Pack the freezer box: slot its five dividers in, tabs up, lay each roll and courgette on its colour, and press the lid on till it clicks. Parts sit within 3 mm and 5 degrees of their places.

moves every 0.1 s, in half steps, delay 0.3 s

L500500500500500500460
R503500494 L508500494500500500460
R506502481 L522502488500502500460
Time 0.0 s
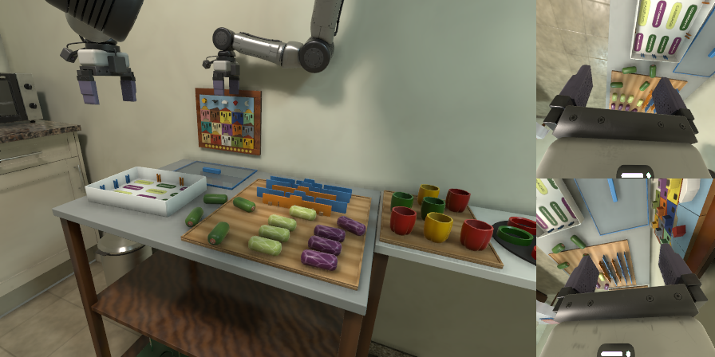C520 R461520522500600500540500592094e539484498 L404520427500600500539500592094e444477356

R516504460 L543506474500510500500
R523506440 L562508465500522500460
R530510424 L575508458500532500460
R534510414 L578508458500536500464
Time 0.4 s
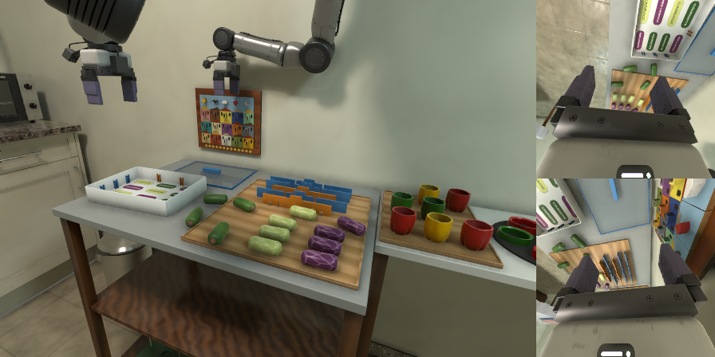C520 R463520518500600500540500592094e541485496 L408521425500600500542500591077e447479352

R535510410 L575508458500538500500
R536510408 L575508458499540499500
R536510408 L576508456499540499500
R536508408 L575508458500540500500
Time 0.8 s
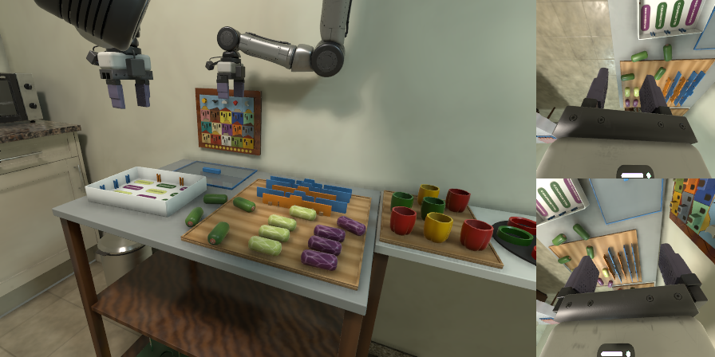C520 R469522502500600500539500592094e549488486 L424522416499600500563500578041e453481340

R536510408 L575508458500540500500
R535510410 L575508458500540500500
R535510410 L575508458499540499500
R535510407 L575508458499538499500
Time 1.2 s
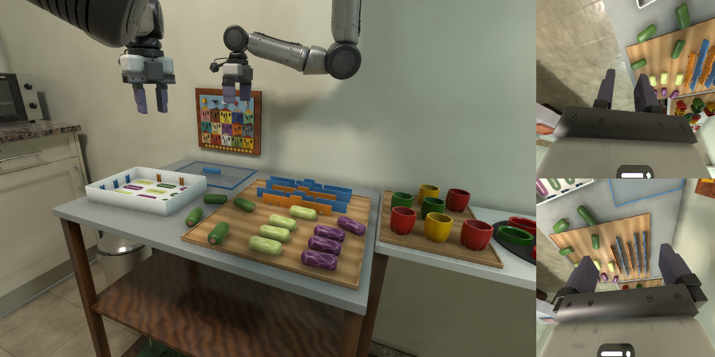C520 R477524483500600500539500592094e557489476 L439524407499600500582500557032e457480328

R534508411 L575508458501536499500
R531508420 L575508458501534499500
R525506438 L567506464500526500500
R518504457 L549504474500514500500
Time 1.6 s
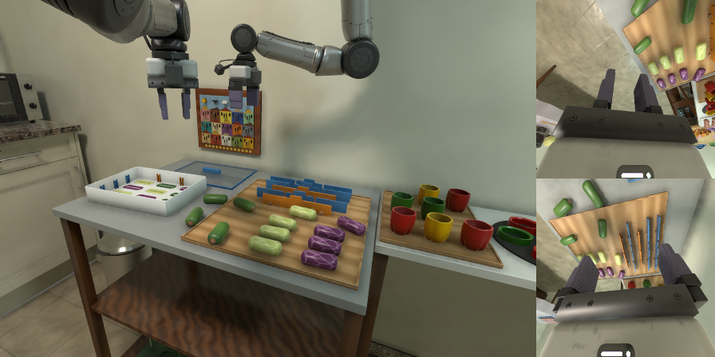C520 R484526464500600500539500592094e565489465 L455525399500600500595500532032e461478317

R509502476 L528504485
L512502492
hold
hold
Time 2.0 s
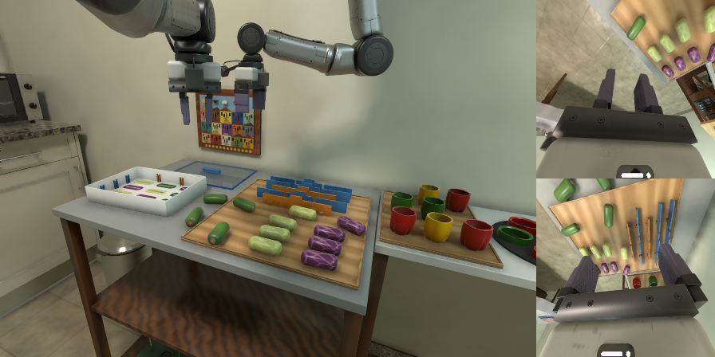C520 R488526454500600500540500592094e569488460 L465526393500600500598500520032e464477311

hold
B500500497
B500500490
B499500480
B499500469
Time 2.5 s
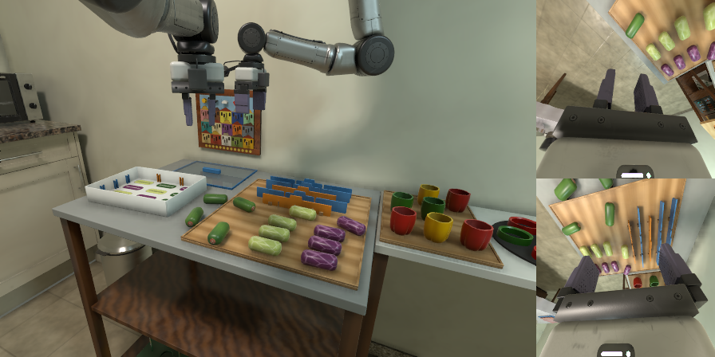C520 R488527454500600500540500592094e569488459 L466526392500600500598500521032e464477311

B499500458
B499500449
B498500441
L500500500 B498500433
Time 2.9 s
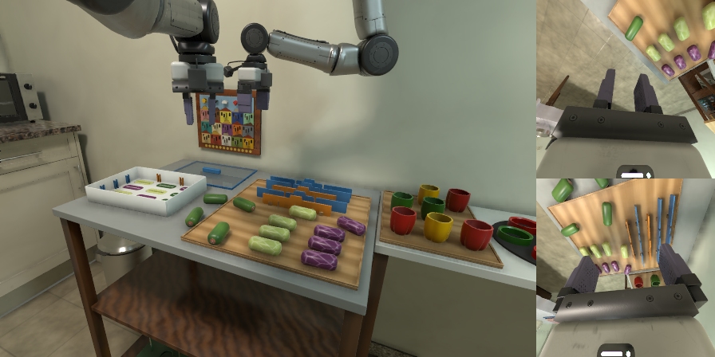C520 R493527457500600500547500588094e574488456 L466526397500600500599500512032e457477316

B498499427
B498499422
B497500419
B497500416
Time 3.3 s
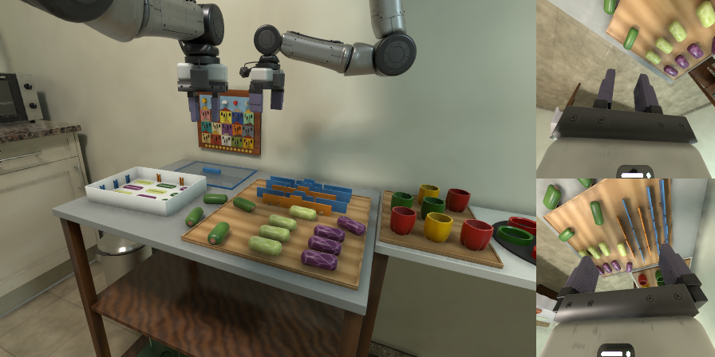C520 R502527461500600500560500580094e584488446 L466526407500600500600500497032e444477330

B497499415
B498498415
B498498416
B498499420
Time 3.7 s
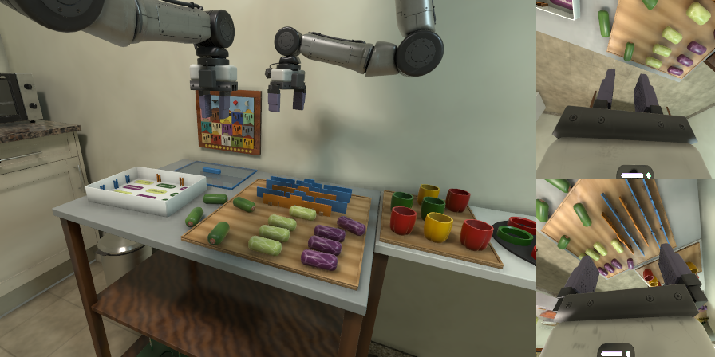C520 R518527465500600500577500564094e594488431 L470526421500600500596500474032e430477352

B498499424
B498499430
B499499437
B499499445
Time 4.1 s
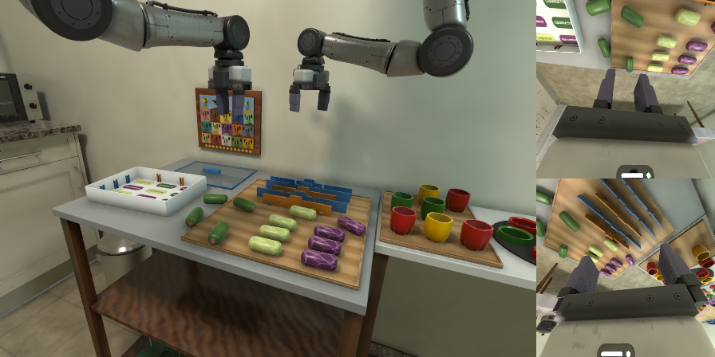C520 R535527466500600500590500544094e600488415 L478526434500600500588500452032e423477376

B499499453
B499499463
B500499473
B500499484
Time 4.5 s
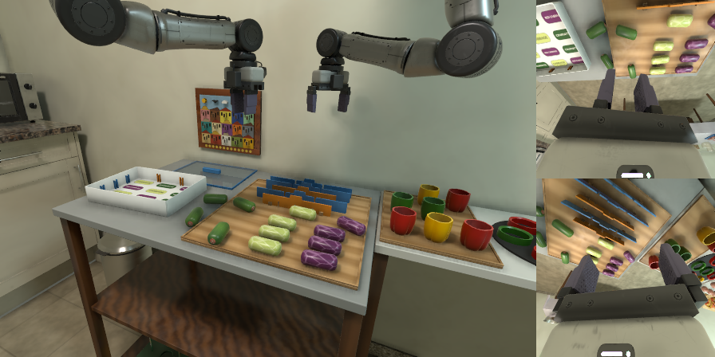C520 R547526464500600500596500527094e603488403 L485526443500600500578500437032e421477393

R500500500
hold
hold
hold
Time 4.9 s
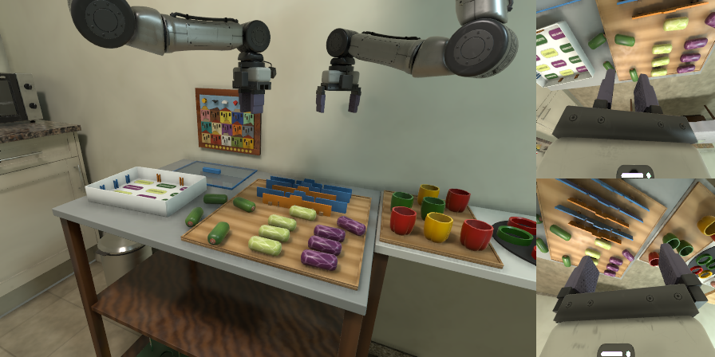C520 R552527463500600500598500521094e603488400 L489526446500600500573500432032e421477400

hold
R500502500 L500502500
R500508500e500508500 L500508500e500508500
R500520500e500520500 L500520500e500520500
R500532500e500534500 L500532500e500534500
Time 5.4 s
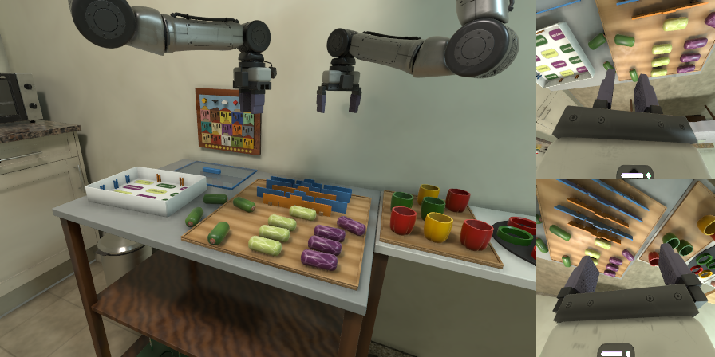C520 R552527463500600500598500521094e603488400 L489526445500600500573500432032e421477399

R500544500e500542500 L500544500e500542500
R500554500e500544500 L500554500e502546500
R500552500e500544500 L500554500e502546500
R500546500e500544500 L500546500e500544500
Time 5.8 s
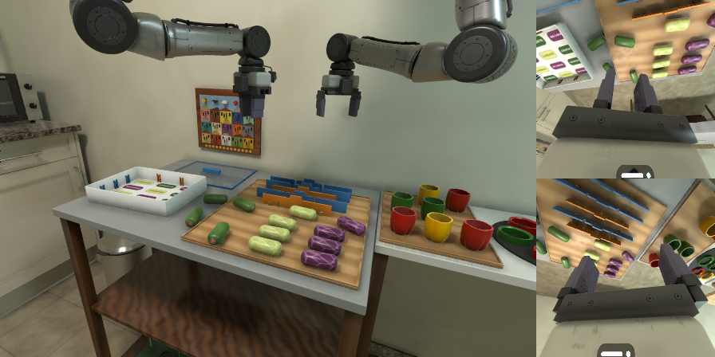C520 R552532463500600500598500521094e603494400 L489531445500600500573500432032e421483399

R500542500e500544500 L500542500e500544500
R500544500e500544500 L500542500e500544500
R500544500e500544500 L500544500e500544500
R500544500e500544500 L500544500e500544500
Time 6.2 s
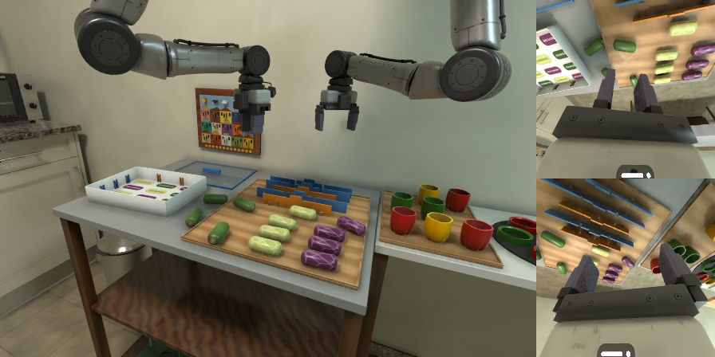C520 R552542463500600500598500521094e603503400 L489542445500600500573500432032e421492399

R500544500e500544500 L500544500e500544500
R500544500e500544500 L500542500e500544500
R500544500e500544500 L500544500e500544500
R500544500e500544500 L500544500e500544500
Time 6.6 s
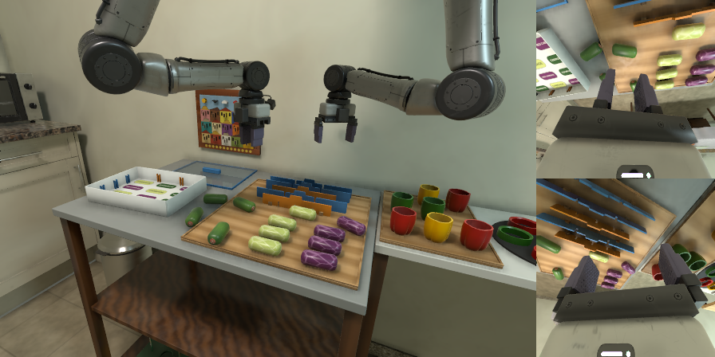C520 R552551463500600500598500521094e603512400 L489551445500600500573500432032e421501399

R500542500e500544500 L500542500e500544500
R500542500e500544500 L500542500e500544500
R500540500e500544500 L500540500e500544500
R500534500e500544500 L500534500e498542502
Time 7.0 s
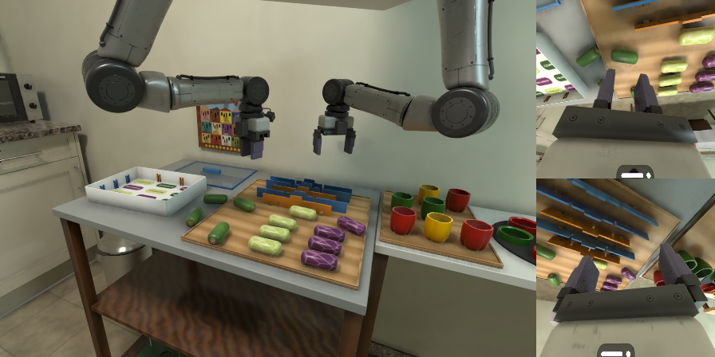C520 R552560463500600500598500521094e603521400 L489560445500600500573500432032e421510399

R500522500e500534500 L500522500e498532502
hold
hold
hold
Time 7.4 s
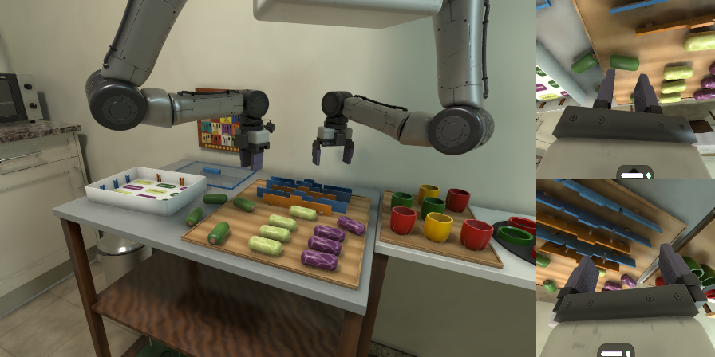C520 R552568463500600500598500521094e603530400 L489568445500600500573500432032e421519399

hold
hold
E502500
E517500
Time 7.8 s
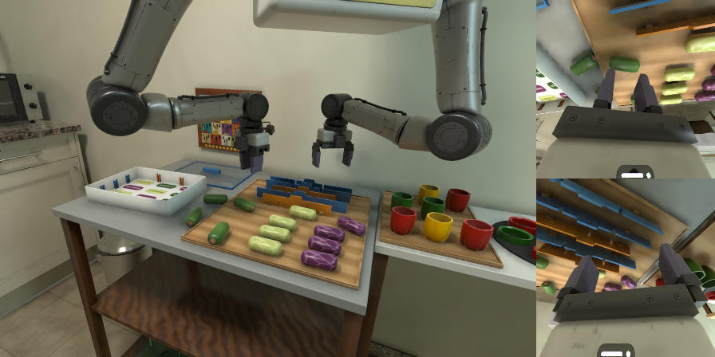C520 R552568463500600500598500521094e603530400 L489568445500600500573500432032e421519399

E544500
E577500
E610500
E635500
E652500
E658500
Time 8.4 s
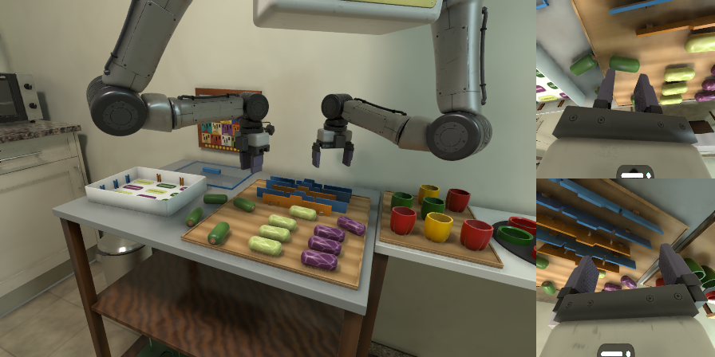C520 R552568463500600500598500521094e603530400 L489568445500600500573500432032e421519399

E653500
E636500
E609500
E574500
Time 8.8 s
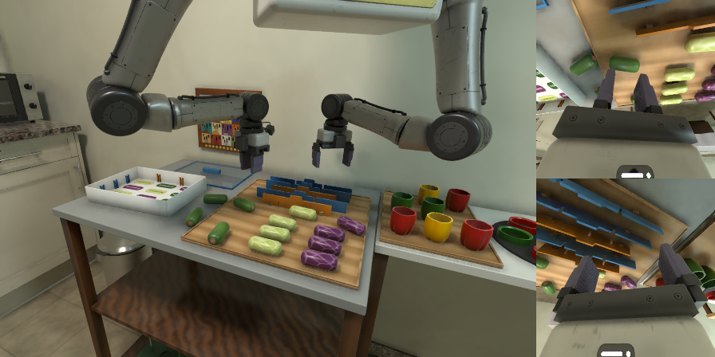C520 R552568463500600500598500521094e603530400 L489568445500600500573500432032e421519399

hold
hold
hold
hold
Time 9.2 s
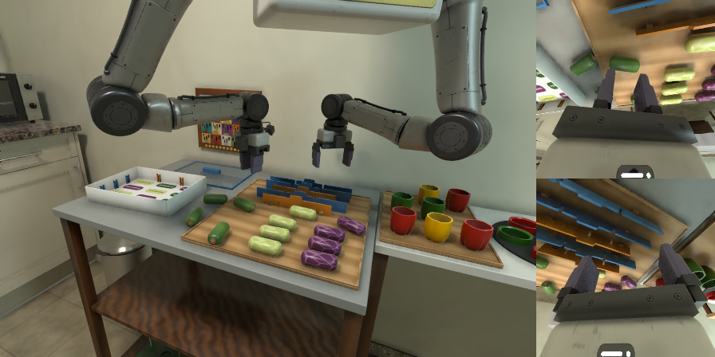C520 R552568463500600500598500521094e603530400 L489568445500600500573500432032e421519399

hold
hold
hold
R513500495 L506504503500504500494
R530498489 L513510507500508500500
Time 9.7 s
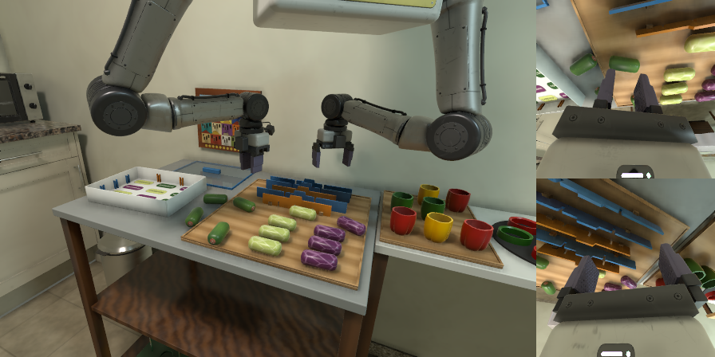C520 R552568463500600500598500521094e603530400 L489568445500600500573500432032e421519399

R558496481 L518514509500516500500
R578494477 L518514509500522500500
R597494469 L516512509500530500500
R608492465 L516514509500536500500
R614492462 L519514510500538500500
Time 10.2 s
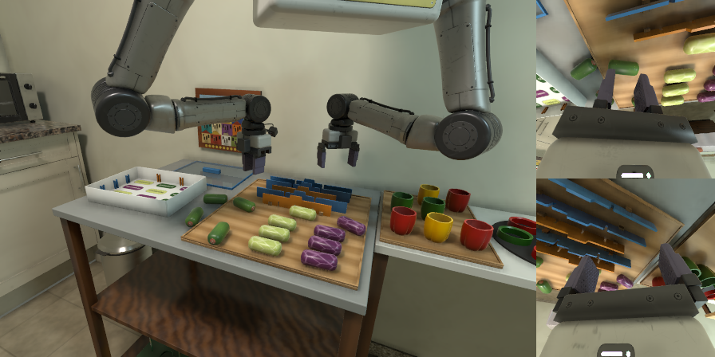C520 R562568459500600500598500521094e612527395 L491571447500600500566500425026e423520402

R614492462 L519514510500538500500
R614492462 L517514511500538500500
R614492462 L516514509500538500500
R615492464 L518512509500538500500
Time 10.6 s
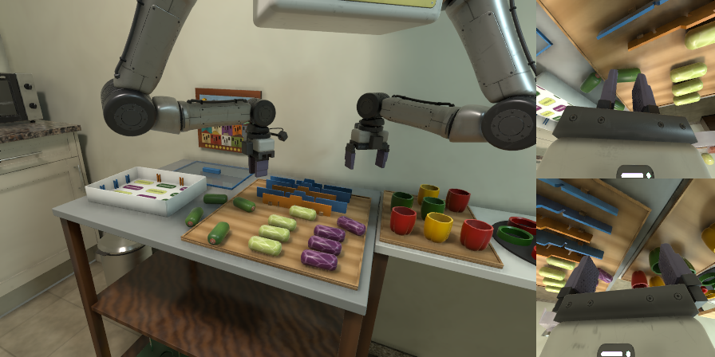C520 R581566453500600500598500521094e631515385 L495573449500600500547500412026e425520408

R613494465 L518514509500538500500
R602494466 L517514511500538500500
R588494469 L517514511500538500500
R566496479 L517512511500538500500
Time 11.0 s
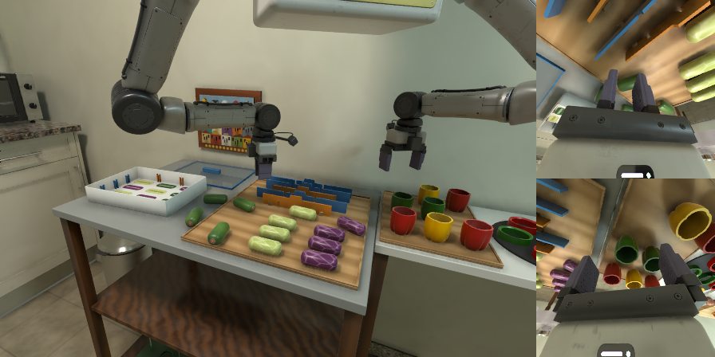C520 R605564445500600500598500521094e647496376 L498576451500600500522500402026e426520414

R544498488 L517512511500538500500
R520498494 L518510513500538500500
R505500497 L517512511500538500500
L518512509500534500500
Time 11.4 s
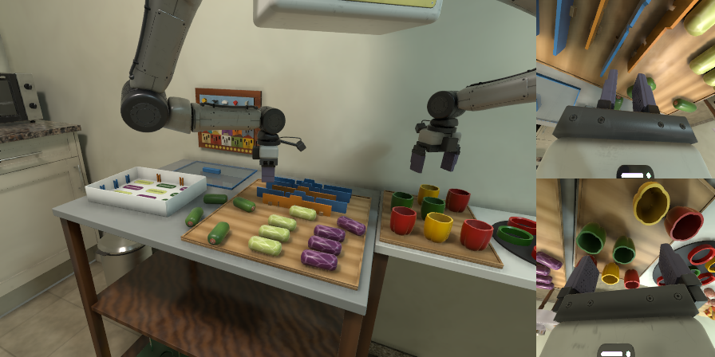C520 R621563440500600500598500521094e654484372 L502579453500600500494500400026e429520421

L516510509500528500500
R500500500 L516508509500520500500
L515508510500512500500
L510506506
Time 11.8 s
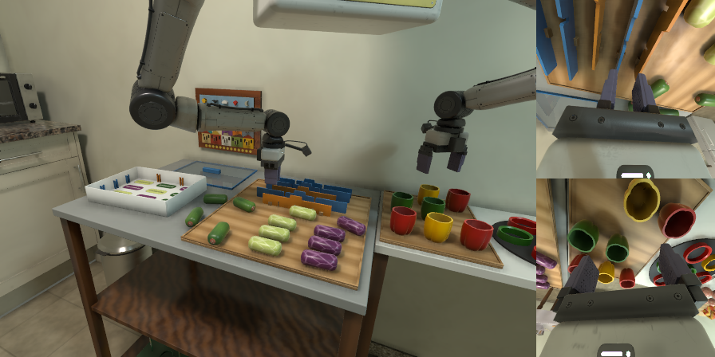C520 R623563439500600500598500521094e654483372 L506581455500600500467500405026e431519426

L505502502
hold
hold
L505502497
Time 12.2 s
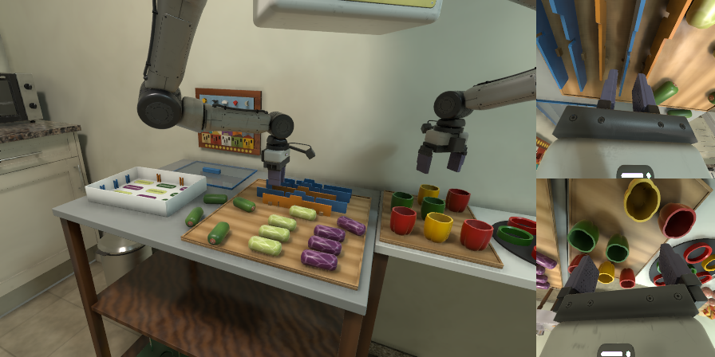C520 R623563440500600500598500521094e654483372 L508582457500600500462500407026e433520428

L514502493
L529506487
L543510482500502500500
L554516478
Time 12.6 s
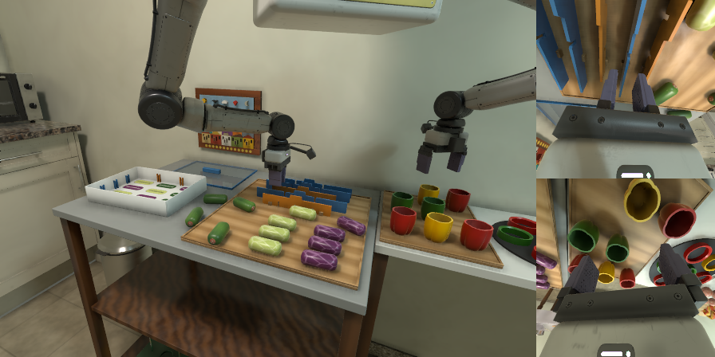C520 R623563439500600500598500521094e654483372 L509583456500600500462500407026e434520428

L558524476
L551530477
L541530483500500500474
L527524490
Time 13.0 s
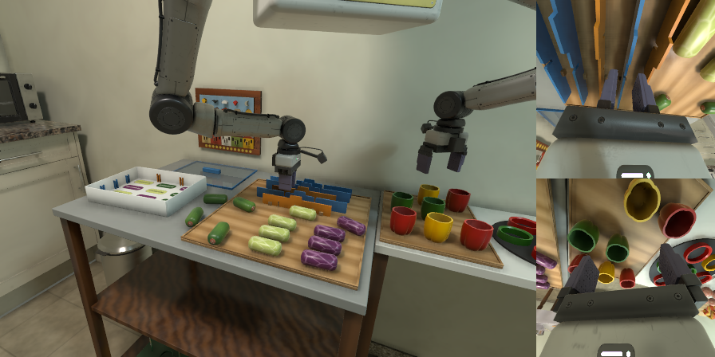C520 R623563440500600500598500521094e654483372 L519586452500600500461500408026e443524427

L517516493
L507508496
hold
hold
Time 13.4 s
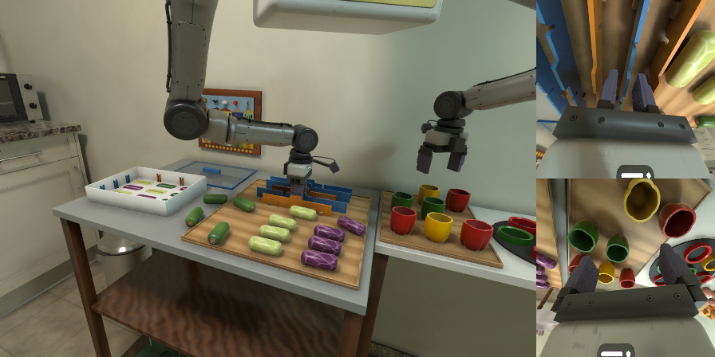C520 R623563439500600500598500521094e654483372 L526591449500600500461500408020e450526426

hold
hold
hold
hold
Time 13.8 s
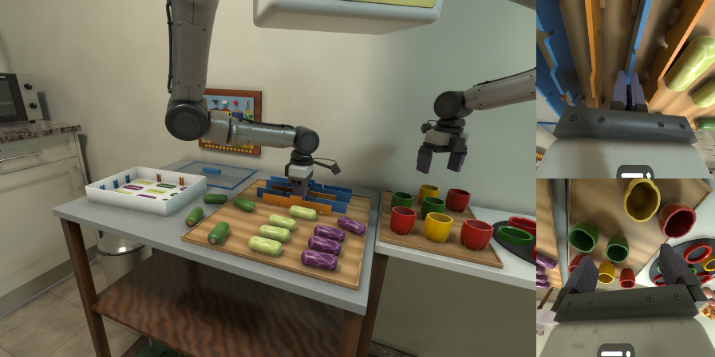C520 R623563439500600500598500521094e654483372 L526591449500600500461500408003e450527426

L500490500
L500478500
L500466500
L500458500
L500448500
L494446501
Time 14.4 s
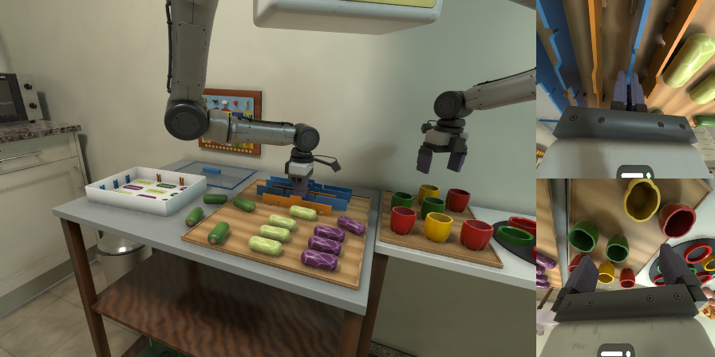C520 R623563439500600500598500521094e654483372 L526587449500600500461500408003e449526427

L468458508
L434474517
L404486524
L389494525500498500500
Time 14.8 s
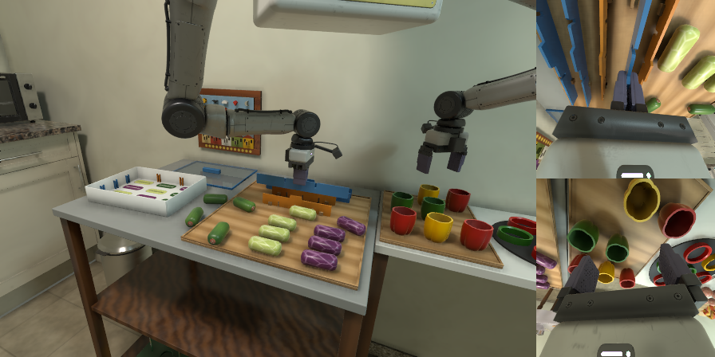C520 R623563439500600500598500521094e654483372 L524577450500600500461500408003e445524428

L383500526
L382500529500498500500
L382500529498496501500
L382500529
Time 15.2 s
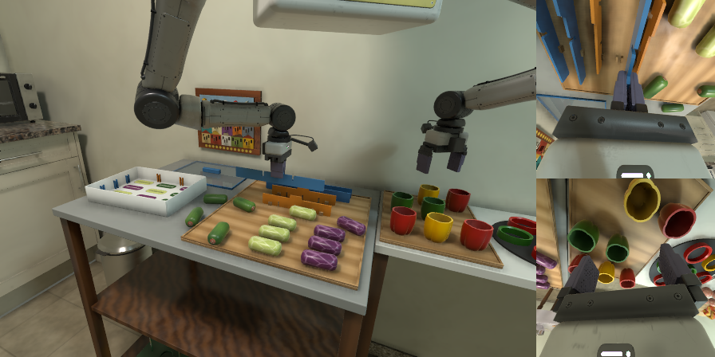C520 R623563439500600500598500521094e654483372 L503576455500600500462500407003e427517426

L383500528500498500500
L383500528500498500500
L381500527500496500500
L382500529
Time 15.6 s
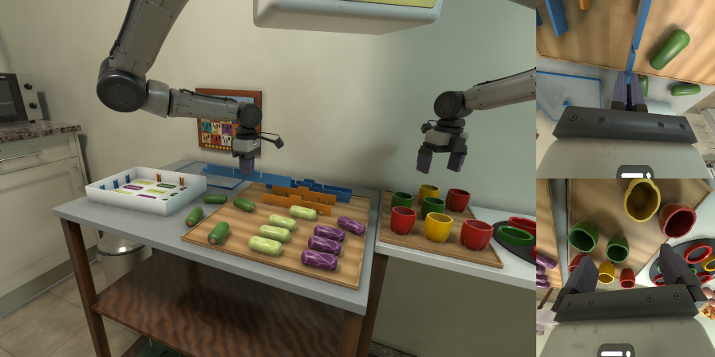C520 R623563439500600500598500521094e654483372 L479576460500600500464500407003e410506422

L381500527500498500500
L382500529500498500500
L382500529500496500500
L383502528
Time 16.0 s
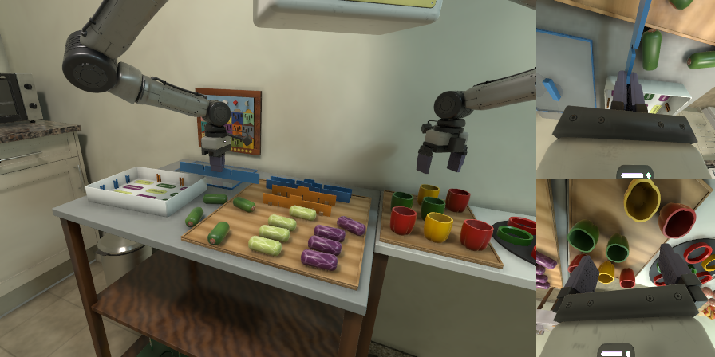C520 R623563439500600500598500521094e654483372 L454576466500600499466500406003e399495417

L383502528501498502500
L385504527501498502500
L391506524
L406508523500498500500
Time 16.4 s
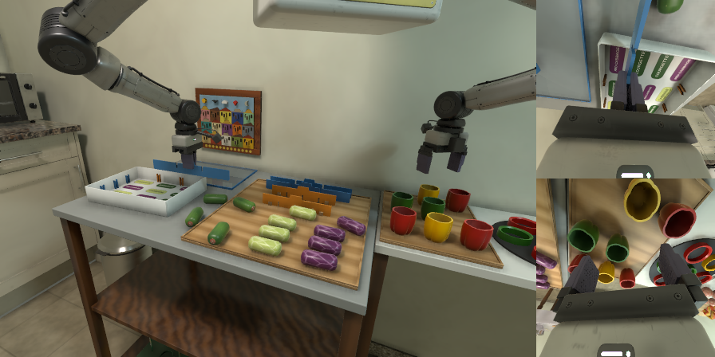C520 R623563439500600500598500521094e654483372 L427576473500600500468500405003e393487414

L430506517
L454504511e497490506
L478502505
hold
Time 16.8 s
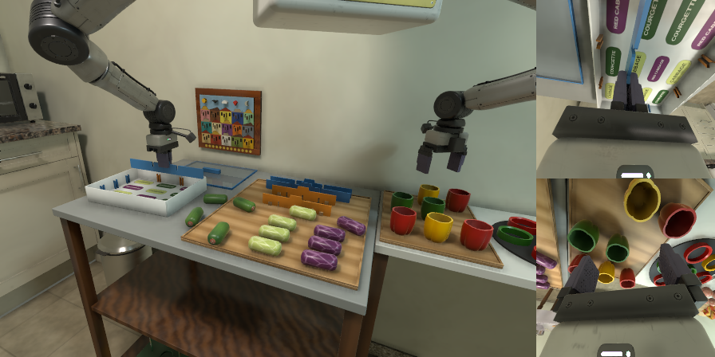C520 R623563440500600500598500521094e654483372 L411577477500600500469500405003e391483413

hold
hold
hold
L502506499
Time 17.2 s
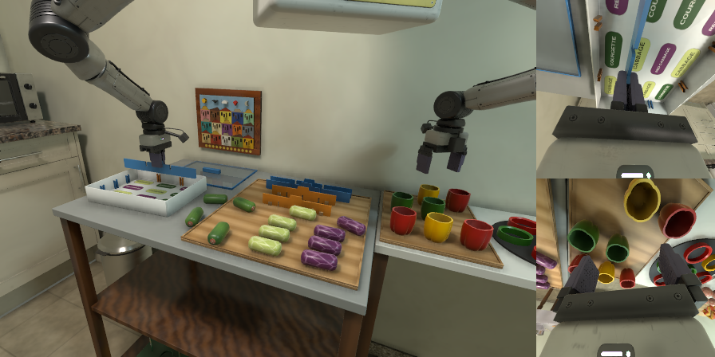C520 R623563439500600500598500521094e654483372 L408578477500600500469500405003e390482414

L501514497
L501524497
L499532498
L500538500
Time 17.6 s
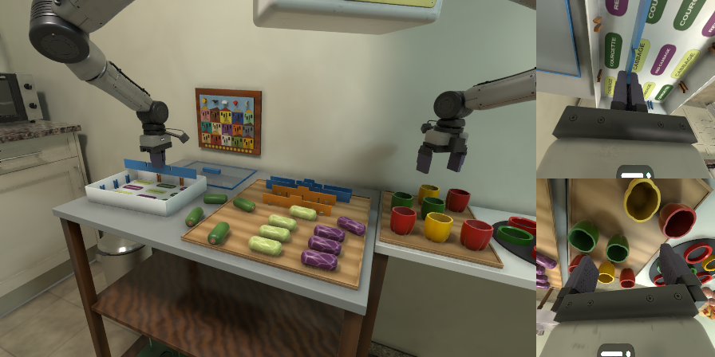C520 R623563439500600500598500521094e654483372 L408579477500600500469500405003e391483414

L501540502
L500540500
L499536498
L499528498
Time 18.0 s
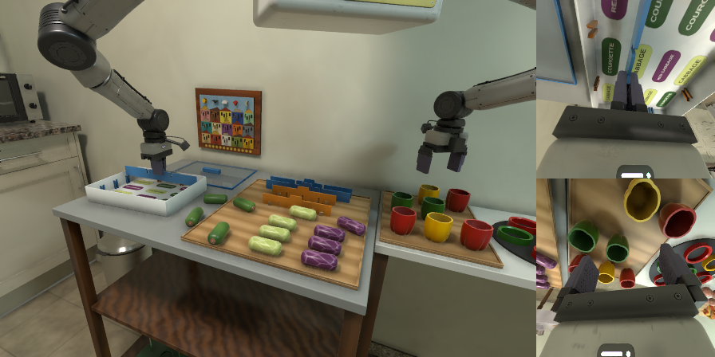C520 R623563439500600500598500521094e654483372 L408586477500600500469500405003e394487416

L500518500500500500517
hold
hold
L500502500
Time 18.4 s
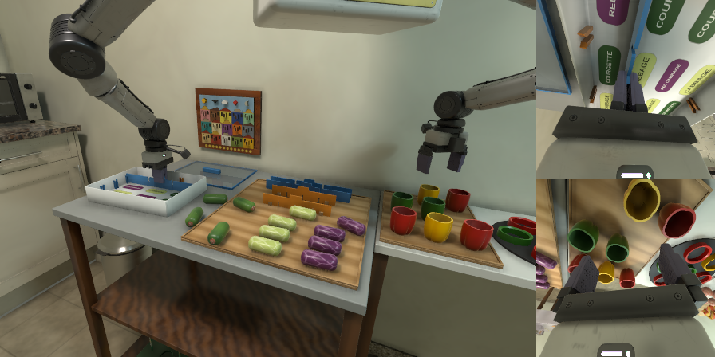C520 R623563440500600500598500521094e654483372 L408592477500600500469500405003e396491418

hold
hold
hold
hold
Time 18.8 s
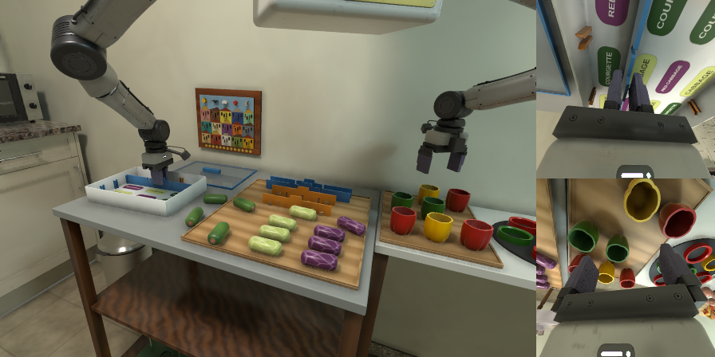C520 R623563439500600500598500521094e654483372 L408593477500600500469500405020e396491418

L500486500
L500472500
L498452501
L504444500500500500506
L534450500
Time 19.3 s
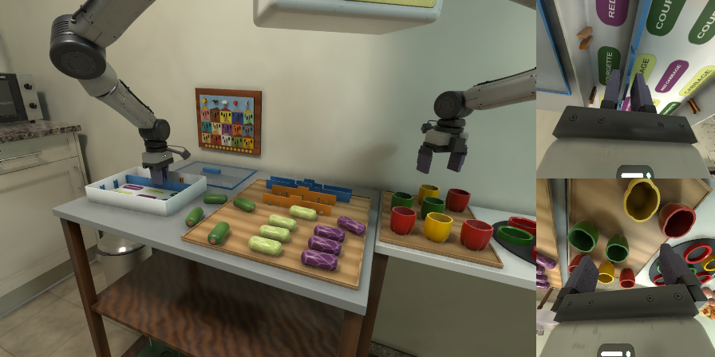C520 R623563439500600500598500521094e654483372 L408590477500600500469500405020e395490417

L567466498
L599484499500502500500
L614494498
L621500497500502500500
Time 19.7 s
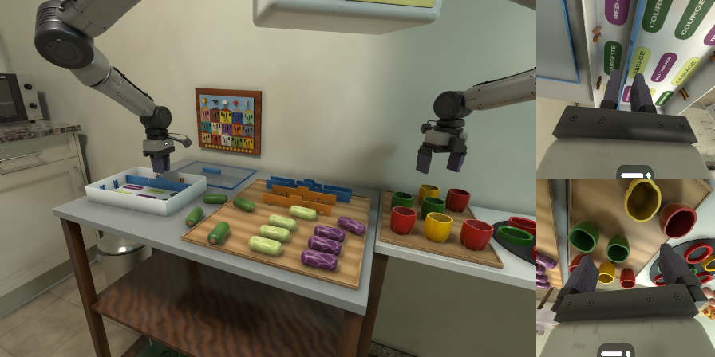C520 R623563439500600500598500521094e654483372 L417580477500600500469500405024e392486415

L621500497499502498500
L620500500499504498500e534536534
L620500500500504500500
L620500500
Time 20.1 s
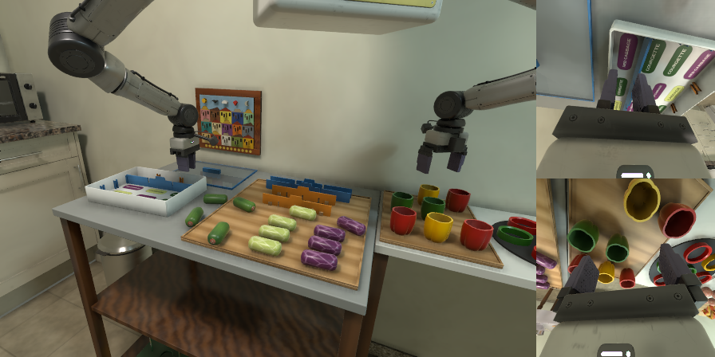C520 R623563439500600500598500521094e654483372 L441579476500600500467500405026e397492419

L621502497500502500500
L621500497500504500500
L619500498500504500500
L621500497
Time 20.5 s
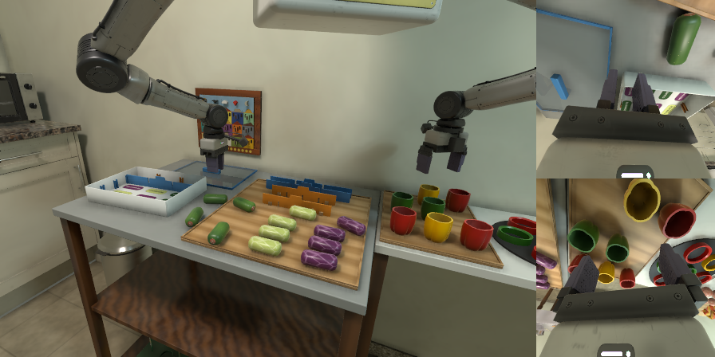C520 R623563439500600500598500521094e654483372 L466580476500600500465500406026e407501426

L622502499499502498500
L622504499499504498500
L617508499500504500500
L607510497
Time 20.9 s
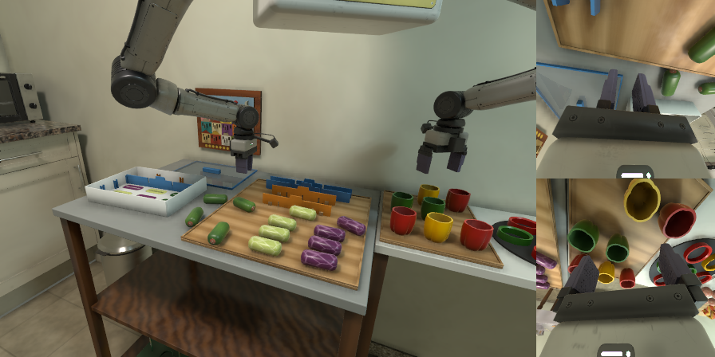C520 R623563439500600500598500521094e654483372 L487580476500600500464500407026e421510434

L594512498
L569510497
L545508499
L521504500
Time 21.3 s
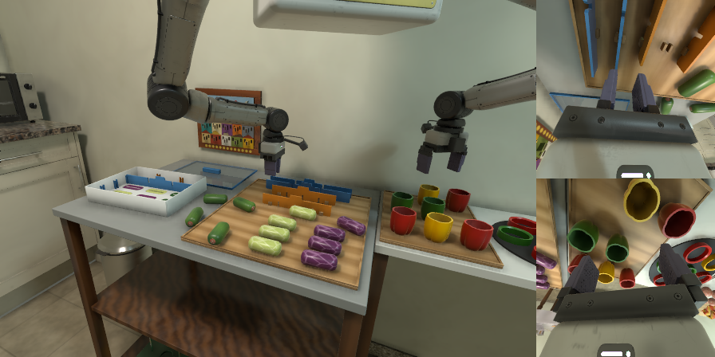C520 R623563439500600500598500521094e654483372 L510582475500600500462500407026e439517440

hold
hold
hold
L507500496
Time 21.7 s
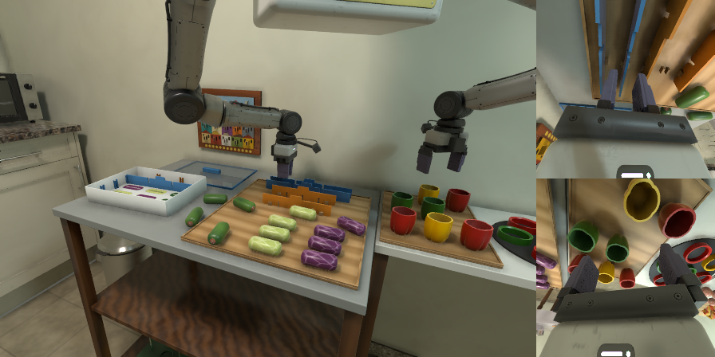C520 R623563440500600500598500521094e654483372 L516583475500600500462500407026e444518441

L517502493
L529506487
L541510483
L551518477500502500500
L558524476
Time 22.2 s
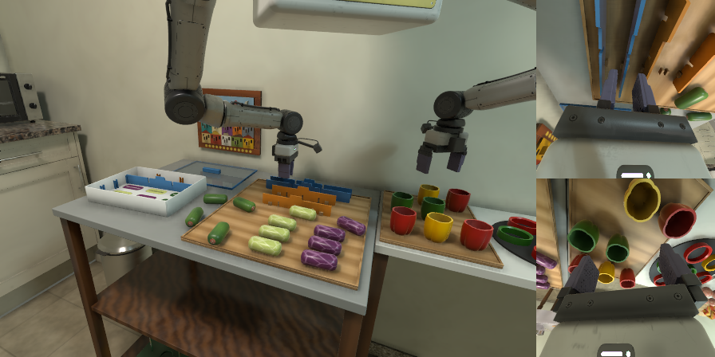C520 R623563439500600500598500521094e654483372 L518583474500600500462500407026e446519441

L554528478
L543530482500500500474
L527524488
L517516493
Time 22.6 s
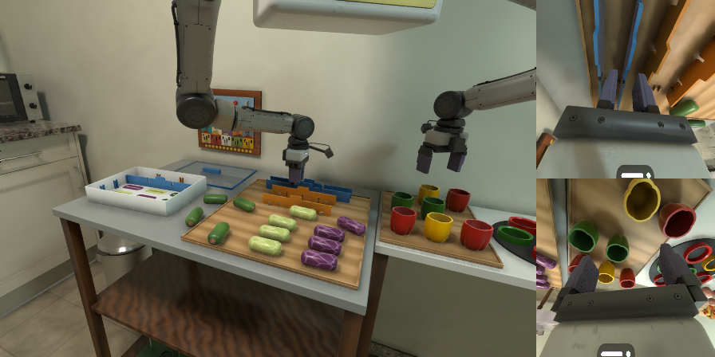C520 R623563439500600500598500521094e654483372 L528587470500600500461500408026e456522440

L508508498
hold
hold
hold
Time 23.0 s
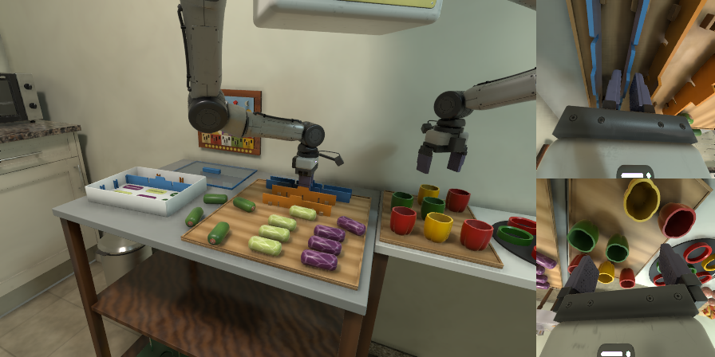C520 R623563439500600500598500521094e654483372 L534591468500600500461500408009e461524439

hold
L497500499
L497502499
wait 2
L500492500
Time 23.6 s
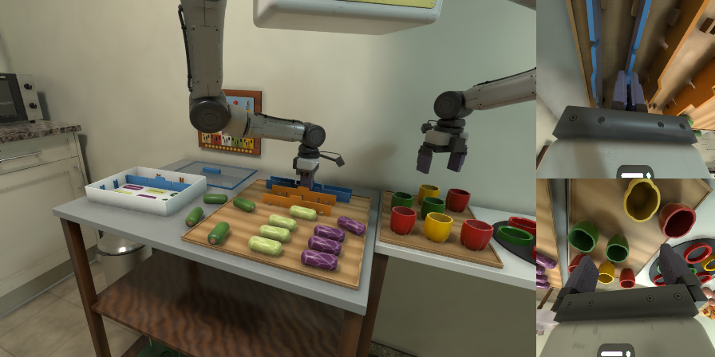C520 R623563439500600500598500521094e654483372 L534591468500600500461500408003e460524439

L500480500
L500466500
L500456500
L500448500
L496446500
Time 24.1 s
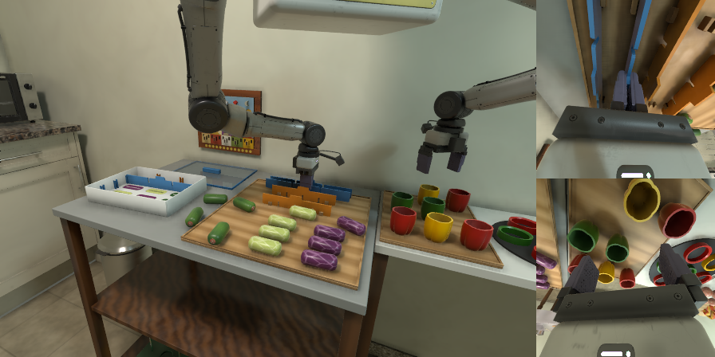C520 R623563439500600500598500521094e654483372 L534589468500600500461500408003e459523439

L469456501
L436470498
L403486497500498500500
L387496496
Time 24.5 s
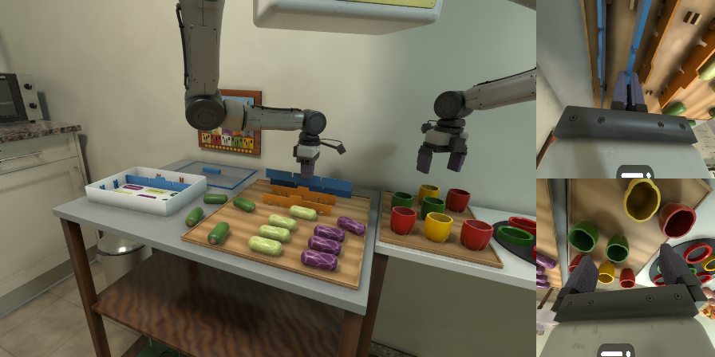C520 R623563439500600500598500521094e654483372 L533578468500600500461500408003e455522441

L383500497
L384500498500498500500e399464472
L384500498
L381500497500498500500
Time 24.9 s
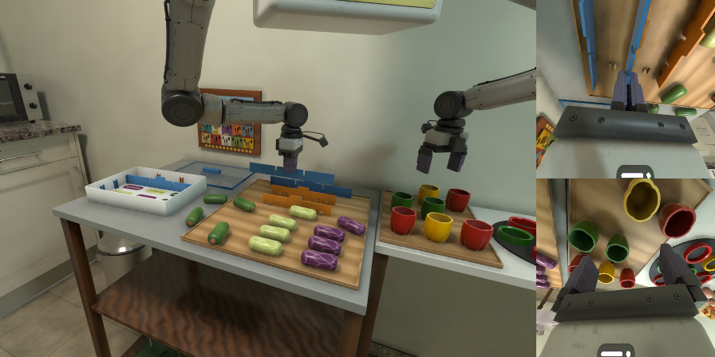C520 R623563439500600500598500521094e654483372 L513576467500600500462500407003e435517436

L380502496500498500500
L382502495500496500500
L383500497
L384500498
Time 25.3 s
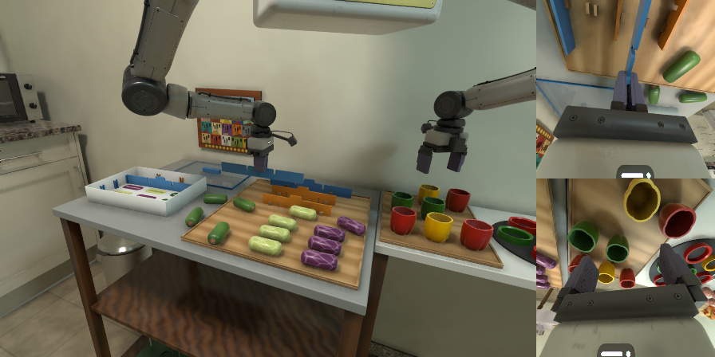C520 R623563439500600500598500521094e654483372 L489576466500600500463500407003e416509429

L382500499498498501500
L381500497
L383500497500496500500
L383500497
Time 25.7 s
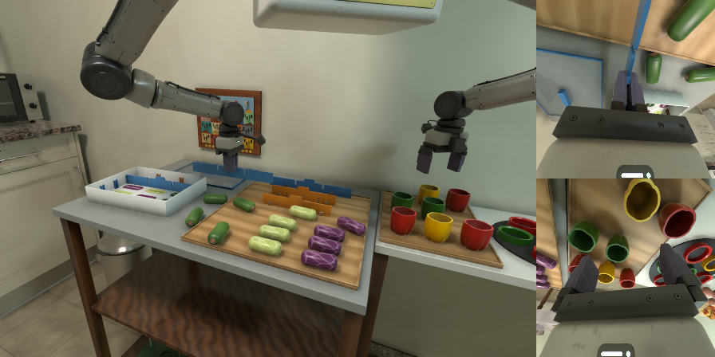C520 R623563439500600500598500521094e654483372 L465576466501600500465500406003e402498420

L383500497
L381500497501498502500
L381502497501496502500
L384504496
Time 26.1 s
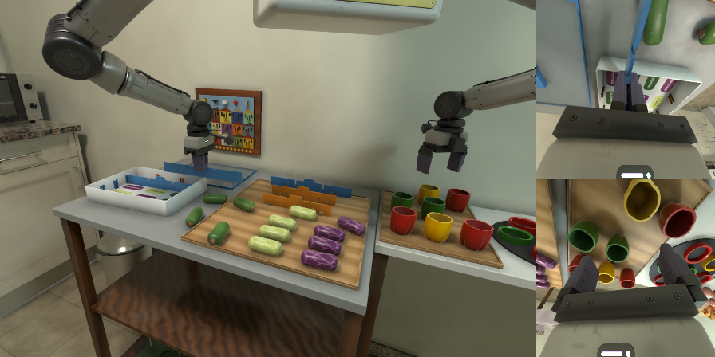C520 R623563439500600500598500521094e654483372 L438576465501600500467500406003e392487412

L394506497500498500500
L408508497
L431508498
L454506499
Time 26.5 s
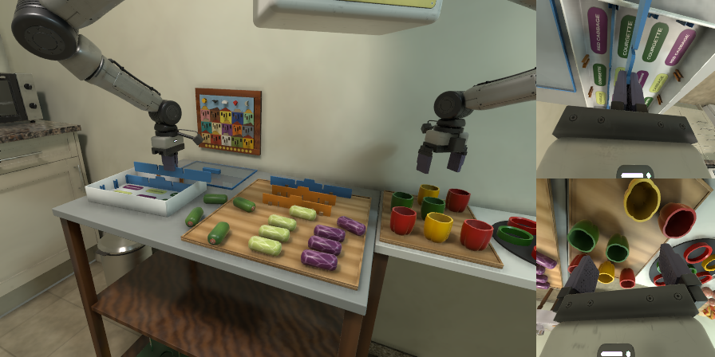C520 R623563439500600500598500521094e654483372 L417576464500600500469500405003e387479406

L478502501
hold
hold
hold
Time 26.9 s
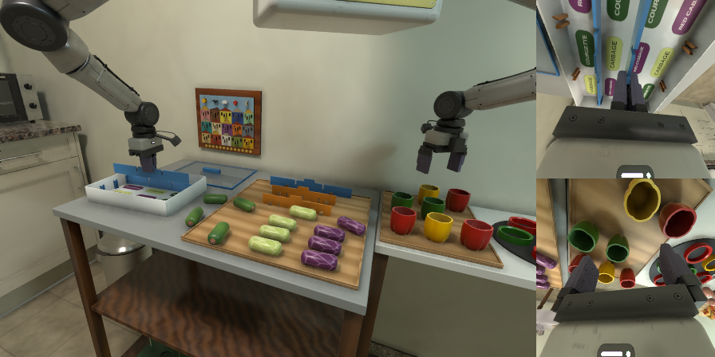C520 R623563439500600500598500521094e654483372 L404578464500600500469500405003e387477405

hold
hold
L502500499
hold
L502500499
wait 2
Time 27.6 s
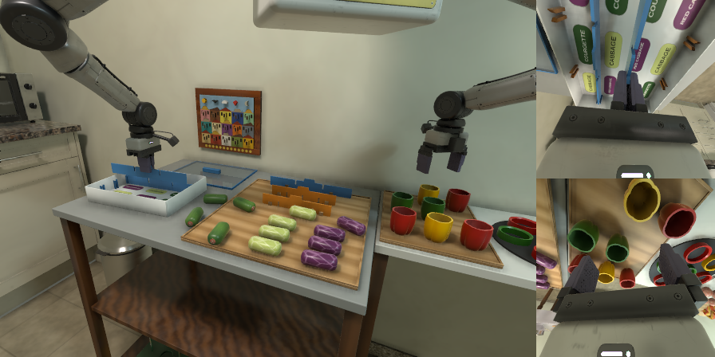C520 R623563439500600500598500521094e654483372 L403578464500600500469500405003e386477405

L500504500
L500512500
L500524500
L500532500
L500538500
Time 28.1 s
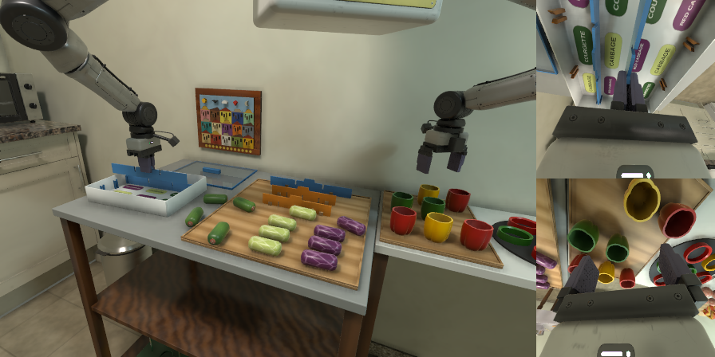C520 R623563439500600500598500521094e654483372 L404579464500600500469500405003e387478405

L500540500
L500540500
L500536500
L502528499
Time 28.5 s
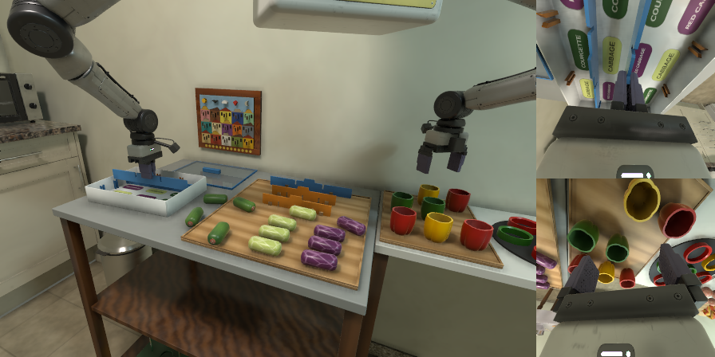C520 R623563439500600500598500521094e654483372 L403585464500600500469500405003e389483407

L500518500500500500517
hold
hold
L500502500
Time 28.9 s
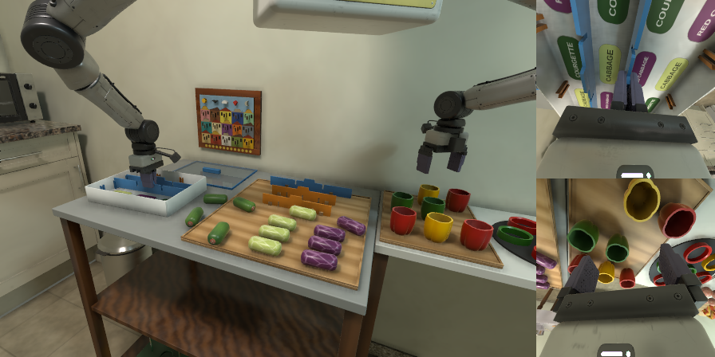C520 R623563439500600500598500521094e654483372 L404592464500600500469500405003e392487409

hold
hold
hold
hold
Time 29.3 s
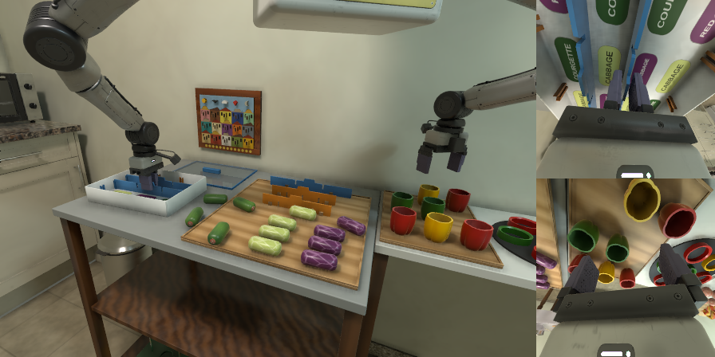C520 R623563439500600500598500521094e654483372 L404593464500600500469500405020e392487409

L500486500e492486502
L500472500
L498452501
L504444500500500500506
L531450506
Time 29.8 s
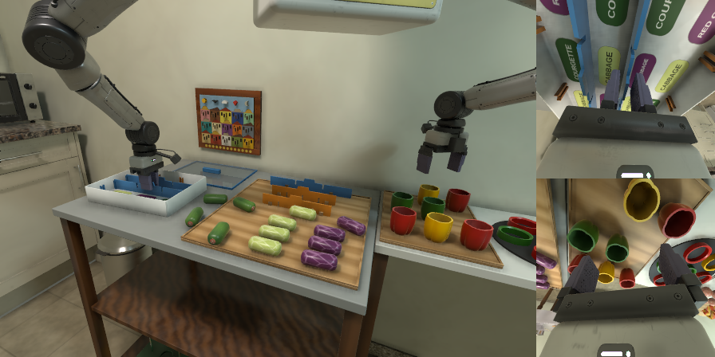C520 R623563439500600500598500521094e654483372 L404590464500600500469500405020e390484409

L563466512
L595484517
L611494521500502500500
L618500521
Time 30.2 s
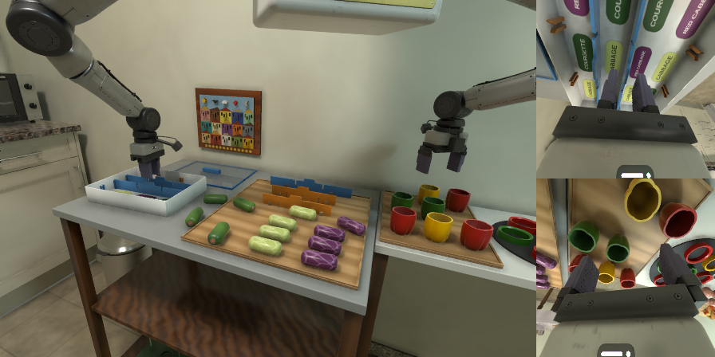C520 R623564439500600500598500521094e654483372 L410580465500600500469500405026e388480407

L617500520500502500500
L617502520499504498500
L615500521
L615500521500502500500
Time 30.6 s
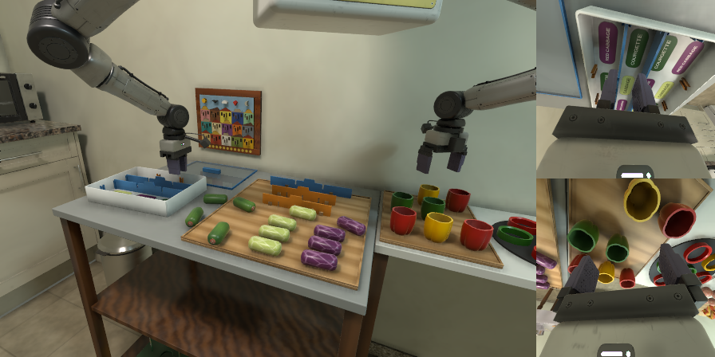C520 R623563439500600500598500521094e654483372 L433579469500600500468500405026e393488414

L615500521500502500500
L617500520500504500500
L617500520e563542555
L615500521500502500500
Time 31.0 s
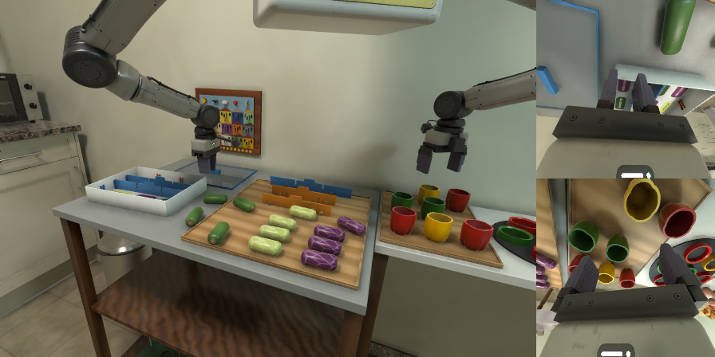C520 R623563439500600500598500521094e654483372 L456579473500600500466500406026e403498423

L615500521500502500500
L615502521500504500500
L617502520
L615504521500502500500
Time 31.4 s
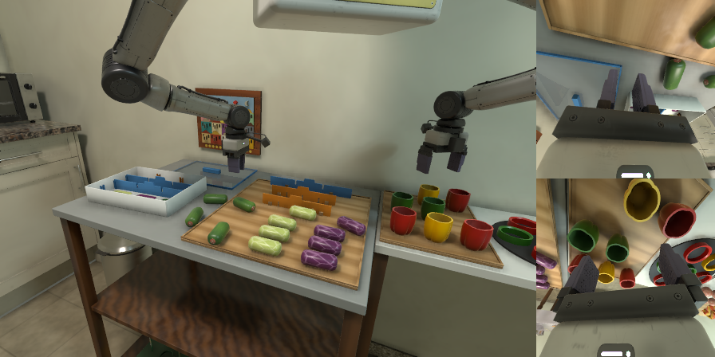C520 R623563440500600500598500521094e654483372 L480579478500600500464500407026e417507433

L612506520500502500500
L604510517
L592512515500502500500
L567510512
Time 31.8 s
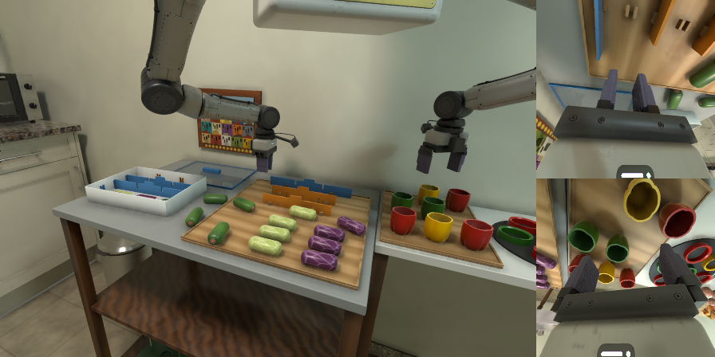C520 R623563440500600500598500521094e654483372 L504580482500600500462500407026e435514443

L542506507
L520504503
hold
L500500500
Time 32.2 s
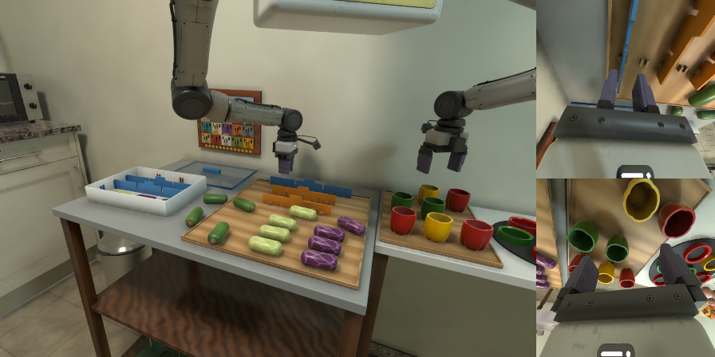C520 R623563440500600500598500521094e654483372 L519582484500600500462500408026e449516447

hold
hold
hold
L507500496
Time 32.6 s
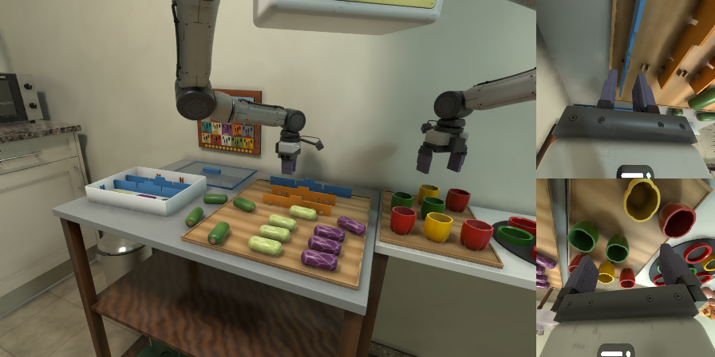C520 R623563439500600500598500521094e654483372 L520582484500600500462500408026e450517447

L515502494
L530506489
L543510482
L554518478
L558524476
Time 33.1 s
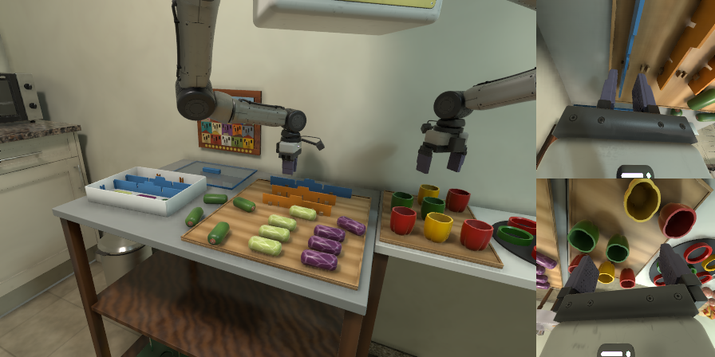C520 R623563439500600500598500521094e654483372 L521583484500600500462500408026e452517447

L552528479
L543530482502500499474
L527524488
L516516492
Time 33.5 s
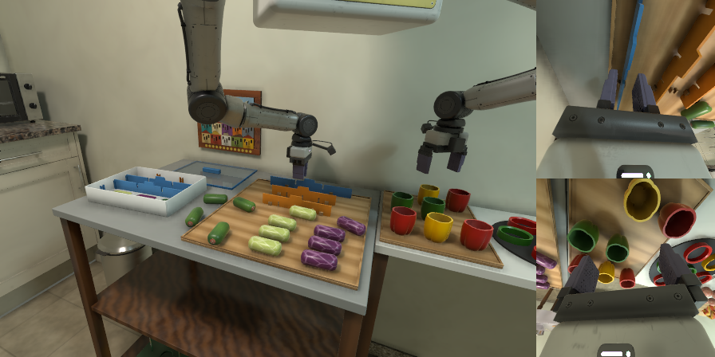C520 R623563440500600500598500521094e654483372 L532587479500600500462500408026e462520446

L505508497
hold
L500500500
hold
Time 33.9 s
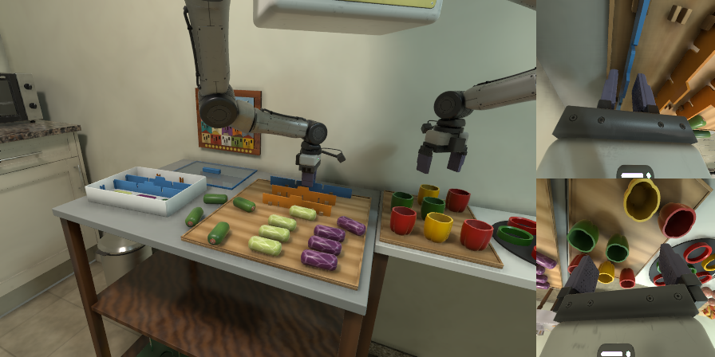C520 R623563439500600500598500521094e654483372 L538591477500600500462500408017e466521444

hold
L500490500
L500480500
L500466500
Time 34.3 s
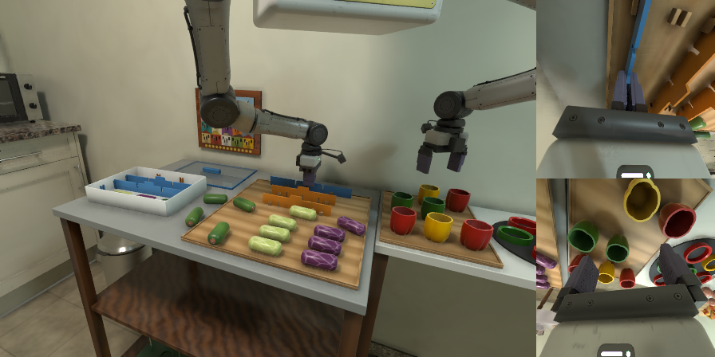C520 R623563439500600500598500521094e654483372 L538591477500600500462501408003e466521444

L498456501
L500448500
L496446500
L470456495
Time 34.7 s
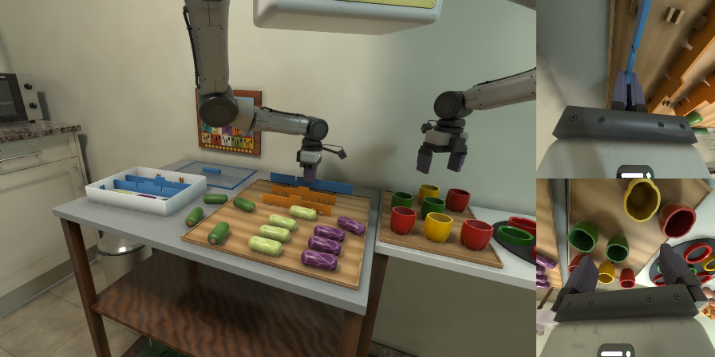C520 R623563439500600500598500521094e654483372 L538585477500600501462501408003e464520446

L438472490
L407488482498500501500
L392496480
L385500479
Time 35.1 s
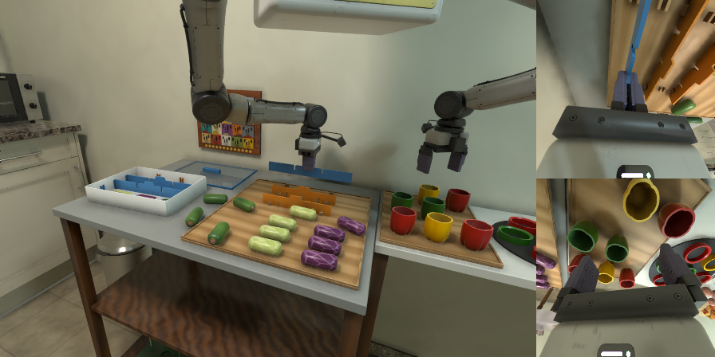C520 R623563440500600500598500521094e654483372 L532576476500600501462501408003e456519446

L385500479500498500500
L384500478500496500500
L384502478
L384502478
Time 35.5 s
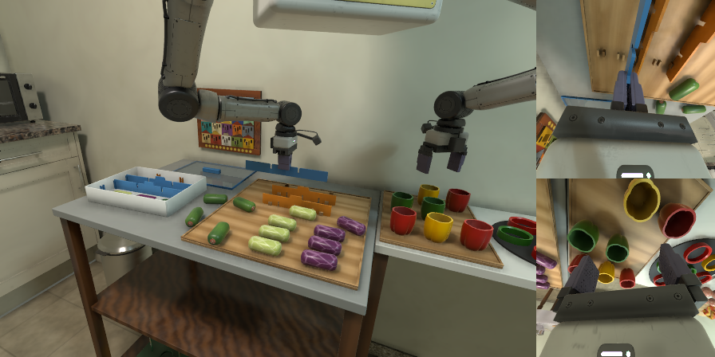C520 R623563439500600500598500521094e654483372 L509575472500600500462500407003e435516439

L385500479500498500500
L385500479
L387500479500498500500
L387500479498498501500
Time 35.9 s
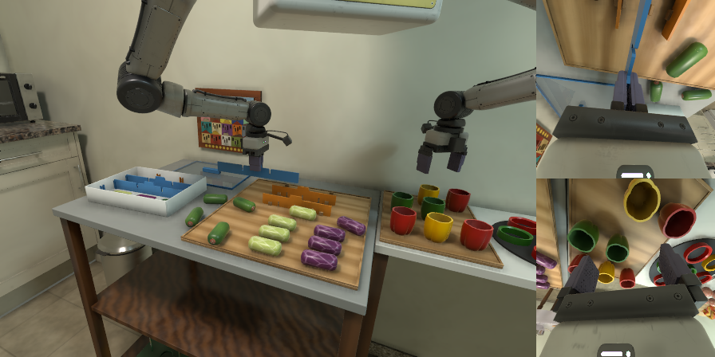C520 R623563439500600500598500521094e654483372 L482576467501600500464501407003e416508429

L387500479498496501500e434440456
L387500479
L385500479
L385500479500498500500
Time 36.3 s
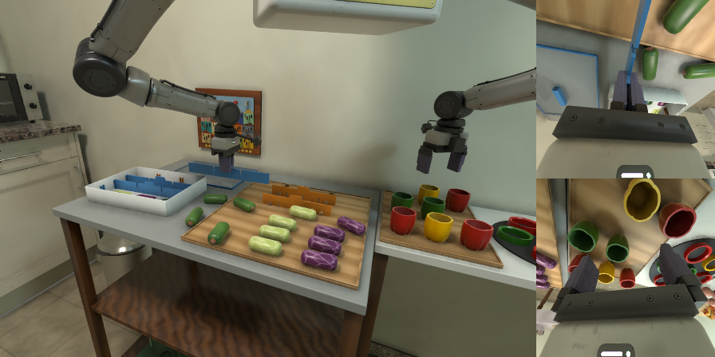C520 R623563439500600500598500521094e654483372 L462576463500600500466500406003e401497419

L385500479
L385500479501498502500
L385502479500498500500
L385504479500496500500
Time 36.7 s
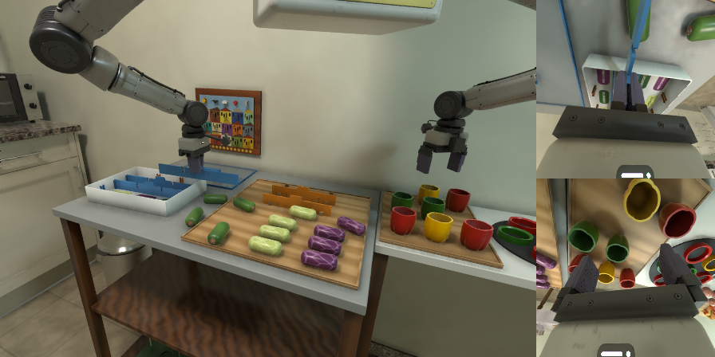C520 R623563439500600500598500521094e654483372 L438576458500600500467500406003e391485409

L387504479
L397506480
L409508482
L434506487
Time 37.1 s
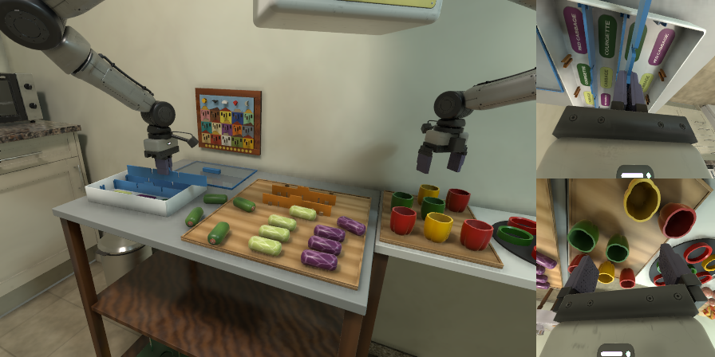C520 R623563439500600500598500521094e654483372 L415576454500600500469500405003e385475401

L457504491
L480502497
L493502499
hold
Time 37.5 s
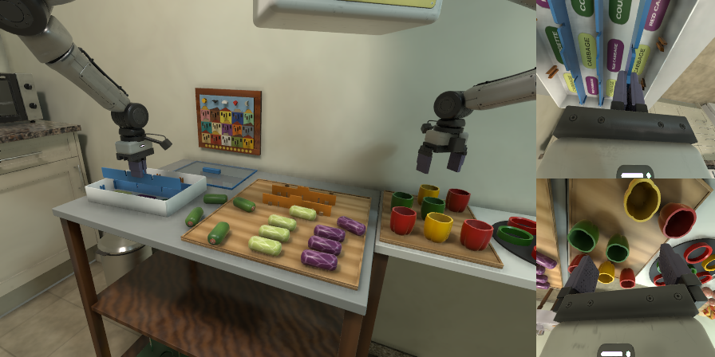C520 R623563439500600500598500521094e654483372 L400577451500600500469500405003e384471398

hold
L500504500
L500512500
L500524500
L500532500
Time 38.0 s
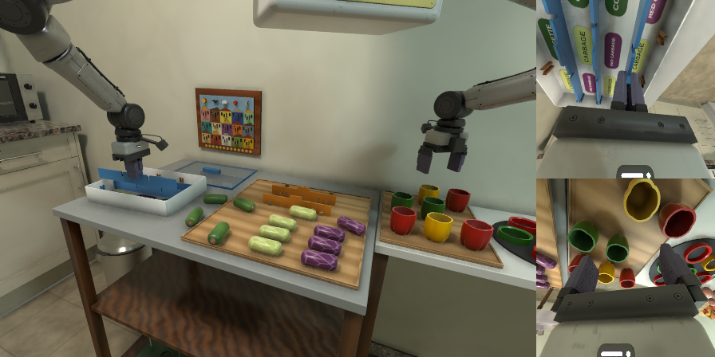C520 R623563439500600500598500521094e654483372 L399578451500600500469500405003e384471398

L500538500
L501540502
L500540500
L500536500
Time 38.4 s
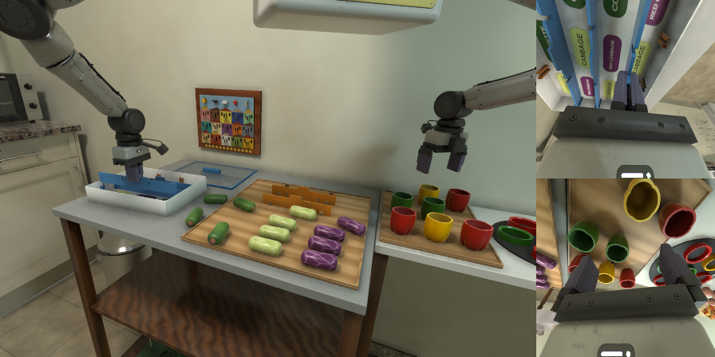C520 R623563439500600500598500521094e654483372 L399583451500600500469500405003e385475400

L500528500
L500518500500500500517
hold
L500502500
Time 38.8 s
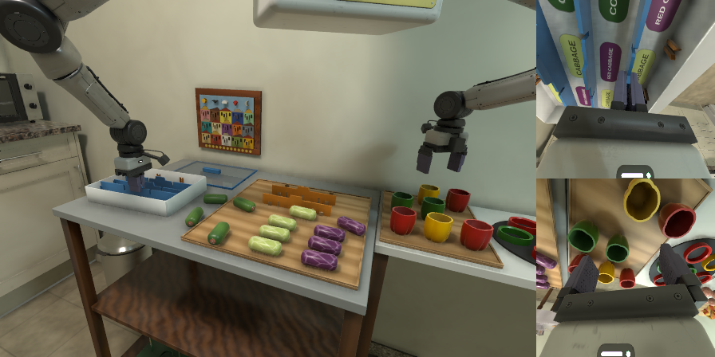C520 R623563439500600500598500521094e654483372 L399591451500600500469500405003e388481402

hold
hold
hold
hold
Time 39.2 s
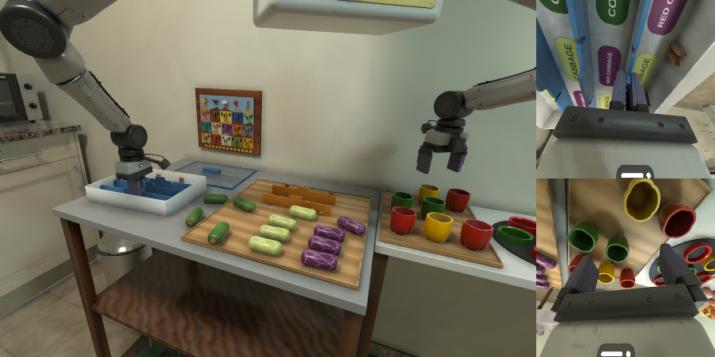C520 R623563439500600500598500521094e654483372 L399593451500600500469500405015e388481403

hold
L500486500
L500472500
L498454501
L504446500500500500506
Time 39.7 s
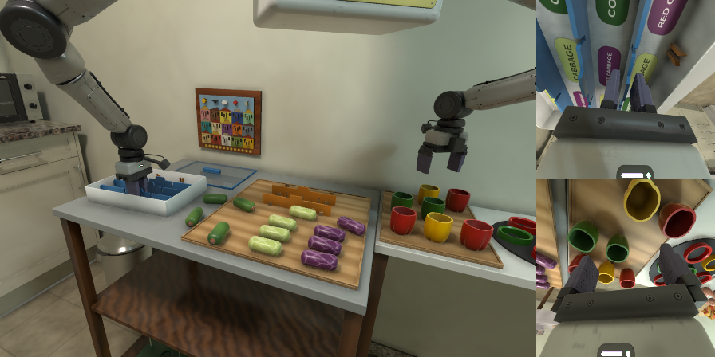C520 R623563439500600500598500521094e654483372 L400592451500600500469500405020e388481402

L530450497
L562466494
L594484493
L610494494e509522513
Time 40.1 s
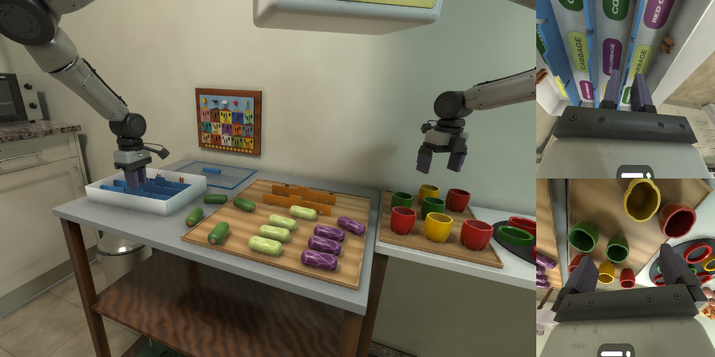C520 R623563439500600500598500521094e654483372 L401582451500600500469500405020e385474399

L614498494500502500500
L614500494
L613502492500504500500
L616502493
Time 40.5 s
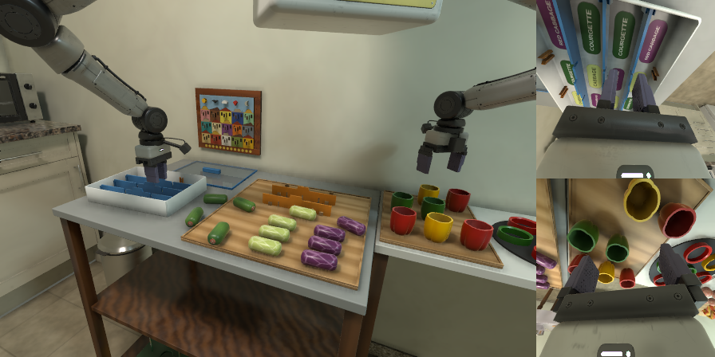C520 R623563439500600500598500521094e654483372 L422579450500600500468500405026e386478401

L616500493
L613500492500502500500
L613500492500504500500
L615500491
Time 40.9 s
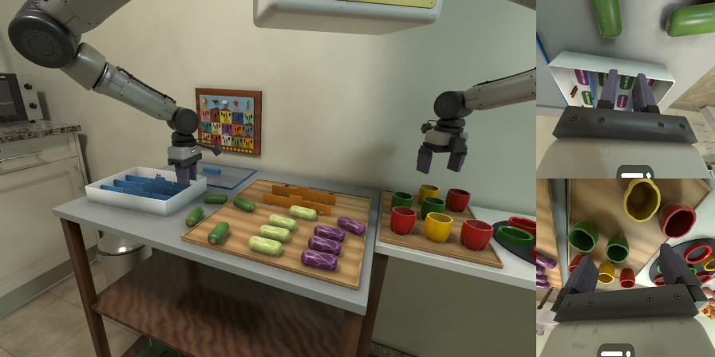C520 R623563439500600500598500521094e654483372 L446580448500600500467500406026e392489405

L616500493499502498500
L613502492499504498500
L613502492
L615502491500502500500
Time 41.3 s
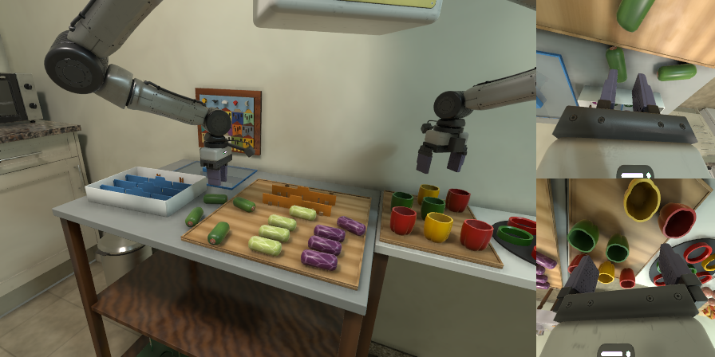C520 R623563439500600500598500521094e654483372 L469579447500600500465500406026e403502411

L616504493500502500500e582558536
L612508493
L601510494500502500500
L588512492500502500500
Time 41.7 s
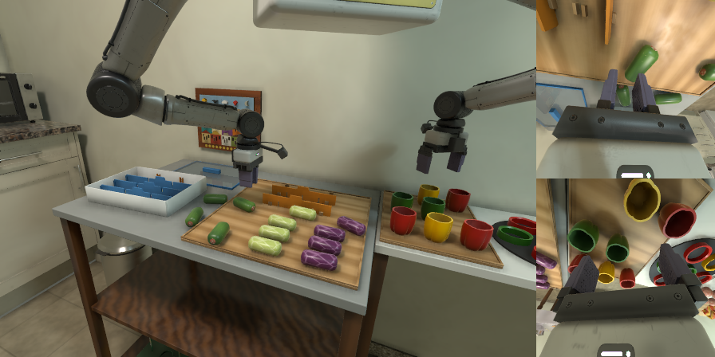C520 R623563439500600500598500521094e654483372 L496580445500600500462500407026e418514417

L565510495
L542506498
L518502500
hold
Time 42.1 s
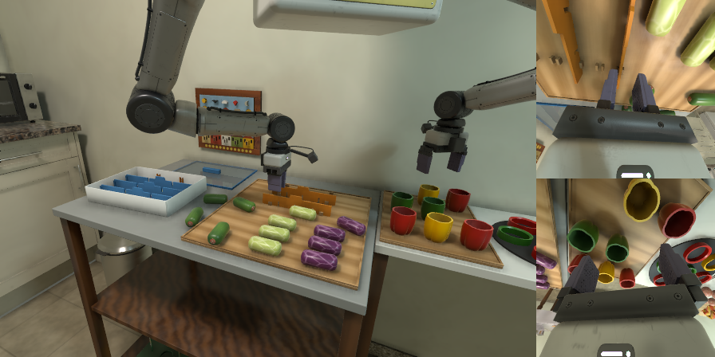C520 R623563439500600500598500521094e654483372 L511582444500600500462500408026e433522421

hold
hold
L510504497
L519508492
L534516487
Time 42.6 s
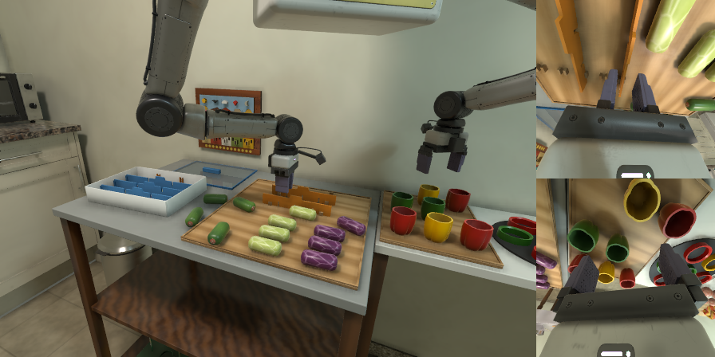C520 R623563439500600500598500521094e654483372 L513582444500600500462500408026e436523421

L541524483500502500474
L537524485
L524520490
hold
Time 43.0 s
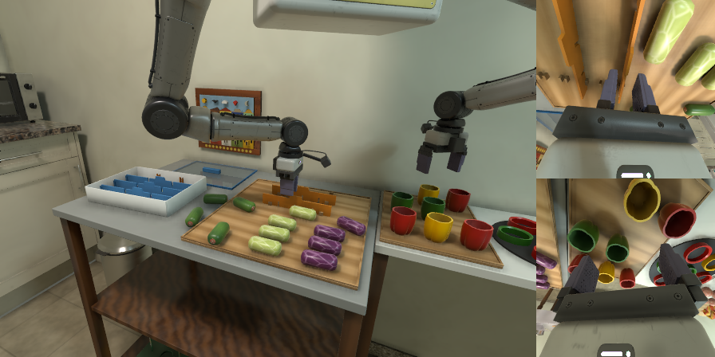C520 R623563439500600500598500521094e654483372 L519586441500600500461500408026e441526421

L502504499
hold
hold
L500500500
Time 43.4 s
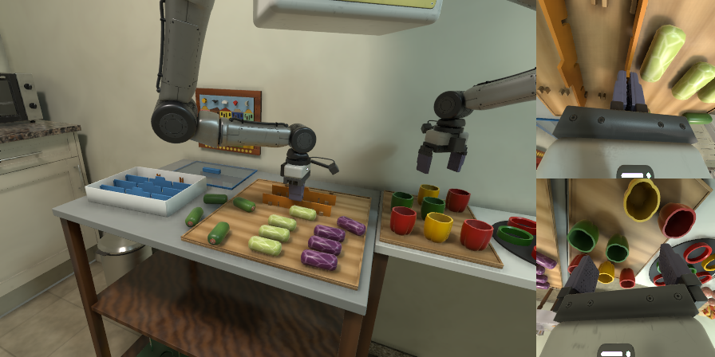C520 R623563439500600500598500521094e654483372 L522588440500600500461500408003e444527420

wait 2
L500490500
L500480500
L500466500
L500458500
L500448500
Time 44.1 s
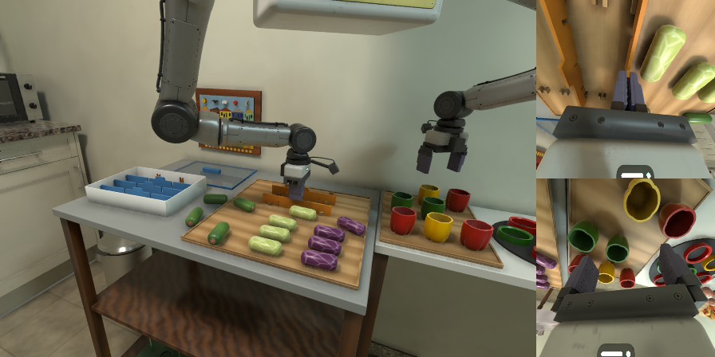C520 R623563439500600500598500521094e654483372 L523587440500600500461500408003e444527421

L494446501
L468456508500498500500
L436472516500496500500
L405488521498486501500
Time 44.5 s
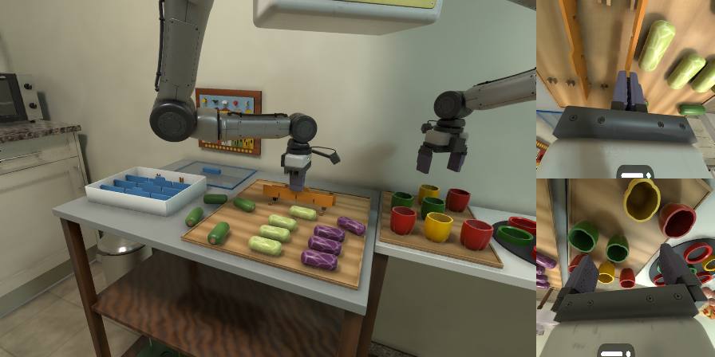C520 R623563439500600500598500521094e654483372 L522578440500600500461500408003e442526422

L392496523500476500500
L391500521500468500500
L399500519500462500500
L405500521500460500500
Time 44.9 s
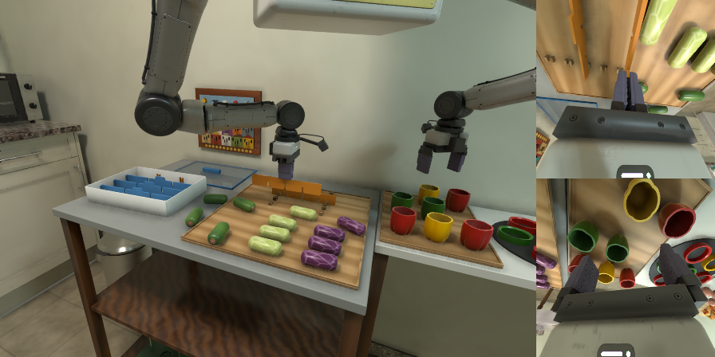C520 R623563440500600500598500521094e654483372 L505573444500600500470500405003e428520419

L407500520500458500500
L407500520500458500500
L407500520501460502500
L407500520501460502500
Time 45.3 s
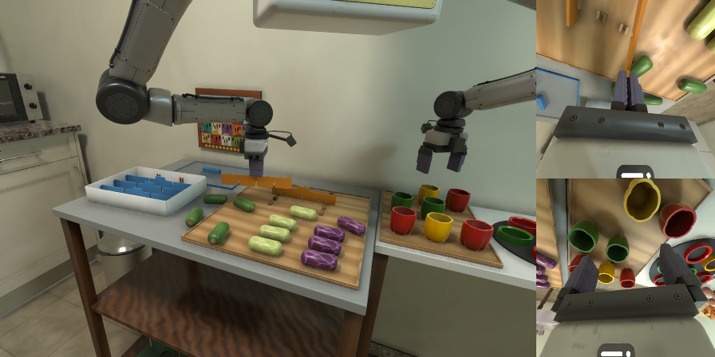C520 R623563439500600500598500521094e654483372 L488573448501600500493500400003e413512411

L407500520500458500500
L405500521500458500500
L407500520500460500500
L407500520500460500500
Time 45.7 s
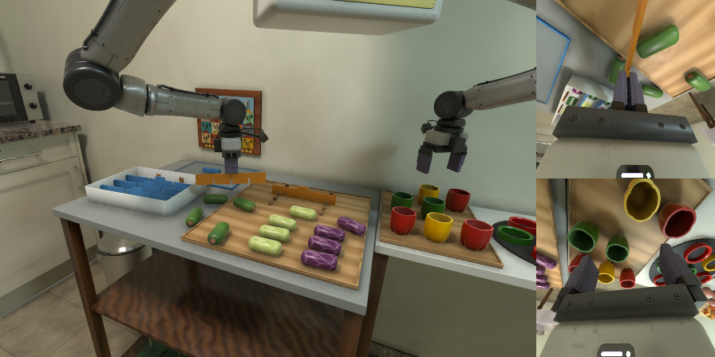C520 R623563439500600500598500521094e654483372 L468572452500600500523500403003e403503405

L407500520500460500500
L407500520500460500500
L407500520501458502500
L407500520501458502500
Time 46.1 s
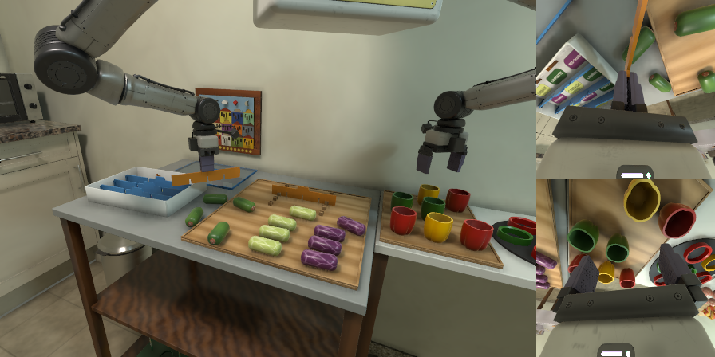C520 R623563439500600500598500521094e654483372 L449573456500600500550500413003e396495400

L407500520500458500500
L407500520500460500500
L407500520500460500500
L405502521500460500500
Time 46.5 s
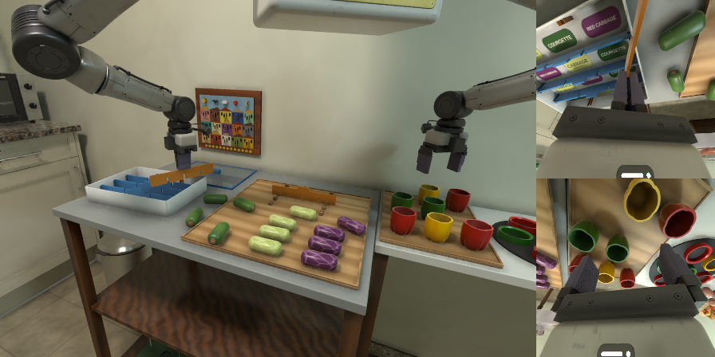C520 R623563439500600500598500521094e654483372 L428573460500600500576500435003e392488397

L400504521500460500500
L402506520501468502500
L410508518501478502500e496492514
L431506516500488500500
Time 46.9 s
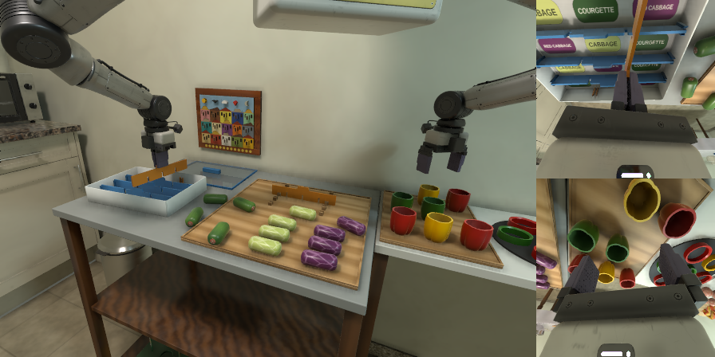C520 R623563439500600500598500521094e654483372 L410573464500600500590500455003e390485397

L454504511
L478502505
hold
hold
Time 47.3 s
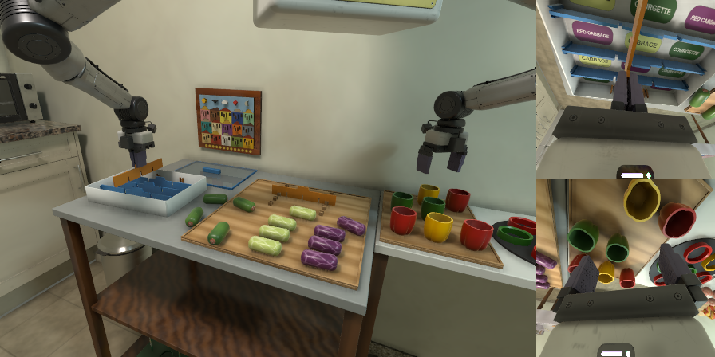C520 R623563440500600500598500521094e654483372 L394574468500600500595500469003e389484399

hold
L502506499
L502514499
L500524500
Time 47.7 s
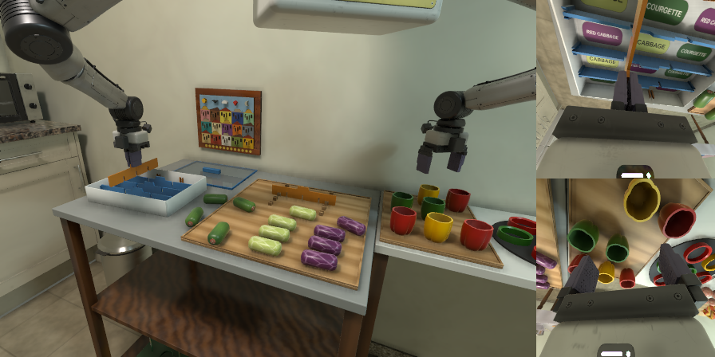C520 R623563439500600500598500521094e654483372 L392574468500600500595500469003e389484399

L500532500
L500538500
L500542500
L500540500
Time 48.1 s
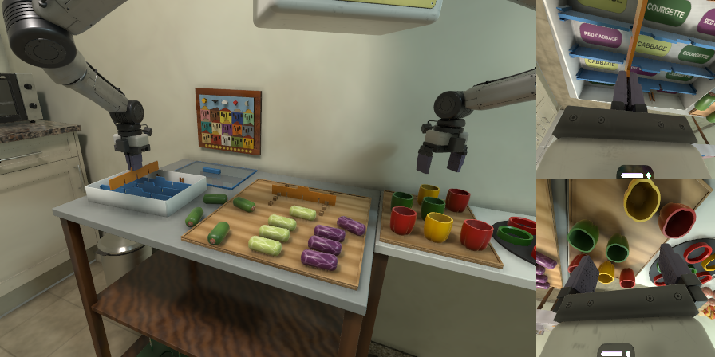C520 R623563439500600500598500521094e654483372 L392579468500600500595500469003e391487400

L500536500
L500526500
L501518502500500500517
L500508500
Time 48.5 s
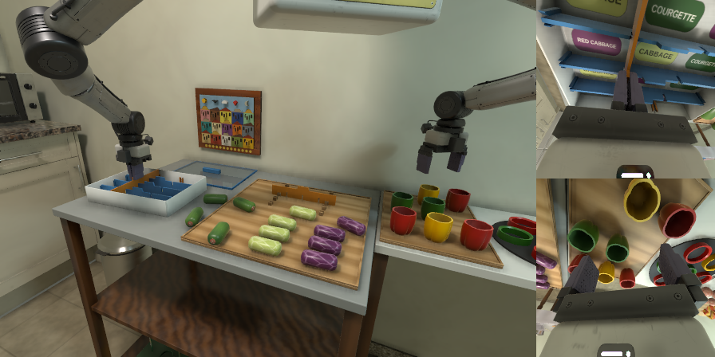C520 R623563439500600500598500521094e654483372 L392587468500600500595500469003e394492402

hold
hold
hold
hold
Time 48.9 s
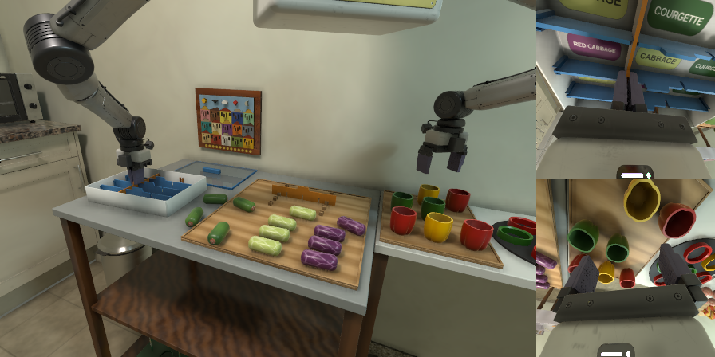C520 R623563439500600500598500521094e654483372 L392589468500600500595500469003e395493403

hold
hold
L500490500
L500480500
L498468501
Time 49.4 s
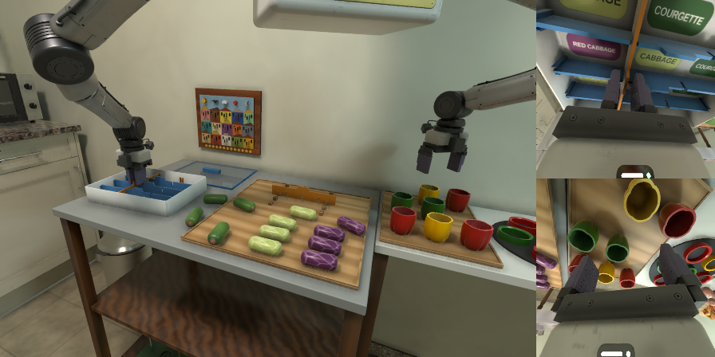C520 R623563439500600500598500521094e654483372 L392589468500600500595500469020e395493403

L503462501500500500506
L527464499
L553472497500502500500
L586484495500512500500
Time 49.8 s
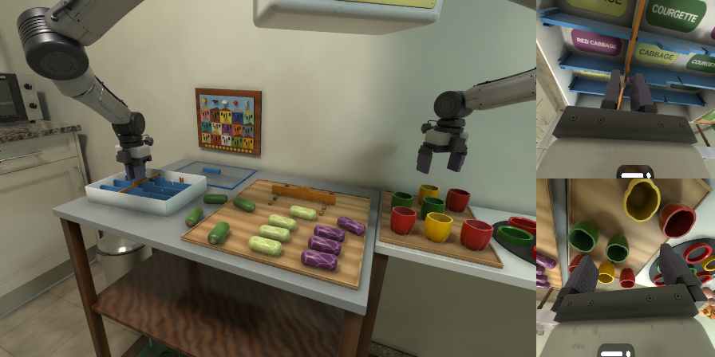C520 R623563439500600500598500521094e654483372 L392584468500600500595500469020e393490401

L604492495500522500500
L608498495499532498500
L604502495499538498500
L597502496500540500500
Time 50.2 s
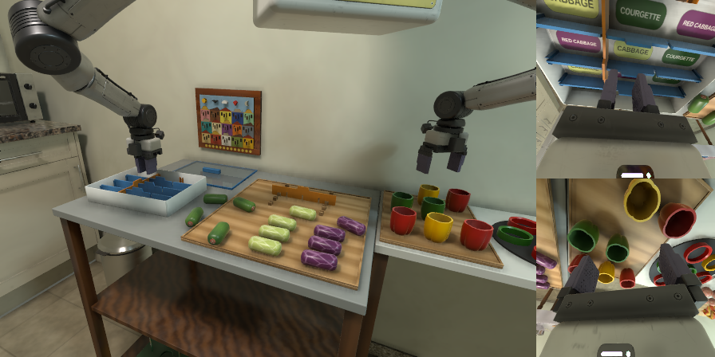C520 R623563439500600500598500521094e654483372 L410579467500600501591501459026e392489400

L595500495500542500500
L594500498500542500500
L594500498500542500500
L595500495500540500500
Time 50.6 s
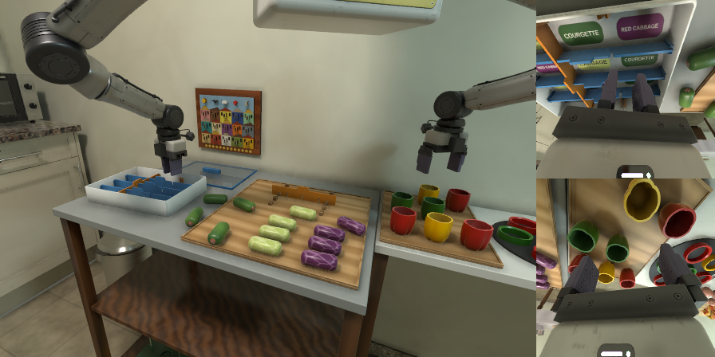C520 R623563439500600500598500521094e654483372 L428580466500600500578500438026e396494402

L593500496499540498500
L593500496499542498500
L593500496500542500500e532528535
L593500496500540500500
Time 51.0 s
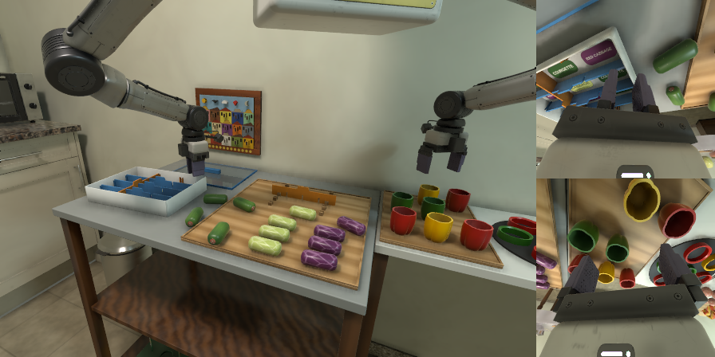C520 R623563439500600500598500521094e654483372 L447580465500600500557500418026e401501406

L593500496500540500500
L595500495500542500500
L595500495500542500500
L593500496500540500500
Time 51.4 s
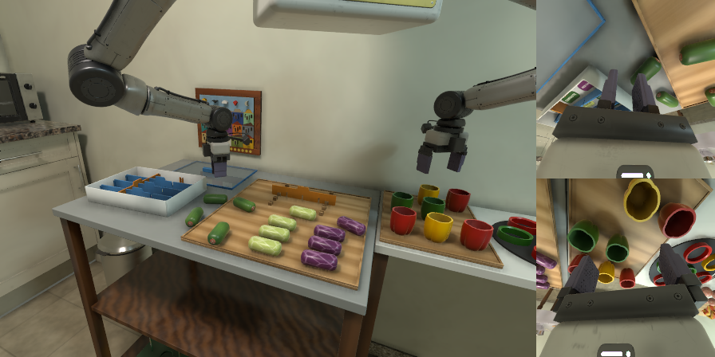C520 R623563439500600500598500521094e654483372 L469580465500600500527500404026e408507413

L593500496500540500500
L593502496500542500500
L595502495500542500500
L596504497500540500500
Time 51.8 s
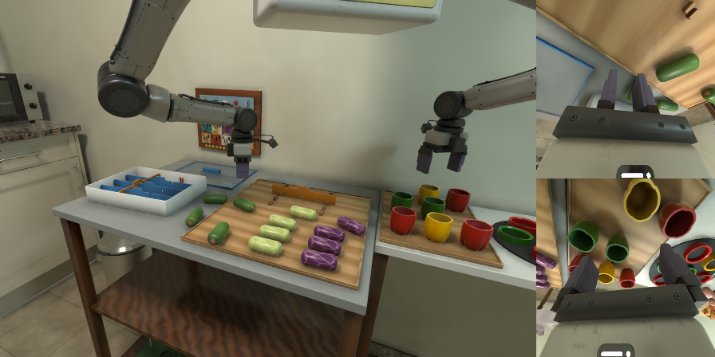C520 R623563439500600500598500521094e654483372 L485579464500600500501500400026e419513421

L597506496500538500500
L599510495499532498500
L593510496499524498500
L571510497500514500500
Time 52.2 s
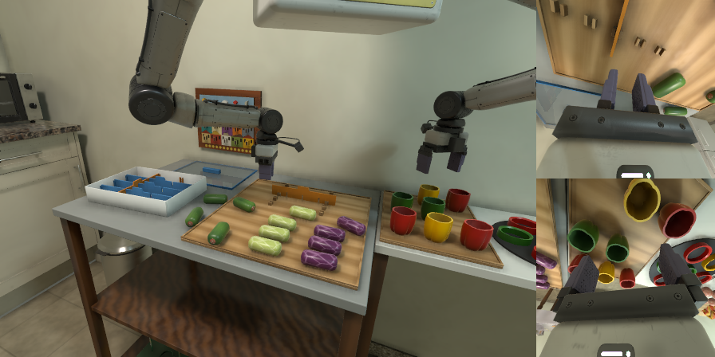C520 R623563439500600500598500521094e654483372 L505580463500600500472500404026e432518430

L546506498
L521504498
hold
hold
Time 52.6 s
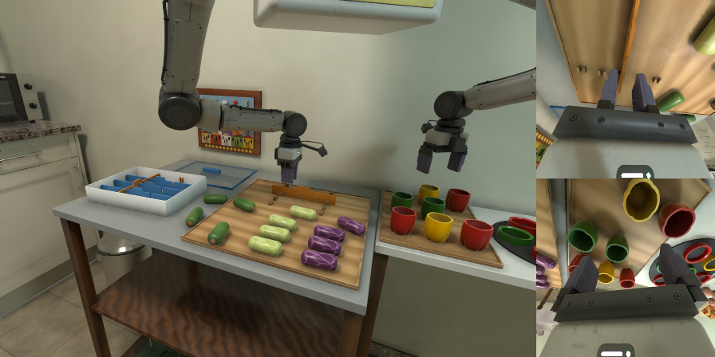C520 R623563440500600500598500521094e654483372 L520582462500600500461500408026e445522435

hold
hold
L510502497
L521508493
L535516486
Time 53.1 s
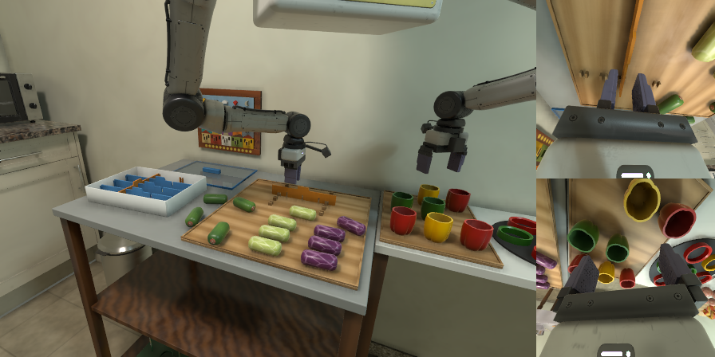C520 R623563439500600500598500521094e654483372 L521583462500600500462500408026e445522435

L541524483500500500474
L535524486
L522520491
L509512495
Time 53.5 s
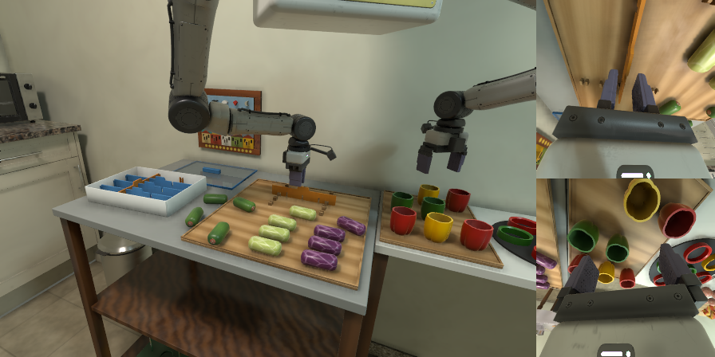C520 R623563439500600500598500521094e654483372 L527585460500600500462500408026e451524434

hold
hold
hold
hold
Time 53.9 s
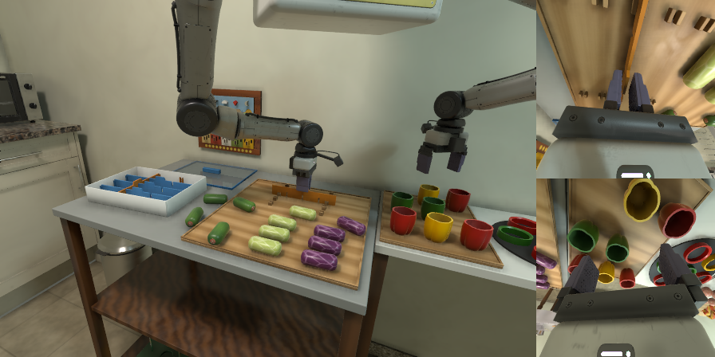C520 R623563439500600500598500521094e654483372 L530588458500600500462500408004e454525433

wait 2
L500488500
L500476500
L501460502
L496450502
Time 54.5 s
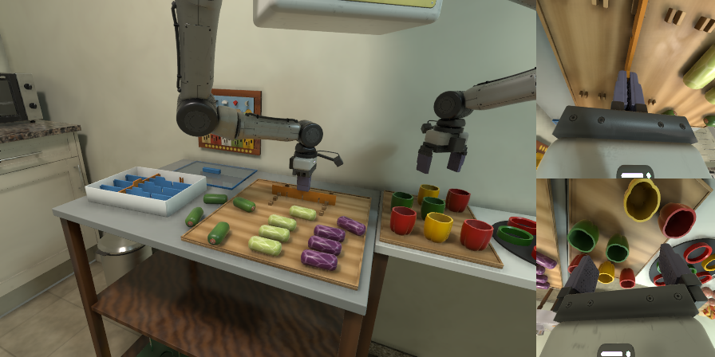C520 R623563439500600500598500521094e654483372 L530587458500600500462500408003e454525433

L480444501
L457448500498496501500
L428464500498486501500
L405480500500474500500
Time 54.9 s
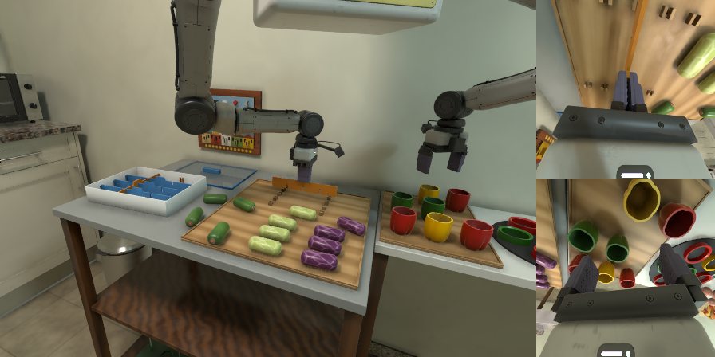C520 R623563440500600500598500521094e654483372 L529578459500600501462501408003e451523435

L401492501500466500500
L410498500500460500500
L417500501500460500500
L417502501500460500500
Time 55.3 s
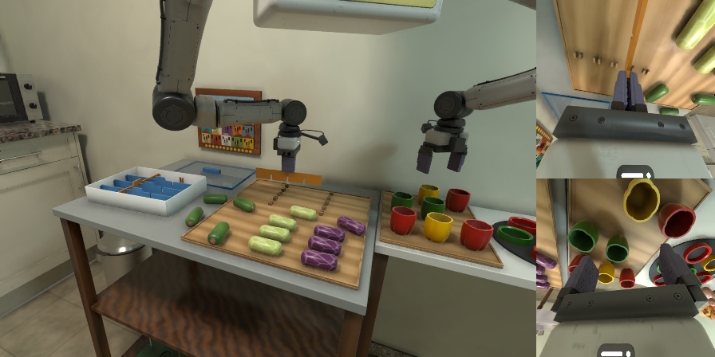C520 R623563439500600500598500521094e654483372 L512573459500600500477500403003e436520430

L417500501500460500500
L418500503500460500500
L417500501500460500500e445472464
L417502501500460500500
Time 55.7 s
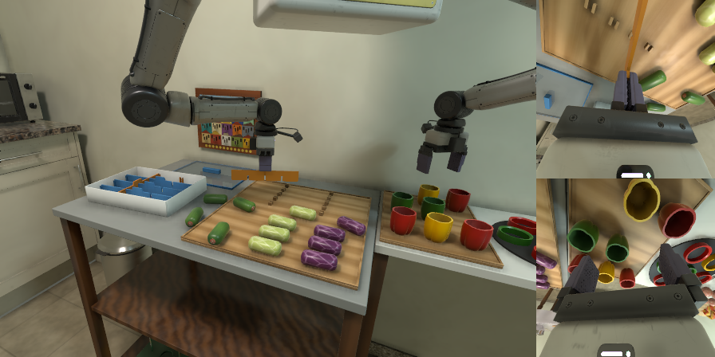C520 R623563439500600500598500521094e654483372 L495573459500600500505500400003e423517420

L417500501500460500500
L419500500500460500500
L418500503501460502500
L415500502499460503500
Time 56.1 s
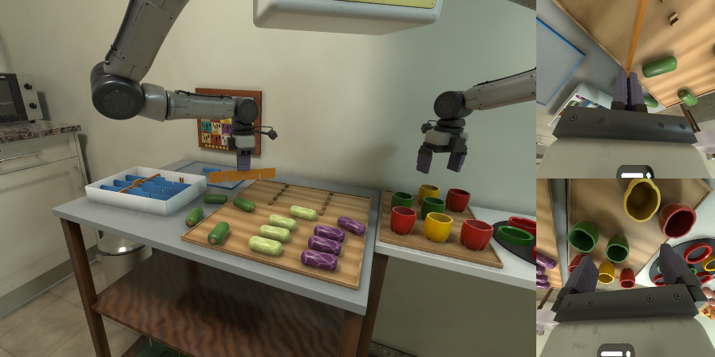C520 R623563439500600500598500521094e654483372 L476573459501600500537500407003e412511412

L418500503500460500500
L417500501500460500500
L417500501500460500500
L417500501500460500500
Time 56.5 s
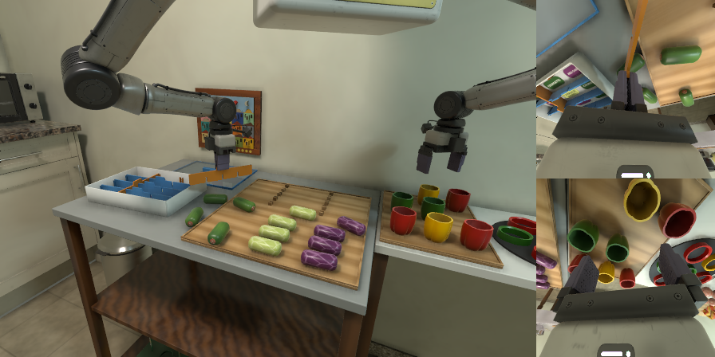C520 R623563440500600500598500521094e654483372 L461573460500600500559500419003e404504405

L417502501500460500500
L417502501500460500500
L415502502500460500500
L413504503500460500500
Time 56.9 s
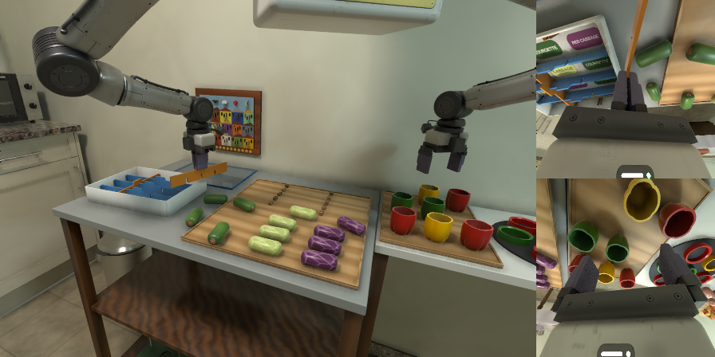C520 R623563439500600500598500521094e654483372 L443573460500600500579500439003e398497399

L412506501500468500500
L414508500501476502500
L431506503501486502500
L455504501
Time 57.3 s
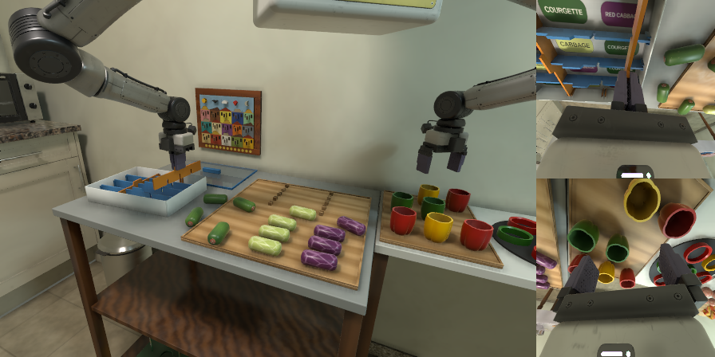C520 R623563439500600500598500521094e654483372 L424574460500600500593500464003e393491395

L480502501
L493500499500500500500
hold
hold
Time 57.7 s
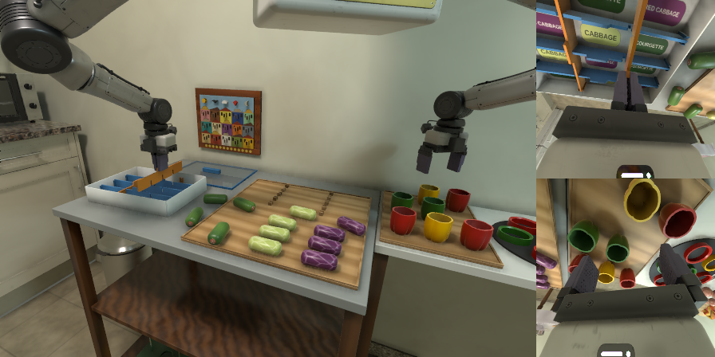C520 R623563439500600500598500521094e654483372 L415575461500600500595500469003e392488394

L500506500
L500514500
L502524499
L502532499
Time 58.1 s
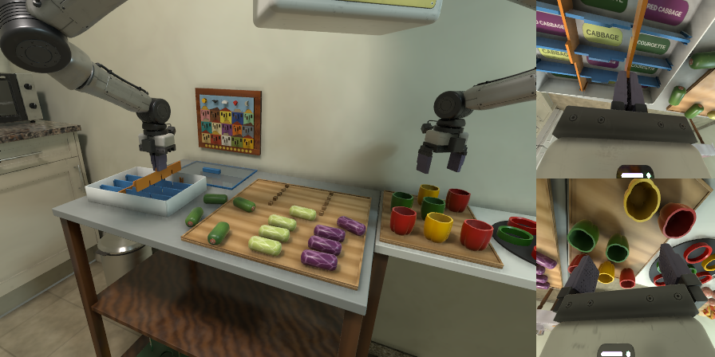C520 R623563439500600500598500521094e654483372 L415575461500600500595500469003e392488394

L502538499
L500540500
L500540500
L500536500
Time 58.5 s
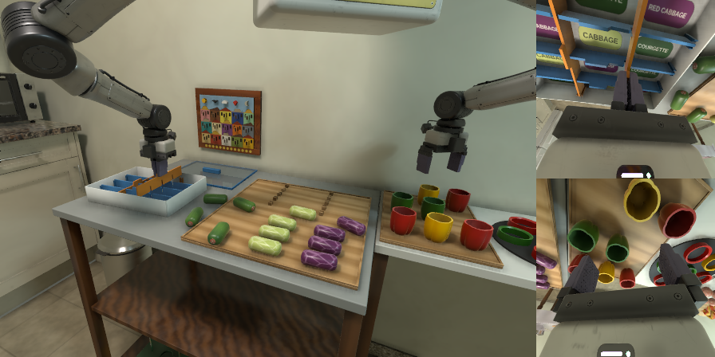C520 R623563439500600500598500521094e654483372 L415581460500600500595500469003e394492394

L500528500
L500518500500498500517
L500508500
hold
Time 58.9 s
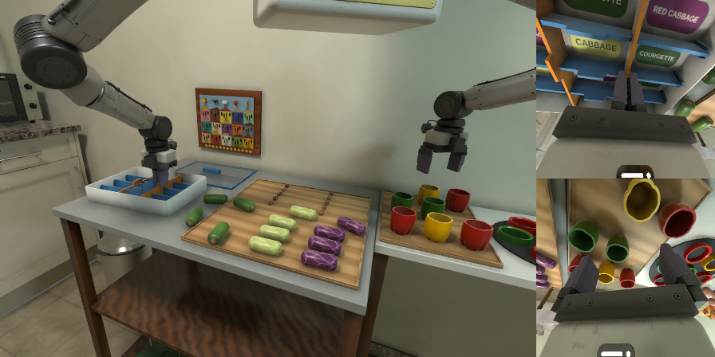C520 R623563439500600500598500521094e654483372 L415589460500600500595500469003e397496396

hold
hold
hold
hold
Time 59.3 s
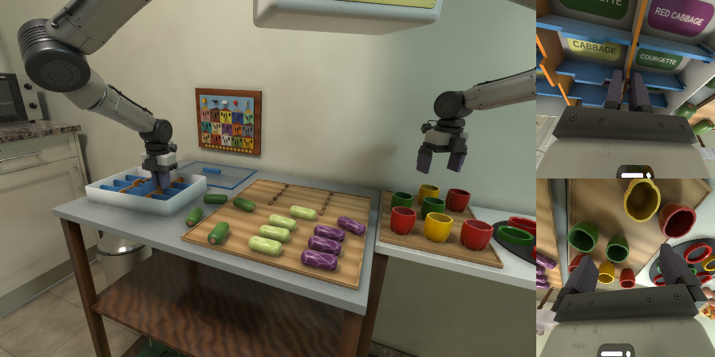C520 R623563439500600500598500521094e654483372 L415590460500600500595500469020e397497396

hold
L500490500
L500480500
L500468500
L504462498500500500540
L521468493500500500540
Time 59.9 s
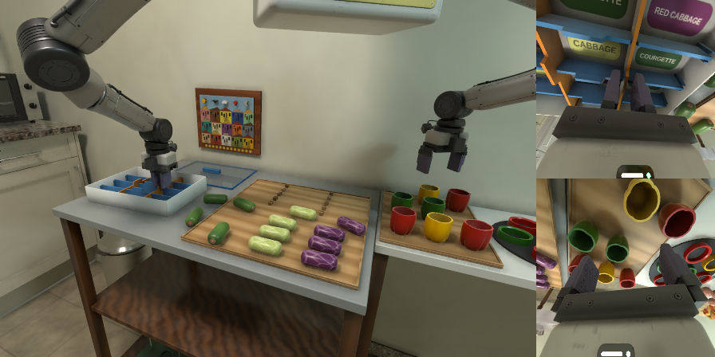C520 R623563439500600500598500521094e654483372 L415588460500600500595500469020e396495395

L545482487500498500540
L571494480499492498540
L587498476499486498540
L597502474500484500540
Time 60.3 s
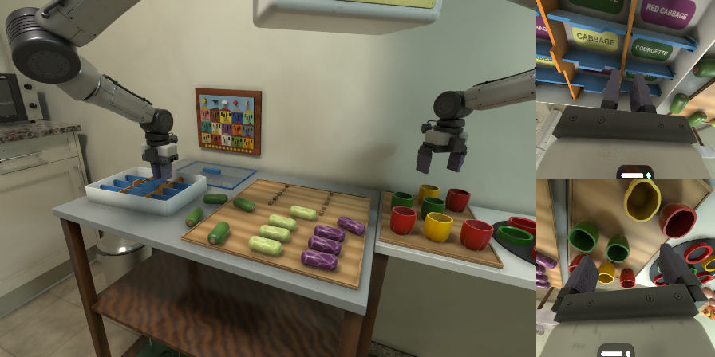C520 R623563439500600500598500521094e654483372 L419581459500600500595500470027e395493394

L599504473500482500538
L600506472500482500500
L594508473500482500500e537540494
L583510477500486500500
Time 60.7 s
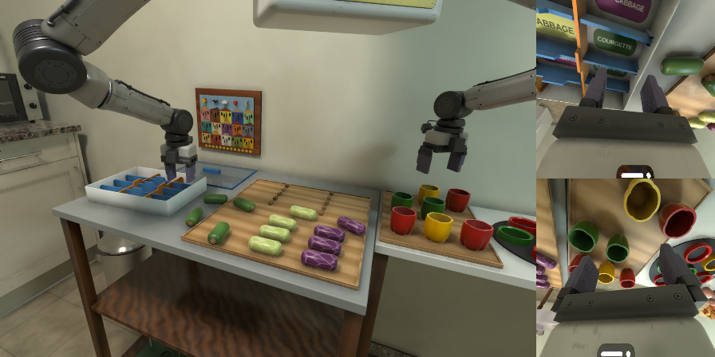C520 R623563439500600500598500521094e654483372 L438582454500600500598500480063e400499391

L568510482500490500500
L549508485500494500500
L531504490
L514502497
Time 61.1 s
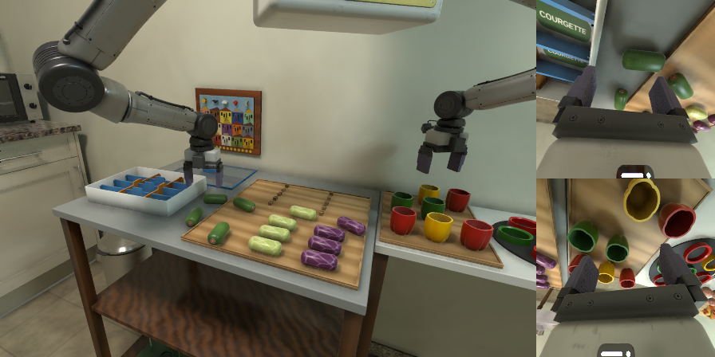C520 R623563440500600500598500521094e654483372 L455583449500600500600500491083e407507390

hold
hold
hold
hold
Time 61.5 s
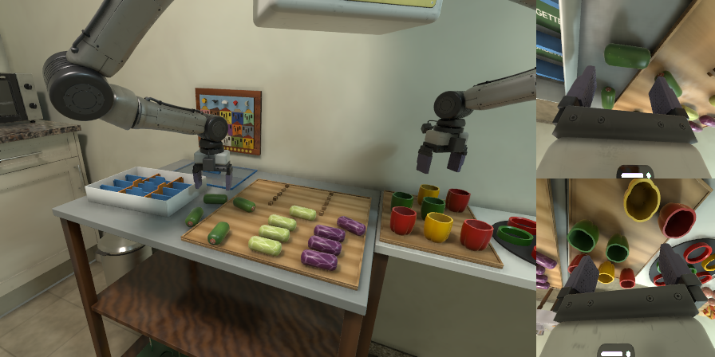C520 R623563439500600500598500521094e654483372 L460584448500600500600500492083e410510390

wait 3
L499506503500498500500
L499512507
L501522515500494500500
L503530519500492500500
L505538518500492500500
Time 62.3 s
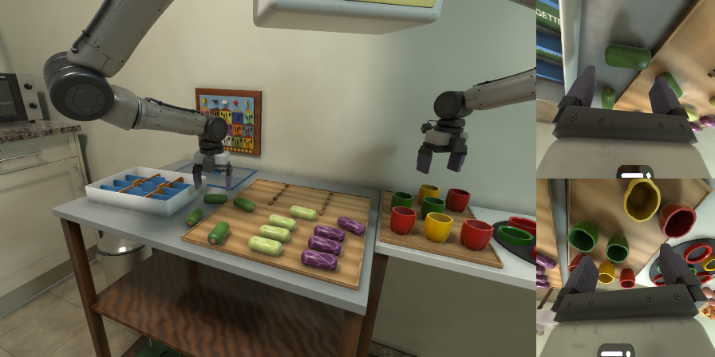C520 R623563439500600500598500521094e654483372 L459585449500600500600500493083e410510390

L501538511
L500530504
L500520500
L500510500
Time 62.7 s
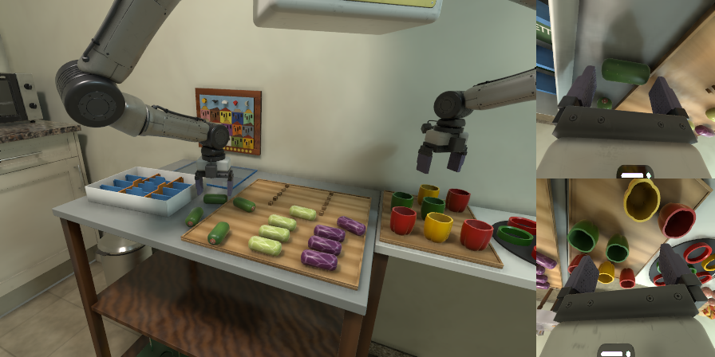C520 R623563439500600500598500521094e654483372 L460592452500600500600500497083e414514392

hold
hold
L500500500500500500497
L500500500500500500496
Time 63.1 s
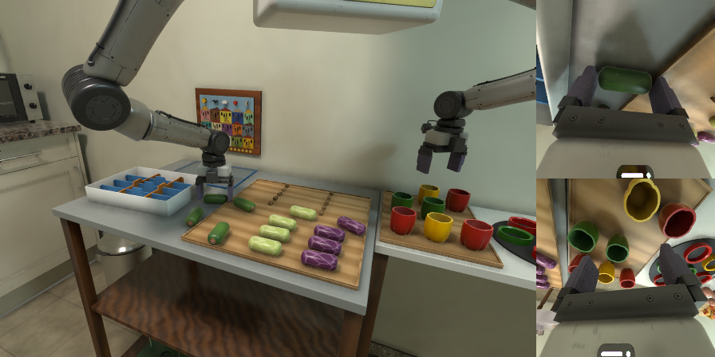C520 R623563439500600500598500521094e654483372 L460595452500600500600500497083e416515393

hold
L500500500500500500497
hold
L500500500500500500497
hold
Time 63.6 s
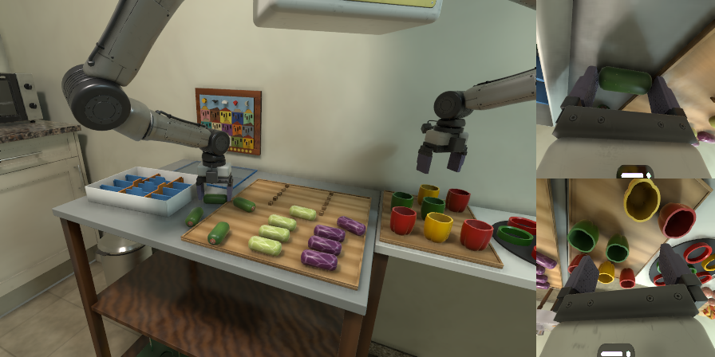C520 R623563439500600500598500521094e654483372 L460595452500600500600500497076e416515393

hold
L500500500500500500497
hold
hold
L499500498500500500497
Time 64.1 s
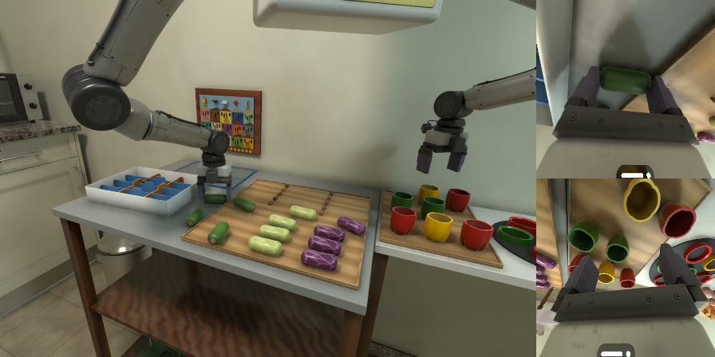C520 R623563439500600500598500521094e654483372 L460595452500600500600500497073e416515393

hold
hold
L500500500500500500497
hold
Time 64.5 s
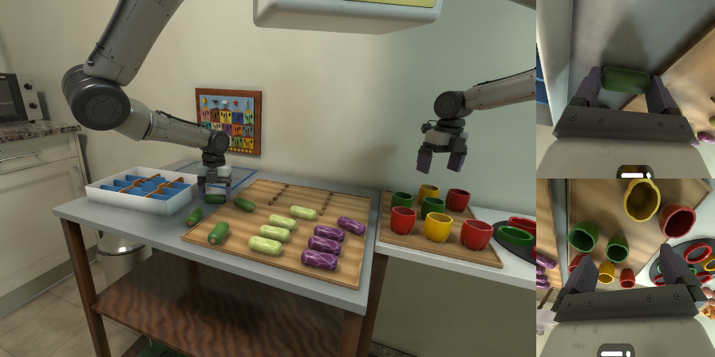C520 R623563439500600500598500521094e654483372 L460595452500600500600500497069e415515392

hold
hold
L501500502500500500497
L501500502500500500496
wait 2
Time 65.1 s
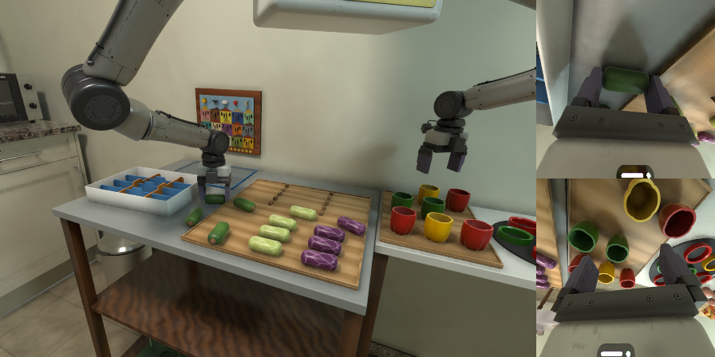C520 R623563439500600500598500521094e654483372 L460595452500600500600500497066e415515392

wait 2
L500496500
L500490500
L499480498
L499472498
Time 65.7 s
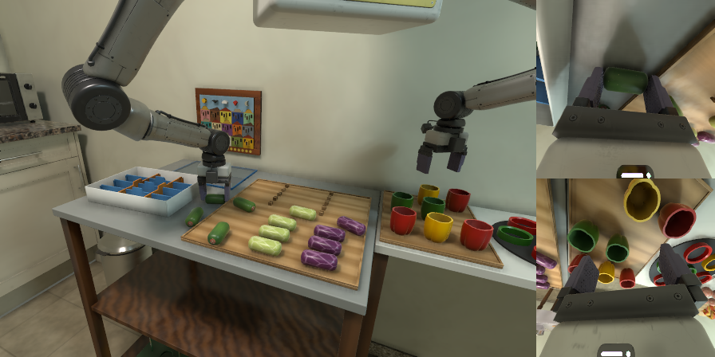C520 R623563439500600500598500521094e654483372 L460595452500600500600500497064e415515393

L500464500
L501460502
L498454501
L496452500
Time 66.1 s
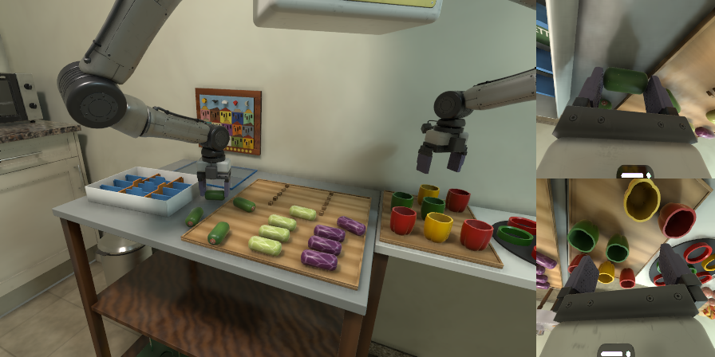C520 R623563439500600500598500521094e654483372 L460588452500600500600500497064e413513392

L475458500
L451470501499502498500
L420482502499504498500
L399490502500508500500
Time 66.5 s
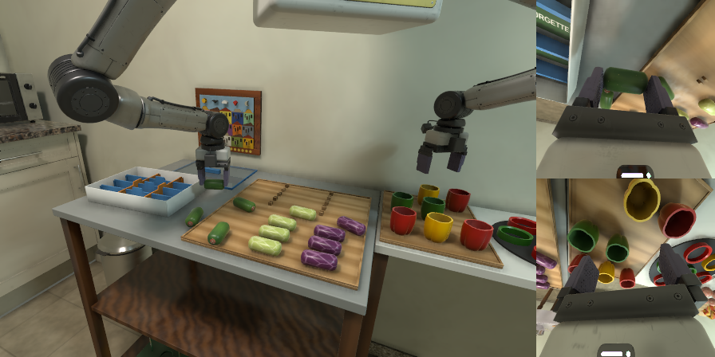C520 R623563439500600500598500521094e654483372 L458580452500600500600500497064e409509391

L389496500500510500500
L389500500500512500500
L389500500500512500500
L389500500500512500500
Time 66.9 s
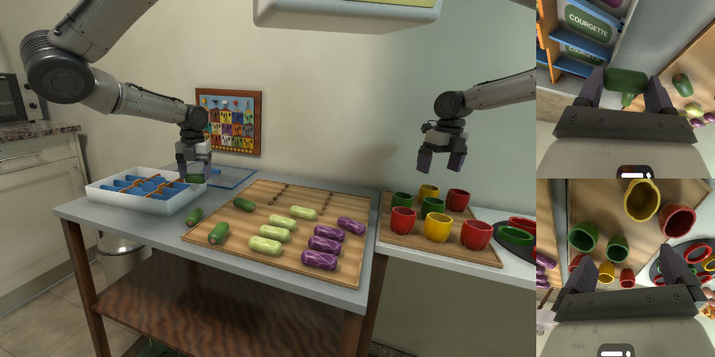C520 R623563439500600500598500521094e654483372 L437578452501600500600499491064e399498389

L387498501501514502500
L387500501501514502500
L388500503500512500500
L387500501500512500500
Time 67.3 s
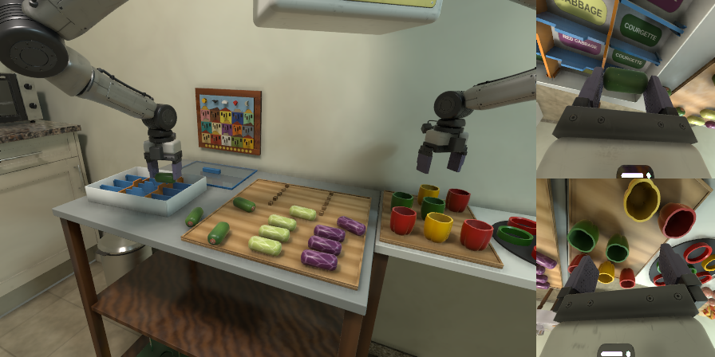C520 R623563439500600500598500521094e654483372 L417578452500600500599500483064e392487388

L390500502500512500500
L392502501500512500500
L403504501500510500500
L416504499501508502500
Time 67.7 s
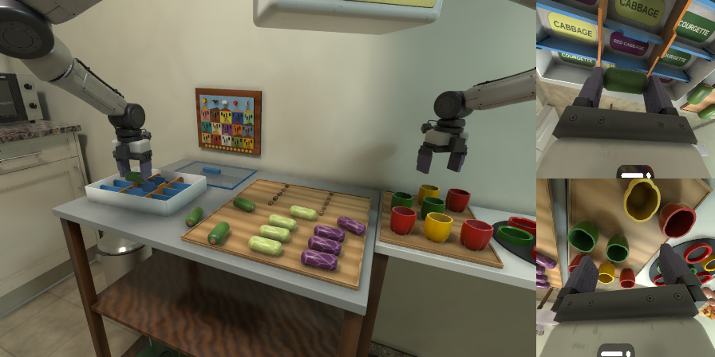C520 R623563439500600500598500521094e654483372 L394578452500600500597500475064e388481389

L438504499
L460502501
L482502500
hold
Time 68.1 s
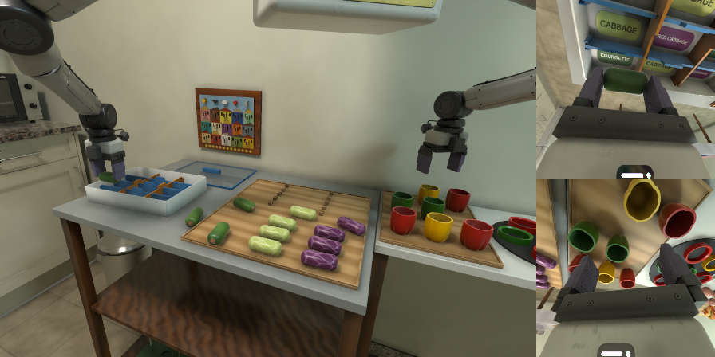C520 R623563439500600500598500521094e654483372 L376579452500600500595500469064e388480390

L500500500
hold
L500500500
L501506502
L503516501
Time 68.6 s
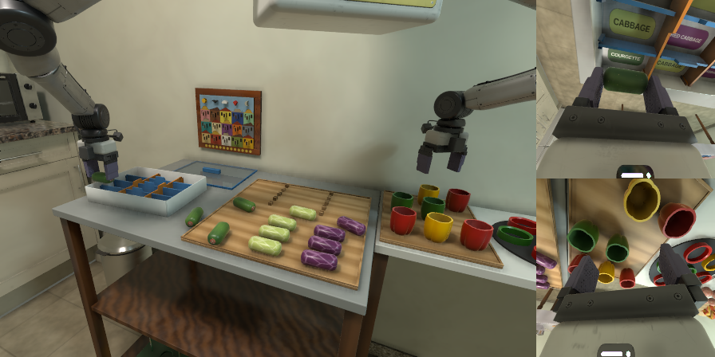C520 R623563439500600500598500521094e654483372 L374579453500600500595500469064e388481391

L503528501
L500538500498502501500
L500542500
L500542500500500500500
L500534500
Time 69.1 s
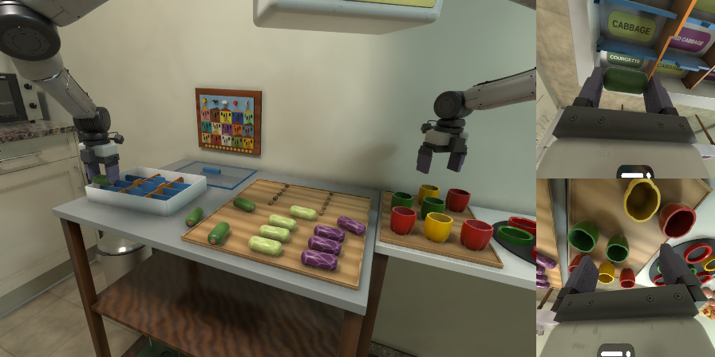C520 R623563439500600500598500521094e654483372 L374583453500600500595500469064e390485392

L500522500500500500507
L498510501
hold
hold
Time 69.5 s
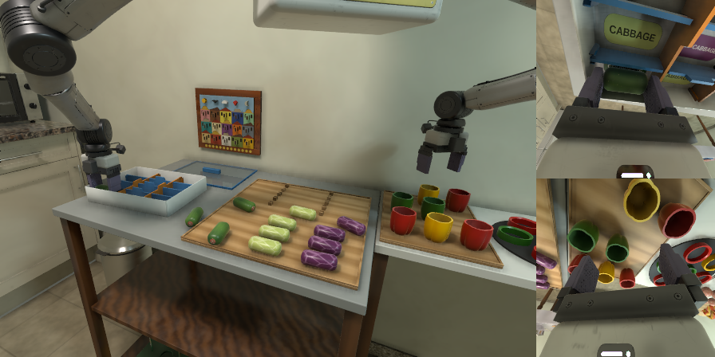C520 R623563439500600500598500521094e654483372 L374591453500600500595500469064e393490395

hold
hold
hold
hold
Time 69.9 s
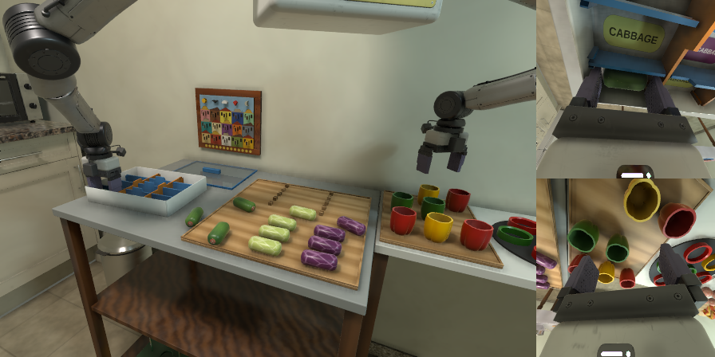C520 R623563439500600500598500521094e654483372 L374592453500600500595500469071e393491395

L500488500
L500474500
L498456501
L504450498500500500512
L531460486500504500500
L561480474500510500500e482462475
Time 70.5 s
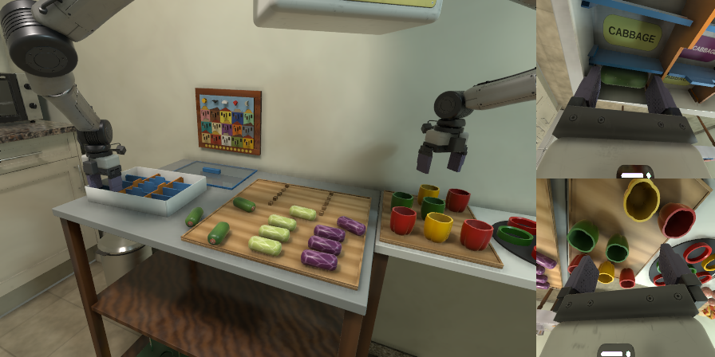C520 R623563439500600500598500521094e654483372 L374587453500600500595500469071e391487393

L580494467499522498500
L576498469499534498500
L570500470500542500500
L566500472500542500500
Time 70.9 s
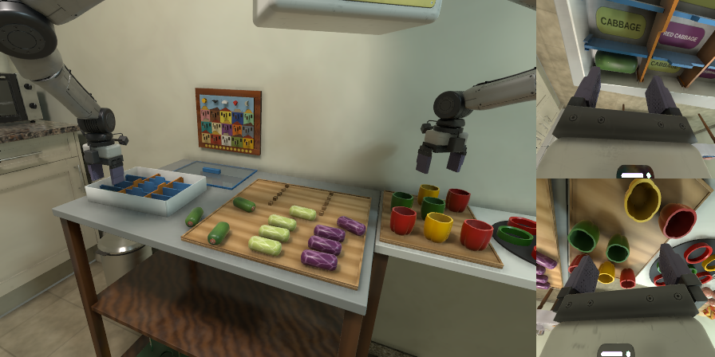C520 R623563439500600500598500521094e654483372 L384581449500600500592500462078e388480389

L567500473500542500500
L566500474499540498500
L566500474499540498500
L565500473500542500500
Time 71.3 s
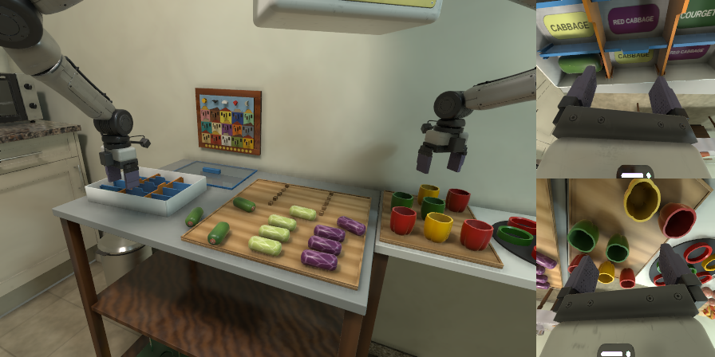C520 R623563439500600500598500521094e654483372 L396581443499600500579500439083e387477386

L566500472500542500500
L566502472500542500500
L566502474500540500500
L565502473499540498500
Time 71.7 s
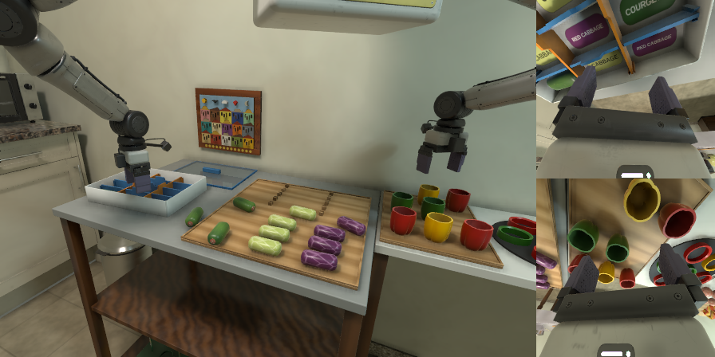C520 R623563439500600500598500521094e654483372 L410581438499600500558500419083e387478384

L565502473499540498500
L565504473500542500500
L566504474500542500500
L566506472500540500500
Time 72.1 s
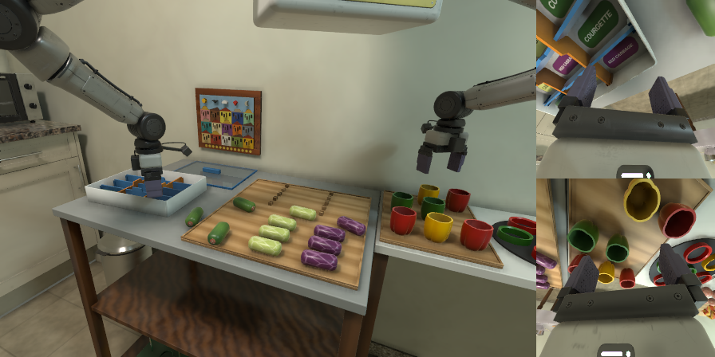C520 R623563439500600500598500521094e654483372 L425581431500600500529500404083e389480383

L566508472500536500500
L566510472500530500500
L556508477500520500500
L541506483
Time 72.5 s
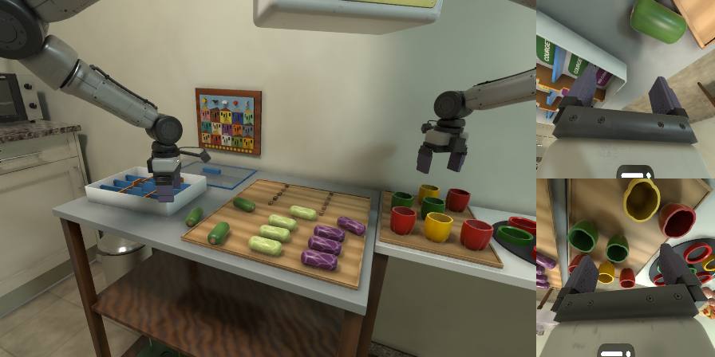C520 R623563440500600500598500521094e654483372 L437582427500600500504500400083e392486382

L520502491500502500500
hold
hold
hold
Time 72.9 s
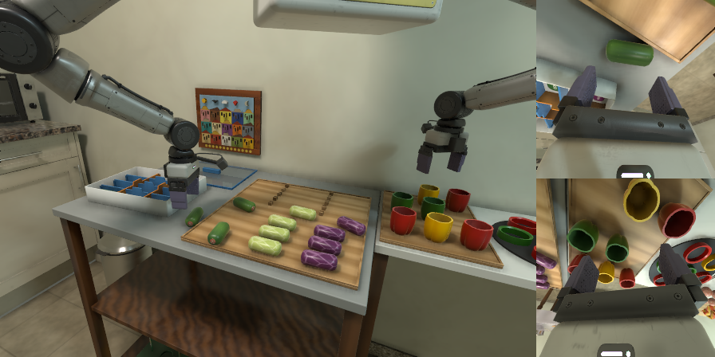C520 R623563439500600500598500521094e654483372 L447584422500600500492500400083e395490382

L500506500499500494500
L500510500498500488500
L502514499498498479500
L504516498497498470500
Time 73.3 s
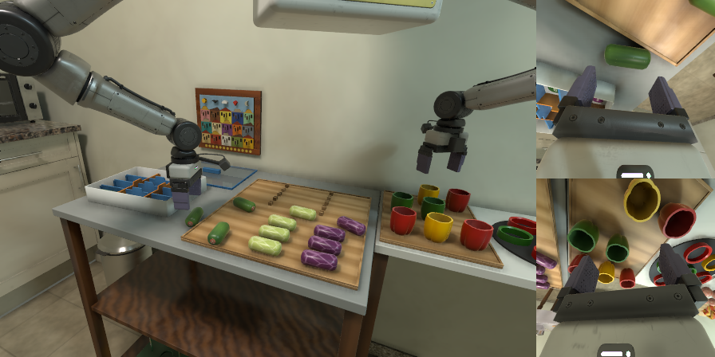C520 R623563439500600500598500521094e654483372 L448585422502600500492500400083e395490382

L505518497498496462500
L506520499498496462500
L509526500497496470500
L510532502499498478500
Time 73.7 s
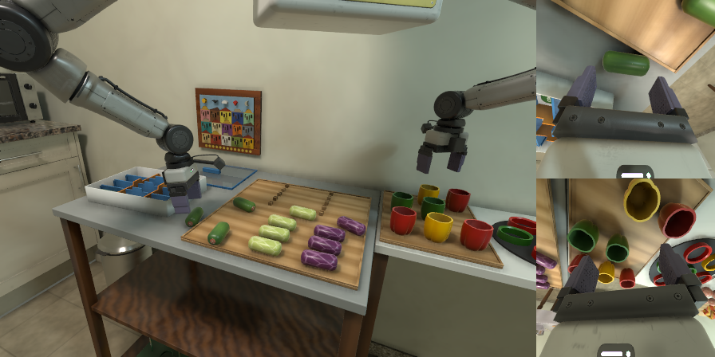C520 R623563439500600500598500521094e654483372 L448587422521598498493500400083e393488383

L511530499
L508522498
L506512499
L502504499
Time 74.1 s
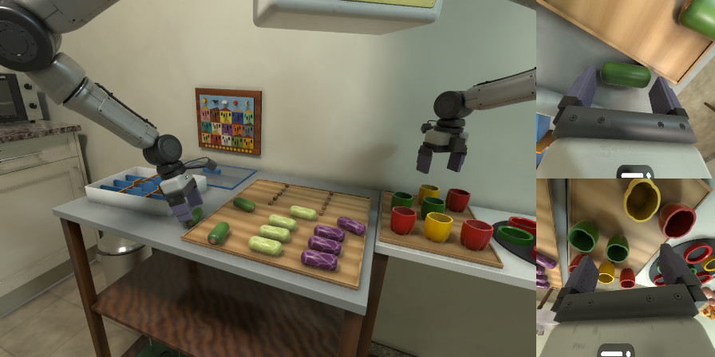C520 R623563439500600500598500521094e654483372 L450593422536593498495500400083e394490385

hold
L500500500500500500497
L500500500
hold
hold
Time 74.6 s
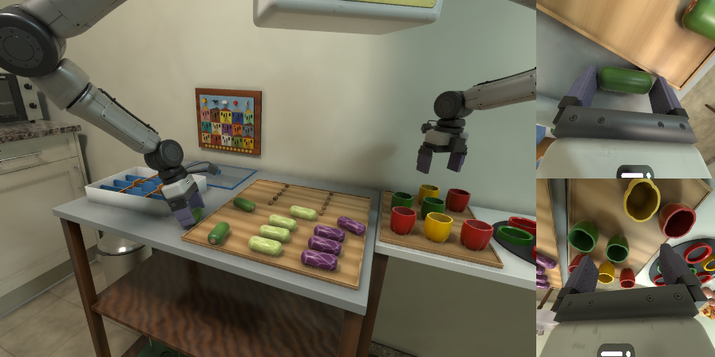C520 R623563439500600500598500521094e654483372 L451595422536593498495500400083e394491385

L500500500500500500497
hold
L500500500500500500497
hold
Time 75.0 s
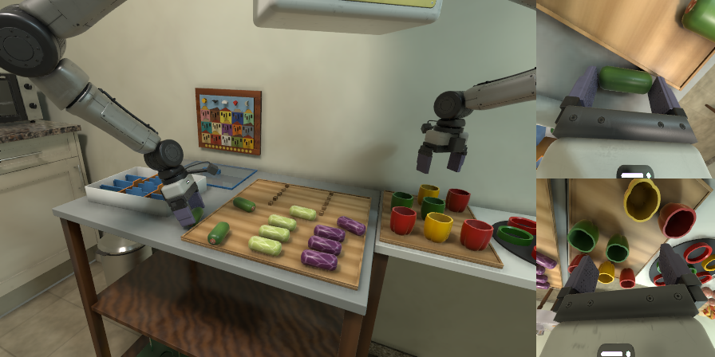C520 R623563439500600500598500521094e654483372 L451595422536593498495500400077e394491385

hold
L500500500500500500497
hold
hold
L500500500500500500497
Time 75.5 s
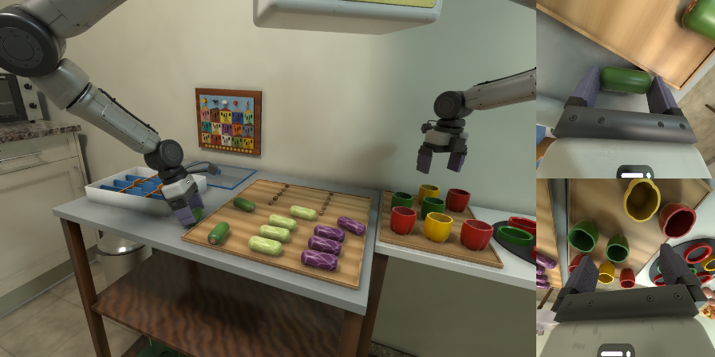C520 R623563439500600500598500521094e654483372 L451595422536593498495500400073e394491385

hold
hold
L500500500500500500497
hold
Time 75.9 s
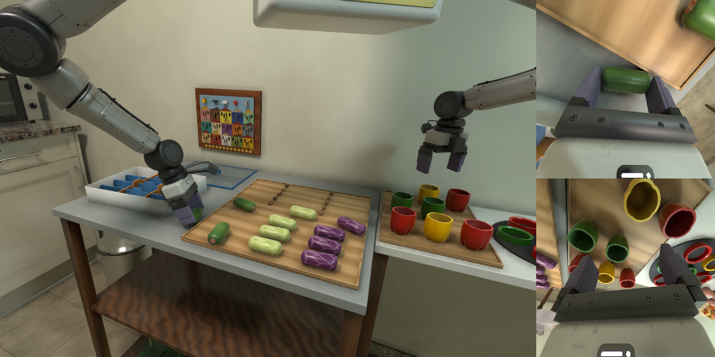C520 R623563439500600500598500521094e654483372 L451595422536593498495500400069e394491385

hold
hold
L500500500500500500497
L500500500500500500496
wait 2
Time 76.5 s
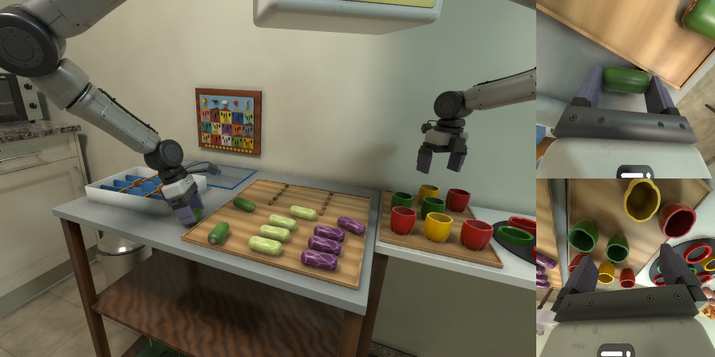C520 R623563439500600500598500521094e654483372 L451595422536593498495500400066e394491385

L500494500
L500488500
L500480500
L500472500
L500464500
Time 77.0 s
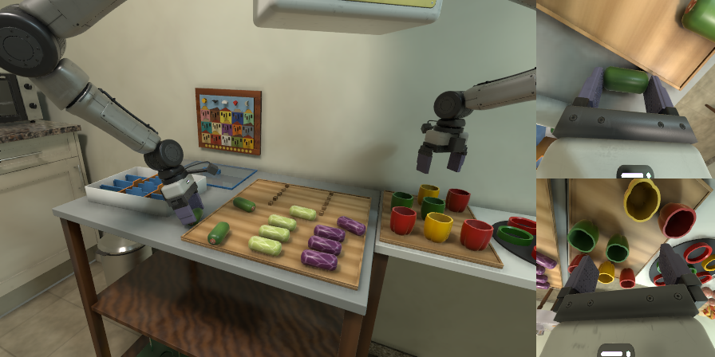C520 R623563439500600500598500521094e654483372 L451594422536593498495500400064e394490385

L500458500
L500454500
L497452504
L486458521500496500500
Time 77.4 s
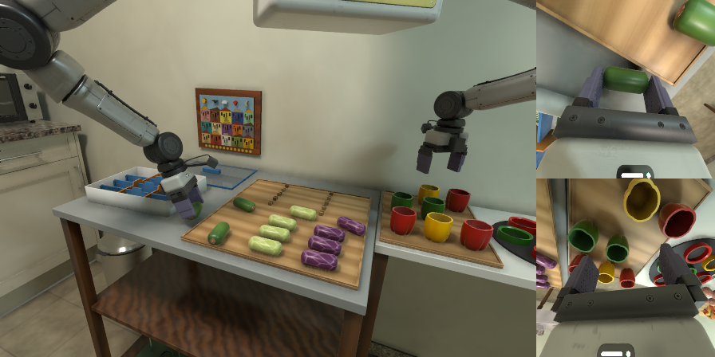C520 R623563439500600500598500521094e654483372 L451588422536593498495500400064e391486384

L473468544498492501500
L465482557500482504500
L460492562500470509500
L462498556498464510500
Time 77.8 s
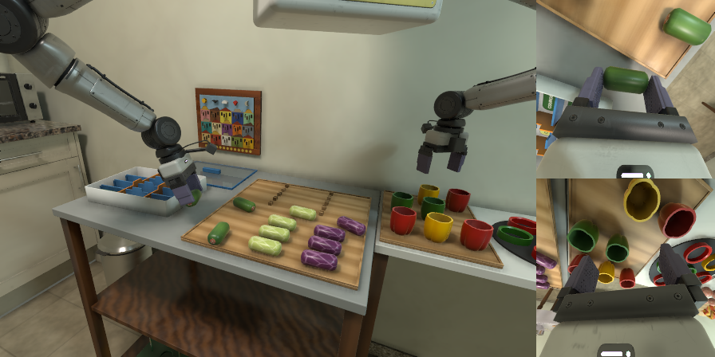C520 R623563439500600500598500521094e654483372 L448578426536593499497500400064e388480384

L464500555498462510500
L466500555498464510500
L465500553497464511500
L467500554497464511500
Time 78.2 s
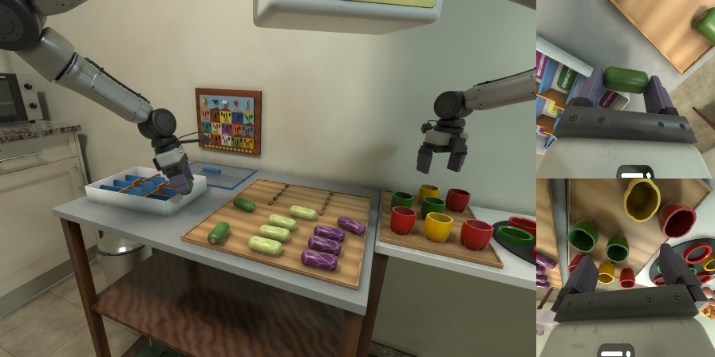C520 R623563439500600500598500521094e654483372 L440577438529595506520500402064e388480386

L466502552497462511500
L466500552496462509500
L465500550494464510500
L466500552494464510500
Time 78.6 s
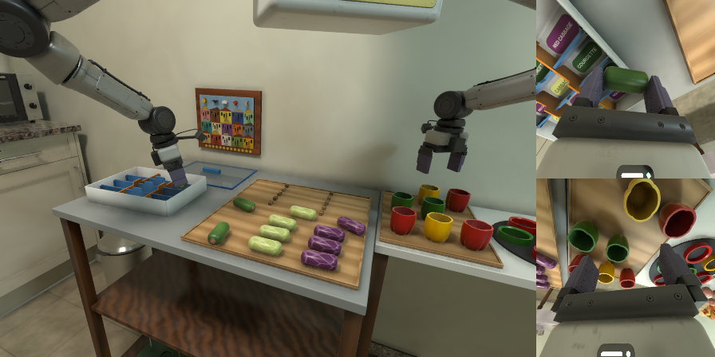C520 R623563439500600500598500521094e654483372 L434577447521597510542500409064e389483389

L465500550493464508500
L465500550493464508500
L465500550493464508500
L468502551492462506500
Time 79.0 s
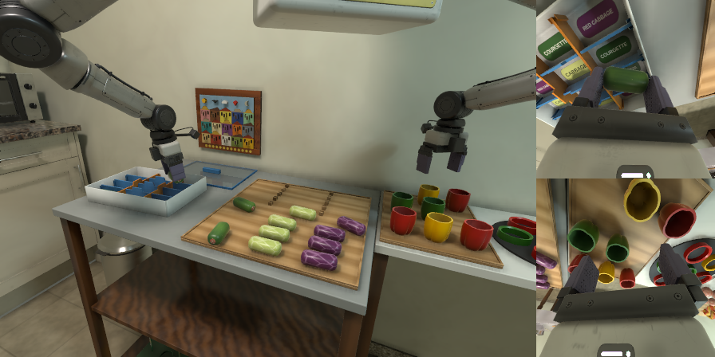C520 R623563440500600500598500521094e654483372 L427578458512599510564500423064e391487393

L467502549492462506500
L467502549492464506500
L465502550491466505500
L466502552493468504500
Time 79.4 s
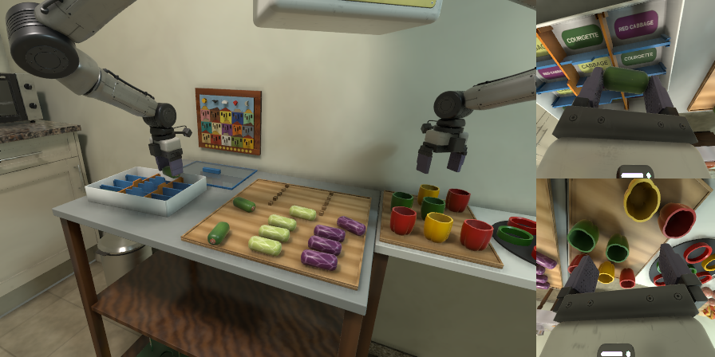C520 R623563439500600500598500521094e654483372 L420578468505600506582499443064e394492399

L466502552493474504500
L472502542495484503500
L480502531
L490502515
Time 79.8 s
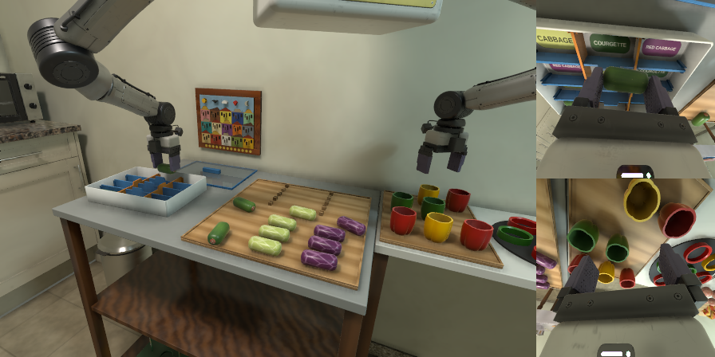C520 R623563439500600500598500521094e654483372 L412579479501600501594500466064e398497407

L496500505
hold
hold
L500506500
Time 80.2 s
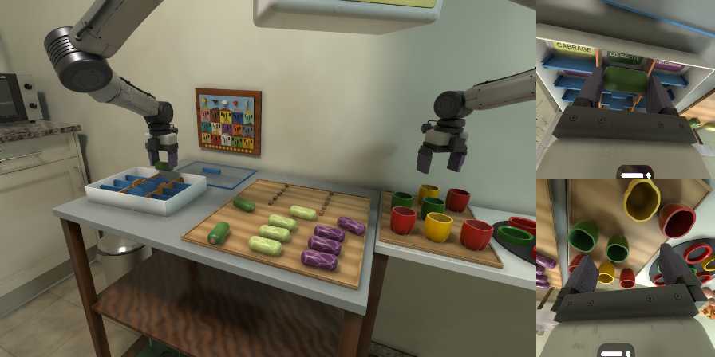C520 R623563439500600500598500521094e654483372 L410579484500600500595500469064e399498411

L499516498
L501530497500498500500
L499540498
L500544500
L500542500
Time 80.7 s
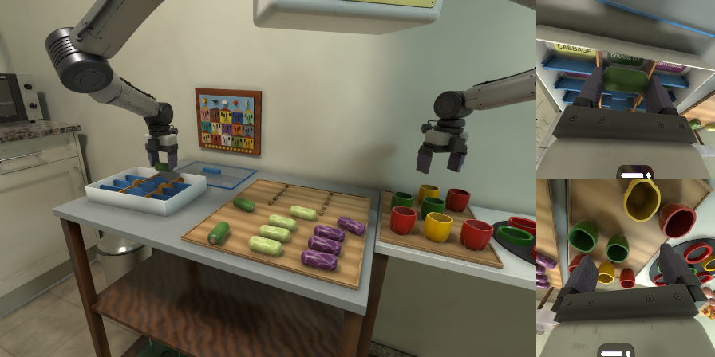C520 R623563439500600500598500521094e654483372 L410582483500600500595500469064e401499411

L500534500
L500522500500500500507
L500510500
hold
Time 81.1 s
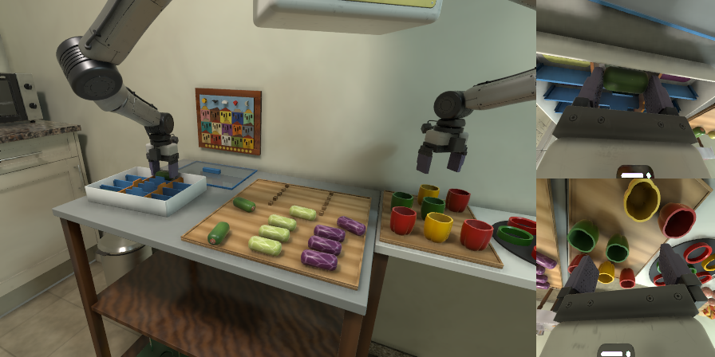C520 R623563439500600500598500521094e654483372 L410591483500600500595500469064e404503413

L500500500
hold
hold
hold
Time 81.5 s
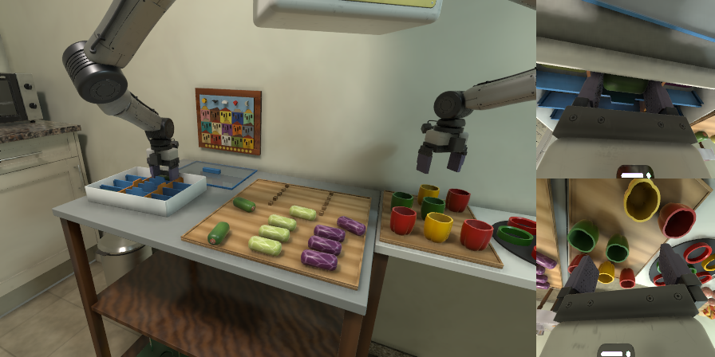C520 R623563439500600500598500521094e654483372 L410592483500600500595500469070e405504413

hold
L500488500
L500474500
L498456501
L503448496500500500512
L526460484500502500500
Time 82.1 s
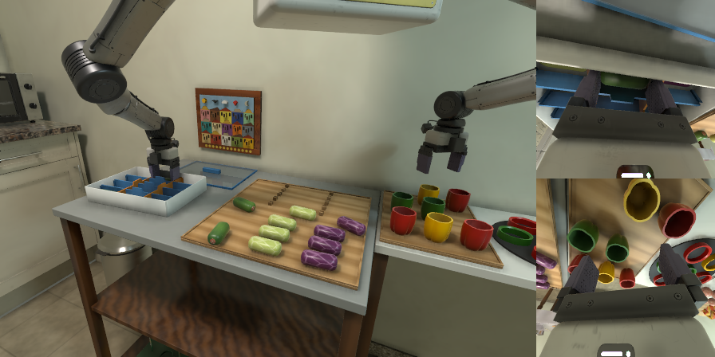C520 R623563439500600500598500521094e654483372 L410589483500600500595500469071e404502413

L552478466
L578494450500508500500
L587498442500512500500
L591500441500516500500
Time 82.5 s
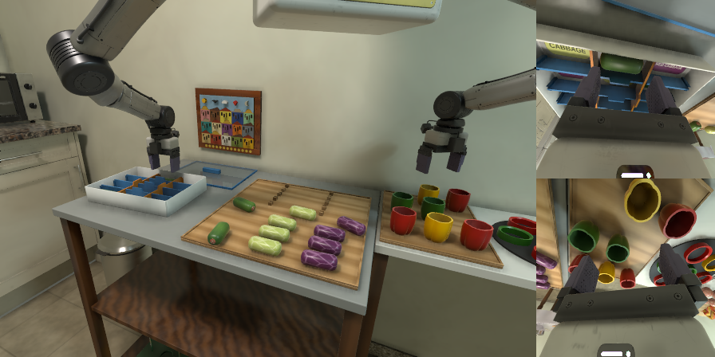C520 R623563440500600500598500521094e654483372 L415581480500600500595500469076e400499408

L591500441500518500500
L591502441499518498500
L592502440499518498500
L592500440500518500500
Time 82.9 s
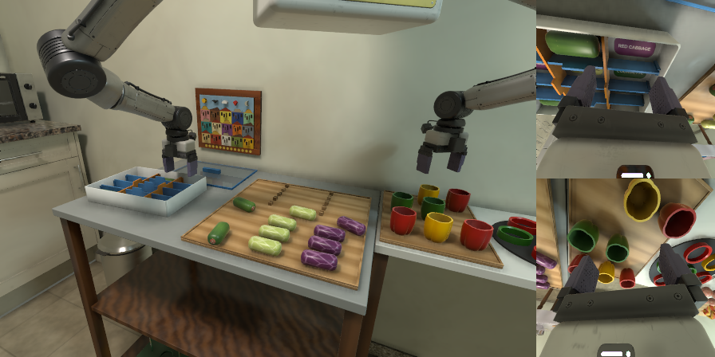C520 R623563439500600500598500521094e654483372 L433581468499600500591501459083e401500401

L592500440500518500500
L591502441500518500500
L591504441499518498500
L591506441499518498500e529530491
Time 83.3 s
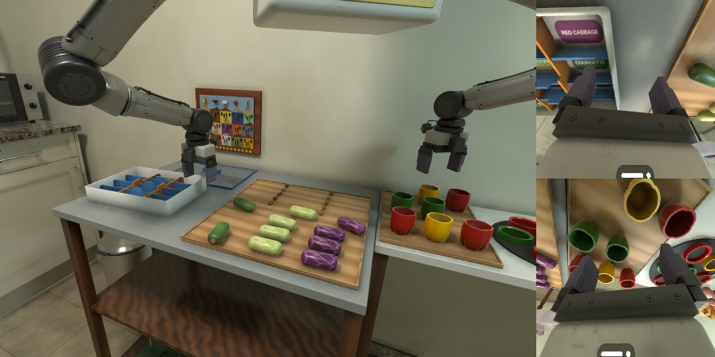C520 R623563439500600500598500521094e654483372 L452581456500600500585500448083e404504397

L589508442500516500500
L581510448500514500500
L569510455500510500500
L549508469
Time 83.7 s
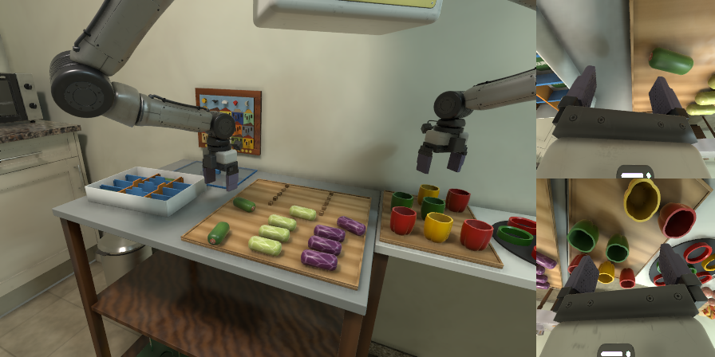C520 R623564439500600500598500521094e654483372 L470582444500600500578500437083e410511394

L532504479
L513502491
hold
hold
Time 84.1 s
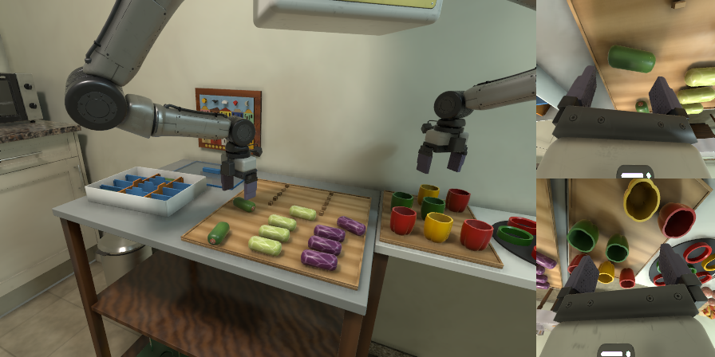C520 R623563439500600500598500521094e654483372 L481584437500600500575500434083e416515392

L500500500
L501502502
L503506505
L506514511500502500500
L510528515
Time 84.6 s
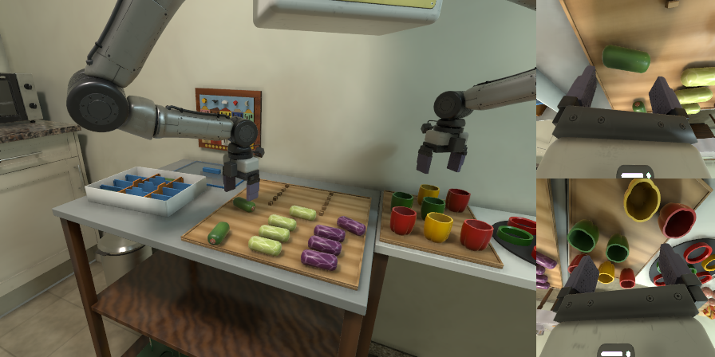C520 R623563439500600500598500521094e654483372 L482584436500600500575500434083e417516392

L511540517
L507538510
L502526504
L499514498
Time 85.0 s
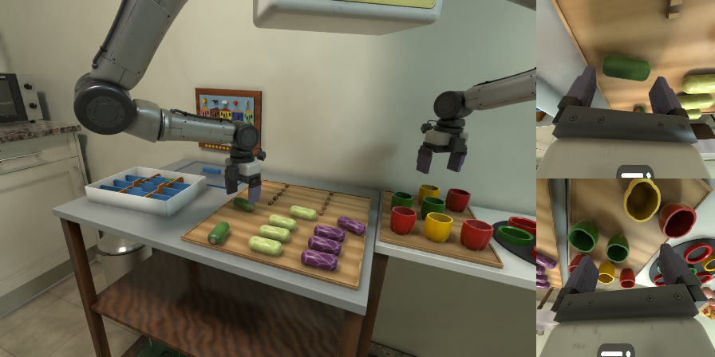C520 R623563439500600500598500521094e654483372 L483589439500600500575500433083e420518394

hold
hold
L500498500500500500497
L500500500500500500496
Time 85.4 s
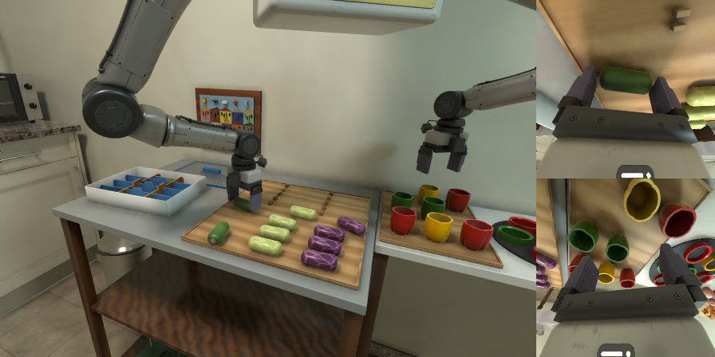C520 R623563439500600500598500521094e654483372 L484593439500600500574500433083e421519394

L500500500
L500500500500500500497
hold
L500500500500500500497
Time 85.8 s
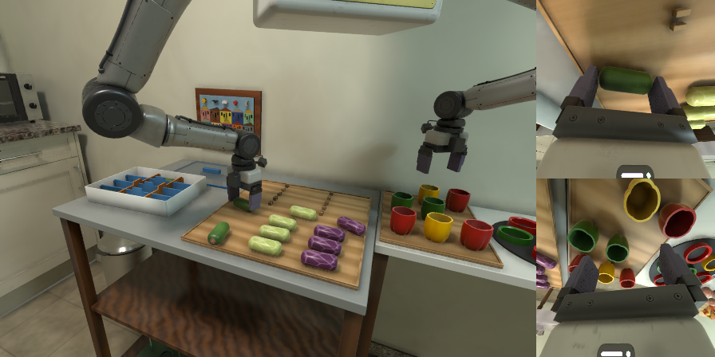C520 R623563439500600500598500521094e654483372 L484593439500600500574500433079e421519394

hold
hold
L500500500500500500497
hold
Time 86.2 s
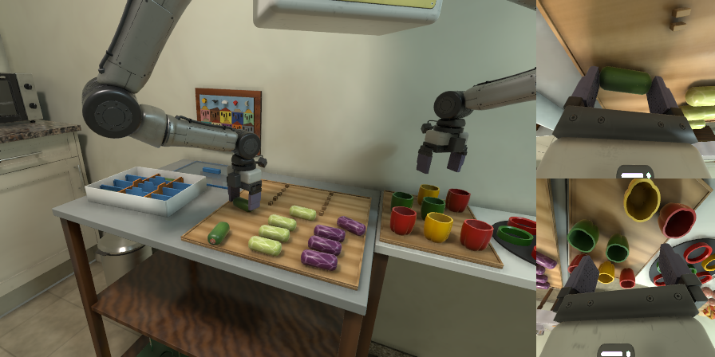C520 R623563439500600500598500521094e654483372 L484593439500600500574500433074e421519394

hold
L500500500500500500497
hold
hold
L500500500500500500497
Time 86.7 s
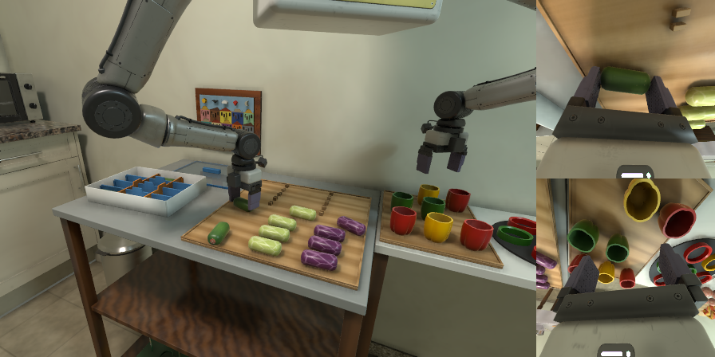C520 R623563439500600500598500521094e654483372 L484593439500600500574500433071e421519394

hold
hold
hold
L500500500500500500497
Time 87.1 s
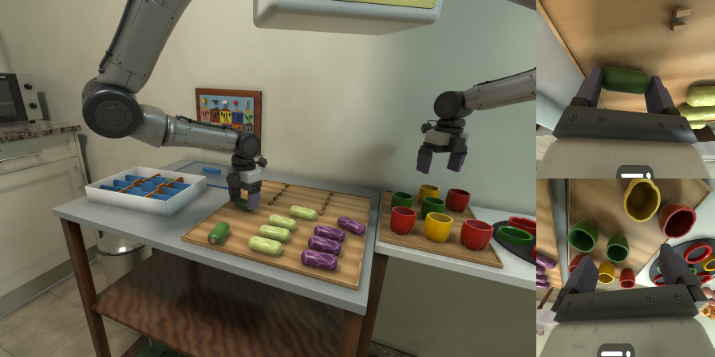C520 R623563439500600500598500521094e654483372 L484593439500600500574500433067e421519394

L500500500500500500496
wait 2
L500496500
L500490500
L500482500
L500476500
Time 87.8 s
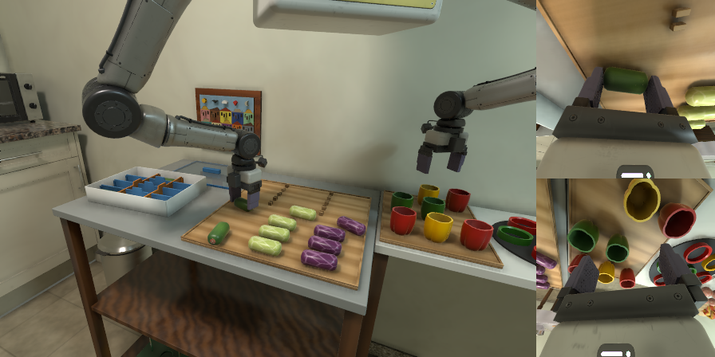C520 R623563439500600500598500521094e654483372 L484593439500600500574500433064e421519394

L500470500
L498466501
L489458506
L477454512500498500500
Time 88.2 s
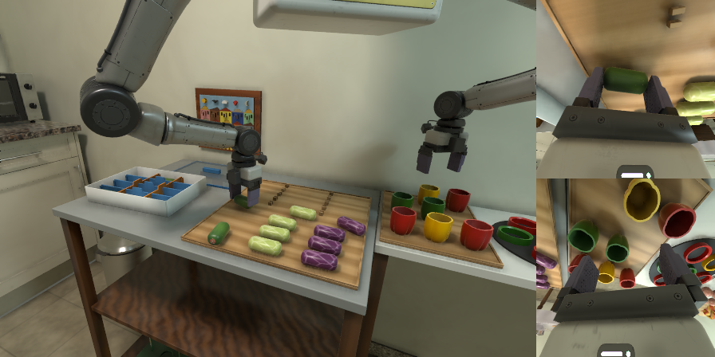C520 R623563439500600500598500521094e654483372 L484589439500600500574500433064e420518394

L447460524500490500500
L421472535500482500500
L402484541500478500500
L397494545500476500500
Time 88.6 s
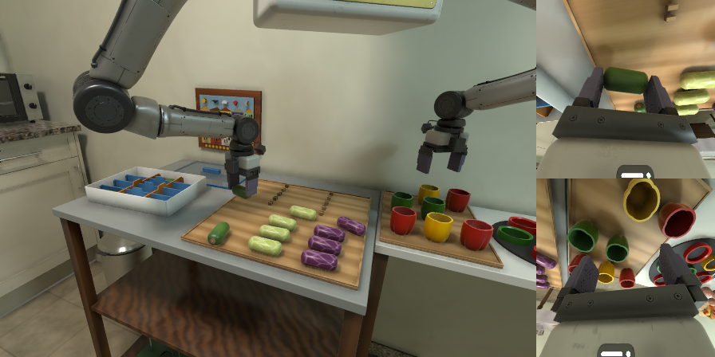C520 R623563439500600500598500521094e654483372 L481580441500600500575500434064e415514394

L396500546500474500500
L396500546500474500500
L396502544500474500500
L398504543500474500500
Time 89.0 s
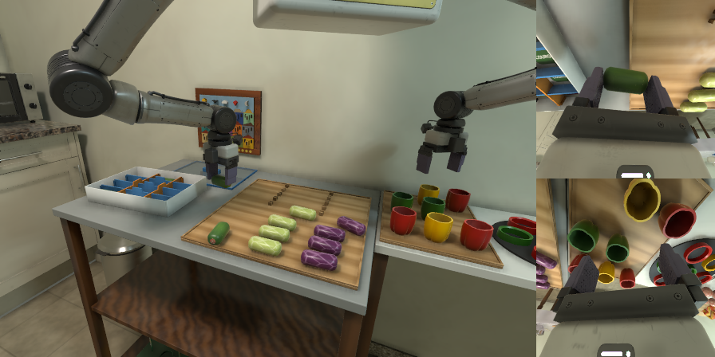C520 R623563439500600500598500521094e654483372 L461578449500600500585500447064e405505394

L406504541500478500500
L421502535500484500500
L443502526
L464502517501496502500
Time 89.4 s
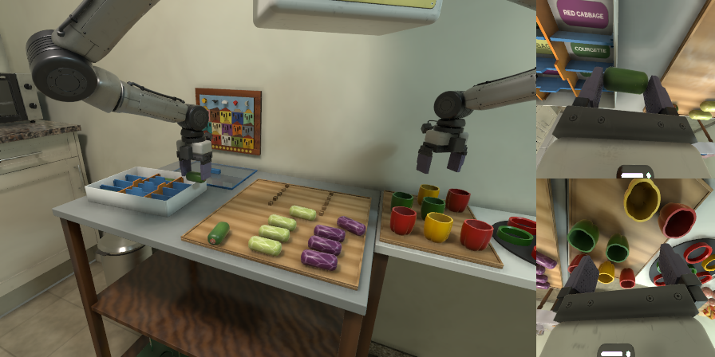C520 R623563439500600500598500521094e654483372 L440578458500600500593500464064e399499395

L481502508
hold
L500500500
hold
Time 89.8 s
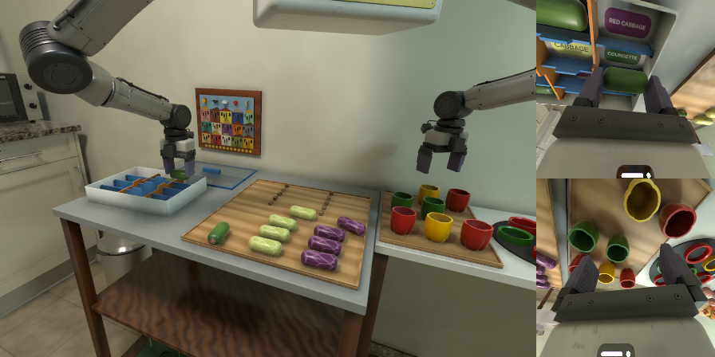C520 R623563439500600500598500521094e654483372 L429579463500600500595500469064e398497396

hold
hold
L500506500
L500516500
L502528499
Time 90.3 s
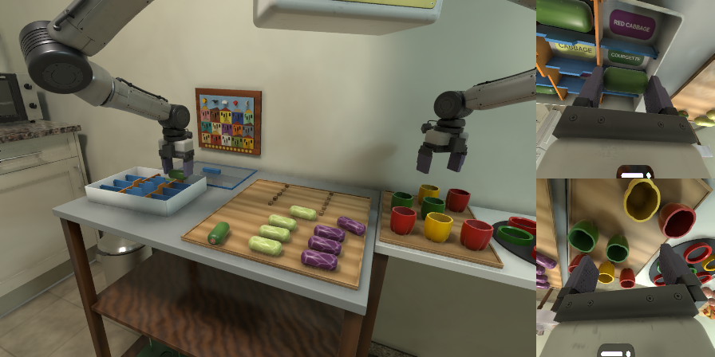C520 R623563439500600500598500521094e654483372 L429579463500600500595500469064e398497396

L501538497e512514510
L502544499499500498500
L498542501
L500532500
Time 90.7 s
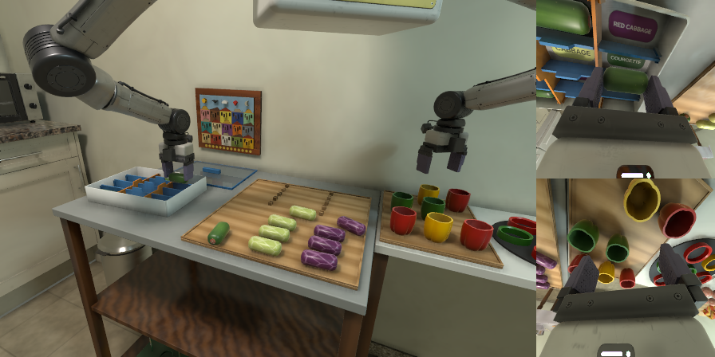C520 R623563439500600500598500521094e654483372 L429584463500600500595500469064e400500397

L500522500500500500507
hold
hold
L500500500
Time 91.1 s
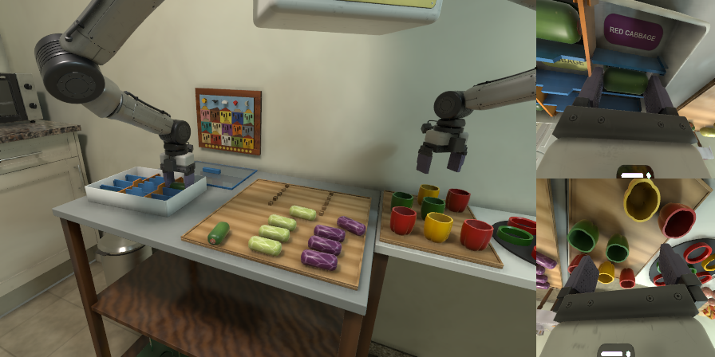C520 R623563439500600500598500521094e654483372 L429591463501600500595499469064e402503398

hold
hold
hold
hold
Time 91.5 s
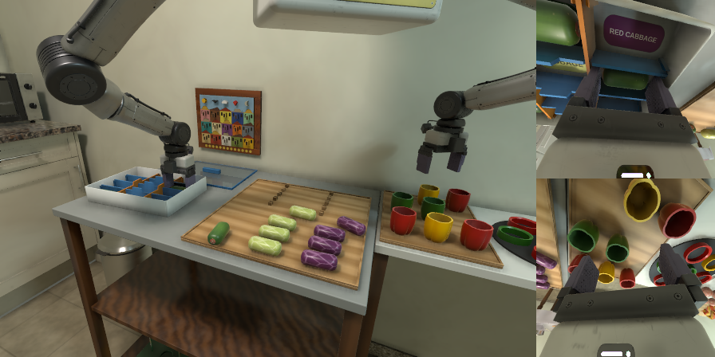C520 R623563439500600500598500521094e654483372 L429592463501600500595499469071e402503398

L500488500
L500474500
L498456501
L502450495500500500512
L516460471500506500500
L533480446500512500500
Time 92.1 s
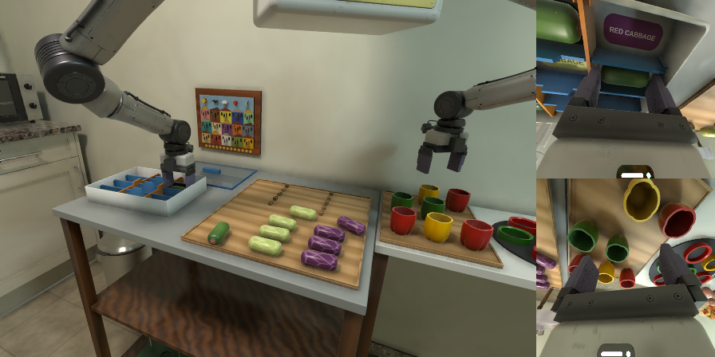C520 R623563439500600500598500521094e654483372 L429587463500600500595500469071e400501398

L541494433500524500500
L539498436500534500500
L534498444500540500500
L532500449500540500500
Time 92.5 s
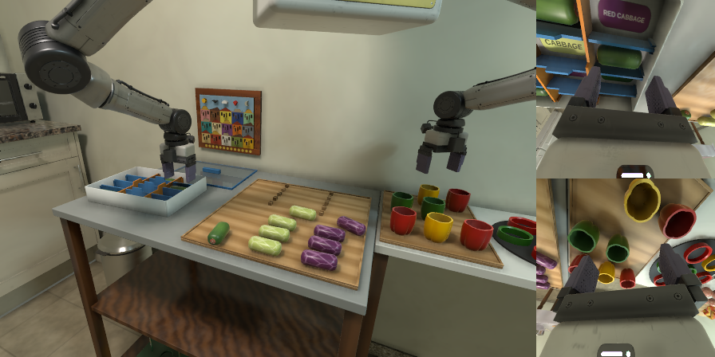C520 R623563439500600500598500521094e654483372 L433581456500600500593500464073e397496392

L533500451500540500500
L532502449498542501500
L531500447498542501500
L532500449500540500500
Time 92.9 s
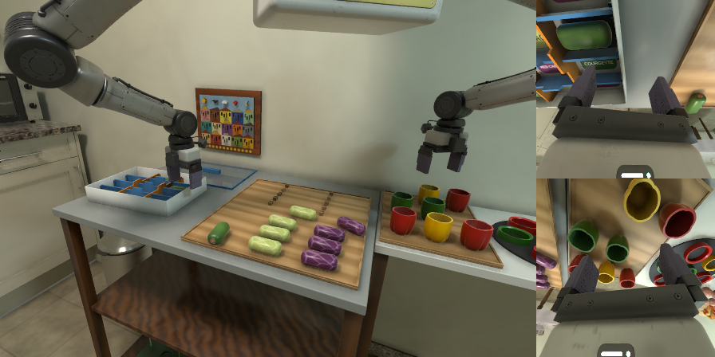C520 R623563439500600500598500521094e654483372 L440581445500600500580500439083e396494389

L532500449499540498500
L531500447499540498500
L530500450500542500500
L530500450500540500500
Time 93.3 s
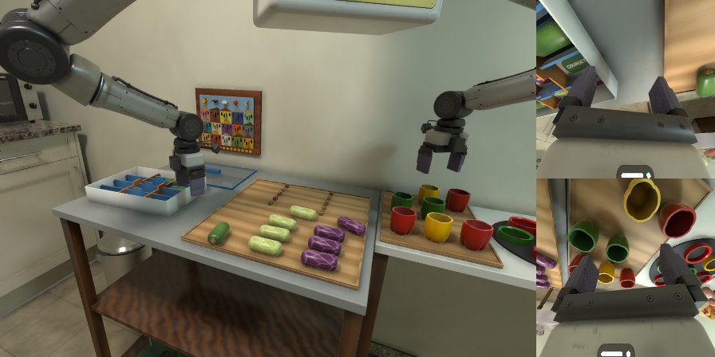C520 R623563439500600500598500521094e654483372 L448581433500600500556500417083e395493386

L532502449500540500500
L531502447500540500500
L532504449500542500500
L532504449500540500500
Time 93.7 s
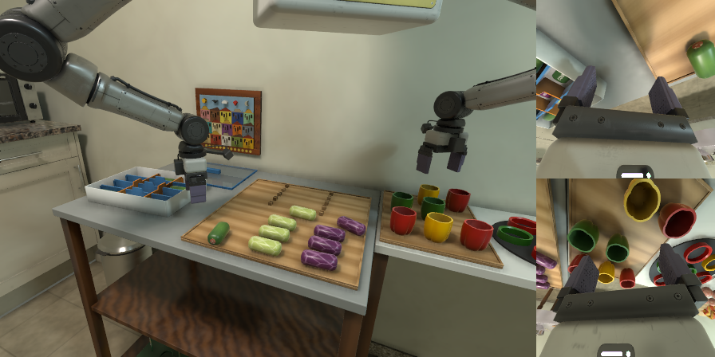C520 R623563440500600500598500521094e654483372 L454581422500600500529500404083e396493383

L532504449500540500500
L531504447500540500500
L533508446500536500500
L534510445500530500500
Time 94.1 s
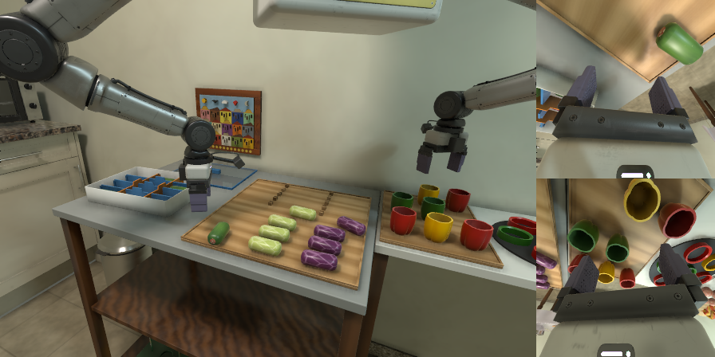C520 R623563440500600500598500521094e654483372 L459582413500600500504500400083e397494381

L529508453500520500500
L521506466500510500500
L509502484
hold
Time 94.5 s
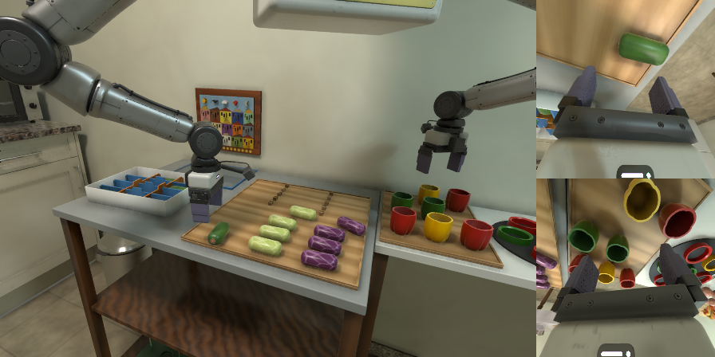C520 R623563439500600500598500521094e654483372 L466583402500600500480500402083e400497378

L500500500
hold
hold
hold
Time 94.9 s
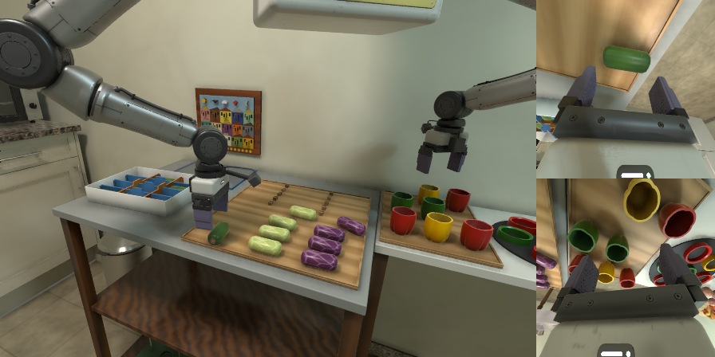C520 R623563439500600500598500521094e654483372 L468584399500600500478500403083e401497377

L504506500
L512514498500498500500
L519530497500496500500
L519540497498496501500
L511538499
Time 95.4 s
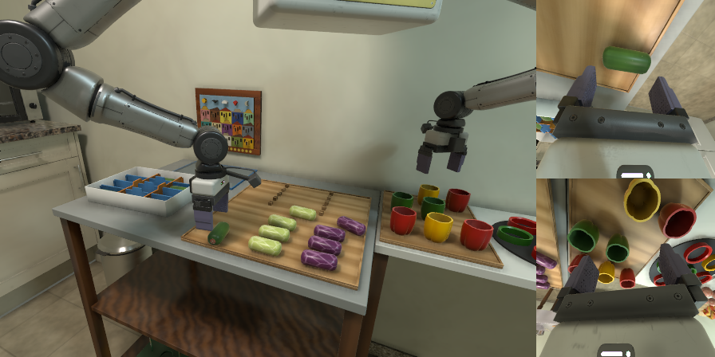C520 R623563439500600500598500521094e654483372 L469585399500600500478500402083e402499377

L504526500500498500500
L500514500
hold
hold
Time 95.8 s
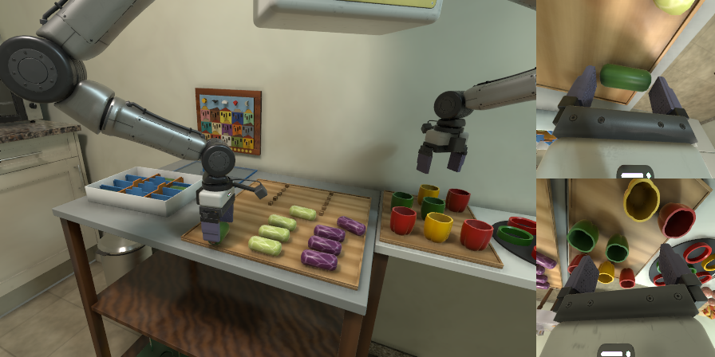C520 R623563440500600500598500521094e654483372 L472592398500600500480500402083e406503377

L500498500499500498497
L500498500500500500496
L498500501500500500500
L500500500500500500497
hold
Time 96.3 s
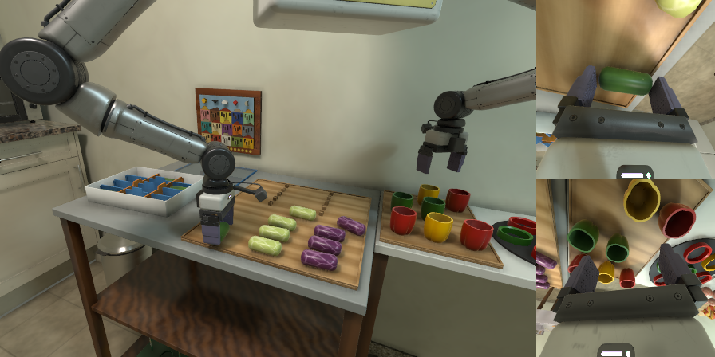C520 R623563439500600500598500521094e654483372 L472593398500600500480500402082e406503377

L500500500500500500497
hold
hold
L500500500500500500497
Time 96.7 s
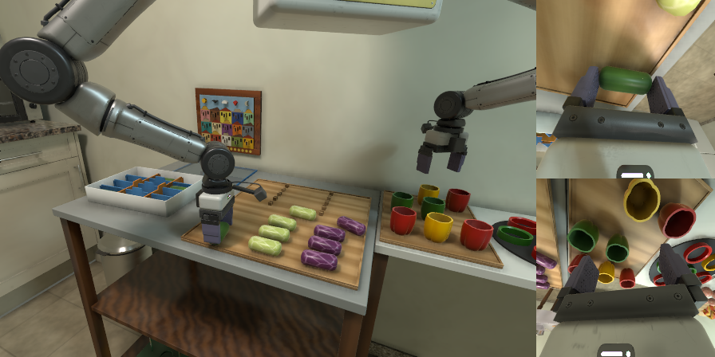C520 R623563439500600500598500521094e654483372 L472593398500600500480500402075e406503377

hold
hold
L500500500500500500497
hold
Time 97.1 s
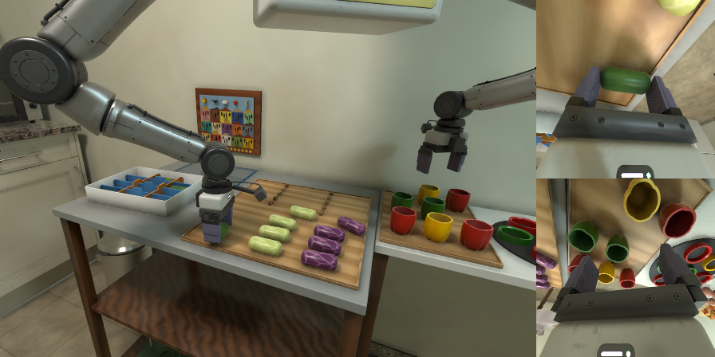C520 R623563439500600500598500521094e654483372 L472593398500600500480500402071e406503377

hold
L500500500500500500497
hold
hold
hold
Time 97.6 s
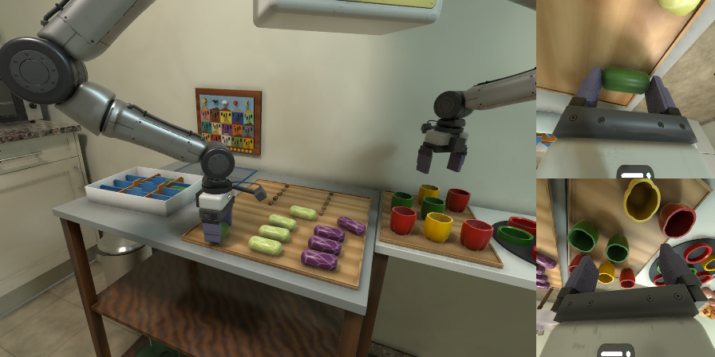C520 R623563439500600500598500521094e654483372 L472593398500600500480500402068e406503377

L500500500500500500497
L500500500500500500496
hold
hold
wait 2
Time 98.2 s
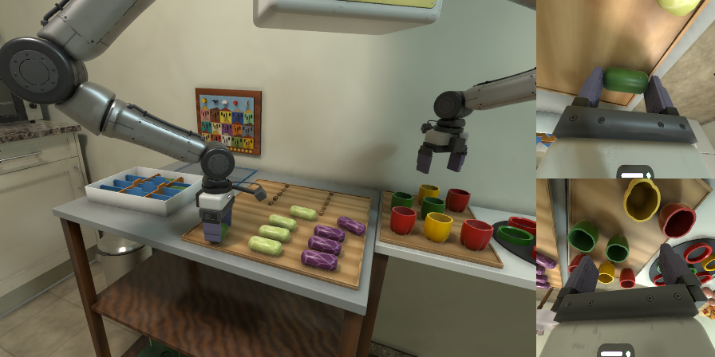C520 R623563439500600500598500521094e654483372 L472593398500600500480500402064e406503377

L500496500
L500490500
L500484500
L500478500
L500470500
L498464501
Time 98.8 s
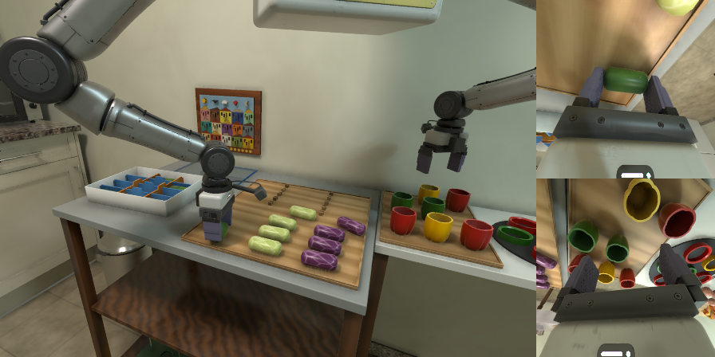C520 R623563439500600500598500521094e654483372 L472592398500600500480500402064e405503377

L491456509500498500500
L483452520500494500500
L469460535500480500500
L459474547500468500500
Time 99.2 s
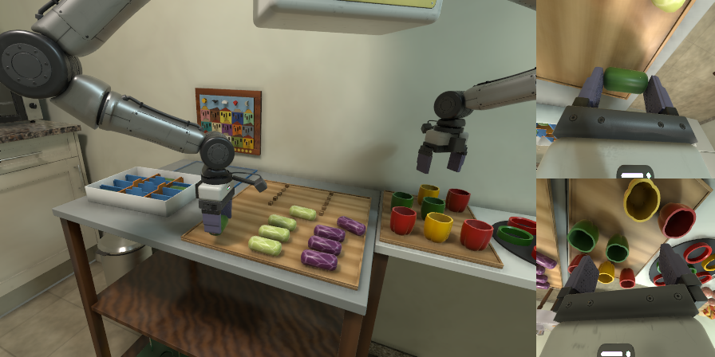C520 R623563439500600500598500521094e654483372 L471585398500600500480500402064e403499377

L456486548500462500500e475472518
L457494548500460500500
L458500545500460500500
L460500544500460500500
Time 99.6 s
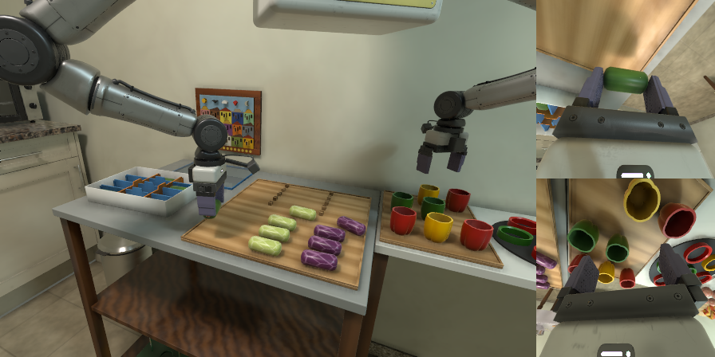C520 R623563439500600500598500521094e654483372 L464578407500600500500500400064e397493379

L460500544500460500500
L460500544500458500500
L460500544500458500500
L460498544500460500500
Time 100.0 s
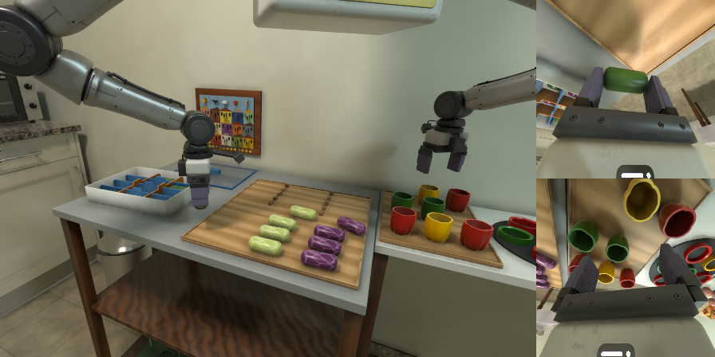C520 R623563439500600500598500521094e654483372 L457578415500600499525499403064e394490381

L460500544501460502500
L460500544501460502500
L460500544500460500500
L458500545502460499500
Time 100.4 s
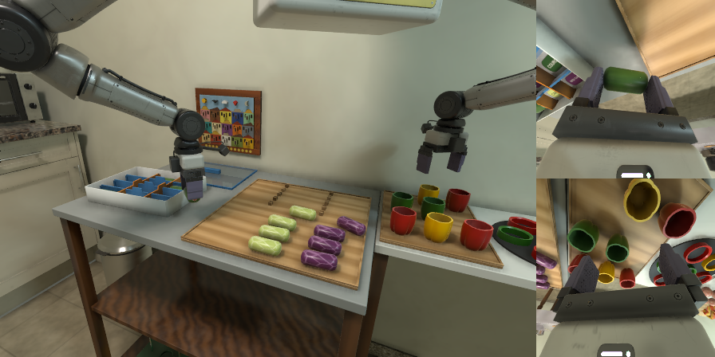C520 R623563439500600500598500521094e654483372 L448578424500600499552499414064e393488383

L458502545500458500500
L460502544500458500500
L461502546500460500500
L460502544500462500500
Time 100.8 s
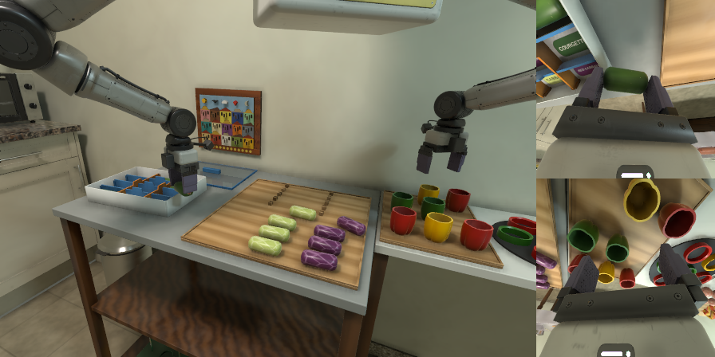C520 R623563440500600500598500521094e654483372 L440578433500600500574500433064e392487384

L457502548500464500500
L457502548501468502500
L465502541501480502500
L475502529500492500500
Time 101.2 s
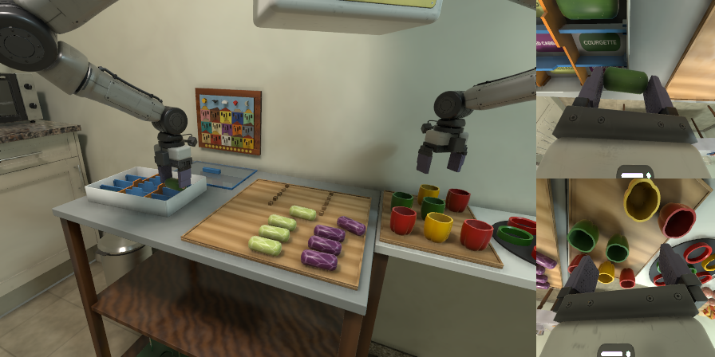C520 R623563439500600500598500521094e654483372 L432578442501600500590499457064e392488387

L485502515500498500500
hold
L500500500
hold
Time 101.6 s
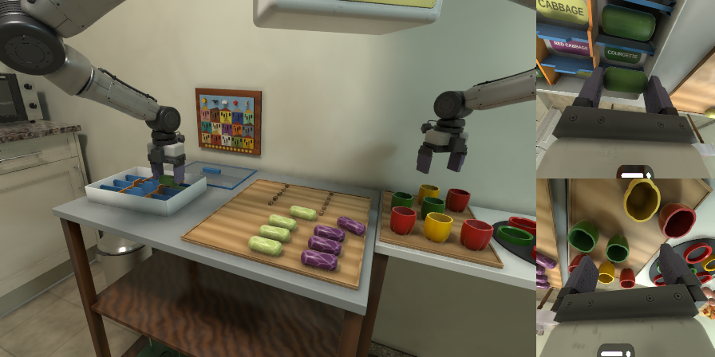C520 R623563439500600500598500521094e654483372 L425579450500600500595500468064e393489389

hold
L500506500
L499514498
L499528498
L500538500
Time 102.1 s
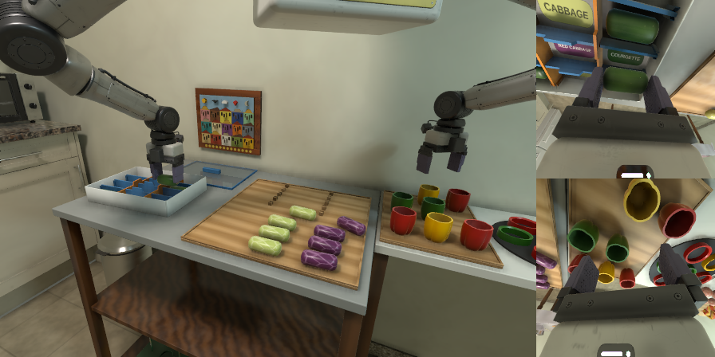C520 R623563439500600500598500521094e654483372 L425579450500600500595500469064e393489389

L502544499
L502542499
L500534500
L498522501500500500507
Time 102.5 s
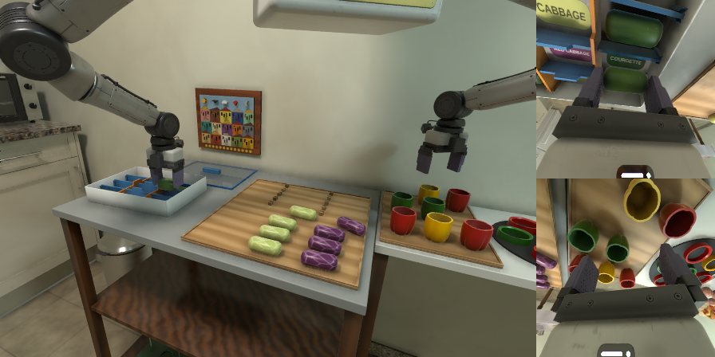C520 R623563439500600500598500521094e654483372 L424585450500600500595500469064e395493390

L498510501
hold
hold
hold
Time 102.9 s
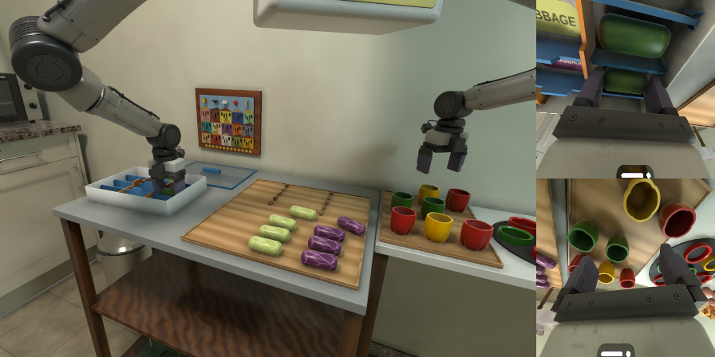C520 R623563439500600500598500521094e654483372 L425592450500600500595500468064e398496390

hold
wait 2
L500488500
L500474500
L500458500
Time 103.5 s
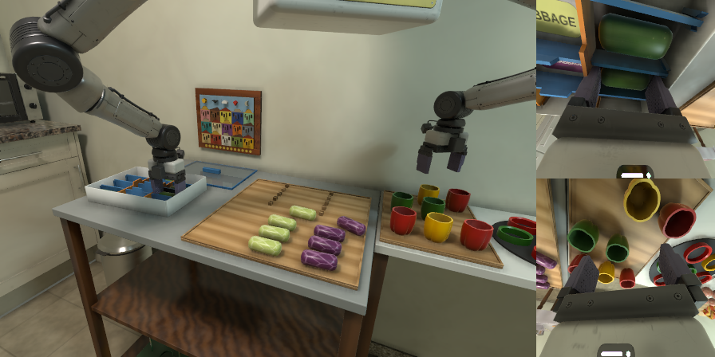C520 R623563439500600500598500521094e654483372 L424592450500600500595500469071e398496390

L505450497500500500512
L531460486
L561478470
L588494458500502500500
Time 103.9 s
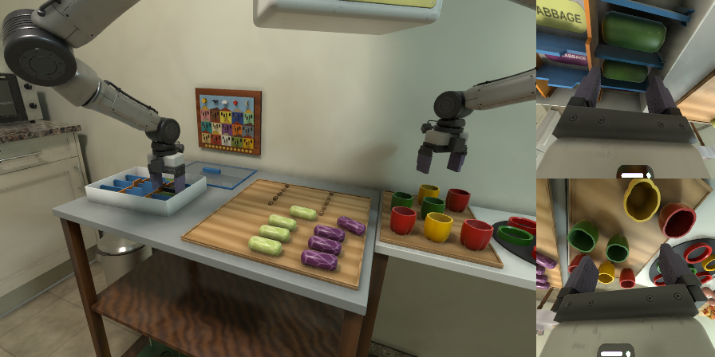C520 R623563440500600500598500521094e654483372 L425583450500600500595500469071e395492389

L601498451500504500500
L607500450500506500500
L609500449499506498500
L609502449499506498500
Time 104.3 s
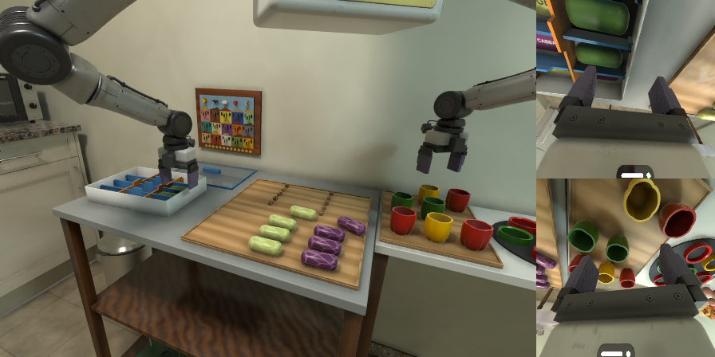C520 R623563439500600500598500521094e654483372 L440581442500600500595500467083e397495386

L607502450500506500500
L606500448500506500500
L609500449500506500500e554548487
L608500447500506500500e561548486
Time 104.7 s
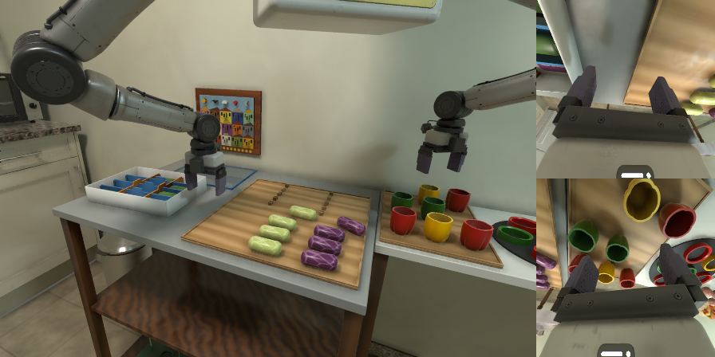C520 R623563439500600500598500521094e654483372 L465581431500600500593500463083e406504382

L605502451500506500500
L606504448500506500500
L604508449500506500500
L597510453500506500500
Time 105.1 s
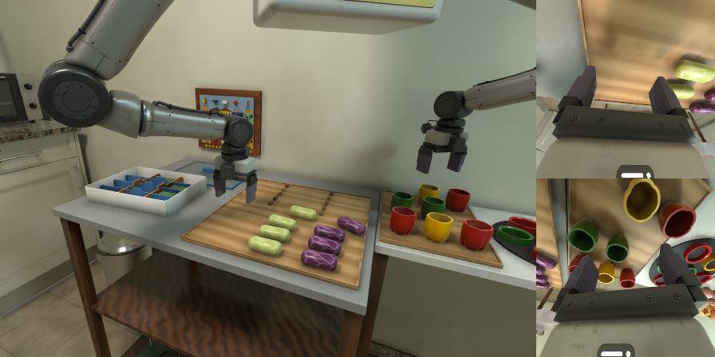C520 R623563440500600500598500521094e654483372 L484581422500600500591500459083e418514379

L583510460
L562508472
L540506481
L518504491
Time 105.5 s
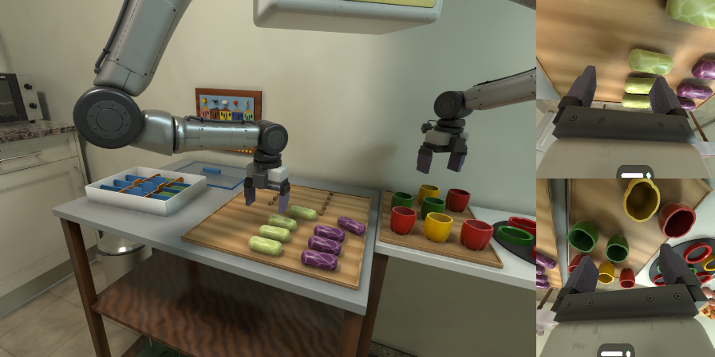C520 R623563439500600500598500521094e654483372 L504583412500600500590500456083e433522374

hold
L500500500
hold
L501502502
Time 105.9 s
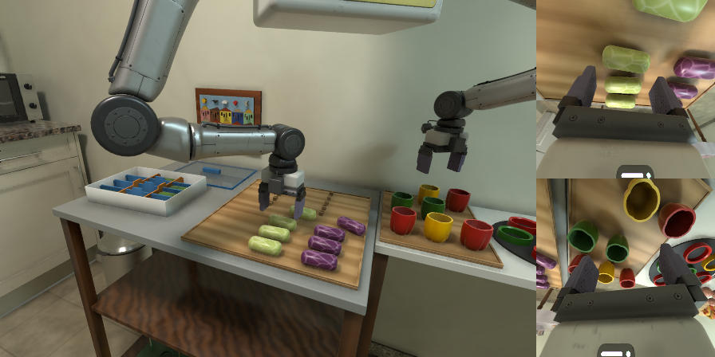C520 R623563439500600500598500521094e654483372 L510584409500600500590500456083e438524373

L503506505
L504514512
L506528515499502498500
L506540515
L503538510
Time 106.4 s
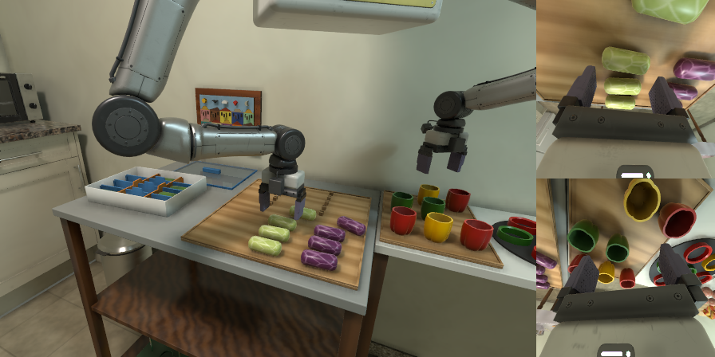C520 R623563439500600500598500521094e654483372 L510585410500600500590500456083e439524374

L501526506
L501514502
L500504500
hold
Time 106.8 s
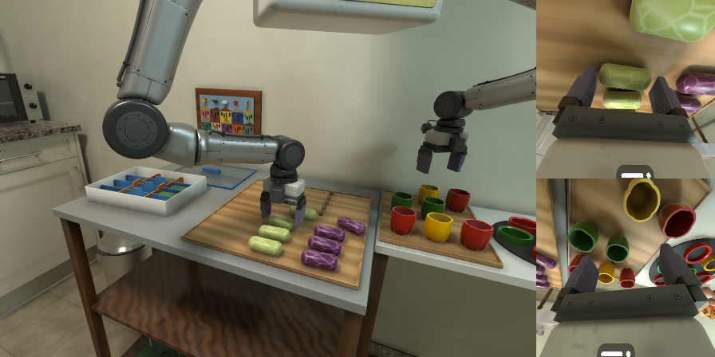C520 R623563439500600500598500521094e654483372 L511592413501600500589499455083e440526376

L499500498500500500497
L500500500500500500496
hold
L500500500500500500497
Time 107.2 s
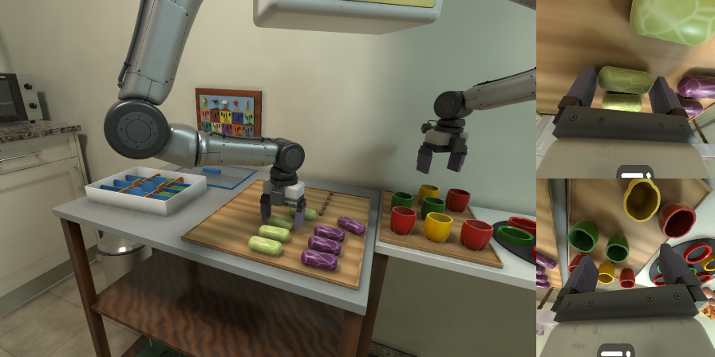C520 R623563439500600500598500521094e654483372 L511593413501600500589499455083e441526376

Le497502506
L500500500501500502497
hold
hold
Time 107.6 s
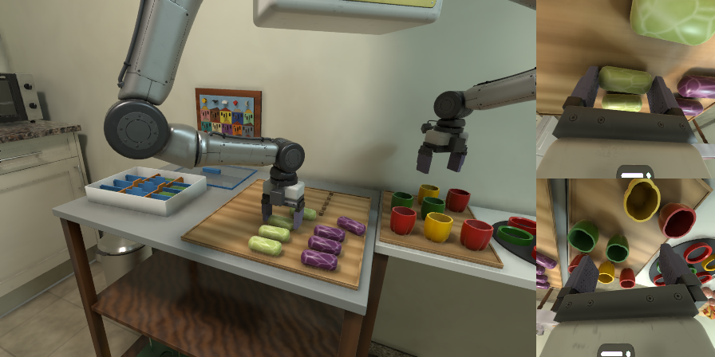C520 R623563439500600500598500521094e654483372 L511593413501600500589499455076e440526376

L500500500499500498497
hold
L500500500500500500500
L500500500500500500497
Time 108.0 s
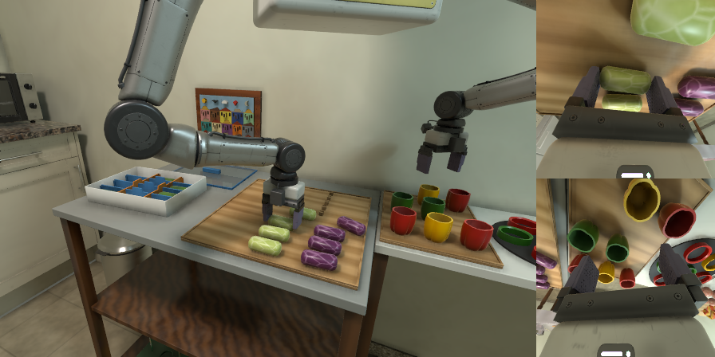C520 R623563439500600500598500521094e654483372 L511593413500600500590500455072e440526377

hold
hold
L500502500500500500497
hold
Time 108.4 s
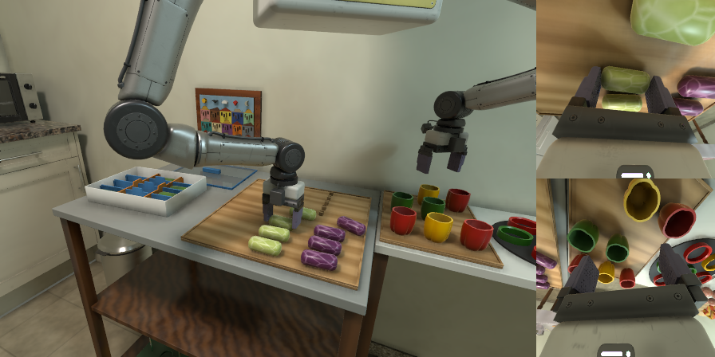C520 R623563439500600500598500521094e654483372 L511593413501600500590499455069e440526377

hold
hold
L500502500500500500497
L500502500500500500496
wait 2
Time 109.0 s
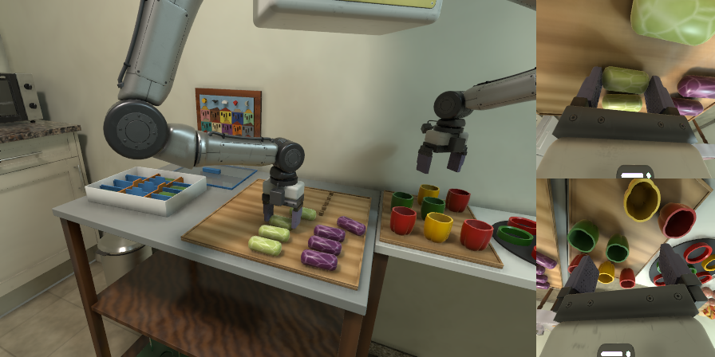C520 R623563439500600500598500521094e654483372 L511593413501600500590499455066e440526377

L500496500
L500492500
L500484500
L500476500
L500470500
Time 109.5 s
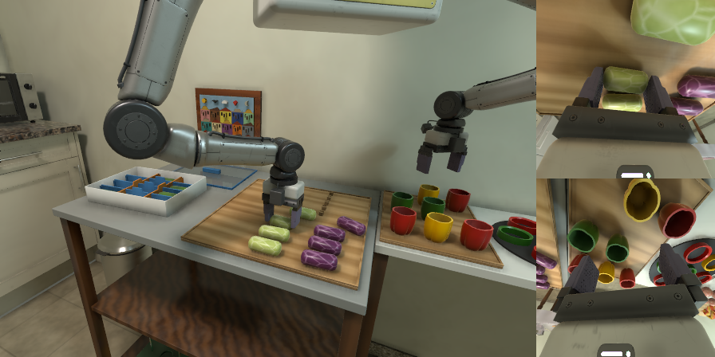C520 R623563439500600500598500521094e654483372 L511592413501600500590499455064e440526377

L498464501
L490458503
L476454506
L445460516
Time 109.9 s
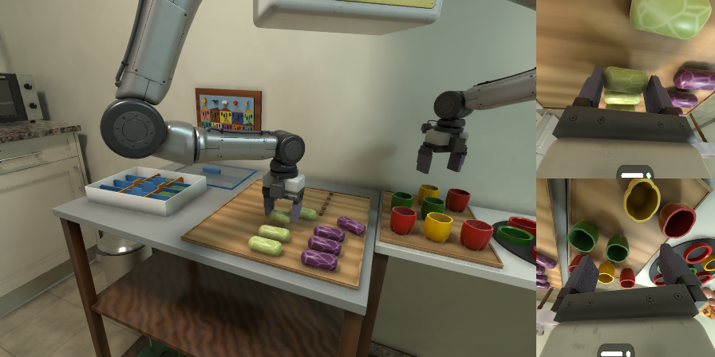C520 R623563439500600500598500521094e654483372 L511586413501600500589499455064e439525376

L416472524500498500500
R498500501 L396486530501496502500
L392494530e414450514
L392498530500496500500e415444515
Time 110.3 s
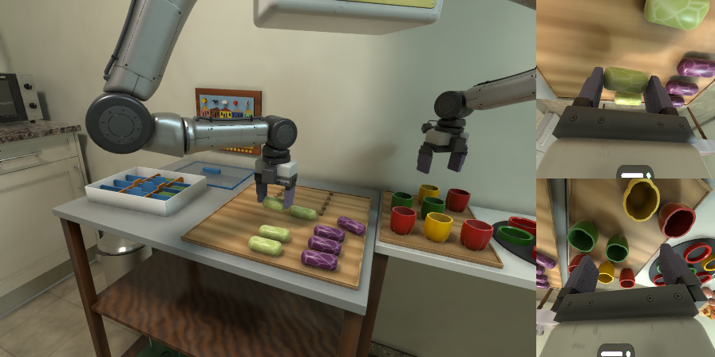C520 R623563439500600500598500521094e654483372 L501578416501600500590499456064e430521376

L391500533500494500500e421440513
L390500531500494500500
L392500530500496500500
L392500530500496500500
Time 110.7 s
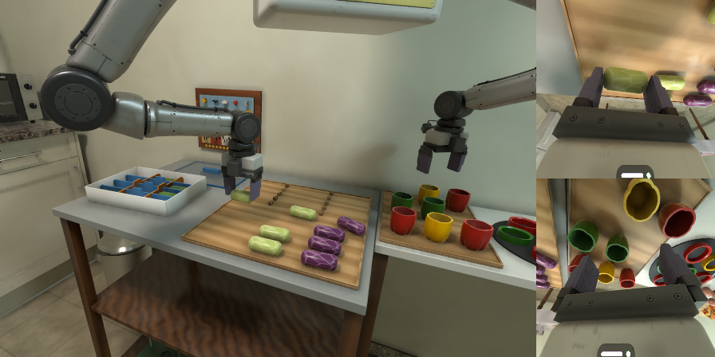C520 R623563440500600500598500521094e654483372 L479578422500600500591500459064e413510378

L392500530500496500500
L390500531500494500500
L391500533
L391500533501496502500
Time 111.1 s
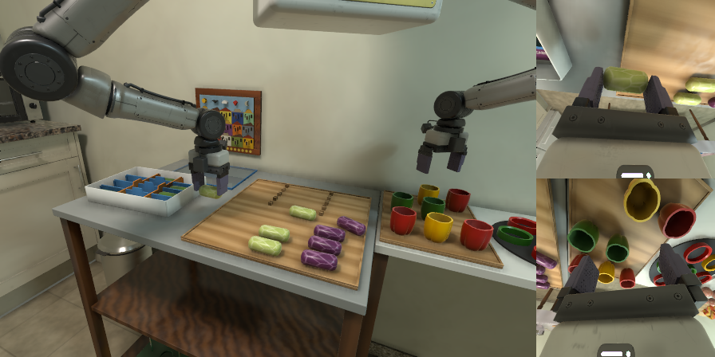C520 R623563440500600500598500521094e654483372 L456578428501600500592499462064e400497380

L392500530501496502500
L392500530500494500500
L392500530
L392502530500496500500
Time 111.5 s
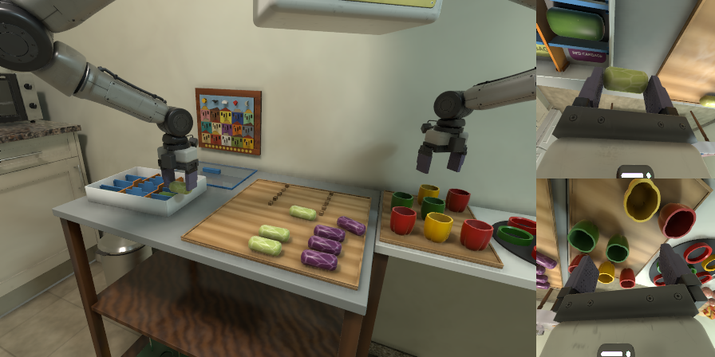C520 R623563439500600500598500521094e654483372 L431578435500600500594500465064e391485382

L393502529501496502500
L403504526
L416504524500498500500
L440504518
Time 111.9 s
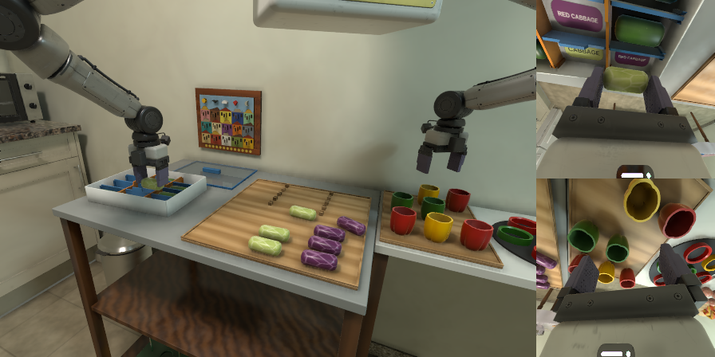C520 R623563440500600500598500521094e654483372 L412578441500600500595500468064e387478384

L461502512
L480500506
hold
hold
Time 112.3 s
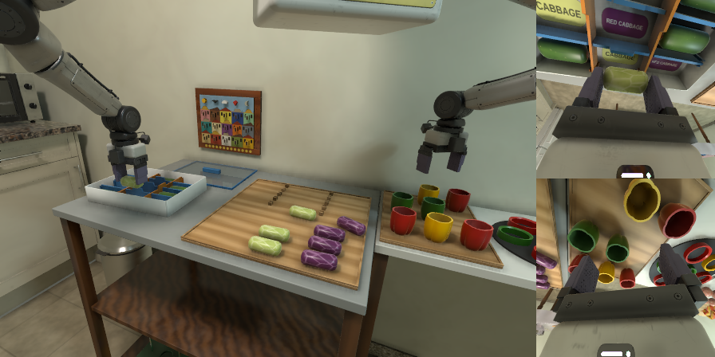C520 R623563440500600500598500521094e654483372 L398579445501600500595499469064e387476386

hold
hold
hold
L502500499
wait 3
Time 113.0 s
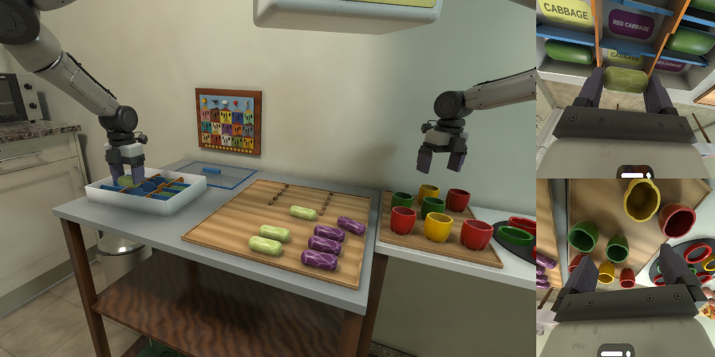C520 R623563440500600500598500521094e654483372 L397579445500600500595500468064e386476386

L500508500
L500516500
L500530500
L500538500
L500544500
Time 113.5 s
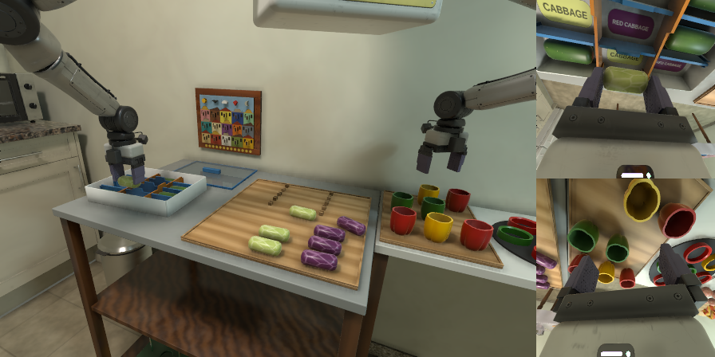C520 R623563440500600500598500521094e654483372 L397580445500600500595500468064e387478387

L500542500
L500534500
L499524498498500501507
hold
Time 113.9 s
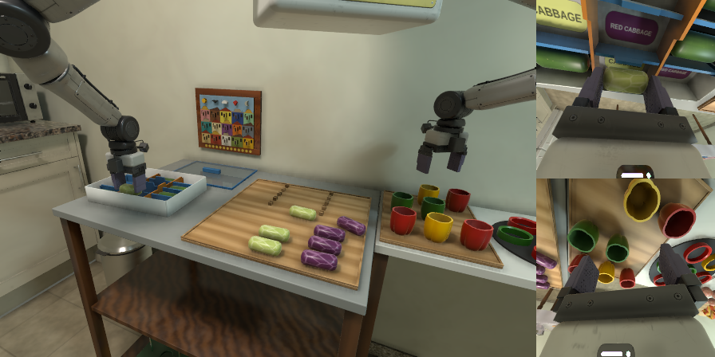C520 R623563440500600500598500521094e654483372 L397588445501600500595499469064e390484388

hold
hold
hold
hold
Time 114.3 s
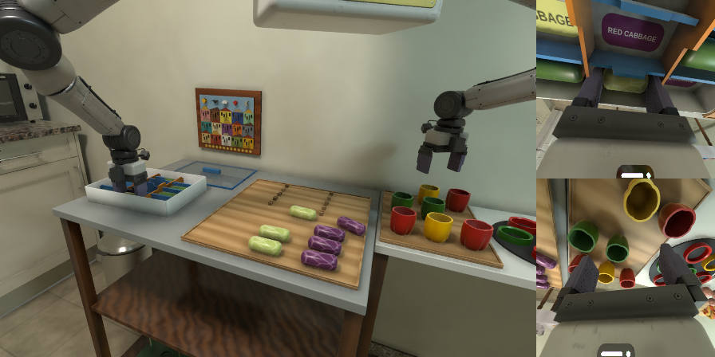C520 R623563440500600500598500521094e654483372 L397592445500600499595499469071e391487389

L500488500
L500474500
L498456501
L504450498500500500512
L531460486
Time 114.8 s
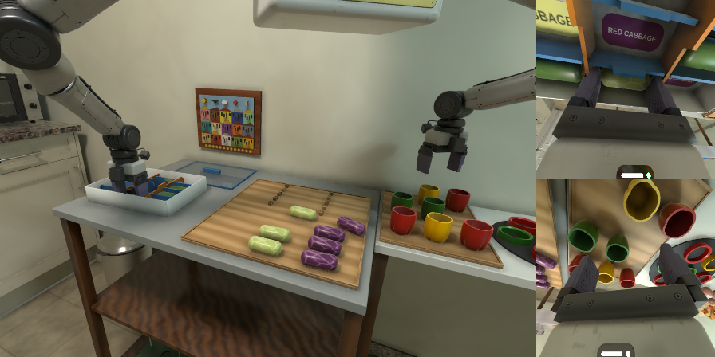C520 R623563440500600500598500521094e654483372 L398590445500600499595500468071e390485388

L562478472
L589492459
L602498453
L606500453
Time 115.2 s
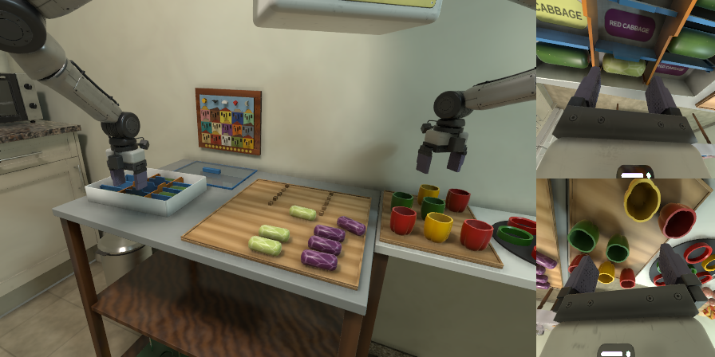C520 R623563440500600500598500521094e654483372 L401582443500600500595500469072e388479385

L608502452
L608502452
L607500450
L605500451
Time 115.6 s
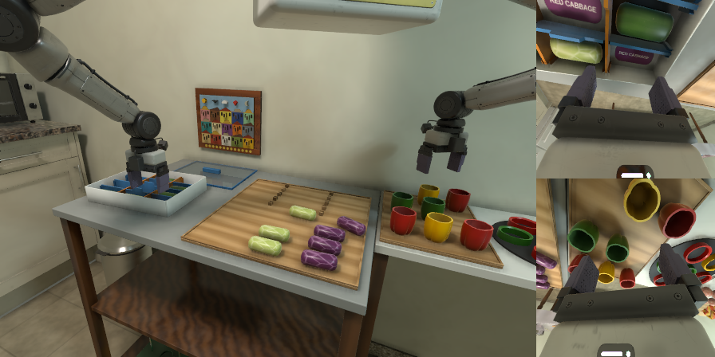C520 R623563439500600500598500521094e654483372 L422581434500600500595500469083e390482381

L605500451
L607500450e538550478
L608500452e544552477
L606500453e552554475
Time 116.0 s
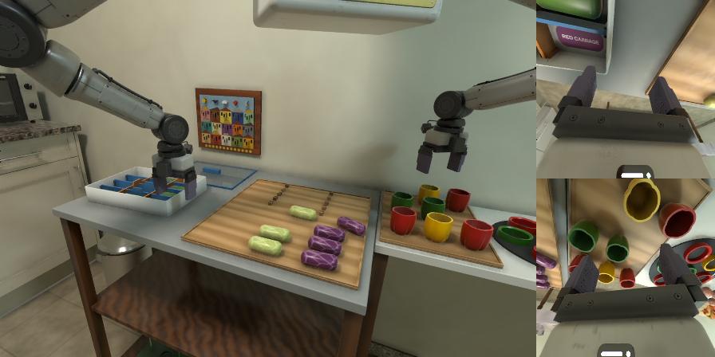C520 R623563440500600500598500521094e654483372 L446581422500600500595500469083e396490376

L605500451e559554471
L605502451e563556469
L607502450e570554470
L608504452
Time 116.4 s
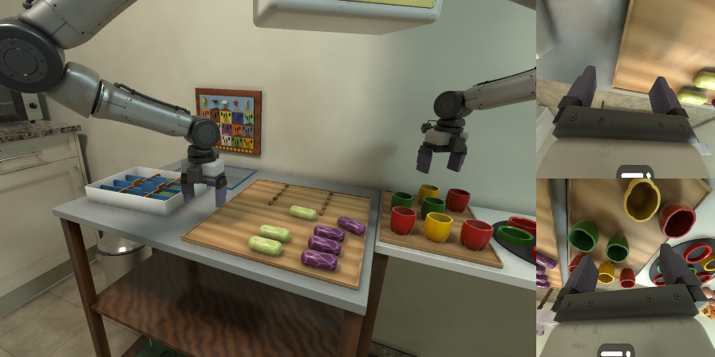C520 R623563440500600500598500521094e654483372 L465581414500600500595500469083e406501371

L604508454
L596510456
L583510460
L562508472
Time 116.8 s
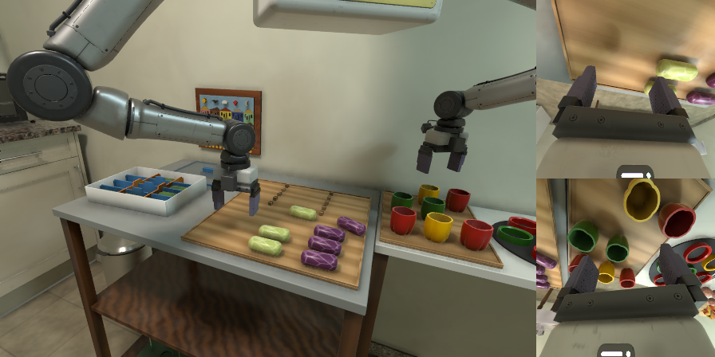C520 R623563440500600500598500521094e654483372 L487582404500600500595500469083e422512364

L540506481
L518504491
hold
hold
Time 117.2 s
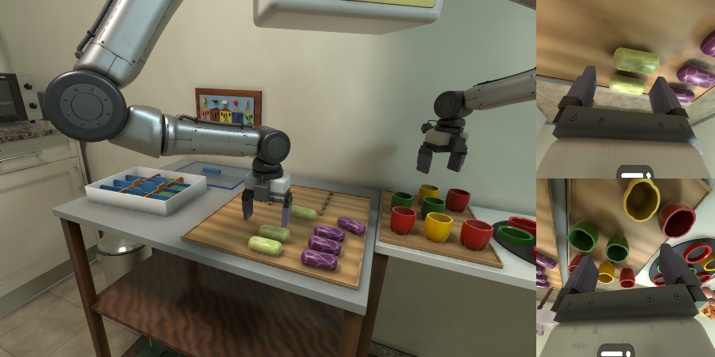C520 R623563439500600500598500521094e654483372 L503584397500600500595500469083e433517360

hold
hold
hold
L498500501
hold
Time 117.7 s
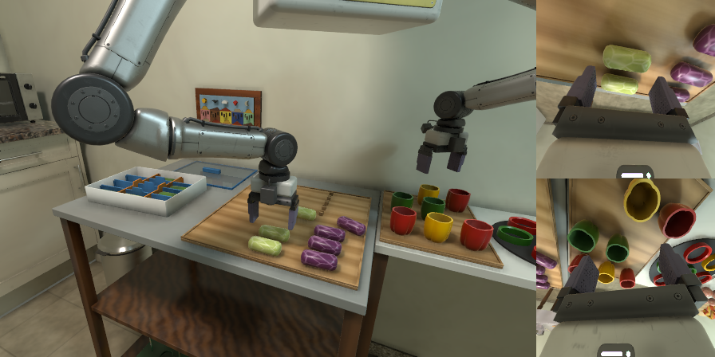C520 R623563440500600500598500521094e654483372 L504584396500600499595500469083e434517360

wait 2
L503506505
L504514512
L507530517
L507540517
L506536511
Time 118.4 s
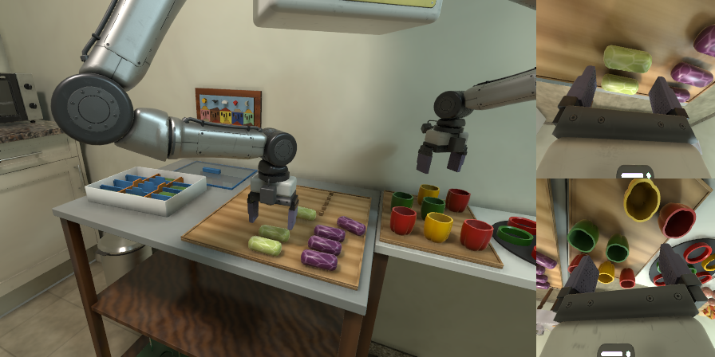C520 R623563439500600500598500521094e654483372 L504585397500600500595500469083e434518361

L502526504
L500514500
hold
hold
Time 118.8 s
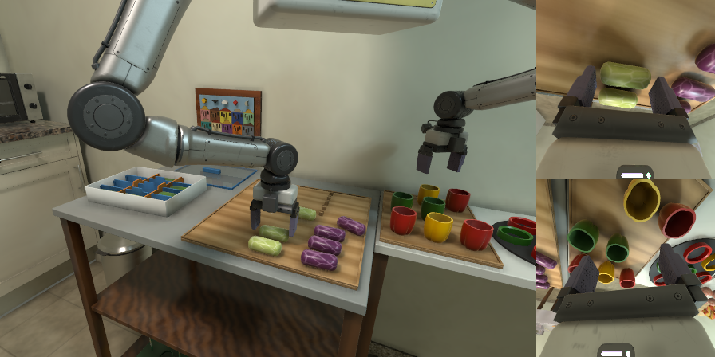C520 R623563440500600500598500521094e654483372 L505592399500600499595500469083e437520363

L500500500500500500497
L500500500500500500496
hold
hold
L500500500500500500497
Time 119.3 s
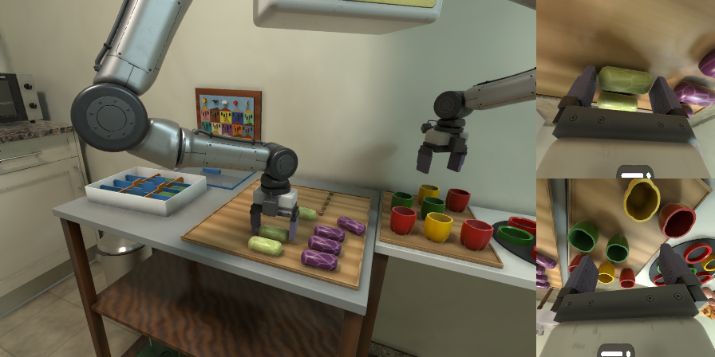C520 R623563440500600500598500521094e654483372 L505593399500600499595500469083e437520363

hold
L500500500500500500497
hold
hold
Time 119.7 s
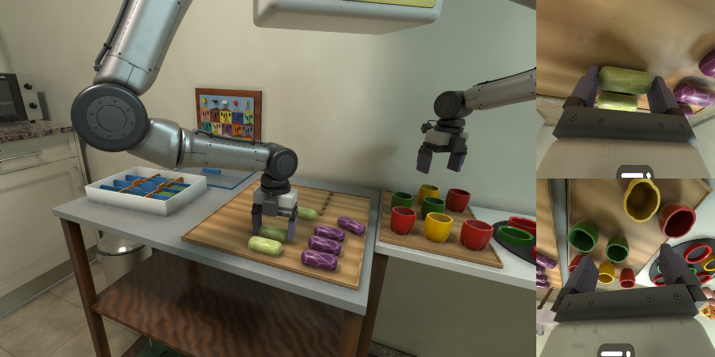C520 R623563440500600500598500521094e654483372 L505593399500600499595500469076e437520363

L500500500500500500497
hold
hold
L500500500500500500497
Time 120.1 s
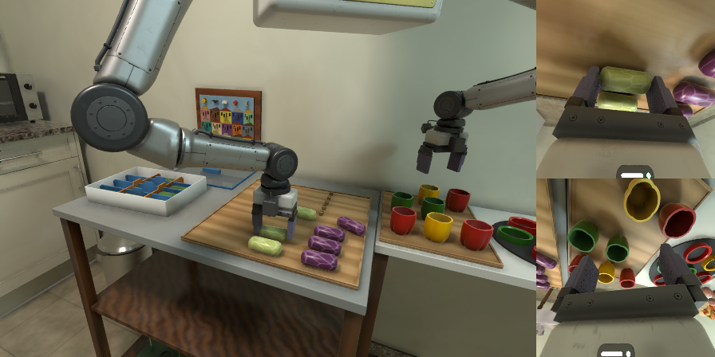C520 R623563440500600500598500521094e654483372 L505593399500600499595500469072e437520363

hold
hold
L500500500500500500497
hold
hold
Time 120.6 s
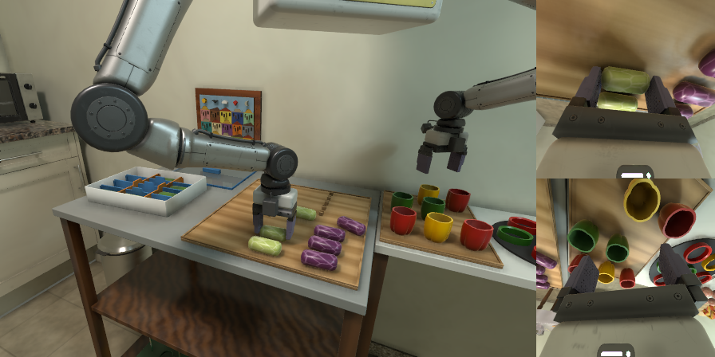C520 R623563440500600500598500521094e654483372 L505593399500600499595500469069e437520363

hold
L500500500500500500497
L500500500500500500496
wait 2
L500496500
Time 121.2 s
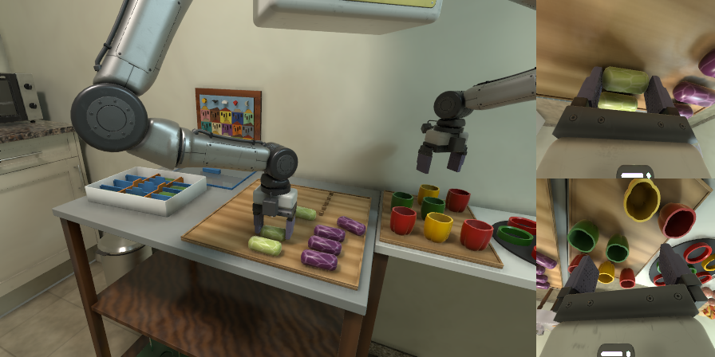C520 R623563440500600500598500521094e654483372 L505593399500600499595500469064e437520363

L500490500
L500482500e492498502
L500476500e492498502
L500470500
L497464499
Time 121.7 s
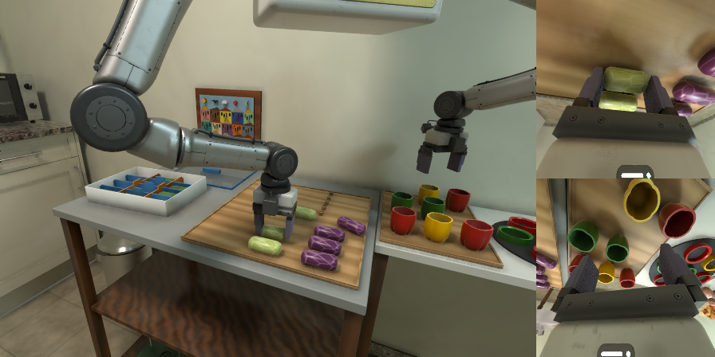C520 R623563440500600500598500521094e654483372 L505592399500600499595500469064e436520363

L489458506
L478454518
L453460539
L426472557
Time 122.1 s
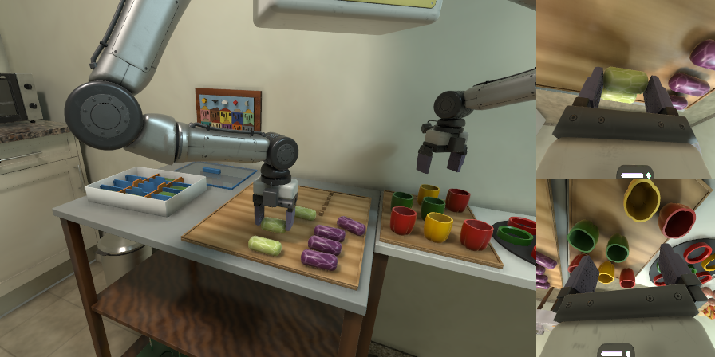C520 R623563439500600500598500521094e654483372 L505584400500600499595499469064e434519362

L409486571
L405496573
L405500573e432468547
L405500573e434464546
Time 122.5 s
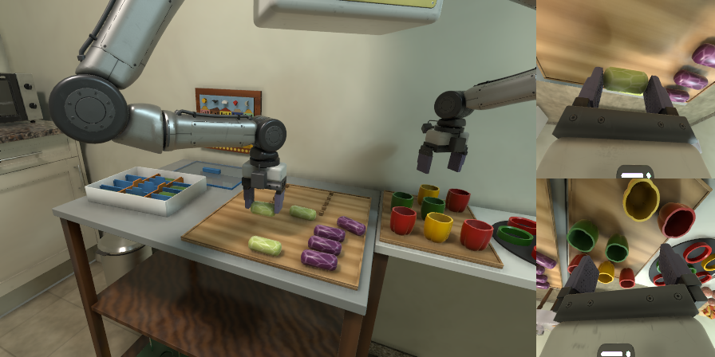C520 R623563439500600500598500521094e654483372 L494578408500600499595500469064e424515367

L404500576
L407500572
L407500572
L405500573
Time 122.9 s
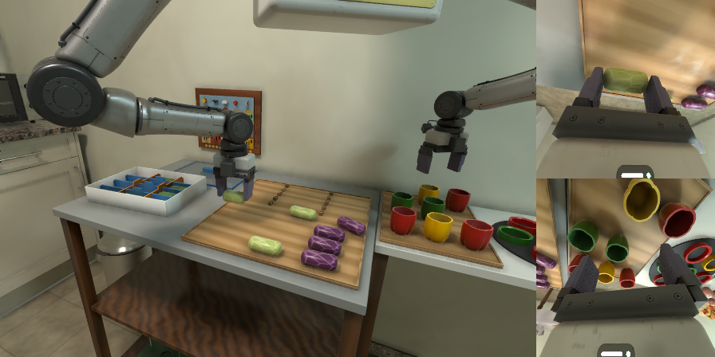C520 R623563440500600500598500521094e654483372 L474578423500600499595499468064e411508376

L405500573503500501500
L407498572
L407498572
L406498575
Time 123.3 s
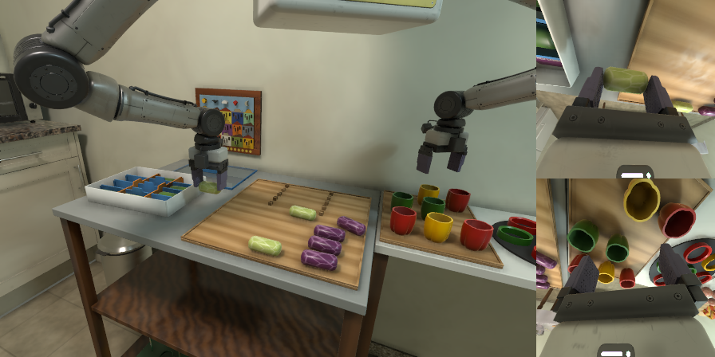C520 R623563440500600500598500521094e654483372 L455578438500600499595499469064e402501383

L405500573
L405500573
L405500573
L405498573
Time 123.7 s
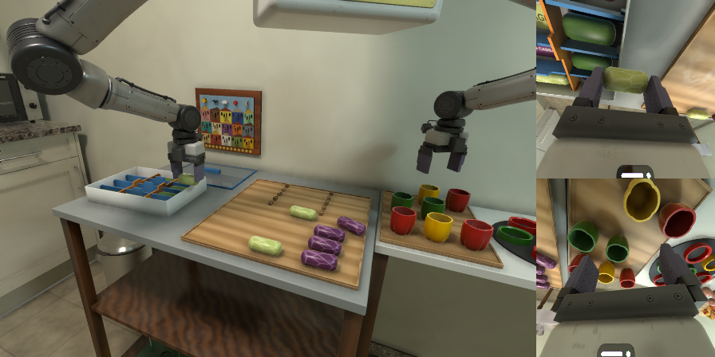C520 R623563440500600500598500521094e654483372 L433578455500600500595500469064e397496390

L407500572
L407500572
L407502572
L407502572
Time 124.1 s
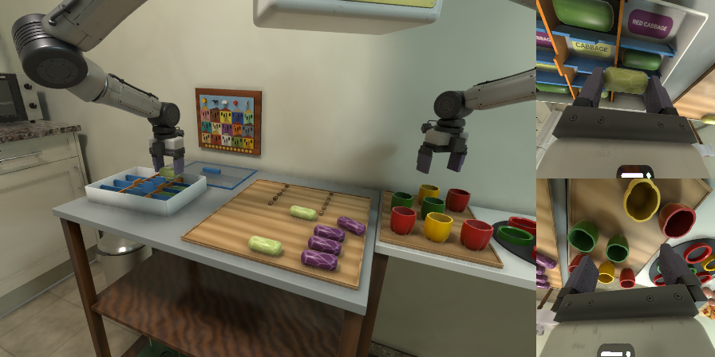C520 R623563440500600500598500521094e654483372 L416578468500600500595500469064e396495399

L415502566
L426504557
L444504543
L463504529
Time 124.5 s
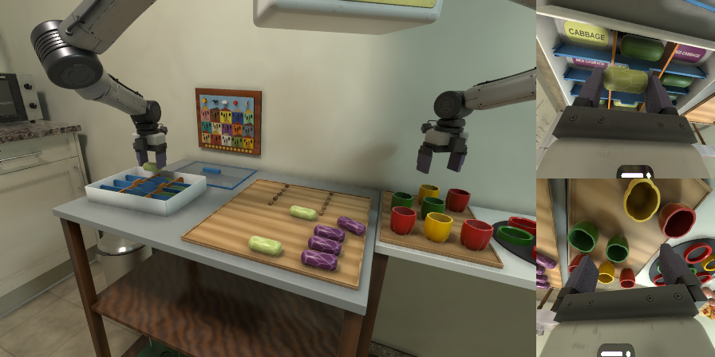C520 R623563440500600500598500521094e654483372 L397578483501600500595500469064e398496411

L482502514
hold
hold
hold
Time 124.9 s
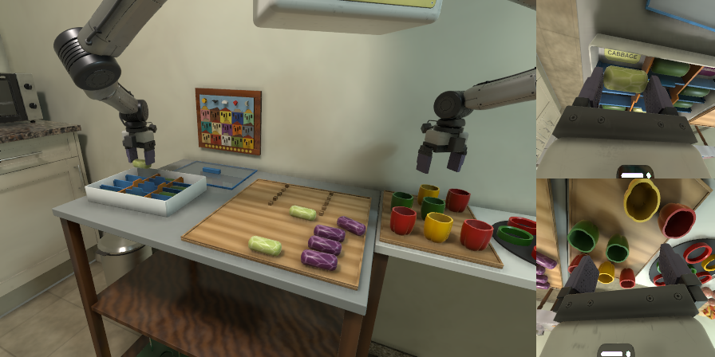C520 R623563440500600500598500521094e654483372 L387579491501600500595500469064e401497419

hold
L500506500498498501500
L500516500
L500528500
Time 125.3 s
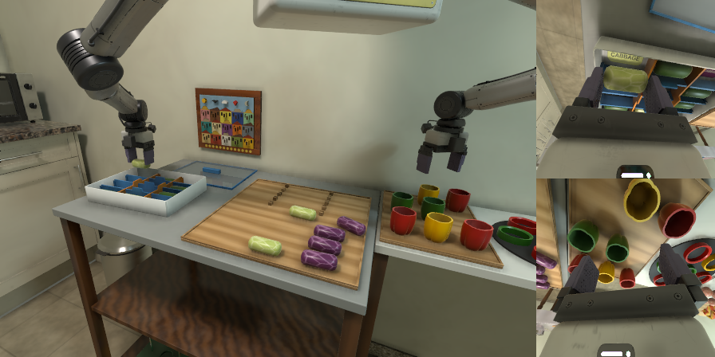C520 R623563440500600500598500521094e654483372 L386579491500600500595500469064e401497419

L500538500
L500544500
L501542502
L500532500
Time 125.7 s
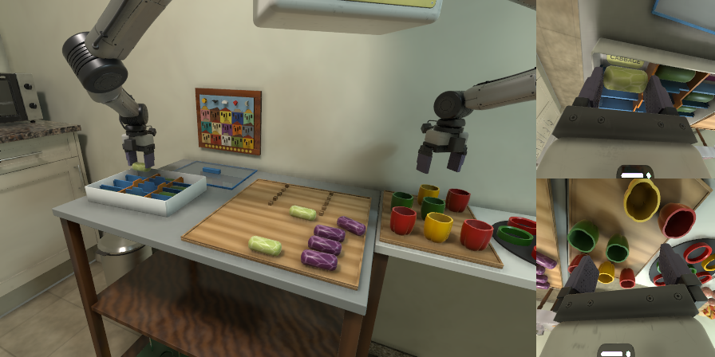C520 R623563439500600500598500521094e654483372 L386584491500600500595500469064e404499421

L500522500500500500507
hold
hold
hold
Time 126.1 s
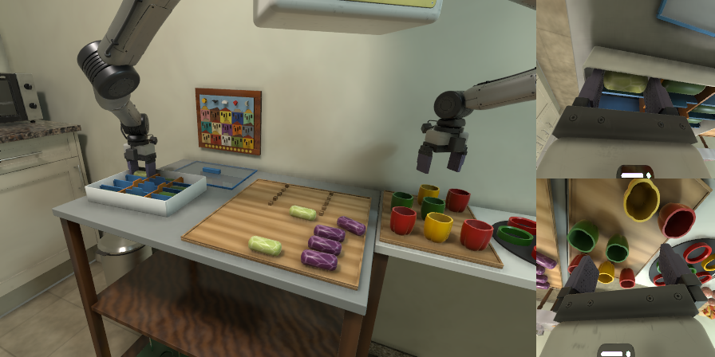C520 R623563440500600500598500521094e654483372 L386591491500600500595500469064e408502425

hold
hold
hold
hold
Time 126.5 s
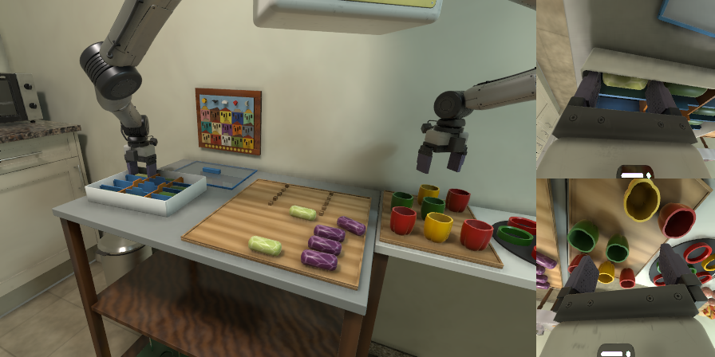C520 R623563440500600500598500521094e654483372 L387591491500600500595500469071e408503425

L498488501
L500474500
L500458500
L504452495500500500512
L524460476
L547478452
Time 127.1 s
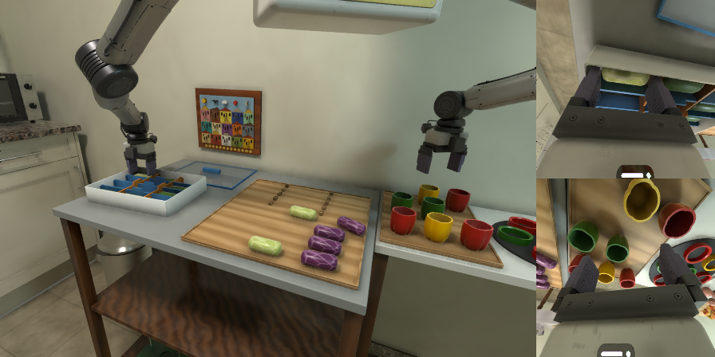C520 R623563440500600500598500521094e654483372 L387585491500600500595500469071e405501422

L570494431e470484426
L581500423e474484425
L586500418
L587500416501502497500
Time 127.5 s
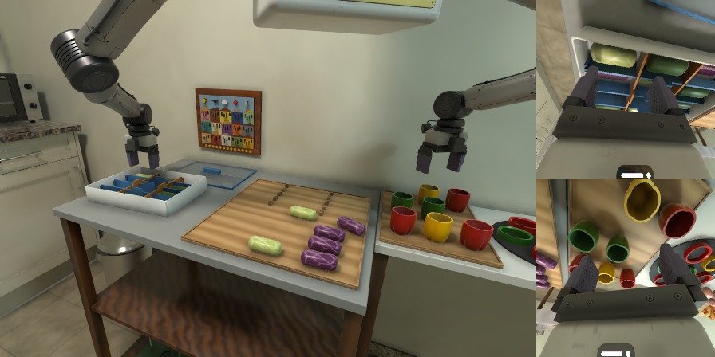C520 R623563439500600500598500521094e654483372 L395581483499600500595500469083e399497410

L587502416
L585502417500502500500
L586502418500502500500
L587502416499504498500
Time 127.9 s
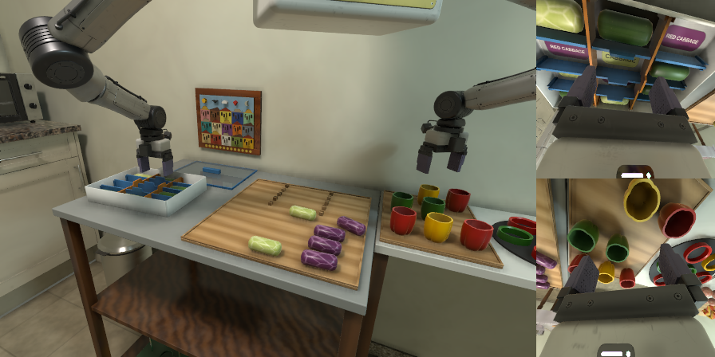C520 R623563439500600500598500521094e654483372 L412581466500600500595500469083e396495397

L585500417
L585500417
L586500418500502500500
L586502418
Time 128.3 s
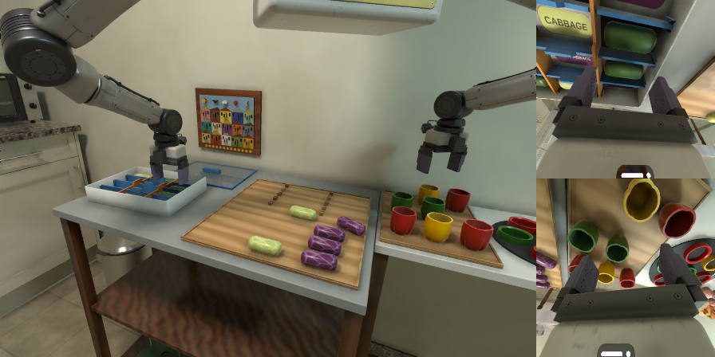C520 R623563439500600500598500521094e654483372 L430581449500600500594500467083e396494387

L586500418500502500500
L585500417
L587500416499502498500
L585502417499504498500
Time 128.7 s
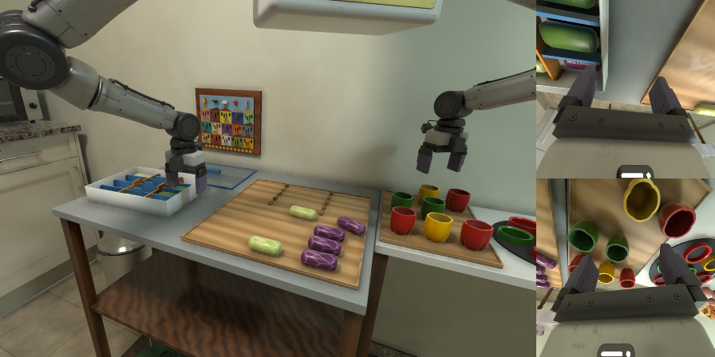C520 R623563440500600500598500521094e654483372 L447581432500600500594500466083e399496379

L586502418
L586500418498502501500
L586500418498502501500
L586502418500502500500
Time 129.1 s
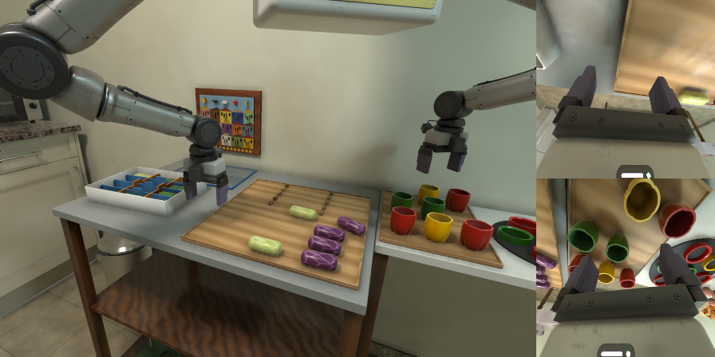C520 R623563440500600500598500521094e654483372 L467581413500600500593500464083e406501370

L585504417500502500500
L585506417500502500500
L578510425e554516460
L567512435
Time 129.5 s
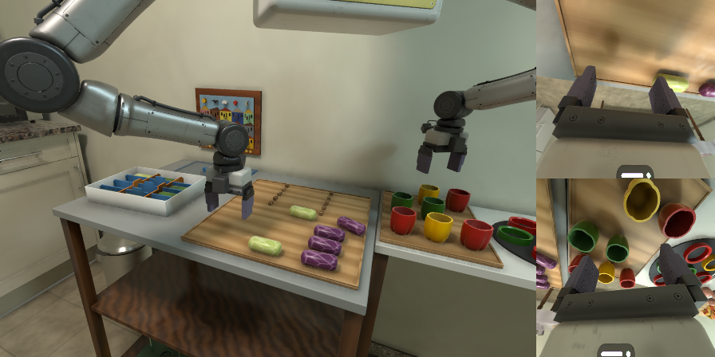C520 R623563440500600500598500521094e654483372 L482581398500600500593500463083e417506359

L549510451
L534506466
L517502484
hold
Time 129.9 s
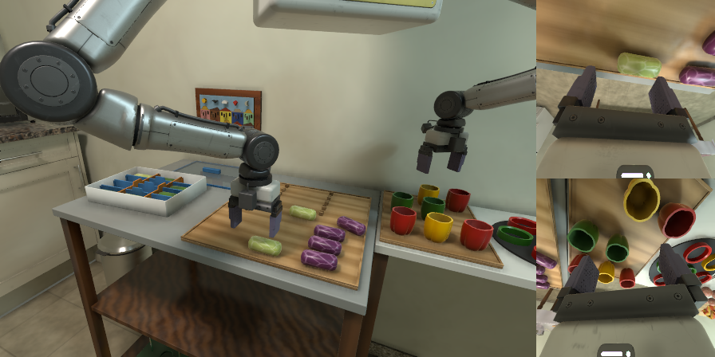C520 R623563440500600500598500521094e654483372 L496584384500600500593500462083e427509352

L500500500
hold
L500502500
L501508506
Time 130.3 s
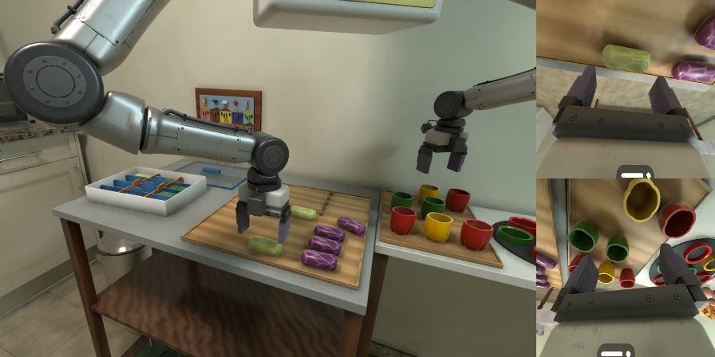C520 R623563440500600500598500521094e654483372 L499584382500600500593500462083e429509350

L502514512
L505528518
L507540517
L505538513
L503526505
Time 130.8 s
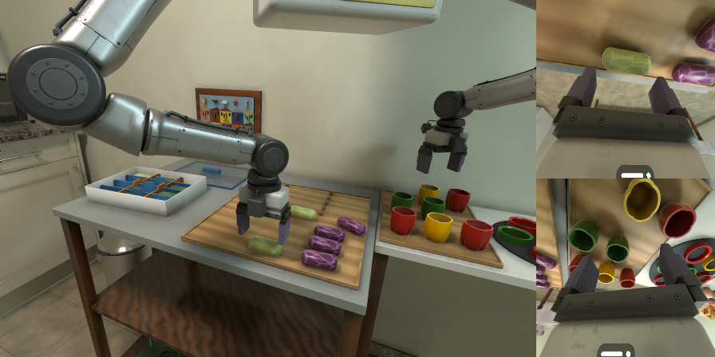C520 R623563440500600500598500521094e654483372 L499587384500600500593500462083e430511352

L498514501
hold
hold
L500498500500500500497
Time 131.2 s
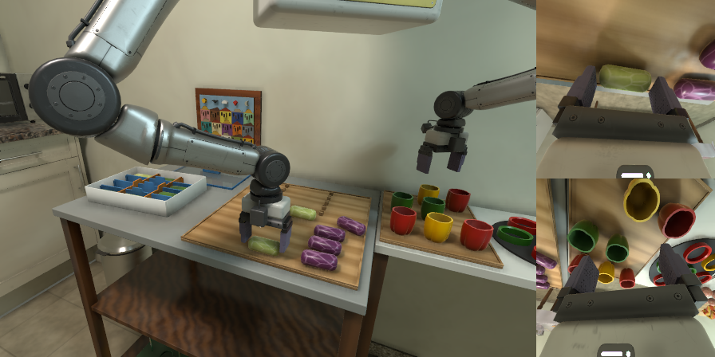C520 R623563440500600500598500521094e654483372 L500593386500600500593500462083e433513353

L500500500500500500496
hold
L500500500
L500500500500500500497
hold
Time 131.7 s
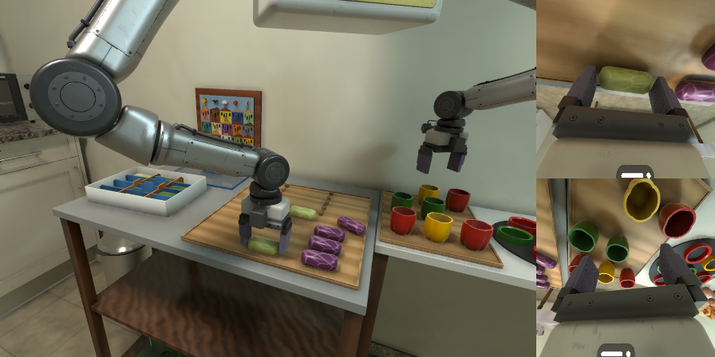C520 R623563440500600500598500521094e654483372 L500593386500600500593500462079e433513353

L500500500500500500497
hold
hold
L500500500500500500497
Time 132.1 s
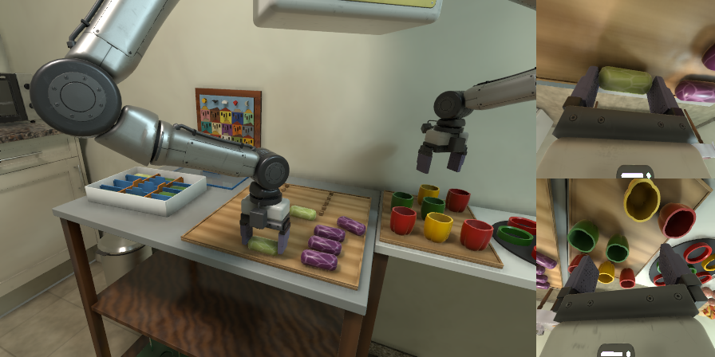C520 R623563440500600500598500521094e654483372 L500593386500600500593500462075e433513353

hold
hold
L500500500500500500497
hold
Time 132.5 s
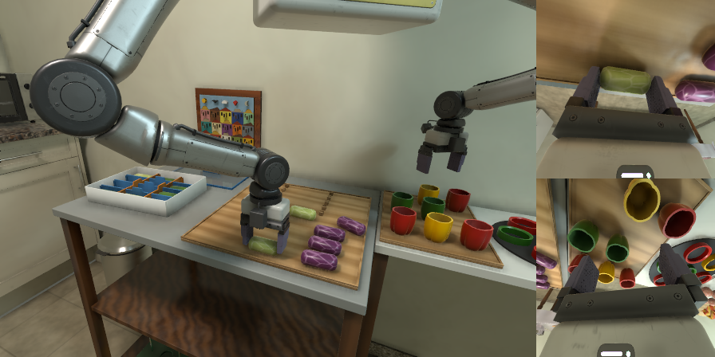C520 R623563440500600500598500521094e654483372 L500593386500600500593500462071e433513353

hold
L500500500500500500497
hold
hold
hold
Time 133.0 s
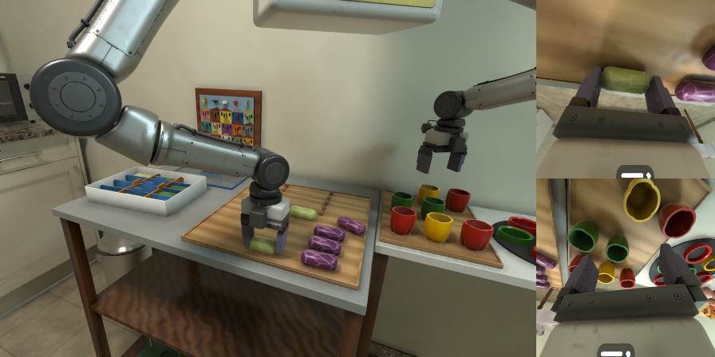C520 R623563440500600500598500521094e654483372 L500593386500600500593500462068e433513353

L500500500500500500497
L500500500500500500496
hold
hold
L500496500
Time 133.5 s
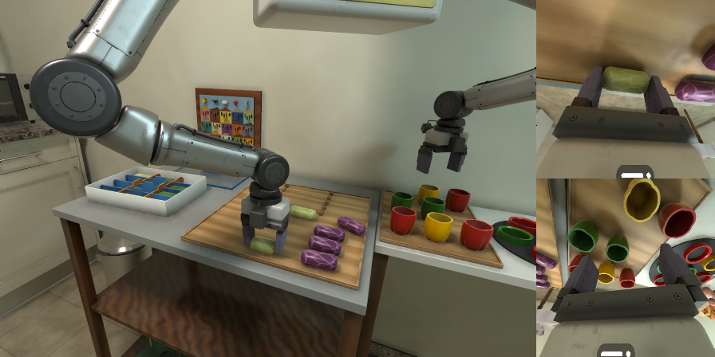C520 R623563440500600500598500521094e654483372 L500593386500600500593500462064e433513353

L500490500
L500482500
L499476498
L500470500
L500466500
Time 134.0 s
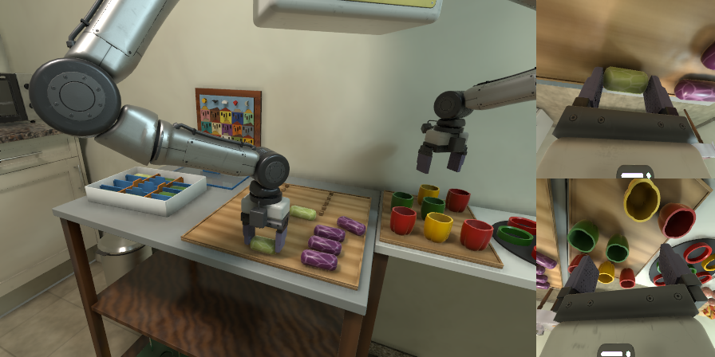C520 R623563440500600500598500521094e654483372 L500592386500600500593500462064e432513353

L493456508
L479452520e471488509
L453460543e452486525
L430474564
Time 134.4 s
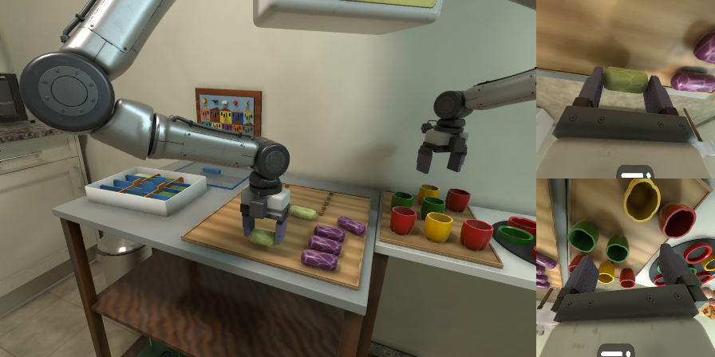C520 R623563439500600500598500521094e654483372 L499584386500600500593500462064e430511352

L414486577500498500500
L411494579
L412500581500498500500
L412502581500498500500
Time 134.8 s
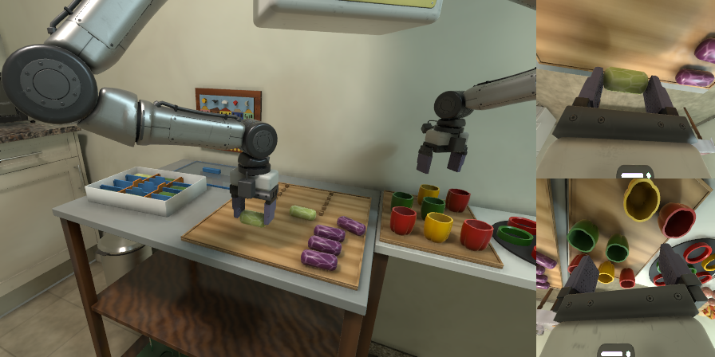C520 R623563440500600500598500521094e654483372 L487578398500600500593500462064e419507358

L410500582500496500500
L409500580
L410500582501498502500
L412500581501498502500
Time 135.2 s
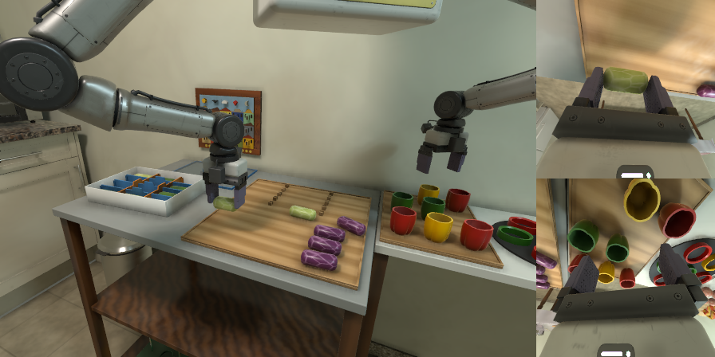C520 R623563440500600500598500521094e654483372 L468578414500600499593499464064e408502368

L413498580
L411500579500498500500
L409500580500496500500
L410500582
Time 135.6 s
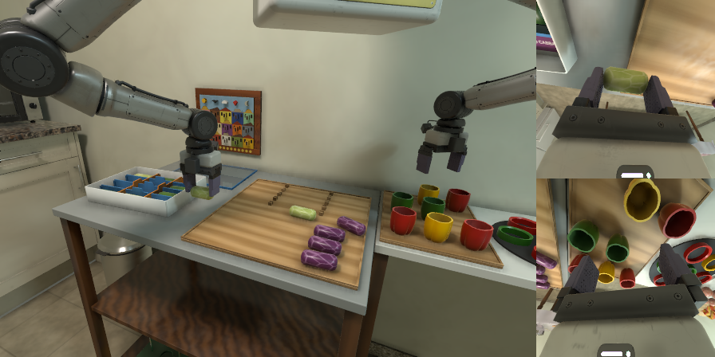C520 R623563440500600500598500521094e654483372 L452578429500600500594500465064e400496377

L410498582
L412500581500498500500
L412502578
L412502578501496502500
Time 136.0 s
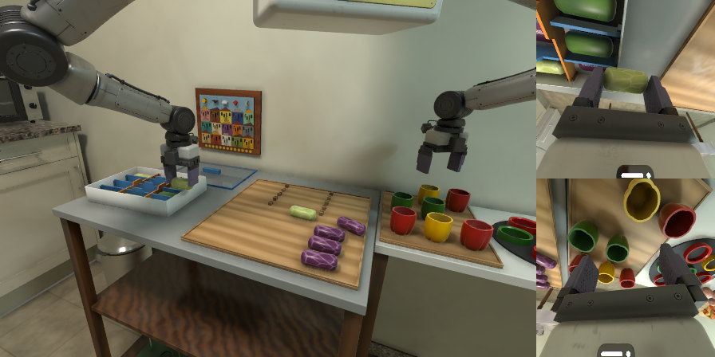C520 R623563440500600500598500521094e654483372 L434578445500600500594500467064e395493385

L419504573
L428504565
L448504548
L465502532
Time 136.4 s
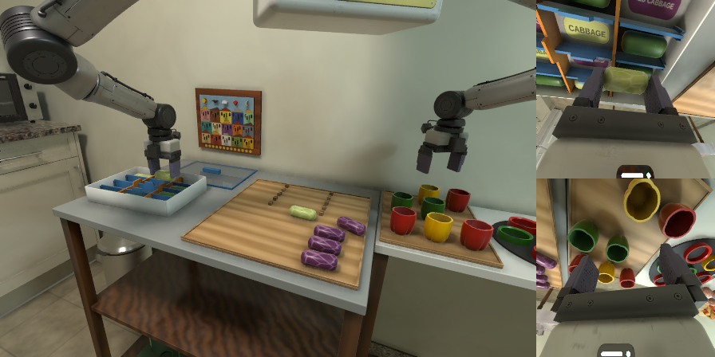C520 R623563440500600500598500521094e654483372 L416578462500600500595500469064e395493394

L482500514500500500500
hold
L500500500
hold
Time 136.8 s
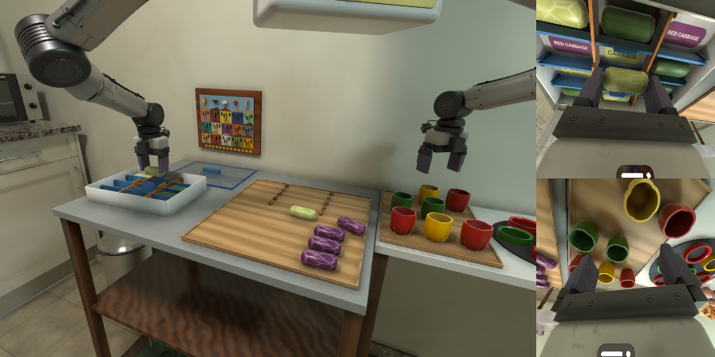C520 R623563440500600500598500521094e654483372 L405579471500600500595500469064e396495399

hold
L500506500
L500516500
L500530500
L500538500
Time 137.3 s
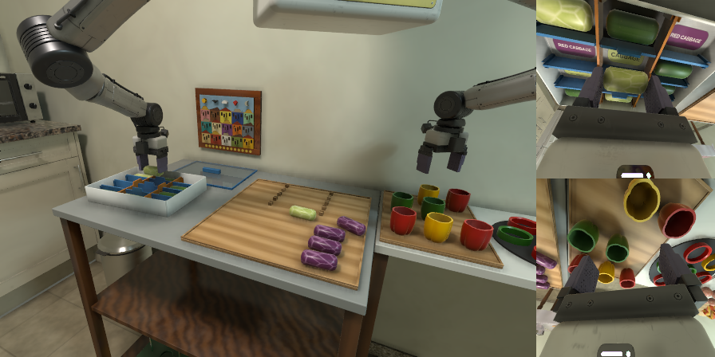C520 R623563440500600500598500521094e654483372 L405579471500600500595500469064e396495399

L500544500
L502544499
L500534500
L500522500500500500508
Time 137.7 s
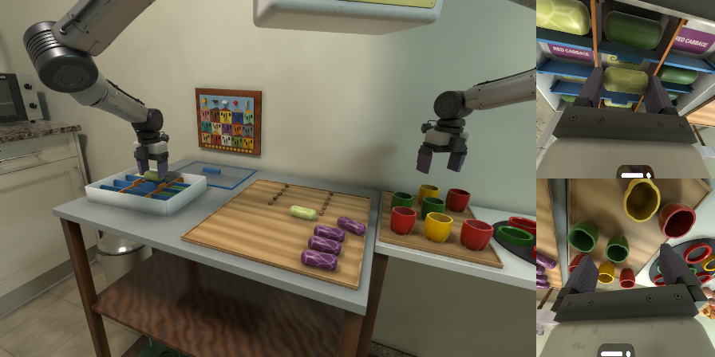C520 R623563440500600500598500521094e654483372 L405585471500600500595500469064e399499401

L498510501
hold
hold
hold
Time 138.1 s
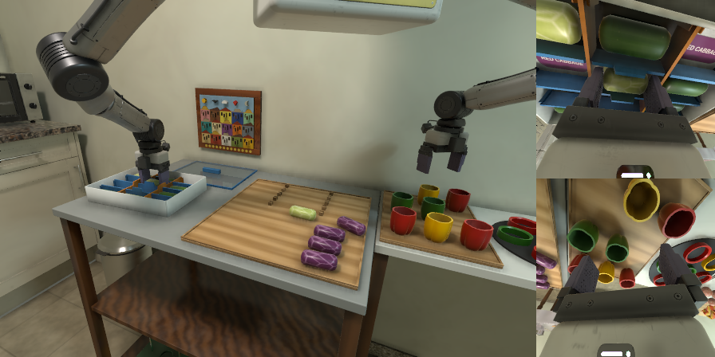C520 R623563440500600500598500521094e654483372 L405592471500600500595500469064e402502402

hold
L499488498
L499474498
L500456500
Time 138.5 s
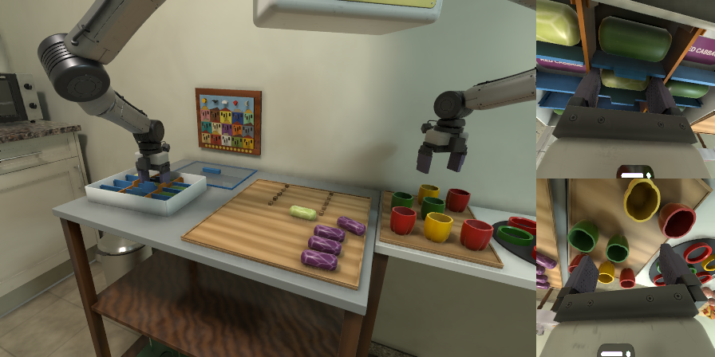C520 R623563440500600500598500521094e654483372 L405592471500600500595500469072e402502402

L506448499500500500512
L530458489
L562478476e491488482
L590494466499502498500
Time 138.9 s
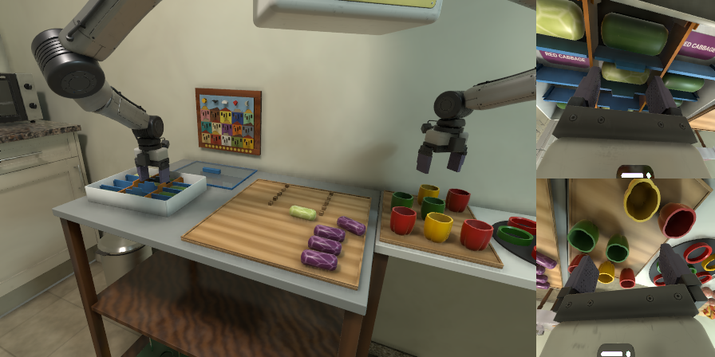C520 R623563440500600500598500521094e654483372 L406586471500600500595500469072e398498400

L604498461
L607500459500504500500
L610502455500504500500
L609502458500504500500
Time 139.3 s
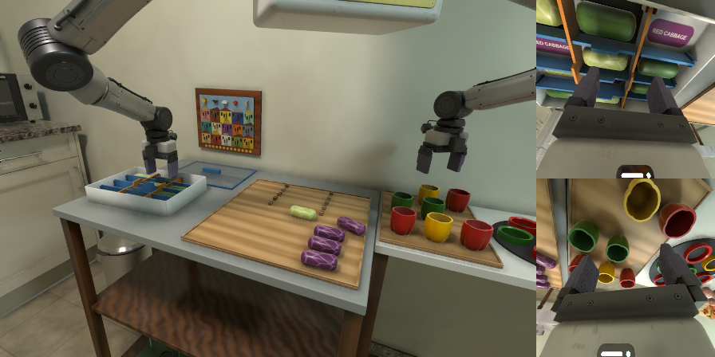C520 R623563440500600500598500521094e654483372 L419581466500600500595500469083e398497396

L609500458500504500500
L607500459500506500500
L607500459
L609502458499504498500
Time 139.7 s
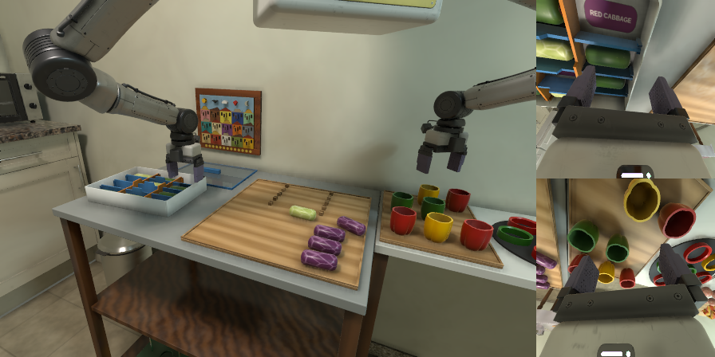C520 R623563440500600500598500521094e654483372 L441581457500600500594500466084e403503392

L609500458499504498500
L609500458500506500500
L609500458
L608502456500504500500
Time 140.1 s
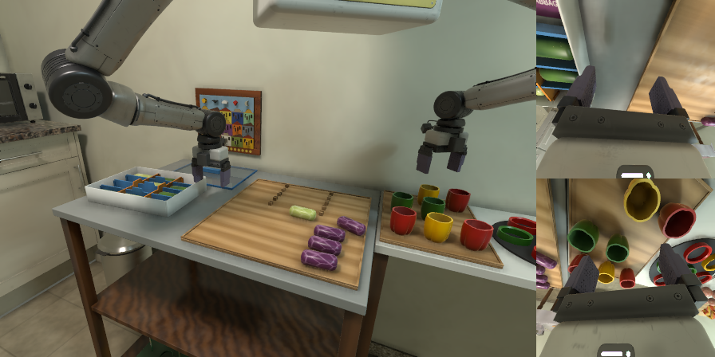C520 R623563440500600500598500521094e654483372 L463581448500600500593500463084e412512390

L606500457499504498500
L607500459500504500500
L607502459500504500500
L609504458500504500500
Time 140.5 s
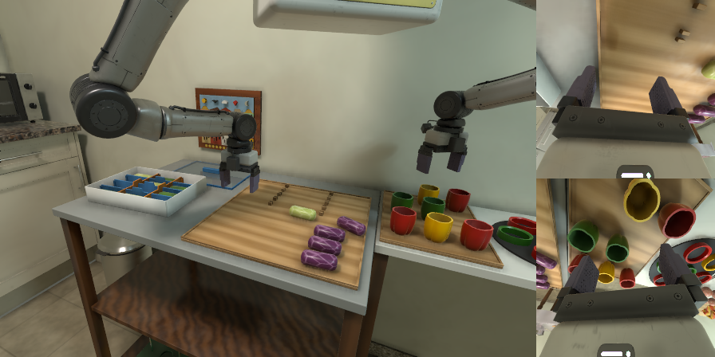C520 R623563440500600500598500521094e654483372 L486581439500600500592500460084e426521388

L606508457499504498500
L596510463500504500500
L584510467e564518498
L562508476
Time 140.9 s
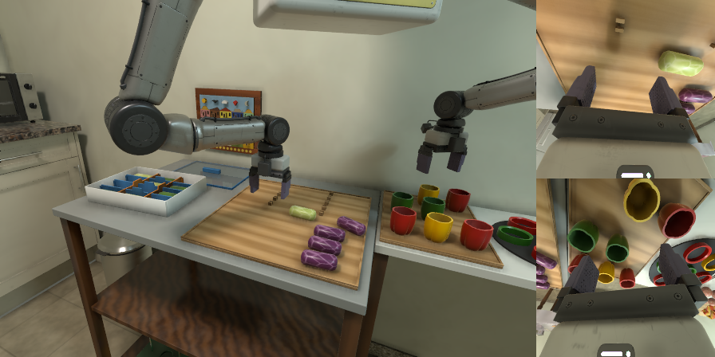C520 R623563439500600500598500521094e654483372 L508582431500600500591500458084e442528386

L540506486
L519504492
hold
hold
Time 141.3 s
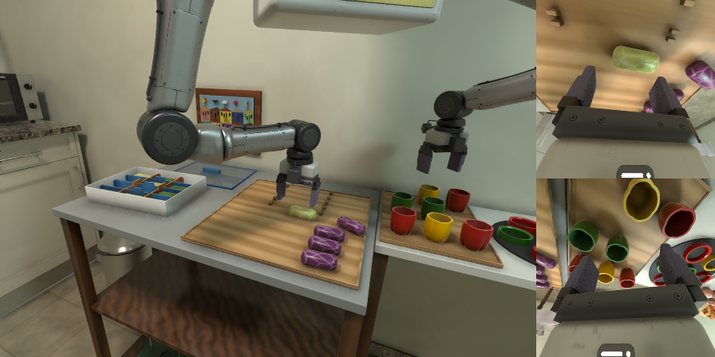C520 R623563439500600500598500521094e654483372 L524584425500600500590500457084e453531385

hold
L501506506
L504516512
L506530515500502500500
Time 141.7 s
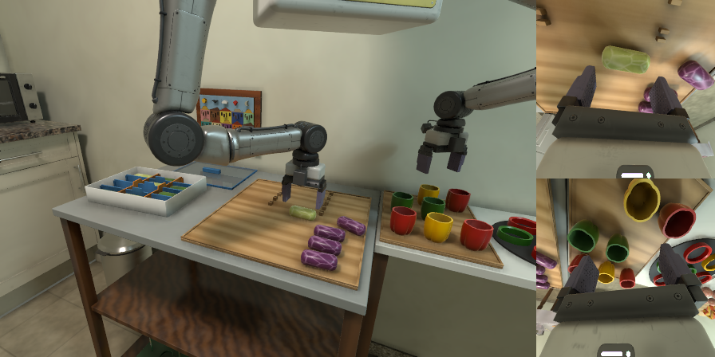C520 R623563440500600500598500521094e654483372 L525584424500600500590500457084e454531385

L506538515
L503536510
L502526504
L500514500
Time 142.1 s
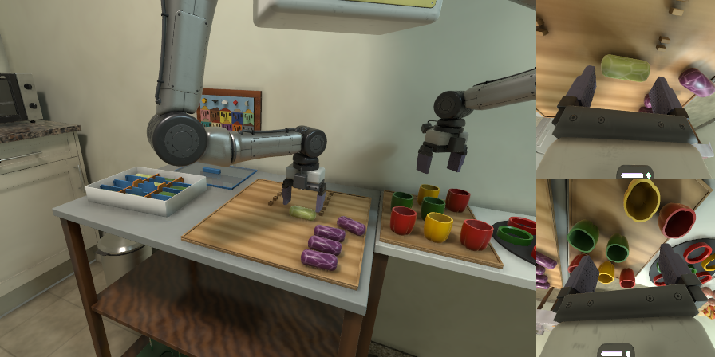C520 R623563440500600500598500521094e654483372 L526589427500600500590500456084e455532387

hold
hold
L500498500500500500497
hold
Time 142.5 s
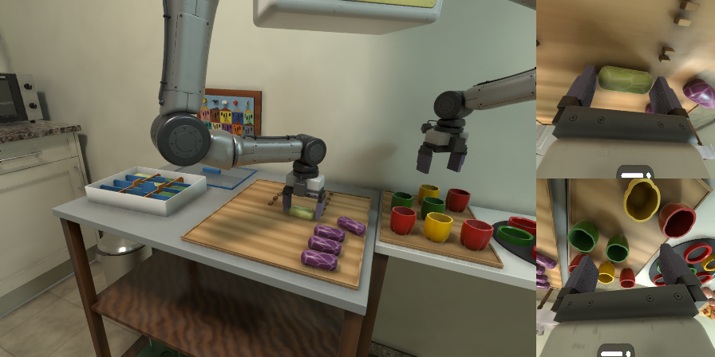C520 R623563440500600500598500521094e654483372 L526593427500600500590500456084e456532388

L500500500500500500496
hold
L500500500500500500497
hold
L500500500500500500497
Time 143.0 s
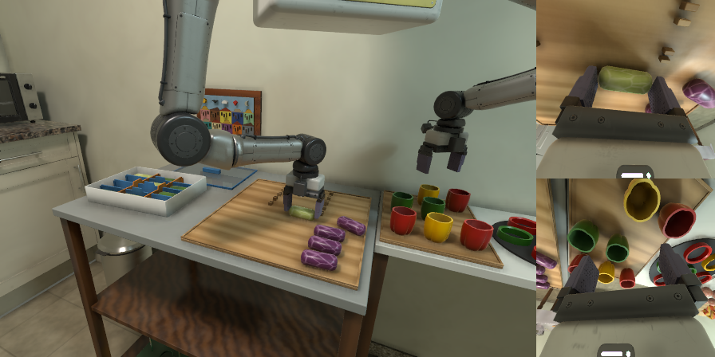C520 R623563440500600500598500521094e654483372 L526593427500600500590500456080e456532388

hold
hold
L500500500500500500497
hold
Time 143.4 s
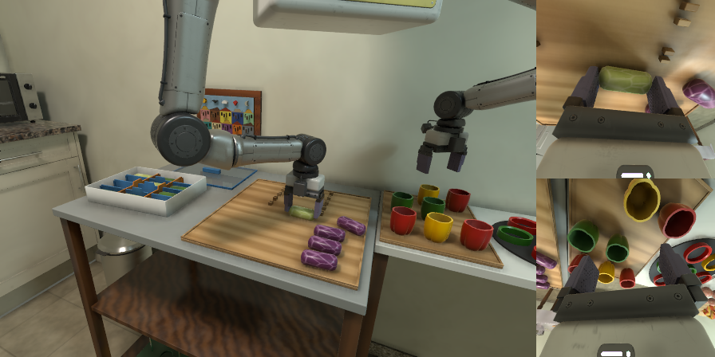C520 R623563440500600500598500521094e654483372 L526593427500600500590500456075e456532388

hold
L500500500500500500497
hold
hold
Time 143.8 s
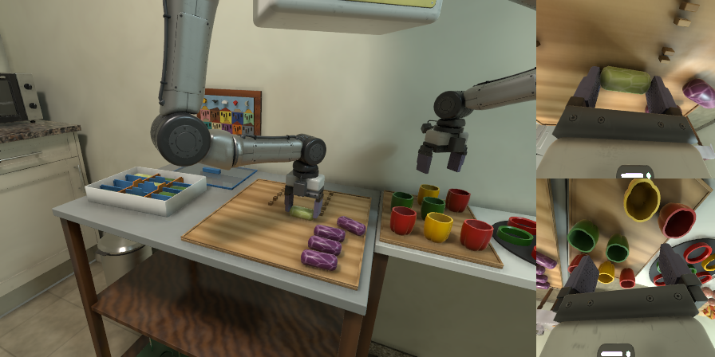C520 R623563440500600500598500521094e654483372 L526593427500600500590500456072e456532388

L500500500500500500497
hold
hold
hold
L500500500500500500497
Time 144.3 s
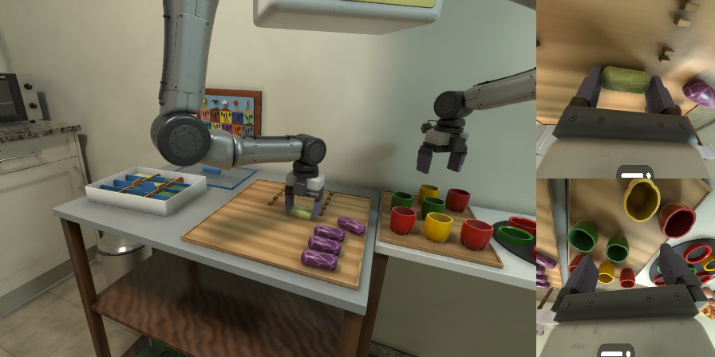C520 R623563440500600500598500521094e654483372 L526593427500600500590500456067e456532388

L500500500500500500496
hold
hold
L500496500
L500492500
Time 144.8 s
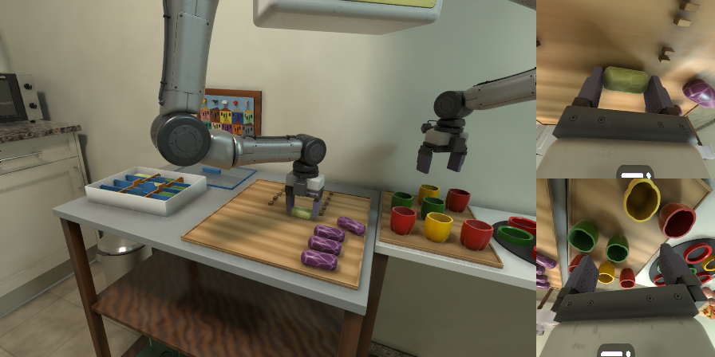C520 R623563440500600500598500521094e654483372 L526593427500600500590500456064e456532388

L500484500
L500476500
L500470500
L498464501
L488456504
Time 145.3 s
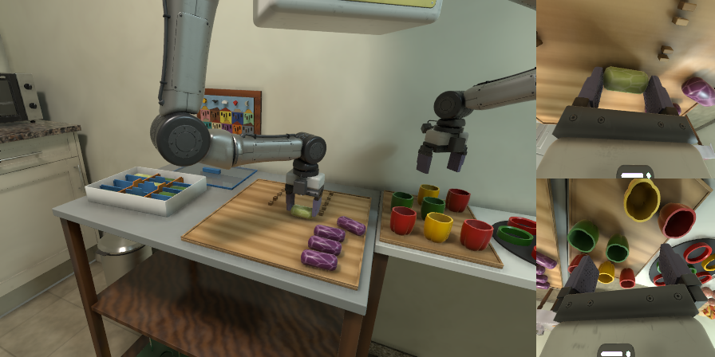C520 R623563440500600500598500521094e654483372 L526591427500600500590500456064e456532387

L471452509
L438460515
L407472525e420480506
L388486528500498500500e406472507
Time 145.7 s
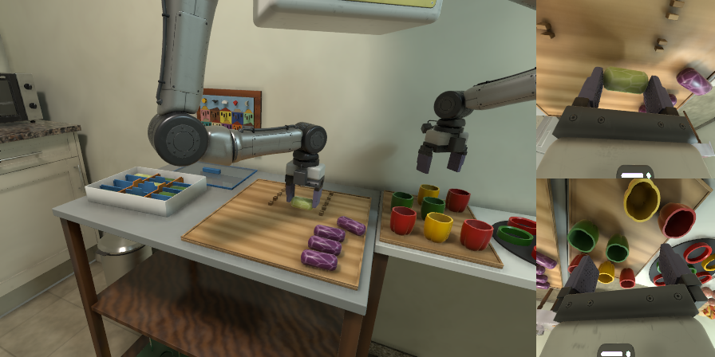C520 R623563440500600500598500521094e654483372 L525583428500600500590500456064e453531387

L383496531500496500500e404464503
L383500531500496500500
L383500531500496500500
L383500531500496500500
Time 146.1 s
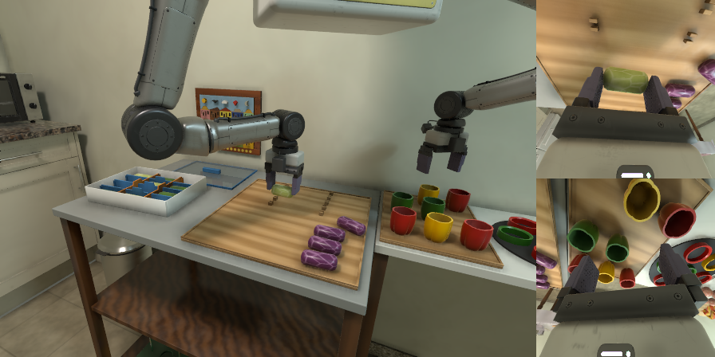C520 R623563440500600500598500521094e654483372 L506577433500600500590500457064e435526387

L383500531500496500500
L383500531500496500500
L383500531500496500500
L383500531501496502500
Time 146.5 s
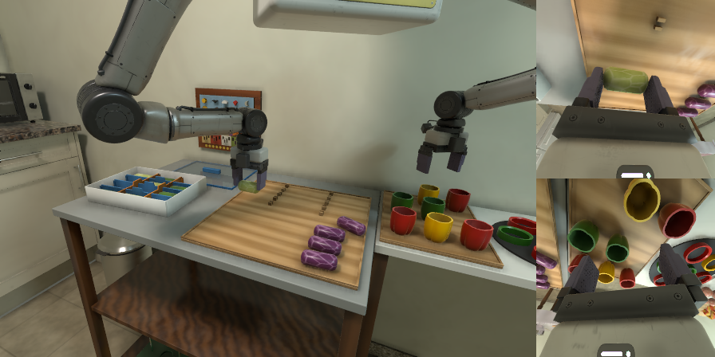C520 R623563440500600500598500521094e654483372 L482578439500600500591500459064e418516387

L383500531501496502500
L383500531500496500500
L383500531500496500500
L383500531500496500500
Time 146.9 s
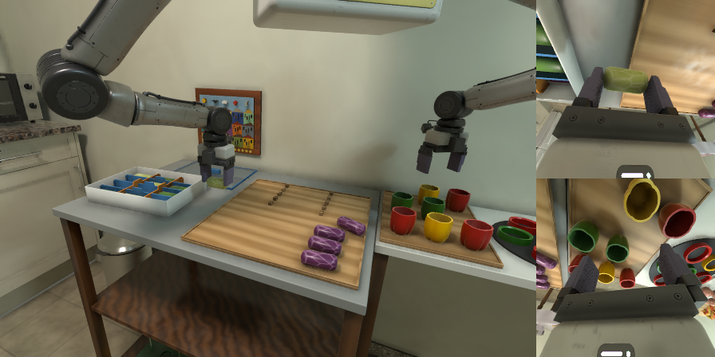C520 R623563440500600500598500521094e654483372 L458578445500600500592500462064e405504387

L384500530500496500500
L383500531
L383498531501496502500
L384498530
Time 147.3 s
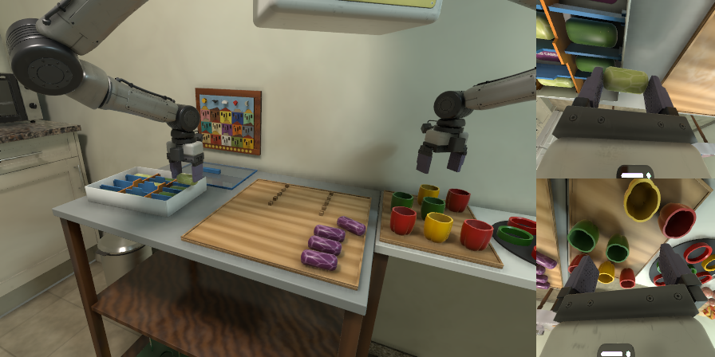C520 R623563439500600500598500521094e654483372 L431578452500600500594500465064e396494388

L383500531500496500500
L383502531500496500500
L384502530500496500500
L394504527
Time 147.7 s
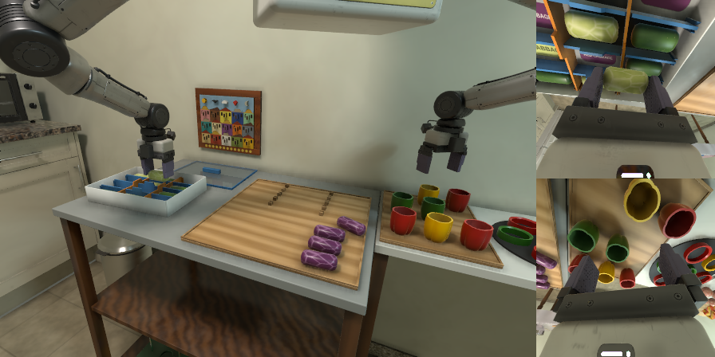C520 R623563439500600500598500521094e654483372 L410578457500600500594500466064e392488391

L406504523
L431504519
L454502511
L478502505
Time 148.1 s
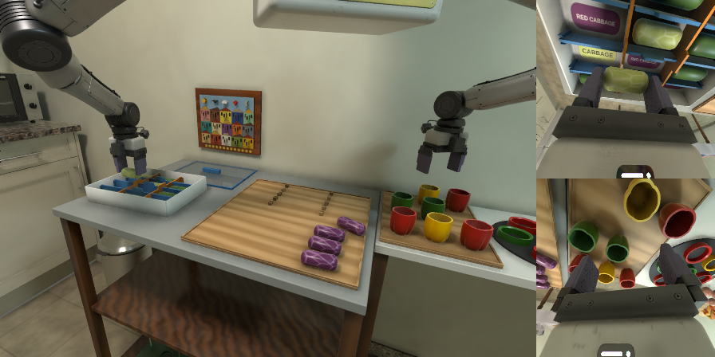C520 R623563440500600500598500521094e654483372 L387578463501600500595499468064e391488396

hold
hold
hold
hold
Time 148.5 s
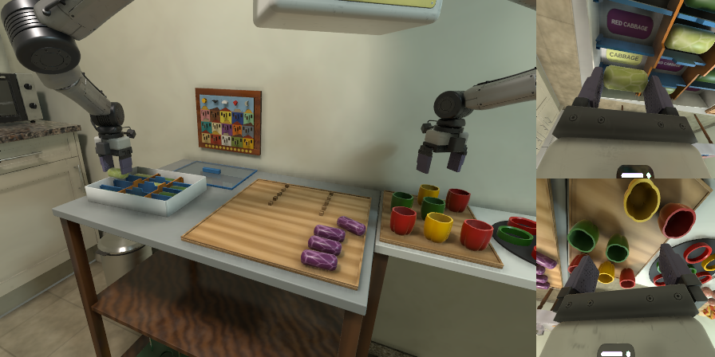C520 R623563440500600500598500521094e654483372 L378579465501600500595499468064e392489398

L501506502
L501516502
L501528502
L501538502
L500542500
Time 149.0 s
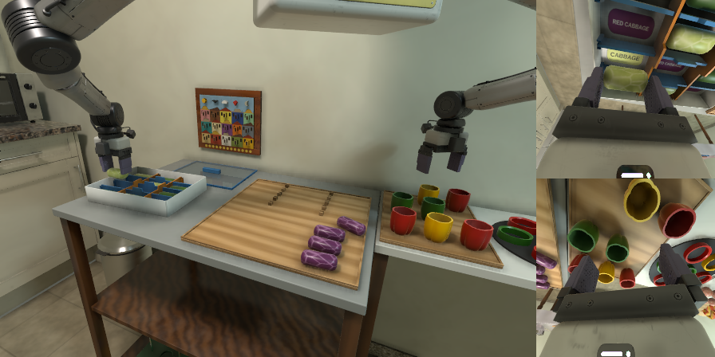C520 R623563439500600500598500521094e654483372 L378580465500600500595500468064e393490399

L501542502
L500534500
L500522500500500500507
L499510498
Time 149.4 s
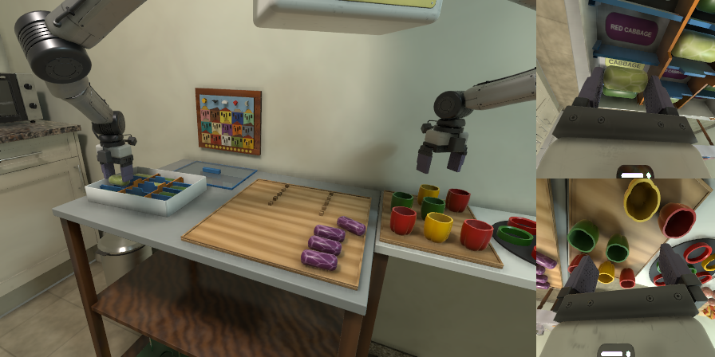C520 R623563440500600500598500521094e654483372 L378588466500600500595500468064e396495402

hold
L500500500
hold
hold
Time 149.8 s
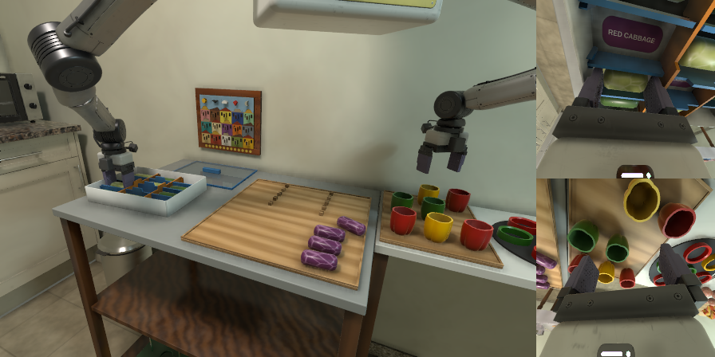C520 R623563440500600500598500521094e654483372 L378592466501600500595499469068e398497403

hold
L500488500
L500474500
L497458499
L504450498500500500512
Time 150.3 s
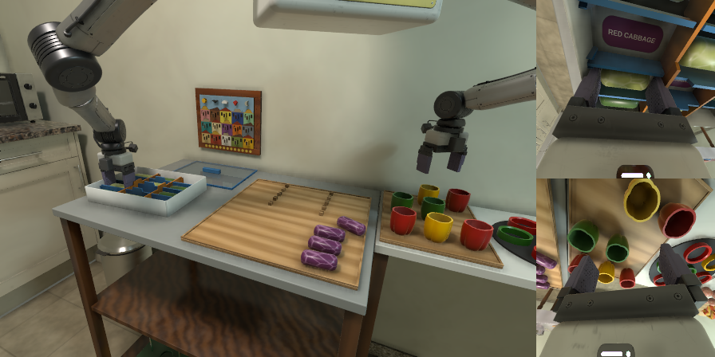C520 R623563440500600500598500521094e654483372 L379591466501600500595500468071e397496403

L530460489
L559478475
L588494460
L599498456
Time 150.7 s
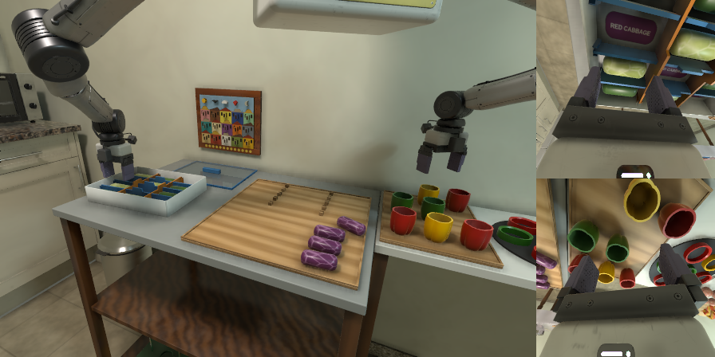C520 R623563440500600500598500521094e654483372 L380582465500600500595500469071e393491398

L605500455e496490471
L608502456
L607500455500502500500
L606500453
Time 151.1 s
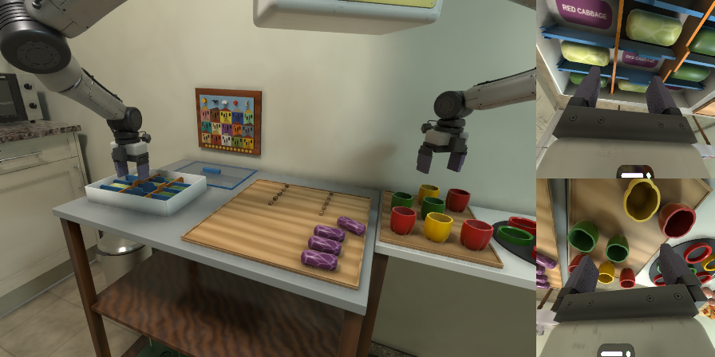C520 R623563439500600500598500521094e654483372 L399581457500600500595500469071e392488390

L605500455
L605502455499502498500
L605502455
L607502454
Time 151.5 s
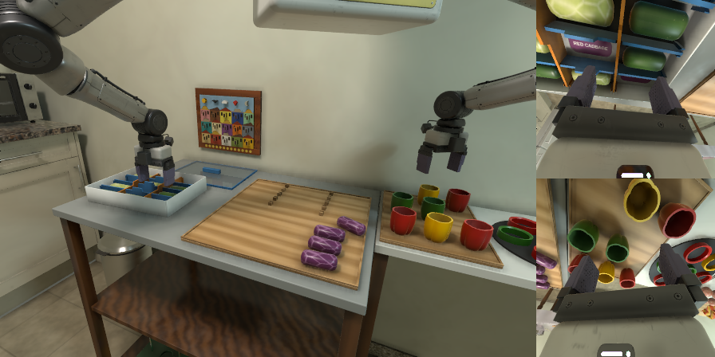C520 R623563439500600500598500521094e654483372 L421581447500600500595501468083e393489385

L605500455500502500500
L605500455
L607500454500502500500
L607500455
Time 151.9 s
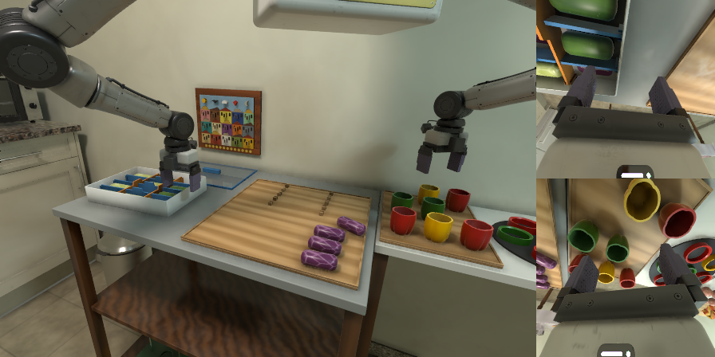C520 R623563440500600500598500521094e654483372 L443581438500600500594500467083e399496381

L605500455500502500500
L605502455
L605500455499502498500
L607500454
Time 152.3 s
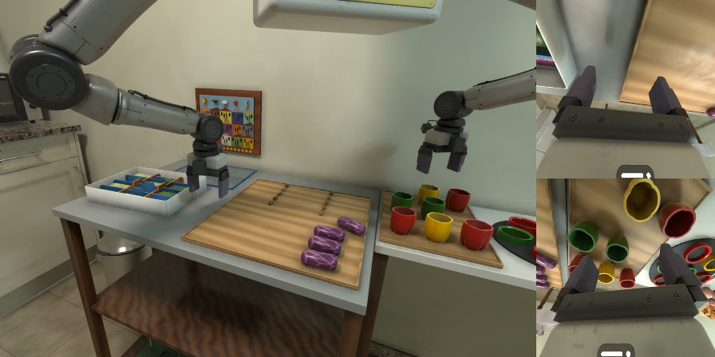C520 R623563440500600500598500521094e654483372 L465581429500600500594500465083e409506377

L604500454500502500500
L607500454500502500500
L607500455500504500500
L605500455e578536486
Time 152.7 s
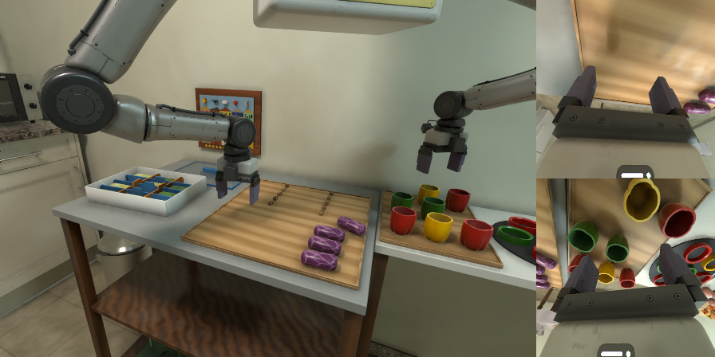C520 R623563440500600500598500521094e654483372 L486581420500600500593500464083e423516372

L605502455e581530486
L605502455e585526485
L606504453500502500500
L604506454
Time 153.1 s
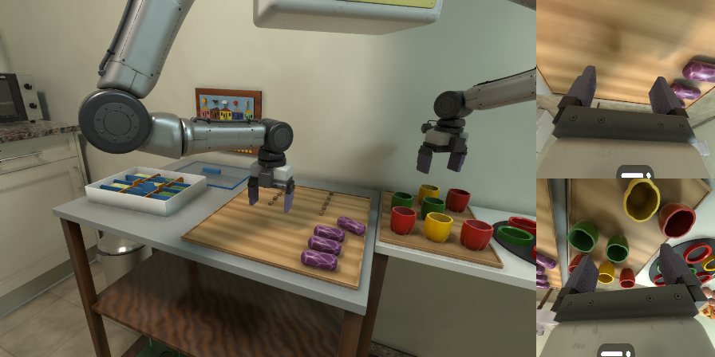C520 R623563440500600500598500521094e654483372 L508581410500600500593500463083e439523368

L594508459
L583510465
L561510474
L541506483
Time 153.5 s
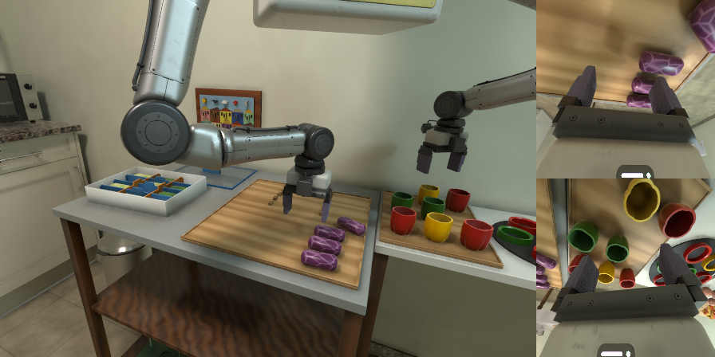C520 R623563439500600500598500521094e654483372 L529582401500600500593500462083e457527364

L519502492
hold
hold
hold
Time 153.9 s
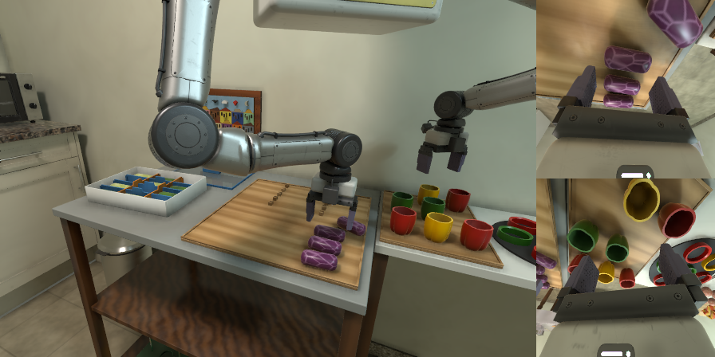C520 R623563440500600500598500521094e654483372 L539584397500600500593500462083e465527363

L501508506
L504516512500502500500
L505530518
L505538518
L502538512
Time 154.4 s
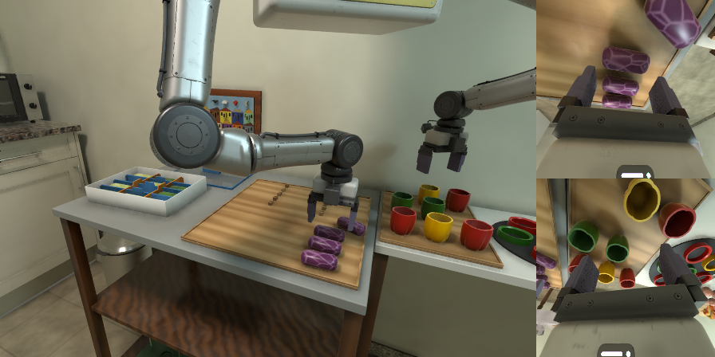C520 R623563439500600500598500521094e654483372 L539585398500600500592500462083e466528364

L500528504
L500514500e497504511
Le496504509
hold
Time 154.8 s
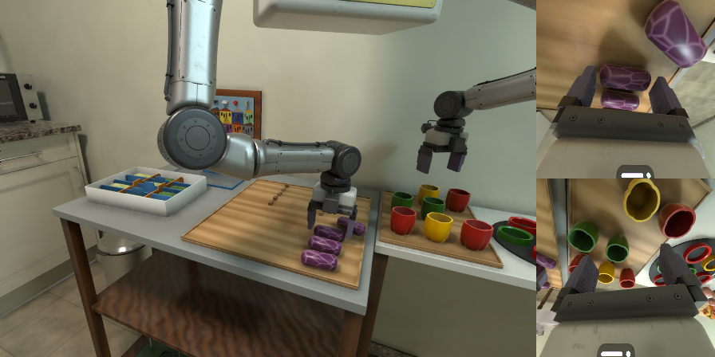C520 R623563440500600500598500521094e654483372 L540592401500600500592500461083e468529367

L500500500499502498497
L500500500500502500496
L500500500500500500500
L500500500
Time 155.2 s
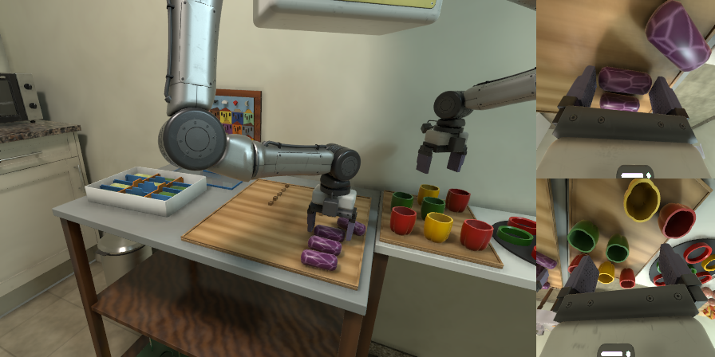C520 R623563439500600500598500521094e654483372 L540593401500600500592500461083e467529368

L500500500500500500497
hold
L500500500500500500497
hold
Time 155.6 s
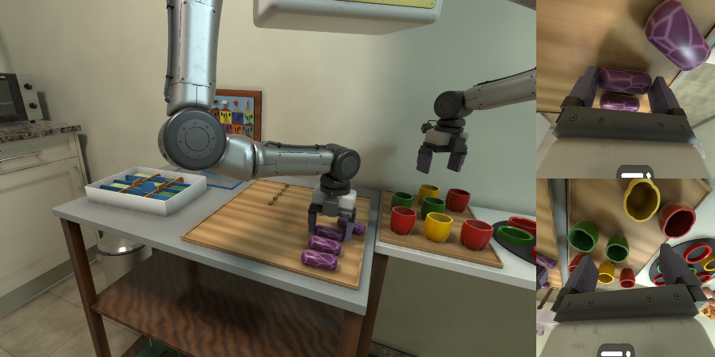C520 R623563439500600500598500521094e654483372 L540593401500600500592500461076e467529368

hold
L500500500500500500497
hold
hold
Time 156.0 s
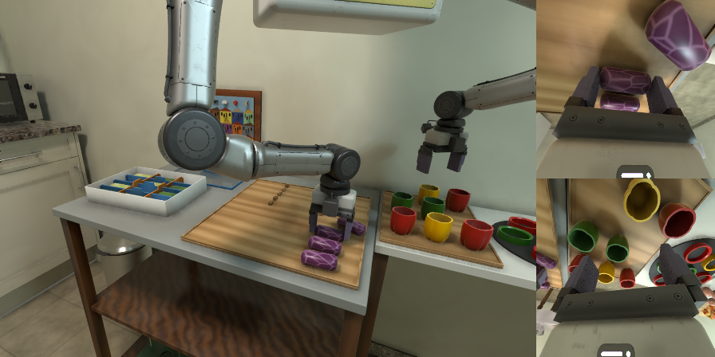C520 R623563440500600500598500521094e654483372 L540593401500600500592500461074e467529368

L500500500500500500497
hold
hold
L500500500500500500497
hold
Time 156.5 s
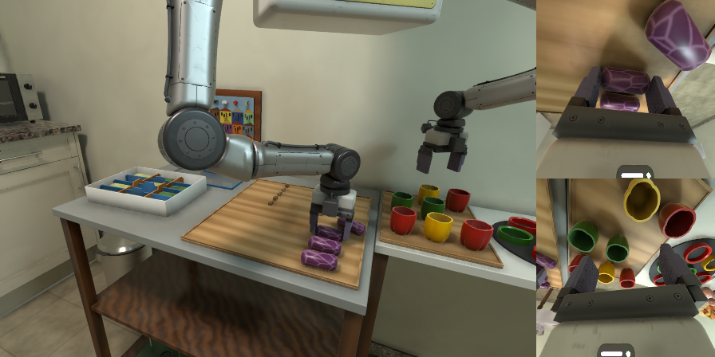C520 R623563440500600500598500521094e654483372 L540593401500600500592500461069e467529368

hold
hold
L500500500500500500497
L500500500500500500496
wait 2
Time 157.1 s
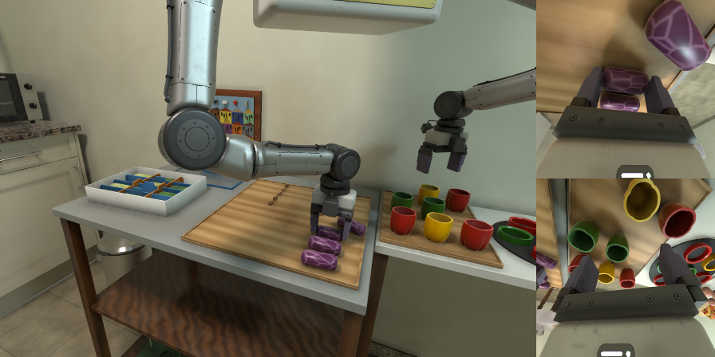C520 R623563440500600500598500521094e654483372 L540593401500600500592500461066e467529368

L500496500
L500490500
L500482500
L500476500
L500470500
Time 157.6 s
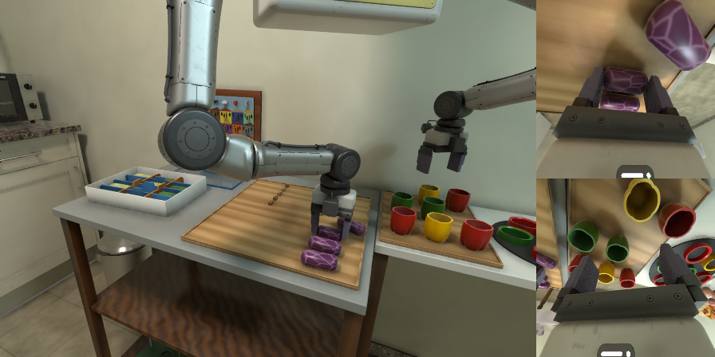C520 R623563440500600500598500521094e654483372 L540592401500600500592500461064e467529368

L498466501
L488458504
L472452508
L441460517
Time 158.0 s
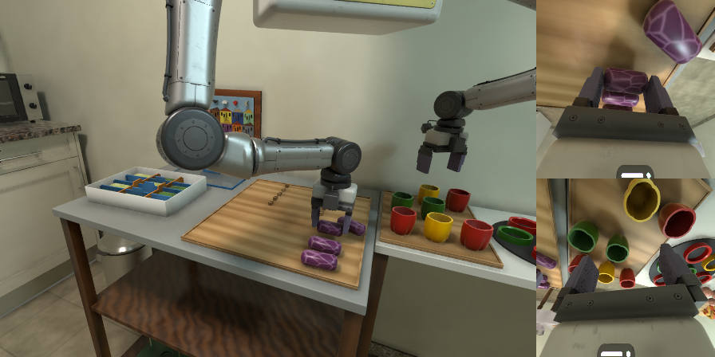C520 R623563440500600500598500521094e654483372 L540587401500600500592500461064e466529367

L412474526500498500500
L391486533
L387494535500498500500e403480513
L387500535500498500500e403474518
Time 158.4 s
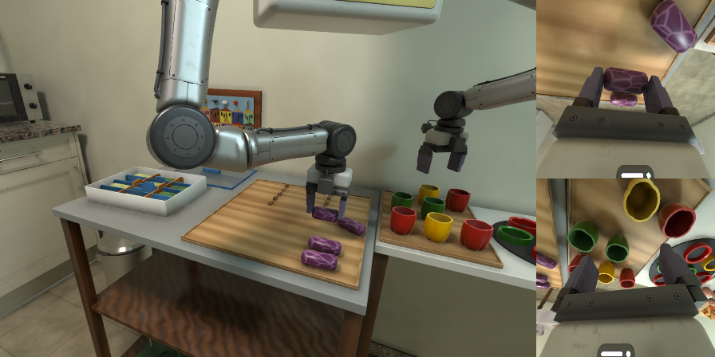C520 R623563439500600500598500521094e654483372 L529578404500600500592500461064e457527365

L386502538500496500500e405468517
L385502536
L387500535501498502500
L387500535501498502500
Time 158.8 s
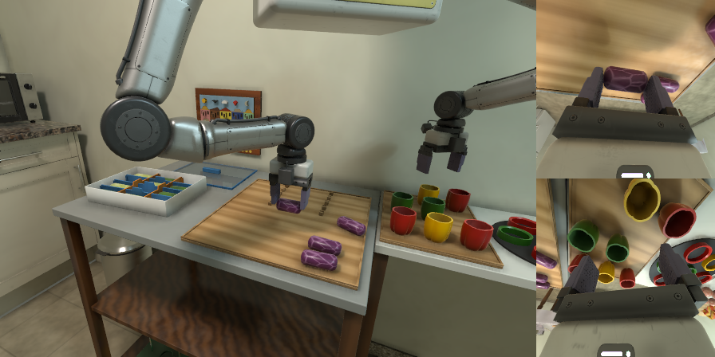C520 R623563440500600500598500521094e654483372 L509578410501600500593499462064e437522368

L387500535500496500500
L385500536
L385500536
L387500535501498502500
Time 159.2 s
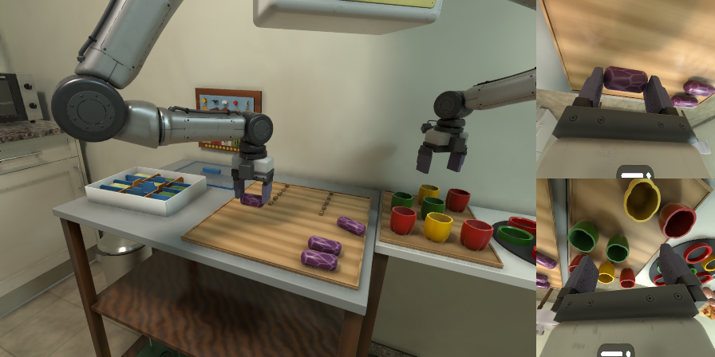C520 R623563440500600500598500521094e654483372 L486578417500600500593500464064e419512371

L386500533501496502500
L387500535
L385500536500498500500
L387502535500498500500
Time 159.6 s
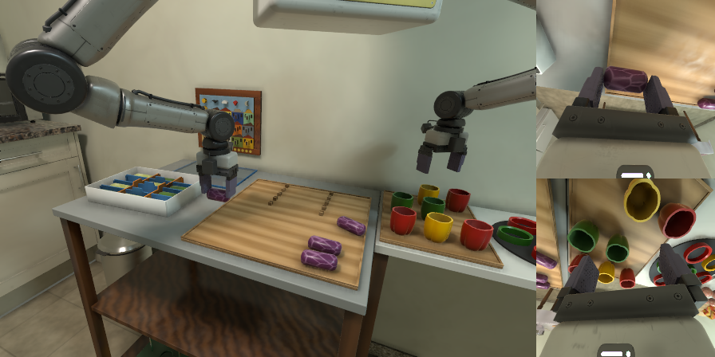C520 R623563440500600500598500521094e654483372 L462578425500600500594500466064e404500374

L389502534498496501500
L397504532
L410504527
L433504519
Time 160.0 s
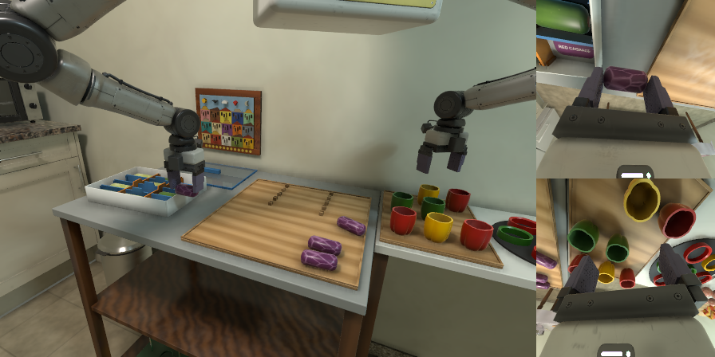C520 R623563440500600500598500521094e654483372 L439578432500600500595500468064e394488378

L456502512
L479500507
hold
hold
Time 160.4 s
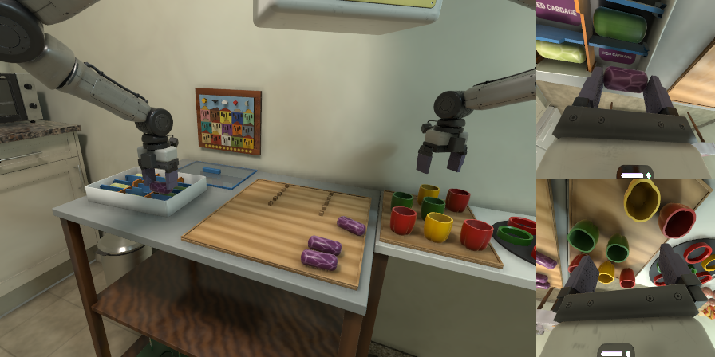C520 R623563440500600500598500521094e654483372 L421579437500600499595500469064e391483380

hold
hold
hold
L504502498
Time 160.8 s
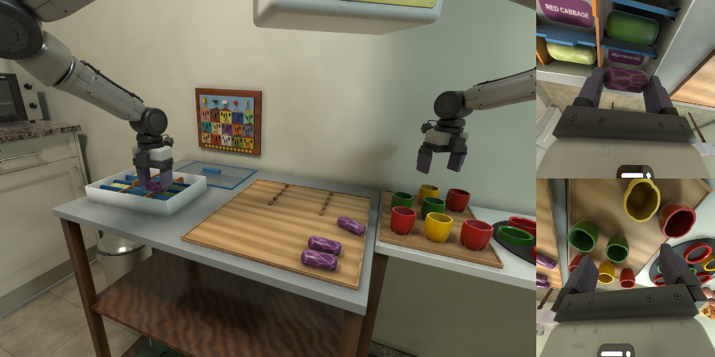C520 R623563440500600500598500521094e654483372 L420579438500600500595500469064e390483380

hold
hold
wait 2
L498506501
L497514504
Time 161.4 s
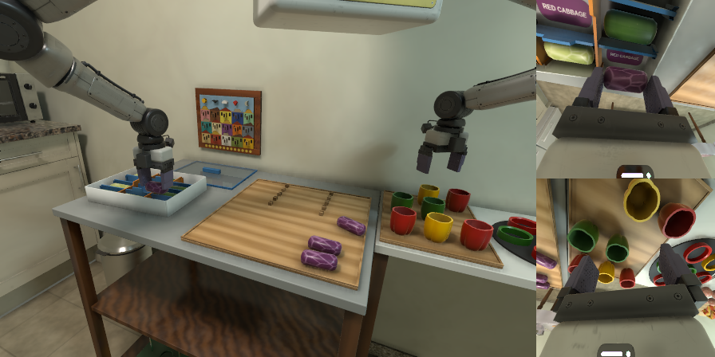C520 R623563440500600500598500521094e654483372 L421579437500600499595500469064e391483380

L499528503
L498538501502500499500
L500542500
L500540500
L501532502
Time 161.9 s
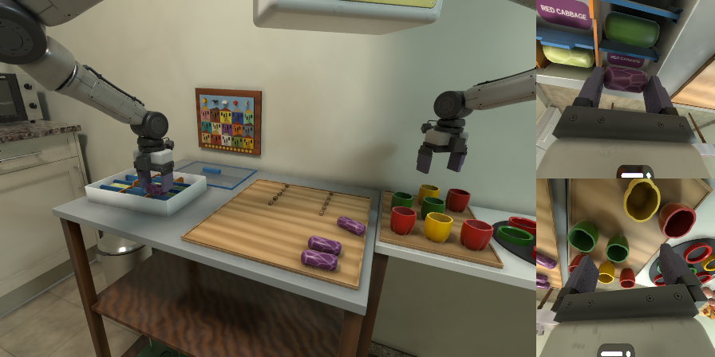C520 R623563440500600500598500521094e654483372 L420583438500600499595500469064e393487380

L500522500500500500505
L500512500
hold
hold
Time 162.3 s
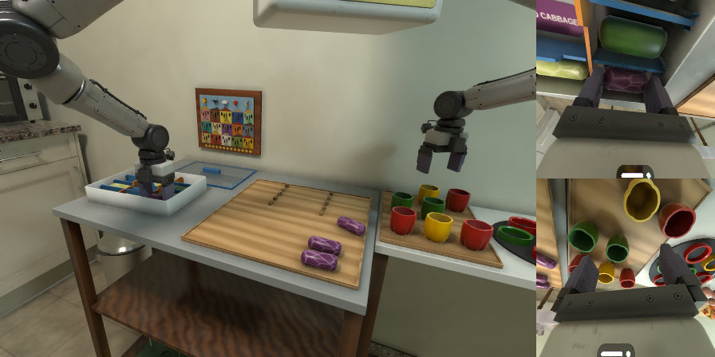C520 R623563440500600500598500521094e654483372 L421591438500600500595500469064e396492381

hold
hold
hold
L500488500
L500474500
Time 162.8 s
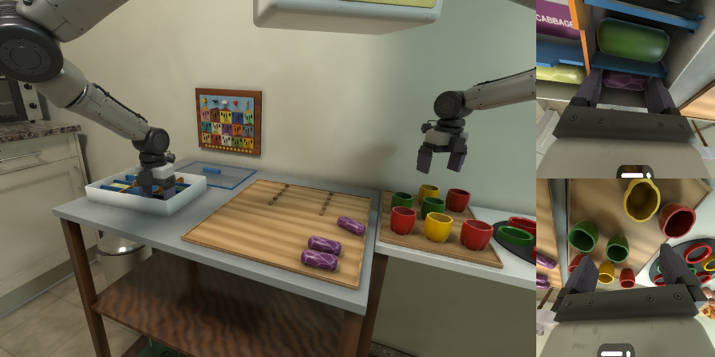C520 R623563440500600500598500521094e654483372 L421592438500600500595500469069e396492381

L497456499
L504450498500500500514
L527460488
L557478472
L585494459
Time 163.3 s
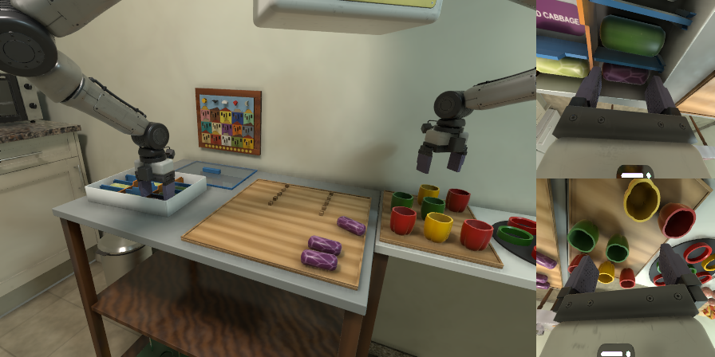C520 R623563440500600500598500521094e654483372 L420585438500600500595500469069e393487380

L597500453500502500500
L604500452500504500500
L604500449500504500500
L603500450500504500500
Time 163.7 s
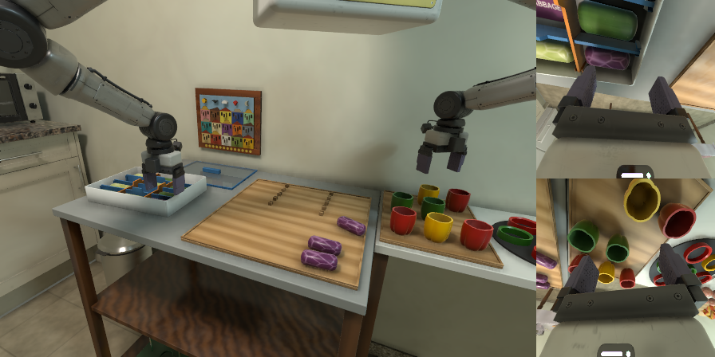C520 R623563439500600500598500521094e654483372 L433581432500600500595500469083e395489376

L603500450500504500500e543546479
L602500453500504500500
L602500453499504498500
L604500449499504498500
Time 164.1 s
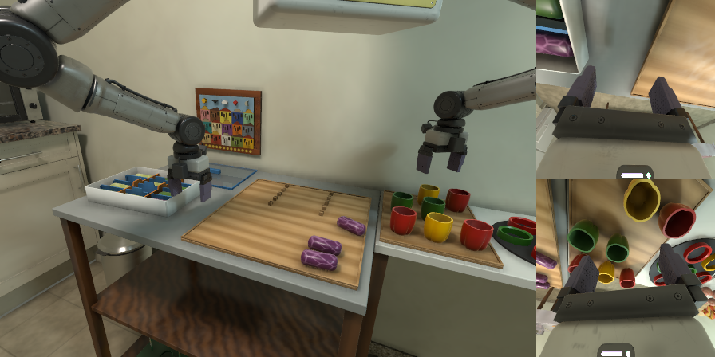C520 R623563440500600500598500521094e654483372 L454581421500600500594500466083e403498371

L604502449500504500500
L603500450500504500500
L604500452500504500500
L602500453500504500500
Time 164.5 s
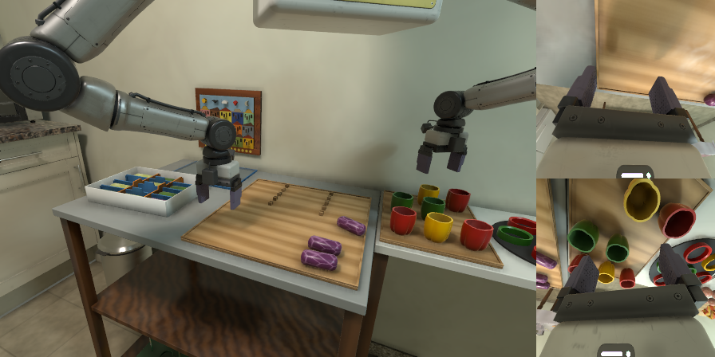C520 R623563439500600500598500521094e654483372 L478581410500600500593500463083e415507365

L603500450500504500500
L601502451500506500500
L603502450e580526480
L601504451500504500500
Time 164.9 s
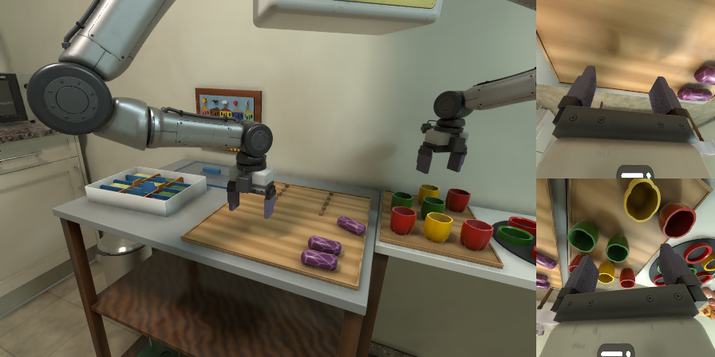C520 R623563439500600500598500521094e654483372 L496581402500600500592500460083e431515359

L601506451499504498500
L592510456
L578510463
L556508473
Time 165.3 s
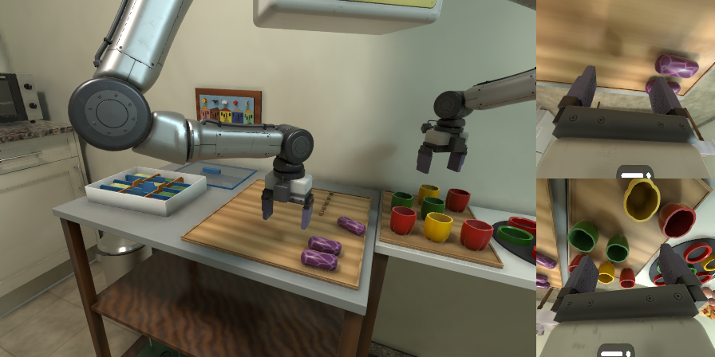C520 R623563440500600500598500521094e654483372 L517582391500600501591500458083e448520354

L538506482
L518502491500502500500
L505500497
hold
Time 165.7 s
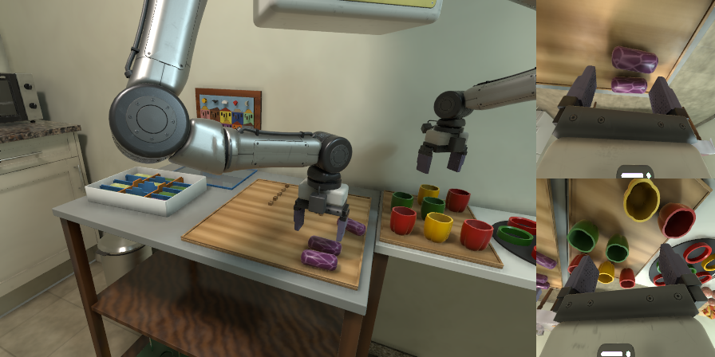C520 R623563439500600500598500521094e654483372 L532584384500600500590500457083e459521352

hold
hold
hold
hold
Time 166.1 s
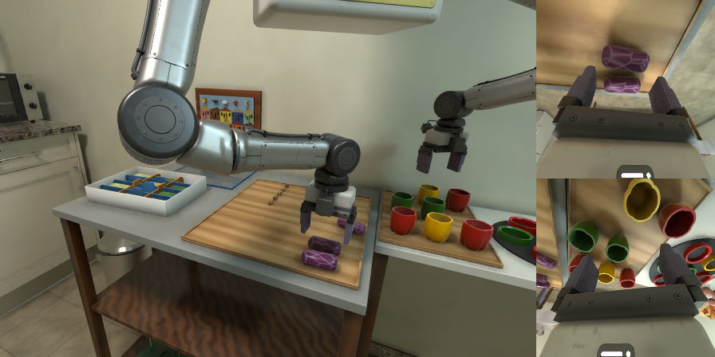C520 R623563440500600500598500521094e654483372 L533584384500600500590500456083e459521352

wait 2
L501506506
L503516514
L506530520
L507540517500502500500
L503536510
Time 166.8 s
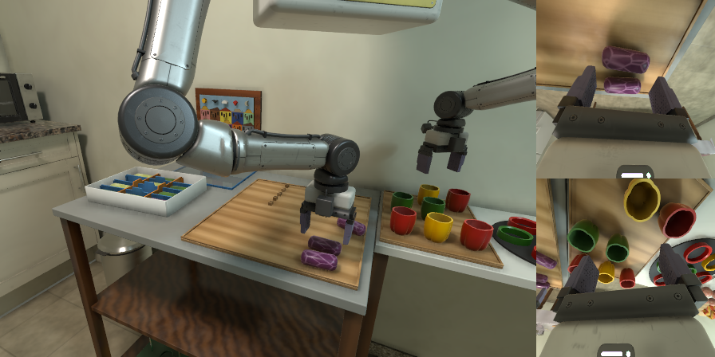C520 R623563439500600500598500521094e654483372 L533585385500600500590500456083e460522353

L502526504
L500514500e501506511
hold
hold
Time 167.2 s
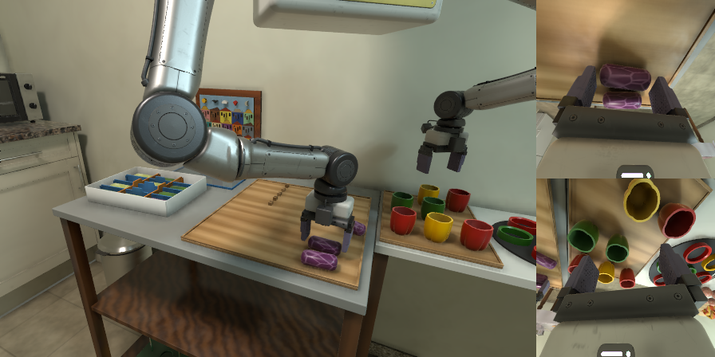C520 R623563440500600500598500521094e654483372 L534593387500600500589500455083e462524356

L500498500500500500497
L500498500500500500496
hold
L500500500
L500500500500500500497
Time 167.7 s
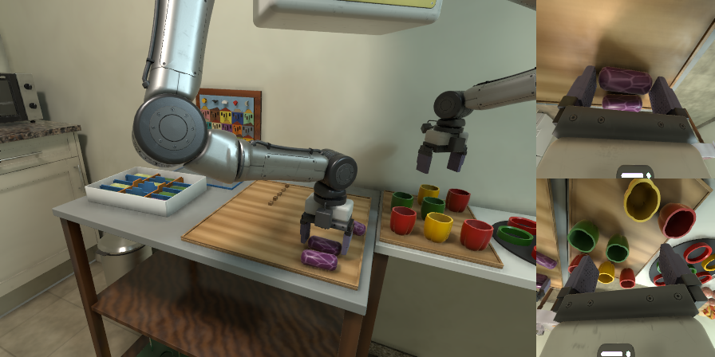C520 R623563439500600500598500521094e654483372 L534593387500600500589500455083e462524357

hold
L500500500500500500497
hold
hold
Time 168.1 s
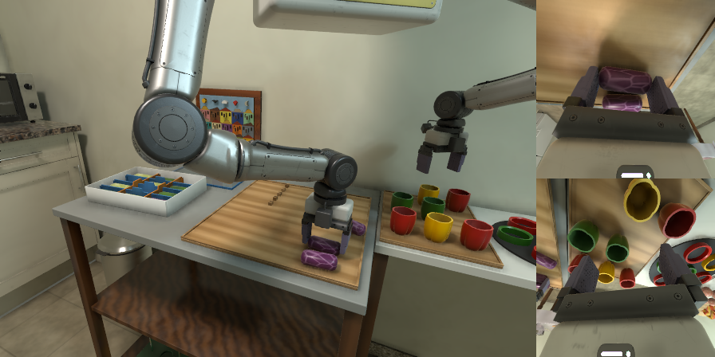C520 R623563440500600500598500521094e654483372 L534593387500600500589500455076e462524357

L500500500500500500497
hold
hold
L500500500500500500497
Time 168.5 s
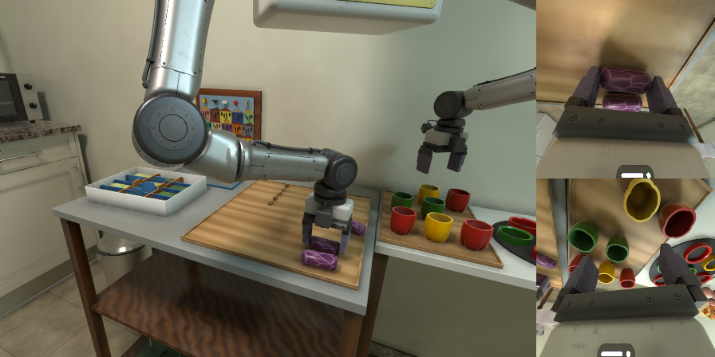C520 R623563440500600500598500521094e654483372 L534593387500600500589500455073e462524357

hold
hold
L500500500500500500497
hold
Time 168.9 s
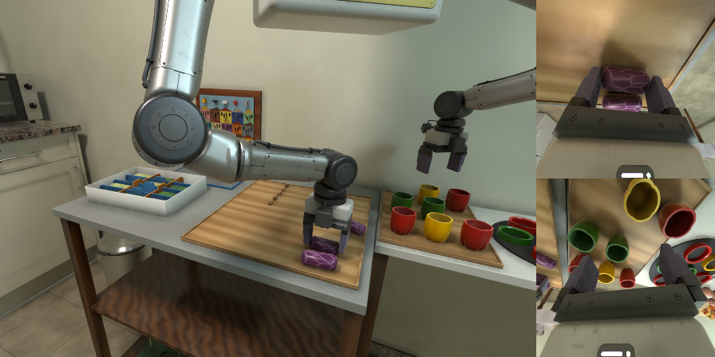C520 R623563440500600500598500521094e654483372 L534593387500600500589500455069e462524357

hold
hold
L500500500500500500497
L500500500500500500496
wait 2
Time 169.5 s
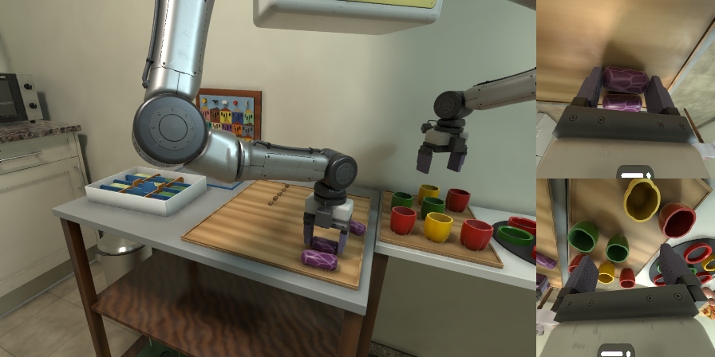C520 R623563440500600500598500521094e654483372 L534593387500600500589500455066e462524357

L500496500
L500492500
L500484500
L500478500
L500470500
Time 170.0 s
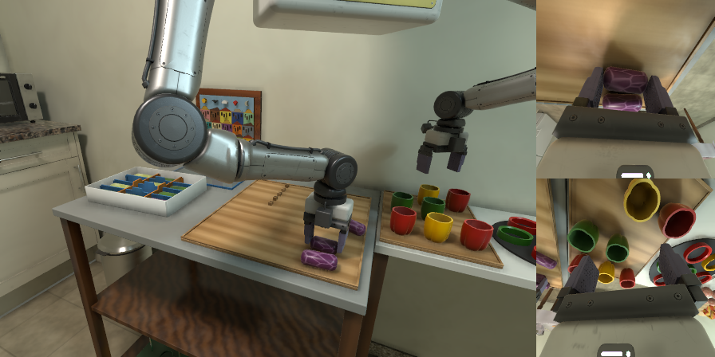C520 R623563440500600500598500521094e654483372 L534592387500600500590500455064e462524356

L500464500
L492456506
L480454517
L455460540
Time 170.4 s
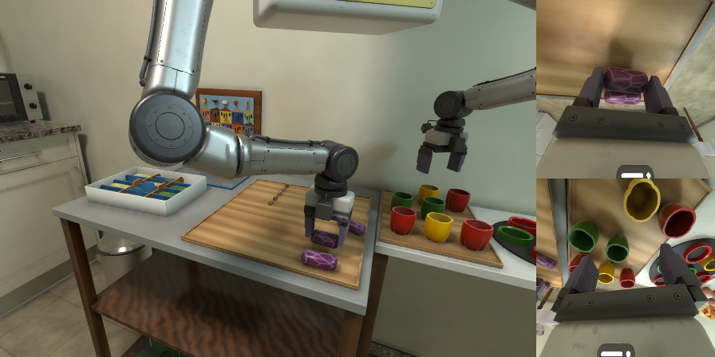C520 R623563440500600500598500521094e654483372 L534586388500600500589500455064e461523355

L432472559500498500500
L417486574e437502535
L412496578500496500500e434502542
L412500578500496500500
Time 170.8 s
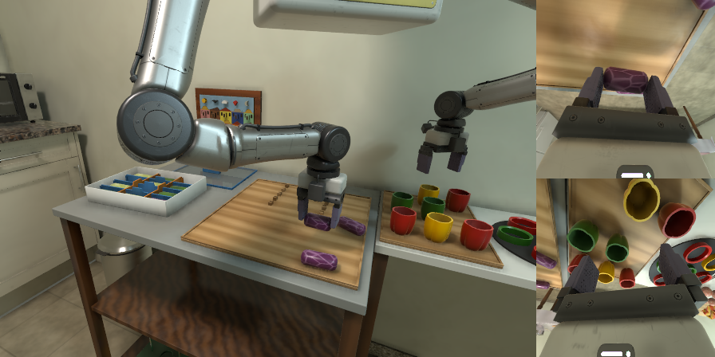C520 R623563440500600500598500521094e654483372 L524578396501600500590499456064e454523356

L413500575500496500500
L411500576501496502500
L411500576501496502500
L412500578500496500500
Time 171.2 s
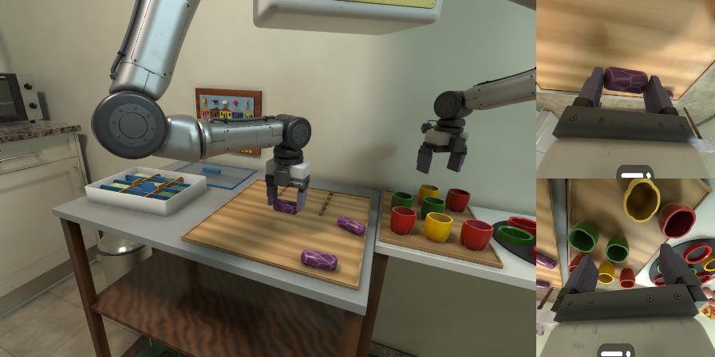C520 R623563440500600500598500521094e654483372 L508578410501600500591499458064e441522364

L411500576500496500500
L411500576500494500500
L411500576
L412500578501496502500
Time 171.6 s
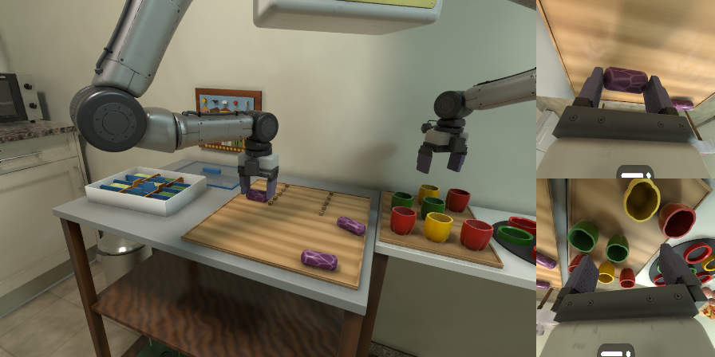C520 R623563440500600500598500521094e654483372 L490578426500600500592500461064e430520372

L412500578501496502500
L413500575500496500500
L413500575500496500500
L411500576500494500500
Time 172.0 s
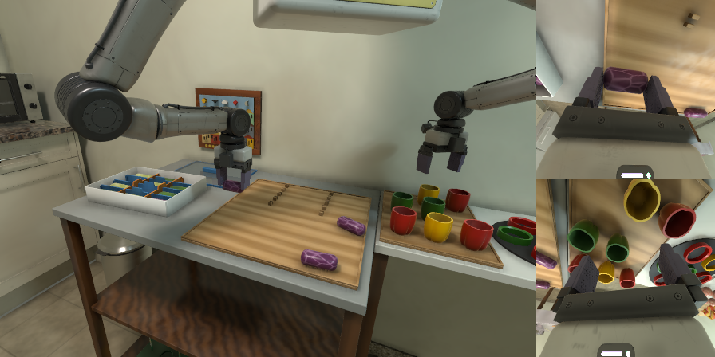C520 R623563440500600500598500521094e654483372 L472578442500600500593500464064e420516380

L412500578
L411500576500496500500
L413502575501496502500
L421504569
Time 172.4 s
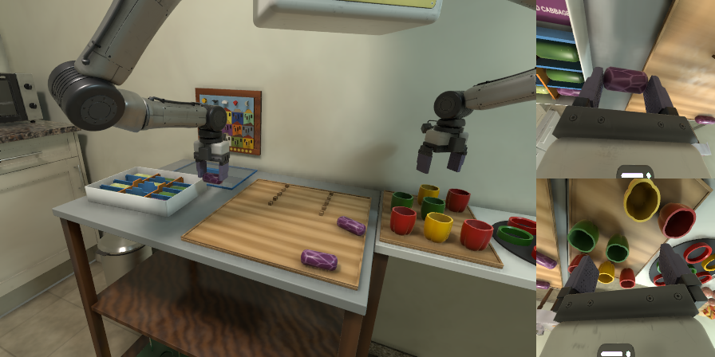C520 R623563439500600500598500521094e654483372 L452578460500600500594500467064e413513389

L433504561500498500500
L449504545
L466502529
L484502513
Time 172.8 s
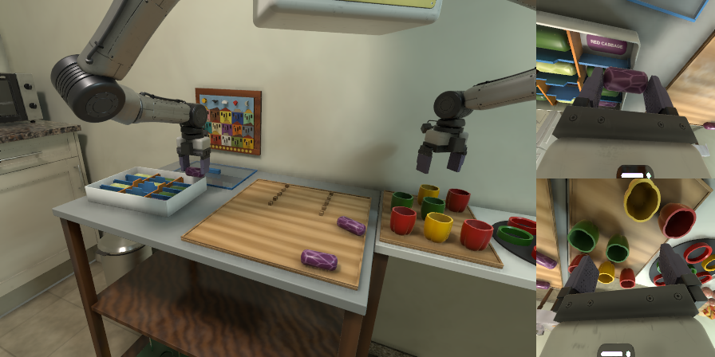C520 R623563440500600500598500521094e654483372 L438579472500600500595500469064e410511398

hold
hold
hold
L500506500
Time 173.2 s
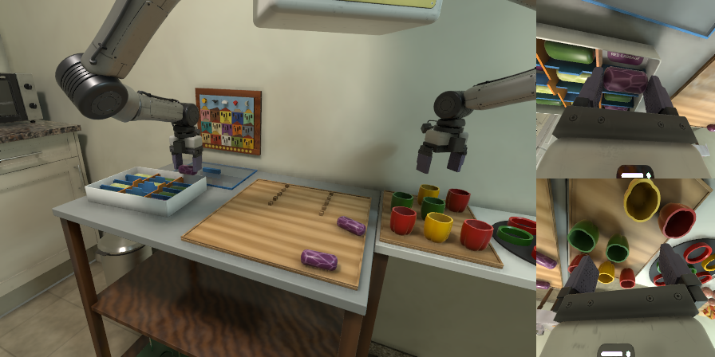C520 R623563439500600500598500521094e654483372 L433579476500600500595500469064e410510401

L500514500
L500528500
L500538500
L500544500
L501542502
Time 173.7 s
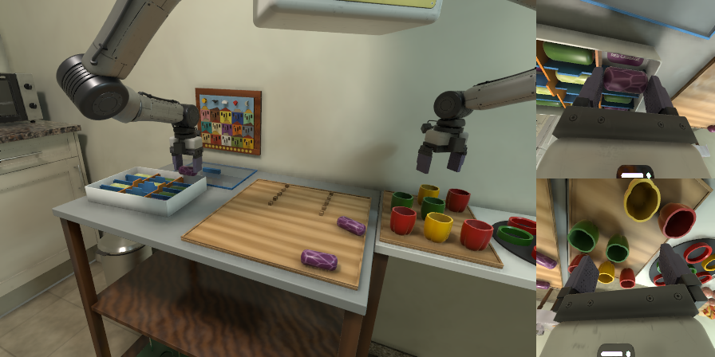C520 R623563440500600500598500521094e654483372 L433581476500600500595500469064e411511401

L500532500
L500520500500500500507
L500510500
hold
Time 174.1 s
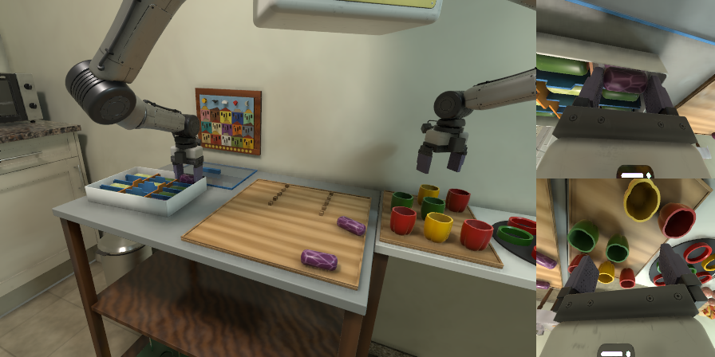C520 R623563440500600500598500521094e654483372 L433590476500600500595500469064e414514402

hold
hold
hold
L500488500
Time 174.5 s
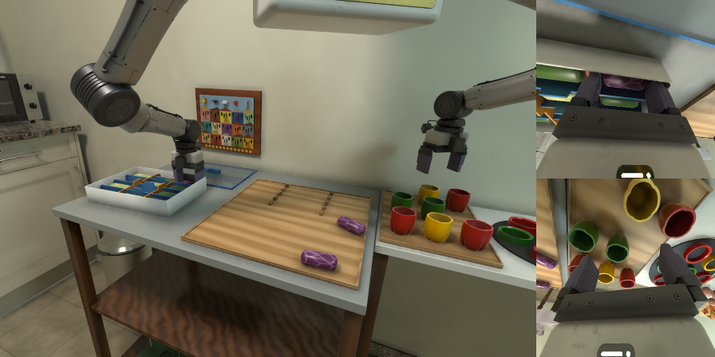C520 R623563440500600500598500521094e654483372 L433592476500600500595500469071e415514403

L499474498
L499458498
L503450496500500500512
L522460477
L544478452
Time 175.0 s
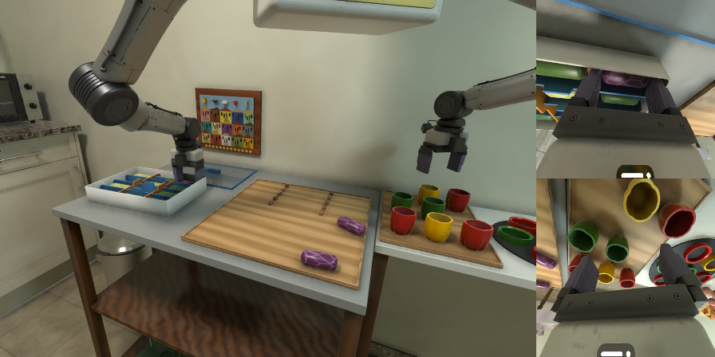C520 R623563440500600500598500521094e654483372 L433588476500600500595500469071e413513402

L567494426
L576500417
L578500413
L578500411
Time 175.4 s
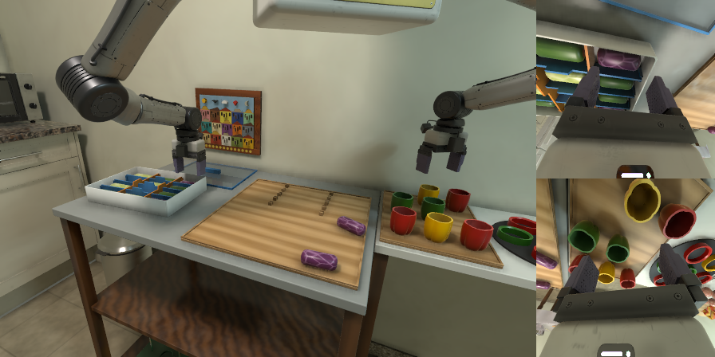C520 R623563440500600500598500521094e654483372 L439581469500600500595500469082e411512395

L578500411500502500500
L578502413
L579502415
L578500413
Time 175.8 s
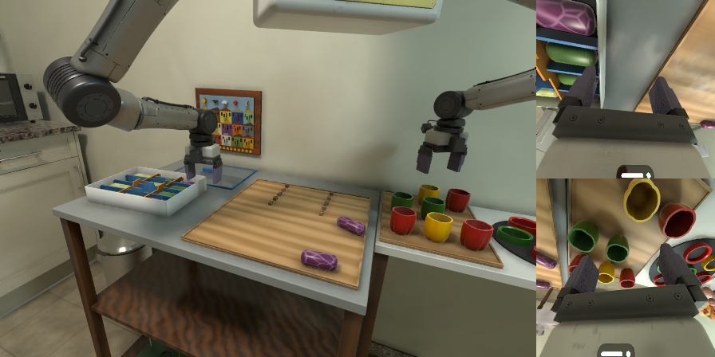C520 R623563440500600500598500521094e654483372 L455581451500600500595500469083e414513383

L578500413
L578500413499502498500
L578502413e536506452
L580500412e538504453
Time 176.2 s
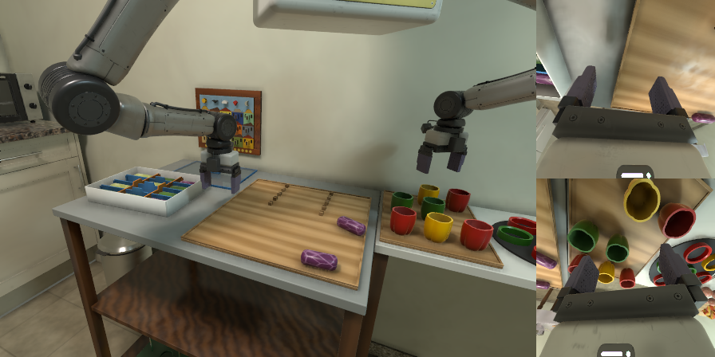C520 R623563440500600500598500521094e654483372 L471581434500600500595500468083e421514372

L578500413
L578500413500502500500
L578502411
L578500411
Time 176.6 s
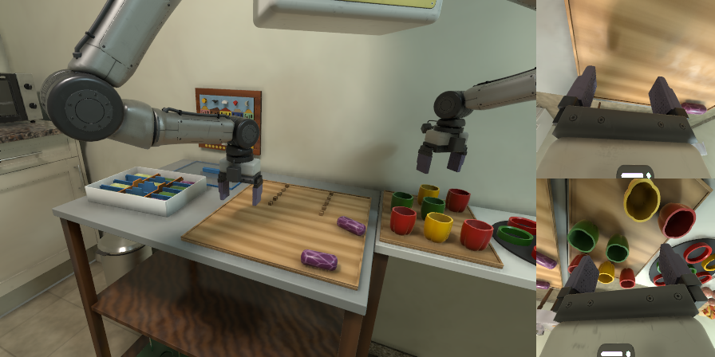C520 R623563440500600500598500521094e654483372 L487581416500600500594500467083e429515362

L578500413
L578502413
L578504413
L577506414500502500500e553494463
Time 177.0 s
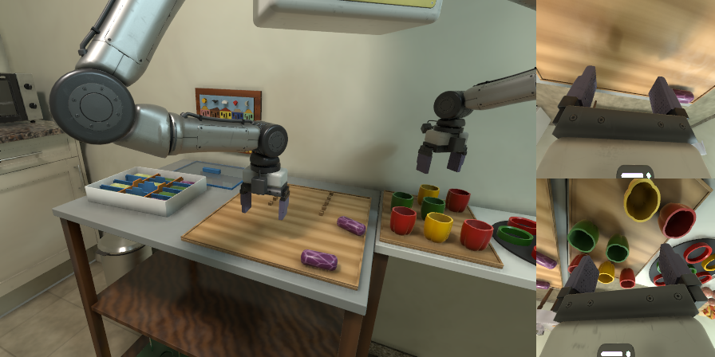C520 R623563439500600500598500521094e654483372 L503581398500600500594500466083e440515351

L571508421
L562510433
L545510449
L530506466
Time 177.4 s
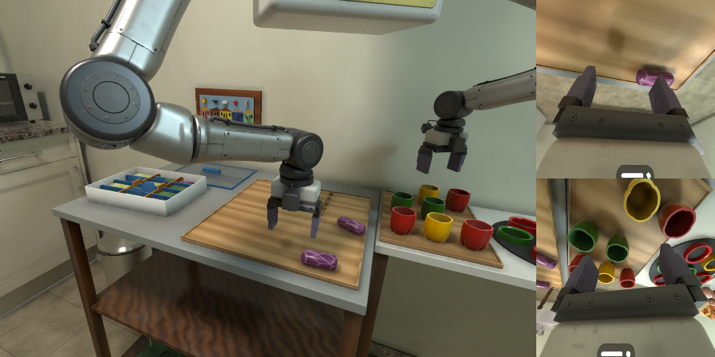C520 R623563439500600500598500521094e654483372 L521582378500600500594500465083e451514343

L512504485
L504502495
L500500500
hold
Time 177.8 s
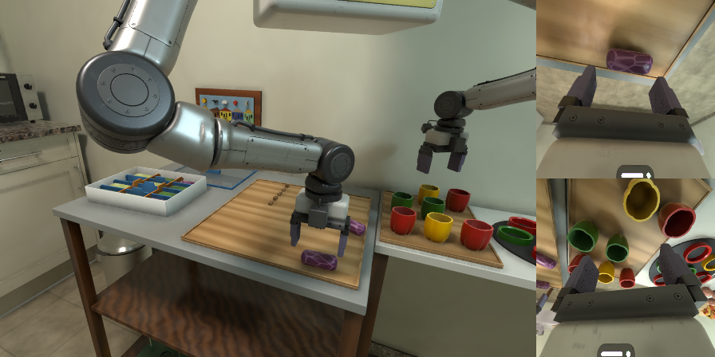C520 R623563439500600500598500521094e654483372 L528584371500600500594500466083e456513339

L499500503
L501506506500498500500
L502516512
L504530516500498500500
L505540518500496500500
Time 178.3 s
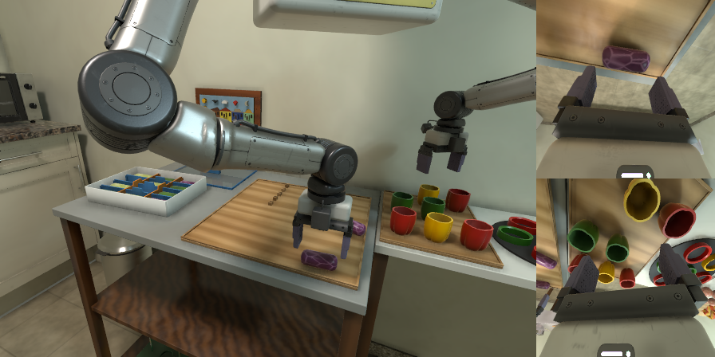C520 R623563439500600500598500521094e654483372 L528584371500600500594500466083e457513340

L504536512
L502526504
L499514498
hold
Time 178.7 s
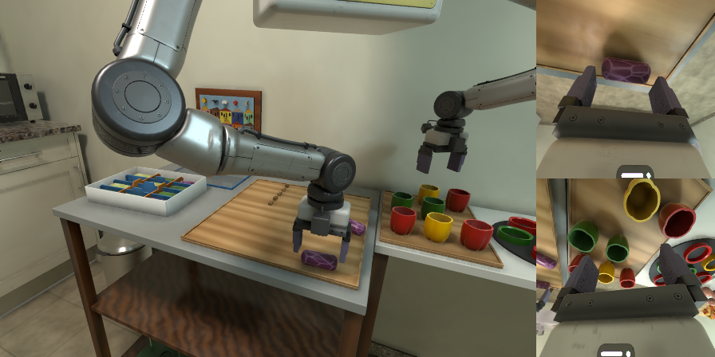C520 R623563440500600500598500521094e654483372 L529590374500600500595500468083e459515342

L500500500
L500500500500500500497
hold
hold
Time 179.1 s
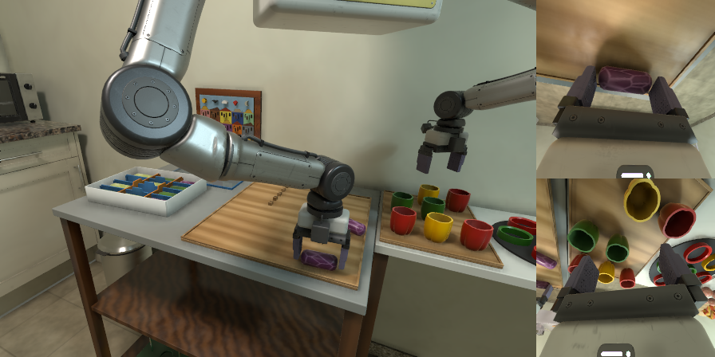C520 R623563440500600500598500521094e654483372 L529593374500600500595500468083e460516343

L500500500500500500496
hold
L500500500500500500497
hold
L500500500500500500497
hold
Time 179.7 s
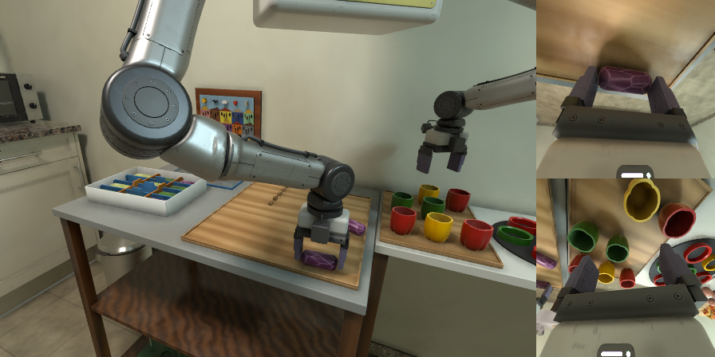C520 R623563440500600500598500521094e654483372 L529593374500600500595500468076e460516343

hold
L500500500500500500497
hold
hold
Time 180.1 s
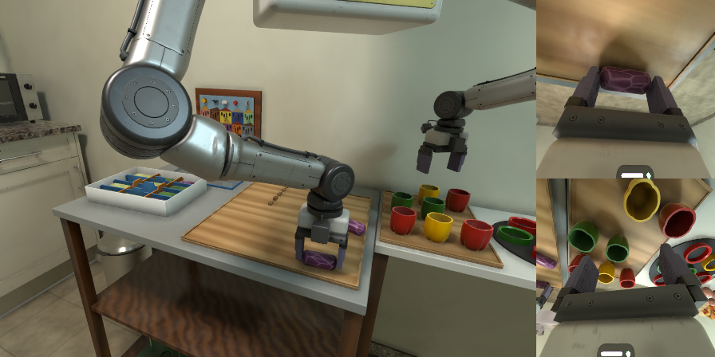C520 R623563440500600500598500521094e654483372 L529593374500600500595500468073e460516343

L500500500500500500497
hold
hold
L500500500500500500497
hold
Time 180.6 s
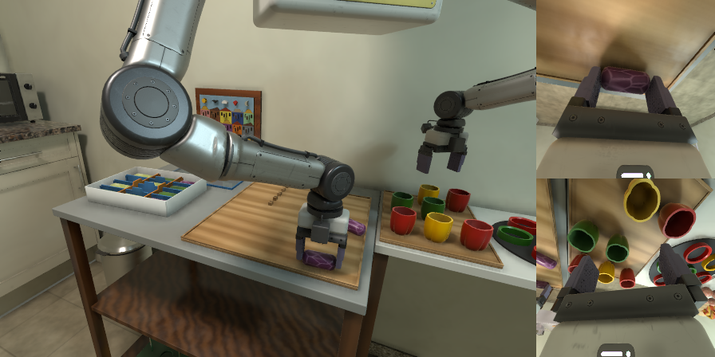C520 R623563440500600500598500521094e654483372 L529593374500600500595500468069e460516343

hold
hold
L500500500500500500497
L500500500500500500496
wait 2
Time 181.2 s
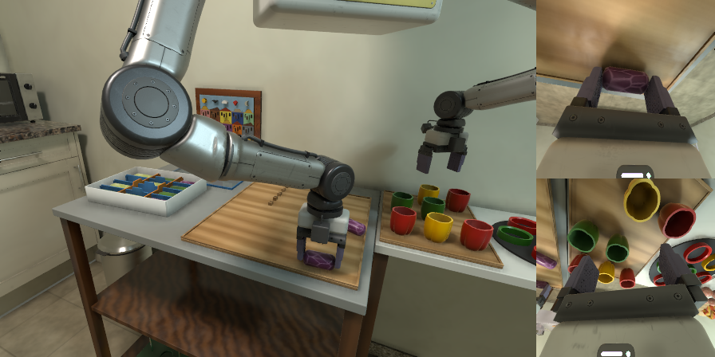C520 R623563440500600500598500521094e654483372 L529593374500600500595500468066e460516343

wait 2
L500496500
L500490500
L500482500
L500476500e493498499
L500470500
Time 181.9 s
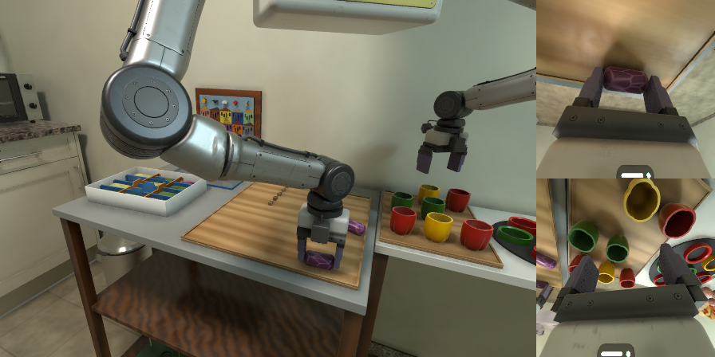C520 R623563440500600500598500521094e654483372 L529592374500600500595500468064e459516343

L499466503
L492458506
L479452516
L453460534
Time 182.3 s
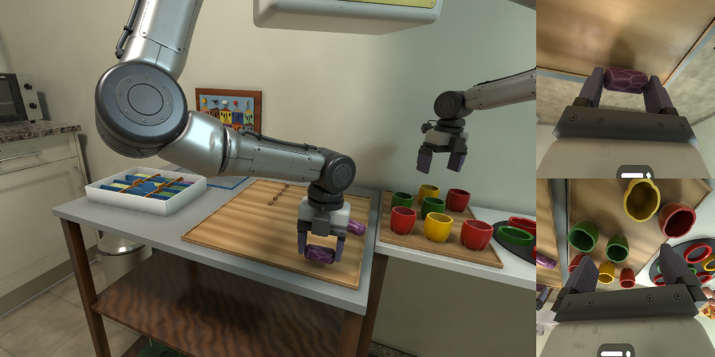C520 R623563440500600500598500521094e654483372 L529587374500600500595500468064e458515342

L427472550
L411486563
L407494568
L407500568e425498542
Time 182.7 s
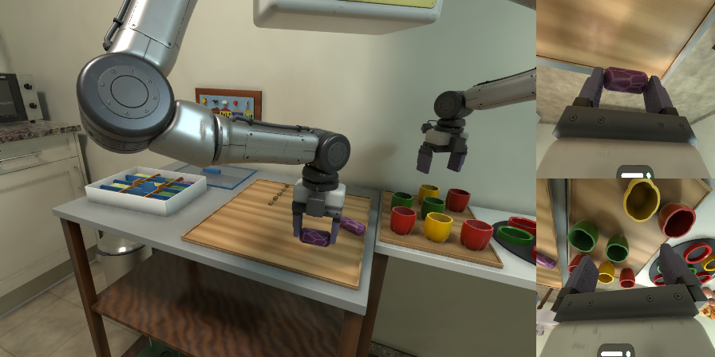C520 R623563439500600500598500521094e654483372 L522579379500600500595500468064e450513342

L407500568
L405500568
L406500566
L406502566
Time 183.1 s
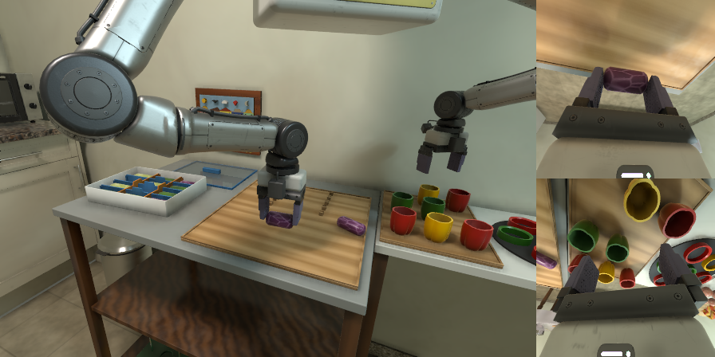C520 R623563439500600500598500521094e654483372 L503577392500600500595500468064e435512349

L407500568
L407500568
L407500568
L406500566
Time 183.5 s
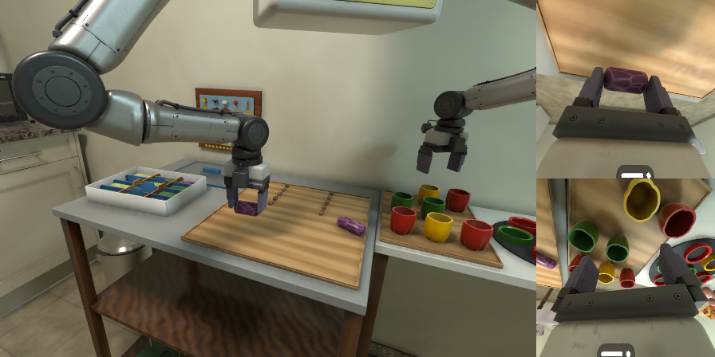C520 R623563439500600500598500521094e654483372 L484578406500600500595500468064e421508358

L406500566
L406500566
L407500568
L407500568
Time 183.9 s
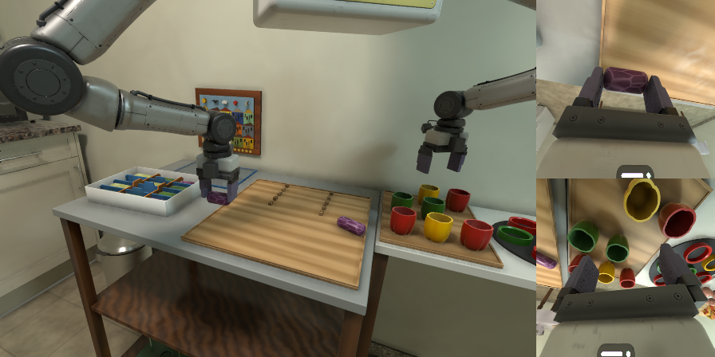C520 R623563440500600500598500521094e654483372 L465578420500600500595500468064e409502367

L407500568
L406498566
L406498566
L406500566
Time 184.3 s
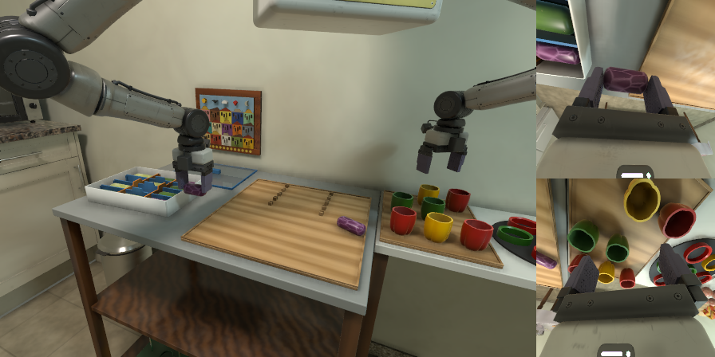C520 R623563440500600500598500521094e654483372 L443578435500600500595500468064e400496375

L406500566
L407498568
L407498568
L409500567
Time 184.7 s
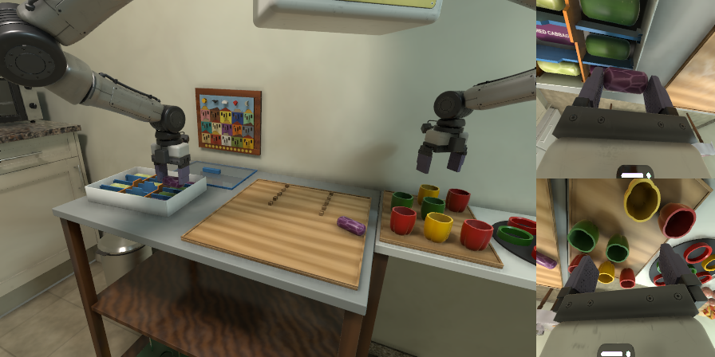C520 R623563440500600500598500521094e654483372 L426578447500600500595500468064e396493382

L407502568
L406502566
L408502565
L416502560
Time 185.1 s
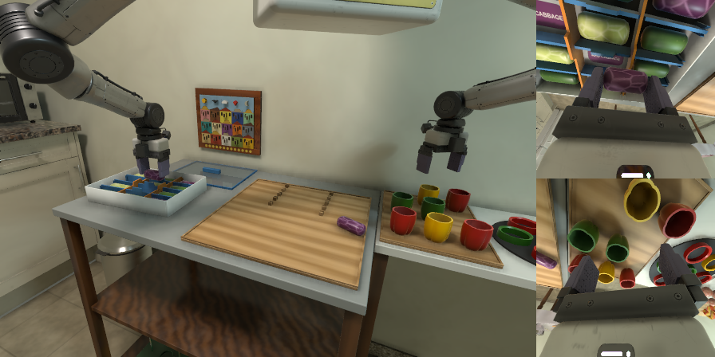C520 R623563439500600500598500521094e654483372 L407578461500600500595500468064e395493391

L426504553
L445504538
L464504526
L482502512
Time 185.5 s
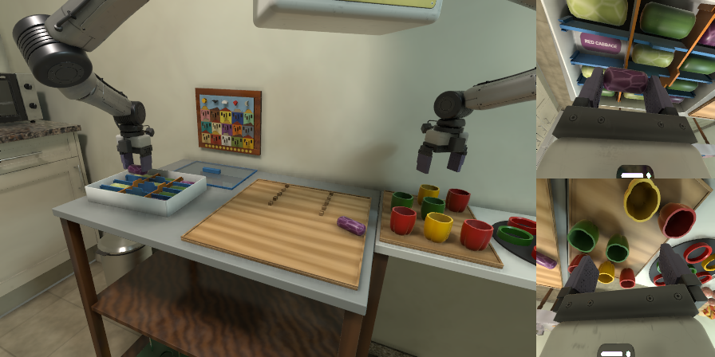C520 R623563440500600500598500521094e654483372 L389578474501600500595499468064e397496402

hold
hold
hold
L500506500500498500500
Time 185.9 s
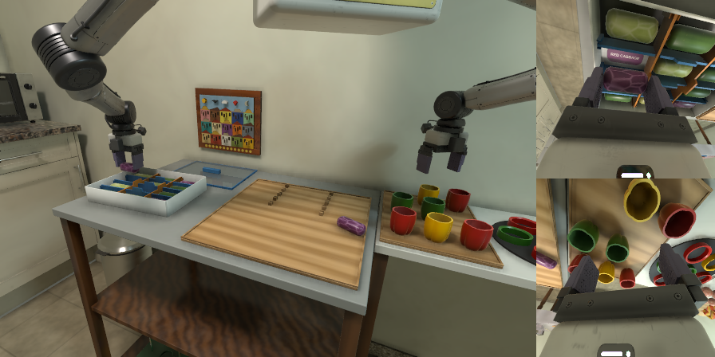C520 R623563440500600500598500521094e654483372 L382579478500600500595500468064e398497407

L500514500
L501528502
L501538502
L502544499
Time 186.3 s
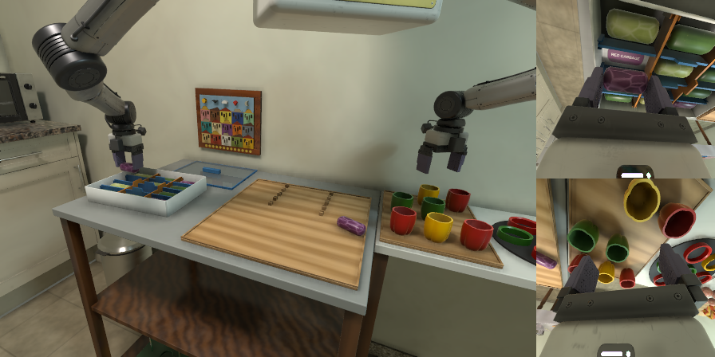C520 R623563440500600500598500521094e654483372 L382580478500600500595500469064e398497407

L501542497
L499532498
L498522501498500501507
L501510502
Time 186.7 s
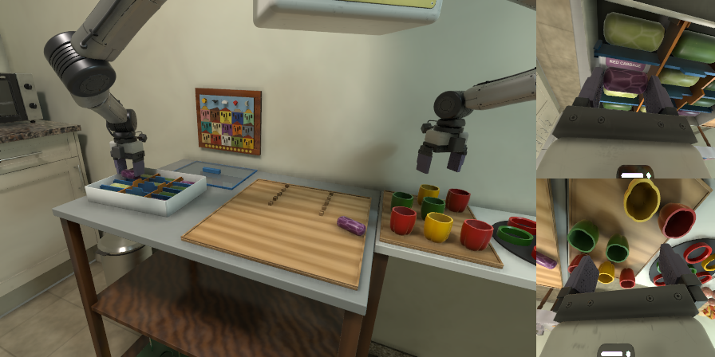C520 R623563440500600500598500521094e654483372 L382589478500600500595500469064e402501410

hold
hold
hold
hold
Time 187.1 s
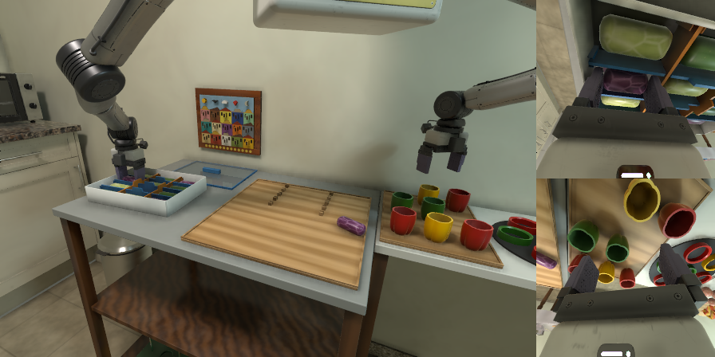C520 R623563440500600500598500521094e654483372 L382592478500600499595500469064e404503412

hold
hold
L498488501
L500474500
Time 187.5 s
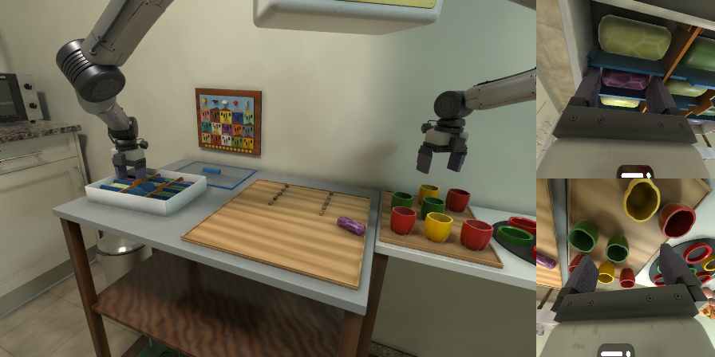C520 R623563440500600500598500521094e654483372 L382591478500600499595500469071e404503412

L497458499
L505452497502500499513
L529460487
L559478475500500500500
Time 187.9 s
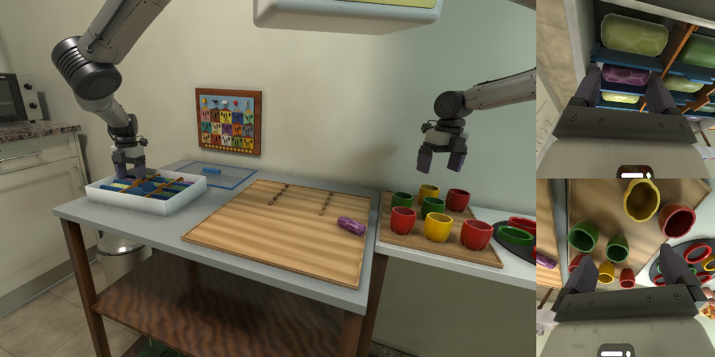C520 R623563440500600500598500521094e654483372 L382587478500600499595500469071e402501410

L588494465
L601500460500504500500
L606500457500506500500
L605500455500508500500
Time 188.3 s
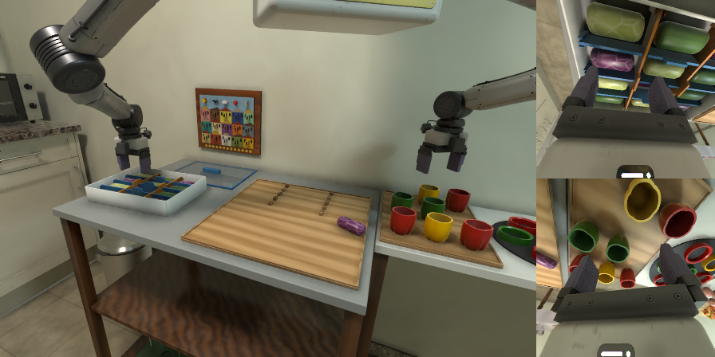C520 R623563440500600500598500521094e654483372 L393581474500600500595500469084e398498401

L606500457499510498500
L606502457499510498500
L606502457499512498500
L606502457500512500500
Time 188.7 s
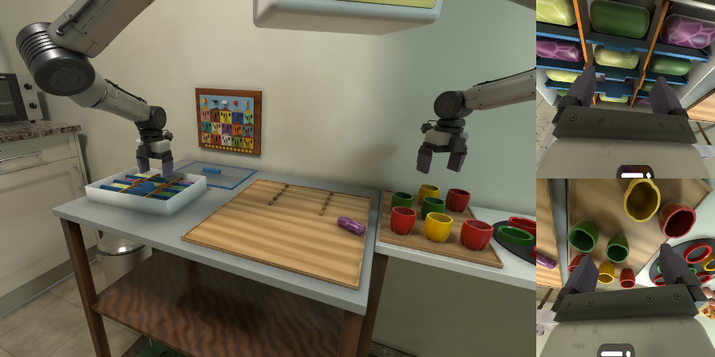C520 R623563439500600500598500521094e654483372 L417581464500600500593500463084e399499393

L605500458500512500500
L606500457500512500500
L606500457499512498500
L606500457499510498500
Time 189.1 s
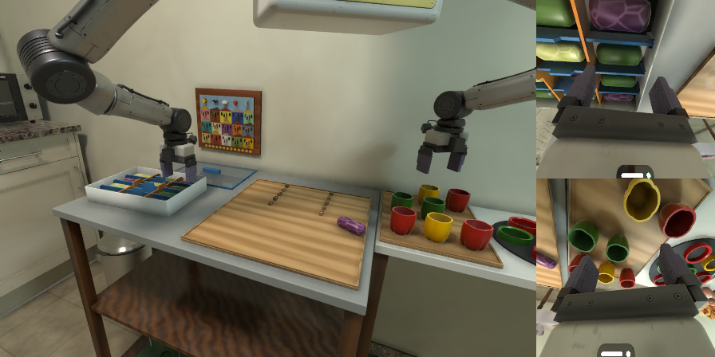C520 R623563440500600500598500521094e654483372 L436581456499600500590501456084e403503389

L605500458500510500500
L606500457500512500500
L606500457500512500500
L606502457500512500500
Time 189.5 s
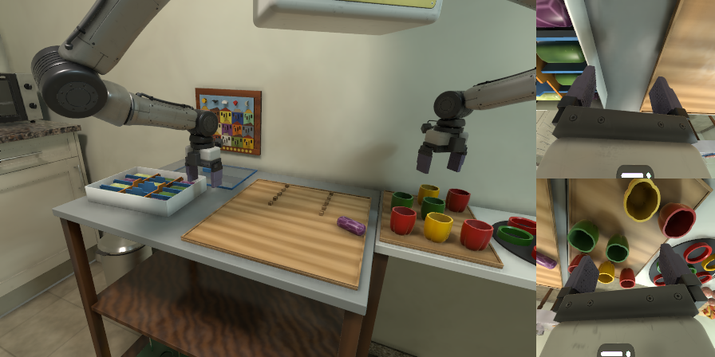C520 R623563440500600500598500521094e654483372 L458581447500600500586500449084e410510386

L605502455500512500500
L606500457499512498500
L606500457499510498500
L605500458500510500500e566534497
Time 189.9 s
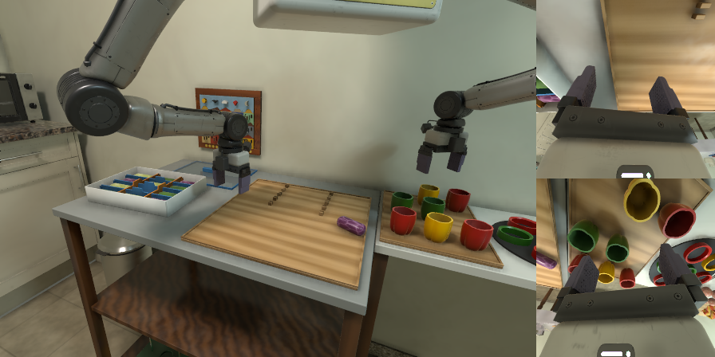C520 R623563440500600500598500521094e654483372 L480581439499600500581501442084e421518384

L606500457500512500500
L606500457500512500500
L606500457500512500500
L605500455500512500500
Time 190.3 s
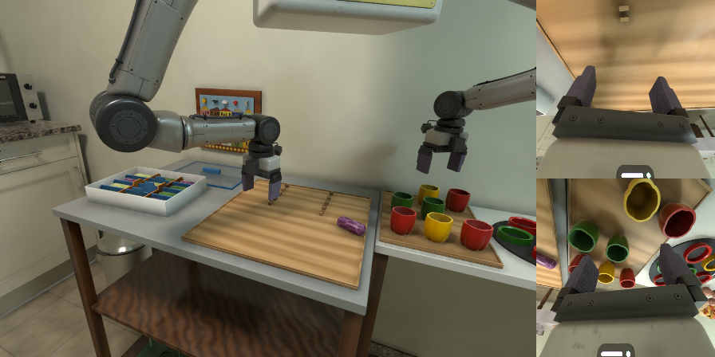C520 R623563440500600500598500521094e654483372 L504581429500600500576500435084e435525383

L604500456500510500500
L606502457499510498500
L606504457499510498500
L605506458500508500500
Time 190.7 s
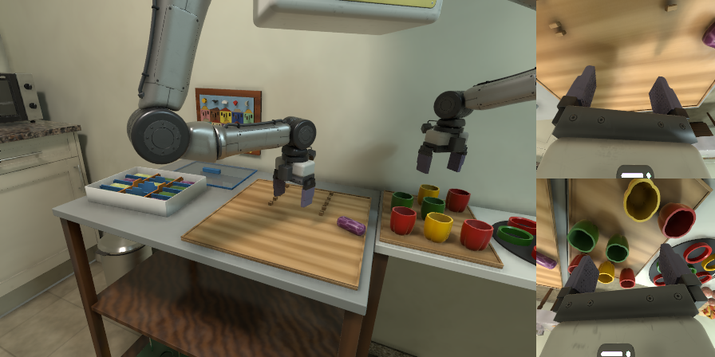C520 R623563440500600500598500521094e654483372 L526581420500600500571501429084e452530381

L595508461500506500500e577506500
L581510466
L559510475500502500500
L541506483
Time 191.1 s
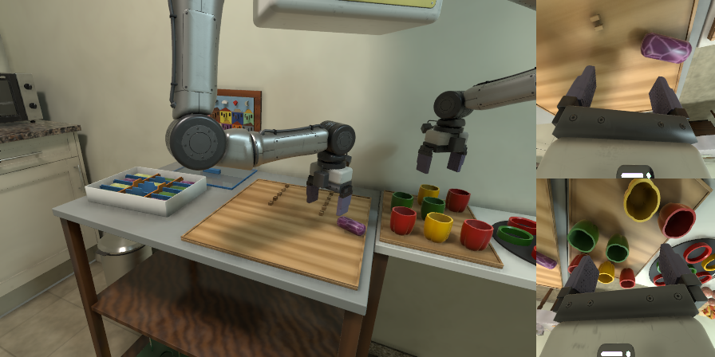C520 R623563439500600500598500521094e654483372 L545582412500600500567500426084e469533380

L520502491
hold
L500500500
hold
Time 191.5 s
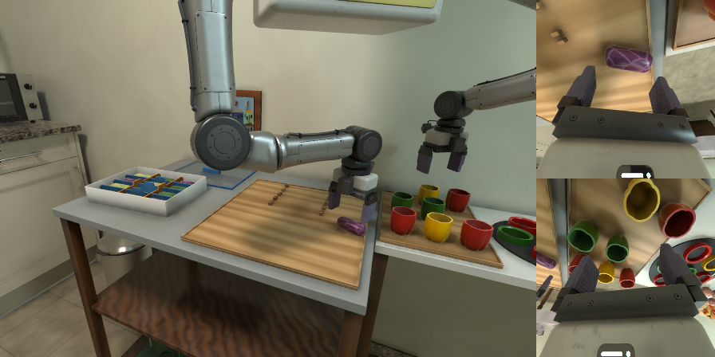C520 R623563439500600500598500521094e654483372 L554584408499600500566500425084e478532380

L501502502
L505506504
L506514508
L511528512
L511540512
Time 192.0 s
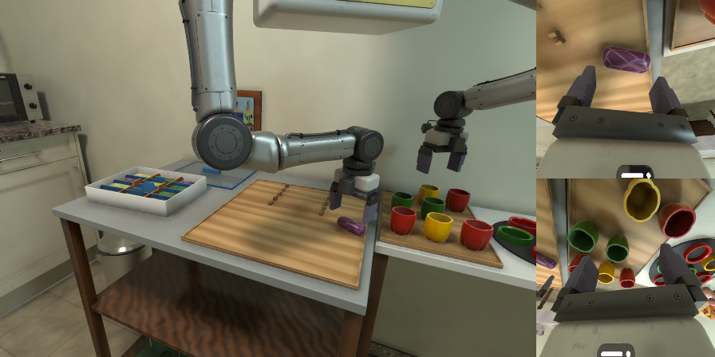C520 R623563439500600500598500521094e654483372 L554584409500600500566500425084e478532380

L506538508
L502526504
L500514500
hold
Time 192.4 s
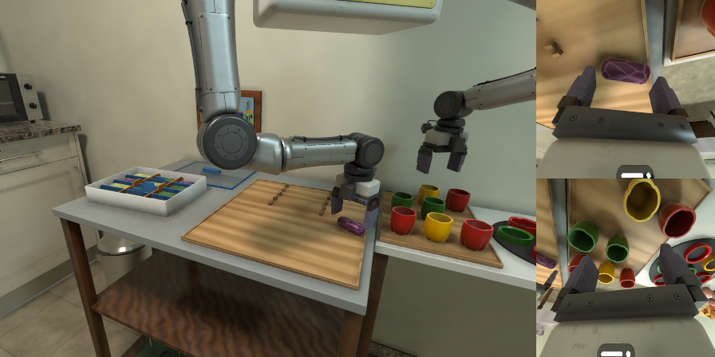C520 R623563440500600500598500521094e654483372 L556590411499600500566500425084e481533382

L500500500
L500498500500502500497
hold
L500500500
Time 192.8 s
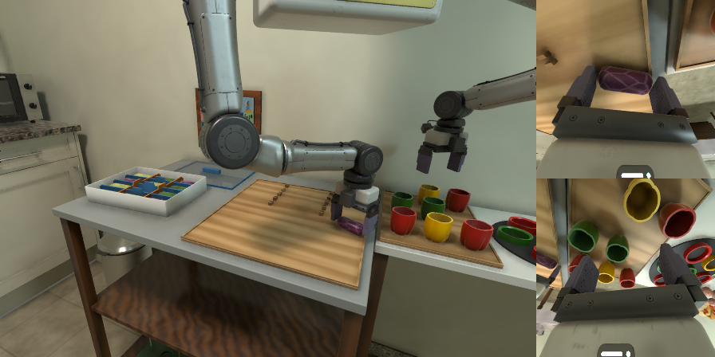C520 R623563440500600500598500521094e654483372 L556593411500600500566500425084e481533383

L500500500500500500497
hold
L500500500500500500497
hold
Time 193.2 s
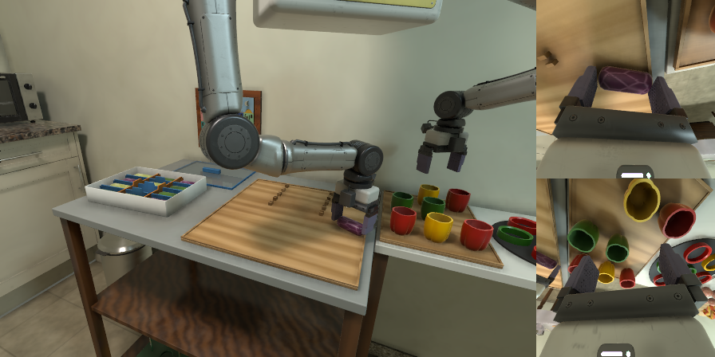C520 R623563440500600500598500521094e654483372 L556593411500600500566500425078e481533383

L500500500500500500497
hold
hold
L500500500500500500497
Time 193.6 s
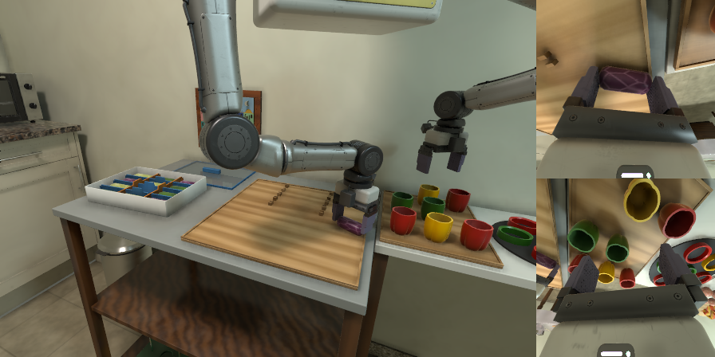C520 R623563440500600500598500521094e654483372 L556593411500600500566500425074e481533383

hold
hold
L500500500500500500497
hold
hold
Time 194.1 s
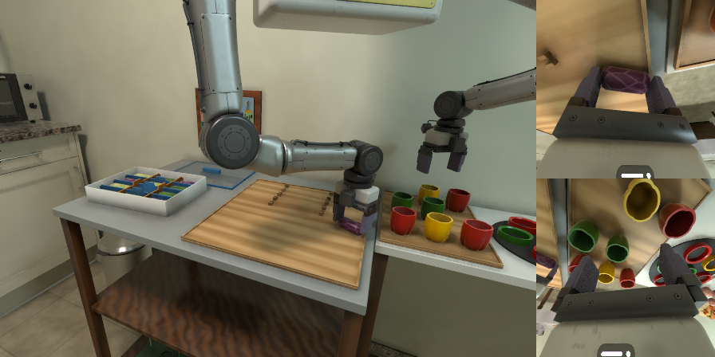C520 R623563440500600500598500521094e654483372 L556593411500600500566500425070e481533383

L500500500500498500497
hold
hold
hold
L500500500500502500497
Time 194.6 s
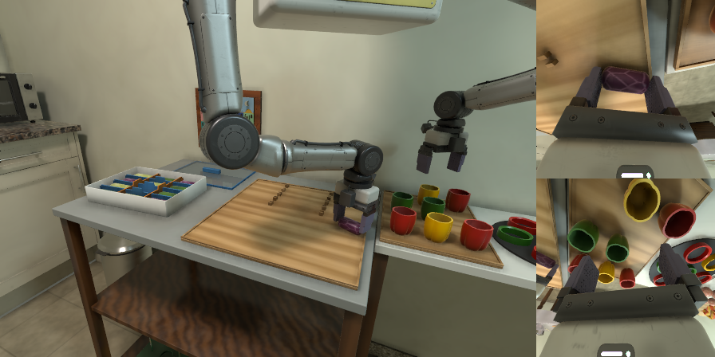C520 R623563440500600500598500521094e654483372 L556593411500600500566500425067e481533383

L500500500500502500496
hold
hold
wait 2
L500496500
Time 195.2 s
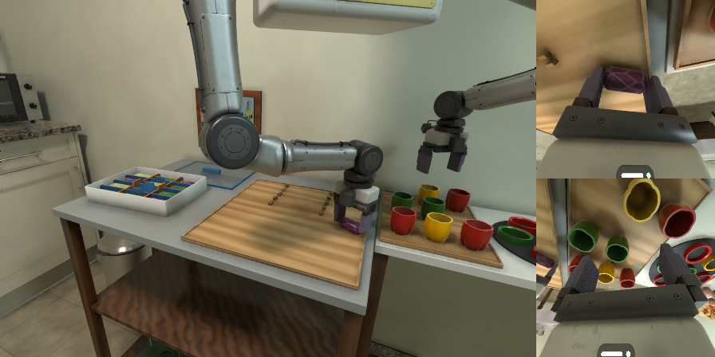C520 R623563440500600500598500521094e654483372 L556593411500600500566500425064e481533383

L500492500
L500484500
L500476500
L500470500
L498464501
L488456504
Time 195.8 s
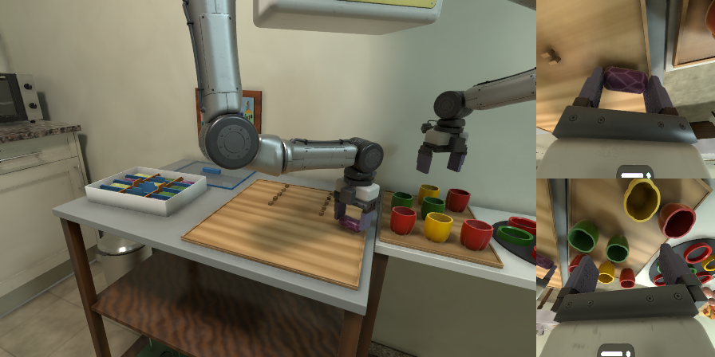C520 R623563440500600500598500521094e654483372 L556590411500600500566500425064e480533382

L472452508
L441460517500498500500e446502501
L412474526500496500500e420502504
L392488535500492500500
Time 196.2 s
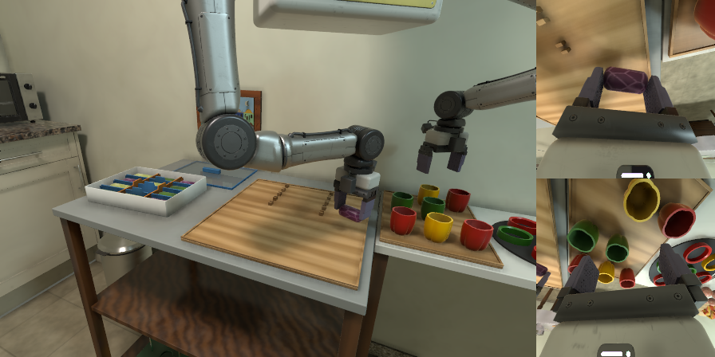C520 R623563440500600500598500521094e654483372 L553580412500600500566500425064e478533381

L386496533500490500500
L385500534500488500500
L387500535500488500500
L385500536500488500500
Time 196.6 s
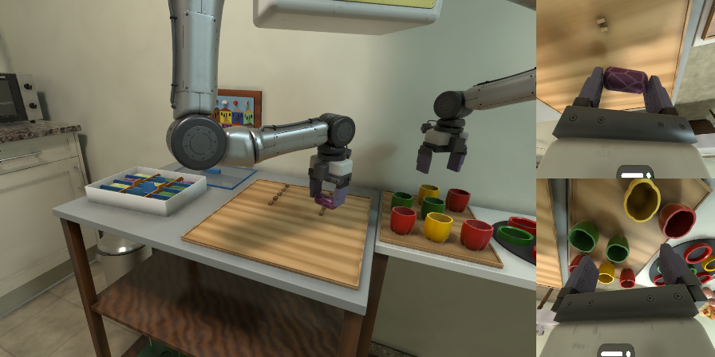C520 R623563440500600500598500521094e654483372 L534577418500600500569500428064e460532381

L387500535501486502500
L387502535501486502500
L387502535500486500500
L385500536500488500500e412458506
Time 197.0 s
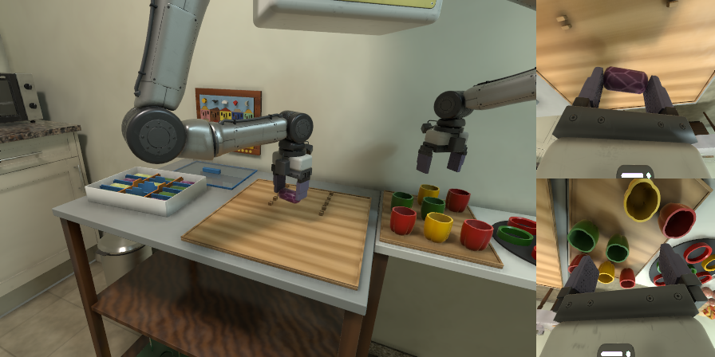C520 R623563439500600500598500521094e654483372 L507577426500600500576500435064e442527380

L385498534500486500500
L386500533501486502500
L386500533500486500500
L387500535500488500500
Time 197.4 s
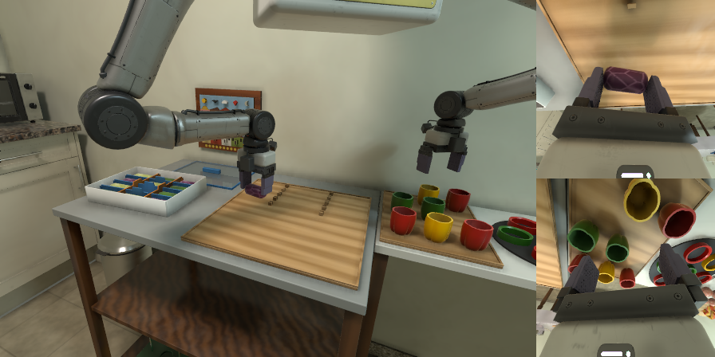C520 R623563440500600500598500521094e654483372 L487577432500600500581500442064e424519381

L385500536500488500500
L387500535501486502500
L386500533501486502500
L387500535500486500500
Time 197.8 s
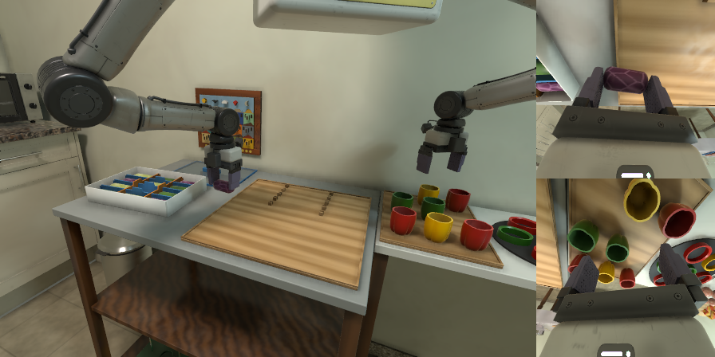C520 R623563440500600500598500521094e654483372 L464578439500600500586500450064e410509381

L387500535500488500500
L387500535500488500500
L386500533500486500500
L385500534500488500500
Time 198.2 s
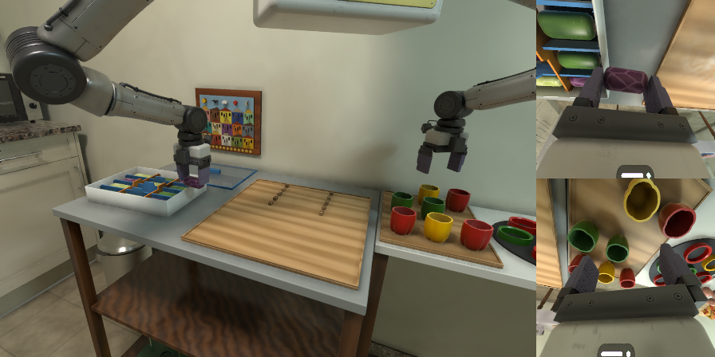C520 R623563440500600500598500521094e654483372 L440578446500600500591500458064e401499382

L387502535500490500500
L397504532499492503500
L410504527501494502500
L433504519
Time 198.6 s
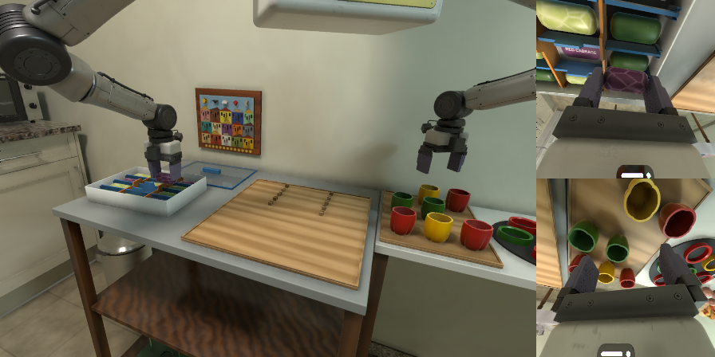C520 R623563440500600500598500521094e654483372 L417578453501600500594499466064e395492385

L455502513
L479502507
L492500502
hold
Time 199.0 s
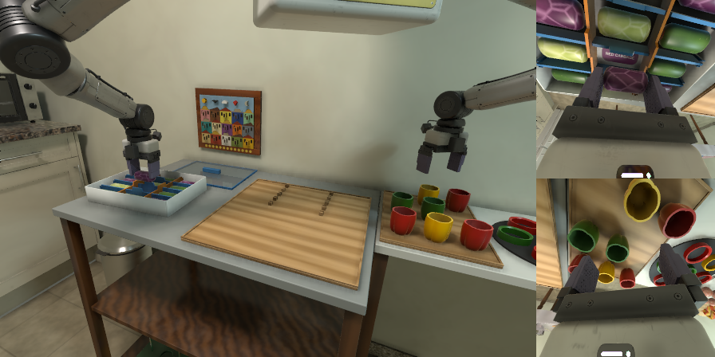C520 R623563440500600500598500521094e654483372 L402579458500600500595500469064e394490388

hold
L500508500
L500516500
L503530501
L503538501
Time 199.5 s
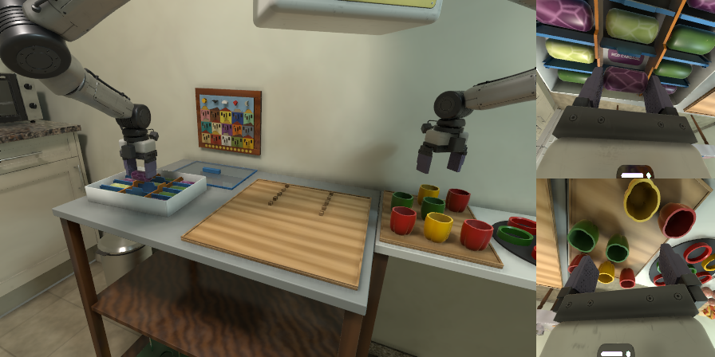C520 R623563440500600500598500521094e654483372 L401579458500600500595500469064e394491388

L502544499
L499542498
L500534500
L501522502500500500508
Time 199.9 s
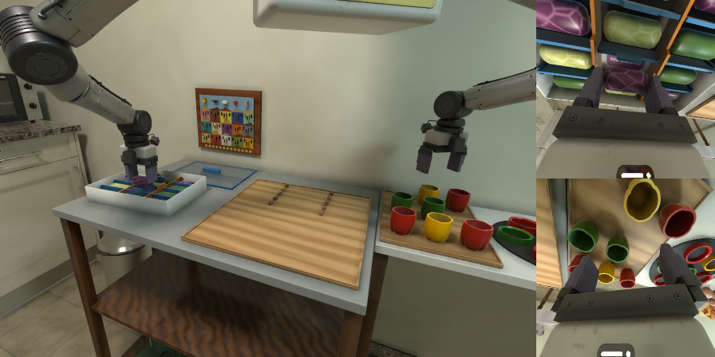C520 R623563440500600500598500521094e654483372 L401587458500600500595500469064e397495390

L500510500
hold
hold
hold
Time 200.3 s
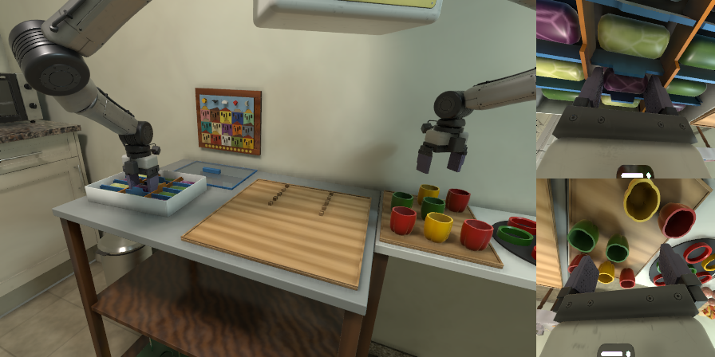C520 R623563440500600500598500521094e654483372 L401592458500600500595500469064e399498391

hold
hold
hold
L500488500
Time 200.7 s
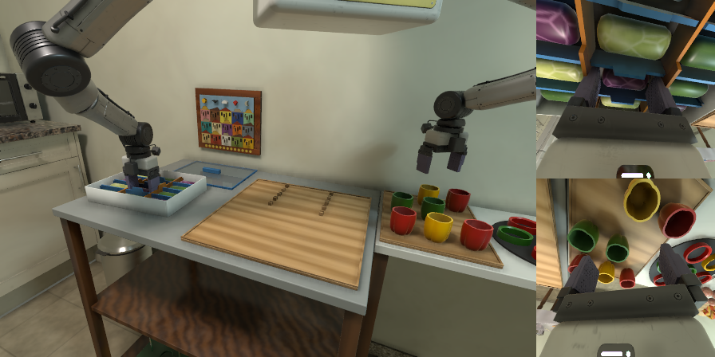C520 R623563440500600500598500521094e654483372 L401592458500600500595500469072e399498391

L500474500
L498456501
L501450506500500500465
L516460530500504500500
L533478553499512498500
L539492565499524498500
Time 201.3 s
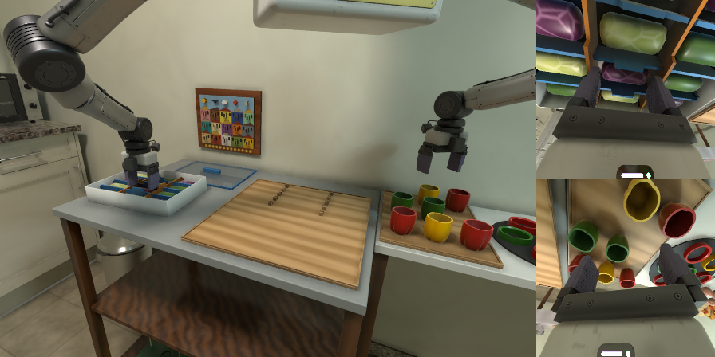C520 R623563439500600500598500521094e654483372 L401585458500600500595500469072e396494389

L534498559500534500500
L527500551500540500500
L527500547500542500500
L528500549500540500500
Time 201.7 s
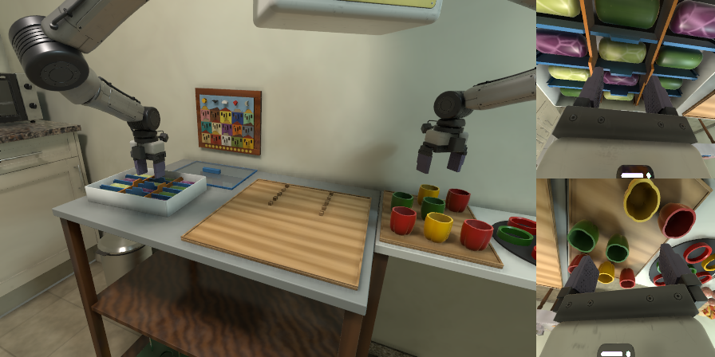C520 R623563440500600500598500521094e654483372 L408581470500600500589500455049e398498397

L527500547500540500500
L525500548500540500500
L526498545500540500500
L527498547500540500500
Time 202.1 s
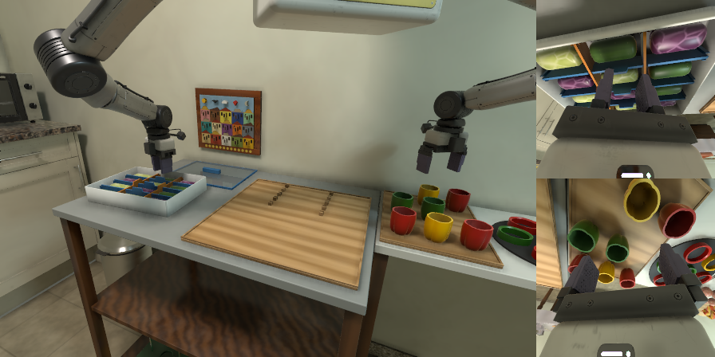C520 R623563440500600500598500521094e654483372 L413581478500600500575500434037e401501406

L527500547501540502500
L527500547501540502500
L525500548500540500500
L525500548500540500500
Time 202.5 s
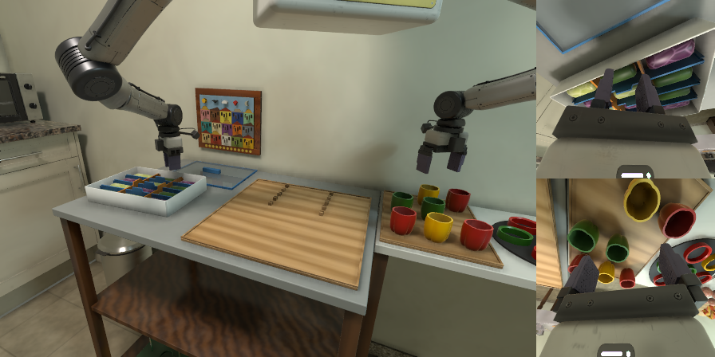C520 R623563439500600500598500521094e654483372 L418581488500600499553499415037e405503415

L527502547500540500500
L526502545500540500500
L526502545500540500500
L525502548500540500500
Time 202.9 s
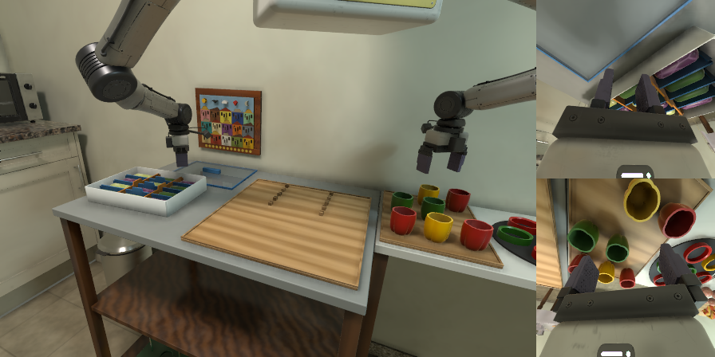C520 R623563440500600500598500521094e654483372 L424581497500600500526500404037e409504425

L527504547500540500500
L527504547500540500500
L527506547500538500500
L529508550502536499500
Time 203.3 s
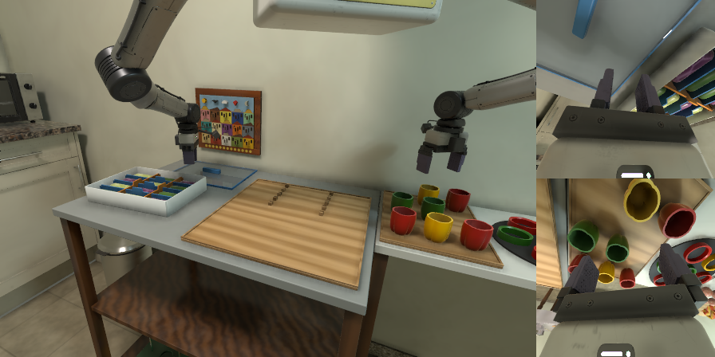C520 R623563439500600500598500521094e654483372 L429582507500600500498500400037e414504435

L529510550502530499500
L525508543500520500500
L518506534
L509504518500502500500
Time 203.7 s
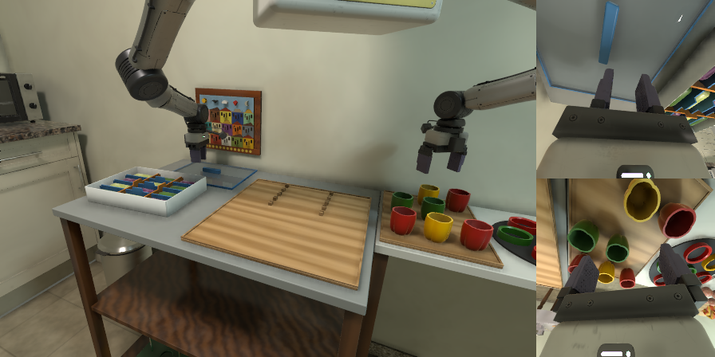C520 R623563440500600500598500521094e654483372 L435583517500600500471500404037e422504445

hold
hold
hold
L506504499
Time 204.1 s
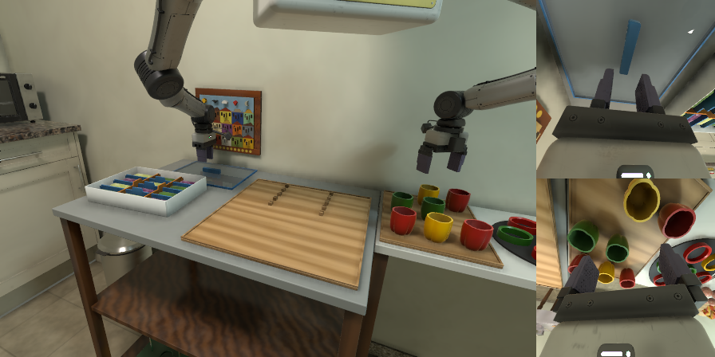C520 R623563440500600500598500521094e654483372 L438584523500600500465500406037e427504449

L512510496
L523522492500502500500
L528532489
L526542489500502500500
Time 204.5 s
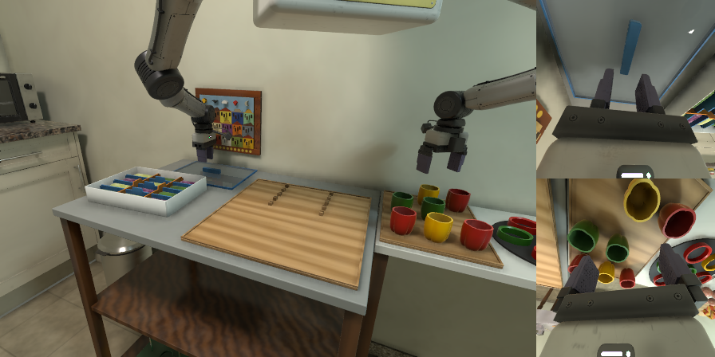C520 R623563440500600500598500521094e654483372 L438585522500600500465500406037e427504449

L517546493500502500464
L507536496
L503522501
L498510501
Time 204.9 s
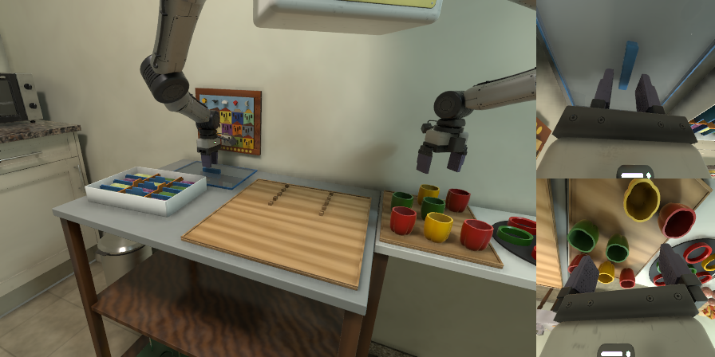C520 R623563439500600500598500521094e654483372 L443592520500600500464500407037e433507450

L500504500
hold
hold
L500494500
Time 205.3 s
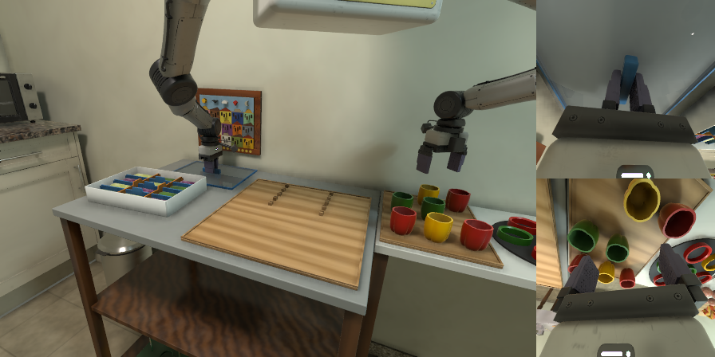C520 R623563439500600500598500521094e654483372 L444596520500600500464500407016e435508451

L499484498
L495466496
L493452495
L492436493
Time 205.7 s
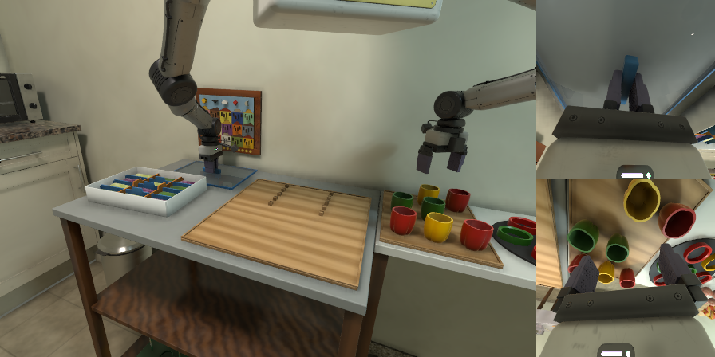C520 R623563439500600500598500521094e654483372 L444595520500600500464500407016e434508450

L492430489
L477440469
L459462445
L443484422500498500500
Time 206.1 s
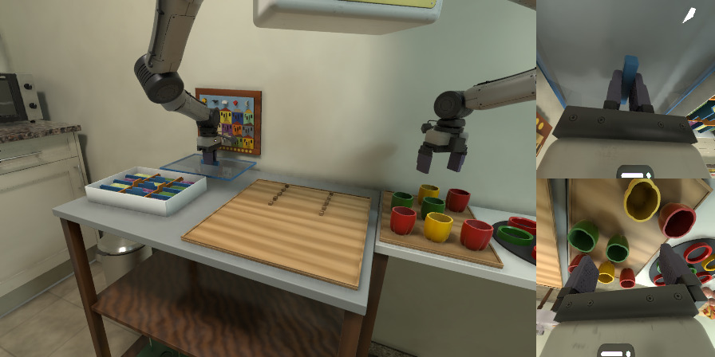C520 R623563440500600500598500521094e654483372 L443583518500600500464500407016e424505445

L437494411
L432498407500496500500e431474421
L432500407
L432500407498496501500
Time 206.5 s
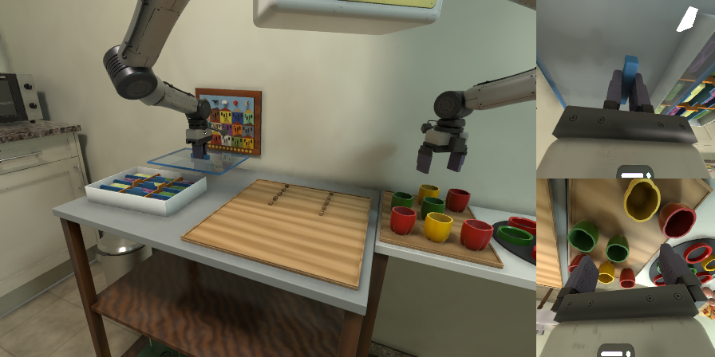C520 R623563439500600500598500521094e654483372 L433578504500600500465500406016e410502431

L433500409
L433500409500496500500
L434502410
L441504418
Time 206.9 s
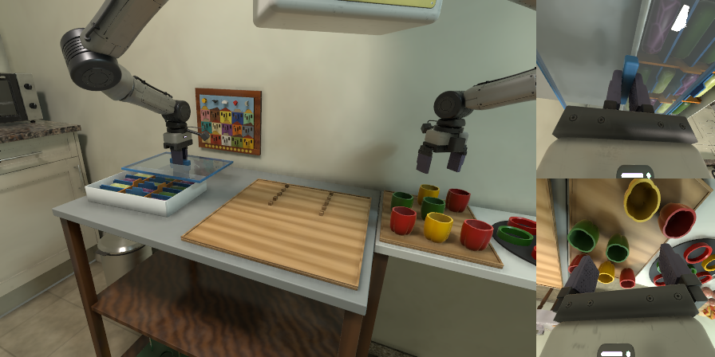C520 R623563439500600500598500521094e654483372 L419578485499600500467500406016e398495415

L451506433500498500500
L466506453
L476504467
L487502484
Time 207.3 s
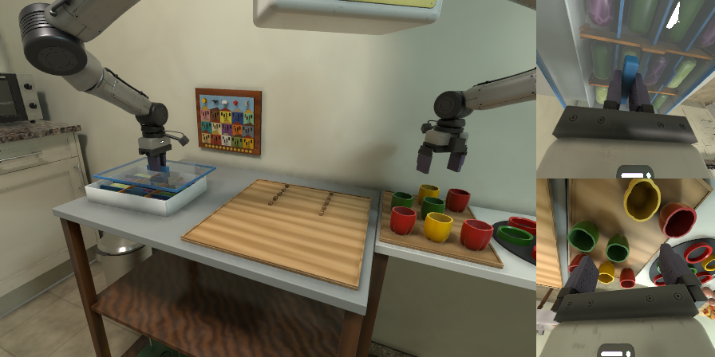C520 R623563439500600500598500521094e654483372 L407579469500600500468500405016e391487402

hold
hold
hold
L500502500
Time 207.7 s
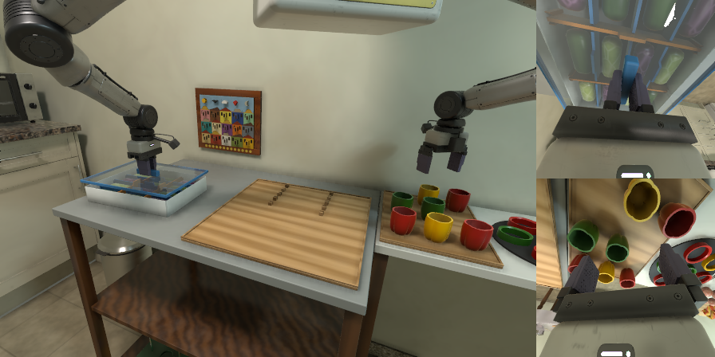C520 R623563439500600500598500521094e654483372 L404580464500600500469500405016e390485399

L500508500
L502516499
L502520499
L500518500
L500512500
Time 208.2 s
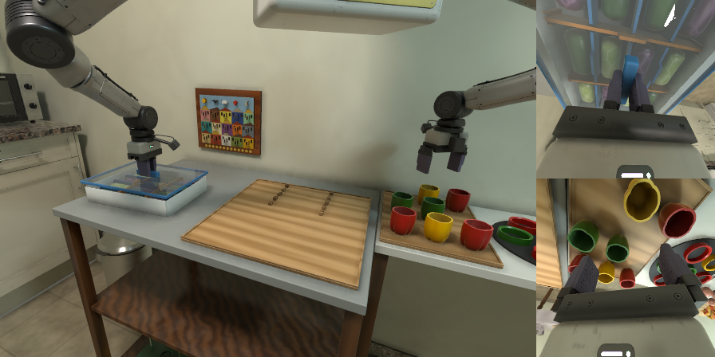C520 R623563440500600500598500521094e654483372 L404582464500600500469500405016e391486400

hold
L500502500
L500502500500500500500
hold
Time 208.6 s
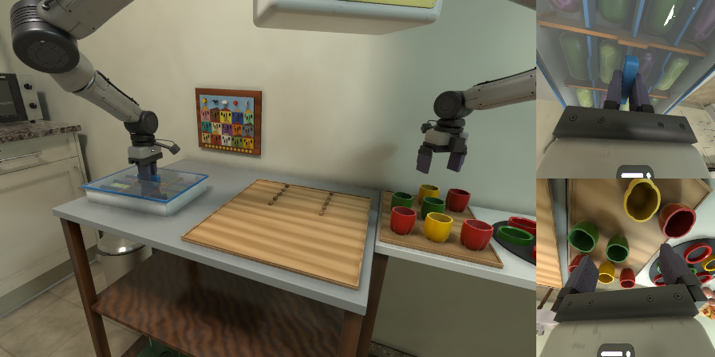C520 R623563440500600500598500521094e654483372 L404584464500600500469500405016e392488400

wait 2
L500506500
L500510500
L502516499
L502522499
L502526499
L502530499
L502530499
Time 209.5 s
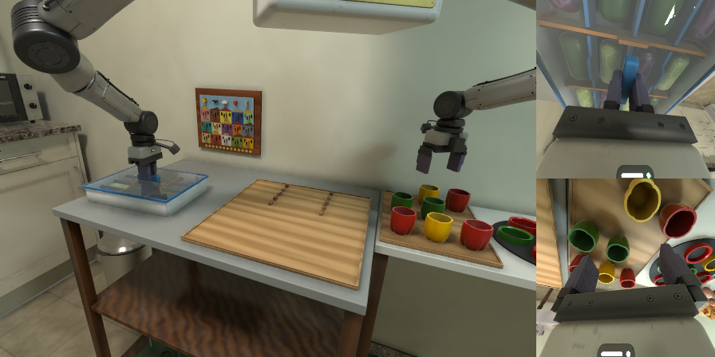C520 R623564439500600500598500521094e654483372 L403584464500600500469500405016e392488401

hold
hold
L502522499
L502514499
L502504499
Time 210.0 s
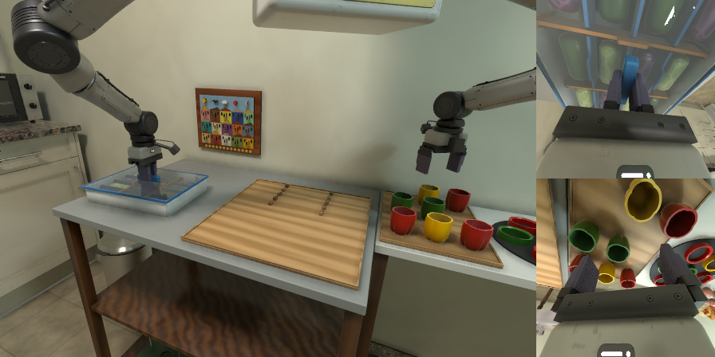C520 R623564439500600500598500521094e654483372 L404585464500600500469500405016e392488401

L502496499
L502494499
hold
hold
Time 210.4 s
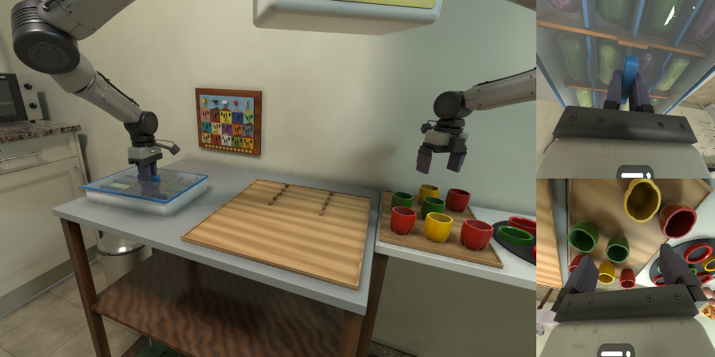C520 R623563440500600500598500521094e654483372 L404585464500600500469500405016e392488401

hold
hold
L499496503500500500521
hold
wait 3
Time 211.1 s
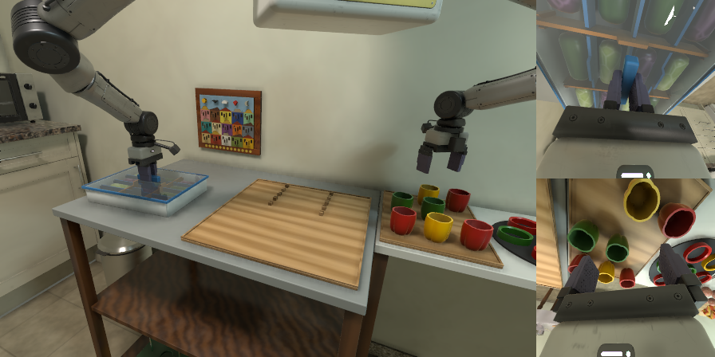C520 R623563439500600500598500521094e654483372 L404585464500600500469500405016e392488401

hold
L501500497
hold
L500496500
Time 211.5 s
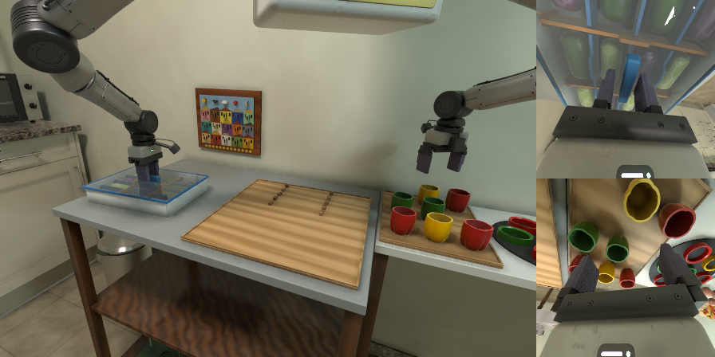C520 R623563440500600500598500521094e654483372 L404584464500600500469500405037e392488401

L500488500
L500472500
L500454500
L502442499
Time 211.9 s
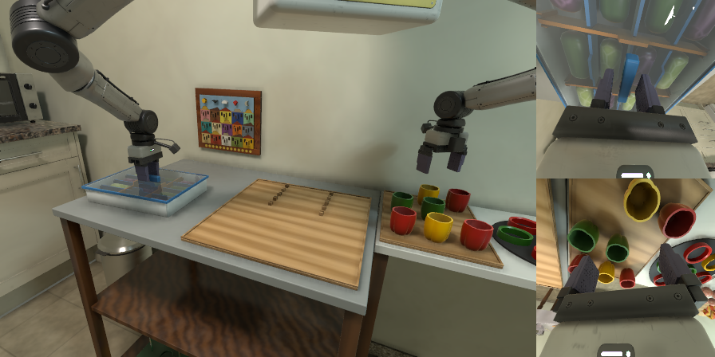C520 R623563440500600500598500521094e654483372 L404583464500600500469500405037e391487400

L504432498
L514426493
L531418486
L550422476
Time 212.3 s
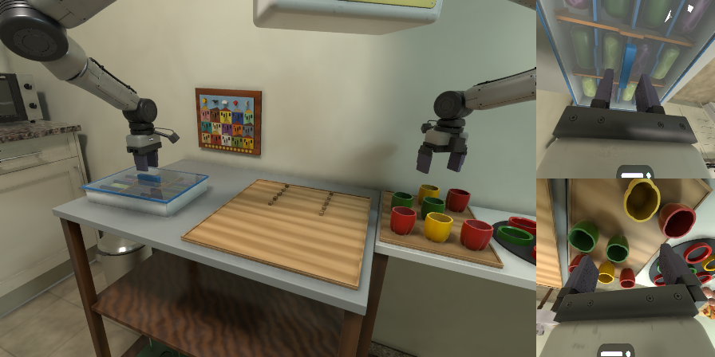C520 R623563440500600500598500521094e654483372 L404572464500600500469500405037e387480398

L566436467
L573454463
L570470465
L555484471
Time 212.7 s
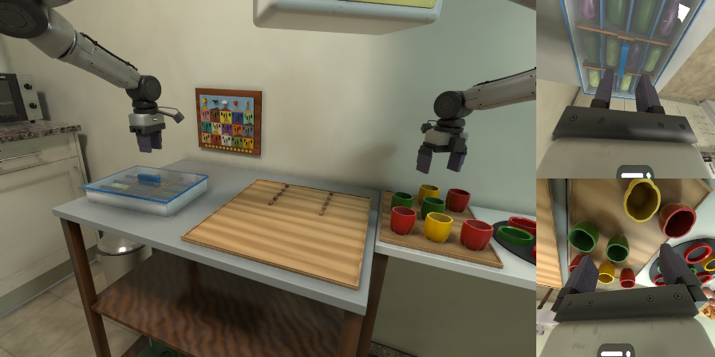C520 R623563440500600500598500521094e654483372 L413556459500600500469500405037e384471394

L537492480
L521496489
L510498497
L504500498
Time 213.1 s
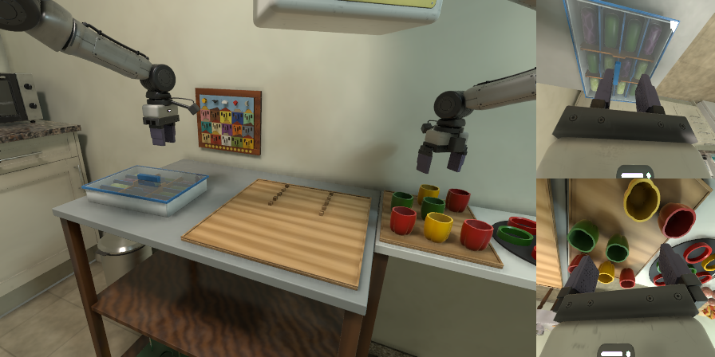C520 R623563439500600500598500521094e654483372 L425552453500600500469500405037e384470392

hold
hold
hold
hold
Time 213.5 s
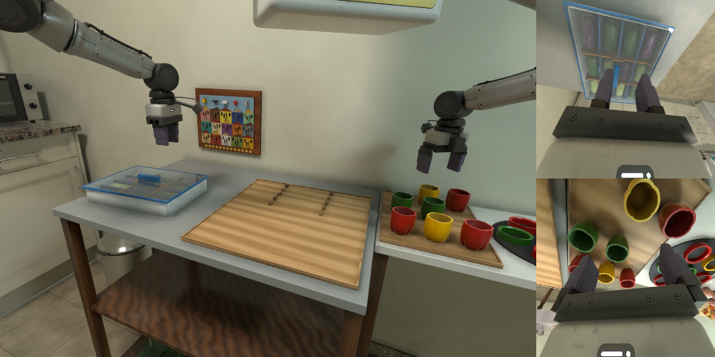C520 R623563440500600500598500521094e654483372 L426551453500600500469500405037e384471392

hold
hold
hold
hold
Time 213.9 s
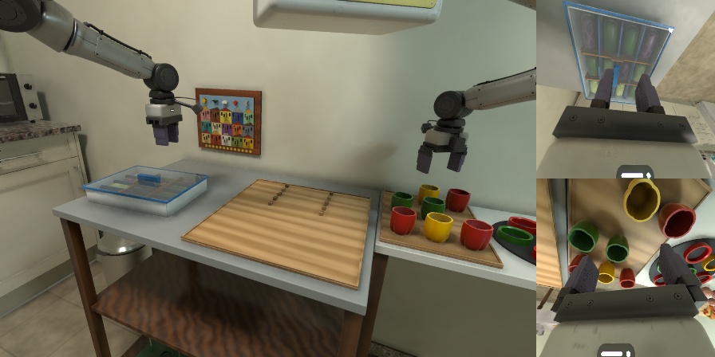C520 R623563440500600500598500521094e654483372 L426551453500600500469500405037e384470392

hold
hold
hold
hold
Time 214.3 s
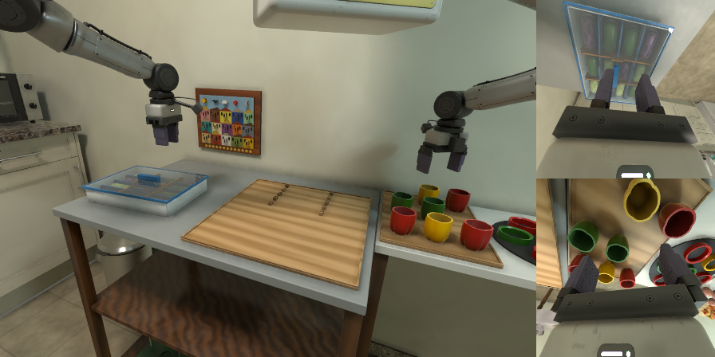C520 R623563440500600500598500521094e654483372 L426551453500600500469500405037e384470392

done
